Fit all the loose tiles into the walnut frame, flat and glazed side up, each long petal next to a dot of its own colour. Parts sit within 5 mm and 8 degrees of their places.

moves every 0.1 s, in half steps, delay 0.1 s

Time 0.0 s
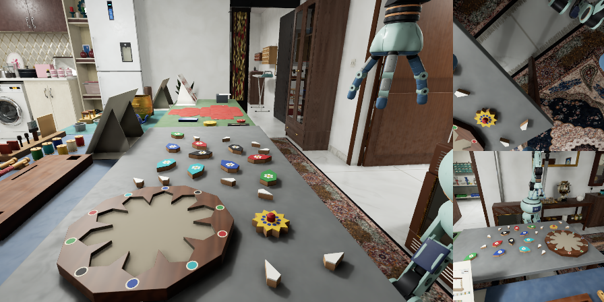C520 R589517388500600500543500410142t500418647i571541647m429541647e663409380

hold
B503499498
B511497491
B523493482
B534489473
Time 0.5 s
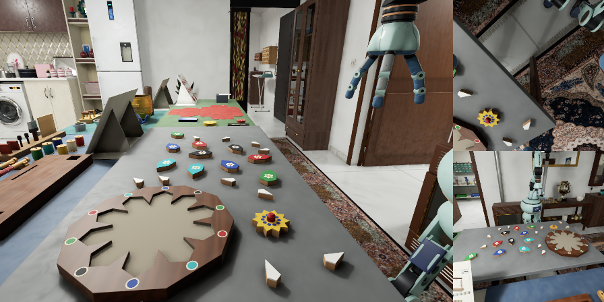C520 R586517390499600500541500409142t500418647i571541647m429541647e658409380

B544486466
B551484460
B556481455
B559480453
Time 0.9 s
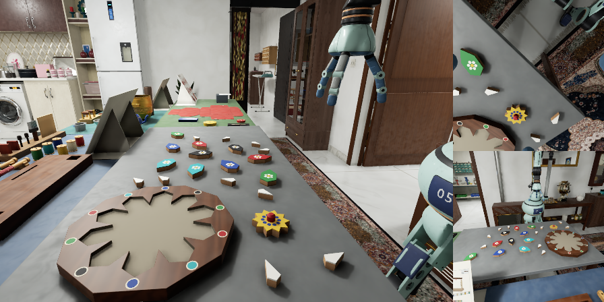C520 R564517398500600500530500405142t500418647i571541647m429541647e636409379

B561479452
B561480452
B558481454
B553482457
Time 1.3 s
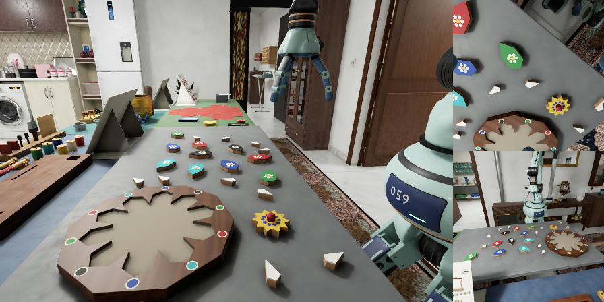C520 R539517411500600500516500401142t500418647i571541647m429541647e608409382

B546485463
B537488470
B529491477
B517495486
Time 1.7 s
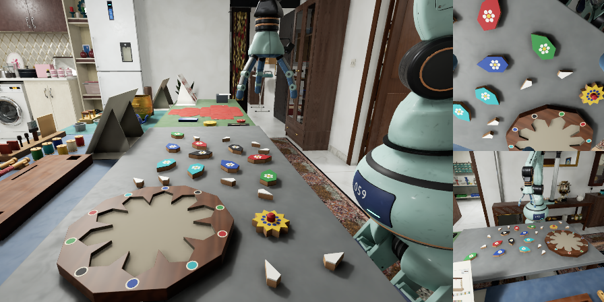C520 R525517421500600500507500400142t500418647i571541647m429541647e593409386

B506498495
hold
hold
hold
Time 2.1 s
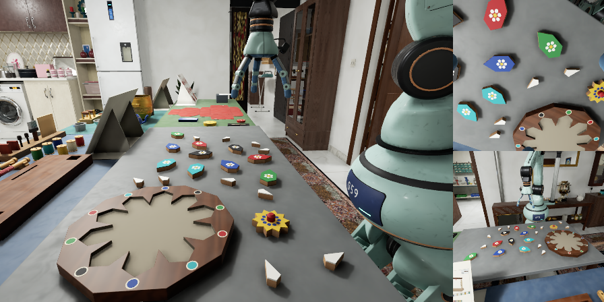C520 R524517423500600500505500400142t500418647i571541647m429541647e589409387

hold
hold
hold
hold
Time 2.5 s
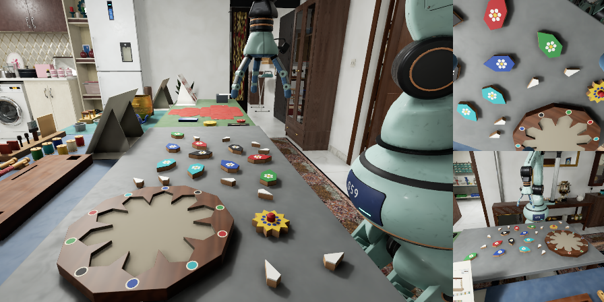C520 R524517423500600500505500400142t500418647i571541647m429541647e589409387

hold
R498502499t500507500i494497500m506497500
R497506496t500512500i490494500m510494500
R496512495500498500500t500511500i490494500m510494500
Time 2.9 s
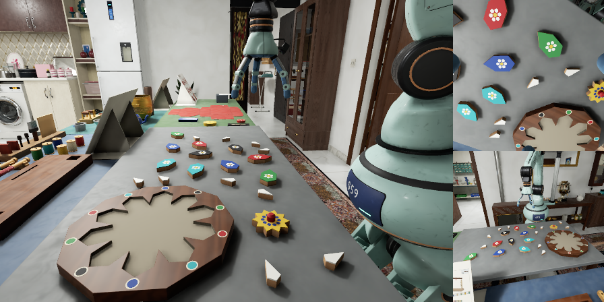C520 R523518423500600500505500400133t500425647i565537647m435537647e588409387

R494518494t500509499i491495499m509495499
R492522494500498500500t500506500i491495500m509495500
R491524491500496500500t500505500i490495500m510495500
R491524491t500505500i490494500m510494500
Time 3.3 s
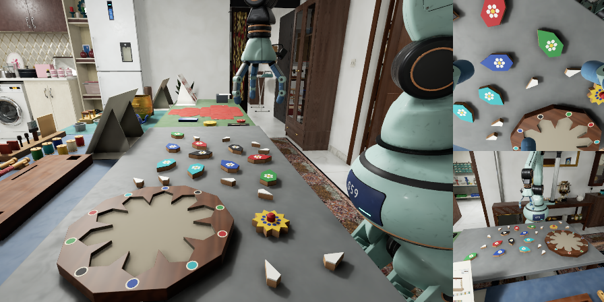C520 R522522421500600500507500400111t500435647i554531647m446531647e586409388

R490524493500498500500t500507500i490494500m510494500
R490522493500498500500t500508500i490494500m510494500
R491524491500496500500t500508500i490494500m510494500
R493524492t500508500i490494500m510494500
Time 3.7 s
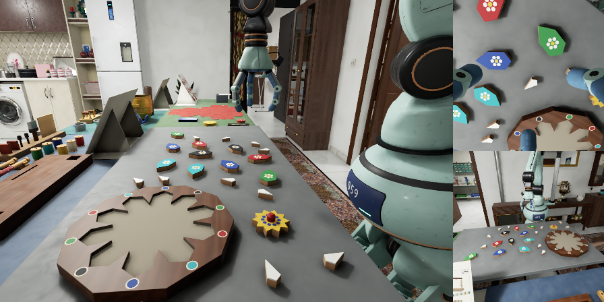C520 R520528419500600500510500400083t500445647i540523647m460523647e581411390

R491524491499498502500t500509500i490494500m510494500
R491524491499498502500t500508500i489494500m511494500
R491524491500496500500t500512500i489494500m511494500
R491524491t500512500i489494500m511494500
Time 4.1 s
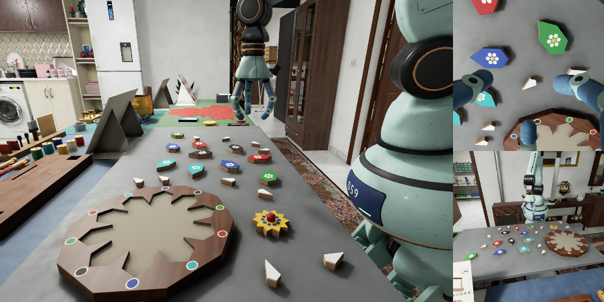C520 R518532418500600500511500401060t500454647i530517647m470517647e578412391

R491524491500498500500t500512500i495497500m505497500
R491524491500496500500t500513500i496497500m504497500
R490524493i499499500m501499500
R490524493499498502500t500508497i487492495m513492495
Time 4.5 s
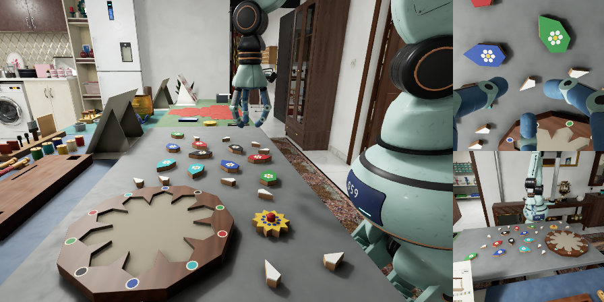C520 R516538415500600500514500401036t500472647i522512647m478512647e572414392

R491524491499498502500t500504500i499499500m501499500
R491524491500496500500t500509497i489494495m511494495
R491524491t500501501i505503502m495503502
R490524493500498500500
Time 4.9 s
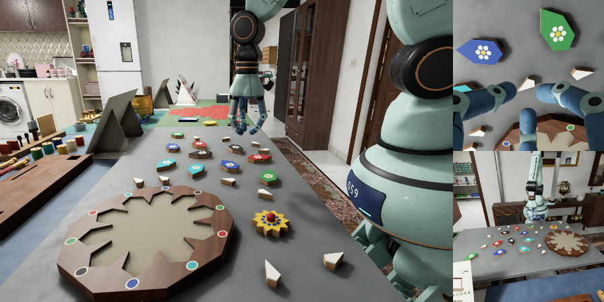C520 R514543413500600500516500401019t500480645i514508644m486508644e568416393

R491524491500496500500
R491522491
R491524491
R491524491500498500500
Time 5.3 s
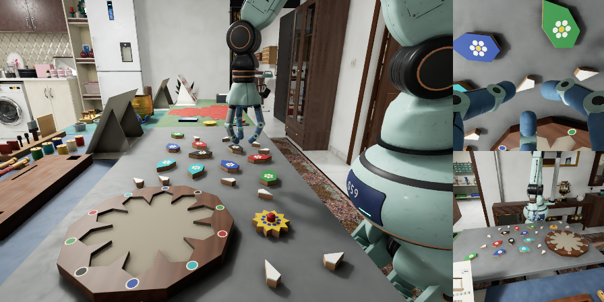C520 R512548412500600500518500402030t500477646i520511647m480511647e564418393

R491524491500496500500
R491524491499496502500
R493524492
R492524494500498500500
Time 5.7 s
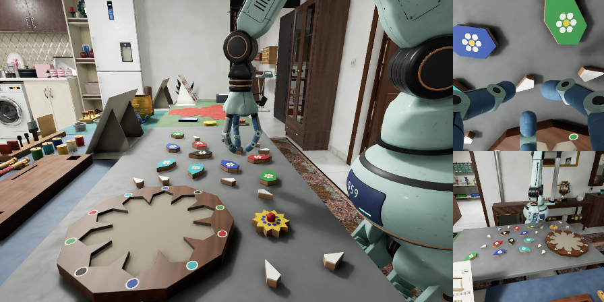C520 R510554410500600500520500402031t500477646i520511647m480511647e560420394

R490524493500496500500
R490524490
R491524491502498501500
R491524491500496500500
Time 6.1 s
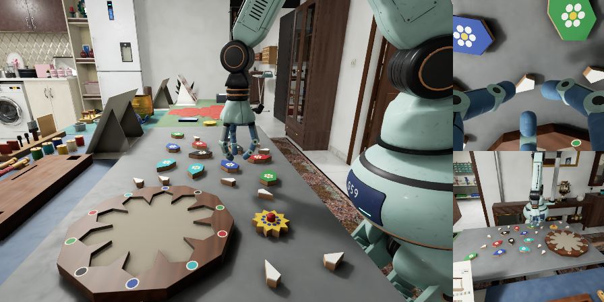C520 R508559408500600500522500402031t500477646i520511647m480511647e555423394

R490522493
R491520491500498500500
R491518491500498500500
R493516492500496500500
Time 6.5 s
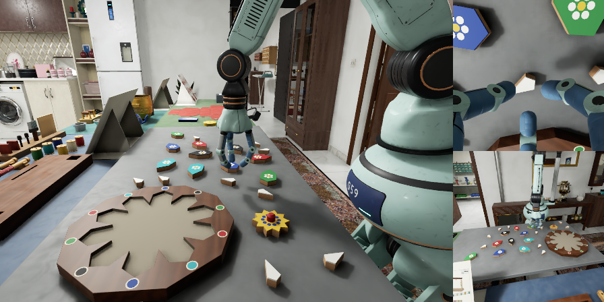C520 R506564406501600500524500403031t500477646i520511647m480511647e551427394

R492514494
R494516494
R496516498
R500510500
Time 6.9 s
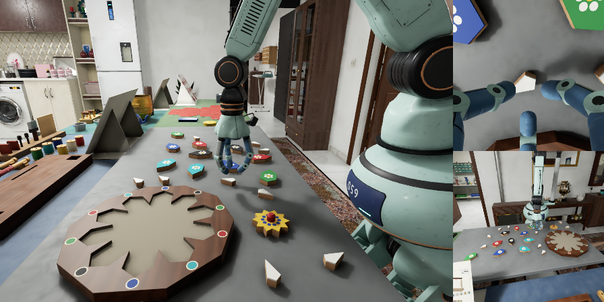C520 R505567405501600500526500403031t500477646i520511647m480511647e548429394

hold
hold
R500500500
R500504500
R500516500500498500500
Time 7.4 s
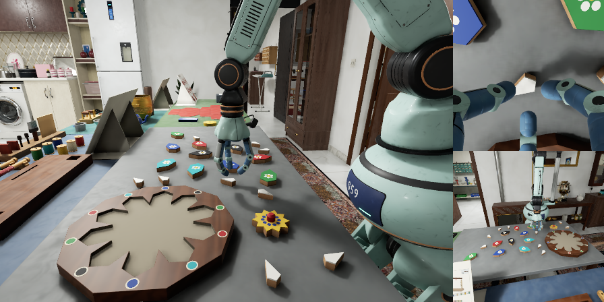C520 R505568405500600500526500403031t500477646i520511647m480511647e546430394

R499530502
R499534502
R500530500
R500522500
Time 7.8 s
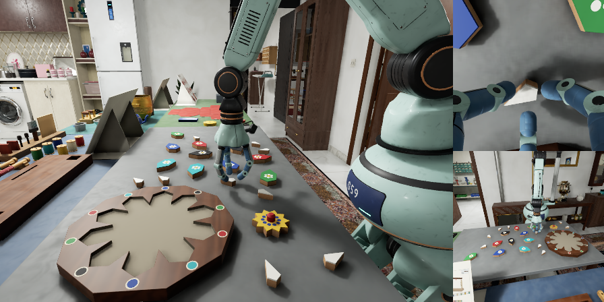C520 R505573405501600500527500404031t500477646i520511647m480511647e543433395

R500512500t500504500i495497500m505497500
R500504500
Rt500505500i495497500m505497500
Rt500504500i495497499m505497499
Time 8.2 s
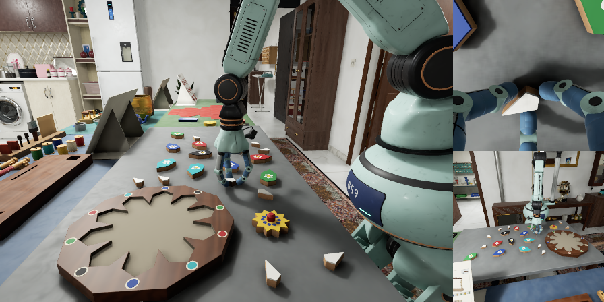C520 R505576405501600500527500404024t500480646i517510647m483510647e541435395

Rt500504500i495497499m505497499
Rt500502499i496498498m504498498
Rt500506497i492495496m508495496
Rt500510495i487493492m513492492
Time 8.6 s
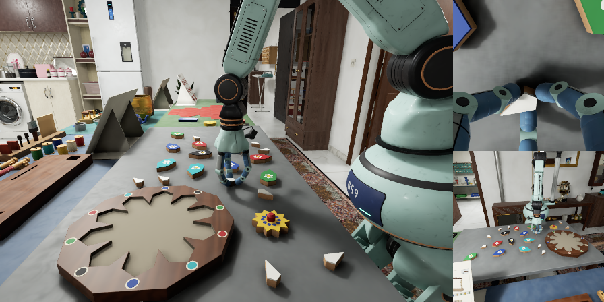C520 R505576405501600500527500404018t500482647i514508647m486508647e541435395

R500498500i486492492m514492492
R500482500t500510495
R499466497i487493493
R491454491499498502500
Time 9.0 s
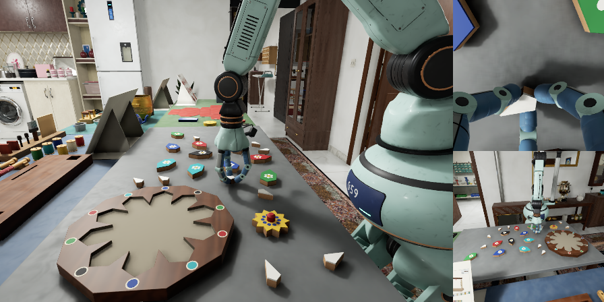C520 R505573405500600500526500404016t500483646i514508646m486508646e543433394

R478452477500496500500
R455462453500492500500
R434476433500488500500
R419488418500484500500
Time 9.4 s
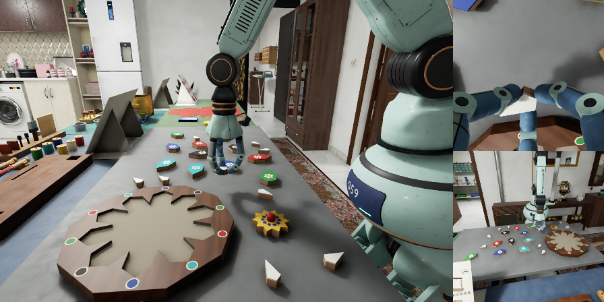C520 R496564395500600500532500405016t500483646i514508646m486508646e545431389

R412496410500482500500
R410500406500484500500
R408500405499484502500
R408502405497482501500
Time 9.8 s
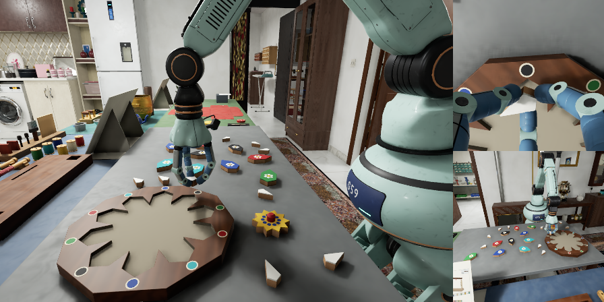C520 R478564378500600501542501409016t500483646i514508646m486508646e539437382

R411504407497482501500
R417508413499484502500
R429508426499486502500
R449510448499490502500
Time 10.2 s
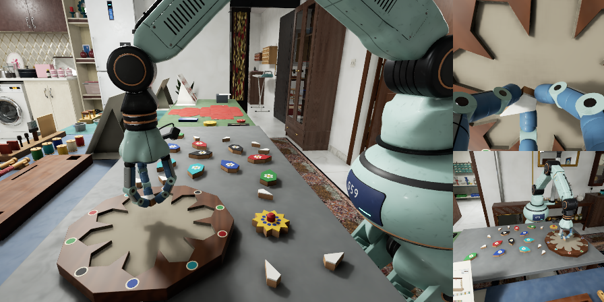C520 R458565356501600500555500416016t500483646i514508646m486508646e528453370

R467510469
R485506485499498502500
hold
hold
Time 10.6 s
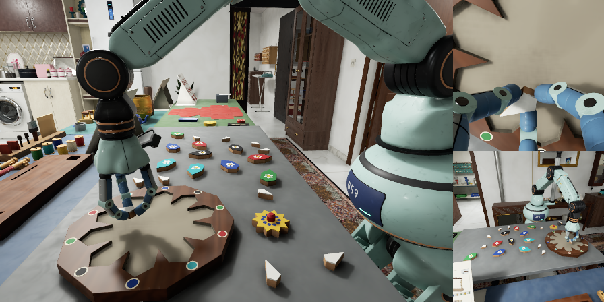C520 R454566352500600500557500418016t500483646i514508646m486508646e526458368

hold
R497504501500502500500
R497508501500504500500
R499516502
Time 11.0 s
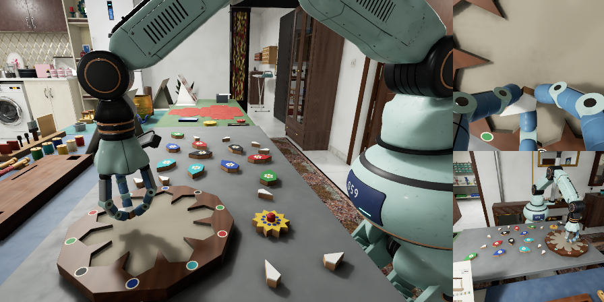C520 R453567352500600500556500417016t500483646i514508646m486508646e526458368

R500522500
R500524500
R500520500
R500514500i488493494m512491493
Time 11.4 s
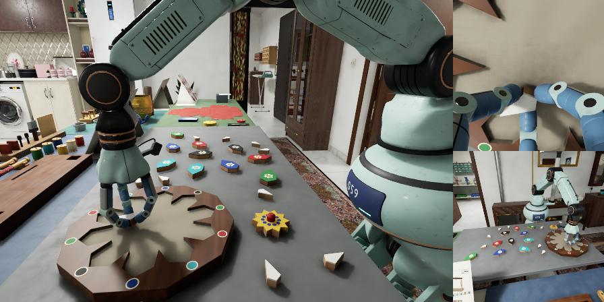C520 R453572352500600500555500417016t500483646i514508646m486508646e524461368

R500508500
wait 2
Rt500505498i494496497m507496497
Rt500501500i499500500m501500500
Rt500498500i502501500m498501500
Rt500496500i503502500m497502500
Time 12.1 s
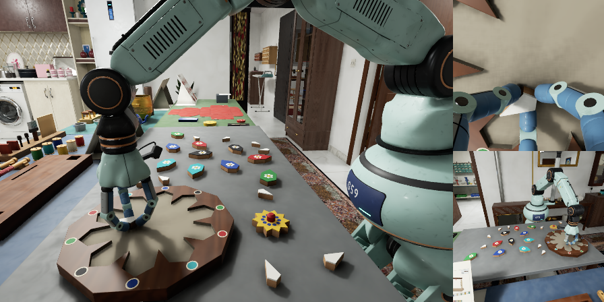C520 R453573352500600500555500417018t500482646i514508646m486508647e524462368

R500502500
Rt500499500
Ri502501500m498501500
Rt500499500i502501500
R500488500t500499500
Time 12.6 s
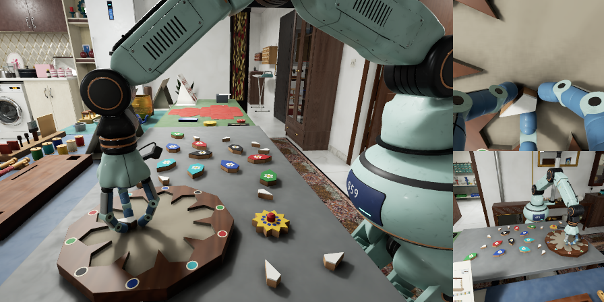C520 R453573352500600500555500417025t500479646i517510646m482510647e524462368

R500466500
R499458506500504500500t500498500i502501500m498501500
R495470518500508500500
R489484542500516500500
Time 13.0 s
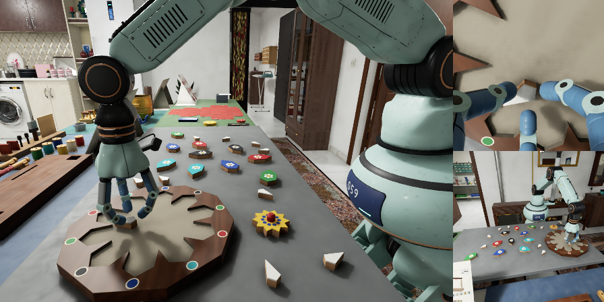C520 R453567353500600500554500416028t500478646i519511647m481511647e525458368

R480490567500528500500
R474494591500538500500
R471498605500544500500
R470502611500548500500
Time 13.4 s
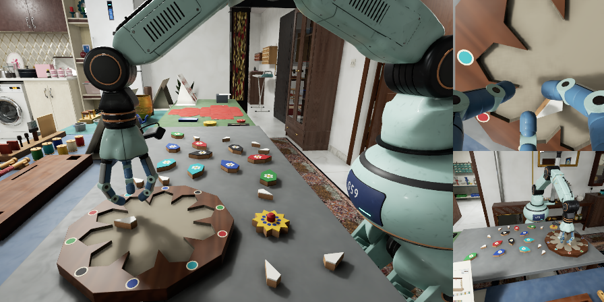C520 R449564369500600500533500406031t500476646i520512647m480511647e524459378

R469504613500548500500
R470506607500546500500
R473510597500542500500
R480514575500532500500
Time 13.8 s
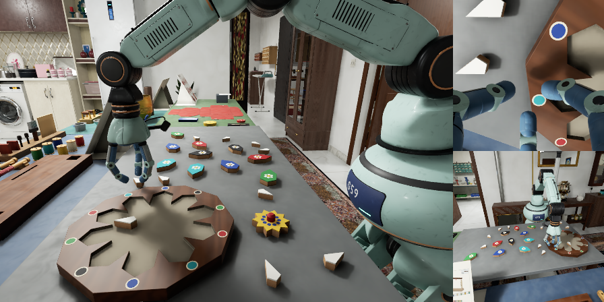C520 R443565390500600499502499400031t500476646i520512647m480511647e521464387

R486516552502522501500
R490512527502512501500
R497506510
hold
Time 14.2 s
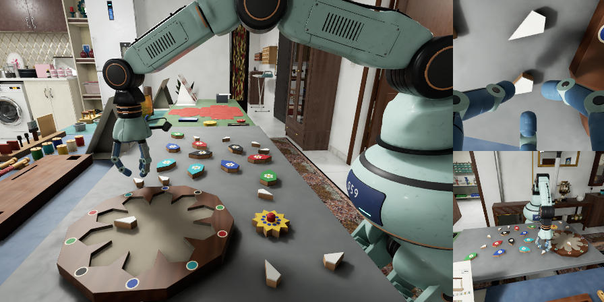C520 R440568402500600500484500401031t500476646i520512647m480511647e519471393

hold
hold
R499516502
R499532502
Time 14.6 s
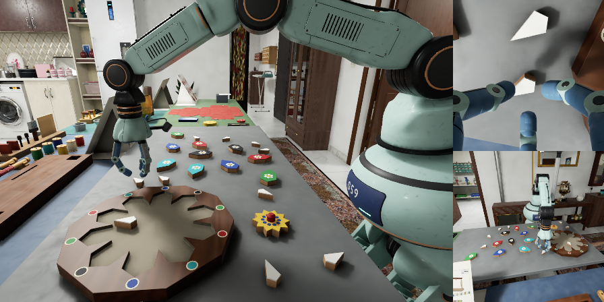C520 R440569403500600500484500401031t500476646i520512647m480511647e519472393

R499536502
R500530500
R500522500
R500512500
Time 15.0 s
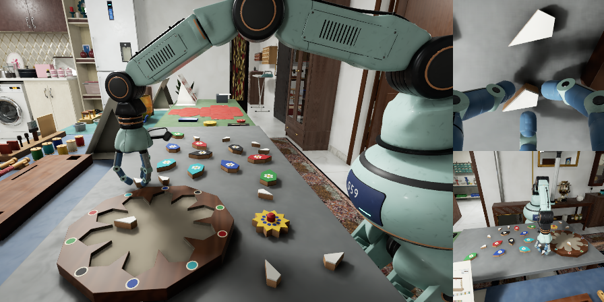C520 R440576403500600500484500401031t500476646i520512647m480511647e518475394

R500504500
hold
hold
Rt500504500i496498500m505498500
hold
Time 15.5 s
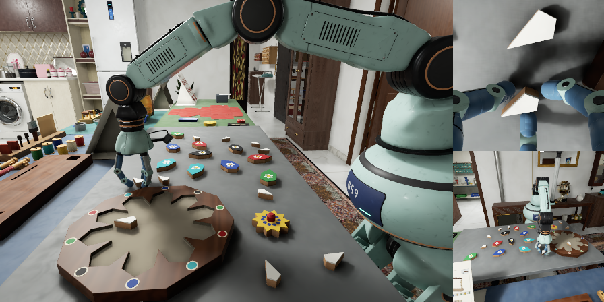C520 R440577403500600500484500401031t500477646i520511647m480511647e517476394

Rt500504500i496498500m505497500
Rt500504500i496498500m505497500
Rt500504500i496498500m505497500
Rt500502500i498499500m501499500
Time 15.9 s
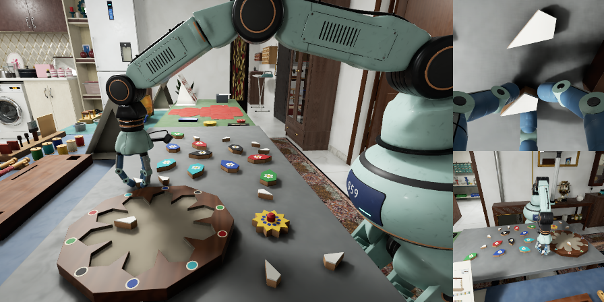C520 R440577403500600500484500401021t500481646i516509647m485509647e517476394

Rt500503498i495497497m506497496
Rt500507496i490494494m511494493
R500498500t500510495i486492492m514491492
R500482500m513492493
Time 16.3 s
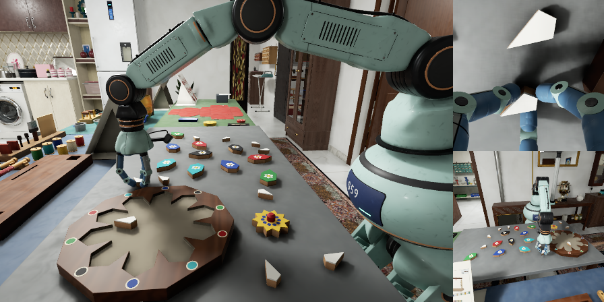C520 R440577403500600500484500401018t500482646i515508646m487508646e517476394

R499466497
R504454488
R509452475500498500500
R517460452500496500500
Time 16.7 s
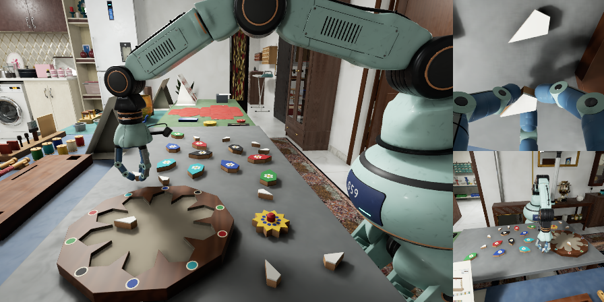C520 R440570402500600500484500401017t500483646i514508646m487508646e519472393

R525476432501494498500
R529488416501492498500
R532496406500492500500
R534502403500492500500
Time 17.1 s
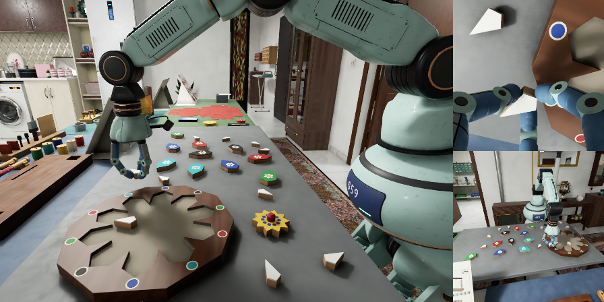C520 R445564388500600500488500401017t500483646i514508646m487508646e522462386

R535504401498490499500
R532506411498492499500
R526508421500492500500
R519510447
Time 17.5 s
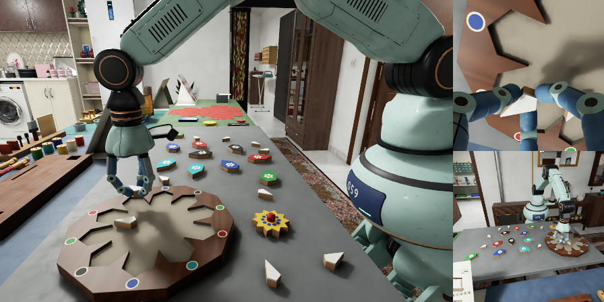C520 R453565365499600500495500400017t500483646i514508646m487508646e526456373

R511512467m511492493
R506508485498498499500
hold
hold
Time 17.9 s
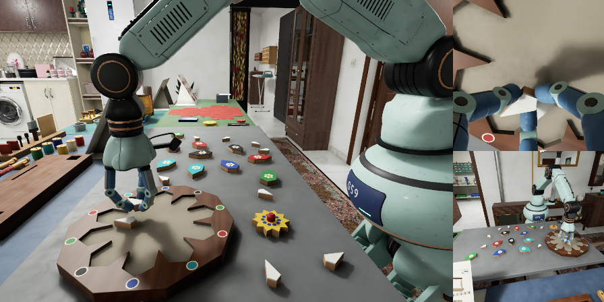C520 R455567359500600500497500400017t500483646i514508646m487507646e526456371

hold
R500502500
R500506500
R503512499
R500518500
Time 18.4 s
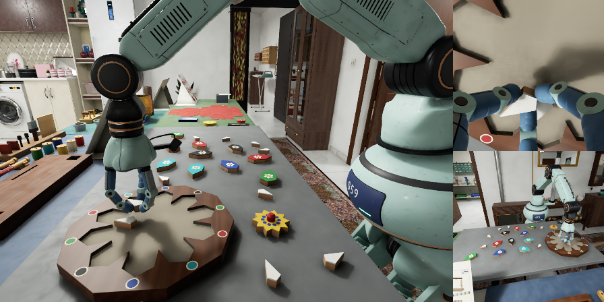C520 R455568359500600500498500400017t500483646i514508646m487507646e526456371

R500520500
R500518500
R500512500
R500508500
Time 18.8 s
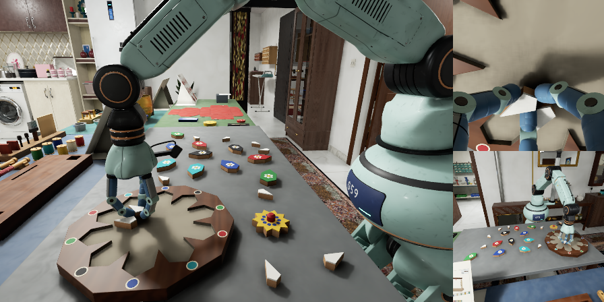C520 R455572359500600500498500400017t500483646i514508646m487507646e525459371

hold
hold
R500500500t500511495i488493494m511491494
hold
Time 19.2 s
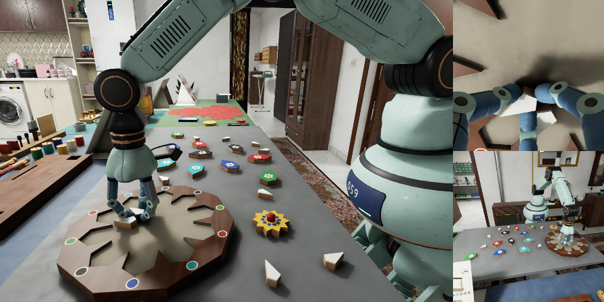C520 R455573359500600500498500400017t500483646i514508646m487507646e525459371

hold
R498500499
R497502501t500508496i491495495m509494495
Rt500503499i497498499m503498499
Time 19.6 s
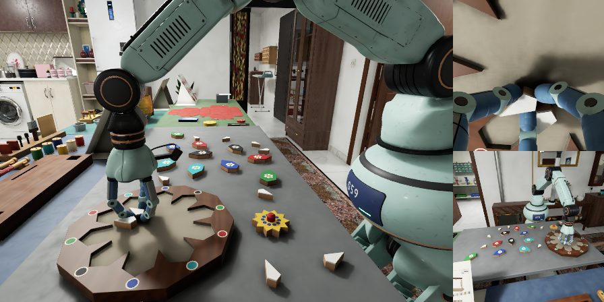C520 R455573358500600500498500400017t500483646i514508646m486507646e524459371

Rt500499500i501500500m499500500
Rt500497500i503501500m497501500
Rt500497500
Ri502501500
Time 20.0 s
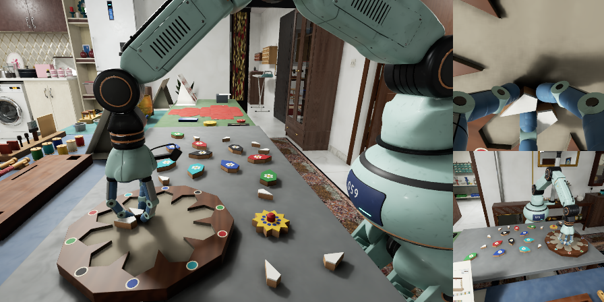C520 R455573359500600500498500400020t500481646i516509646m485508647e524459371

R500496500m497502500
R500476500i501501500
R500456500t500498500i503502500m497503500
R501462512500502500500
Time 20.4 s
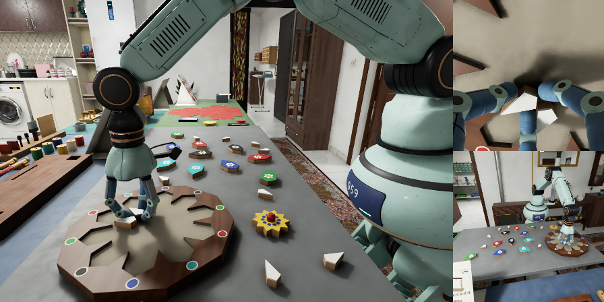C520 R455570359500600500498500400026t500479646i518510646m482510646e526457371

R502476526
R502488551501504498500
R501490575501506498500
R505496593500506500500
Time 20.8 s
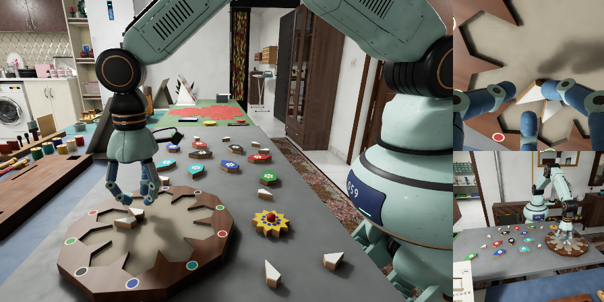C520 R455565365500600500496500400030t500477646i520511646m480512647e527454374

R506500603500506500500
R504502607500508500500
R503504604500508500500
R504508595500506500500
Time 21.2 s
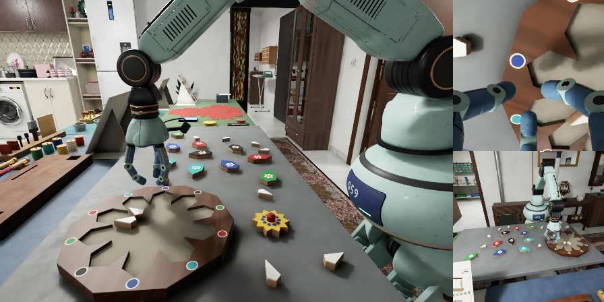C520 R456565386500600500490500400030t500477646i520511646m480512647e527452385

R504510582501506498500
R504514561
R501516537502502501500
R500510516
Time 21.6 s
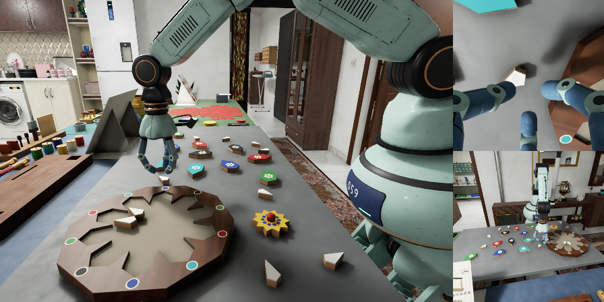C520 R457567404501600499486499401030t500477646i520511646m480512647e527454394

hold
R500500500
hold
R500502500
R500516500500502500500
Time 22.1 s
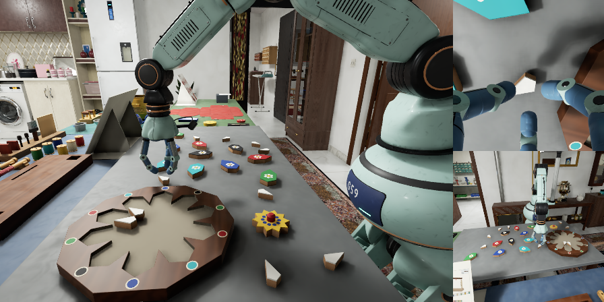C520 R457568406500600500486500401030t500477646i520511646m480512647e526454395

R500530500
R499536502500502500500
R500534500
R500522500
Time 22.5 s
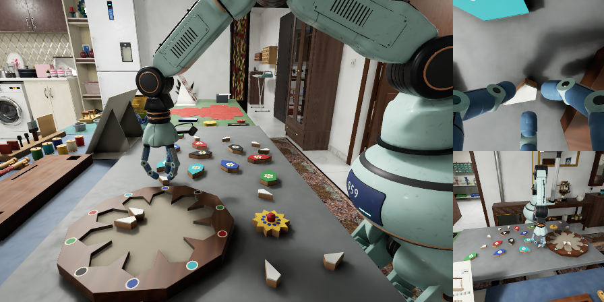C520 R457574407500600500485500401030t500477646i520511646m480512647e524459395

R500510500t500504500i496498500m504497500
hold
R500502500t500504500i496498500m504497500
Rt500504500i496498500m504497500
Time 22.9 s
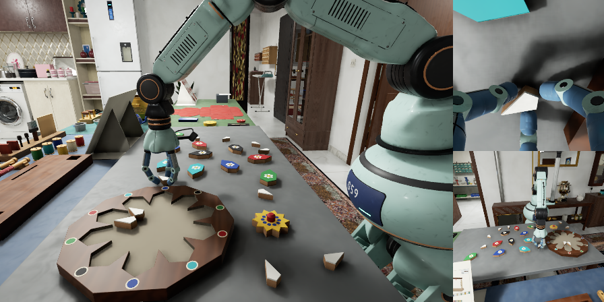C520 R457576407500600500485500401023t500481646i517510646m483510647e524459395

R500500500t500504500i496498500m504498500
Rt500499500i499500500m501500500
Rt500503498i495497497m506497497
Rt500507496i490494494m511494494
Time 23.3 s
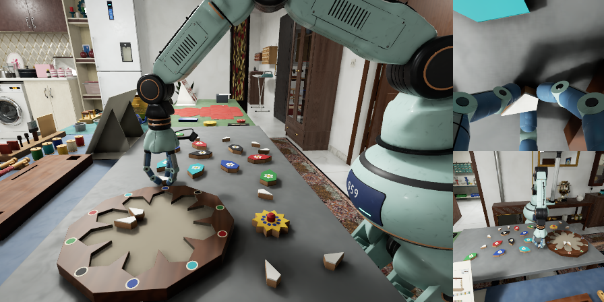C520 R457577407500600500485500401020t500482647i516509647m485509647e524459395

R500498500t500511495i487492492m514492492
R500482500t500510496i488493494
R499466497m512493493
R501454485500506500500m512492493
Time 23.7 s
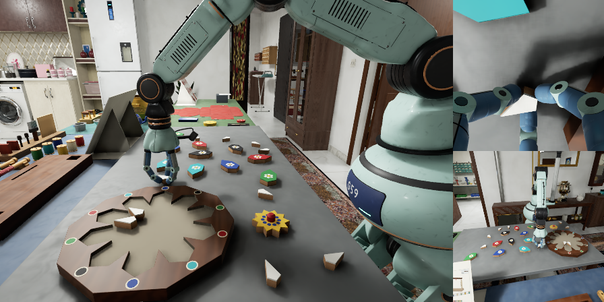C520 R457574407500600500485500401017t500483646i515508646m486508646e525457395

R504452468500512500500
R505460439500520500500
R505474410501528498500
R508490388499536497500
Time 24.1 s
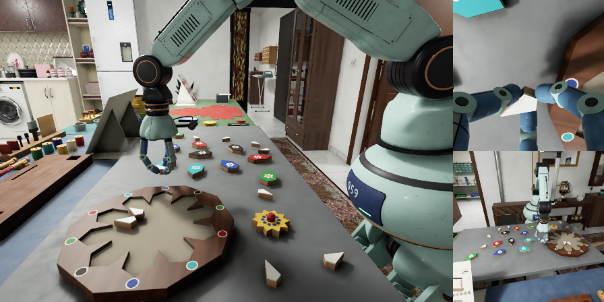C520 R457565399499600500476500403017t500483646i514508646m486508646e528452391

R508502379498540499500
R508508384500538500500
R506508399500534500500
R505510428500524500500
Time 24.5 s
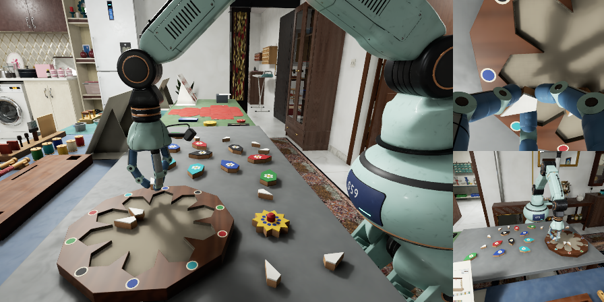C520 R459565371500600501447501415017t500483646i514508646m486508646e529451376

R502510458498514499500
R501506480
hold
R500500500499500502500
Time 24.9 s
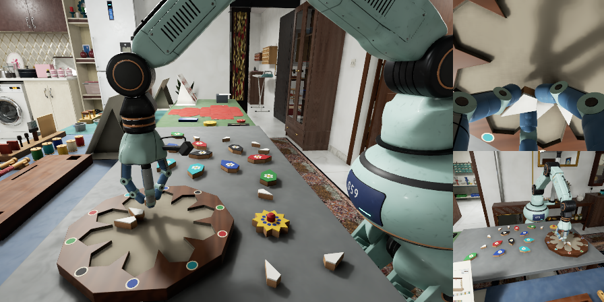C520 R460567363501600500439500421017t500483646i514508646m486508646e528452373

hold
hold
R500504500
R500508500500502500500
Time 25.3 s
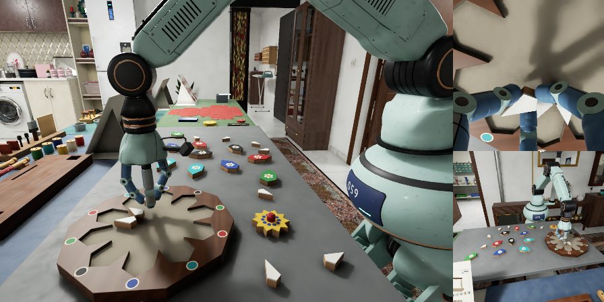C520 R460567363500600500439500421017t500483646i514508646m486508646e528452373

R500514500
R500518500m511491493
R500520500
R500518500
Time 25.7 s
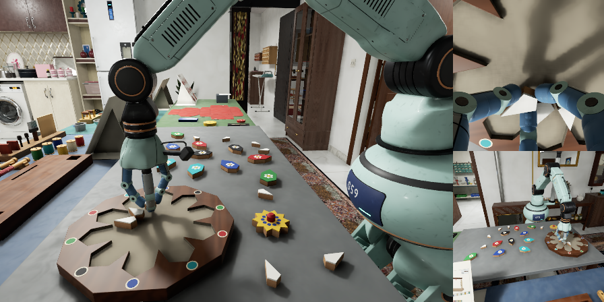C520 R460570363500600500438500421017t500483646i514508646m486507646e527454373

R500512500
R500508500
hold
hold
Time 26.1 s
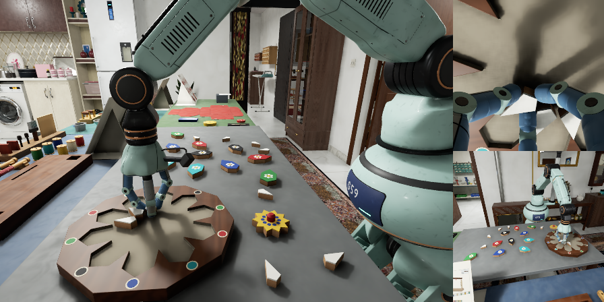C520 R460573363500600500438500421017t500483646i514508646m486507646e526455373

hold
Rt500505498i494497497m506496497
Rt500501500i499500500m501500500
Rt500498500i502501500m498501500
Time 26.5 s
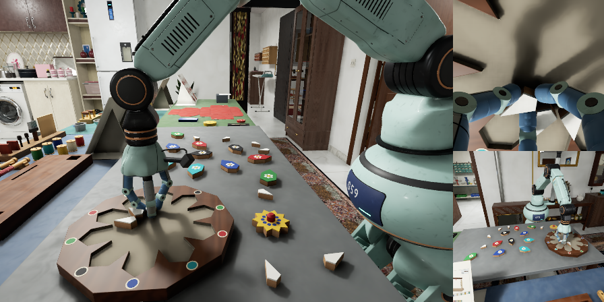C520 R460573363500600500438500421018t500482646i515508646m485508646e526455373

Rt500497500i503501500m497501500
hold
hold
Rt500499500i501501500m498502500
Rt500499500i501501500
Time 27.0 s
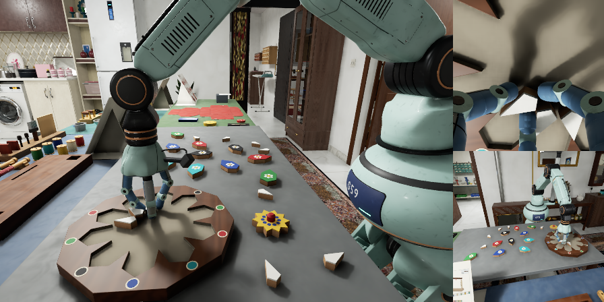C520 R460573363500600500438500421024t500479646i518509646m482509646e526455373

R500488500
R500466500
R506458497t500498500i502502500m498501500
R517470489
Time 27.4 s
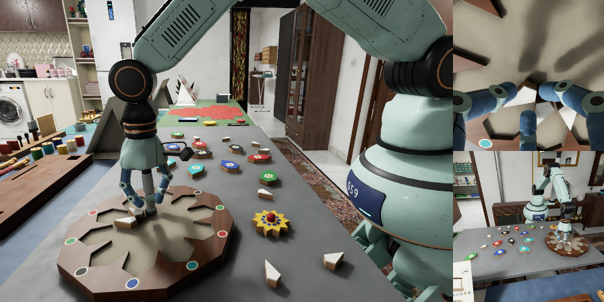C520 R460568363500600500438500421027t500479646i518510646m481511646e528453373

R539484473501502498500m499501500
R564490457501504498500
R584494441500504500500
R598496432500506500500
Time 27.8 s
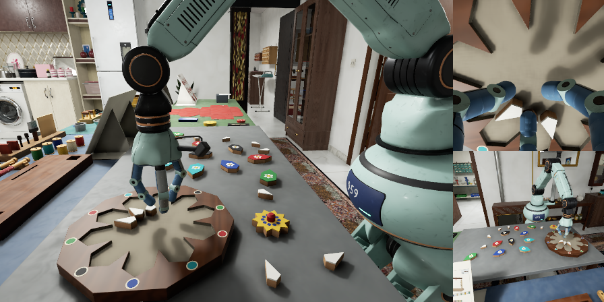C520 R470565356500600500437500422030t500477646i520512646m480511646e533446371

R607498428500506500500
R608500429501506498500
R607502428499506497500
R608504426499504497500
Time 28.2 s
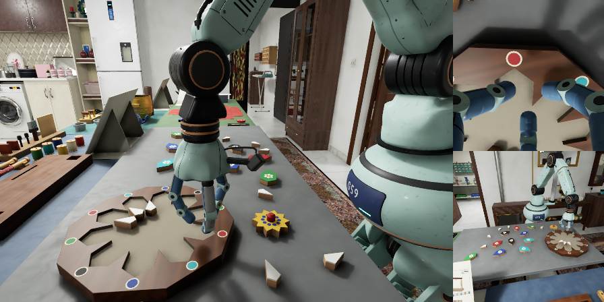C520 R494564340499600501434500425030t500477646i520512646m480512646e543436364

R603506430498504499500
R593508436500504500500
R574512451501504498500
R547516466499504497500
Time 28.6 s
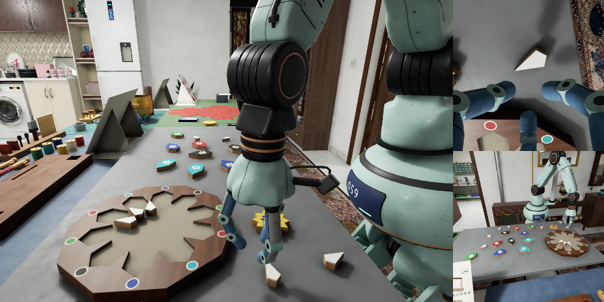C520 R516566324499600501431500428030t500477646i520512646m480512646e553431354

R526514482
hold
hold
R500500500
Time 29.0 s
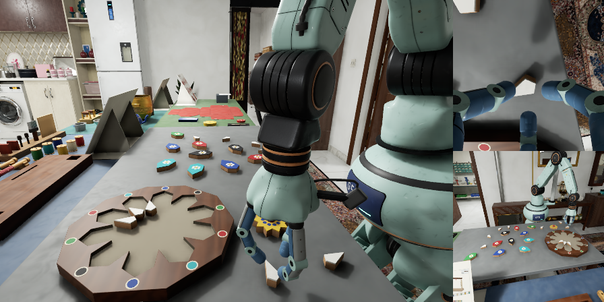C520 R520568322500600500430500428030t500477646i520512646m480512646e554431352

hold
R499510502500502500500
R496524503500506500500
R496534503500506500500
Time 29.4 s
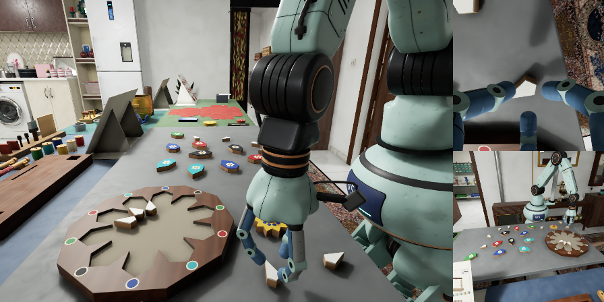C520 R520570322500600500429500429030t500477646i520512646m480512646e553432352

R497534501
R499528502
R500516500
R500508500t500504500i497498500m504498500
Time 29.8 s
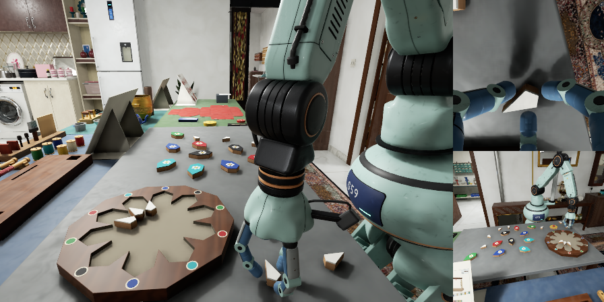C520 R519576323501600500428501431030t500477646i520512646m480512646e549436350

hold
Rt500504500i497498500m504498500
Rt500504500i497498500m504498500
Rt500504500i497498500m504498500
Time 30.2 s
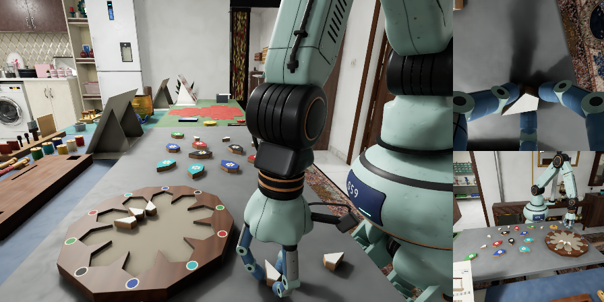C520 R519577323500600500428500431021t500482646i517510646m484509647e549437349

Rt500504500i497498500m504497500
Rt500502499i498498499m503498498
Rt500506497i493496496m508495495
Rt500510495i488493493m513492492
Rt500510495i487493493
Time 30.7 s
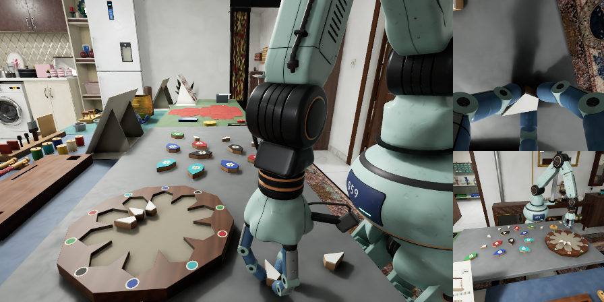C520 R519577323500600500428500431018t500483646i515509646m486508646e549437349

R500490500
R500474500
R495460504500504500500
R487452511500510500500
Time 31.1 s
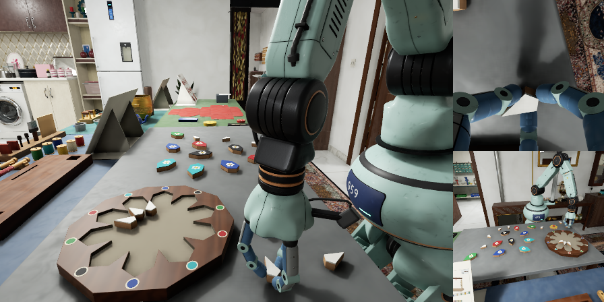C520 R519574322500600500428500431017t500484646i515509646m486508646e550435350

R469454524500520500500
R449468541500534500500
R430482554500546500500
R420494560500552500500
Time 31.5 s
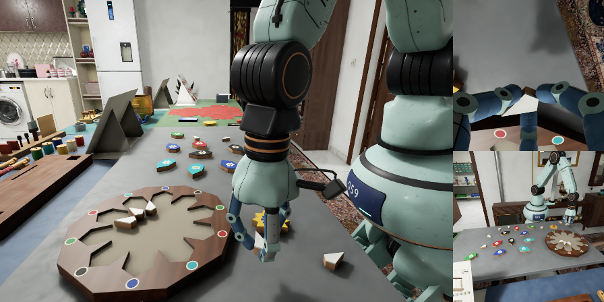C520 R511564329500600500416500446017t500484646i515509646m486508646e551431359

R415500566500556500500
R417500567502556501500
R416500568502556501500
R417504567502556501500
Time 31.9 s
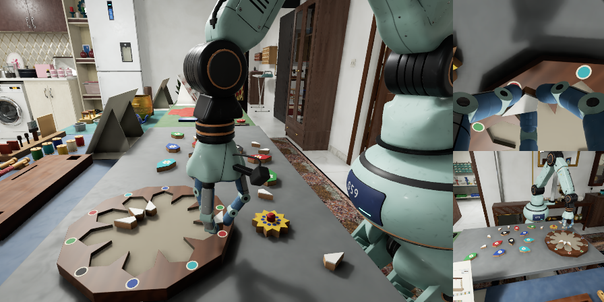C520 R495564342500600500402500480017t500484646i515509646m486508646e545434364

R419506563502556501500
R427508556502550501500
R442510544502538501500
R463512530499524502500
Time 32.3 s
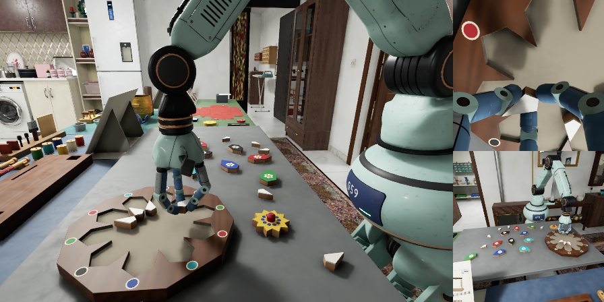C520 R476565357501600500403501525017t500484646i515509646m486508646e535443371

R480508516499514502500
R492504507
hold
hold
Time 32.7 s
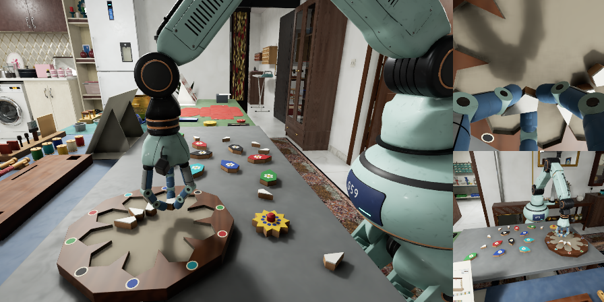C520 R472567360501600500406501534017t500484646i515509646m486508646e533445372

hold
R503502499502498501500
R503508499
R500514500500498500500
R500518500
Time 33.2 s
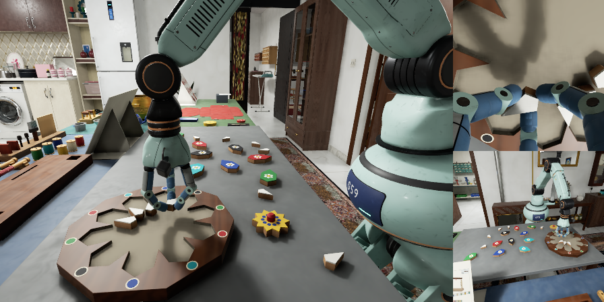C520 R472568360500600501406500533017t500484646i515509646m486508646e533445372

R500518500
R502518501
R500514500
R500508500
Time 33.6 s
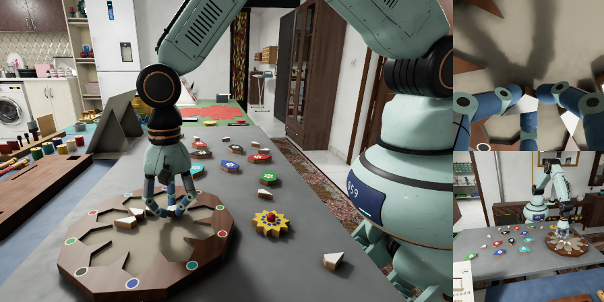C520 R472572360500600500405500532017t500484646i515509646m486508646e532447372

R500504500
hold
hold
Rt500507497i491495496m509494496
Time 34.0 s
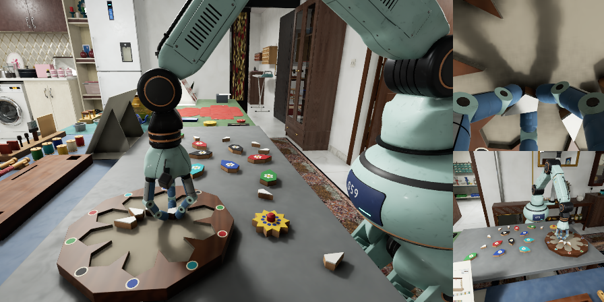C520 R472573360500600500405500532017t500484646i515509646m486508646e531448371

Rt500503499i497498499m503498499
Rt500499500i501500500m499500500
Rt500497500i503501500m497501500
Rt500497500i502501500
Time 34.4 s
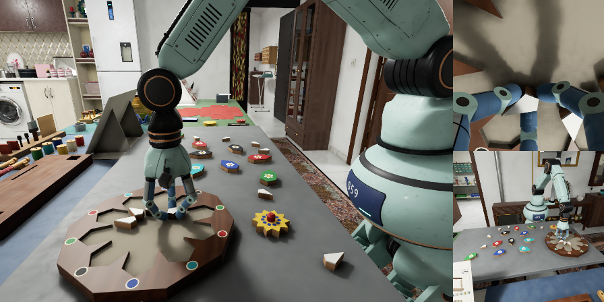C520 R472573360500600500405500532020t500483646i516509646m485509647e531448371

Rm498501500
Rt500498500m498501500
hold
R500496500t500498500i501501500
R500476500m499501500
R502458501t500498500i502501500m498501500
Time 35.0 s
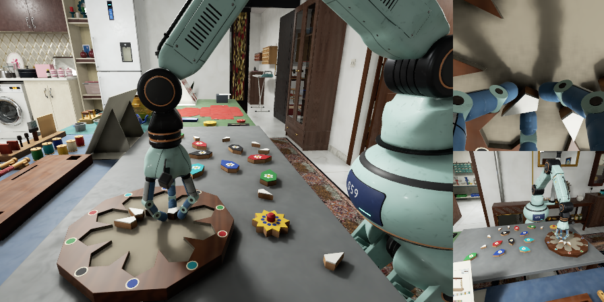C520 R472573360500600500405500532026t500479646i518510646m482510646e531447372

R512462507500496500500m498501500
R530478516500488500500
R555488532500478500500
R580492545500470500500
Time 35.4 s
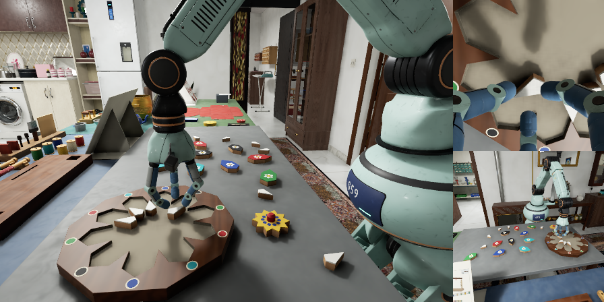C520 R475565362500600500404500528030t500477646i519511646m480511646e536441373

R601494557500464500500
R612498562501458498500
R615502564501456498500
R615504564501456498500
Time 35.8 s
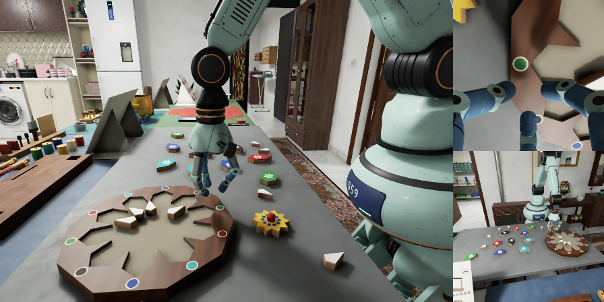C520 R499564375499600500400499497030t500477646i520511646m480511647e548428380

R605508558501462498500
R591512551499466497500
R566514538501474498500
R540514523501484498500
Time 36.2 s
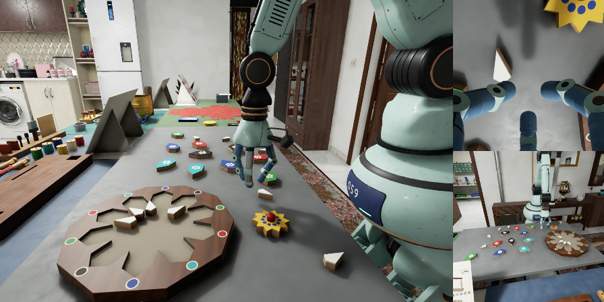C520 R521566387500600500405499470030t500477646i520511646m480511647e555423386

R519510510
hold
R500502500
hold
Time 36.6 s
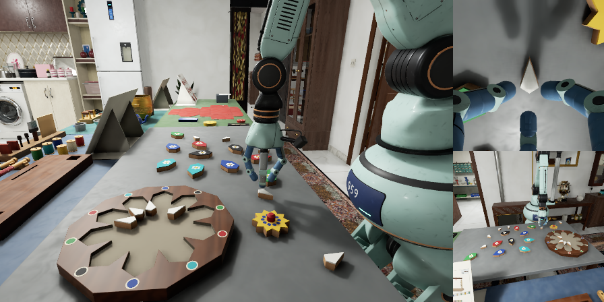C520 R524568389500600500406500466030t500477646i520511646m480511647e554424386

R500502500
R499516497
R499530497
R498534499
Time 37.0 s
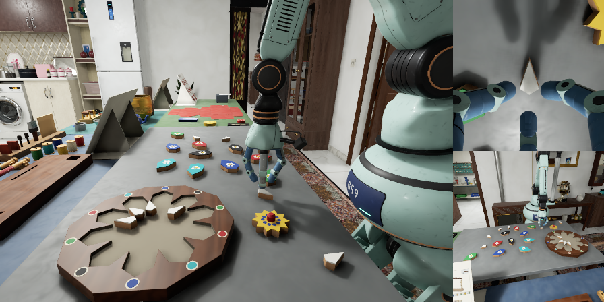C520 R524570389500600500406500466030t500477646i520511646m480511647e551426386

R498532499
R500522500
R500512500t500504500i497498500m504498500
hold
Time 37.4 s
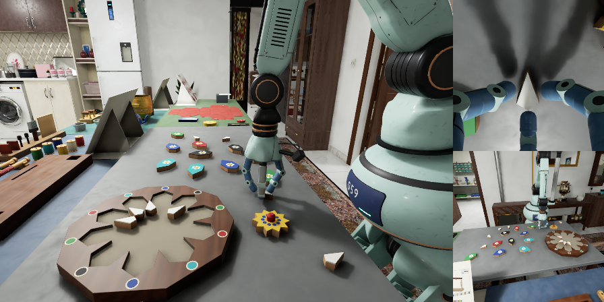C520 R524576389500600500406500466030t500477646i520511646m480511647e546430386

Rt500504500i496498500m504498500
Rt500504500i496498500m504498500
Rt500504500i496498500m504498500
Rt500502500i496498500m502499500
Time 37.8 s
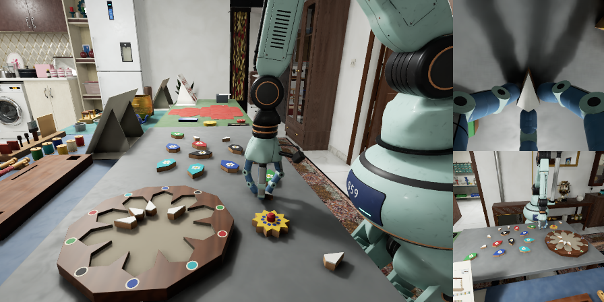C520 R524577389500600500406500466020t500482647i515509647m485509647e546430386

Rt500503499i496498498m505497498
Rt500507496i491495494m510494494
R500498500t500511494i487492492m514492491
R500482500t500510495m513492492
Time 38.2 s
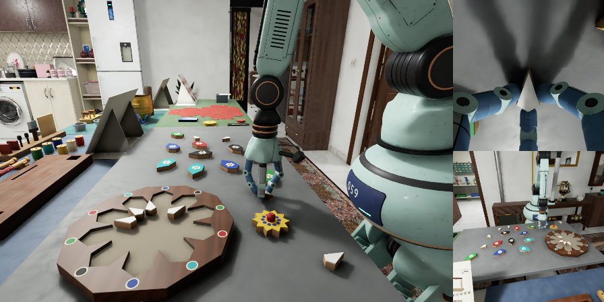C520 R524577389500600500406500466017t500483646i514508646m486508646e546430386

R498466499
R490456493m512493494
R478452481
R455460465500496500500
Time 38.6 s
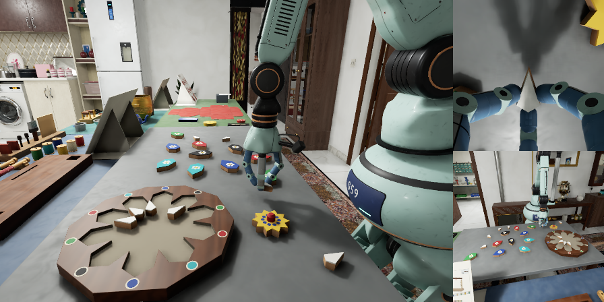C520 R522569387500600500406500466017t500484646i514508646m486508646e551425386

R435476447500494500500
R420490437500494500500
R411496429500492500500
R410500427500492500500
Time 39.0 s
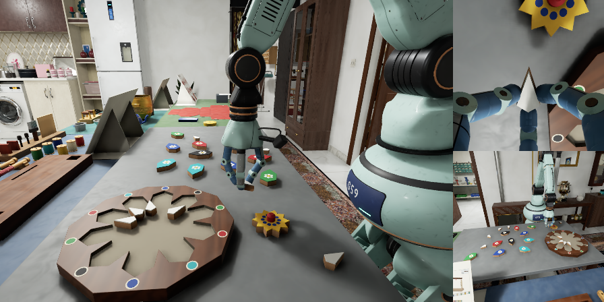C520 R508564376500600500408500462017t500484646i514508646m486508646e552425381

R410500427500492500500
R408502426499492502500
R411506429497492501500
R417508435497494501500
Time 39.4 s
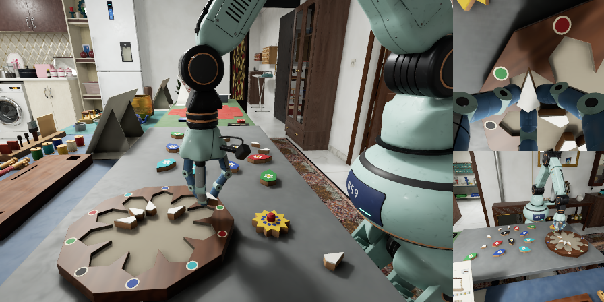C520 R485565357501600501410501456017t500484646i514508646m486508646e540437371

R428508443499494502500
R448510456
R470510475499498502500
R485506490499498502500
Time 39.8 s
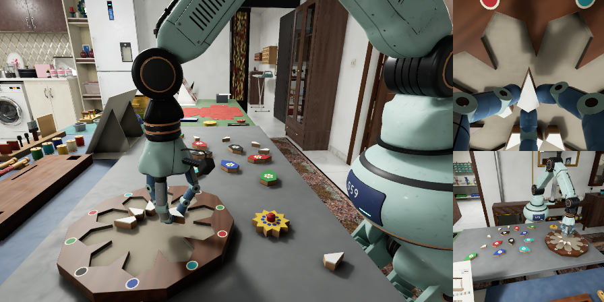C520 R474566348501600501412501453017t500484646i514508646m486508646e535444367

R495502497
hold
hold
R503504499500498500500
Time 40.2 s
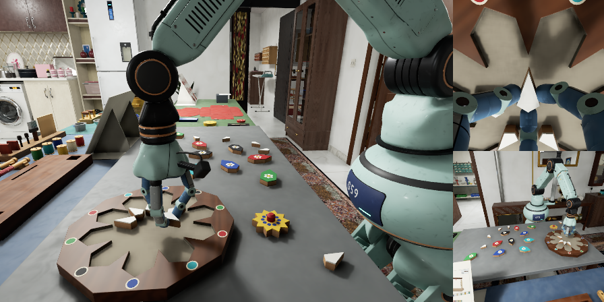C520 R473567348500600500412500452017t500484646i514508646m486508646e534445366

R503508499500496500500
R503514499
R500520500
R500520500
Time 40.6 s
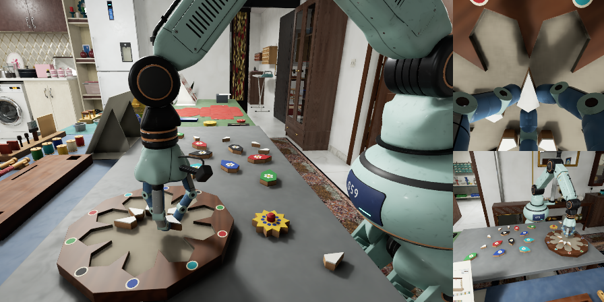C520 R473569347500600500413500451017t500484646i514508646m486508646e534446366

R500516500
R500512500
R500510500
Ri489492494
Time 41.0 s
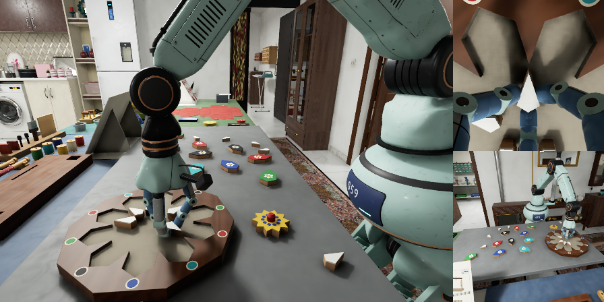C520 R473573347500600500413500451017t500484646i514508646m486508646e532449365

hold
hold
R499500502
R497500501500498500500t500507497i491494496m509494496
Rt500503499i497498499m503498499
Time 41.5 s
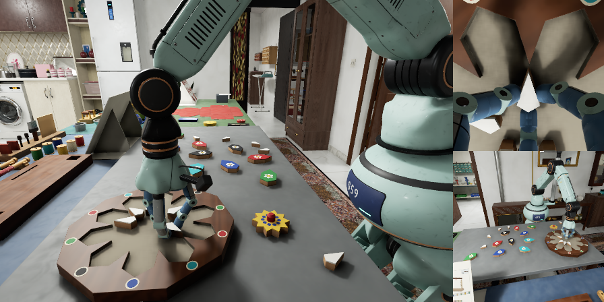C520 R473573348500600500413500451017t500484646i514508646m486508646e532449365

Rt500499500i501501500m499501500
Rt500497500i503502500m497502500
hold
hold
Rt500499500m498501500
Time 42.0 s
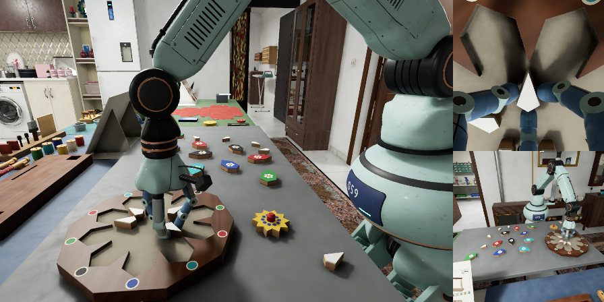C520 R473573347500600500413500450023t500480646i517510646m483510646e532449365

Rt500499500i501501500
R500496500t500498500
R500476500i501501500
R502458501t500498500i502501500m498501500
R513462498500496500500
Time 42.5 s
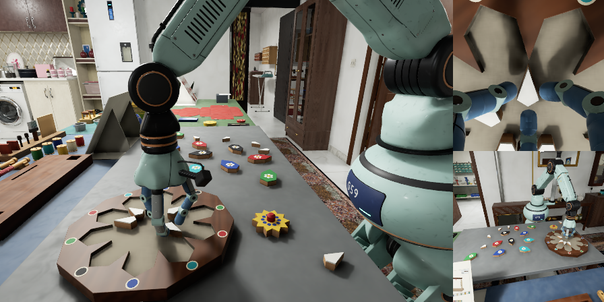C520 R473568348500600500413500450027t500478646i519511646m481511646e534446366

R528476495500490500500
R552486487500478500500t500499500
R576492482500470500500
R595496479500464500500
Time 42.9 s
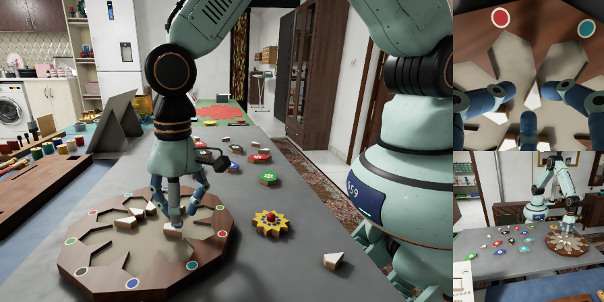C520 R484564345499600500422500438030t500477646i520512646m480512646e540438365

R606498475501460498500
R611500475501456498500
R609500474499456497500
R609500474499458497500
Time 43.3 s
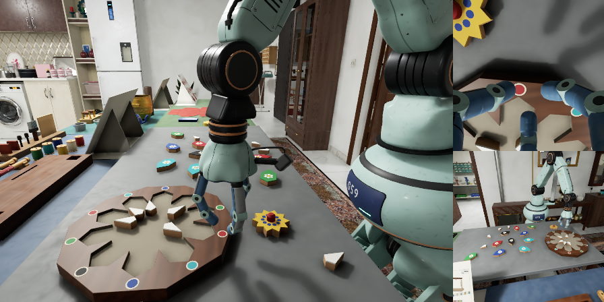C520 R507564339499600500445500416030t500477646i520512646m480512646e551429363

R609500474500458500500
R609502474500458500500
R608504476499458497500
R600508479499460497500
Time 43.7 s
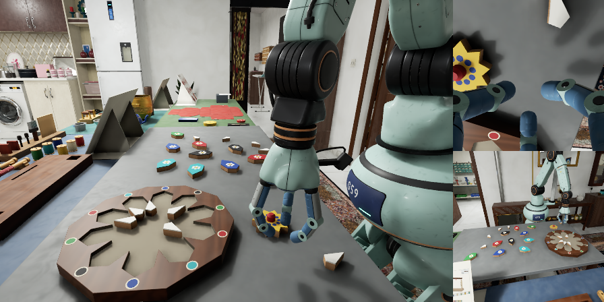C520 R528565335499600500471500404030t500477646i520512646m480512646e558425360

R587512478501466498500
R560514485501476498500
R539516491499486497500
R518510496499494497500
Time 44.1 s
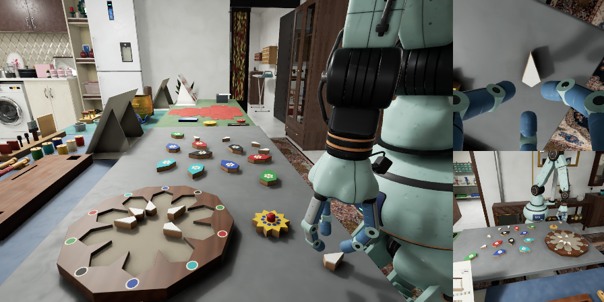C520 R545567331499600501493501400030t500477646i520512646m480512646e564423356

R505504498
hold
hold
R496516503
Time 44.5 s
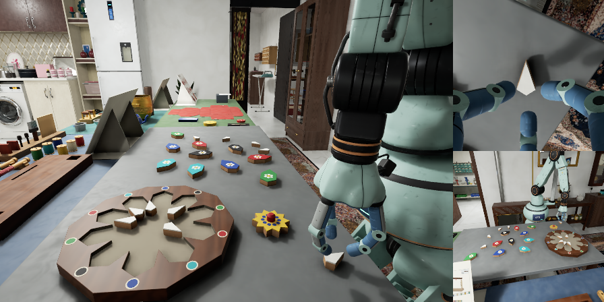C520 R546568330500600500495500400030t500477646i520512646m480512646e564424355

R496532503
R497536501499498502500
R499530502
R500520500500500500500
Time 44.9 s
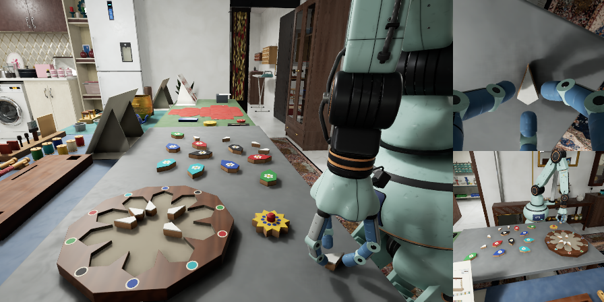C520 R546575331500600500495500400030t500477646i520512646m480512646e558428351

R500510500
R500504500
R500502500
hold
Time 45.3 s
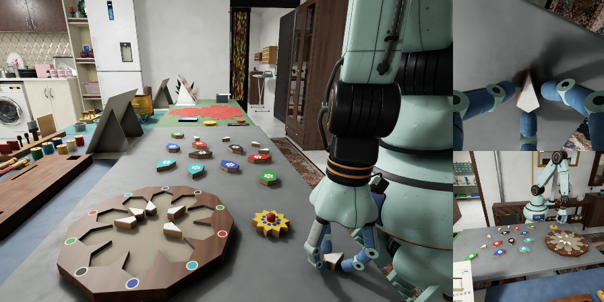C520 R546576331500600500495500400030t500477646i520512646m480512646e557430350

Rt500504500i497498500m504498500
hold
Rt500504500i497498500m504498500
Rt500504500i496498500m504497500
Rt500504500m504497500
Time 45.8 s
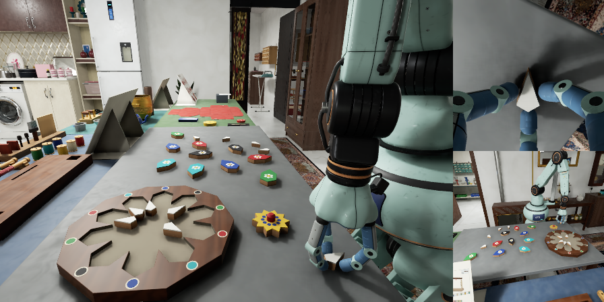C520 R546576331500600500495500400023t500480646i517510646m483510646e557430350

Rt500504500i496498500m504497500
Rt500502499i497498499m503498498
Rt500506497i492495496m508495495
Rt500510495i487493493m513492492
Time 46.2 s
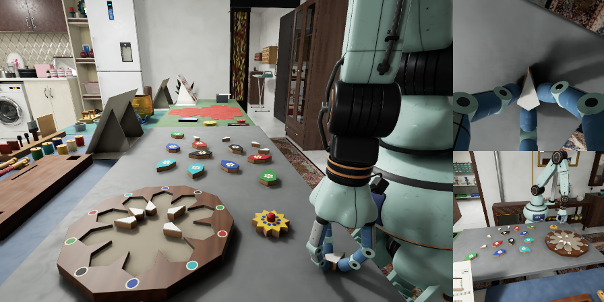C520 R546576331500600500495500400019t500483647i515509647m485508647e557430350

Rt500510495i487493492
R500496500
R500482500i488493493
R499466502m513493493
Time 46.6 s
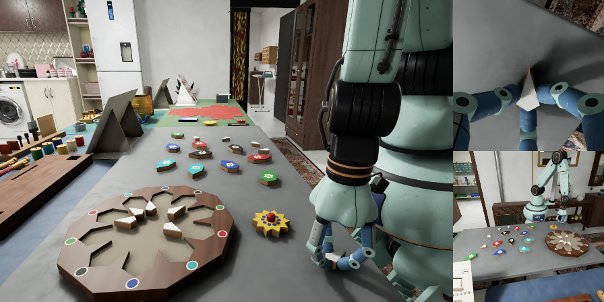C520 R546575331500600500495500400016t500484646i514509646m486508646e559428351

R488456505500502500500i489492494
R473454508500504500500
R449462516500508500500
R426474524500512500500
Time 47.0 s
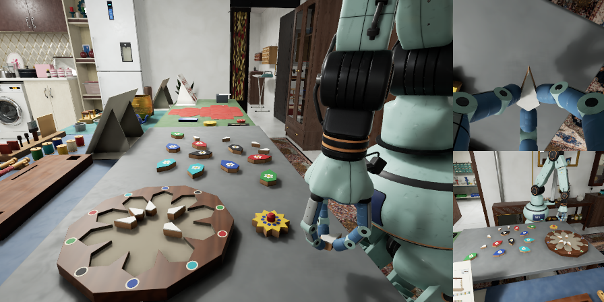C520 R541566332500600500493500400016t500484646i514508646m487508646e563423356

R407488530500516500500
R396498533500516500500
R393500534500516500500
R393500535502518501500
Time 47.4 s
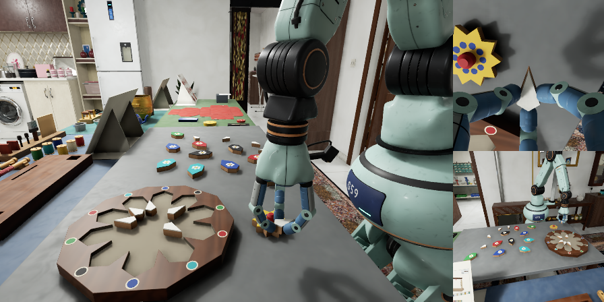C520 R518564340501600499480499402016t500484646i514508646m487508646e555426363

R393500534502518501500
R392500533501516503500
R391502535501516503500
R395504535500518500500
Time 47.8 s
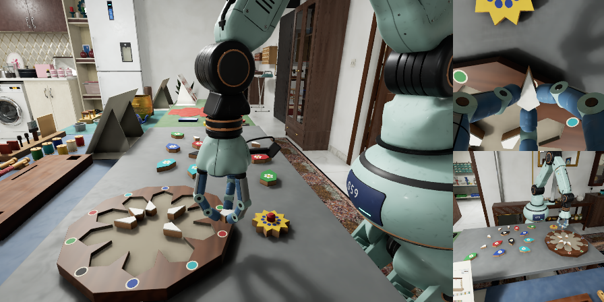C520 R497564346500600500469500405016t500484646i514508646m487508646e548431366

R403508532500516500500
R415510527501514503500
R439510517501510503500
R463510510
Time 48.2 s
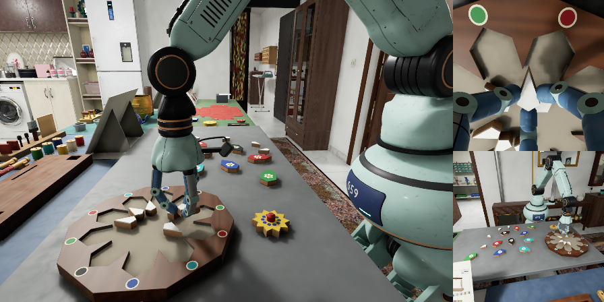C520 R477566353501600500458500409016t500484646i514508646m487508646e537440369

R484506505501502503500
hold
hold
R502500501500500500500
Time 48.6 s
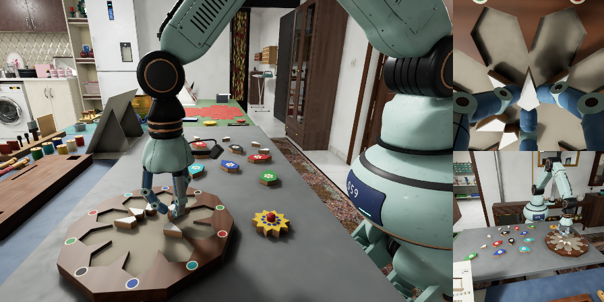C520 R474567354500600500457500410016t500484646i514508646m487508646e535443369

R500502500
R500504500
R503508499500498500500
R502514501
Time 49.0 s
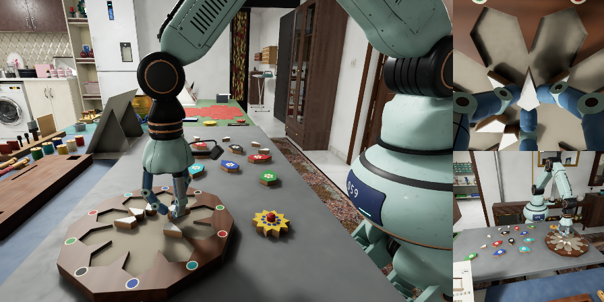C520 R474567354500600500457500410016t500484646i514508646m487508646e535444369

R500520500
R500520500
R500518500
R500512500m511493494
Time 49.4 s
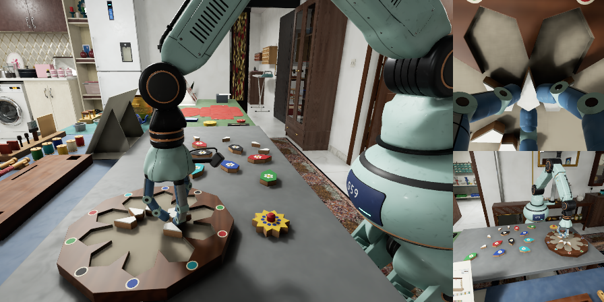C520 R474572354500600500458500409016t500484646i514508646m487508646e533446369

R500508500
hold
hold
hold
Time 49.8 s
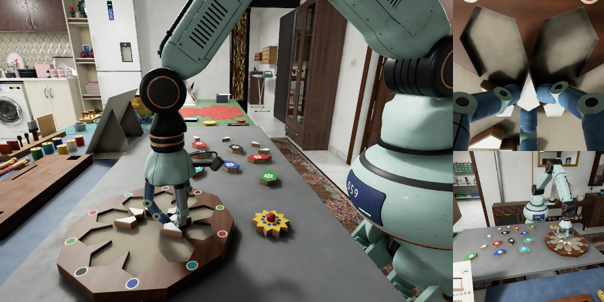C520 R474573354500600500458500409016t500484646i514508646m486508646e532447369

Rt500507496i491494495m509495495
Rt500502499i497498499m503498499
Rt500499500i501501500m499501500
Rt500497500i503502500m497502500
Rt500497500
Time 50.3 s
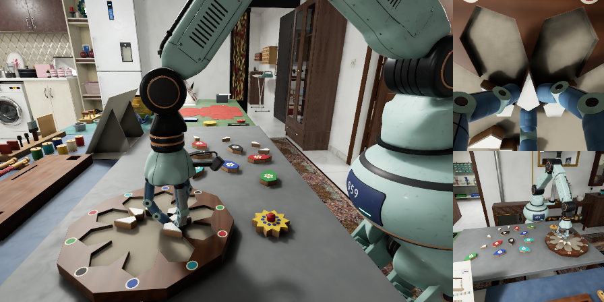C520 R474573354500600500458500409020t500482646i516509646m485509646e533447369

hold
R500498500m498501500
R500478500
R501458503t500499500i502501500m498501500
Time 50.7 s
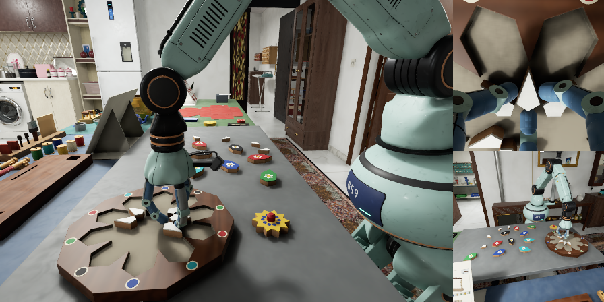C520 R474572354500600500458500409025t500479646i517510646m483510646e533447369

R508462511500502500500t500498500m498501500
R514476525500506500500m498501500
R527488551501512498500
R542492575501518498500t500499501i501501501
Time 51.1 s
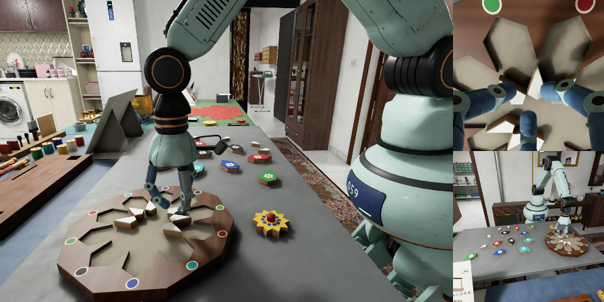C520 R477565358499600500455500411029t500478646i519511646m481511646e536441371

R552496594500522500500
R556498603500524500500
R560500605500524500500
R560500605501524498500
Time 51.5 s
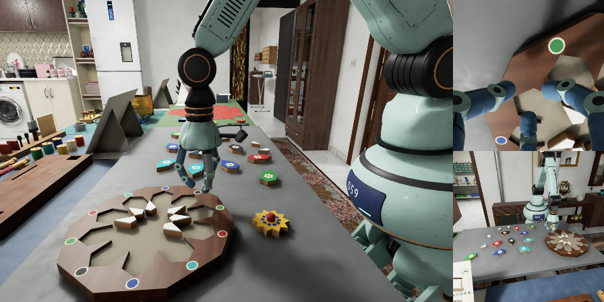C520 R490564381499600499439499421030t500477647i520512647m480511646e543432383

R559500606501524498500
R559500606501526498500
R560500605501524498500
R559500606503524499500
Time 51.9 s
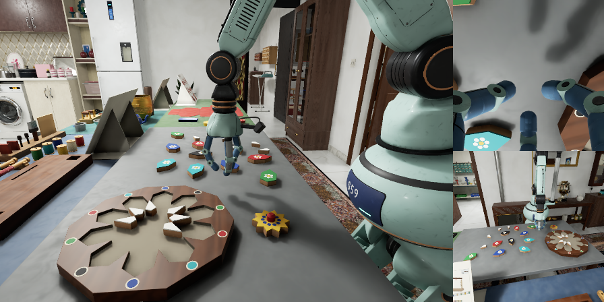C520 R503564405500600499425499434030t500477647i520512647m480511646e549428394

R557500605503524499500
R557500605501524498500
R560500605501524498500
R560502605501524498500
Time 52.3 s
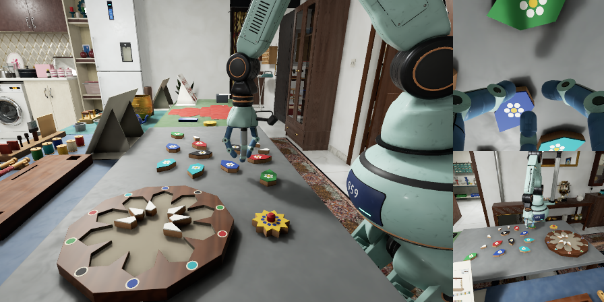C520 R514564425500600499415499447030t500477647i520512647m480511646e552427402

R557500605503526499500
R557500605503526499500
R559502606501524498500
R559506606501524498500
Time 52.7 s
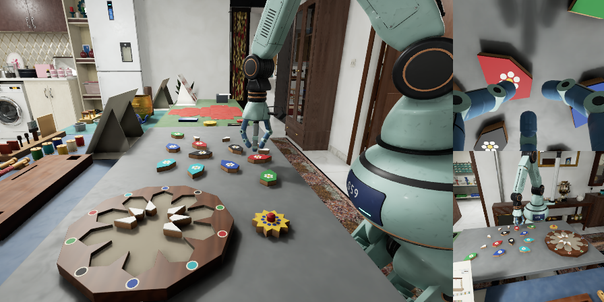C520 R529564451500600499406500466030t500477647i520512647m480511646e558427417

R552510598503522499500
R546512584503518499500
R534514559501514498500
R519516537500510500500
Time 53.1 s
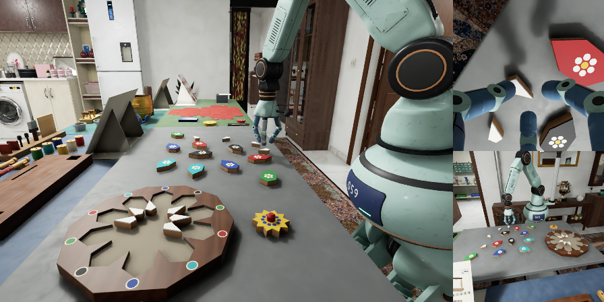C520 R539566468500600500402500479030t500477647i520512647m480511646e561430426

R507510517
R502504505
hold
hold
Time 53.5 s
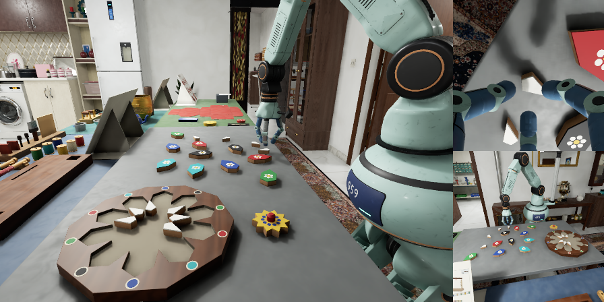C520 R540568471500600499402500482030t500477647i520512647m480511646e562432430

R499516497501506498500
R500530496501510498500
R499536497
R501532498
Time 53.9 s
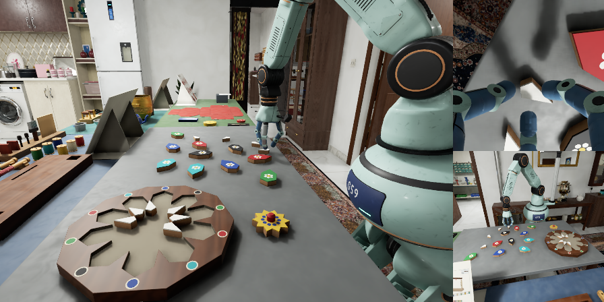C520 R540572471501600500401501486030t500477647i520512647m480511646e560434431

R500522500
R500512500t500506500i495497500m503498501
hold
Rt500506499i495497499m504498500
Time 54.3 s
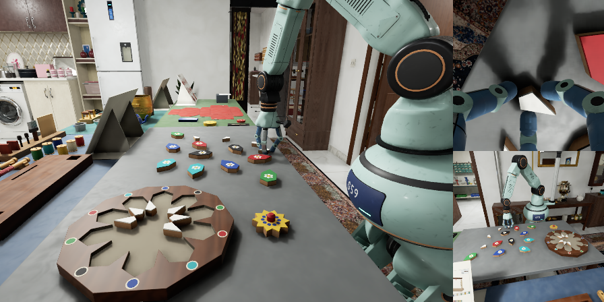C520 R540576471501600500401501486024t500481647i517510647m482510647e558437434

Rt500506500i495497500m505497500
Rt500505500i495497500m505497500
Rt500502499i497498498m504498498
R500500500500502500500t500506496i492495495m509495495
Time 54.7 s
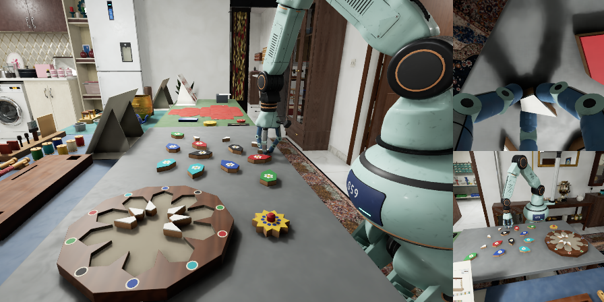C520 R540576471500600500401500486018t500484648i515509648m484509648e558437434

Rt500510494i487492492m513492492
R500498500i486492492m514492492
R500484500
R499466497
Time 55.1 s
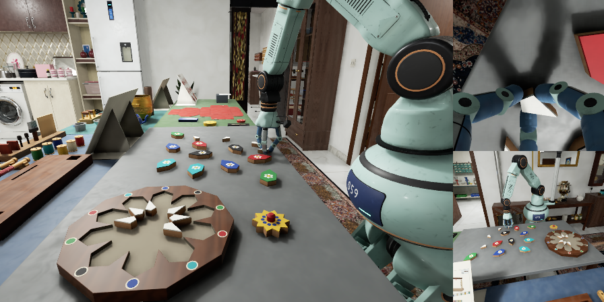C520 R540576471501600500401501487016t500485646i514508646m485508646e559437434

R493454487500496500500i487493493
R485452474500492500500m513493493
R468462449500486500500
R453476427500480500500
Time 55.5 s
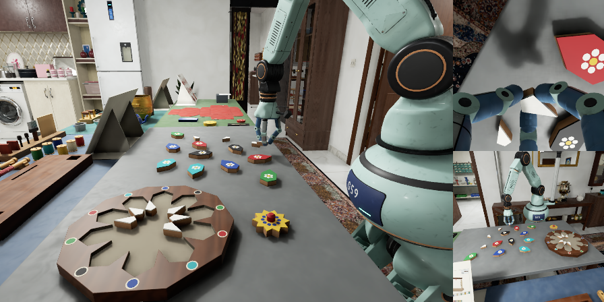C520 R537566464500600500402500481016t500485646i514508646m485508646e561429425

R443488408500476500500
R438496399500474500500
R436500395497472501500
R436500395497470501500
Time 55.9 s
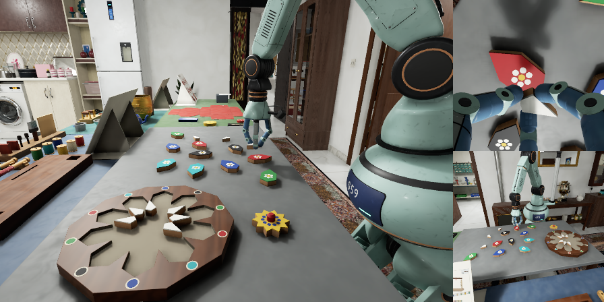C520 R523564443500600501407501462016t500485646i514508646m485509646e556427412

R436500395497470501500
R436500395499472502500
R434500394499472502500
R434500394498472499500i486494493m513492493
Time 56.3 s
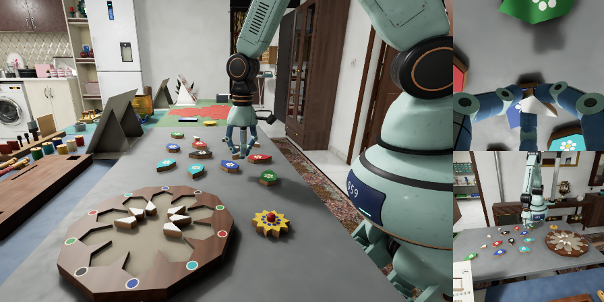C520 R511564423500600501416501445016t500485646i514508646m485509646e552427404

R436500395498472499500
R436502395497472501500
R436500395497472501500
R436500395499470502500
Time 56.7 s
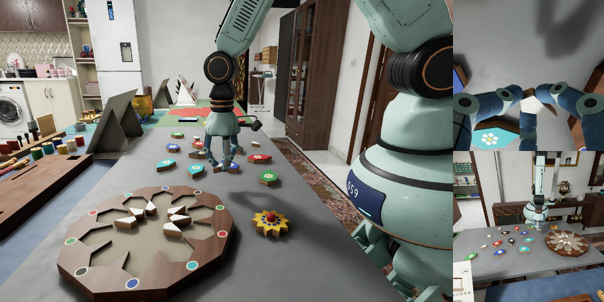C520 R495564397501600501432501427016t500485646i514508646m485508646e545431390

R436502395499472502500
R433500396497472501500
R435500397497472501500
R436500395499472502500
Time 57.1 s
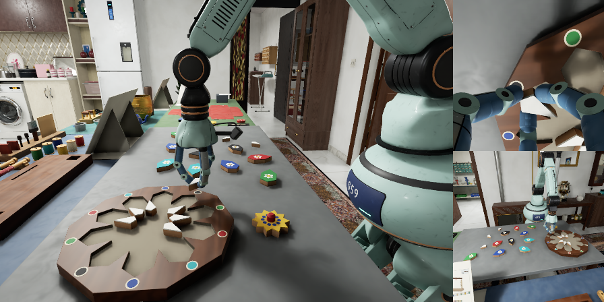C520 R481564374501600501449501414016t500485646i514508646m485508646e539437379

R436502395499472502500
R438504396497472501500
R442506405497474501500
R447508417499478502500
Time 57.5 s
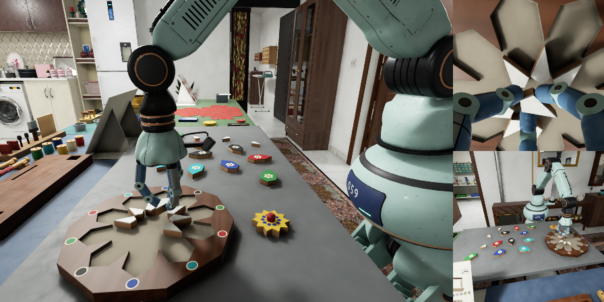C520 R469565354501600500466500406016t500485646i514508646m485508646e534444371

R465510443500484500500
R480510465500490500500
R491506484499496502500
hold
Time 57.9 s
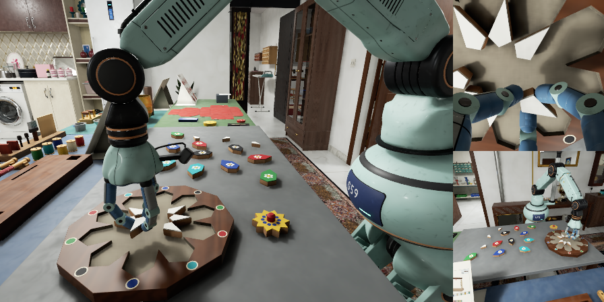C520 R462567343501600501477501403016t500485646i514508646m485508646e529453364

R499500502
R499500502
hold
R499504502500498500500
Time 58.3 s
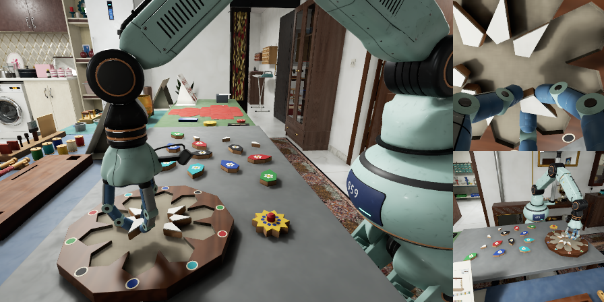C520 R462567343500600500477500403016t500485646i514508646m485508646e529454363

R500508504500496500500
R501514503500496500500m514493493
R500520500
R500520500
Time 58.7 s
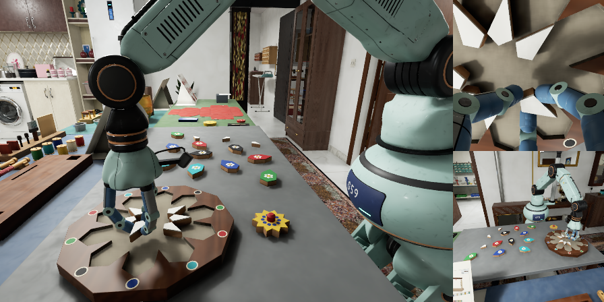C520 R462570343500600500479500402016t500485646i514508646m485508647e528455363

R500518500
R500514500
R500508500
R500504500
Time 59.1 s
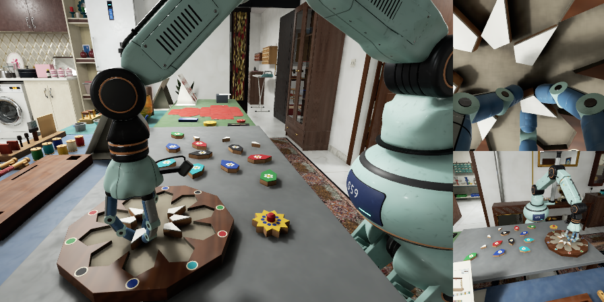C520 R462573343500600500479500402016t500485646i514508646m485508647e527457363

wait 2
Rt500507497i490495495m511495495
Rt500502499i496498498m504498498
Rt500499500i501501500m499500500
Rt500497500i503502500m497501500
Rt500496500i504502500m496502500
hold
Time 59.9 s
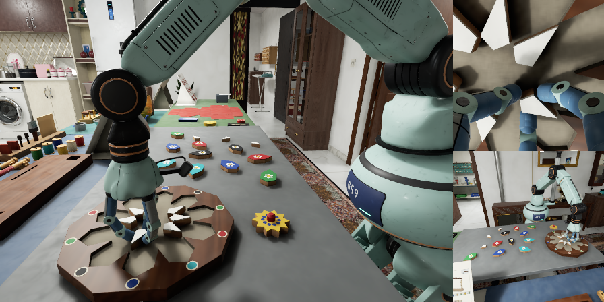C520 R462573343500600500479500402023t500482646i517510646m482510647e527457363

Rt500497500m499501500
hold
R500496500t500498500
R500476500
R501458503t500498500i502501500m499501500
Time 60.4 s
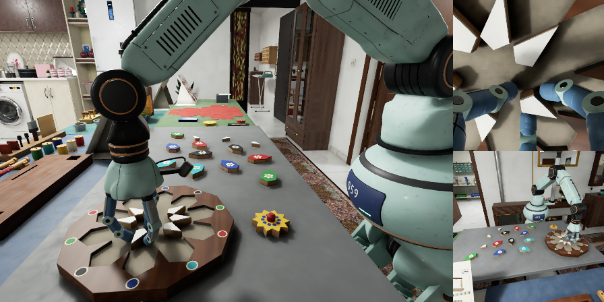C520 R462573343500600500479500402027t500479646i519511647m481511647e527457363

R507462513500502500500
R512476529500506500500
R523486555500512500500
R535492578500516500500
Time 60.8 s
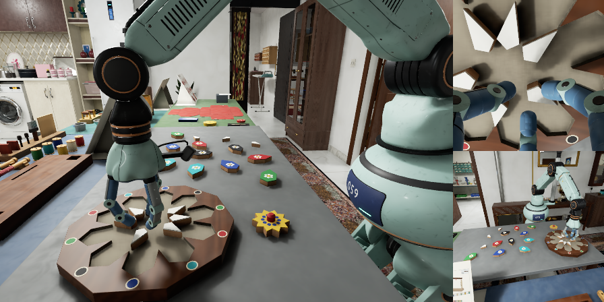C520 R463565346500600500477500403030t500477646i520512647m480511647e530451365

R546496600498520499500
R551498609498522499500
R551498613501524498500
R551500612501524498500
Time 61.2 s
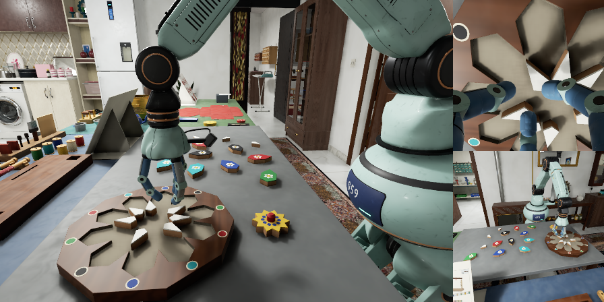C520 R472564367500600499463499407031t500477646i521512647m480512647e535442376

R551500612501524498500
R552500614503522499500
R551500612503522499500
R551500612501524498500
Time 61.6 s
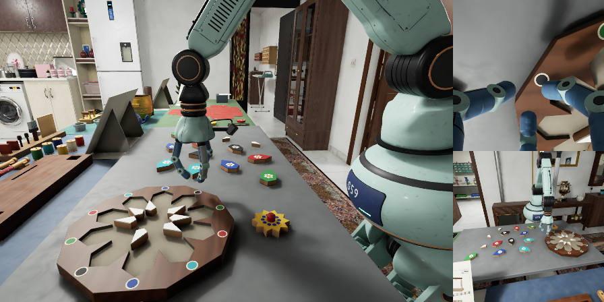C520 R484564391500600500447500415031t500477646i521512647m480512647e540435387

R551500613501524498500
R551500613500524500500
R551500612500522500500
R551500612503522499500
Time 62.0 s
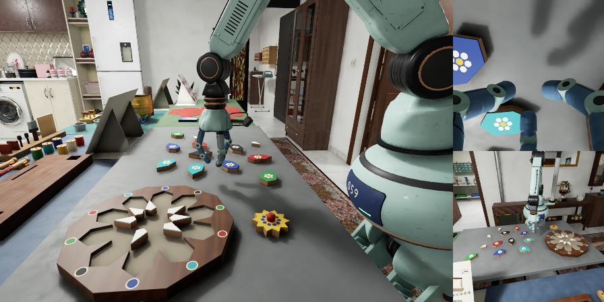C520 R495564416500600499433499426031t500477646i521512647m480512647e545432399

R551500612503524499500
R551500613501524498500
R551502613501524498500
R551502613503522499500
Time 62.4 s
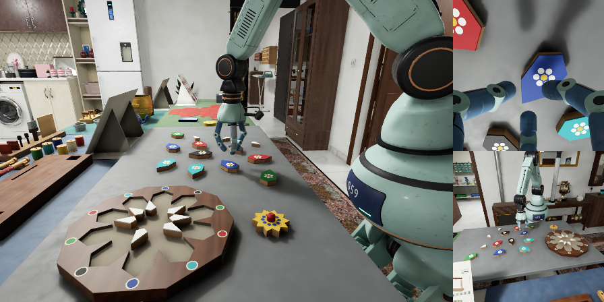C520 R506564441500600499421499439031t500477646i521512647m480512647e549432411

R551500612503522499500
R551500612501524498500
R551502613501524498500
R550506611503522499500
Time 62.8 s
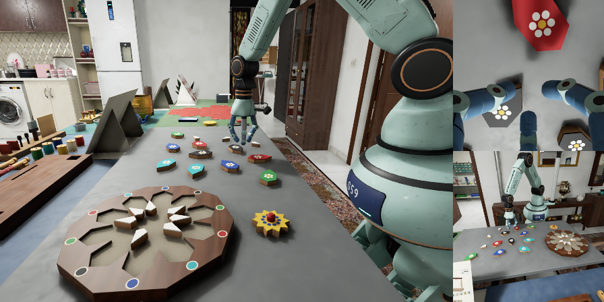C520 R519564469500600499410500456031t500477646i521512647m480512647e555436428

R547508602502522501500
R540512590502518501500
R529514565503512499500
R517516536501508498500
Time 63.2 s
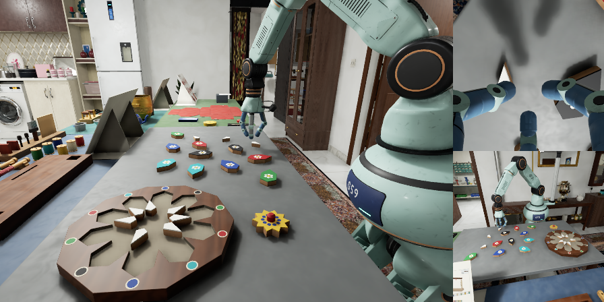C520 R528566488499600499405499469031t500477646i521512647m480512647e558440437

R507510517
hold
hold
hold
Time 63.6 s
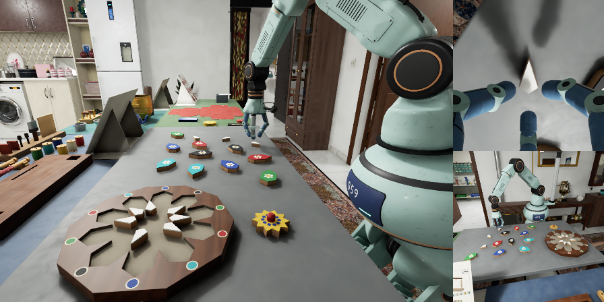C520 R530568493500600499404500472031t500477646i521512647m480512647e559443441

R501516498502502501500
R501530498502504501500
R501536498
R500532500
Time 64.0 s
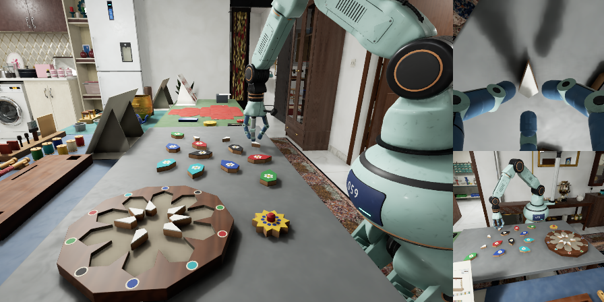C520 R530572493500600500403500474031t500477646i521512647m480512647e558445442

R500522500
R502512501t500504500i496498500m505497500
hold
R500500500t500504500i496498500m505497500
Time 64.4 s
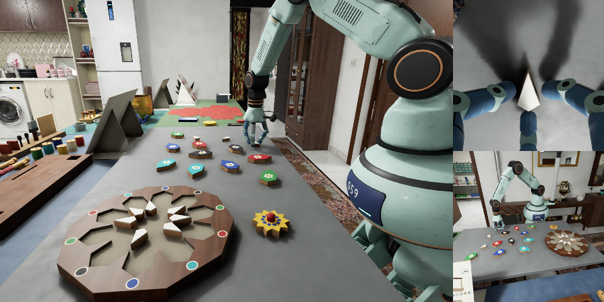C520 R530576493500600500403500474029t500478646i520511647m481511647e557447443

Rt500504500i496497500m505497500
Rt500504500i496497500m505497500
Rt500502500i498499500m501499499
Rt500503498i494497497m506497496
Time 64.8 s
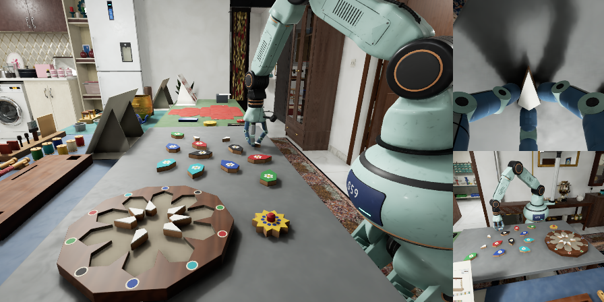C520 R530576493500600500403500474019t500482647i516509647m486508648e557447443

Rt500507496i489494494m511494493
R500498500t500510495i486492492m515492492
R500482500m514493493
R499466497m513493493
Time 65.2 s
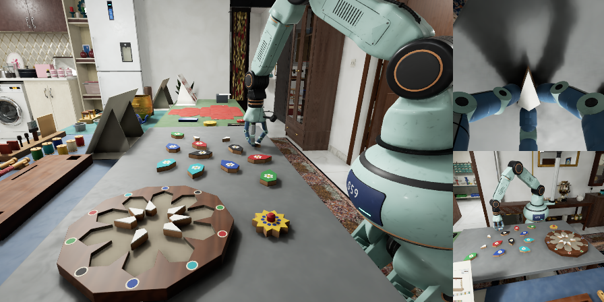C520 R530576493500600500403500474017t500483646i515508646m487507646e557447443

R496456486500502500500
R487452473
R476462447498504499500
R467476421498506499500
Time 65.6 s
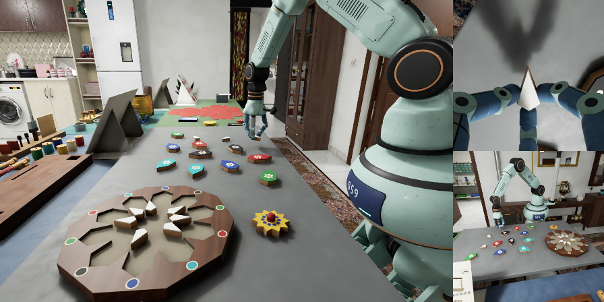C520 R529566489500600500403500475016t500483646i515508646m487507646e558439436

R459488403500508500500
R454496391500508500500
R452500386498508499500
R454500387498508499500
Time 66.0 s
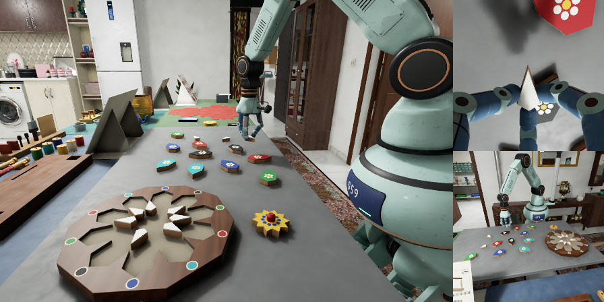C520 R521564470500600501402500480016t500483646i515508646m487507646e555434426

R454500387500508500500
R453500389499508502500
R453500389497508501500
R455500390498510499500
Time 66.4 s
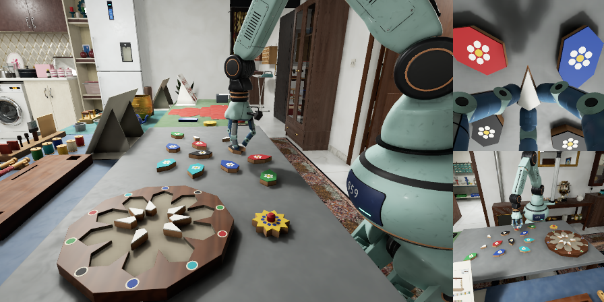C520 R509564442500600501401500487016t500483646i515508646m487507646e550431410

R453500389498510499500
R452500386497508501500
R451500388499508502500
R451498388499508502500
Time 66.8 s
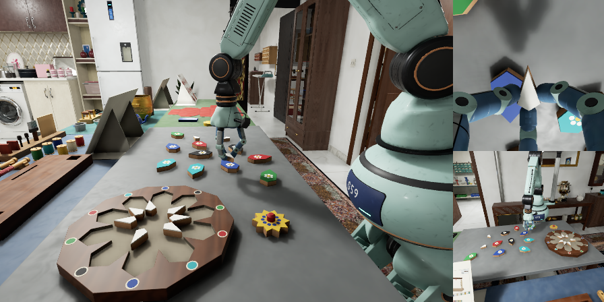C520 R500564420501600501400501493016t500483646i515508646m487507646e547431401

R451500388497508501500
R453500389497508501500
R453500389499508502500
R452500386500508500500
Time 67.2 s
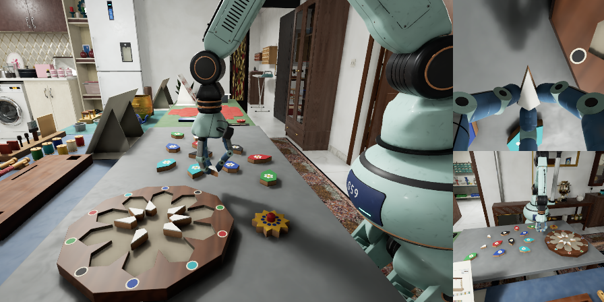C520 R488564393500600501400500500016t500483646i515508646m487507646e542434386

R453500389498508499500m512493494
R453502389497508501500
R453502389499508502500
R455504390499508502500
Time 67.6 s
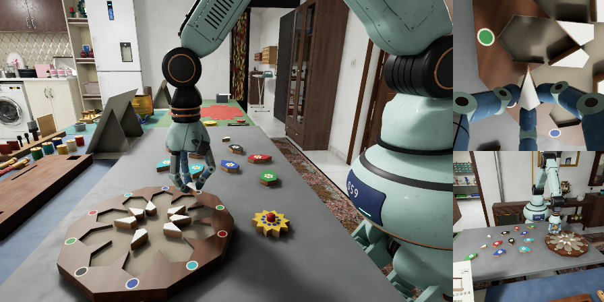C520 R479564371500600501400500506016t500483646i515508646m487507646e538438377

R457508398497508501500
R461510411497508501500
R474510438
R484510462
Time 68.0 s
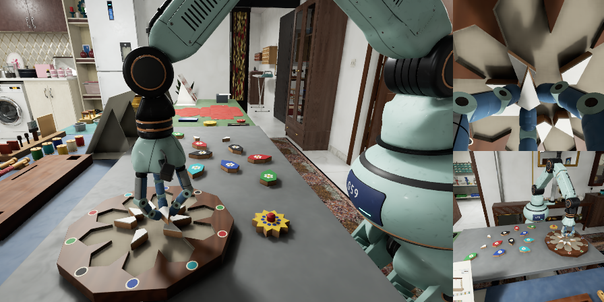C520 R470566349500600500401500512016t500483646i515508646m487507646e533446366

R493508483
R497504496500502500500
hold
hold
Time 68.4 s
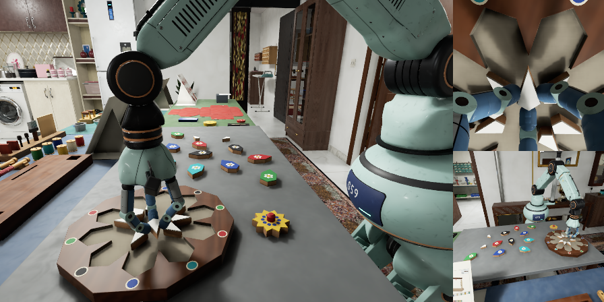C520 R468567343500600500401500513016t500483646i515508646m487507646e532450364

R499502502
R499506502499502502500
R501512503500504500500i487492492
R502518501
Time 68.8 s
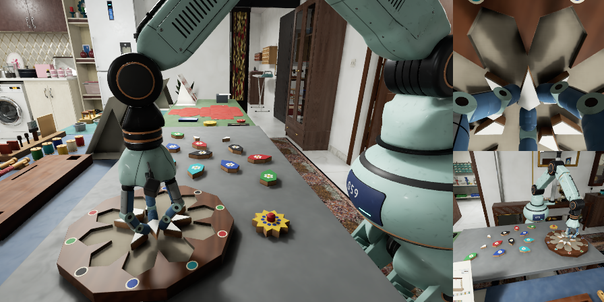C520 R468569344500600500401500515016t500483646i515508646m487507646e531450364

R500520500500500500500
R500518500
R500512500
R500508500
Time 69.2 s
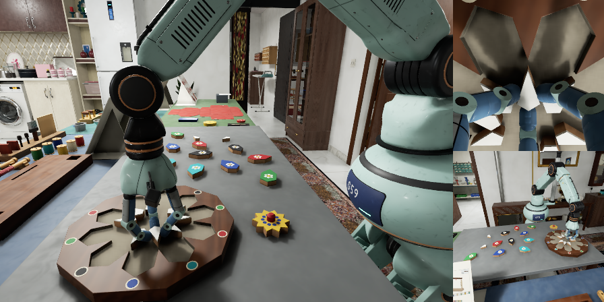C520 R468572344500600500401500515016t500483646i515508646m487507646e530452363

hold
hold
hold
Rt500505498i493496497m506497497
Rt500500499i499500500m501500500
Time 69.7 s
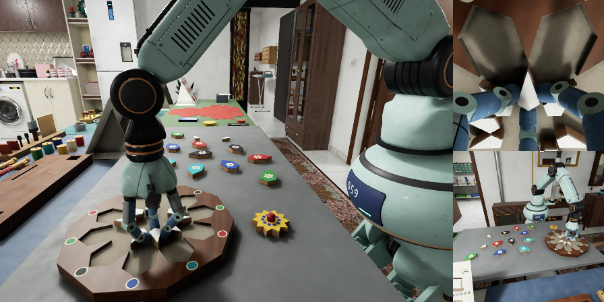C520 R468573344500600500401500515016t500483646i515508646m487507646e530453363

Rt500498500i502501500m498501500
R500502500t500496500i503502500m497502500
hold
hold
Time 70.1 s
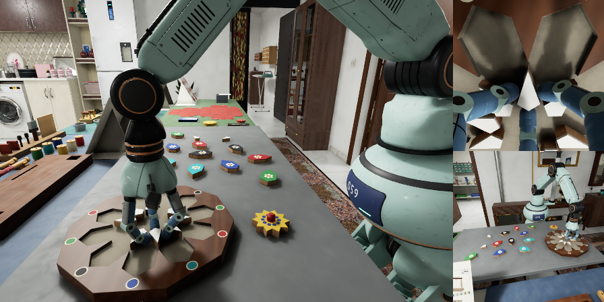C520 R468573344500600500401500515022t500480646i517510646m485508646e530453363

hold
hold
R500488500
R500466500t500501500
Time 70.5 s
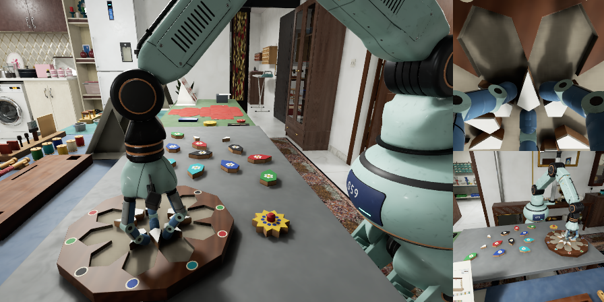C520 R468572344500600500401500515025t500478646i518510646m484509647e530452363

R502458508500502500500t500499500i501500500m498501500
R505468521500504500500i501501500m496502500
R509482546500510500500i502501500
R514488576500516500500m498502500
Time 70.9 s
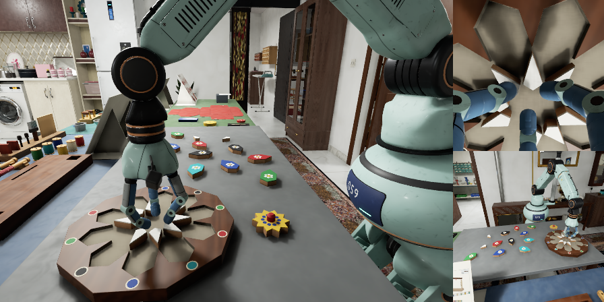C520 R468565347500600500401500517028t500478646i519511646m481510647e533448365

R520492602500520500500t500499500i501501500m499501500
R525498618501524498500
R524500624501526498500t500499501
R525500627500526500500
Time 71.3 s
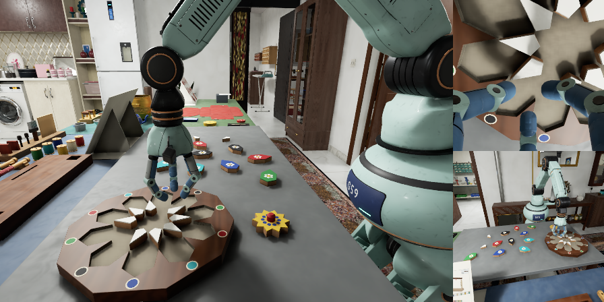C520 R473564370500600500406500533030t500477646i520512646m480511647e535442375

R527500628500526500500
R527500628501526498500
R526500625501526498500
R524500624502526501500
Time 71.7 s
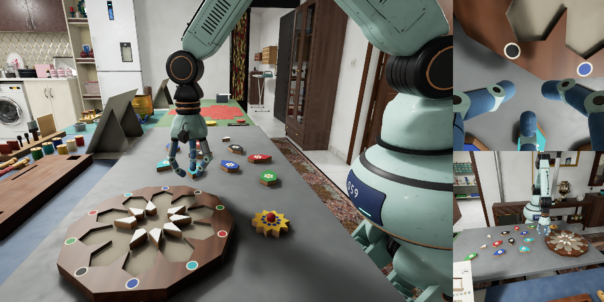C520 R479564401500600499415501553031t500476647i520512646m480511647e538438392

R526500625502526501500
R526500625503526499500
R526500625503526499500
R525500627501526498500
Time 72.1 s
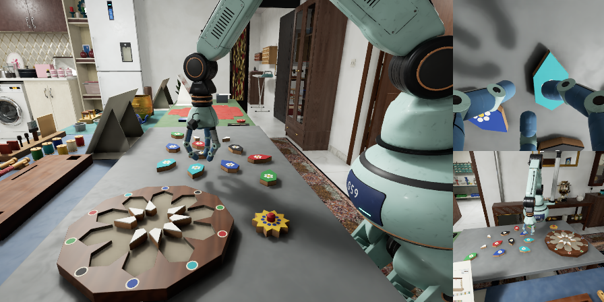C520 R484564425500600500426500567031t500476647i520512646m480511647e540438402

R525500627500526500500
R526500625502526501500
R528500626503526499500
R525500627503526499500
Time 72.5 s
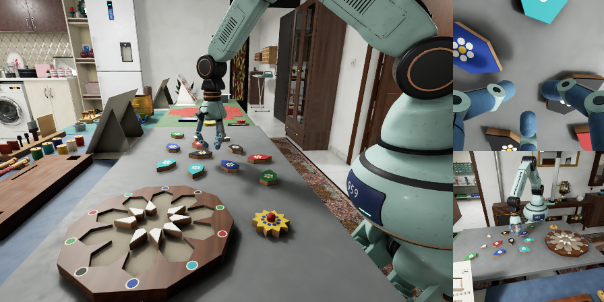C520 R491564457500600500443500582031t500476647i520512646m480511647e543442419

R524502624500526500500
R526502625500526500500
R527502628503526499500
R526502625503526499500
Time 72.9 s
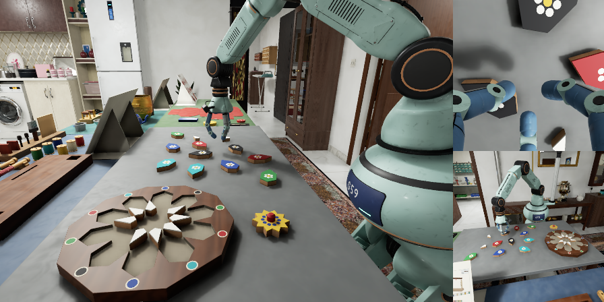C520 R496564481500600499458501591031t500476647i520512646m480511647e544448430

R524506620502526501500
R521510609502522501500
R517514586502518501500
R511516556502512501500
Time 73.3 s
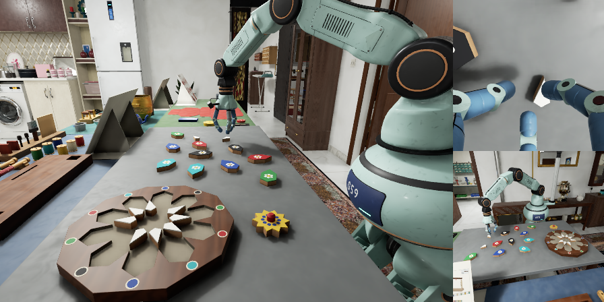C520 R501566506500600499475501597031t500476647i520512646m480511647e547460444

R506514531
R503506511503502499500
hold
R498498499500500500500
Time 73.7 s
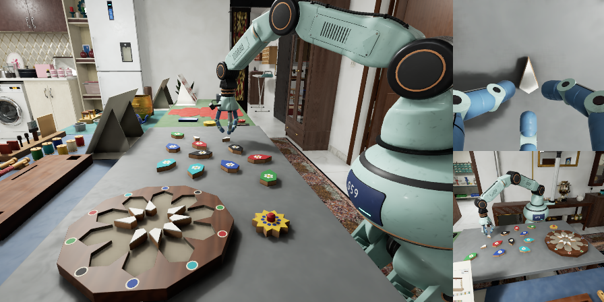C520 R503568512500600500479500598031t500476647i520512646m480511647e548466449

hold
hold
R498516499
R498532499500498500500
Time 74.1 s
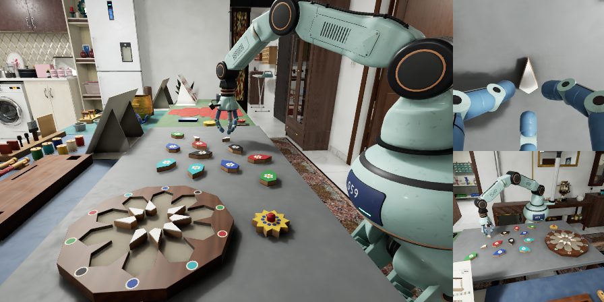C520 R502569512500600500479500598031t500476647i520512646m480511647e548467449

R497536501
R499532502
R500522500
R501512498t500506500i496498500m504498500
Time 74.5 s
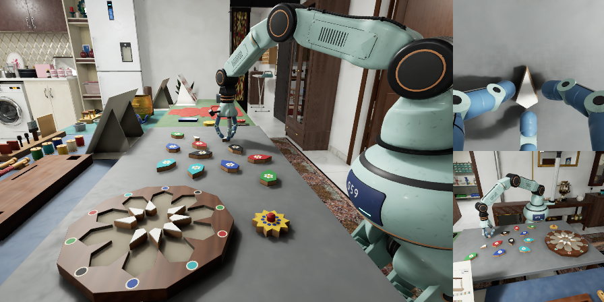C520 R502576512500600500478500598031t500476647i520512646m480511647e547471451

R500504500
Rt500506500i496498500m504498500
R500500500t500506500i496497500m505497500
Rt500506500i496497500
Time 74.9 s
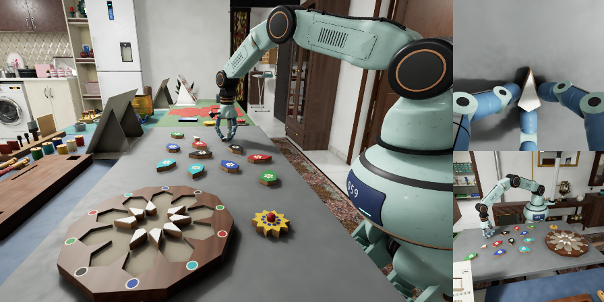C520 R502576512500600500478500598020t500483647i516510647m484509647e547471451

Rt500502499i499499499m502499499
Rt500505497i493496496m507496496
Rt500509494i488493493m512493493
R500498500t500512494i486492492m514492492
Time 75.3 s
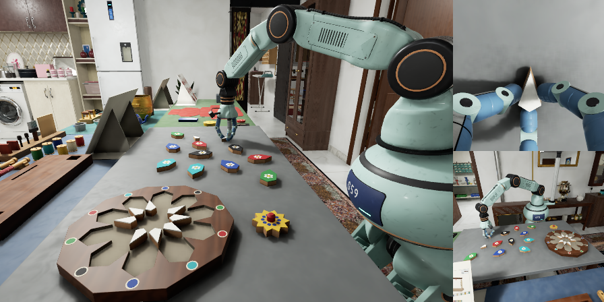C520 R502576512500600500478500598018t500485647i515509646m485509647e547471451

R500482500t500511495m513492493
R499466497
R496454486i487492493
R492452468
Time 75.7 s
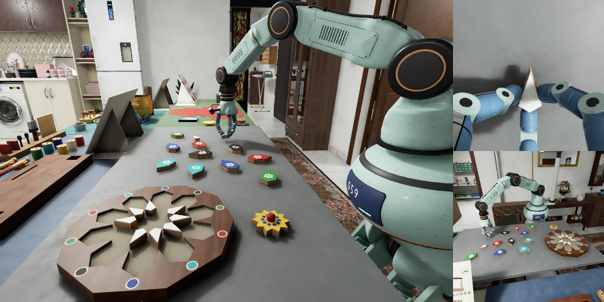C520 R502572511500600500478500598017t500485646i515509646m486509646e548469450

R483462439
R475474412
R469486393500502500500
R467496380
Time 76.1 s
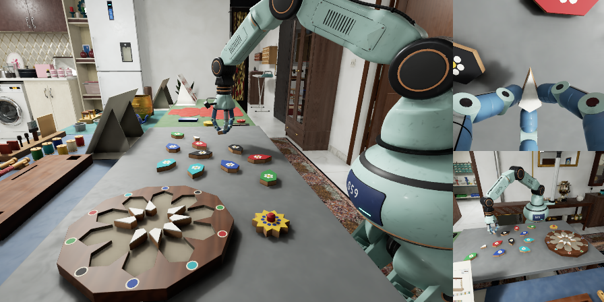C520 R497564493500600500479500598017t500485646i515509646m486508646e546454438

R465500375
R465500375
R466500377
R466500377
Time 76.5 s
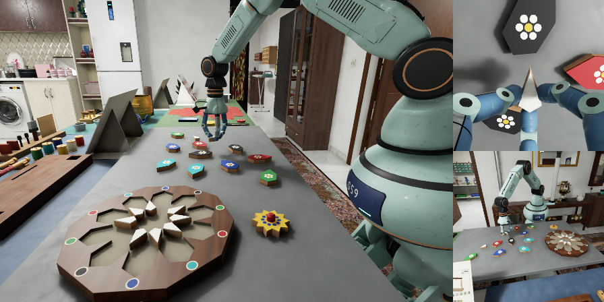C520 R489564466500600501479499598017t500485646i515509646m486508646e542446424

R465500375498502499500
R465498375
R466500377
R466500377
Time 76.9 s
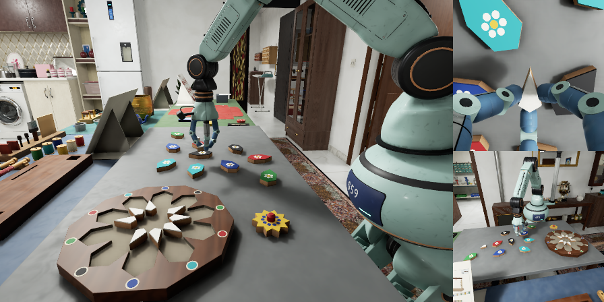C520 R482564442500600501480499598017t500485646i515509646m486508646e539443413

R465500375
R465498375
R464498376
R466500377499502502500
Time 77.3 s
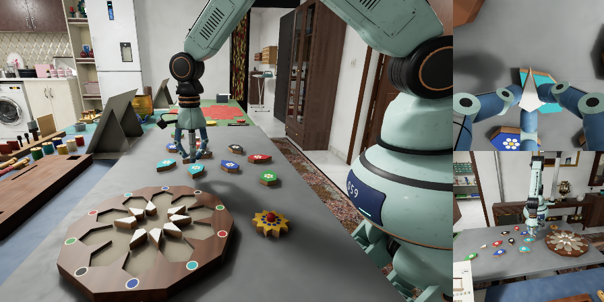C520 R474564411500600500480500598017t500485646i515509646m486508646e536442396

R465502375
R466500377
R465500375498500499500
R465500375
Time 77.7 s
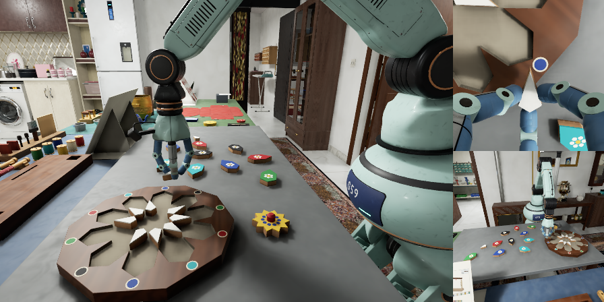C520 R466564384500600501481499598017t500485646i515509646m486508646e532445383

R465502375
R466504377499502502500
R469506388
R473508402
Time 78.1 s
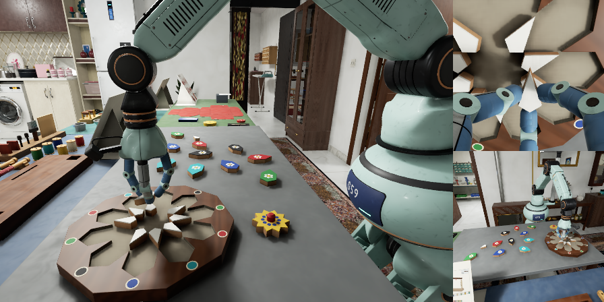C520 R460564360500600501482499598017t500485646i515509646m486508646e529450373

R480512428
R487512457
R494508481
hold
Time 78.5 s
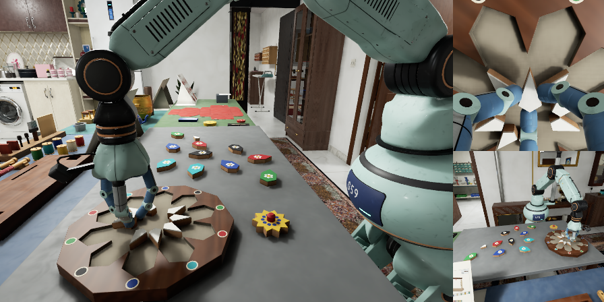C520 R456567346500600500482500598017t500485646i515509646m486508646e527457365

hold
hold
R500504500
R501508498
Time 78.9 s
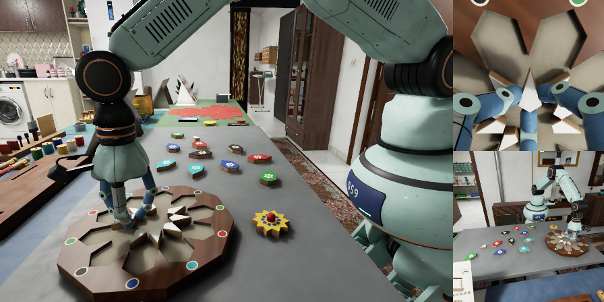C520 R456567346499600500482500598017t500485646i515509646m486508646e527457365

R501514498
R500520500
R500520500
R500518500
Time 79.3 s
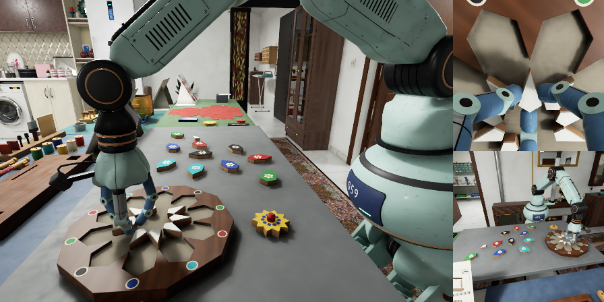C520 R456571346500600500482500598017t500485646i515509646m486508646e526460365

R500512500
R500508500
hold
R500502500
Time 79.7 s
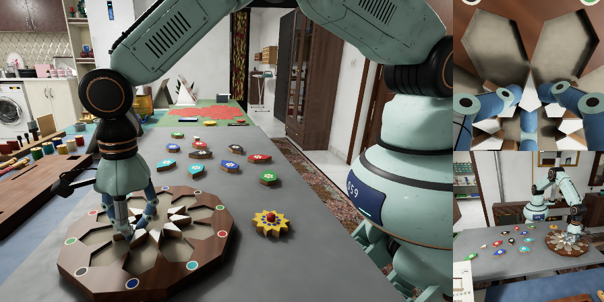C520 R456573346500600500482500598017t500485646i515509646m486508646e525461364

hold
hold
R502500501
Rt500508496i490494495m509494495
Rt500503499i496498499m503498499
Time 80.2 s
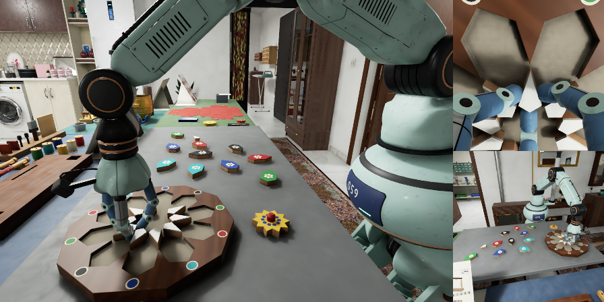C520 R456573346499600500482500598017t500485646i515509646m486508646e525460365

Rt500499500i501501500m499501500
Rt500497500i503502500m497502500
Rt500496500i503502500m497502500
hold
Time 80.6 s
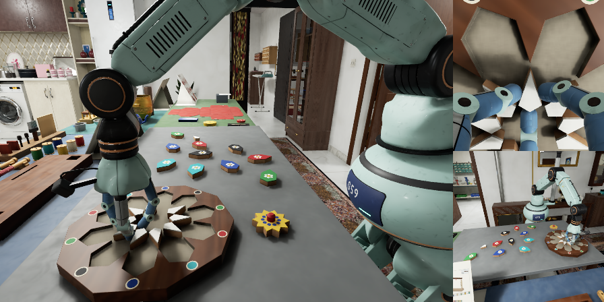C520 R456573346499600500482500598021t500483647i517510646m484510646e525460365

Rt500498500i500500499
Ri499499500
R499496502
R499478502
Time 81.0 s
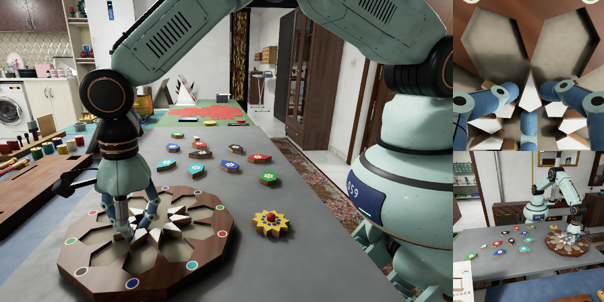C520 R456573346500600500482500598025t500480647i518511646m482511646e525460365

R501458503t500494500i504502500m496502500
R508462511500498500500t500482500i515509500m485508500
R518476526501496498500t500482500i516509500m484509500
R533486549501492498500i512507500
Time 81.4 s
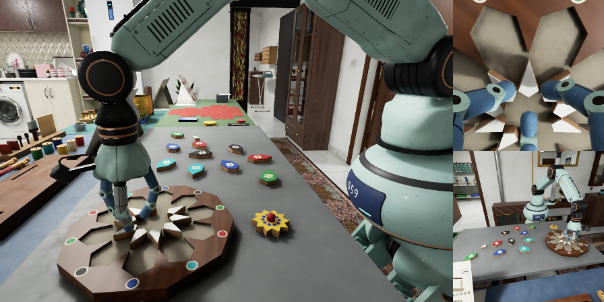C520 R457566348499600500481500598045t500468647i526515647m474515647e528454367

R545492572500488500500t500495500
R558496590498488499500m498501500
R563498598498486499500
R566498601501484498500
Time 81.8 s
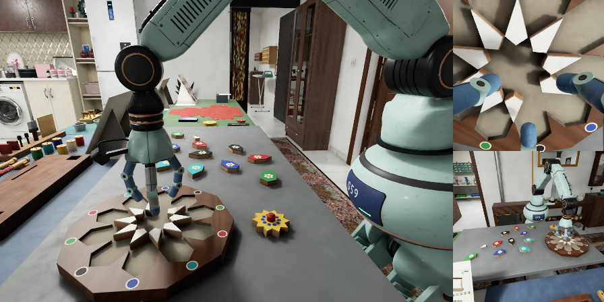C520 R468564365500600499473501596063t500460647i534520647m466520647e534443376

R566500601501486498500
R567500604501486498500
R567500604501484498500
R566500601501484498500
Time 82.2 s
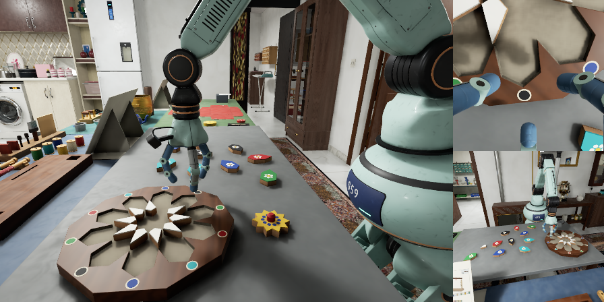C520 R483564387500600499461501592064t500460647i534520647m466520647e540435387

R566500601502486501500
R565502603502486501500
R566504601501486498500
R559506593501486498500
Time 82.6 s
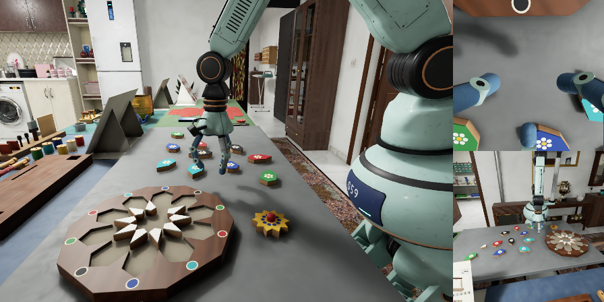C520 R495564407499600499453500588064t500460647i534520647m466520647e545431395

R552508580501488498500
R539512559501492498500
R522514535503494499500
R510508515
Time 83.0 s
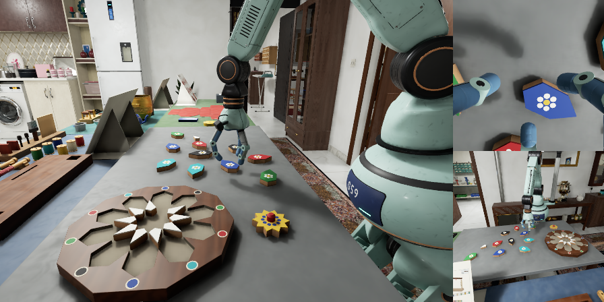C520 R507567425500600499445501583064t500460647i534520647m466520647e548430404

R503502504
hold
hold
R500516500
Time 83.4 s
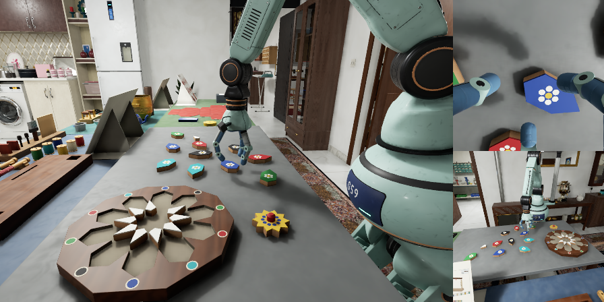C520 R508567426500600500444500583064t500460647i534520647m466520647e548431404

R500532500
R500536500
R500530500
R500522500
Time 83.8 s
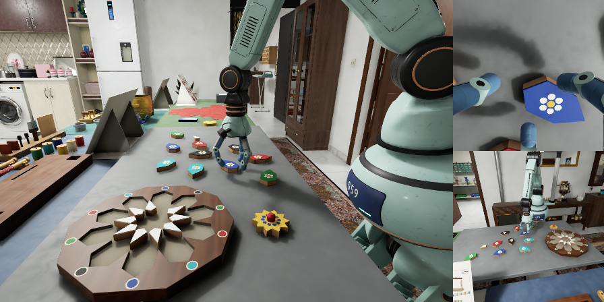C520 R508573426500600500444500583064t500460647i534520647m466520647e544435406

R500512500t500506500i495497500m505497500
Rt500512500i490494500m510494500
Rt500513500i490494500m510494500
Ri496498500m504497500
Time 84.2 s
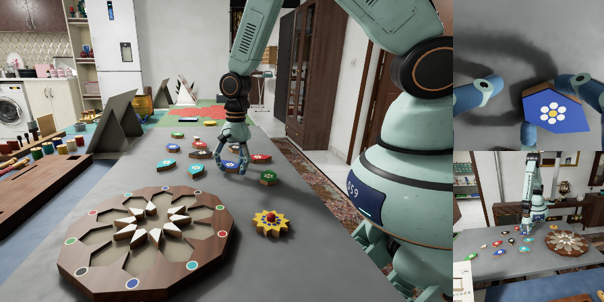C520 R508576426500600500444500583053t500466647i530517647m470518647e543436407

Rt500501499i494498498m506498498
Rt500505496i486494494m514494494
Rt500511494i479489490m521489490
Rt500511495i478490490m522490490
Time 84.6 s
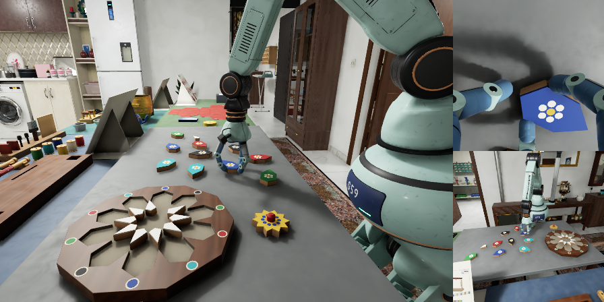C520 R508576426500600500444500583044t500474645i529514646m471514647e543436407

Rt500506498i479493492
hold
R500496500t500504498
R500482500
R498466499i478494492
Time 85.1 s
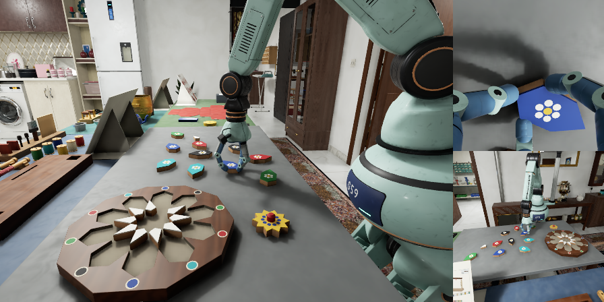C520 R508575426500600500444500583037t500480643i528510645m472510645e543436406

R495454488
R488452471500504500500m522494492
R477462445500508500500
R466474419500512500500
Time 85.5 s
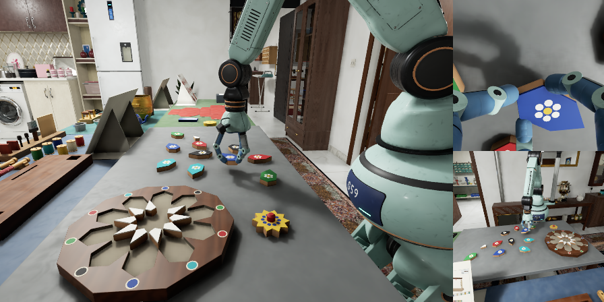C520 R507567423500600500445500583037t500480642i528510645m472510645e548430403

R458488400498514499500
R455496390498516499500
R453500384500516500500m522495492
R452500386500516500500
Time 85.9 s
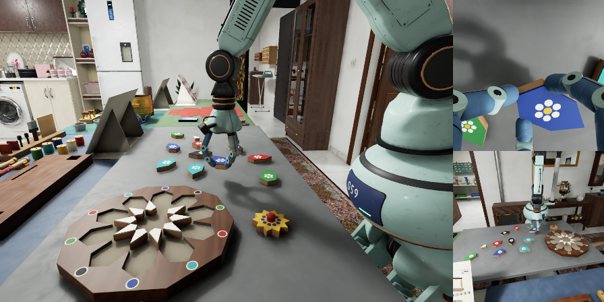C520 R497563399501600500455500589037t500480642i528510645m472510645e546430389

R451500383499518502500
R453500384499518502500
R453500384497516501500i478495492
R452500386497516501500
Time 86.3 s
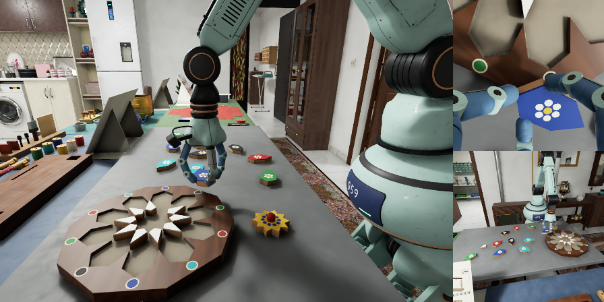C520 R488563377500600501466499594037t500480642i528510645m472511645e543433380

R452500386500518500500
R452500386500518500500
R451502383497516501500
R452502386497516501500
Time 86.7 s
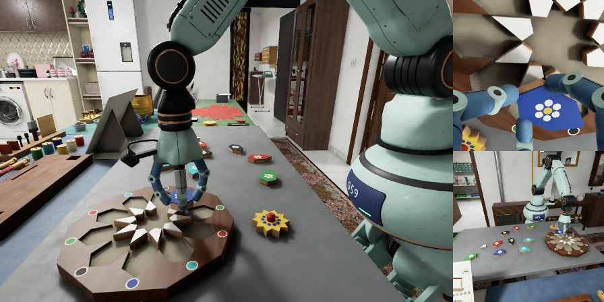C520 R477563352501600501478499598037t500481642i528511645m472511645e537440368

R457504398499516502500
R462508409499514502500
R474510434499508502500
R484510462499504502500
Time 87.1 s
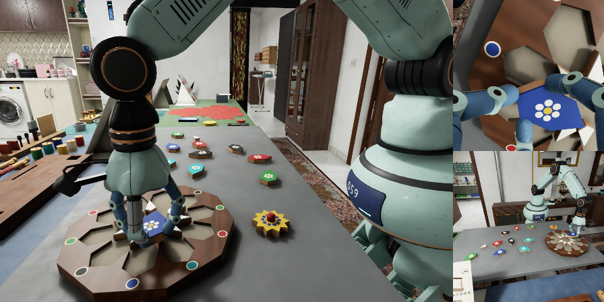C520 R468564329501600500490500600037t500481642i528511645m472511645e533451357

R493506483
hold
hold
Rt500503499
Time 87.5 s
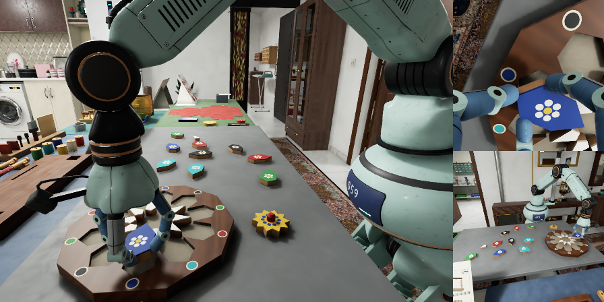C520 R466566324500600500492500600037t500481642i528511645m472511645e532455354

hold
R500502500m523496492
R500506500
R500510500
R499512502
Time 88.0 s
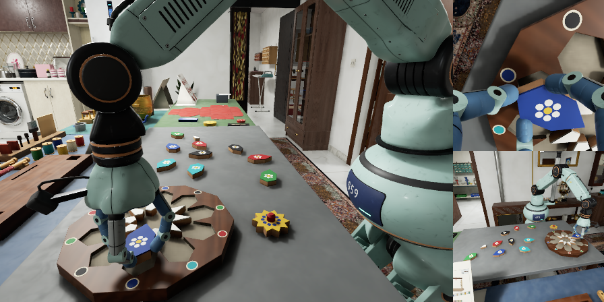C520 R466567324500600500492500600037t500480642i528510645m472511645e531456354

R499512502i477496491
R500510500
R500510500
R500510500m523495491
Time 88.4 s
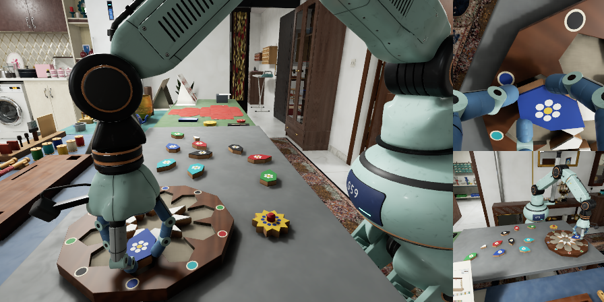C520 R466569324500600500492500600037t500480642i528511645m472511645e531457354

R500510500
R500508500
R500508500
hold
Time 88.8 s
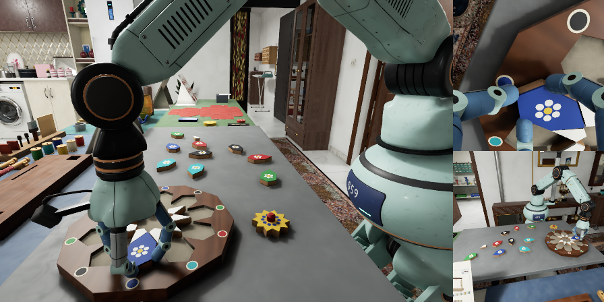C520 R466571324500600500492500600037t500480642i528511645m472511645e530458354

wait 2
Rt500502499i488497496m512497496
Rt500499500i499500500m501500500
Rt500498500i502501500m498501500
Rt500496500i503502500m497502500
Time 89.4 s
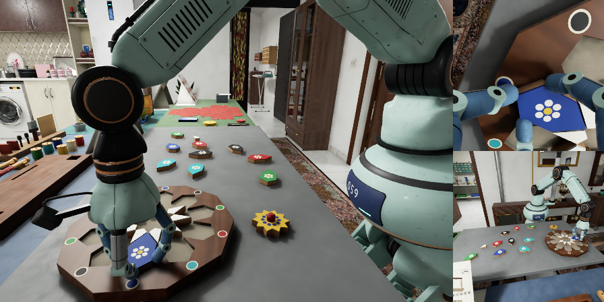C520 R466572324500600500492500600040t500479643i530511646m470511646e530458354

Rt500490502i505505500m495505500
Rt500488503i504507501m496507501
Rt500489503i501505501m499505501
Ri499503501
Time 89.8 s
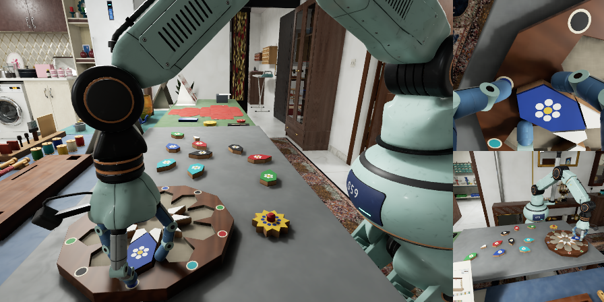C520 R466572324500600500492500600053t500470645i534515646m467516646e530458354

R500490500t500496501m501502500
R500472500i499501500
R502466508t500496500i501502500m499502500
R503472520500496500500t500497500m498501500
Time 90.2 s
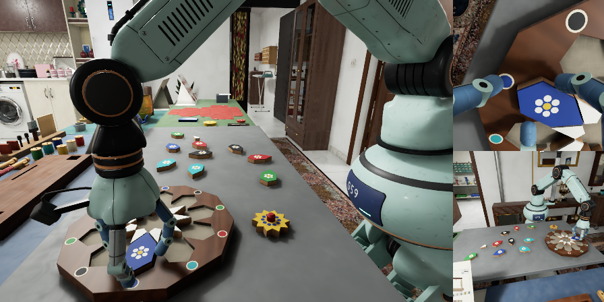C520 R466569324500600500492500600059t500463646i533518647m467519646e531456354

R504482543500490500500i502501500
R506488574500482500500
R511494599501478498500
R513498616501474498500
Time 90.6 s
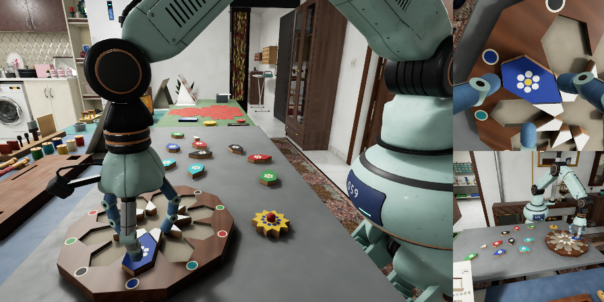C520 R467564336500600500482500598063t500461646i534520647m466520646e533449362

R513500620500472500500
R514500623500472500500
R513500625500472500500
R513500625500470500500
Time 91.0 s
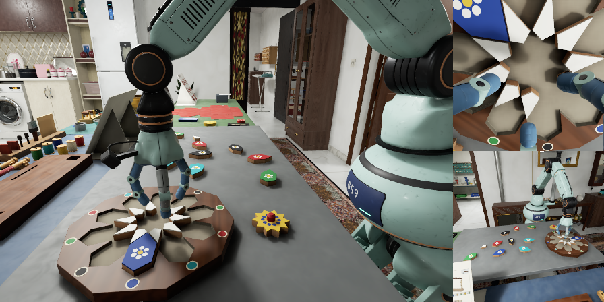C520 R470564359500600499465500594063t500461646i535520647m466520646e534444372

R514500621501472498500
R514500621503472499500
R512500622502472501500
R514500623500472500500
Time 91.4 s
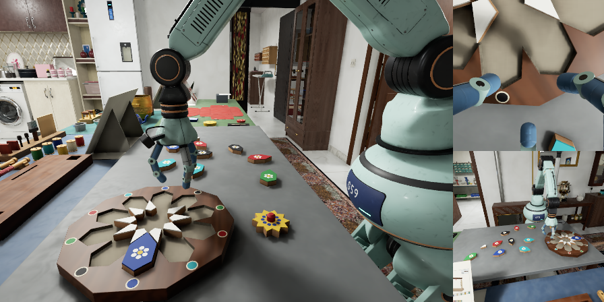C520 R473564387500600499445500584063t500461646i535520647m466520646e535441385

R514502623501472498500
R514504623503470499500
R512506618502472501500
R510508608502476501500
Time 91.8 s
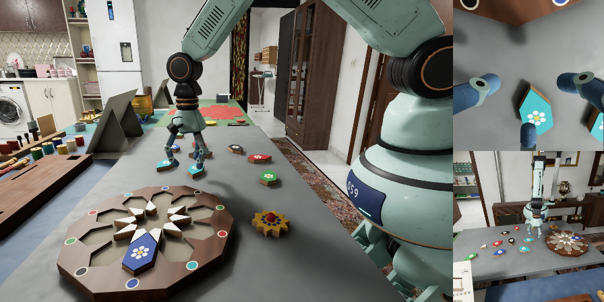C520 R476565417500600499426500568063t500461646i535520647m466520646e536442401

R507510583502480501500
R506512553501486498500
R503510529
R502506513502498501500
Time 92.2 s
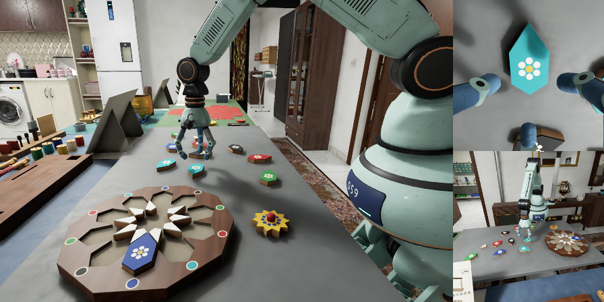C520 R478567432500600499419501558063t500461646i535520647m466520646e536444407

hold
hold
hold
R498516499
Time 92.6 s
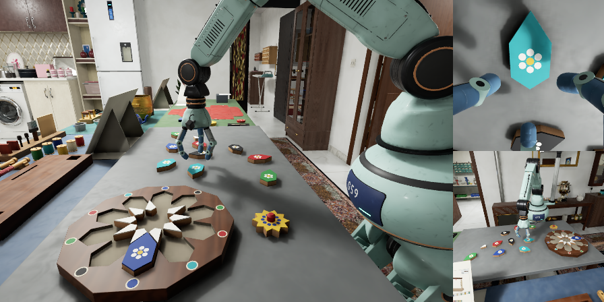C520 R478567434500600500418500557063t500461646i535520647m466520646e536445408

R497530501
R497536501
R498532499
R500522500
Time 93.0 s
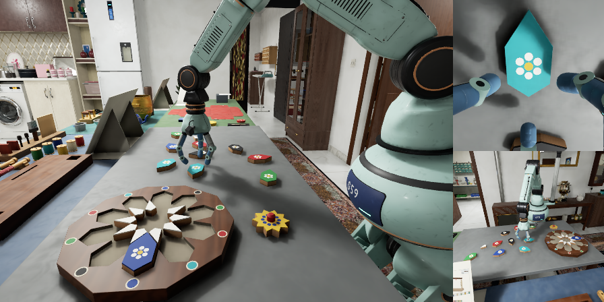C520 R478574434500600500418500557063t500461646i535520647m466520646e533449409

R500510500500500500500t500505500i495497500m505497500
R500504500t500511500i490494500m510494500
Rt500511500i490494500m510494500
Rt500502500i496498500m510494500
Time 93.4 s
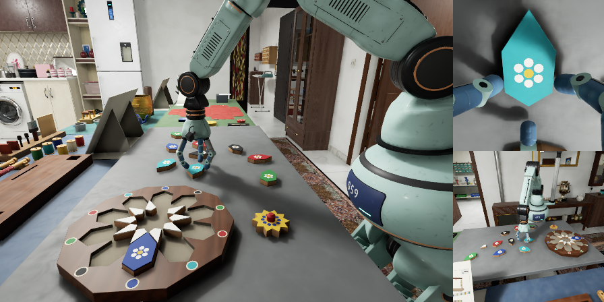C520 R477576434500600500418500557054t500465646i531518647m470517647e532450409

Rt500505498i492494497m505497498
Rt500512495i484489493m511494494
R500498500t500519493i478485489m515491491
R500482500i481484490m512493493
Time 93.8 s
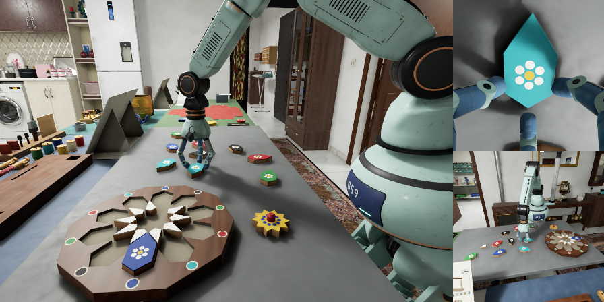C520 R477576434500600500418500557039t500468646i525519646m483510643e532450409

R499466497t500519494i483480491m508496497
R492454489500496500500t500520493i485479491m506497498
R484450475500490500500i485478491
R472460451500480500500
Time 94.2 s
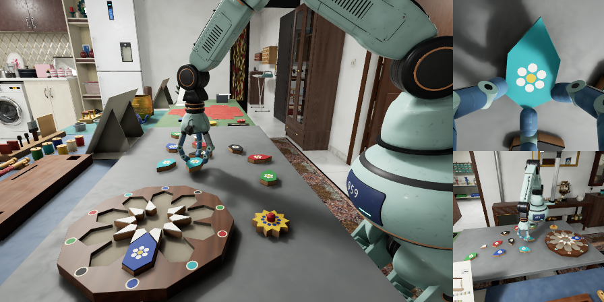C520 R477569433500600500417500556035t500469646i523520646m487508641e534446408

R459476428500472500500t500519493i485477490
R446488410498464499500i485476490
R442496401498460499500
R440500400500460500500i485476490m504497498
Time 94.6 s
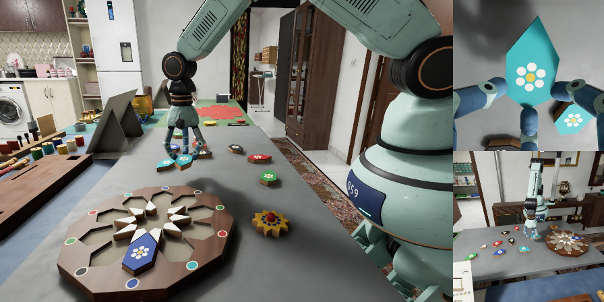C520 R467563416500600500406500535035t500468646i524519646m488508641e532447398

R440500400500460500500
R439502397499460502500
R440504400499460502500i485475490m502497499
R446506405497462501500
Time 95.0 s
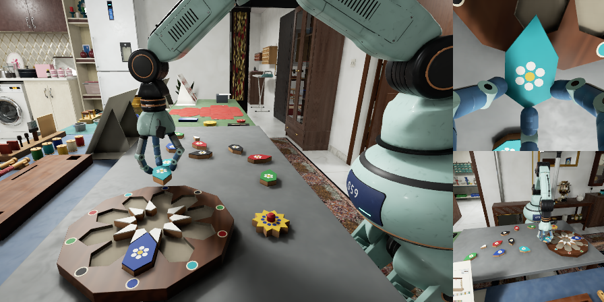C520 R455563396500600501400500509035t500468646i525518646m489508641e527453390

R455508419497468501500
R467508444499478502500
R479506466500486500500i484475489m500498500
R490504485
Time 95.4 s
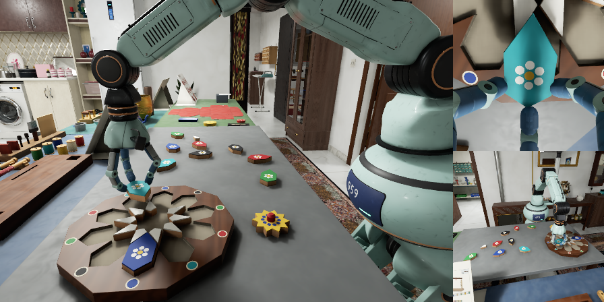C520 R444565378500600500401500484035t500468647i526517647m489507641e521464380

R497502494
R500500500499500502500
hold
hold
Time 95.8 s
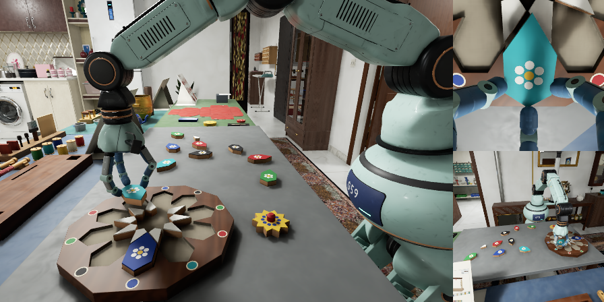C520 R444566377500600500402500482035t500468647i527517647m489507641e521464380

Rm499499500
R501504498500496500500
R501508498500492500500
R501510498500494500500
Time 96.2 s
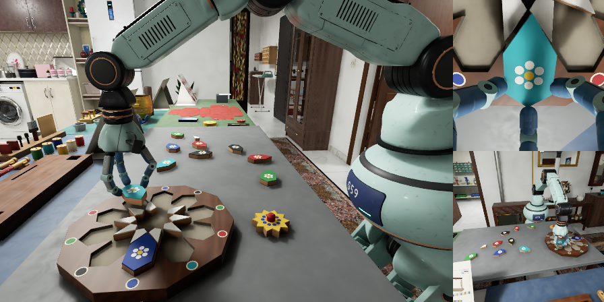C520 R444566377500600500402500481035t500468647i527517647m489506641e521464380

R500510500
R500510500
R500510500i483476488m499500501
R500510500
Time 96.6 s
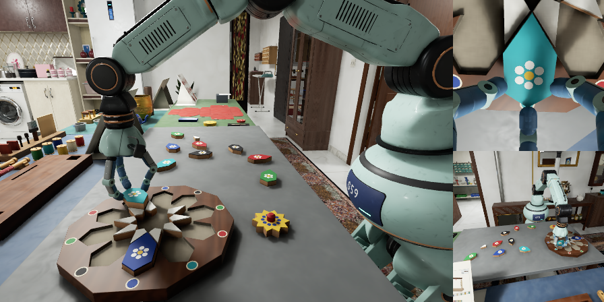C520 R444569377500600500402500478035t500468647i527517647m488506641e521465380

R500510500
R500510500
R500510500
R500508500
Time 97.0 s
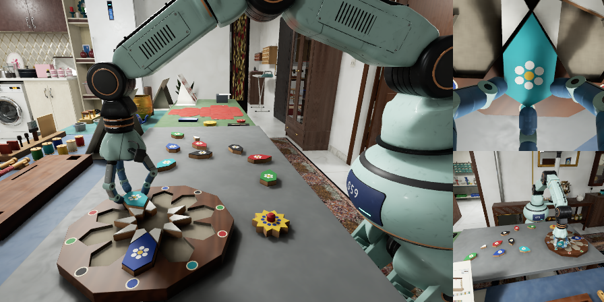C520 R444571377500600500402500478036t500468647i527517647m488506641e520467380

hold
hold
Rt500514495i486483492
Rt500504499i496495499
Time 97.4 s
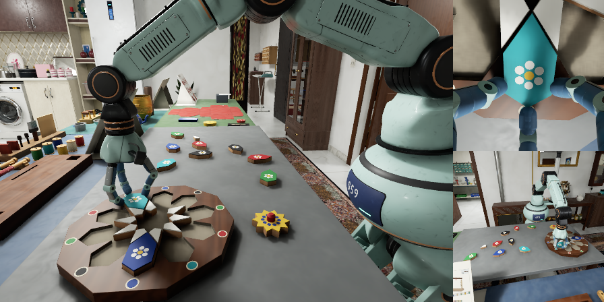C520 R444572377500600500402500478036t500468647i527517647m488506641e520467380

Rt500499500i501500500m499501500
Rt500497500i503501500m497502500
Rt500495500i505502500m494504501
Rt500494500i506502500m485509504
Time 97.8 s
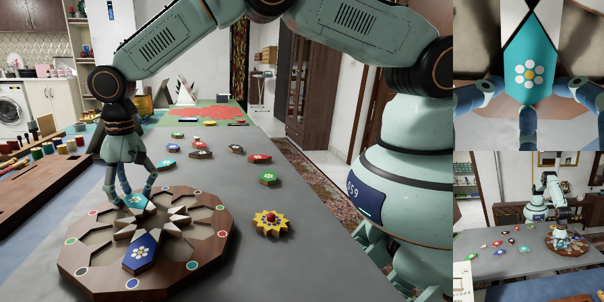C520 R444572377500600500402500478041t500465647i529519647m486508641e520467380

Rt500496500i506501500m485509504
Rt500501500i505501499m488507503
R500496500t500502500i502500500m493504502
R500480500i498499500
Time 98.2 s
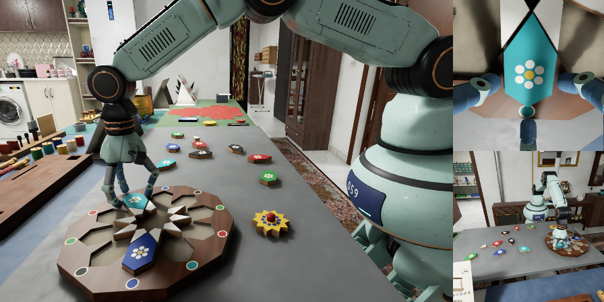C520 R444572377500600500402500478059t500462647i535520647m471517646e520467380

R501466503500498500500t500498500i499500500m496503501
R503470515500494500500
R504480534500486500500
R508488561500476500500
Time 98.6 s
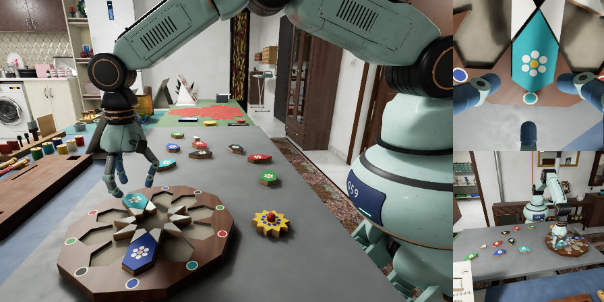C520 R444565380500600500404500473063t500460647i534520647m466520647e522463382

R512492588500466500500m499500500
R516494606500458500500
R517498616501454498500
R518500623500452500500
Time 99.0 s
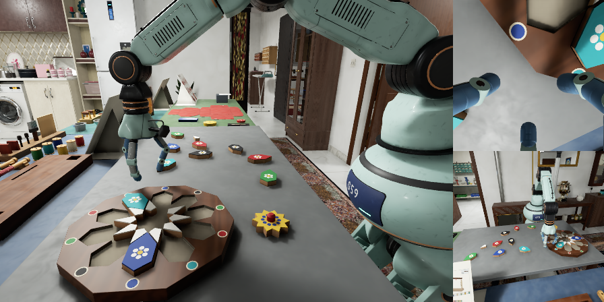C520 R448564402500600500416500446064t500460647i534520647m466520647e523460393

R517502620500452500500
R518502619500452500500
R517504616500454500500
R517508609500456500500
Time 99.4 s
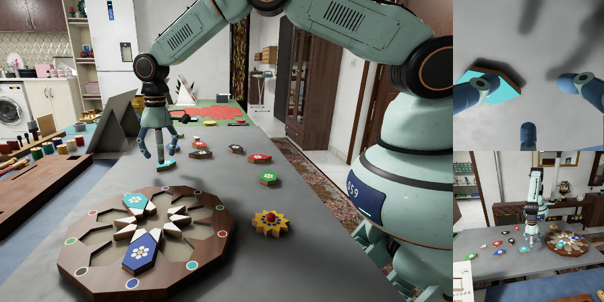C520 R451564425500600499437499422064t500460647i534520647m466520647e525460403

R513510593503462499500
R508512566503474499500
R507514538500484500500
R502508517
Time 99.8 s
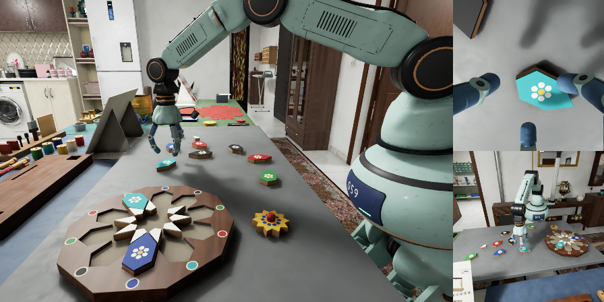C520 R454567444501600499459499409064t500460647i534520647m466520647e525466414

R500502504
hold
hold
R500516500
R501530503502500501500
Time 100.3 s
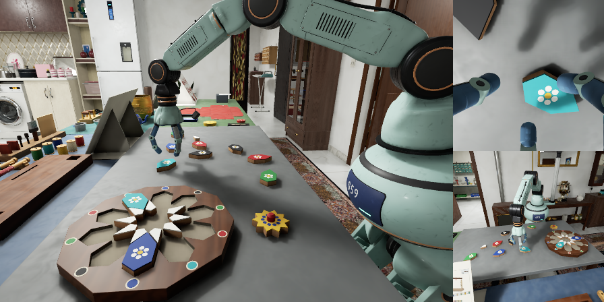C520 R454567444500600499459500409064t500460647i534520647m466520647e525466414

R501536503
R500532500
R501522498
R500510500t500506500i495497500m506497500
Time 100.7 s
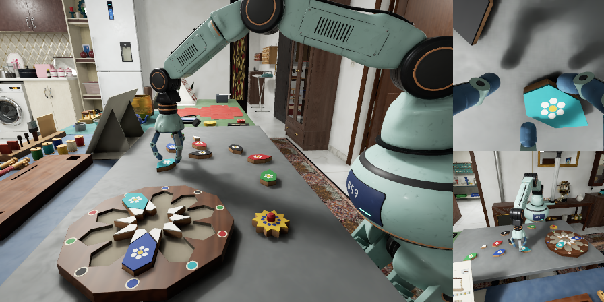C520 R454574445500600500460500409064t500460647i534520647m466520647e524470415

Rt500512500i490494500m511494500
Rt500512500i490494500m511494500
Rt500506500i498499500m502499500
Rt500501498i494497497m507497497
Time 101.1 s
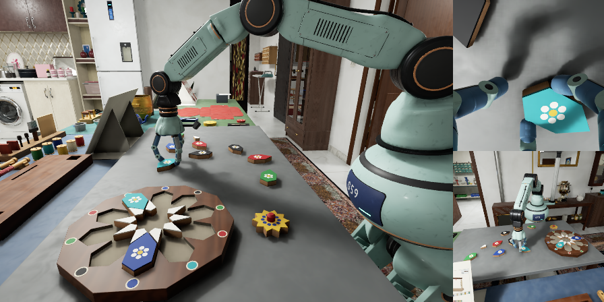C520 R454576444500600500459500409048t500471647i530516647m471516648e524470415

Rt500505496i486493494m515493493
Rt500512495i478489491m522489490
Rt500511496i478490491m522490491
hold
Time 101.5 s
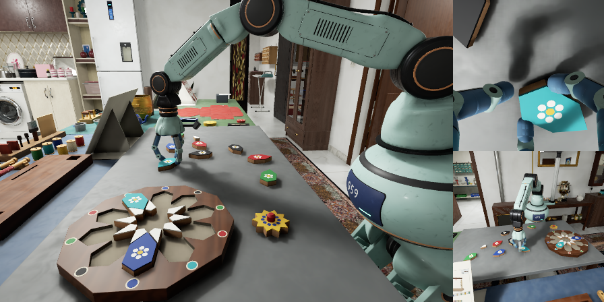C520 R454576445500600500459500409038t500480643i529511646m472510645e524470415

hold
R500498500i478494492m521495492
R500482500
R501466498
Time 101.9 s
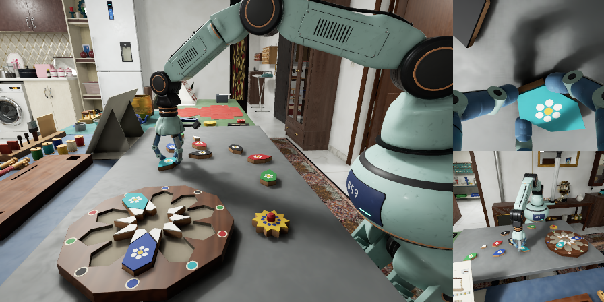C520 R454575444500600500459500409037t500480643i529510646m473509645e524470415

R503454486500506500500
R509452471498514499500
R514460444500528500500
R520474420501540498500t500503498
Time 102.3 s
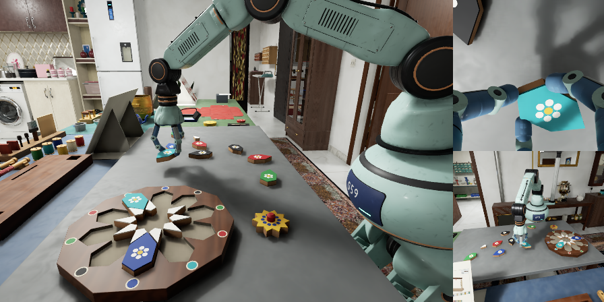C520 R455566440500600500452500412037t500480643i529510646m473509645e526463412

R525486402501550498500i477494491
R527494390498556499500
R529498386498558499500
R531500387500558500500
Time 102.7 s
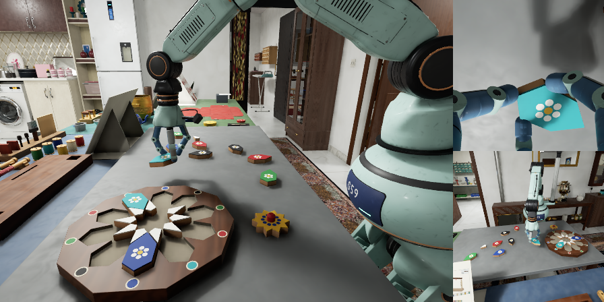C520 R461563418500600500423500437037t500480642i529510645m473509645e529451401

R531500387500558500500m522496492
R529500386498558499500t500503499
R528500388498558499500
R529498386498560499500i477495491
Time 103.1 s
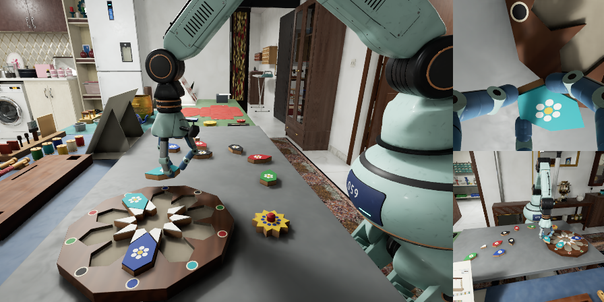C520 R468563390500600501402500481037t500480642i529510645m473509645e533443386

R529498386498558499500
R529500386498558499500
R531500387500558500500
R528500388500558500500
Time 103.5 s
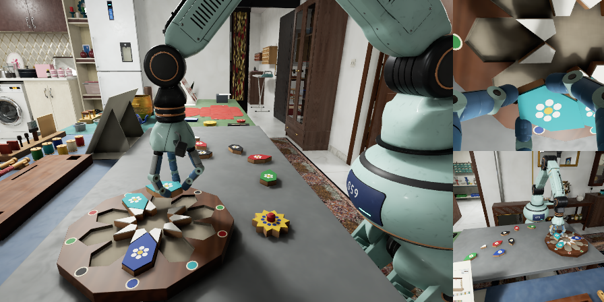C520 R475563365500600501403500525037t500480642i529510645m473509645e536440374

R529500386498560499500
R528502388498558499500
R526506396500554500500
R523508410499546502500
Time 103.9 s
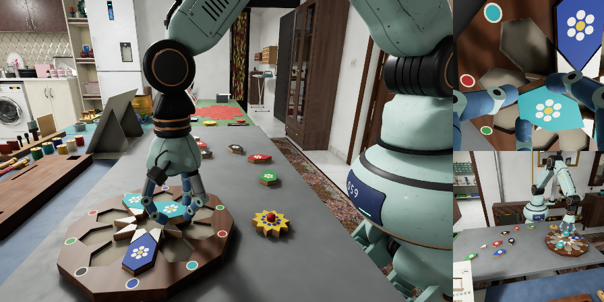C520 R480564343500600501419500559037t500480642i529510645m473509645e538440365

R518510437497534501500
R511508463498520499500
R504506484500510500500
R500502496
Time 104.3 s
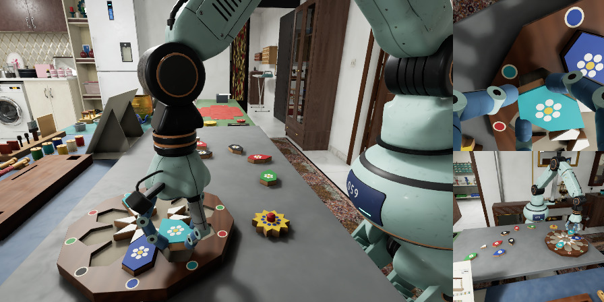C520 R483566331500600500435500576037t500480642i529510645m473509645e539442358

hold
hold
R499502502498498499500
R497504501500496500500
R497508501
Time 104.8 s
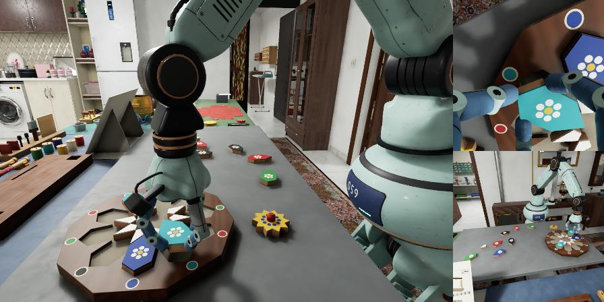C520 R483566331500600500434500576037t500480642i529510645m473509645e539443358

R500510500
R500512500m523497491
R500510500
R500510500
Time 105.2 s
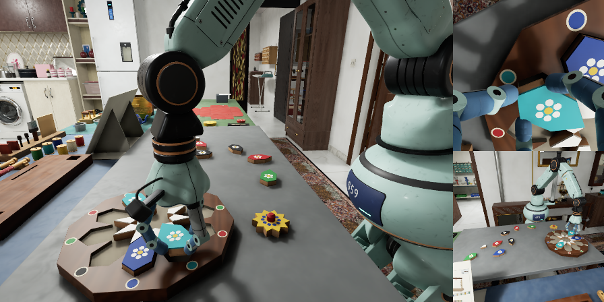C520 R483568331500600500434500575037t500480642i529510645m473509645e538444357

R500510500
R500512500
R500510500
R500508500i476496491
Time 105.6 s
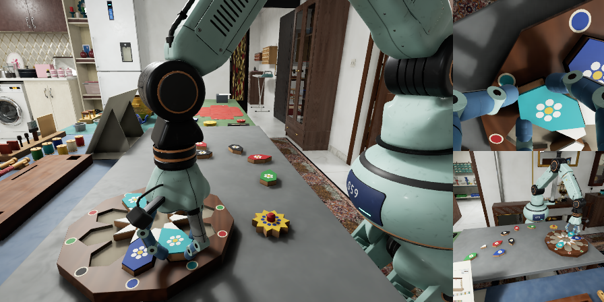C520 R483571331500600500434500575037t500480642i529510645m473510645e537446357

hold
hold
R500500500t500502499i480493492m519493492
Rt500501499i490498497m509498497
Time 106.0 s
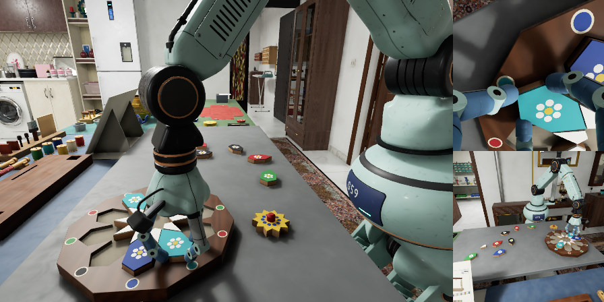C520 R483572331500600500434500575037t500480642i529510645m473510645e537446357

Rt500499500i500501500m500501500
Rt500498500i502502500m498502500
Rt500496500i503503500m497503500
Rt500490502i505506500m496506500
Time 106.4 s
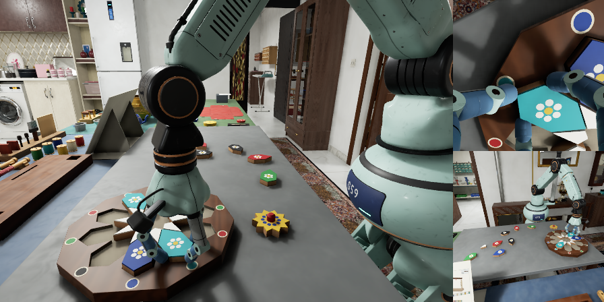C520 R483572331500600500434500575042t500478642i531511646m470510645e537446357

Rt500488503i504507501m496507501
Rt500490503i501505501m498505501
Rt500494502i500504501m500503501
R499488502t500496502i499504501
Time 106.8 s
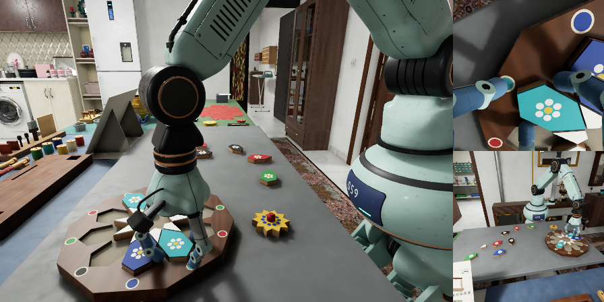C520 R483572331500600500434500575057t500466645i534517646m467517646e537446357

R499468502t500495501i502505501m498502500
R506464510500496500500i501502500m498502500
R514474521500490500500i501500500
R528486545500480500500
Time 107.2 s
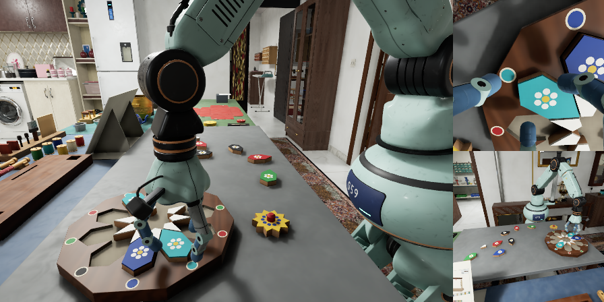C520 R483567332500600500433500574063t500461647i535521647m466519647e539442358

R545490569500468500500
R560494591498460499500
R568498602501454498500
R569500608501452498500
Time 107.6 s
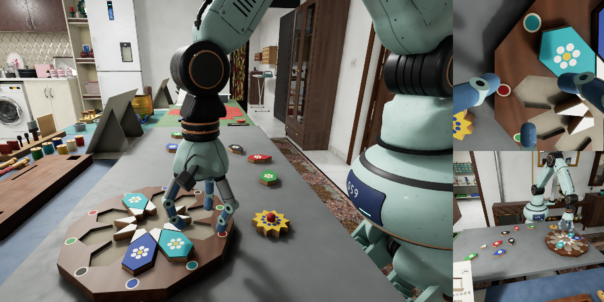C520 R493564346500600499418500558064t500460647i535520647m465520647e544434366

R569500608501452498500
R571500608500450500500
R573500609500450500500
R573502609503450499500
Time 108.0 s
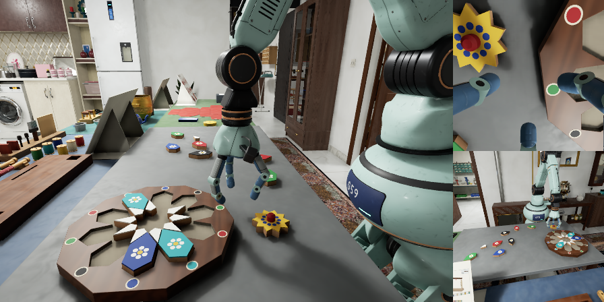C520 R510564372499600499402500519064t500460647i535520647m465520647e553425380

R569504608503450499500
R564506600501454498500
R560508591501458498500
R545512569503468499500
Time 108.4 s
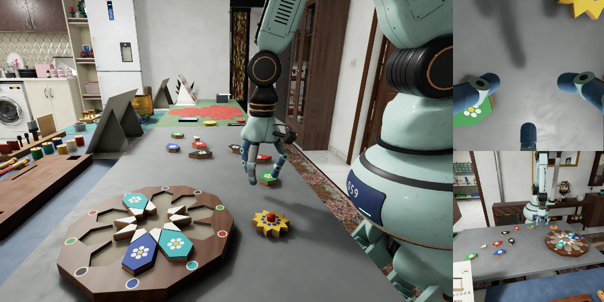C520 R525565395500600499401499484064t500460647i535520647m465520647e557421390

R528514545503480499500
R515512524501490498500
hold
hold
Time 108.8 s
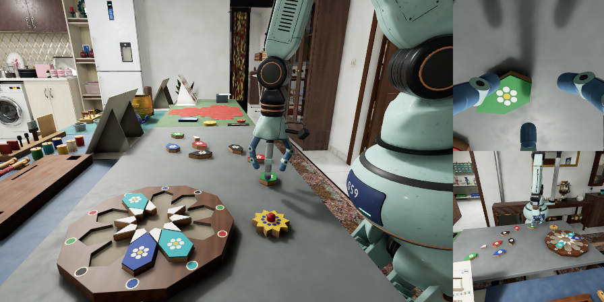C520 R531567404500600499404500470064t500460647i535520647m465520647e557422394

hold
R497516501
R497532501
R498536499
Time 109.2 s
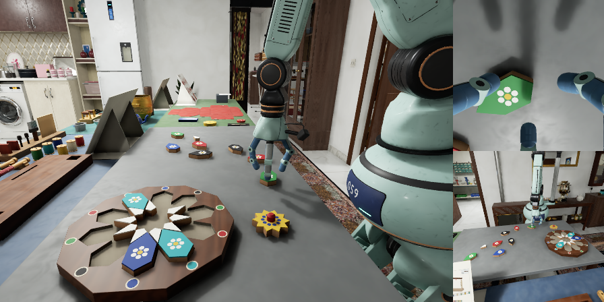C520 R530570404500600500404500471064t500460647i535520647m465520647e553425395

R498532499502500501500
R500522500
R500510500t500506500i495497500m505497500
R500504500t500512500i489494500m510494500
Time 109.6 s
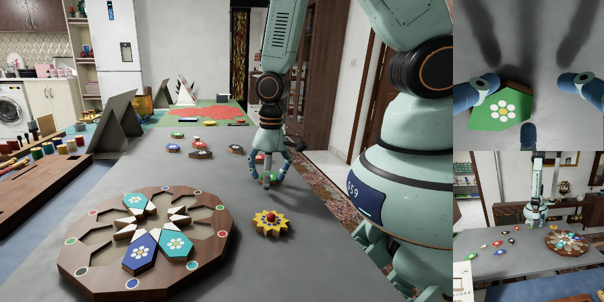C520 R530575404500600500404500471064t500460647i535520647m465520647e549428395

Rt500512500i489494500m510494500
Rt500506500i490494500m501500500
Rt500506497i495497497m508494496
Rt500512495i489493494m517488493
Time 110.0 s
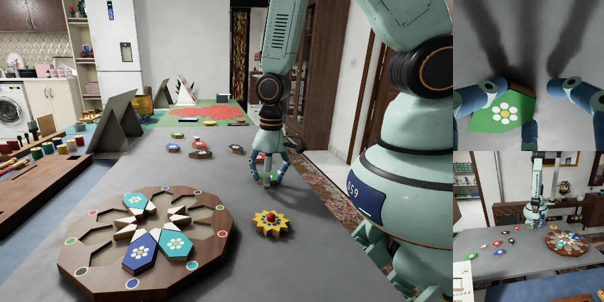C520 R530576404500600500404500471047t500468648i524514647m470519647e549428395

R500498500t500517493i485491491m523483489
R500482500m520483491
R498464499t500519493i492495496m518480490
R488454493500504500500i493496497m518479490
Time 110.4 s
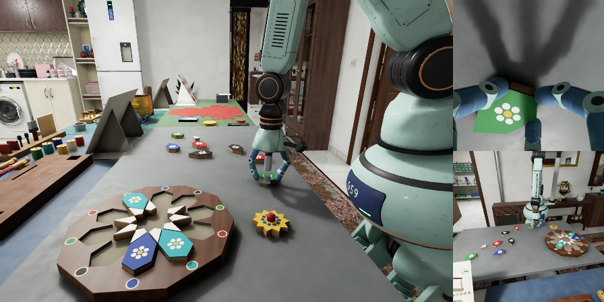C520 R530574404500600500404500471036t500469646i514508641m476520646e550427395

R473452483500508500500i493497497m517478490
R448462465500514500500
R425474449500522500500
R408488439500526500500m517477490
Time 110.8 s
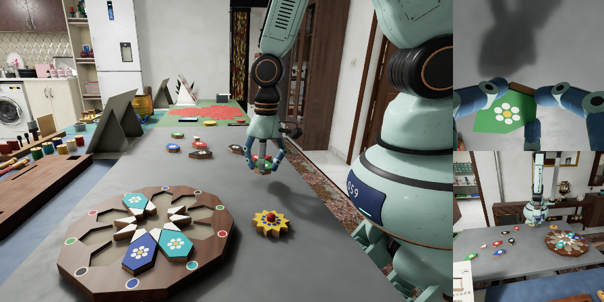C520 R522564398500600500402500479036t500469646i513508641m475520646e556422389

R397496434500530500500
R393500429498532499500m516476490
R393500429497530501500
R395500430499530502500
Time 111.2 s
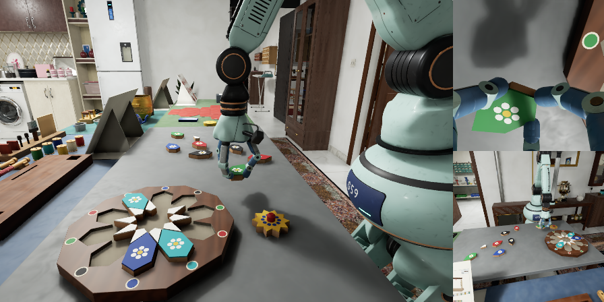C520 R502563385501600501400501498036t500469646i513508641m474519646e549427384

R393500429499532502500
R391500428499532502500i495498498m517476489
R393500429499530502500
R395502430499530502500
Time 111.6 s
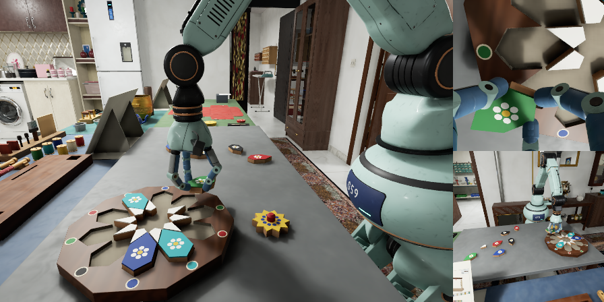C520 R476563368501600500403501525036t500469646i512508641m473518646e536441375

R395502430499530502500
R393502429499532502500
R396504431499530502500i496498499m517475489
R402506436499528502500
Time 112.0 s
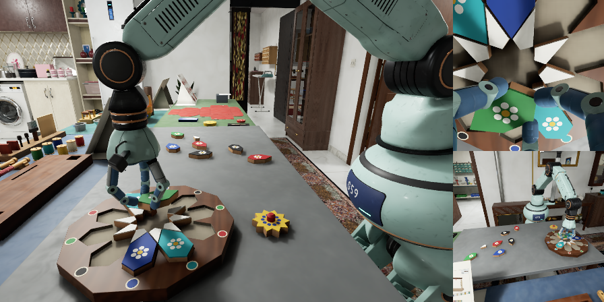C520 R455563354501600500410501544036t500469646i512508641m473518646e527455369

R414508445499524502500
R439510461499516502500
R463510476501510503500
R482506491i498499498
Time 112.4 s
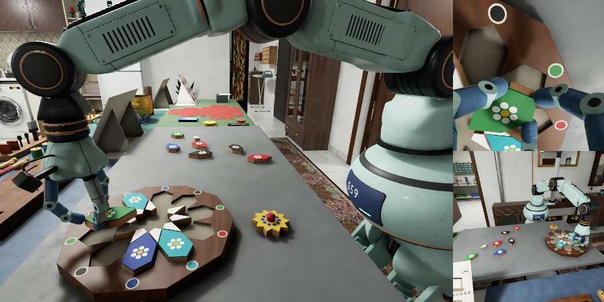C520 R437565342501600500420501560036t500469647i511508642m472517647e518484362

R494502499499502502500
hold
hold
hold
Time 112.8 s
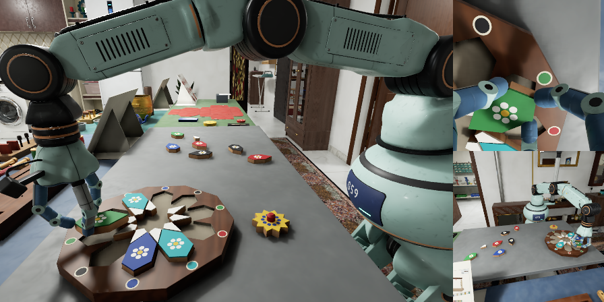C520 R435566341500600500421500561036t500469647i512508641m472517647e518485362

R499504502500498500500
R500508504500496500500
R500510504i499499500
R500510500
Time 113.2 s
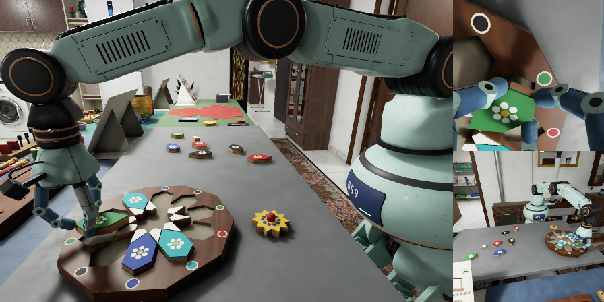C520 R435567342500600500420500560036t500469647i512508641m472517647e518486362

R500510500
R500512500
R500512500
R500510500
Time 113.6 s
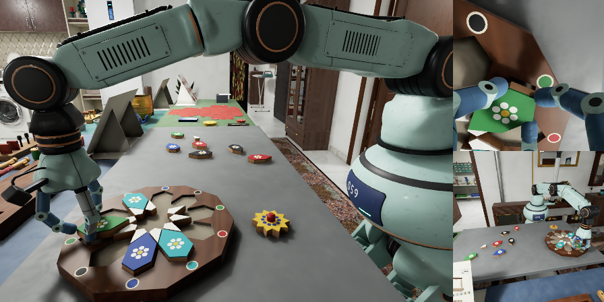C520 R435570341500600500420500560037t500469647i512508642m472517647e517487362

R500510500
R500510500
R500506500
hold
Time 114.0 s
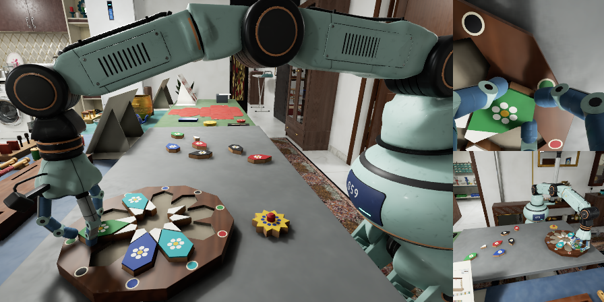C520 R435571341500600500420500560037t500468647i512508642m472517647e517488362

R500502500
hold
Ri500498500
Rt500515495i500499500m517485492
Rt500505499m505494498
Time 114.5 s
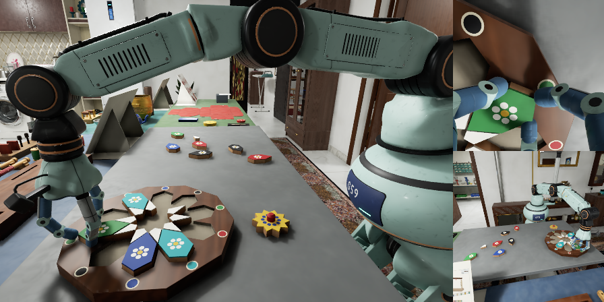C520 R435572341500600500420500560037t500468647i512508642m472517647e517489362

Rt500499500i500501500m499500500
Rt500497500i502502500m497501500
Rt500496499i504503500m495502500
Rt500494499i515508503m494502500
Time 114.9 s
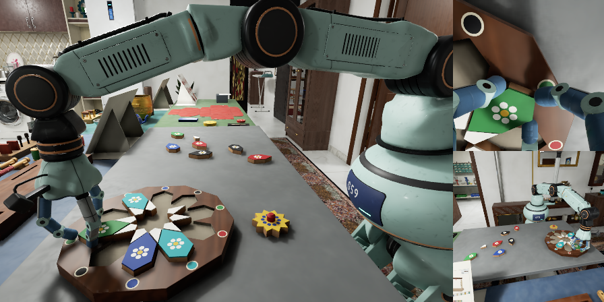C520 R435572341500600500420500560041t500465647i513509642m470519647e517489362

Ri516508504m494502500
Rt500499500i513507503m495501500
R500498500t500502501i507504502m496501500
R500482500i504502501
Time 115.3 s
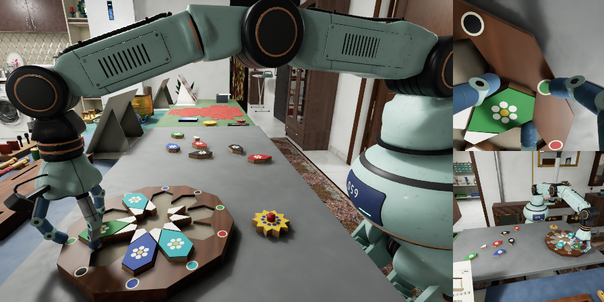C520 R435572341500600500420500560059t500460646i528516646m465520647e517489362

R501466503t500499500i505502501m500501500
R508466511m502499500
R519478524500502500500
R538484548500504500500t500499500i501501500m502499500
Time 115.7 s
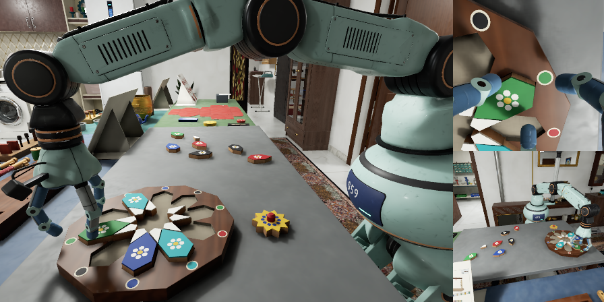C520 R436566342500600500420500560064t500461647i534519647m463521647e518483363

R556490569500506500500
R568494584500506500500
R574498594501506498500
R579500599501506498500
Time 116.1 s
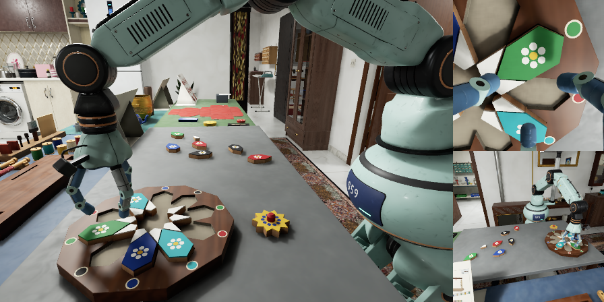C520 R447564356499600500422499563064t500460647i535520647m465520647e523462370

R579500599499506497500
R580500597499506497500
R580500597501508498500
R579500599501508498500
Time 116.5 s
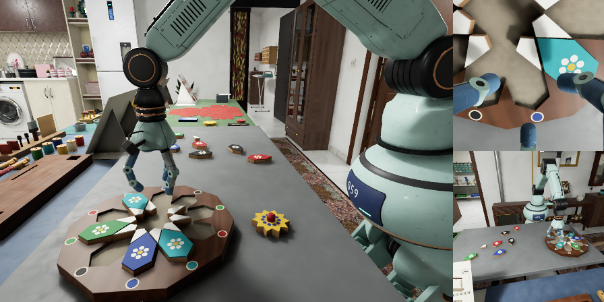C520 R464564377499600499425500566064t500460647i535520647m465520647e531446381

R577500598501506498500
R578500596501506498500
R576500595501508498500
R575500597501508498500
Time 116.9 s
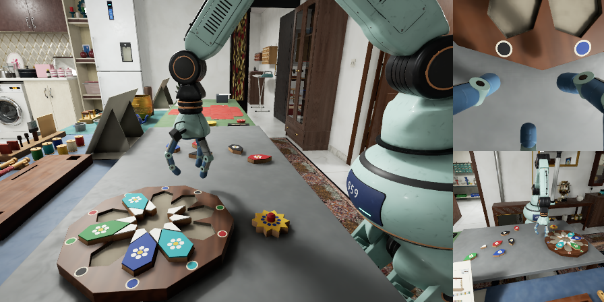C520 R483564402499600499429500571064t500460647i535520647m465520647e541435393

R577500598501506498500
R577500598501506498500
R577500598501506498500
R578502596501506498500
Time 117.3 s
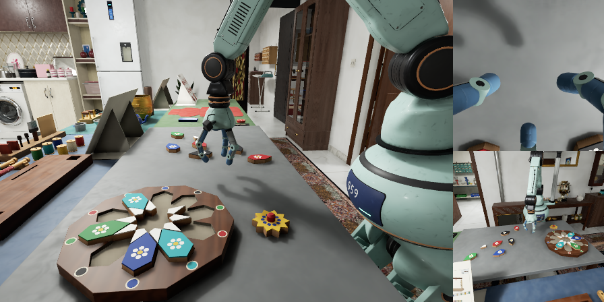C520 R500564423500600499433500574064t500460647i535520647m465520647e548431404

R576504595503508499500
R569506587503506499500
R562510579501506498500
R542512557
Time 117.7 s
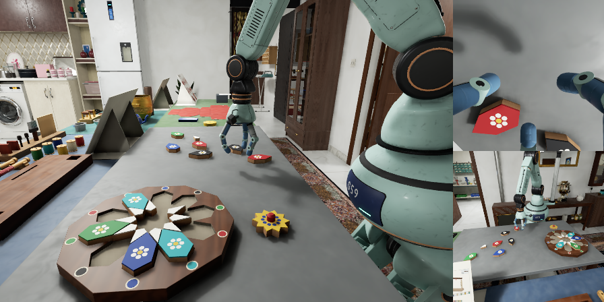C520 R514565441499600500436500577064t500460647i535520647m465520647e552430411

R525512534
R511508513
R504504502
hold
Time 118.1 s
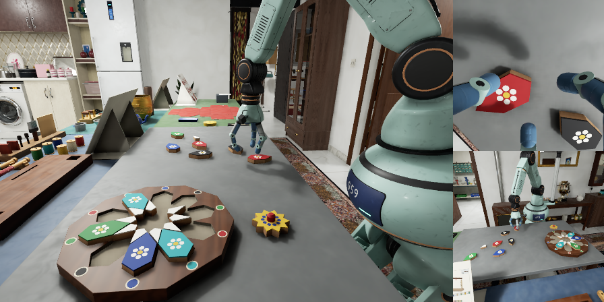C520 R521567449500600499438500578064t500460647i535520647m465520647e554431417

hold
R500516500
R500532500
R500536500
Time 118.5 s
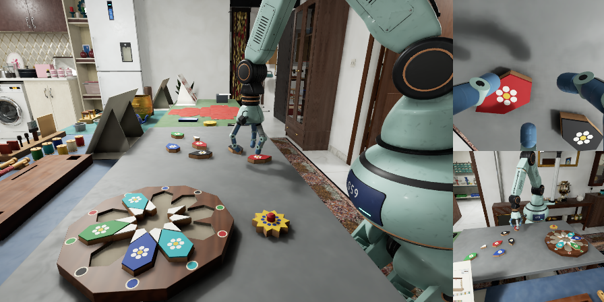C520 R521569449500600500438500578064t500460647i535520647m465520647e553432417

R500532500
R500522500
R500512500t500506500i494497500m505497500
Rt500512500i489494500m510494500
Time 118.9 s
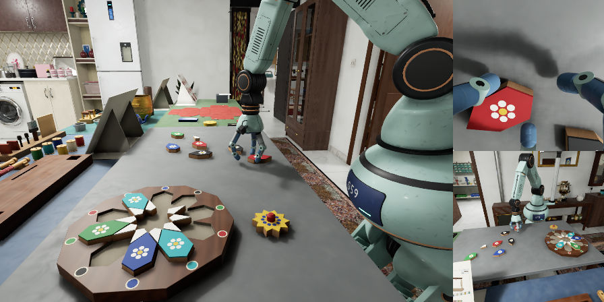C520 R521576449500600500438501578064t500460647i534520647m465520647e549436420

R500500500t500512500i489494500m511494500
Rt500506500m501499500
Rt500505497i495497497m508493496
Rt500512495i488493493m517487492
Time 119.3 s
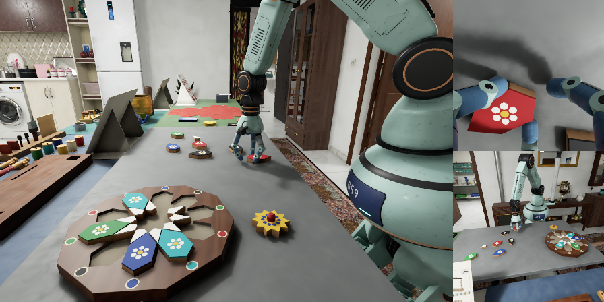C520 R521576449500600500438500578047t500468648i524514647m471519648e549436420

R500498500t500517493i484490491m523484489
R500482500i488493494m520484491
R499466497t500519493i492496497m517480491
R491454491500502500500m516479491
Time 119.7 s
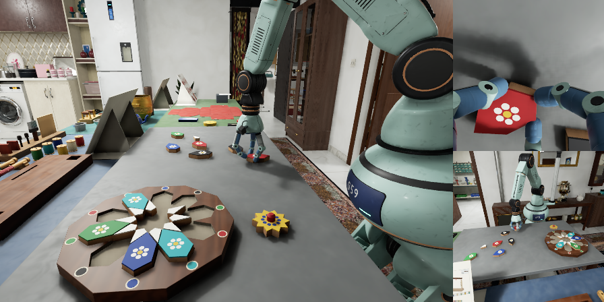C520 R521574449500600500438500578036t500469646i513507641m476520645e550435420

R478452477500504500500i494497497m515479491
R457460457500506500500
R438474437500508500500m516478491
R423488423500510500500
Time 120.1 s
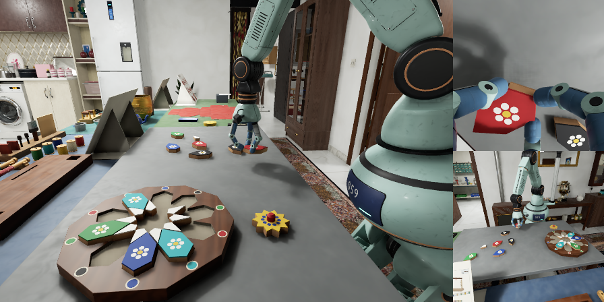C520 R516565444500600500440500580035t500469646i512507641m475519646e553430413

R415496413500510500500m515477490
R413500413500510500500
R412500410498510499500
R412500410497512501500i495497498m516476490
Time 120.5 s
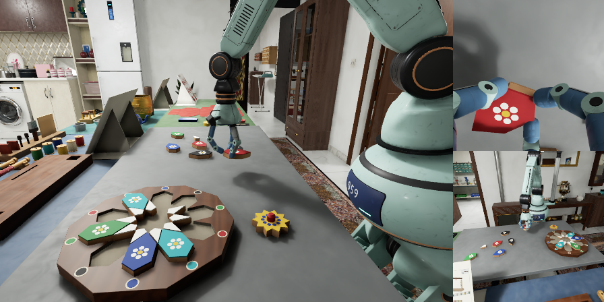C520 R496563423500600501447500585035t500469646i512507640m474519646e544433401

R411500412499512502500
R411500412499510502500
R411500412499510502500
R412500410499510502500i497498498m516476489
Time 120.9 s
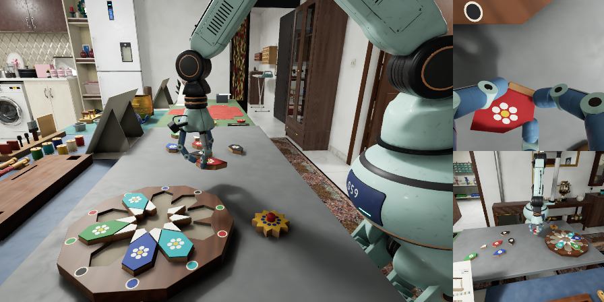C520 R479563406500600500453500588035t500468646i511507641m473518646e538438394

R412500410500512500500
R413500413500512500500
R413500413499510502500
R411502412499510502500
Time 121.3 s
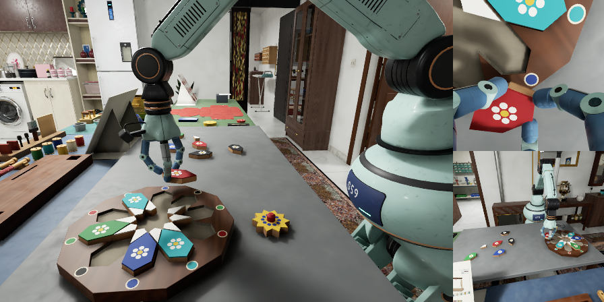C520 R457563384501600501462500593035t500468646i511507641m473517646e527452383

R412504410499510502500i498498499m516475489
R419508418499510502500
R430508431499510502500
R451510451499506502500
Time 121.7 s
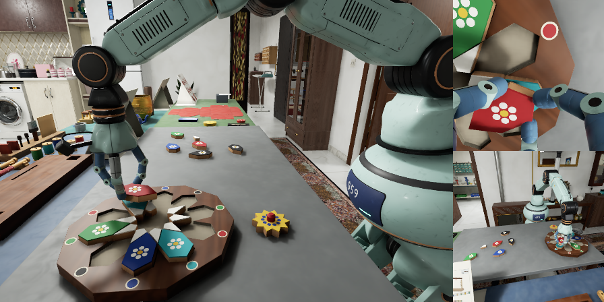C520 R439564366501600501470500595036t500468646i511507641m472517646e519473374

R470510471
R486506488499502502500
hold
R498500499i499498500m517476489
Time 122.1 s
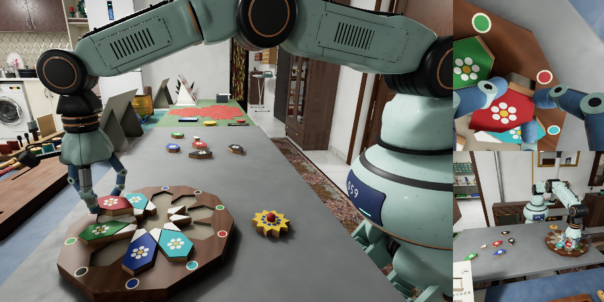C520 R434566360500600500472500596036t500468646i511507641m472517646e517481372

hold
R500500500
hold
R501502503
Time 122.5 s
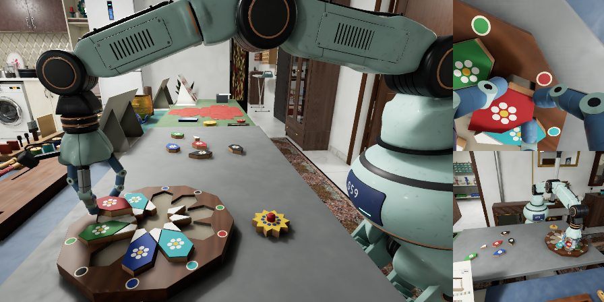C520 R433566360500600500472500596036t500468646i511507641m472517646e517481372

R500508504
R501510503
R500510500
R500510500
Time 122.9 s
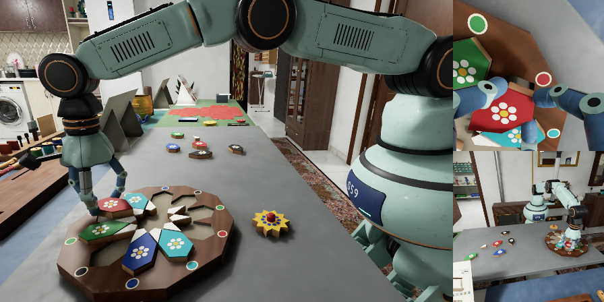C520 R434567361500600500472500596036t500468646i511507641m472517646e517481372

R500512500
R500510500
R500510500
R500510500i500497499m518477489
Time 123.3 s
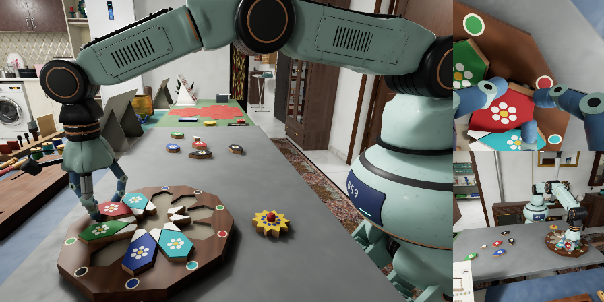C520 R433570361500600500472500596036t500468646i511507641m472517646e516483372

R500510500
R500508500
hold
hold
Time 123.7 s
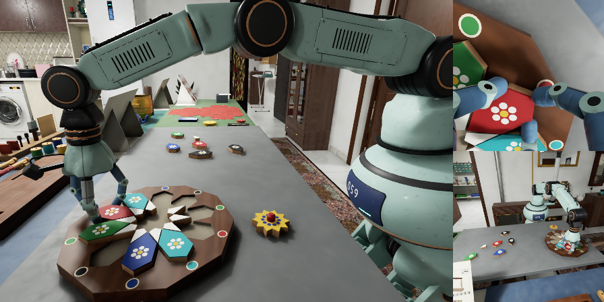C520 R433572361500600500472500596036t500468646i512506641m472517646e516484372

Rt500510497i499500500m511490496
Rt500499500i500501500m500500501
Rt500498500i502501500m498501500
Rt500497500i504502500m496501500
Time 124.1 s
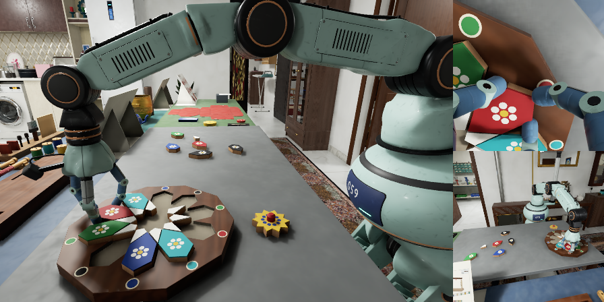C520 R434572360500600500472500596038t500466647i512506641m472518647e516484372

Rt500495500i513508503m493503500
Rt500494500i515510504m493502500
Ri513509504m493502500
R500502500t500497500i509506503
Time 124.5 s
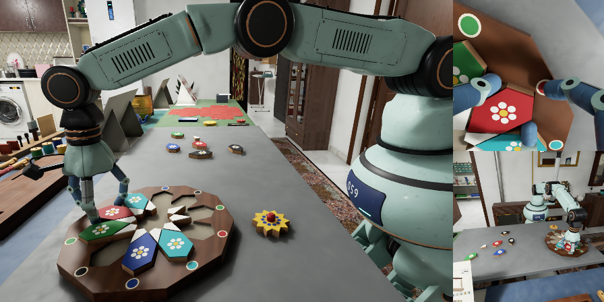C520 R433572361500600500472500596055t500460647i525514644m467520646e516484372

R500492500m496501500
R500472500t500503499i499500500m503498500
R503462506t500503499i498499499
R511472517500502500500t500502500i501500500m503499500
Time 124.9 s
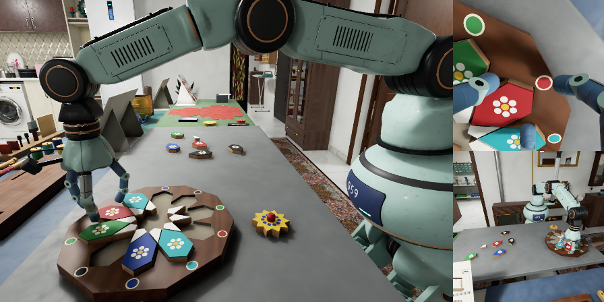C520 R434568361500600500472500596060t500461646i530517646m465519646e516483372

R521482536500508500500t500499500i504502500m499501500
R535488562500514500500i505503501
R549492583500518500500t500499500
R556496594500520500500
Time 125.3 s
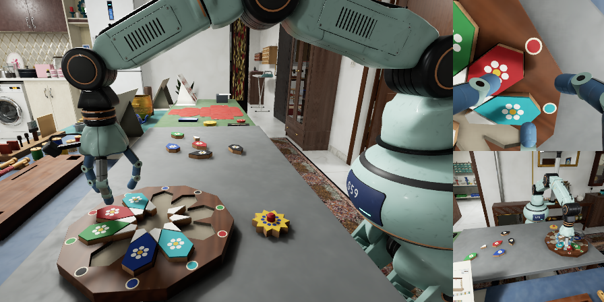C520 R441564373500600500481500598063t500460646i534519647m466519646e520466379

R560498600500522500500
R560500600499524497500
R561500603501524498500
R559500602501522498500
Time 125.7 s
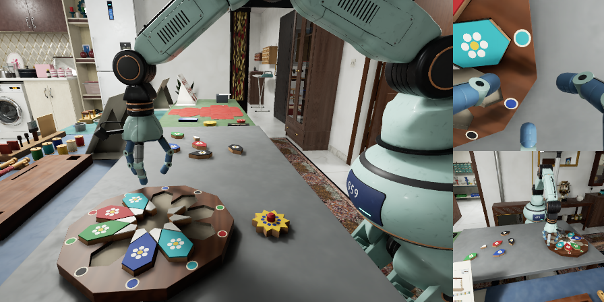C520 R453564393500600500496500600063t500460646i534520647m466520646e525456387

R560498600501522498500
R560498600500522500500
R559500602500522500500
R559500602501522498500
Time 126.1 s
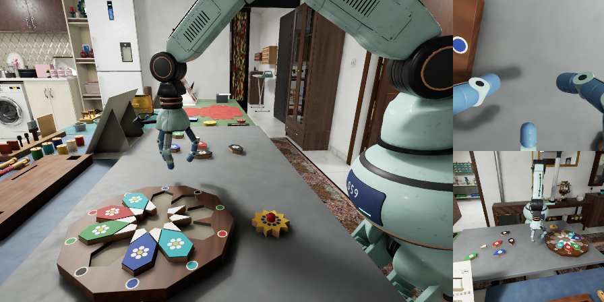C520 R466564415499600499513501599063t500460646i534520647m466520646e531448397

R561500603501522498500
R562500601501522498500
R560500600501522498500
R557500601503522499500
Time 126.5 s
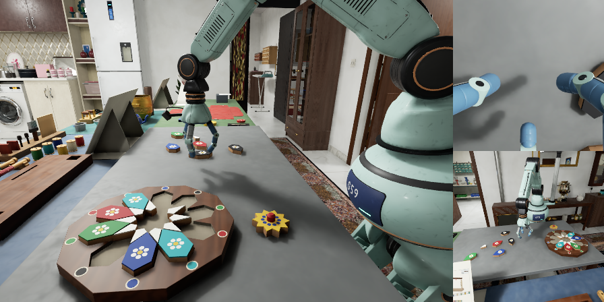C520 R481564440500600499532501595063t500460646i534520647m466520646e538443411

R560500600503522499500
R560500600500522500500
R560502600500522500500
R561502603501522498500
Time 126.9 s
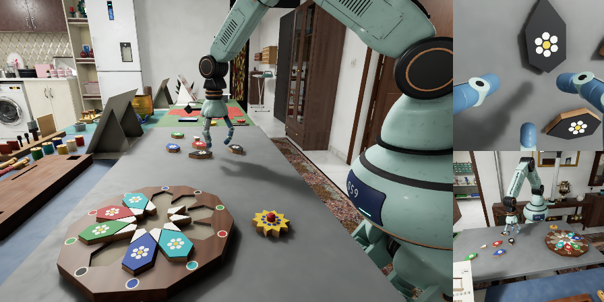C520 R494564462500600499547501588063t500460646i534520647m466520646e544443422

R556504598501522498500
R550508588502520501500
R542512570502516501500
R527512546501510498500
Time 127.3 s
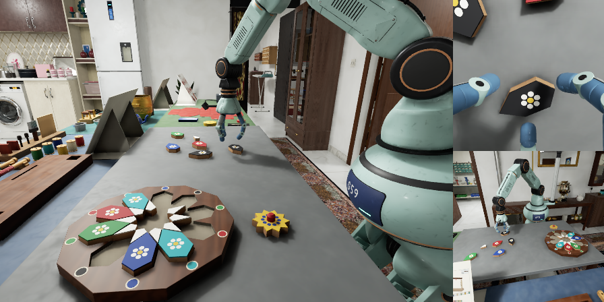C520 R505566481499600500560501580063t500460646i534520647m466520646e548445433

R515512524501506498500
hold
hold
hold
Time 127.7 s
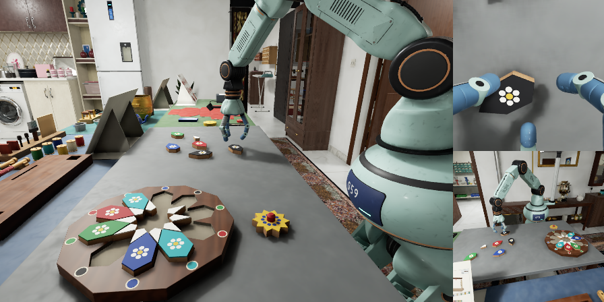C520 R507567484500600500562500578063t500460646i534520647m466520646e549447435

R500516504500498500500
R501532507500496500500
R502538505
R501532503
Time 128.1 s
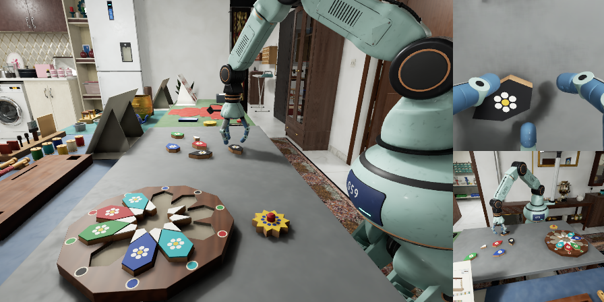C520 R507573486500600500561500580063t500460646i534520647m466520646e547450437

R500522500
R500510500t500505501i494497500m505497501
R500504500t500511501i489494500m510494501
Rt500512500i489494500m510494500
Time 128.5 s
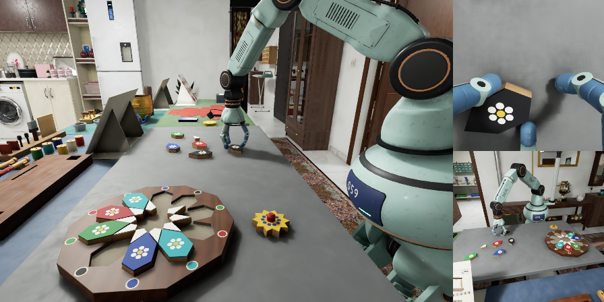C520 R507576486500600500561500580053t500465647i529517647m469517647e547452437

Rt500507500m505497500
Rt500506497i494497497m509493496
Rt500512495i488493494m518487492
R500498500t500517492i484490490m523484488
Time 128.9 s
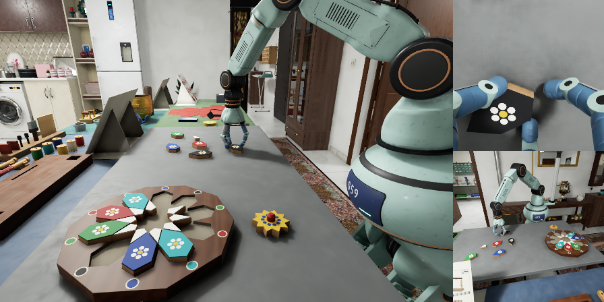C520 R507576485500600500561500580044t500468647i521512645m472518647e547452437

R500482500i488493493m520483490
R499466497t500520493i492495496m517479490
R496454486500496500500i495498499m515477491
R489450469500488500500
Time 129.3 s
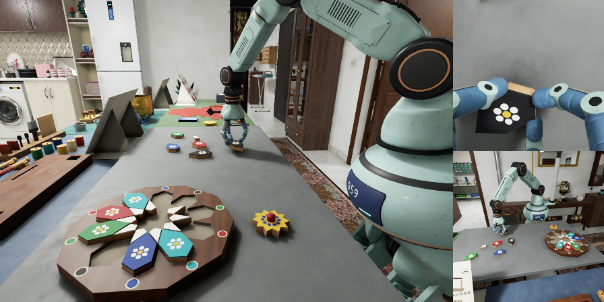C520 R507571485500600500560500580034t500469646i511506640m478520646e548450436

R478460443500476500500m515476490
R468474415500466500500
R460486397500460500500i496497498m515475489
R458494384498454499500
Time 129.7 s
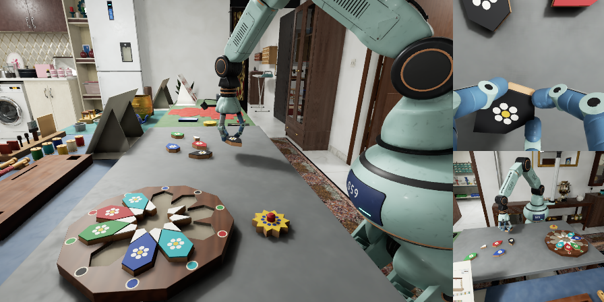C520 R500563467500600501539500592034t500468647i510507640m476519646e547441424

R455500381498452499500i497498498m515474489
R457500382498454499500
R457500382498454499500
R455500381500452500500i498499499m515474489
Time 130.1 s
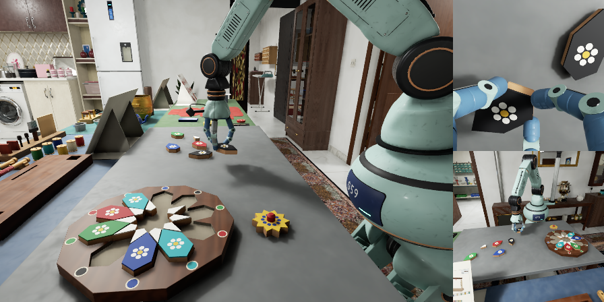C520 R492563444500600500509499600033t500468647i510506640m475518646e544438414

R457500382499452502500
R457500382497452501500
R457498382498454499500i499500500m515474489
R455498381498454499500
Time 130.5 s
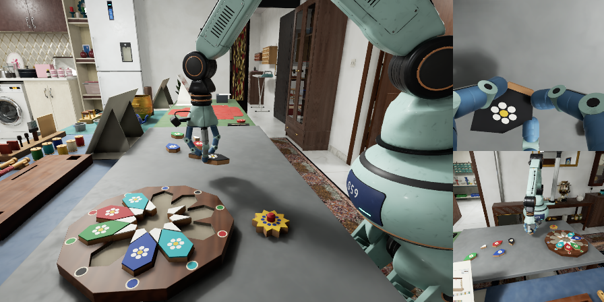C520 R482563418500600501472499596034t500468647i509506640m475518646e540438401

R455500381498452499500
R457502382497452501500
R457500382497452501500i500499500m516474488
R456498383499454502500
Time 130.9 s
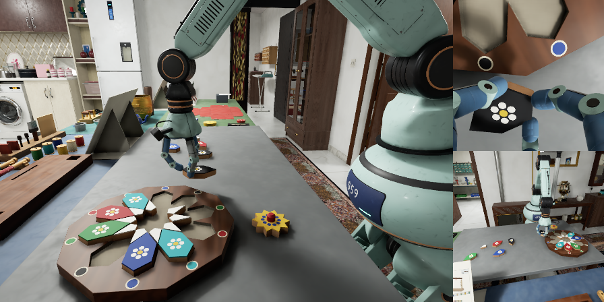C520 R472563392500600500440500580034t500468647i509507640m474517647e536440389

R455500381500454500500
R455500381498452499500
R455500381497452501500
R455500381497452501500i501499500
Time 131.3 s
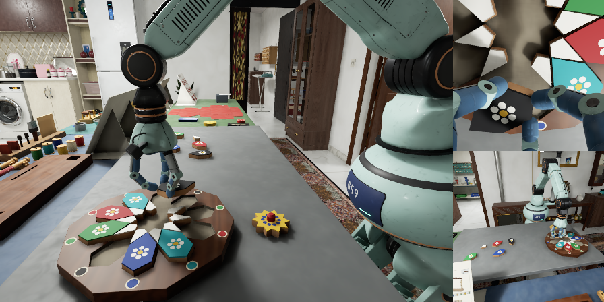C520 R461563363500600500413500550034t500468647i509506640m474517647e530449373

R457502382500452500500
R457504382499454502500
R460506392497458501500
R464508406497462501500
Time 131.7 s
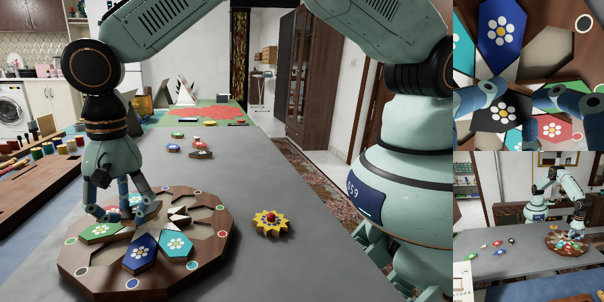C520 R452564337501600500401500517034t500468647i510506640m474517647e526462361

R477510433499474502500
R485510460500484500500
R493506483
R497504496499498502500
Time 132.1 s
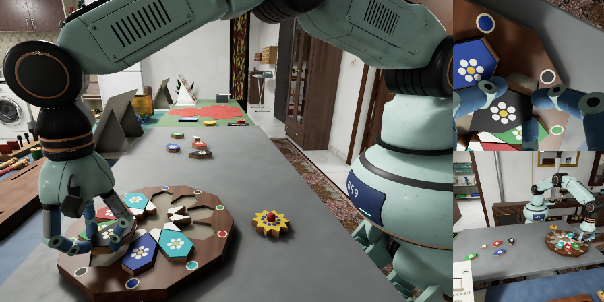C520 R448566327501600500400501503034t500468647i510506640m474517647e524470355

hold
Rt500521492i501500501m517475488
R500500500500502500500
R496502500500506500500
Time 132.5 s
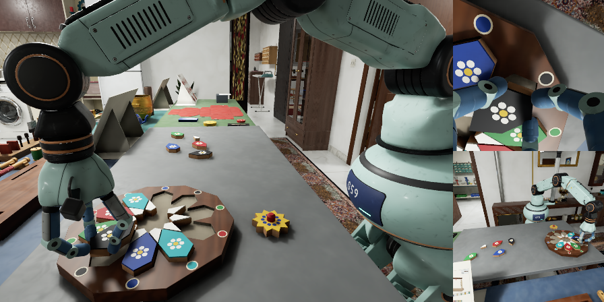C520 R448566327500600500400500502034t500468647i511506641m474517647e524471355

R493504501500510500500
R495508502500508500500
R497510501
R500510500
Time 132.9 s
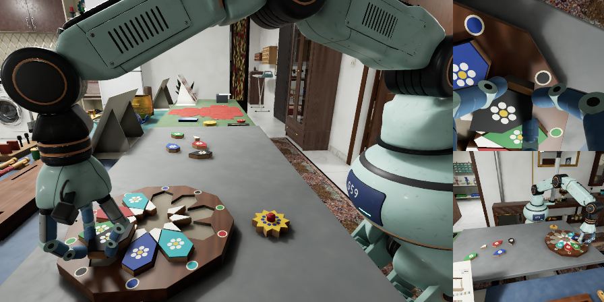C520 R447568327500600500400500508035t500468647i511506641m474517647e523472355

R500510500
R500512500
R500512500
R500510500
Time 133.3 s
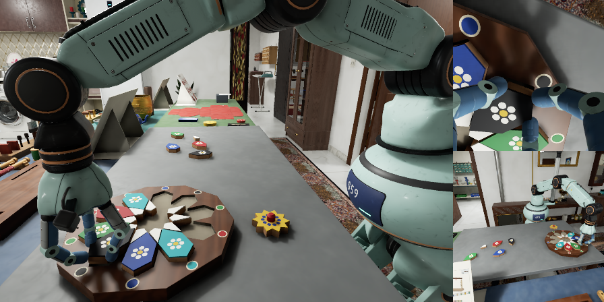C520 R447570327500600500400500508035t500468647i511506641m474517647e523474355

R500508500
R500506500
R500504500i494497496m517477489
hold
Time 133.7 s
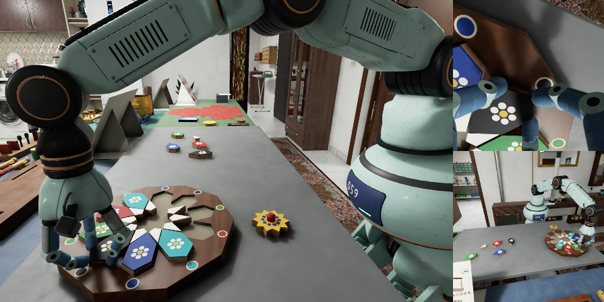C520 R447572327500600500400500508034t500468647i510506641m474517647e522475355

Ri498500499m517475489
Ri501501501
Rt500515495i500501501m513482493
Rt500504499i499500500m504495499
Rt500499500i501500500m499501500
Rt500497500i503501500m497502500
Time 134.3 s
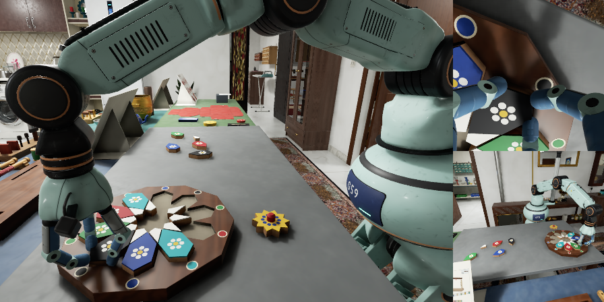C520 R447572327500600500400500508034t500467647i509506640m474518647e522475355

Rt500496500i507503501m495502500
Rt500494499i517509504m492502500
Rt500494499i517510505m492501500
Rt500499500i514509505m492501500
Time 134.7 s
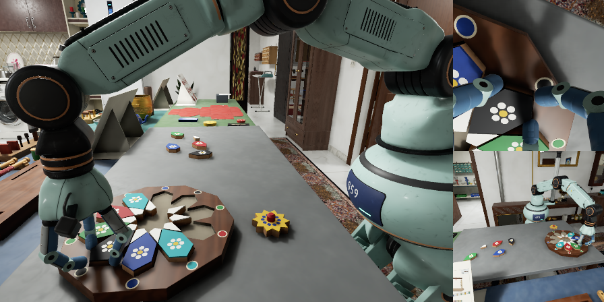C520 R447572327500600500400500508046t500462647i516509641m470520646e522475355

R500496500t500502500i509505503
R500480500t500503500
R500466500i503501500m498500500
R500466500m503499500
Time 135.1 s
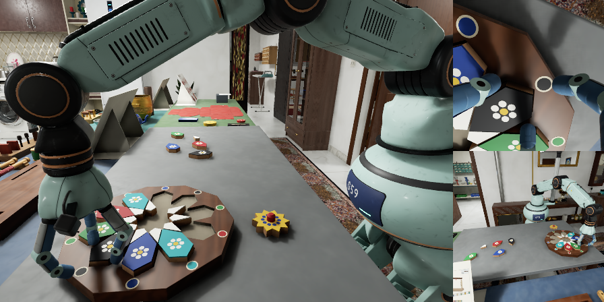C520 R447570327500600500400500508062t500461647i531518646m463520646e523474355

R500468500i501501500m504499500
R500460500m504499500
R500454500
R500460500
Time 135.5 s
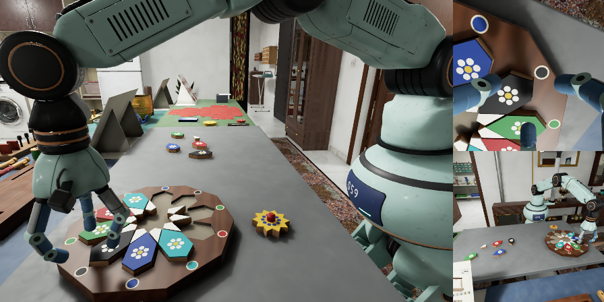C520 R447562327500600500400500508060t500462646i532518646m466519646e524470355

R500474500
R498486499
R500496500
hold
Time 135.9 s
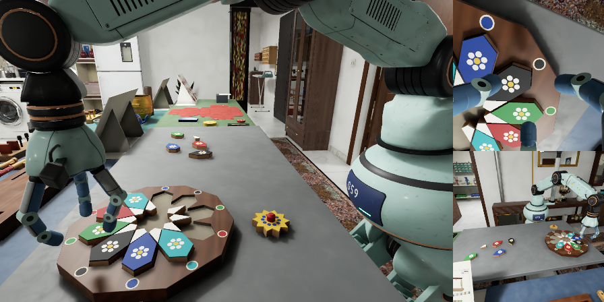C520 R447556327500600500400500508060t500462646i532519646m467519646e525467356

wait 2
B500497500
B500492500
B499487501
B499482501
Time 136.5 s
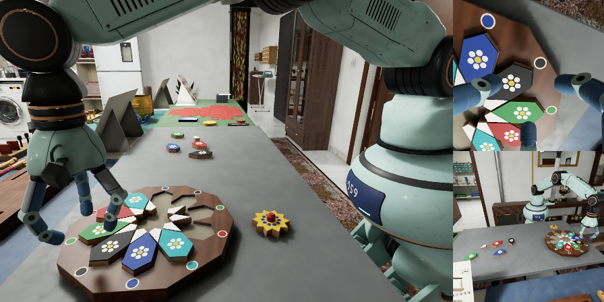C520 R447556329500600500400500508060t500462646i532519646m467519646e525467359

B499478501
B500474501
B500471501
B499468501
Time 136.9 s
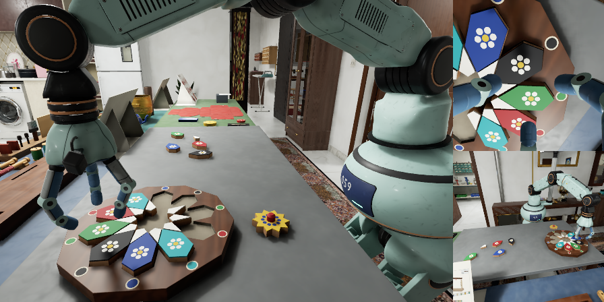C520 R447556338500600500400500507060t500462646i532519646m467519646e525467370

B499466501
B499464501
B499463501
B499464501
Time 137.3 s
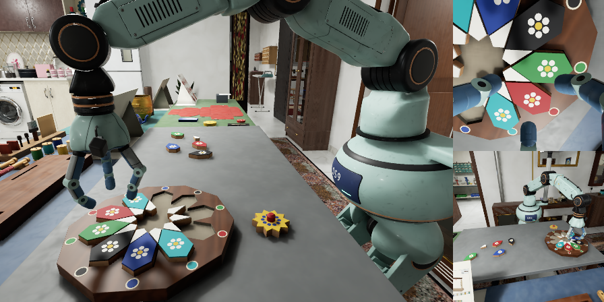C520 R447556351500600500400500507060t500462646i532519646m467519646e524467381

B499464501
B499466501
B499468501
B499471501
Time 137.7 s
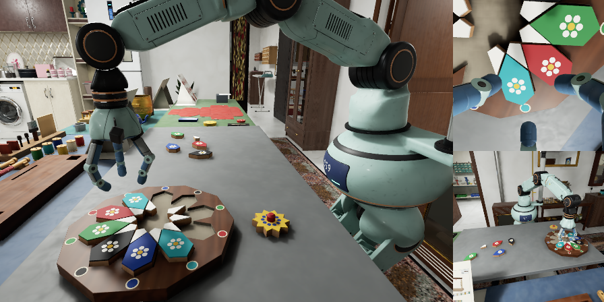C520 R446556367500600500400500507060t500462646i532519646m467519646e524467396

B499474501
B500479501
B500483501
B500487501
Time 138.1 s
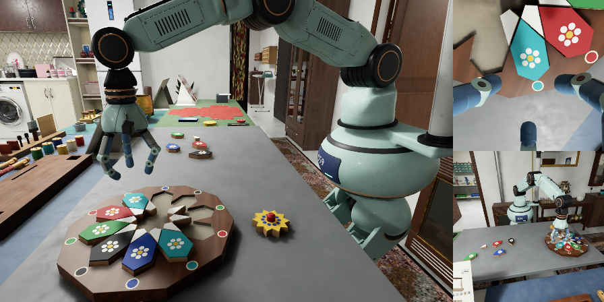C520 R446556379500600500400500507060t500462646i532519646m467519646e523467409

B500492500
hold
hold
R500500500t500501500i499500500
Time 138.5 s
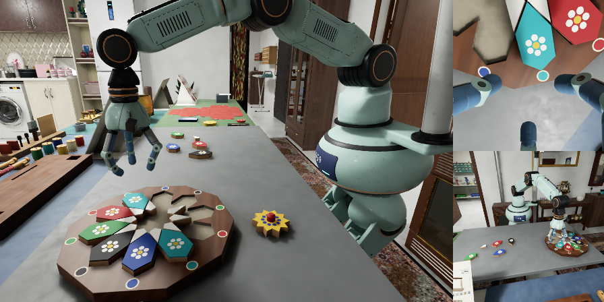C520 R446556382500600500400500506060t500462646i532519646m467519646e523467411

R502502513500502500500t500512500i490494500m510494500
R504502531500506500500
R508504557500512500500t500511500i490494500m510494500
R514508580500516500500t500503499i496498499m504498499
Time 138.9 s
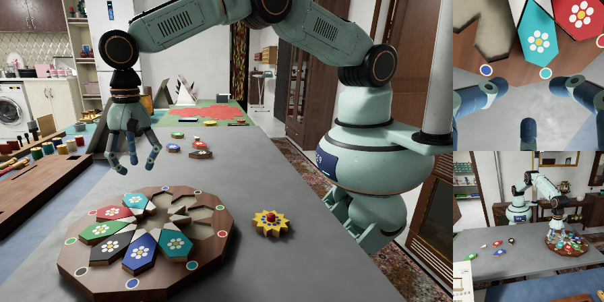C520 R446556386500600500400500510040t500473647i524514646m475514647e524463415

R517510600500520500500t500508497i490494496m511494496
R519510612500522500500t500503499i497498499m504498499
R519510617500522500500t500508497i491495496m510494496
R518510619500524500500t500496502i504502502m497502502
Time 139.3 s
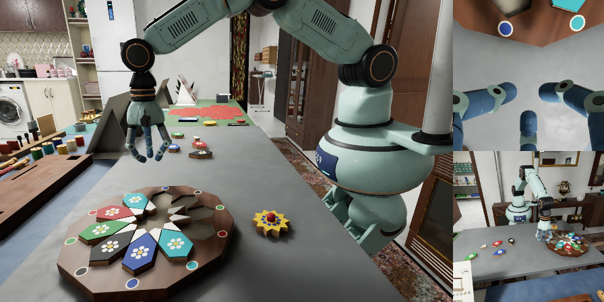C520 R450558405500600500403500523024t500479645i517510644m483510644e525456423

R518510614501524498500t500502500i496498499m504498499
R520510615501524498500t500496502i505503503m494503503
R520510615501522498500
R518510619502522501500
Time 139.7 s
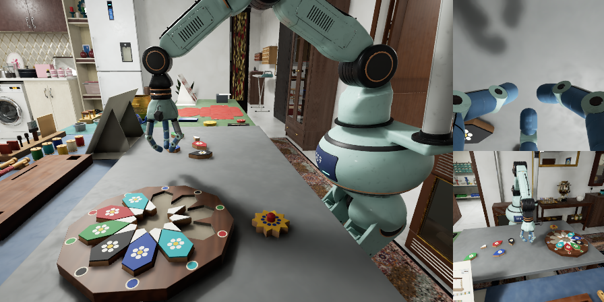C520 R454560431500600499408500540022t500479645i516509645m484509645e527450436

R518510619502524501500
R519512617500524500500
R518512614501522498500
R518510614503522499500
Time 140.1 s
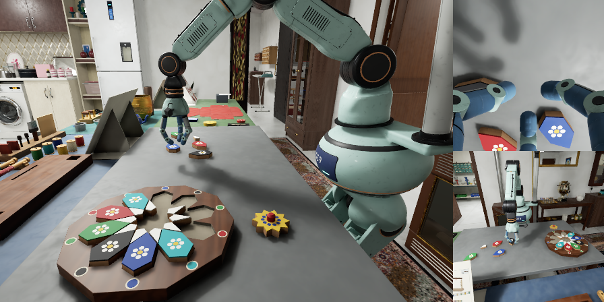C520 R459563460500600499418500557030t500477646i520511646m480511647e528449451

R517506616502524501500
R519502617500524500500
R519500617500522500500
R519504617503522499500
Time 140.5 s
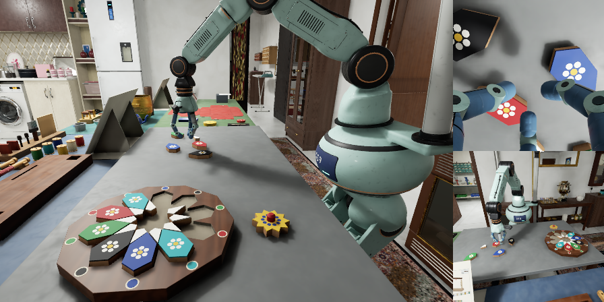C520 R462564482500600499428500569030t500477646i520511646m480512647e529450461

R519508605503522499500
R515510590500518500500
R511514565500512500500
R506516540502508501500
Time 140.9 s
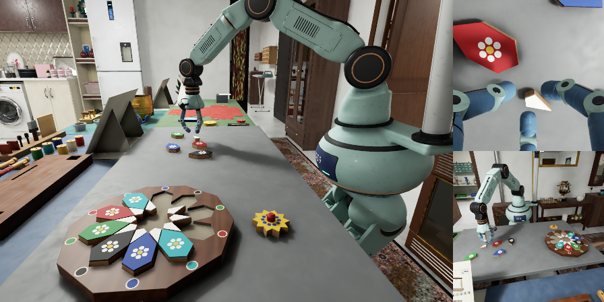C520 R466566505500600499439501579030t500477646i520511646m480512647e530454472

R502512517
hold
R500500500
hold
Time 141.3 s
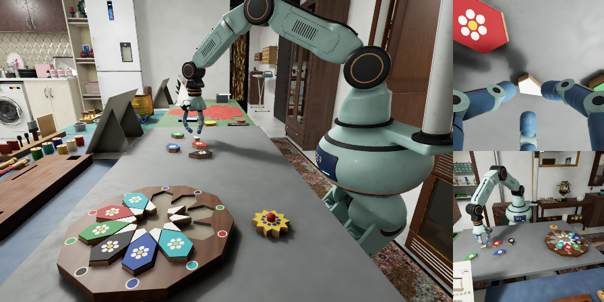C520 R467568511500600500442500582030t500477646i520511646m480512647e530456475

R500502500
R500516500500496500500
R503530499500490500500
R503536499
R501532498
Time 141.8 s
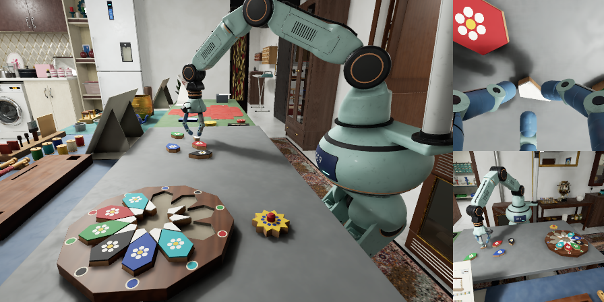C520 R467571511500600500439500579030t500477646i520511646m480512647e529458476

R500520500500498500500
R500512500t500504500i496498500m504498500
hold
Rt500504500i496498500m505498500
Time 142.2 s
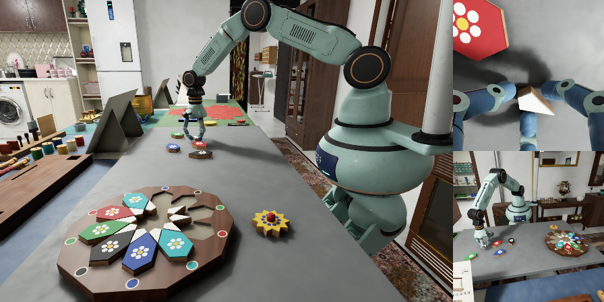C520 R467576510500600500438500578029t500478646i519511647m480511647e528461476

Rt500504500i496498500m505497500
Rt500504500i496498500m505497500
Rt500499500i498499500m501499500
Rt500503498i495497497m506497496
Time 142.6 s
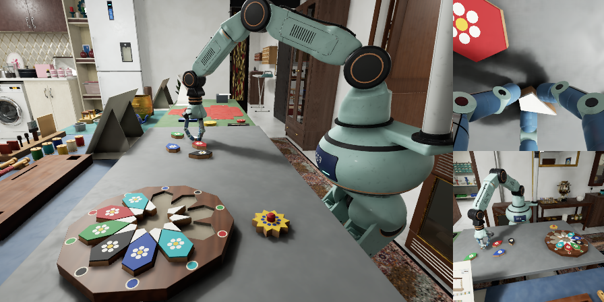C520 R467576510500600500438500578019t500482647i515509647m485509647e528461476

Rt500508496i490494494m511494493
R500498500t500511495i486493492m514492492
R500482500t500509496i489495494m511494494
R501466498t500506498i491496496m509495496
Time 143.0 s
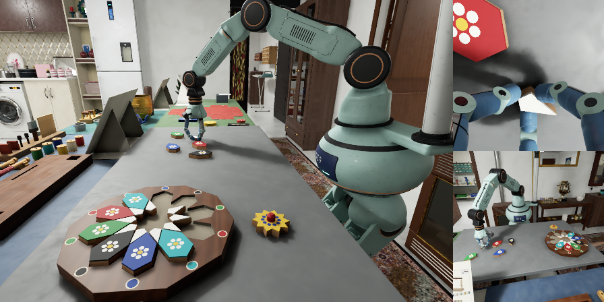C520 R467576510500600500438500578017t500483646i514508646m486508646e528461476

R500454487500504500500
R500452470501506498500
R500462441501510498500
R498476415500514500500
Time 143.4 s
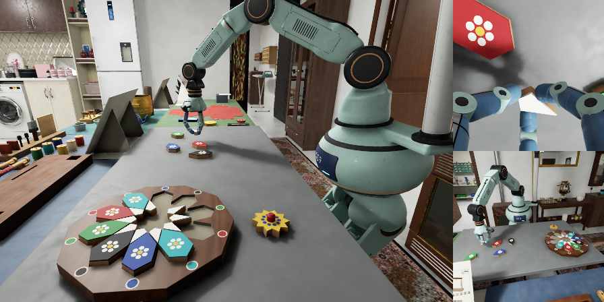C520 R468567507500600500440500580017t500483646i514508646m486508646e530454473

R498488394498518499500
R499496384498520499500
R499500379500522500500
R499500379500522500500t500508497i490495495m511494495
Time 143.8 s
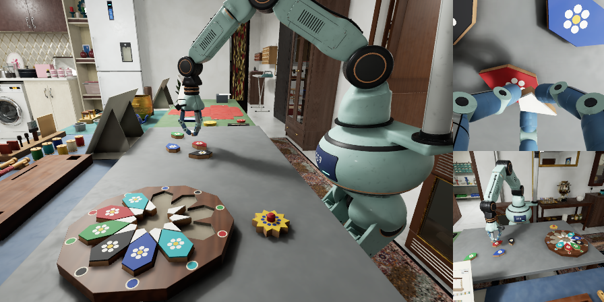C520 R467564486500600500451500587017t500483646i514508646m486508646e531447462

R498498381498522499500t500507497i491496496m509495496
R499500379498522499500
R499500379500520500500m510494495
R499500379500520500500t500506497m509494495
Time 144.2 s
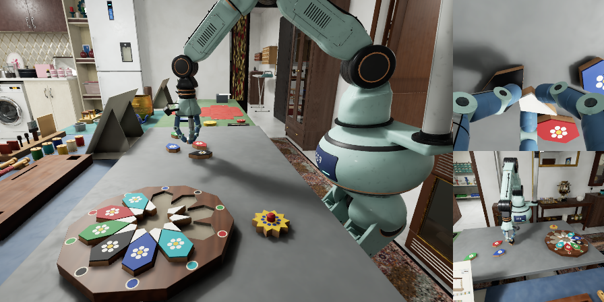C520 R467564456500600501468500595017t500483646i514508646m486508647e531443446

R498500381498522499500
R500500382498522499500
R498500381499520502500
R499500379499520502500
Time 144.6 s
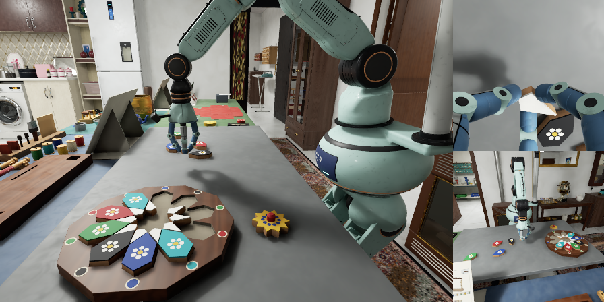C520 R466564429500600501483499599017t500483646i514508646m486508646e531444433

R499500379498522499500
R499500379498522499500
R498500381500522500500
R498500381500522500500
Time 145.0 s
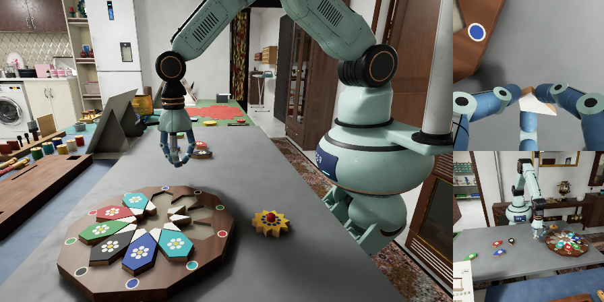C520 R466564406500600500498500600017t500483646i514508646m486508646e531446423

R499502379497520501500
R499504379497520501500
R500508389500520500500t500508497i490495495m511494495
R499510404500518500500
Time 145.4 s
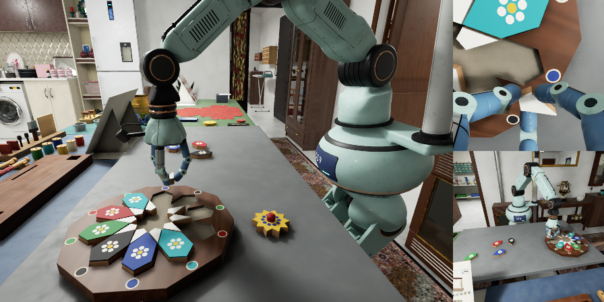C520 R466564380500600500514500599017t500483646i514508646m486508646e531453410

R498512431499512502500t500508496i489494494m511494494
R498512461499506502500t500506497i491495496m509494495
R501506482
R500502496
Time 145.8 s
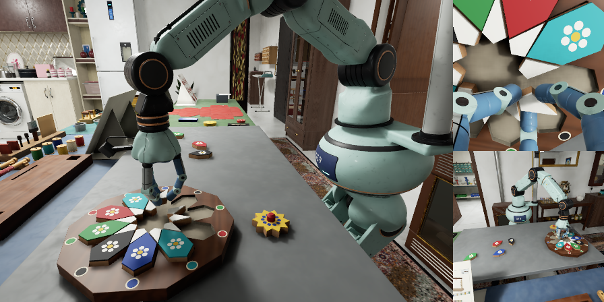C520 R466567363500600501523499597017t500483646i514508646m486508646e530461402

hold
hold
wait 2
R499500502
hold
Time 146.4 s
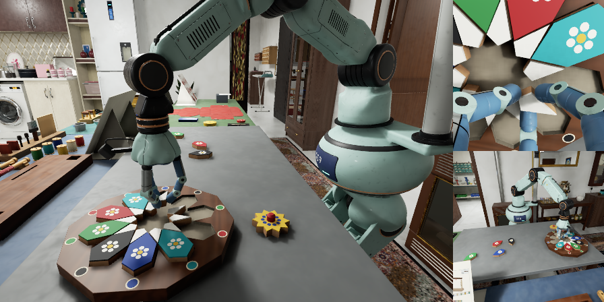C520 R466567363500600500523500597017t500483646i514508646m486508646e530461402

hold
hold
R502504501500506500500
R502508501500512500500
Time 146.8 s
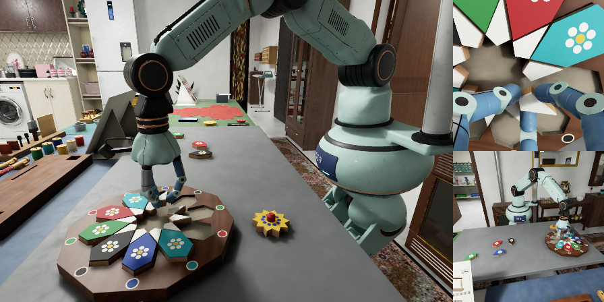C520 R466567364500600500525500597017t500483646i514508646m486508646e530461402

R502514501
R502518501
R500518500
R498518499
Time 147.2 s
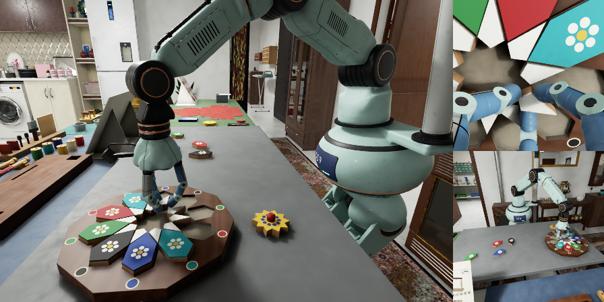C520 R466571364500600500528500596017t500483646i514508646m486508646e530462401

R500514500
R500508500
R500504500
hold
hold
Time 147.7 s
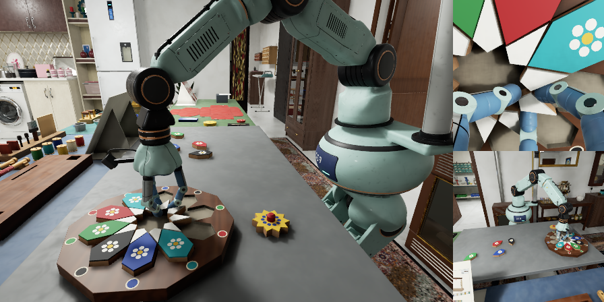C520 R466573364500600500528500596017t500483646i514508646m486508646e529464401

R503500499t500509496i488495494m512493494
Rt500507497i490496495m509495495
Rt500502499i497498499m503498499
Rt500499500i501500500m499501500
Rt500497500i503501500m497502500
Rt500497500i503502500
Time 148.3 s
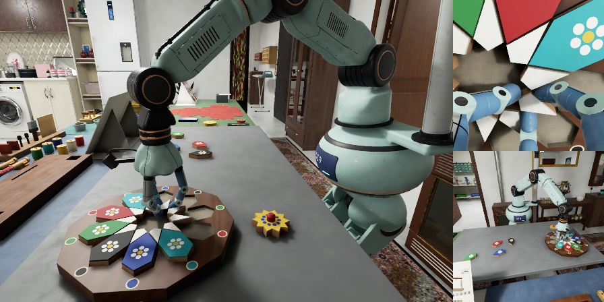C520 R466573364500600500528500596020t500482646i515508647m484509647e529463401

hold
hold
hold
R500496500
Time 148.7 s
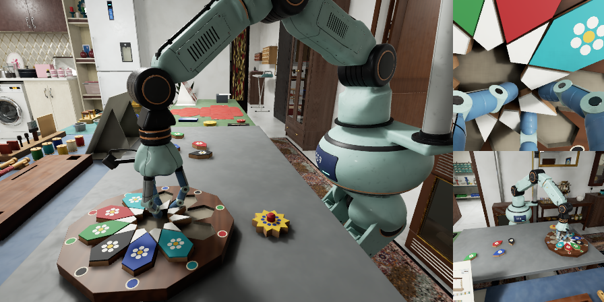C520 R466573364500600500528500596025t500479646i518510647m483510647e529463401

R500478500t500501500
R501460503t500495500i505503500m494503500
R503462515t500482501i516509500m484509500
R506476531t500482501i516509500m484509500
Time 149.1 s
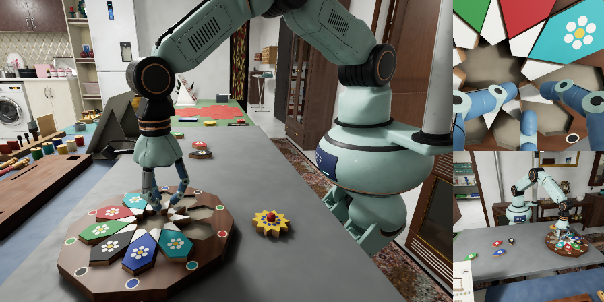C520 R466567364500600500528500596031t500476646i520511647m479512647e530461402

R511486560500502500500t500488500
R518492589i505503500
R522494612498504499500
R525498622t500499500
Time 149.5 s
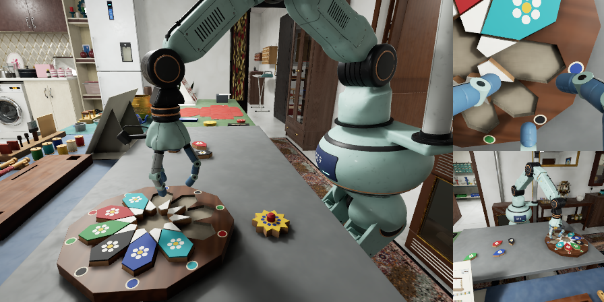C520 R470564383500600499530501595063t500461647i534519647m466520647e533449412

R525500627501504498500
R525500627
R526500625503504499500
R526500625
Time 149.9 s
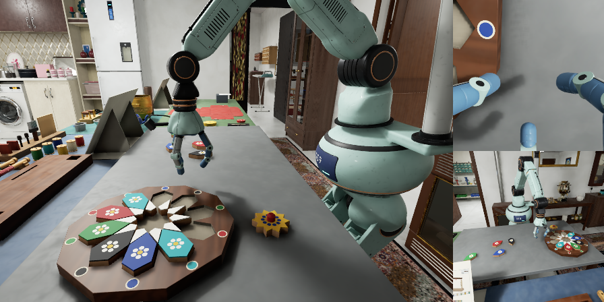C520 R475564407500600499532501595064t500460647i534519647m465520647e535442423

R526500625501504498500
R526500625501504498500
R525502627500504500500
R524504624
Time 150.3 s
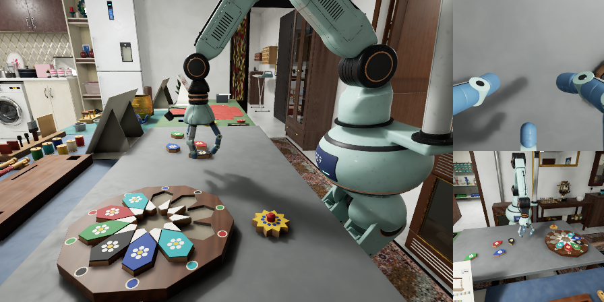C520 R481564435500600499535501594064t500460647i534519647m465520647e537436436

R523506614503504499500
R521510600503504499500
R514512571
R509512543
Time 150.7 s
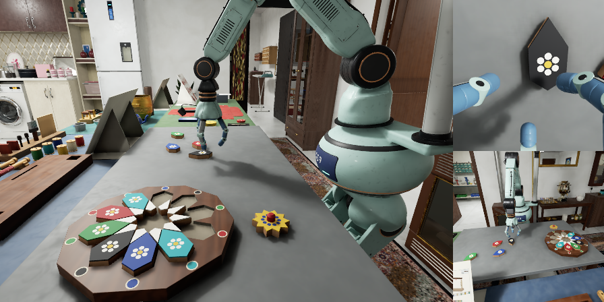C520 R486566458500600499537501593064t500460647i534519647m465520647e539435448

R504508518
hold
hold
hold
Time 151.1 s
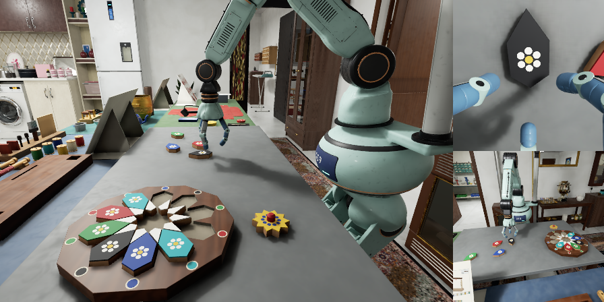C520 R486567462500600500537500593064t500460647i534519647m465520647e538436451

R498516504500494500500
R497532505500490500500
R496536503500492500500
R497530501
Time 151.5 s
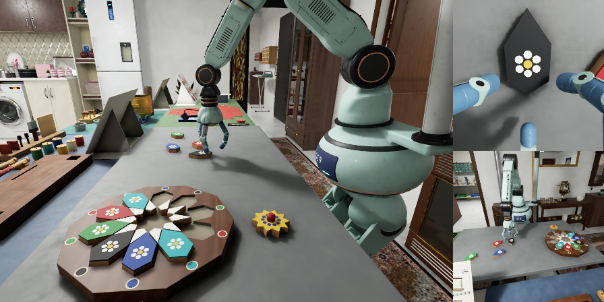C520 R486573463500600500532500595064t500460647i534519647m465520647e535439451

R500522500
R500512500t500506500i494497500m505497500
Rt500512500i489494500m510494500
Rt500512500i489494500m510494500
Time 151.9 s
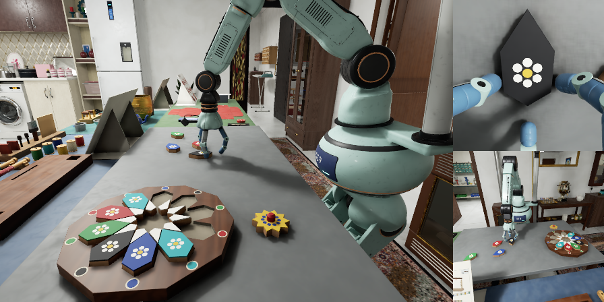C520 R486576463500600500532500595057t500464647i532518647m468518647e534441452

Rt500503500i500500499m510494500
Rt500506497i492493496m505497497
Rt500512495i483487492m511494494
R500498500t500518493i477483489m515491491
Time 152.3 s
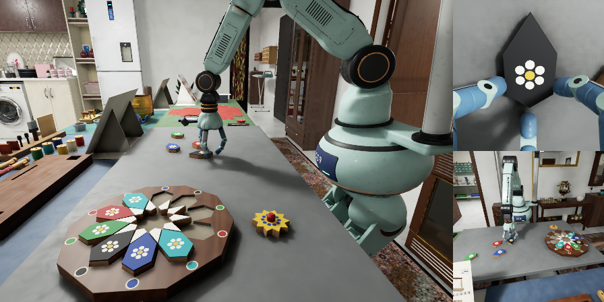C520 R486576463500600500532500595042t500468646i527519646m481511644e534441452

R500482500i480483490m512493494
R499466497t500519493i482480491m508496497
R499454486500496500500t500520493i484479491m506497498
R498450470500492500500i484478491
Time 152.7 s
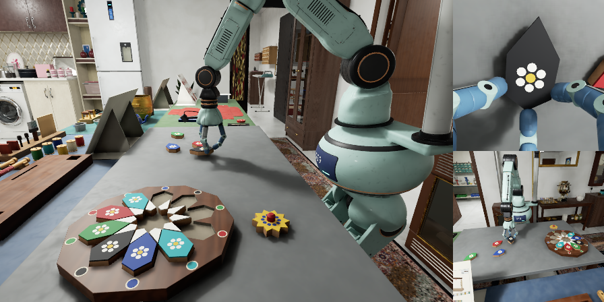C520 R486569461500600500531500595035t500468646i523520646m487508641e537437450

R495460441500484500500
R494474413500474500500t500519493i485477490
R491488391500468500500
R490496379500466500500i485476490
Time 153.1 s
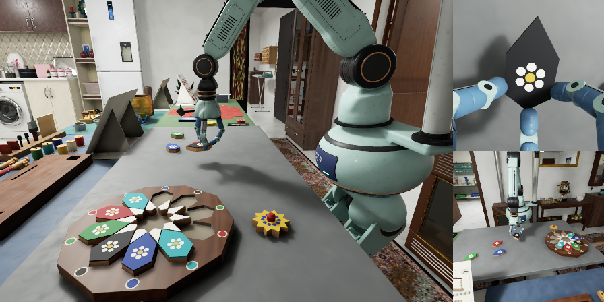C520 R485563447500600500517500599035t500468646i524519646m488508641e540434445

R492500375498466499500
R491500373498466499500
R490500374498464499500i485476490m503497498
R491500377497464501500
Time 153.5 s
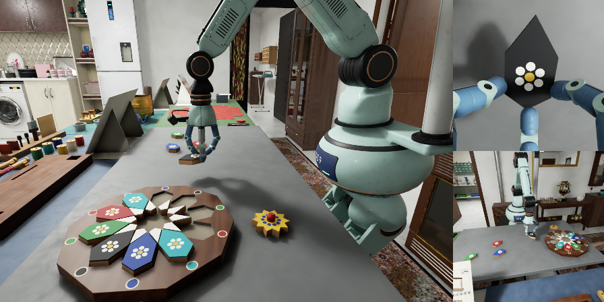C520 R482563417501600501487499599035t500468647i524518646m488508641e539436429

R489500376497466501500t500520493i485475490
R490504379499466502500
R491506389499468502500i485475489m502498499
R494506401498472499500
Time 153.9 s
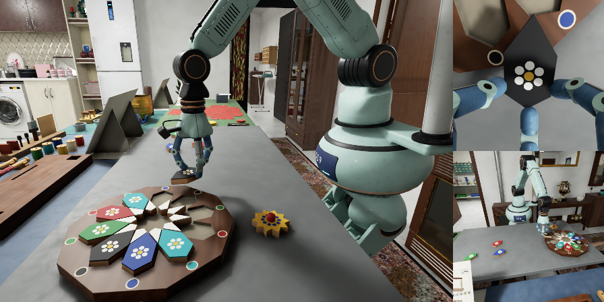C520 R480564390500600501462499593035t500467647i525517647m489507640e538441416

R495508429498480499500i485475489m500498500
R498510458497488501500
R499506481
hold
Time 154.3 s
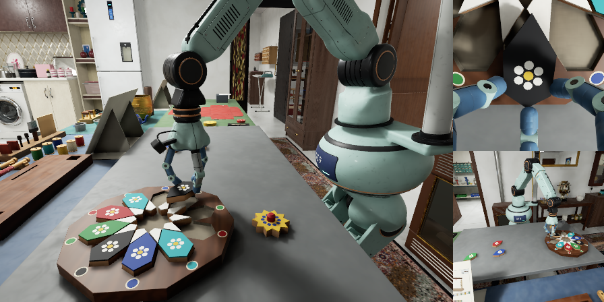C520 R480566379500600500453500588035t500467647i526517647m489507641e537445411

hold
hold
R499500502500496500500
R497504501500490500500
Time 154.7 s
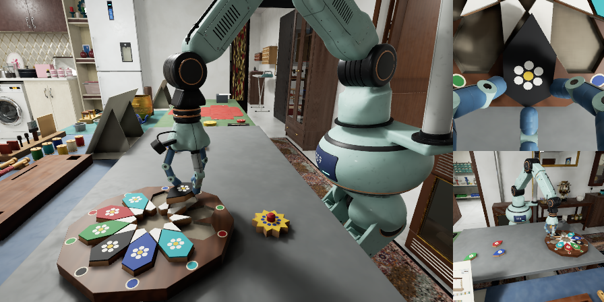C520 R480566379500600500453500588035t500467647i526517647m489507641e536445410

R498508499500490500500
R500510500t500521492m499498500
R500510500
R500510500
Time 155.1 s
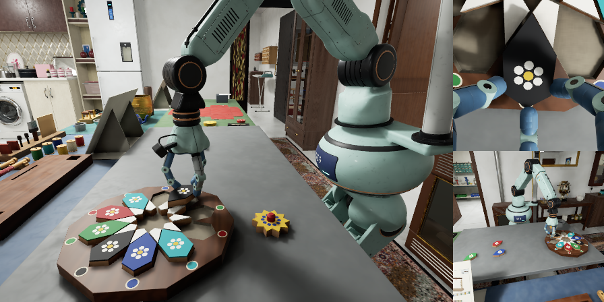C520 R479568379500600500448500585035t500467647i526517647m488507641e536447410

R500510500
R500512500
R500512500
R500510500
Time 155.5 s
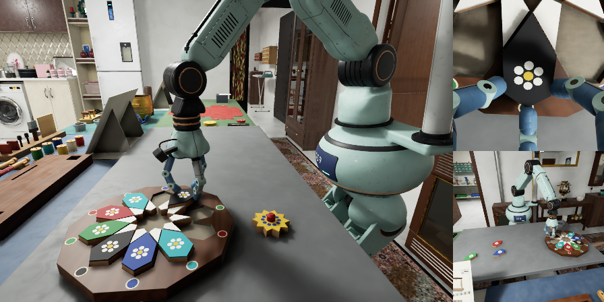C520 R479570379500600500448500585035t500467647i526517647m488506641e535448410

R500506500
R500504500
Ri484476489m499499501
hold
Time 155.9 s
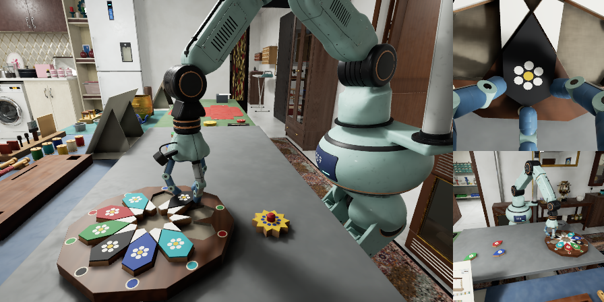C520 R479572379500600500448500585036t500467647i526517647m488506641e534449409

hold
Rt500514495i487485493
Rt500503499i497496499m500500499
Rt500498500i501501500m499501500
Rt500497500i504501500m497502500
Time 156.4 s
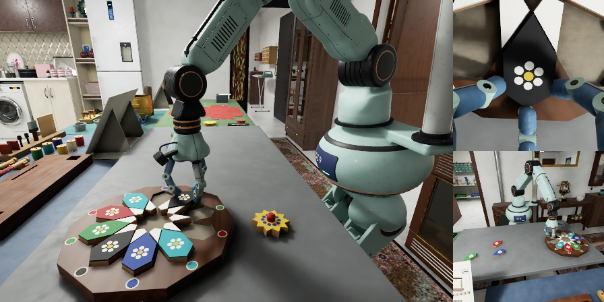C520 R479572379500600500448500585037t500466647i526518647m487506641e534449409

Rt500494500i506502500m491506502
Rt500494500i507501500m486509504
Rt500498500i505501500m486509504
Rt500502500i502500500m490507503
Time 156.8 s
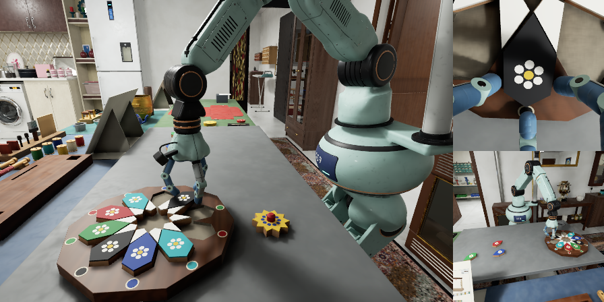C520 R479572379500600500448500585054t500460647i532519647m477513644e534449409

R500494500m494504502
R500478500m496502501
R498466504t500498500i501500500m496502501
R495470518
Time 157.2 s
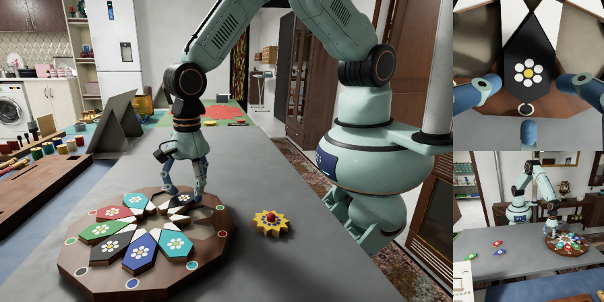C520 R479568379500600500448500585059t500462647i533520647m469518646e536446410

R489480537
R479490564
R472494587m499501500
R466496606
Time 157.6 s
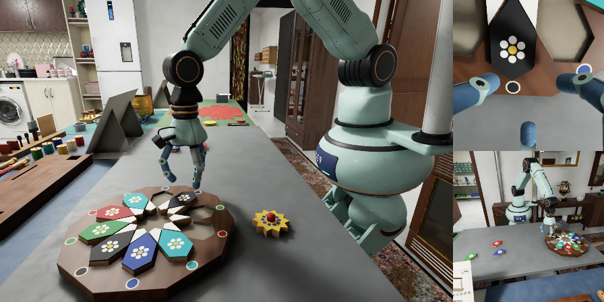C520 R476565390500600500448500585063t500460647i534520647m466519647e535444417

R464498617
R464500619500502500500
R463500621
R463500621
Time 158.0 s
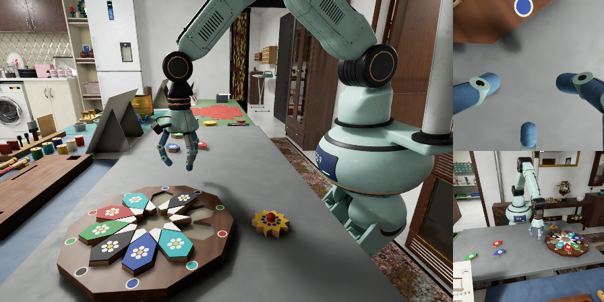C520 R468564415500600499449501586063t500460647i534520647m466520647e531444430

R464500619
R461500620
R464502619
R464502619
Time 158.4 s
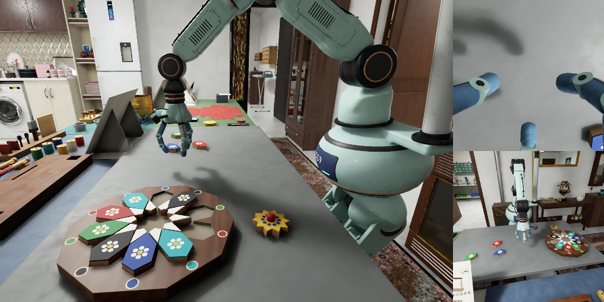C520 R461564439500600499449501586063t500460647i534520647m466520647e528447439

R463504616502502501500
R466508606
R472510590
R482512563
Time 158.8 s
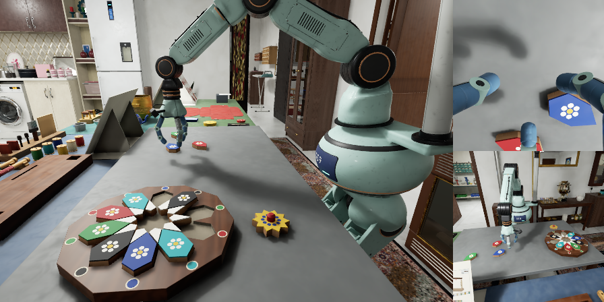C520 R452565466500600499449501586064t500460647i534520647m466520647e524457454

R490512536
R494508515
hold
hold
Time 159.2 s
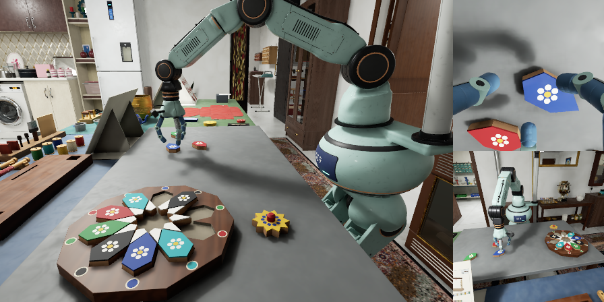C520 R450567473500600500449500586064t500460647i534520647m466520647e522459457

R502514496
R500530496
R500536496
R501532498
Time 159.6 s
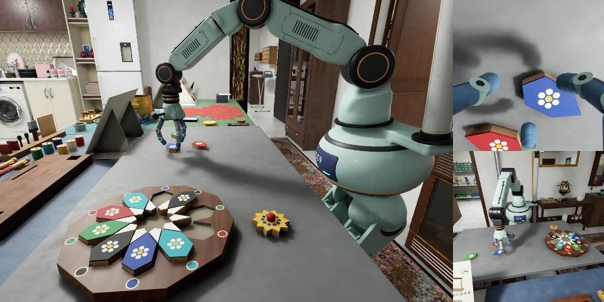C520 R450570473500600500449500586064t500460647i534520647m466520647e522461456

R500522500
R500512500t500507500i495497500m506497500
Rt500513500i489494500m511494500
Rt500513500i489494500m511493500
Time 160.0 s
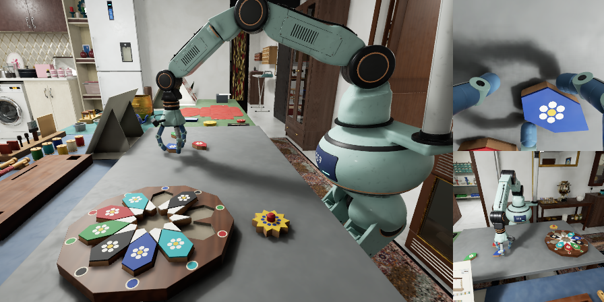C520 R450575473500600500449500586061t500461647i533519647m467519647e520464457

Rt500506499i499499499m502498499
Rt500501498i493497497m507497497
Rt500506496i485493494m515493494
Rt500512494i478489490m522489490
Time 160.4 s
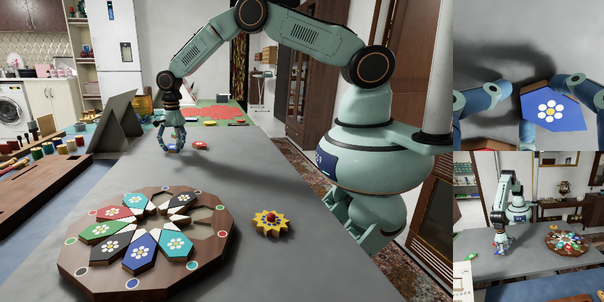C520 R450576473500600500449500586046t500473646i529515647m471515647e520464457

Rt500511495i477490490m523490490
Rt500506498i478493491
hold
R500496500
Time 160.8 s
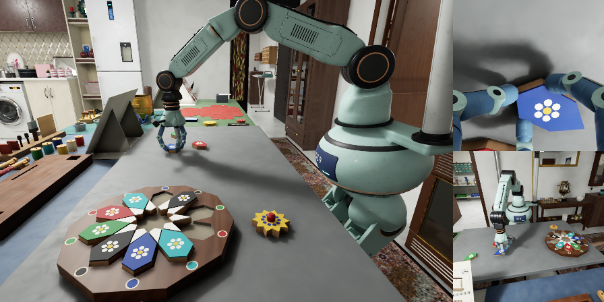C520 R450576473500600500449500586038t500480642i528510645m472511645e520464457

R500482500
R501466498500498500500
R503456490500490500500
R503452477500480500500
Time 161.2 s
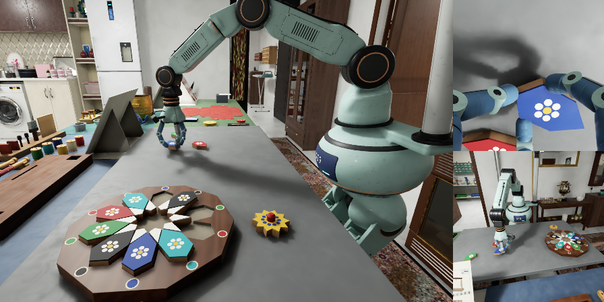C520 R450571472500600500448500585038t500480643i528510645m472511646e521462456

R506460455500462500500
R506474438500446500500m522494491
R509488423500434500500
R511496413500426500500
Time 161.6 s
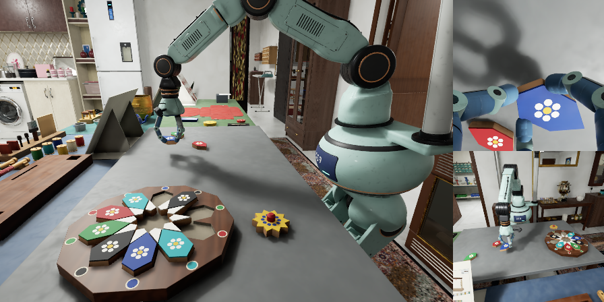C520 R452563459500600500419500559038t500480643i528510645m472511645e525453449

R510498410500424500500
R511500408501422498500
R511498408500422500500i477494491
R511500411498424499500
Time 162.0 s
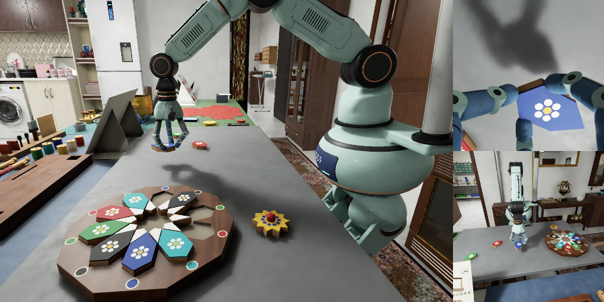C520 R454563439500600501400500503038t500480643i528510645m472511645e526451439

R511500413498424499500
R511500413500424500500
R510500410500422500500
R512500409498422499500
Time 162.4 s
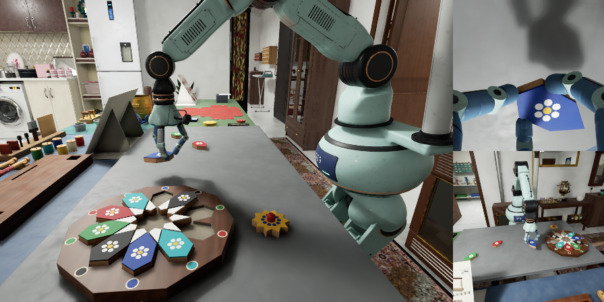C520 R456563422500600501411500454038t500480643i528511645m472511645e527450432

R511500411498424499500m523494491
R510500410500424500500
R510500410500424500500
R511502411497424501500
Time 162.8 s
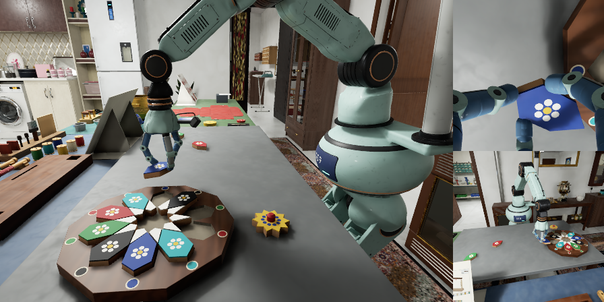C520 R459563402500600501451501413038t500480643i528511645m472511646e528452423

R509504419497430501500i477495491
R508506430500438500500m523495491
R507508449500456500500
R504508468500474500500
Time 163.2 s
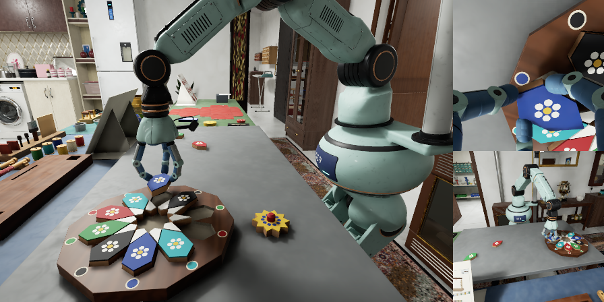C520 R461565385500600500499500400037t500480643i528511645m472511646e528455414

R502506488498488499500
hold
R499498502499500502500
R500498500
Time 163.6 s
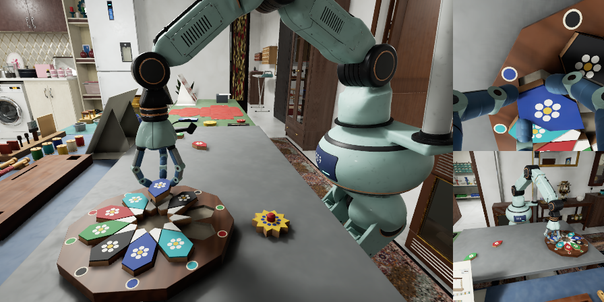C520 R461566383500600500508500400037t500480643i528511645m472511646e528456412

hold
hold
R498504499500498500500
R499508497500496500500
R501510498500496500500
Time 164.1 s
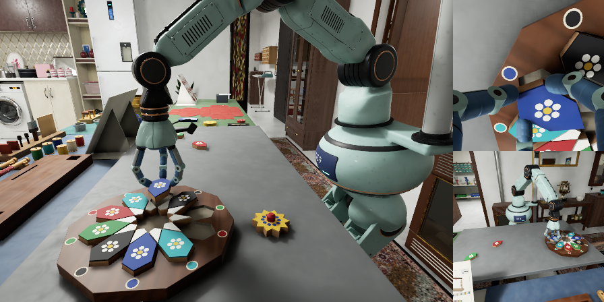C520 R461566383500600500508500400037t500480643i528511645m472511646e528456412

R501510498
R500510500
R500510500
R500512500
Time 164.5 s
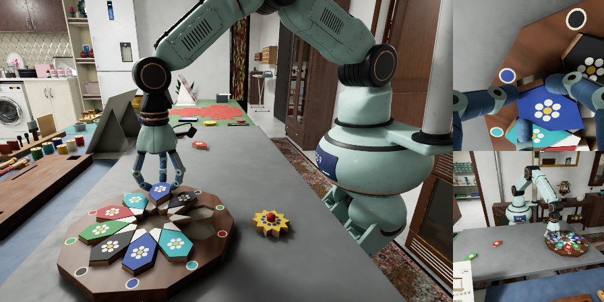C520 R461568382500600500510500401037t500480643i528511645m472511646e528457411

R500512500
R500510500m523495491
R500508500
R500506500
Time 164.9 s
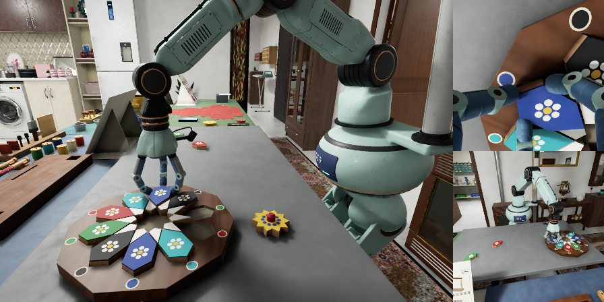C520 R461571382500600500510500401037t500480643i528511645m472511646e527459411

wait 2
R500500500
hold
Rt500503498i483494494m518496494
Rt500501500i494499499m506499499
Rt500499500i501501500m499501500
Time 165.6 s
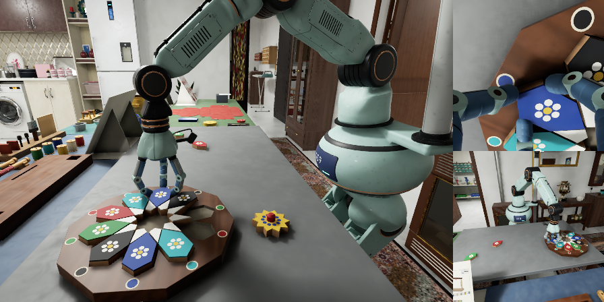C520 R461572382500600500510500401038t500480643i528511645m472511646e527459411

Rt500497500i502502500m497502500
Rt500495500i504503500m496502500
Rt500488502i505506500m495506500
Rt500488503i503506500m498505500
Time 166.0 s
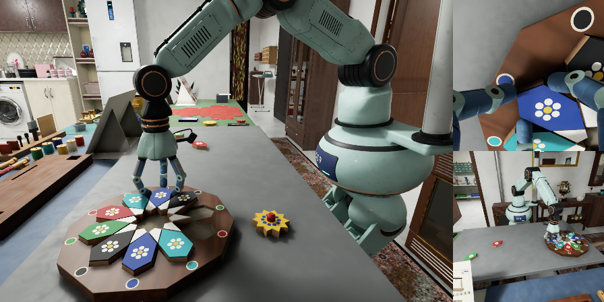C520 R461572382500600500510500401044t500477643i531512646m469513646e527459411

Rt500491503i500504501m499505501
R500498500t500495502m500504501
R500484500t500497501i499502501m500504501
R501468503t500496500i501503500m497505500
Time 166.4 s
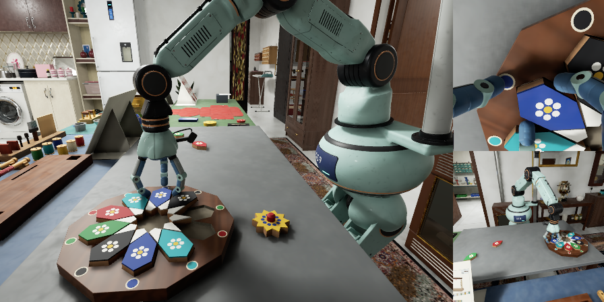C520 R461571382500600500510500401057t500465646i533518647m468517646e527459411

R501468514500498500500m497502500
R501478532501496498500i502501500m498500500
R504486561501492498500t500499500i501500500
R505492589500486500500
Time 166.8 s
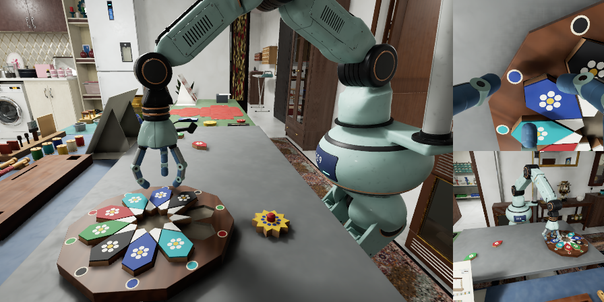C520 R461565387500600500512500401064t500461646i534520647m465521647e529453415

R506494612500484500500
R507498622500482500500
R507500626500482500500
R506500628501482498500
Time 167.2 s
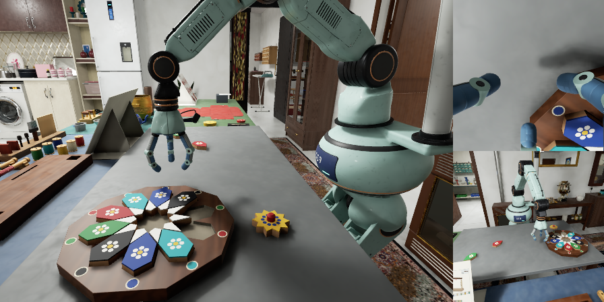C520 R462564408500600500523500403064t500461646i534520647m465520647e530448425

R507500626501482498500
R507500626502482501500
R505500625502482501500
R507500626503482499500
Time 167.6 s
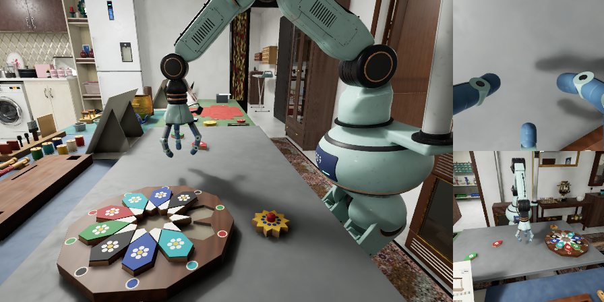C520 R464564437500600499536500407064t500461646i534520647m465520647e530445438

R507500626501482498500
R508500625500482500500
R506502628502480501500
R506504624502482501500
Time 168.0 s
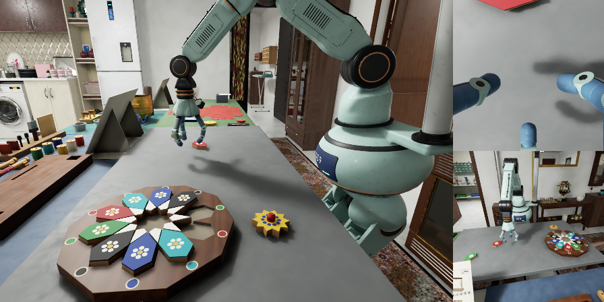C520 R466564468500600499551499414064t500461646i534520647m465520647e531446455

R506508616500484500500
R504508602501486498500
R504512573503490499500
R502512542502494501500
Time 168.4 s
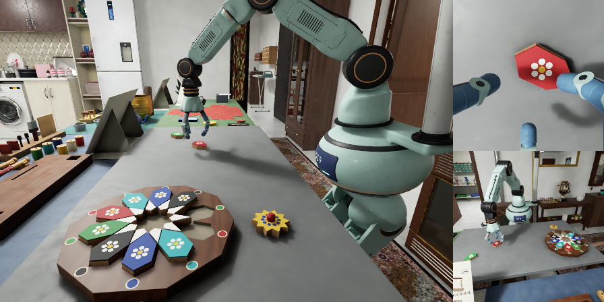C520 R467566492501600499560499420064t500460646i534520647m465520647e530450466

R501508519
hold
hold
hold
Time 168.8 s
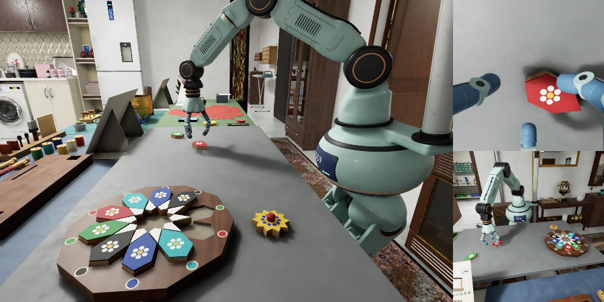C520 R467567495500600500562500421064t500460646i534520647m465520647e530451467

hold
R501516498500498500500
R504532497
R503538499
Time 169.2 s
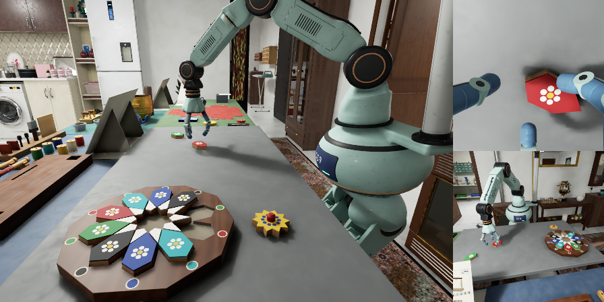C520 R468569495500600500562500422064t500460646i534520647m465520647e529453468

R500532500
R500522500
R500512500t500505500i495497500m505497500
Rt500512500i490494500m510494500
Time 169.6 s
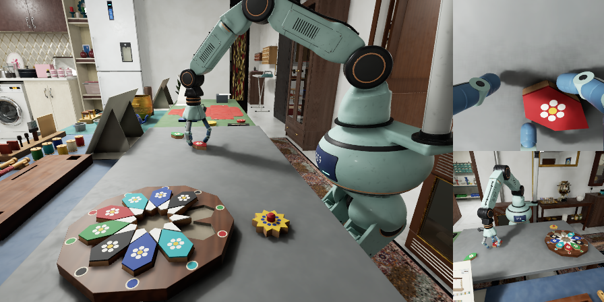C520 R468575495500600500562500422063t500461646i534520647m465520647e527456468

Rt500511500i490494500m510494500
Rt500511500i496498500m504498500
Rt500500499i494498498m506498498
Rt500504497i486494494m513494494
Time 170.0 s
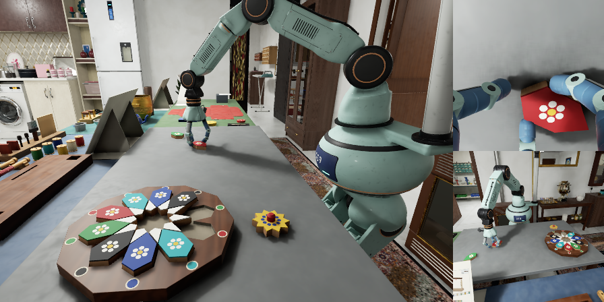C520 R468576495500600500562500422047t500473646i529515648m470516647e527456468

Rt500509495i479489491m521489491
Rt500511495i478490490m522490490
Rt500507497
Rt500504498
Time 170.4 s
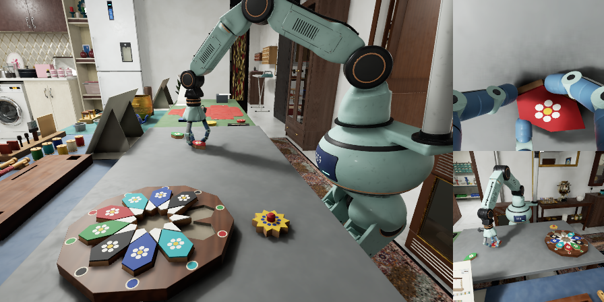C520 R468576495500600500562500422037t500480642i528510645m471510645e527456468

R500498500m522494492
R500482500
R501466498
R503454486502506501500t500503499
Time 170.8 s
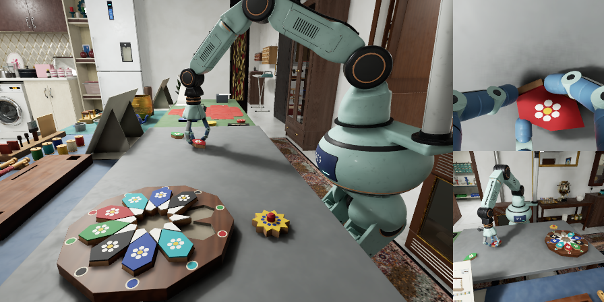C520 R468572495500600500562500422037t500480642i528510645m471510645e529453468

R505452469500516500500i478495492
R510460439500528500500
R514474414501540498500
R518486394501550498500
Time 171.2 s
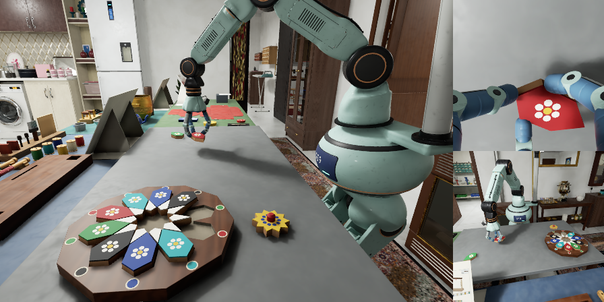C520 R470564483500600501545501411037t500480642i528510645m471510645e533445460

R519496383498556499500m522495492
R520500379498558499500
R521500375498560499500
R520500377500560500500
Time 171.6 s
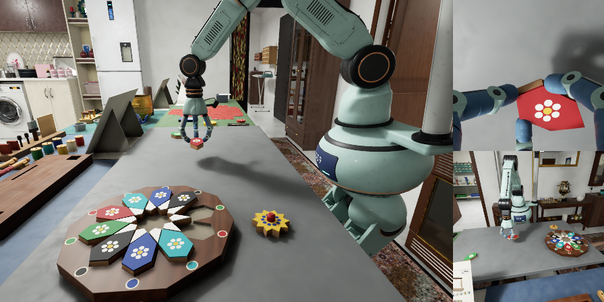C520 R474563456500600501503501400037t500480642i528510645m471510645e535439447

R520500377500560500500
R520500377498560499500
R521500380498558499500
R520500379498558499500
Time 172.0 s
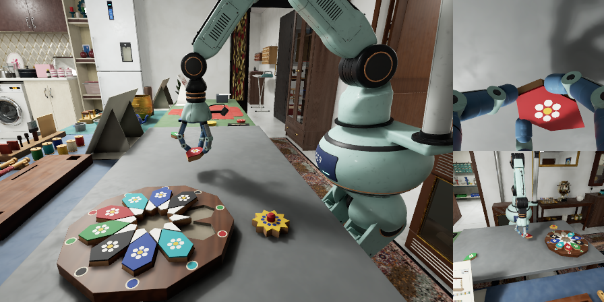C520 R479563430500600501460501408037t500480642i528510645m471510645e537437435

R520500379497560501500
R520500377497560501500
R522500378498560499500
R521500380500558500500
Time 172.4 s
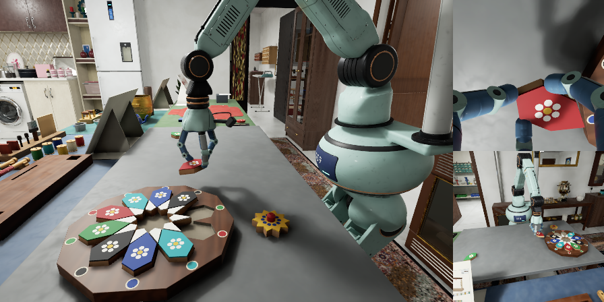C520 R483563403500600501424501435037t500480642i528510645m471510645e539437422

R520500379500558500500
R520500377497560501500
R520500377497560501500
R520500379498560499500
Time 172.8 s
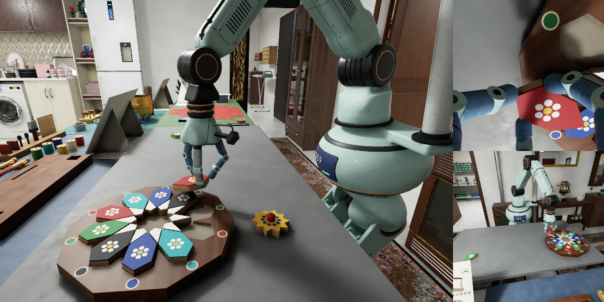C520 R488563376500600501403500474037t500480642i528510645m471510645e541441409

R519502381498558499500i477496492m523495492
R518504390499554502500
R516506402499546502500i477496491
R512508431497532501500m523495491
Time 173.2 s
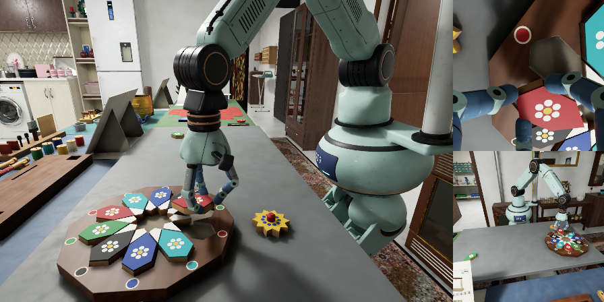C520 R491564354500600501401500510037t500480642i528510646m471510645e542446399

R506508460497520501500
R502504483500510500500
R502502496500504500500
hold
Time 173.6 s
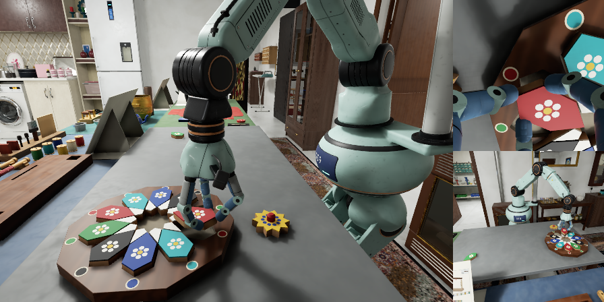C520 R493566346500600501403500524037t500480642i528510645m471510645e543450393

Rm523496491
hold
R496502498
R495506497
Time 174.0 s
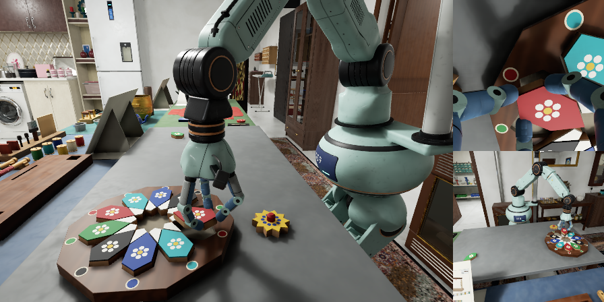C520 R493566346500600500403500524037t500480642i528510645m472511645e543450393

R496510498
R500512500
R502512501
R502512501
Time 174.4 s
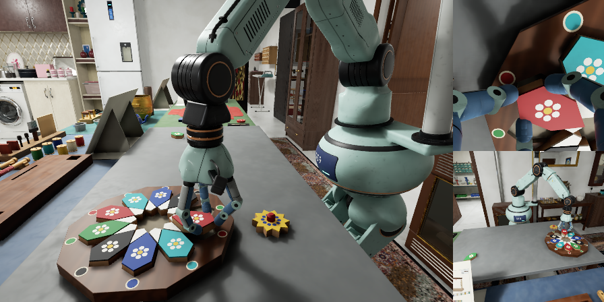C520 R492568346500600500403500524037t500480642i528510645m472511645e542452393

R500510500
R498510499
R500510500
R500510500
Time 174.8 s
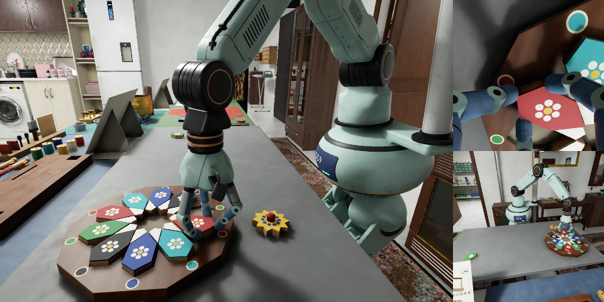C520 R492570346500600500403500524037t500480642i528510645m472511645e541453392

R500508500
Rm524496491
hold
hold
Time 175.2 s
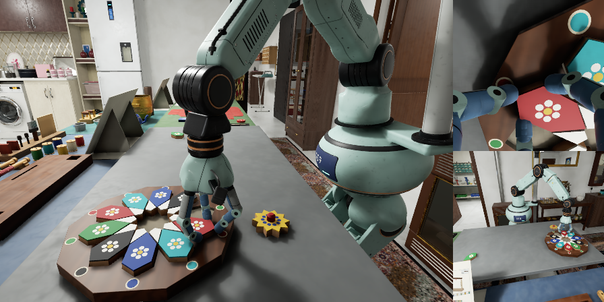C520 R492572346500600500403500524037t500480642i528510645m472511645e541454392

Rt500502500i485495495m515495495
Rt500501500i496499499m504499499
Rt500499500i501501500m499501500
Rt500497500i503502500m497502500
Rt500491501i505504500m495504500
Rt500488502i504507500m495507500
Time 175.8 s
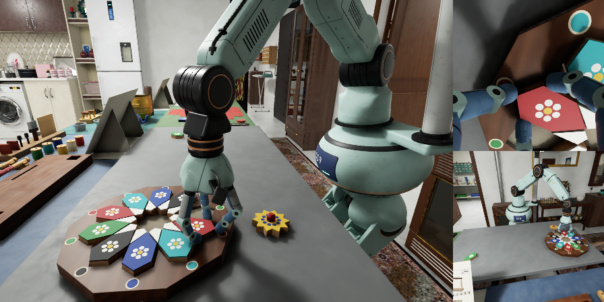C520 R492572346500600500403500524043t500478643i531511646m469512646e541454392

Rt500489503i501506501m499505501
Rt500492502m501503501
R499496502i500504501m502502500
R499480502m501501500
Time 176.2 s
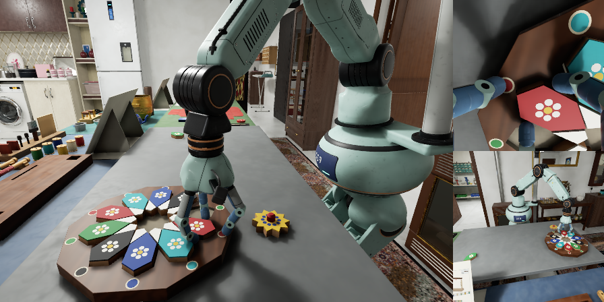C520 R492572346500600500403500524057t500465646i532516646m466517647e541454392

R498466504t500496501i503503500m499502500
R496468516
R490480536500502500500i502501500m498501500
R484486564500506500500t500499500
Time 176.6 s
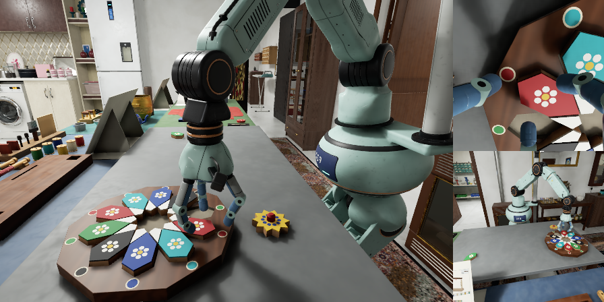C520 R491566348500600500403500524063t500461647i534520647m466519646e542449395

R477492590500508500500
R471496609500510500500
R468500619500510500500
R469500622501510498500
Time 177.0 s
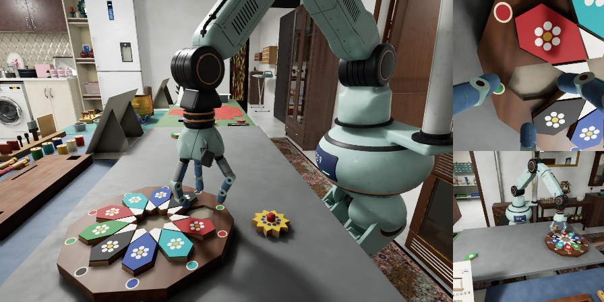C520 R486564369500600500405500530064t500460647i535520647m465520646e540443407

R469500622501510498500
R470500620502510501500
R469500622502510501500
R469500622500508500500
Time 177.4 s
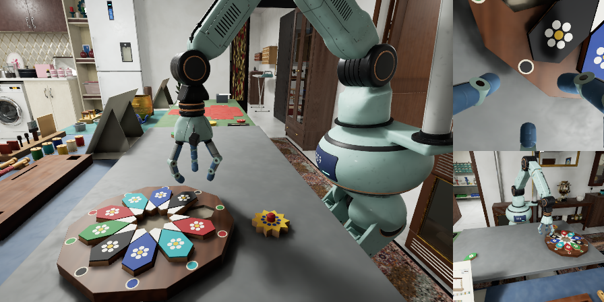C520 R479564396500600500407500537064t500460647i535520647m465520646e537440420

R468500623500508500500
R469500622503510499500
R469500622503510499500
R469500622502510501500
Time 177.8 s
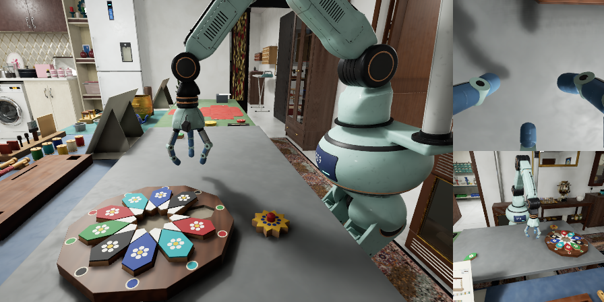C520 R473564419500600499410501543064t500460647i535520647m465520646e534441430

R469500622502510501500
R467500621502510501500
R467500621502510501500
R470502620500510500500
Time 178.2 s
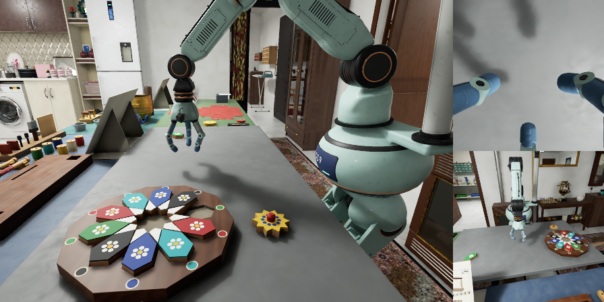C520 R465564450500600500414500550064t500460647i535520647m465520646e530445446

R469500622500510500500
R469500622502510501500
R469500622502510501500
R469502622502510501500
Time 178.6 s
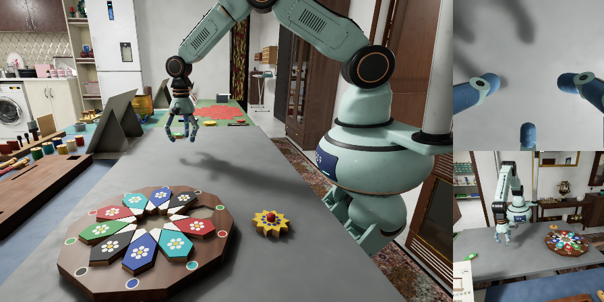C520 R459564473500600499417501556064t500460647i535520647m465520646e528450456

R468502619502510501500
R468502619502510501500
R470504620502510501500
R474508608502508501500
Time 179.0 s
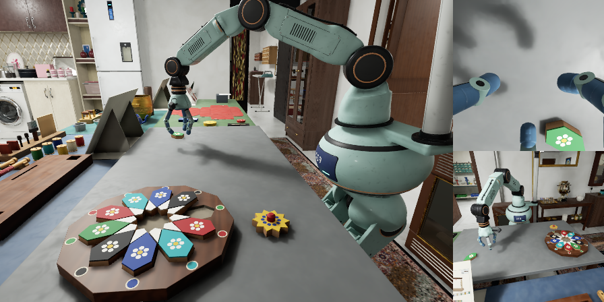C520 R453564500500600500422500562064t500460647i535520647m465520646e524463470

R476512591502506501500
R482514563502506501500
R490512536
R494506515
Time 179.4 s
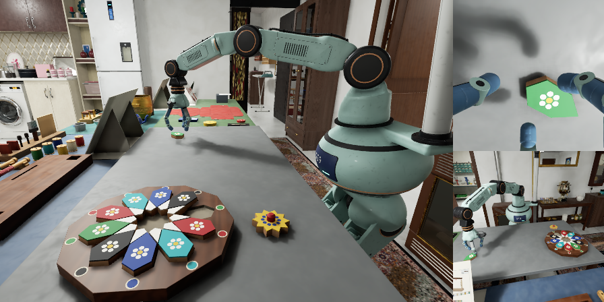C520 R448567520501600500425501567064t500460647i535520647m465520646e522484482

hold
hold
hold
R500500500
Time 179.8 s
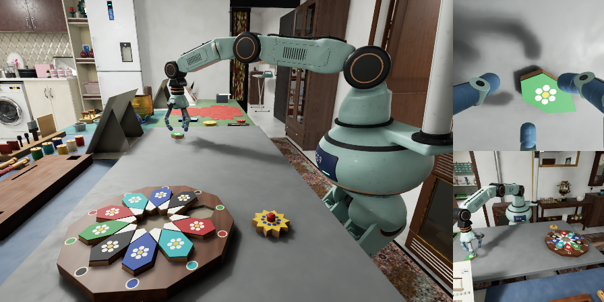C520 R447567522500600500425500567064t500460647i535520647m465520646e522485482

hold
R501510498500502500500
R505526496500504500500
R505534496500504500500
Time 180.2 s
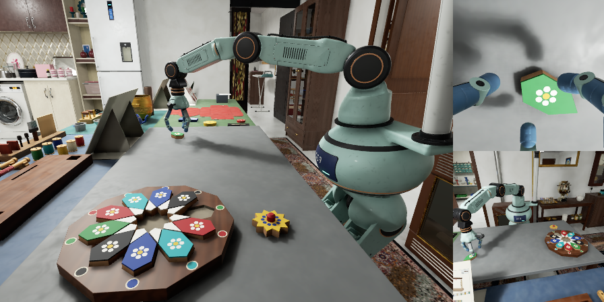C520 R447569521500600500426500567064t500460647i535520647m465520646e522485482

R502532496
R501524498
R500514500t500503500i498498500m502499500
Rt500512500i490494500m510494500
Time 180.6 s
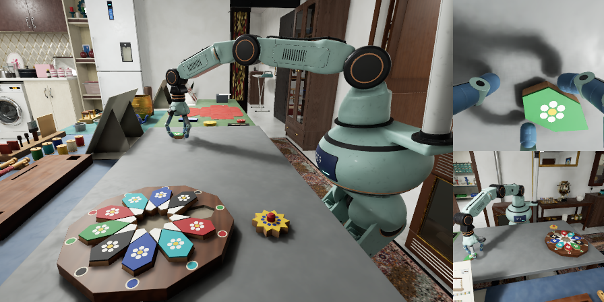C520 R448575521500600500427500568064t500460647i535520647m465520646e521487482

R500502500t500512500i490494500m510494500
Rt500512500i489494500m511494500
Rt500501499i496499499m504499499
Rt500504497i489495495m511496495
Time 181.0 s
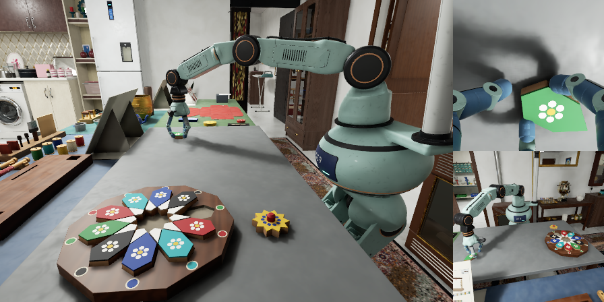C520 R448575521500600500427500568045t500474647i529515648m471515648e521488482

Rt500509495i481491491m519491491
Rt500513495i477489490m523489490
Rt500508496i478492491m522492491
Rt500504498
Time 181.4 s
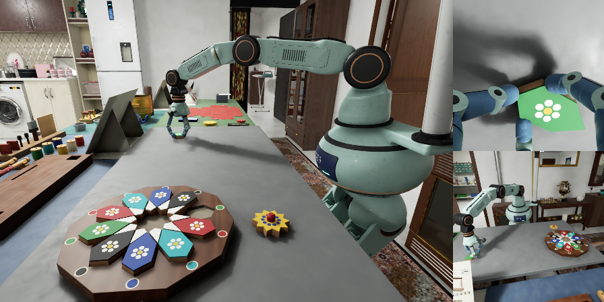C520 R448576521500600500427500568037t500481642i528510645m472510645e521488482

hold
R500488500
R500470500
R502456492500498500500
R507450479500496500500
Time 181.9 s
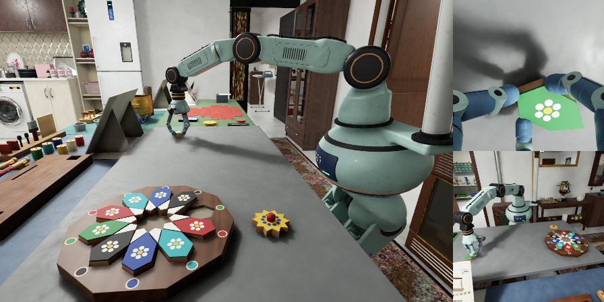C520 R448572521500600500427500568037t500481642i528510645m472510645e522486481

R513456450500490500500i478494491
R520470425500484500500
R528484401498480499500
R533492388498476499500
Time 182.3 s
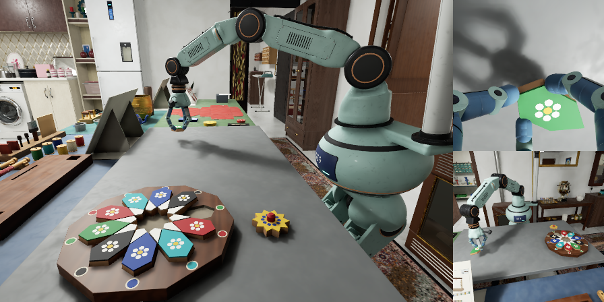C520 R452564505500600500420500559037t500481642i528510645m472510645e524465472

R533498384500476500500
R531498383500476500500
R531498383498476499500m522495491
R534498382498476499500
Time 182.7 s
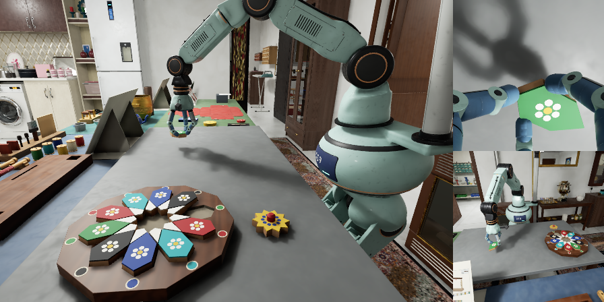C520 R459563479499600500410499543037t500481642i528510645m472510645e528451459

R534500382499474497500
R531500383499474497500
R530498385500476500500i477494491
R533498384500476500500
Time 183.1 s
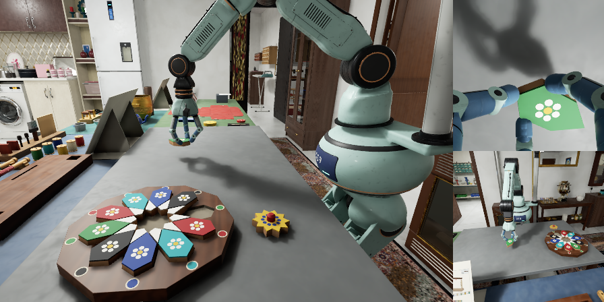C520 R466563453500600501403499525037t500481642i528510645m472510645e531443446

R534500382498476499500
R532500381498476499500
R530500385498476499500
R533498384498476499500i477495491
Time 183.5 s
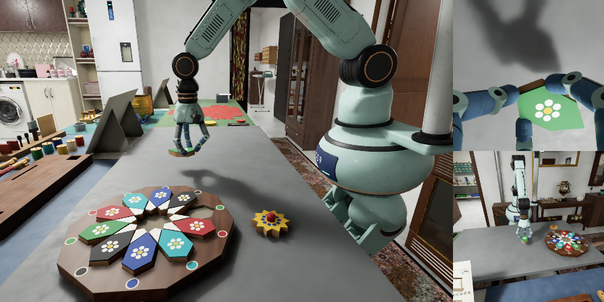C520 R473563430500600501400500510037t500481642i528510645m472510645e534440437

R534498382498476499500
R532500381498474499500
R533500384500474500500
R532500385500476500500
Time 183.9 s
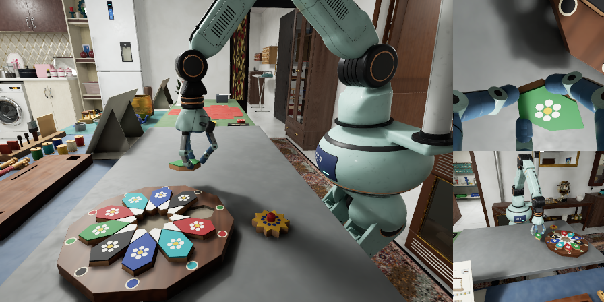C520 R480563404500600501400500490037t500481642i528511645m472510645e537439424

R533500384498476499500m523495492
R531502383498476499500
R530504389497478501500t500503499
R527506403497480501500m523495491
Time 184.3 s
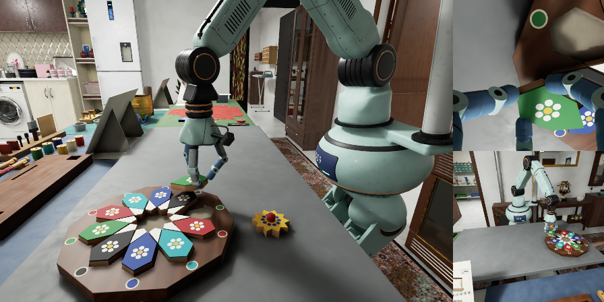C520 R487564376500600501404500471037t500481642i528511645m472510646e541441409

R520508425498484499500
R512508452498490499500
R506508476500494500500m523496491
R502502492
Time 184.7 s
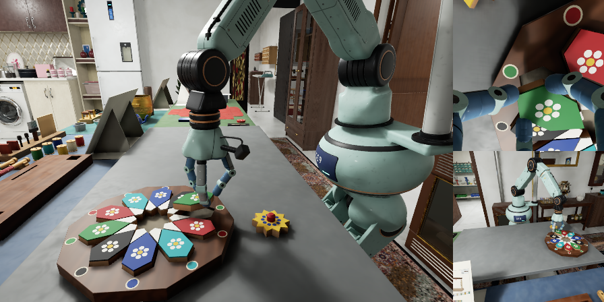C520 R491566364500600501407500462037t500481642i528511645m472510645e541444403

hold
R499500502497500501500
R499500502
hold
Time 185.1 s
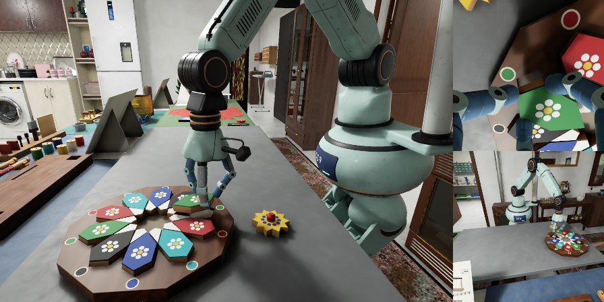C520 R491566364500600500408500462037t500481642i528511645m472511645e541444403

hold
R500502500
R499506502500498500500
R499508502
R500510500
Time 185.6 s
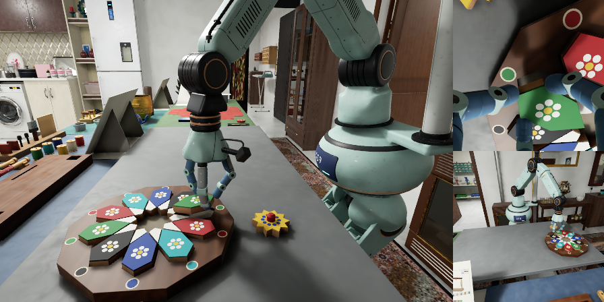C520 R491567364500600500408500461037t500481642i528511645m472511645e541444403

R500512500
R500512500
R500510500
R500510500i476496491
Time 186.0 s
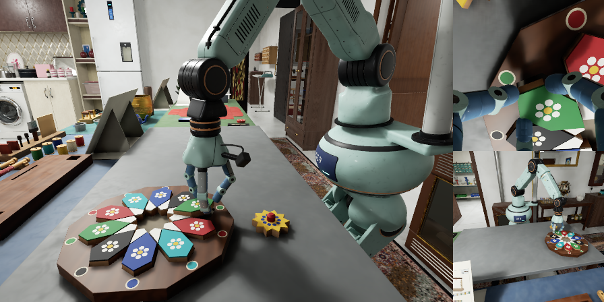C520 R491569364500600500408500461037t500481642i528511645m472511645e540446402

R500510500
R500510500
R500508500
R500506500m524496491
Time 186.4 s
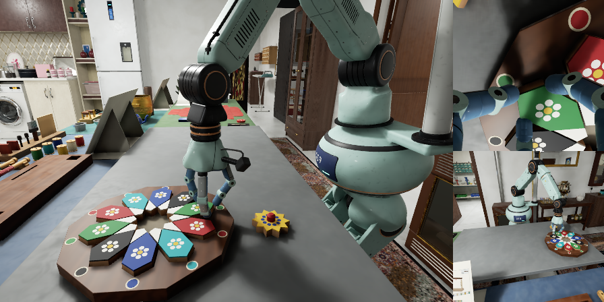C520 R491571364500600500408500461037t500481642i528511645m472511645e540447402

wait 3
Rt500501499i488497496m512497496
Rt500499500i499500500m501500500
Rt500498500i502501500m498501500
Rt500496500i503502500m497502500
Rt500489502i505505500m495505500
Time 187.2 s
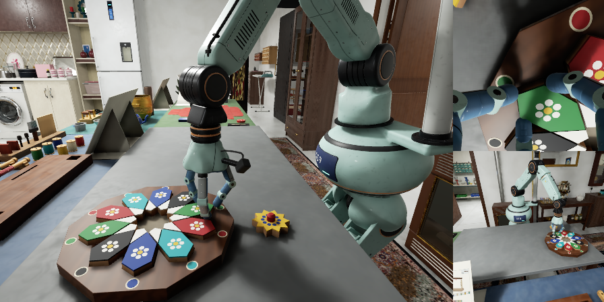C520 R491572364500600500408500461041t500479643i530511646m470511646e539447402

Rt500488503i505507501m495508501
Rt500489503i501505501m499505501
Rt500493502m500505501
R500490500i499502500m500504501
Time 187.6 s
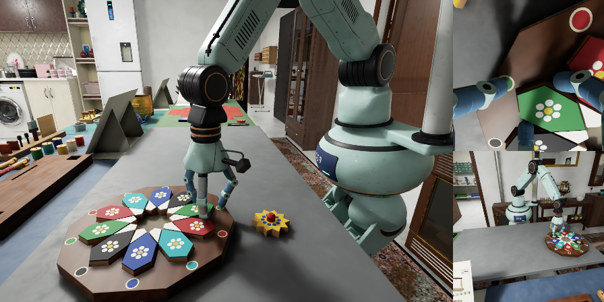C520 R491572364500600500408500461056t500466646i533517646m468516646e539447402

R500472500i499502500m499504500
R504464500t500511500i489495500m510495500
R513472498500498500500
R528484495501496498500t500512500i490494500m510493500
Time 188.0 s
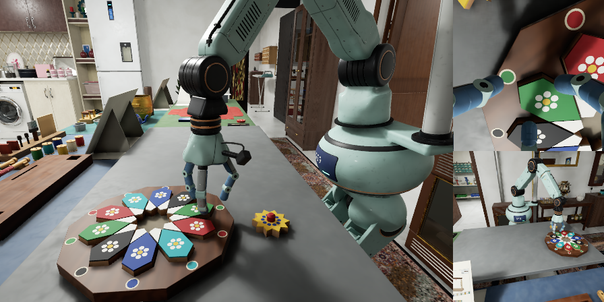C520 R491566364500600499408499461048t500470647i528516647m472517647e542443403

R544490490501494498500t500505500i495497500m504497500
R558494488500492500500t500503500i496498500m504497500
R570496488500490500500t500504499i494496498m506496498
R575500488500488500500t500501500i498499500m502499500
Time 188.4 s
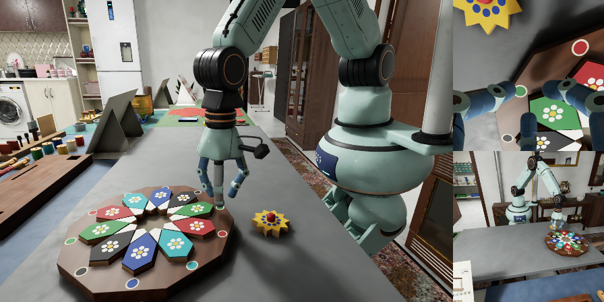C520 R500564362500600500410500457032t500477646i521512647m479512647e546439402

R576502486500488500500t500506498i493496497m507496497
R571504486501490498500t500499501i501501501m499501501
R566506488501492498500t500498501i502501501
R550510491501492498500
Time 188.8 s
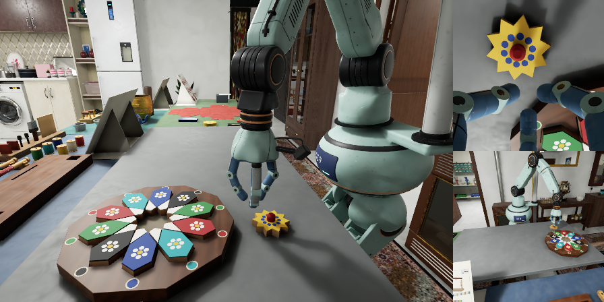C520 R518565359500600500414500449023t500480646i516510646m483510646e554434400

R533510493
R518508496500498500500
R507504499
hold
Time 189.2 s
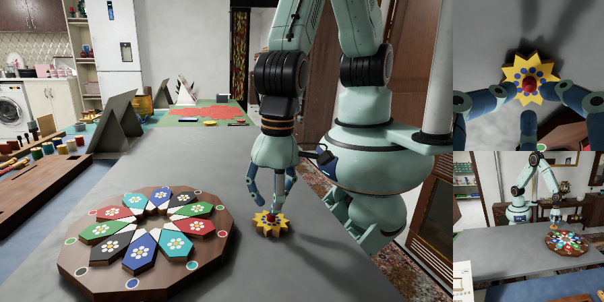C520 R524567358500600500416500446027t500478647i518511647m481511647e556434399

hold
hold
R499512497
R497524496
R497528496
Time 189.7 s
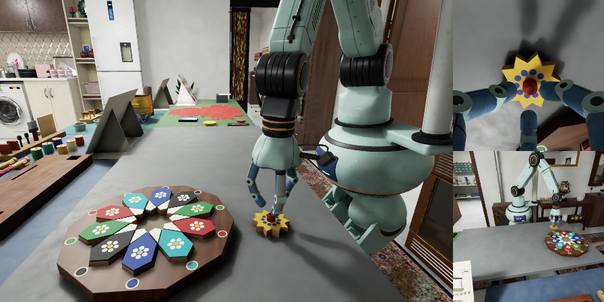C520 R524568358500600500416500446027t500478647i518511647m481511647e555435397

R498526499
R500516500
R500508500
R500504500
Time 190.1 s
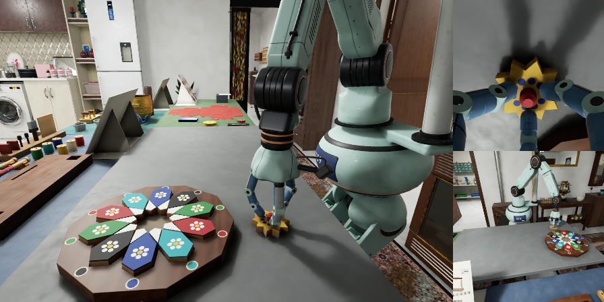C520 R524573357500600501416500446027t500478647i518511647m481511647e553438396

hold
hold
Rt500505500i496498500m504497500
hold
Rt500505500i496498500m505497500
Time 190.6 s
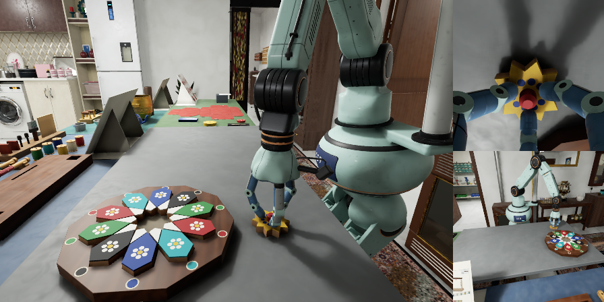C520 R524573357500600500416500446023t500481647i517510647m483510647e553438396

Rt500505500i496497500m505497500
Rt500505500i496497500m505497500
Rt500500499i496497500m501500500
Rt500503498i497498498m504498498
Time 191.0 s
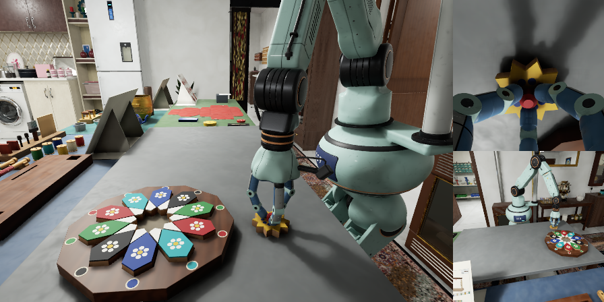C520 R524573357500600500416500446015t500484647i513508647m486508647e553438396

Rt500508496i492496495m509495495
Rt500512495i488493493m514492492
Rt500512495i487493493m514492492
R498498499
R498484499498500499500i487493492
R498466499m514491492
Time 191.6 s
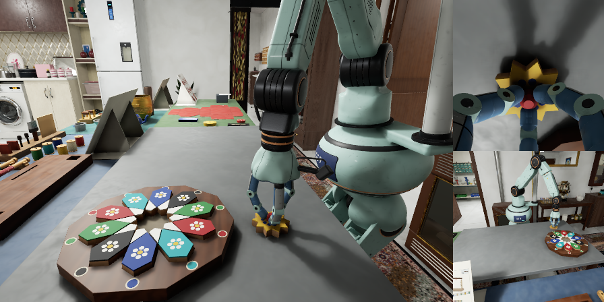C520 R524573357500600500416500446013t500486646i512507646m487508646e553437396

R488452501
R473450499500502500500
R447460497500504500500
R424474493501506498500
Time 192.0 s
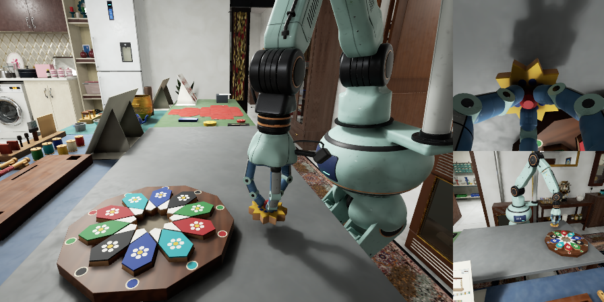C520 R520563357500600499415500447013t500486647i512507646m487507646e554433400

R406488493501508498500
R396496492500510500500
R391500492501510503500
R391500492501508503500
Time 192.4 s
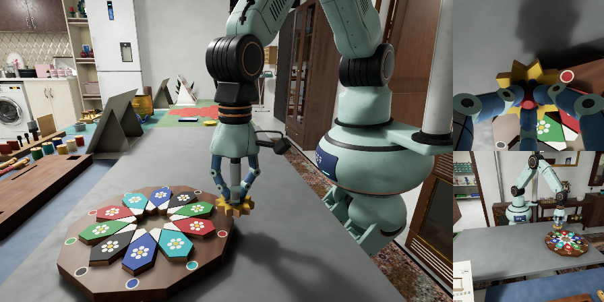C520 R499561355501600500412501453013t500486647i512507646m487507646e545442400

R393502493499508502500
R394504491499510502500
R400508492499508502500
R412510494499508502500
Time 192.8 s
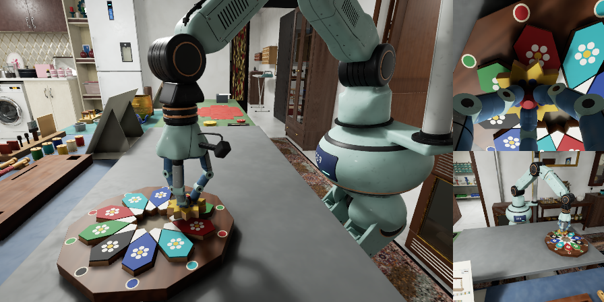C520 R478561354501600500409501458013t500486647i512507646m487507646e537453398

R439510495
R463508496
R485504499501502503500
hold
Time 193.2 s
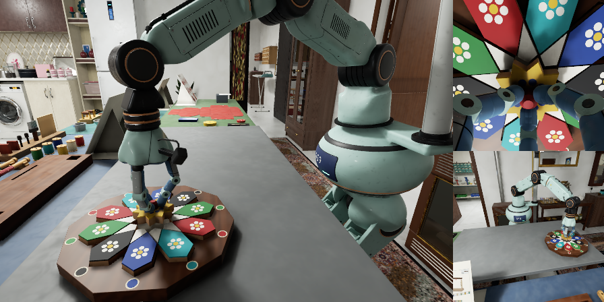C520 R464563353501600500408500461013t500486647i512507646m487507646e531466397

hold
hold
hold
R500502500500498500500
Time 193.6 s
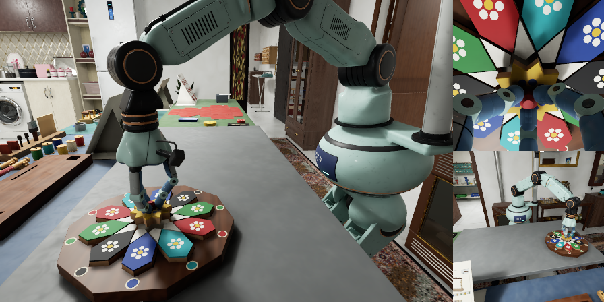C520 R464563353500600500407500462013t500486647i512507646m487507646e530466397

R500506500500496500500
R500508500500496500500
R500510500
R500510500
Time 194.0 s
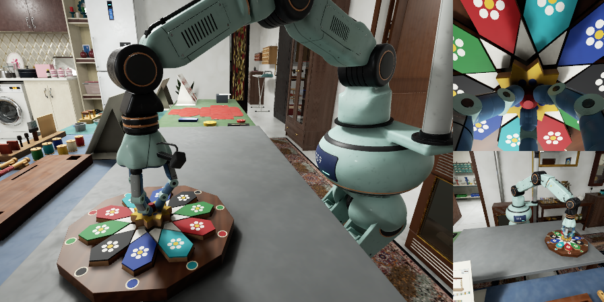C520 R464565353500600500408500460013t500486647i512507646m487507646e530467397

R500510500
R500512500
R500512500
R500510500
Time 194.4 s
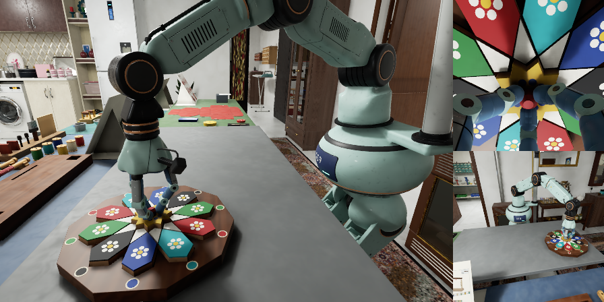C520 R464567353500600500408500460013t500486647i512507646m487507646e530468396

R502508501
R502508501
hold
hold
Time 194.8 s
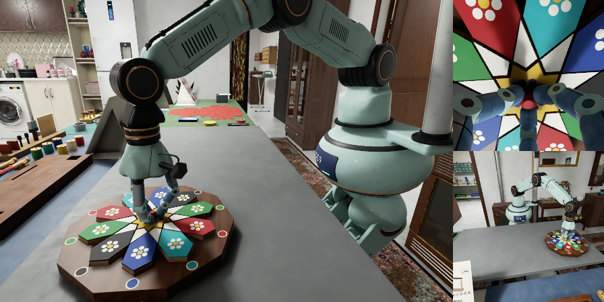C520 R464569353500600500408500460013t500486646i512507646m487507646e529469396

Ri488493494m513492493
R500502500t500505498i494497497m506496497
Rt500499500i501500500m499500500
Rt500497500i502501500m498501500
Rt500496500i503502500m496502500
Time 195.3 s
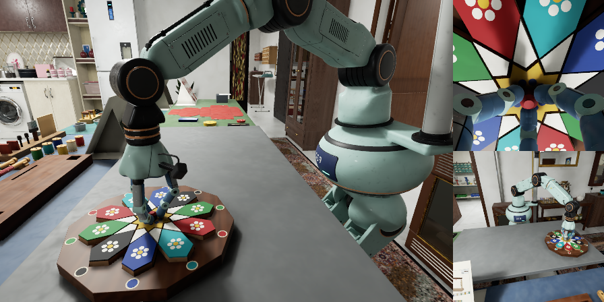C520 R464569353500600500408500460014t500486647i513508646m487508647e529469396

Rt500496500i503502500
hold
Rt500497500i503501500m497501500
Rm497501500
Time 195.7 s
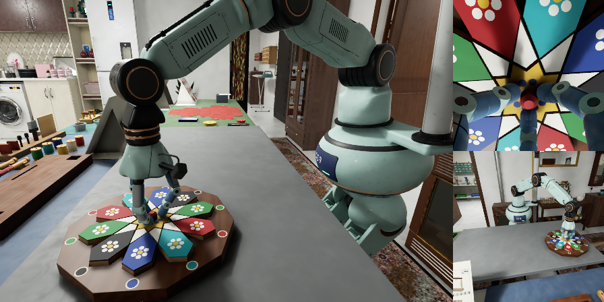C520 R464569353500600500408500460022t500481646i516510646m484510646e529469396

R498486499i502501500
R500462500t500496501i503502500m497502501
R504456500500496500500t500486500i512507500m488507500
R513468500500492500500t500483500i514508500m486509500
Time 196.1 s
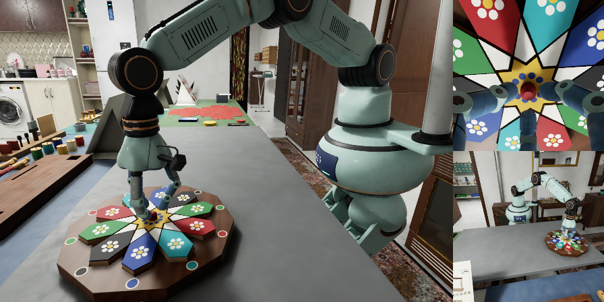C520 R464564353500600500408500460029t500478647i519511646m480511647e530467397

R526468503500484500500m489507500
R539454503501472498500
R554438504501464498500
R563428504500458500500
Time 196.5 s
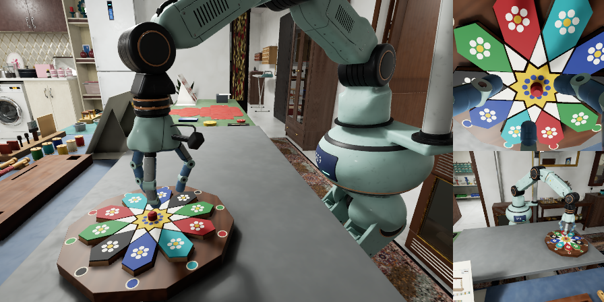C520 R472553354500600500418500442059t500462646i532519646m468519647e537453399

R566424504500456500500
R566424504501456498500
R562430504501458498500
R557436503499462497500
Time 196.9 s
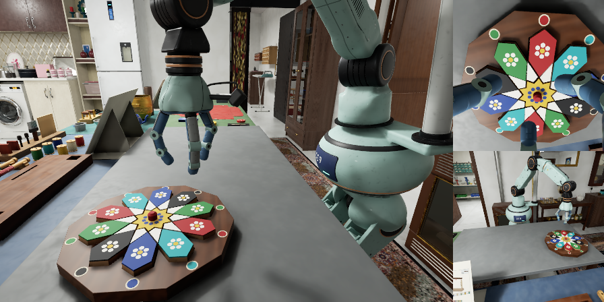C520 R485539354499600500438499421059t500462646i532519646m468519647e545440402

R546450504499470497500
R529468502501480498500
R513484500501490498500
R504494500501496498500
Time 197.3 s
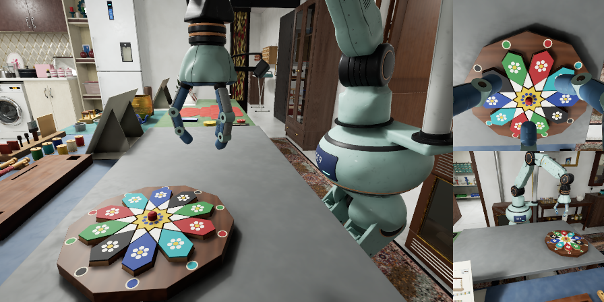C520 R493530355499600499455499411059t500462646i532519646m468519647e553431406

hold
hold
hold
hold
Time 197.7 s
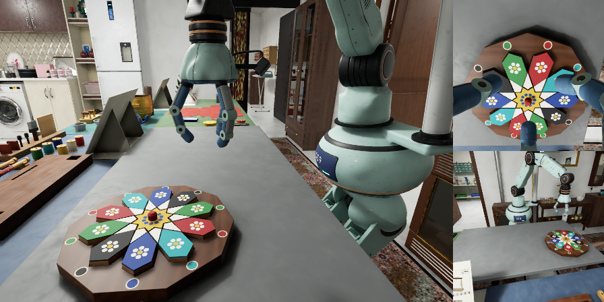C520 R493529355500600500456500410059t500462646i532519646m468519647e554431407

hold
hold
hold
hold
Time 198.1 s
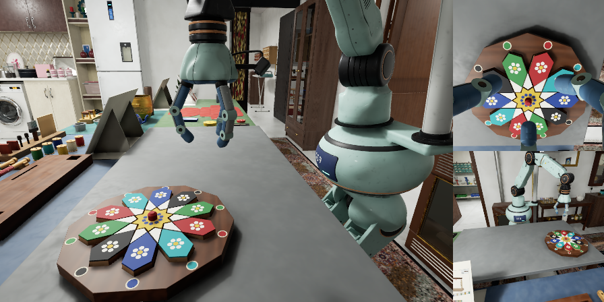C520 R493529355500600500456500410059t500462646i532519646m468519647e554431407

done
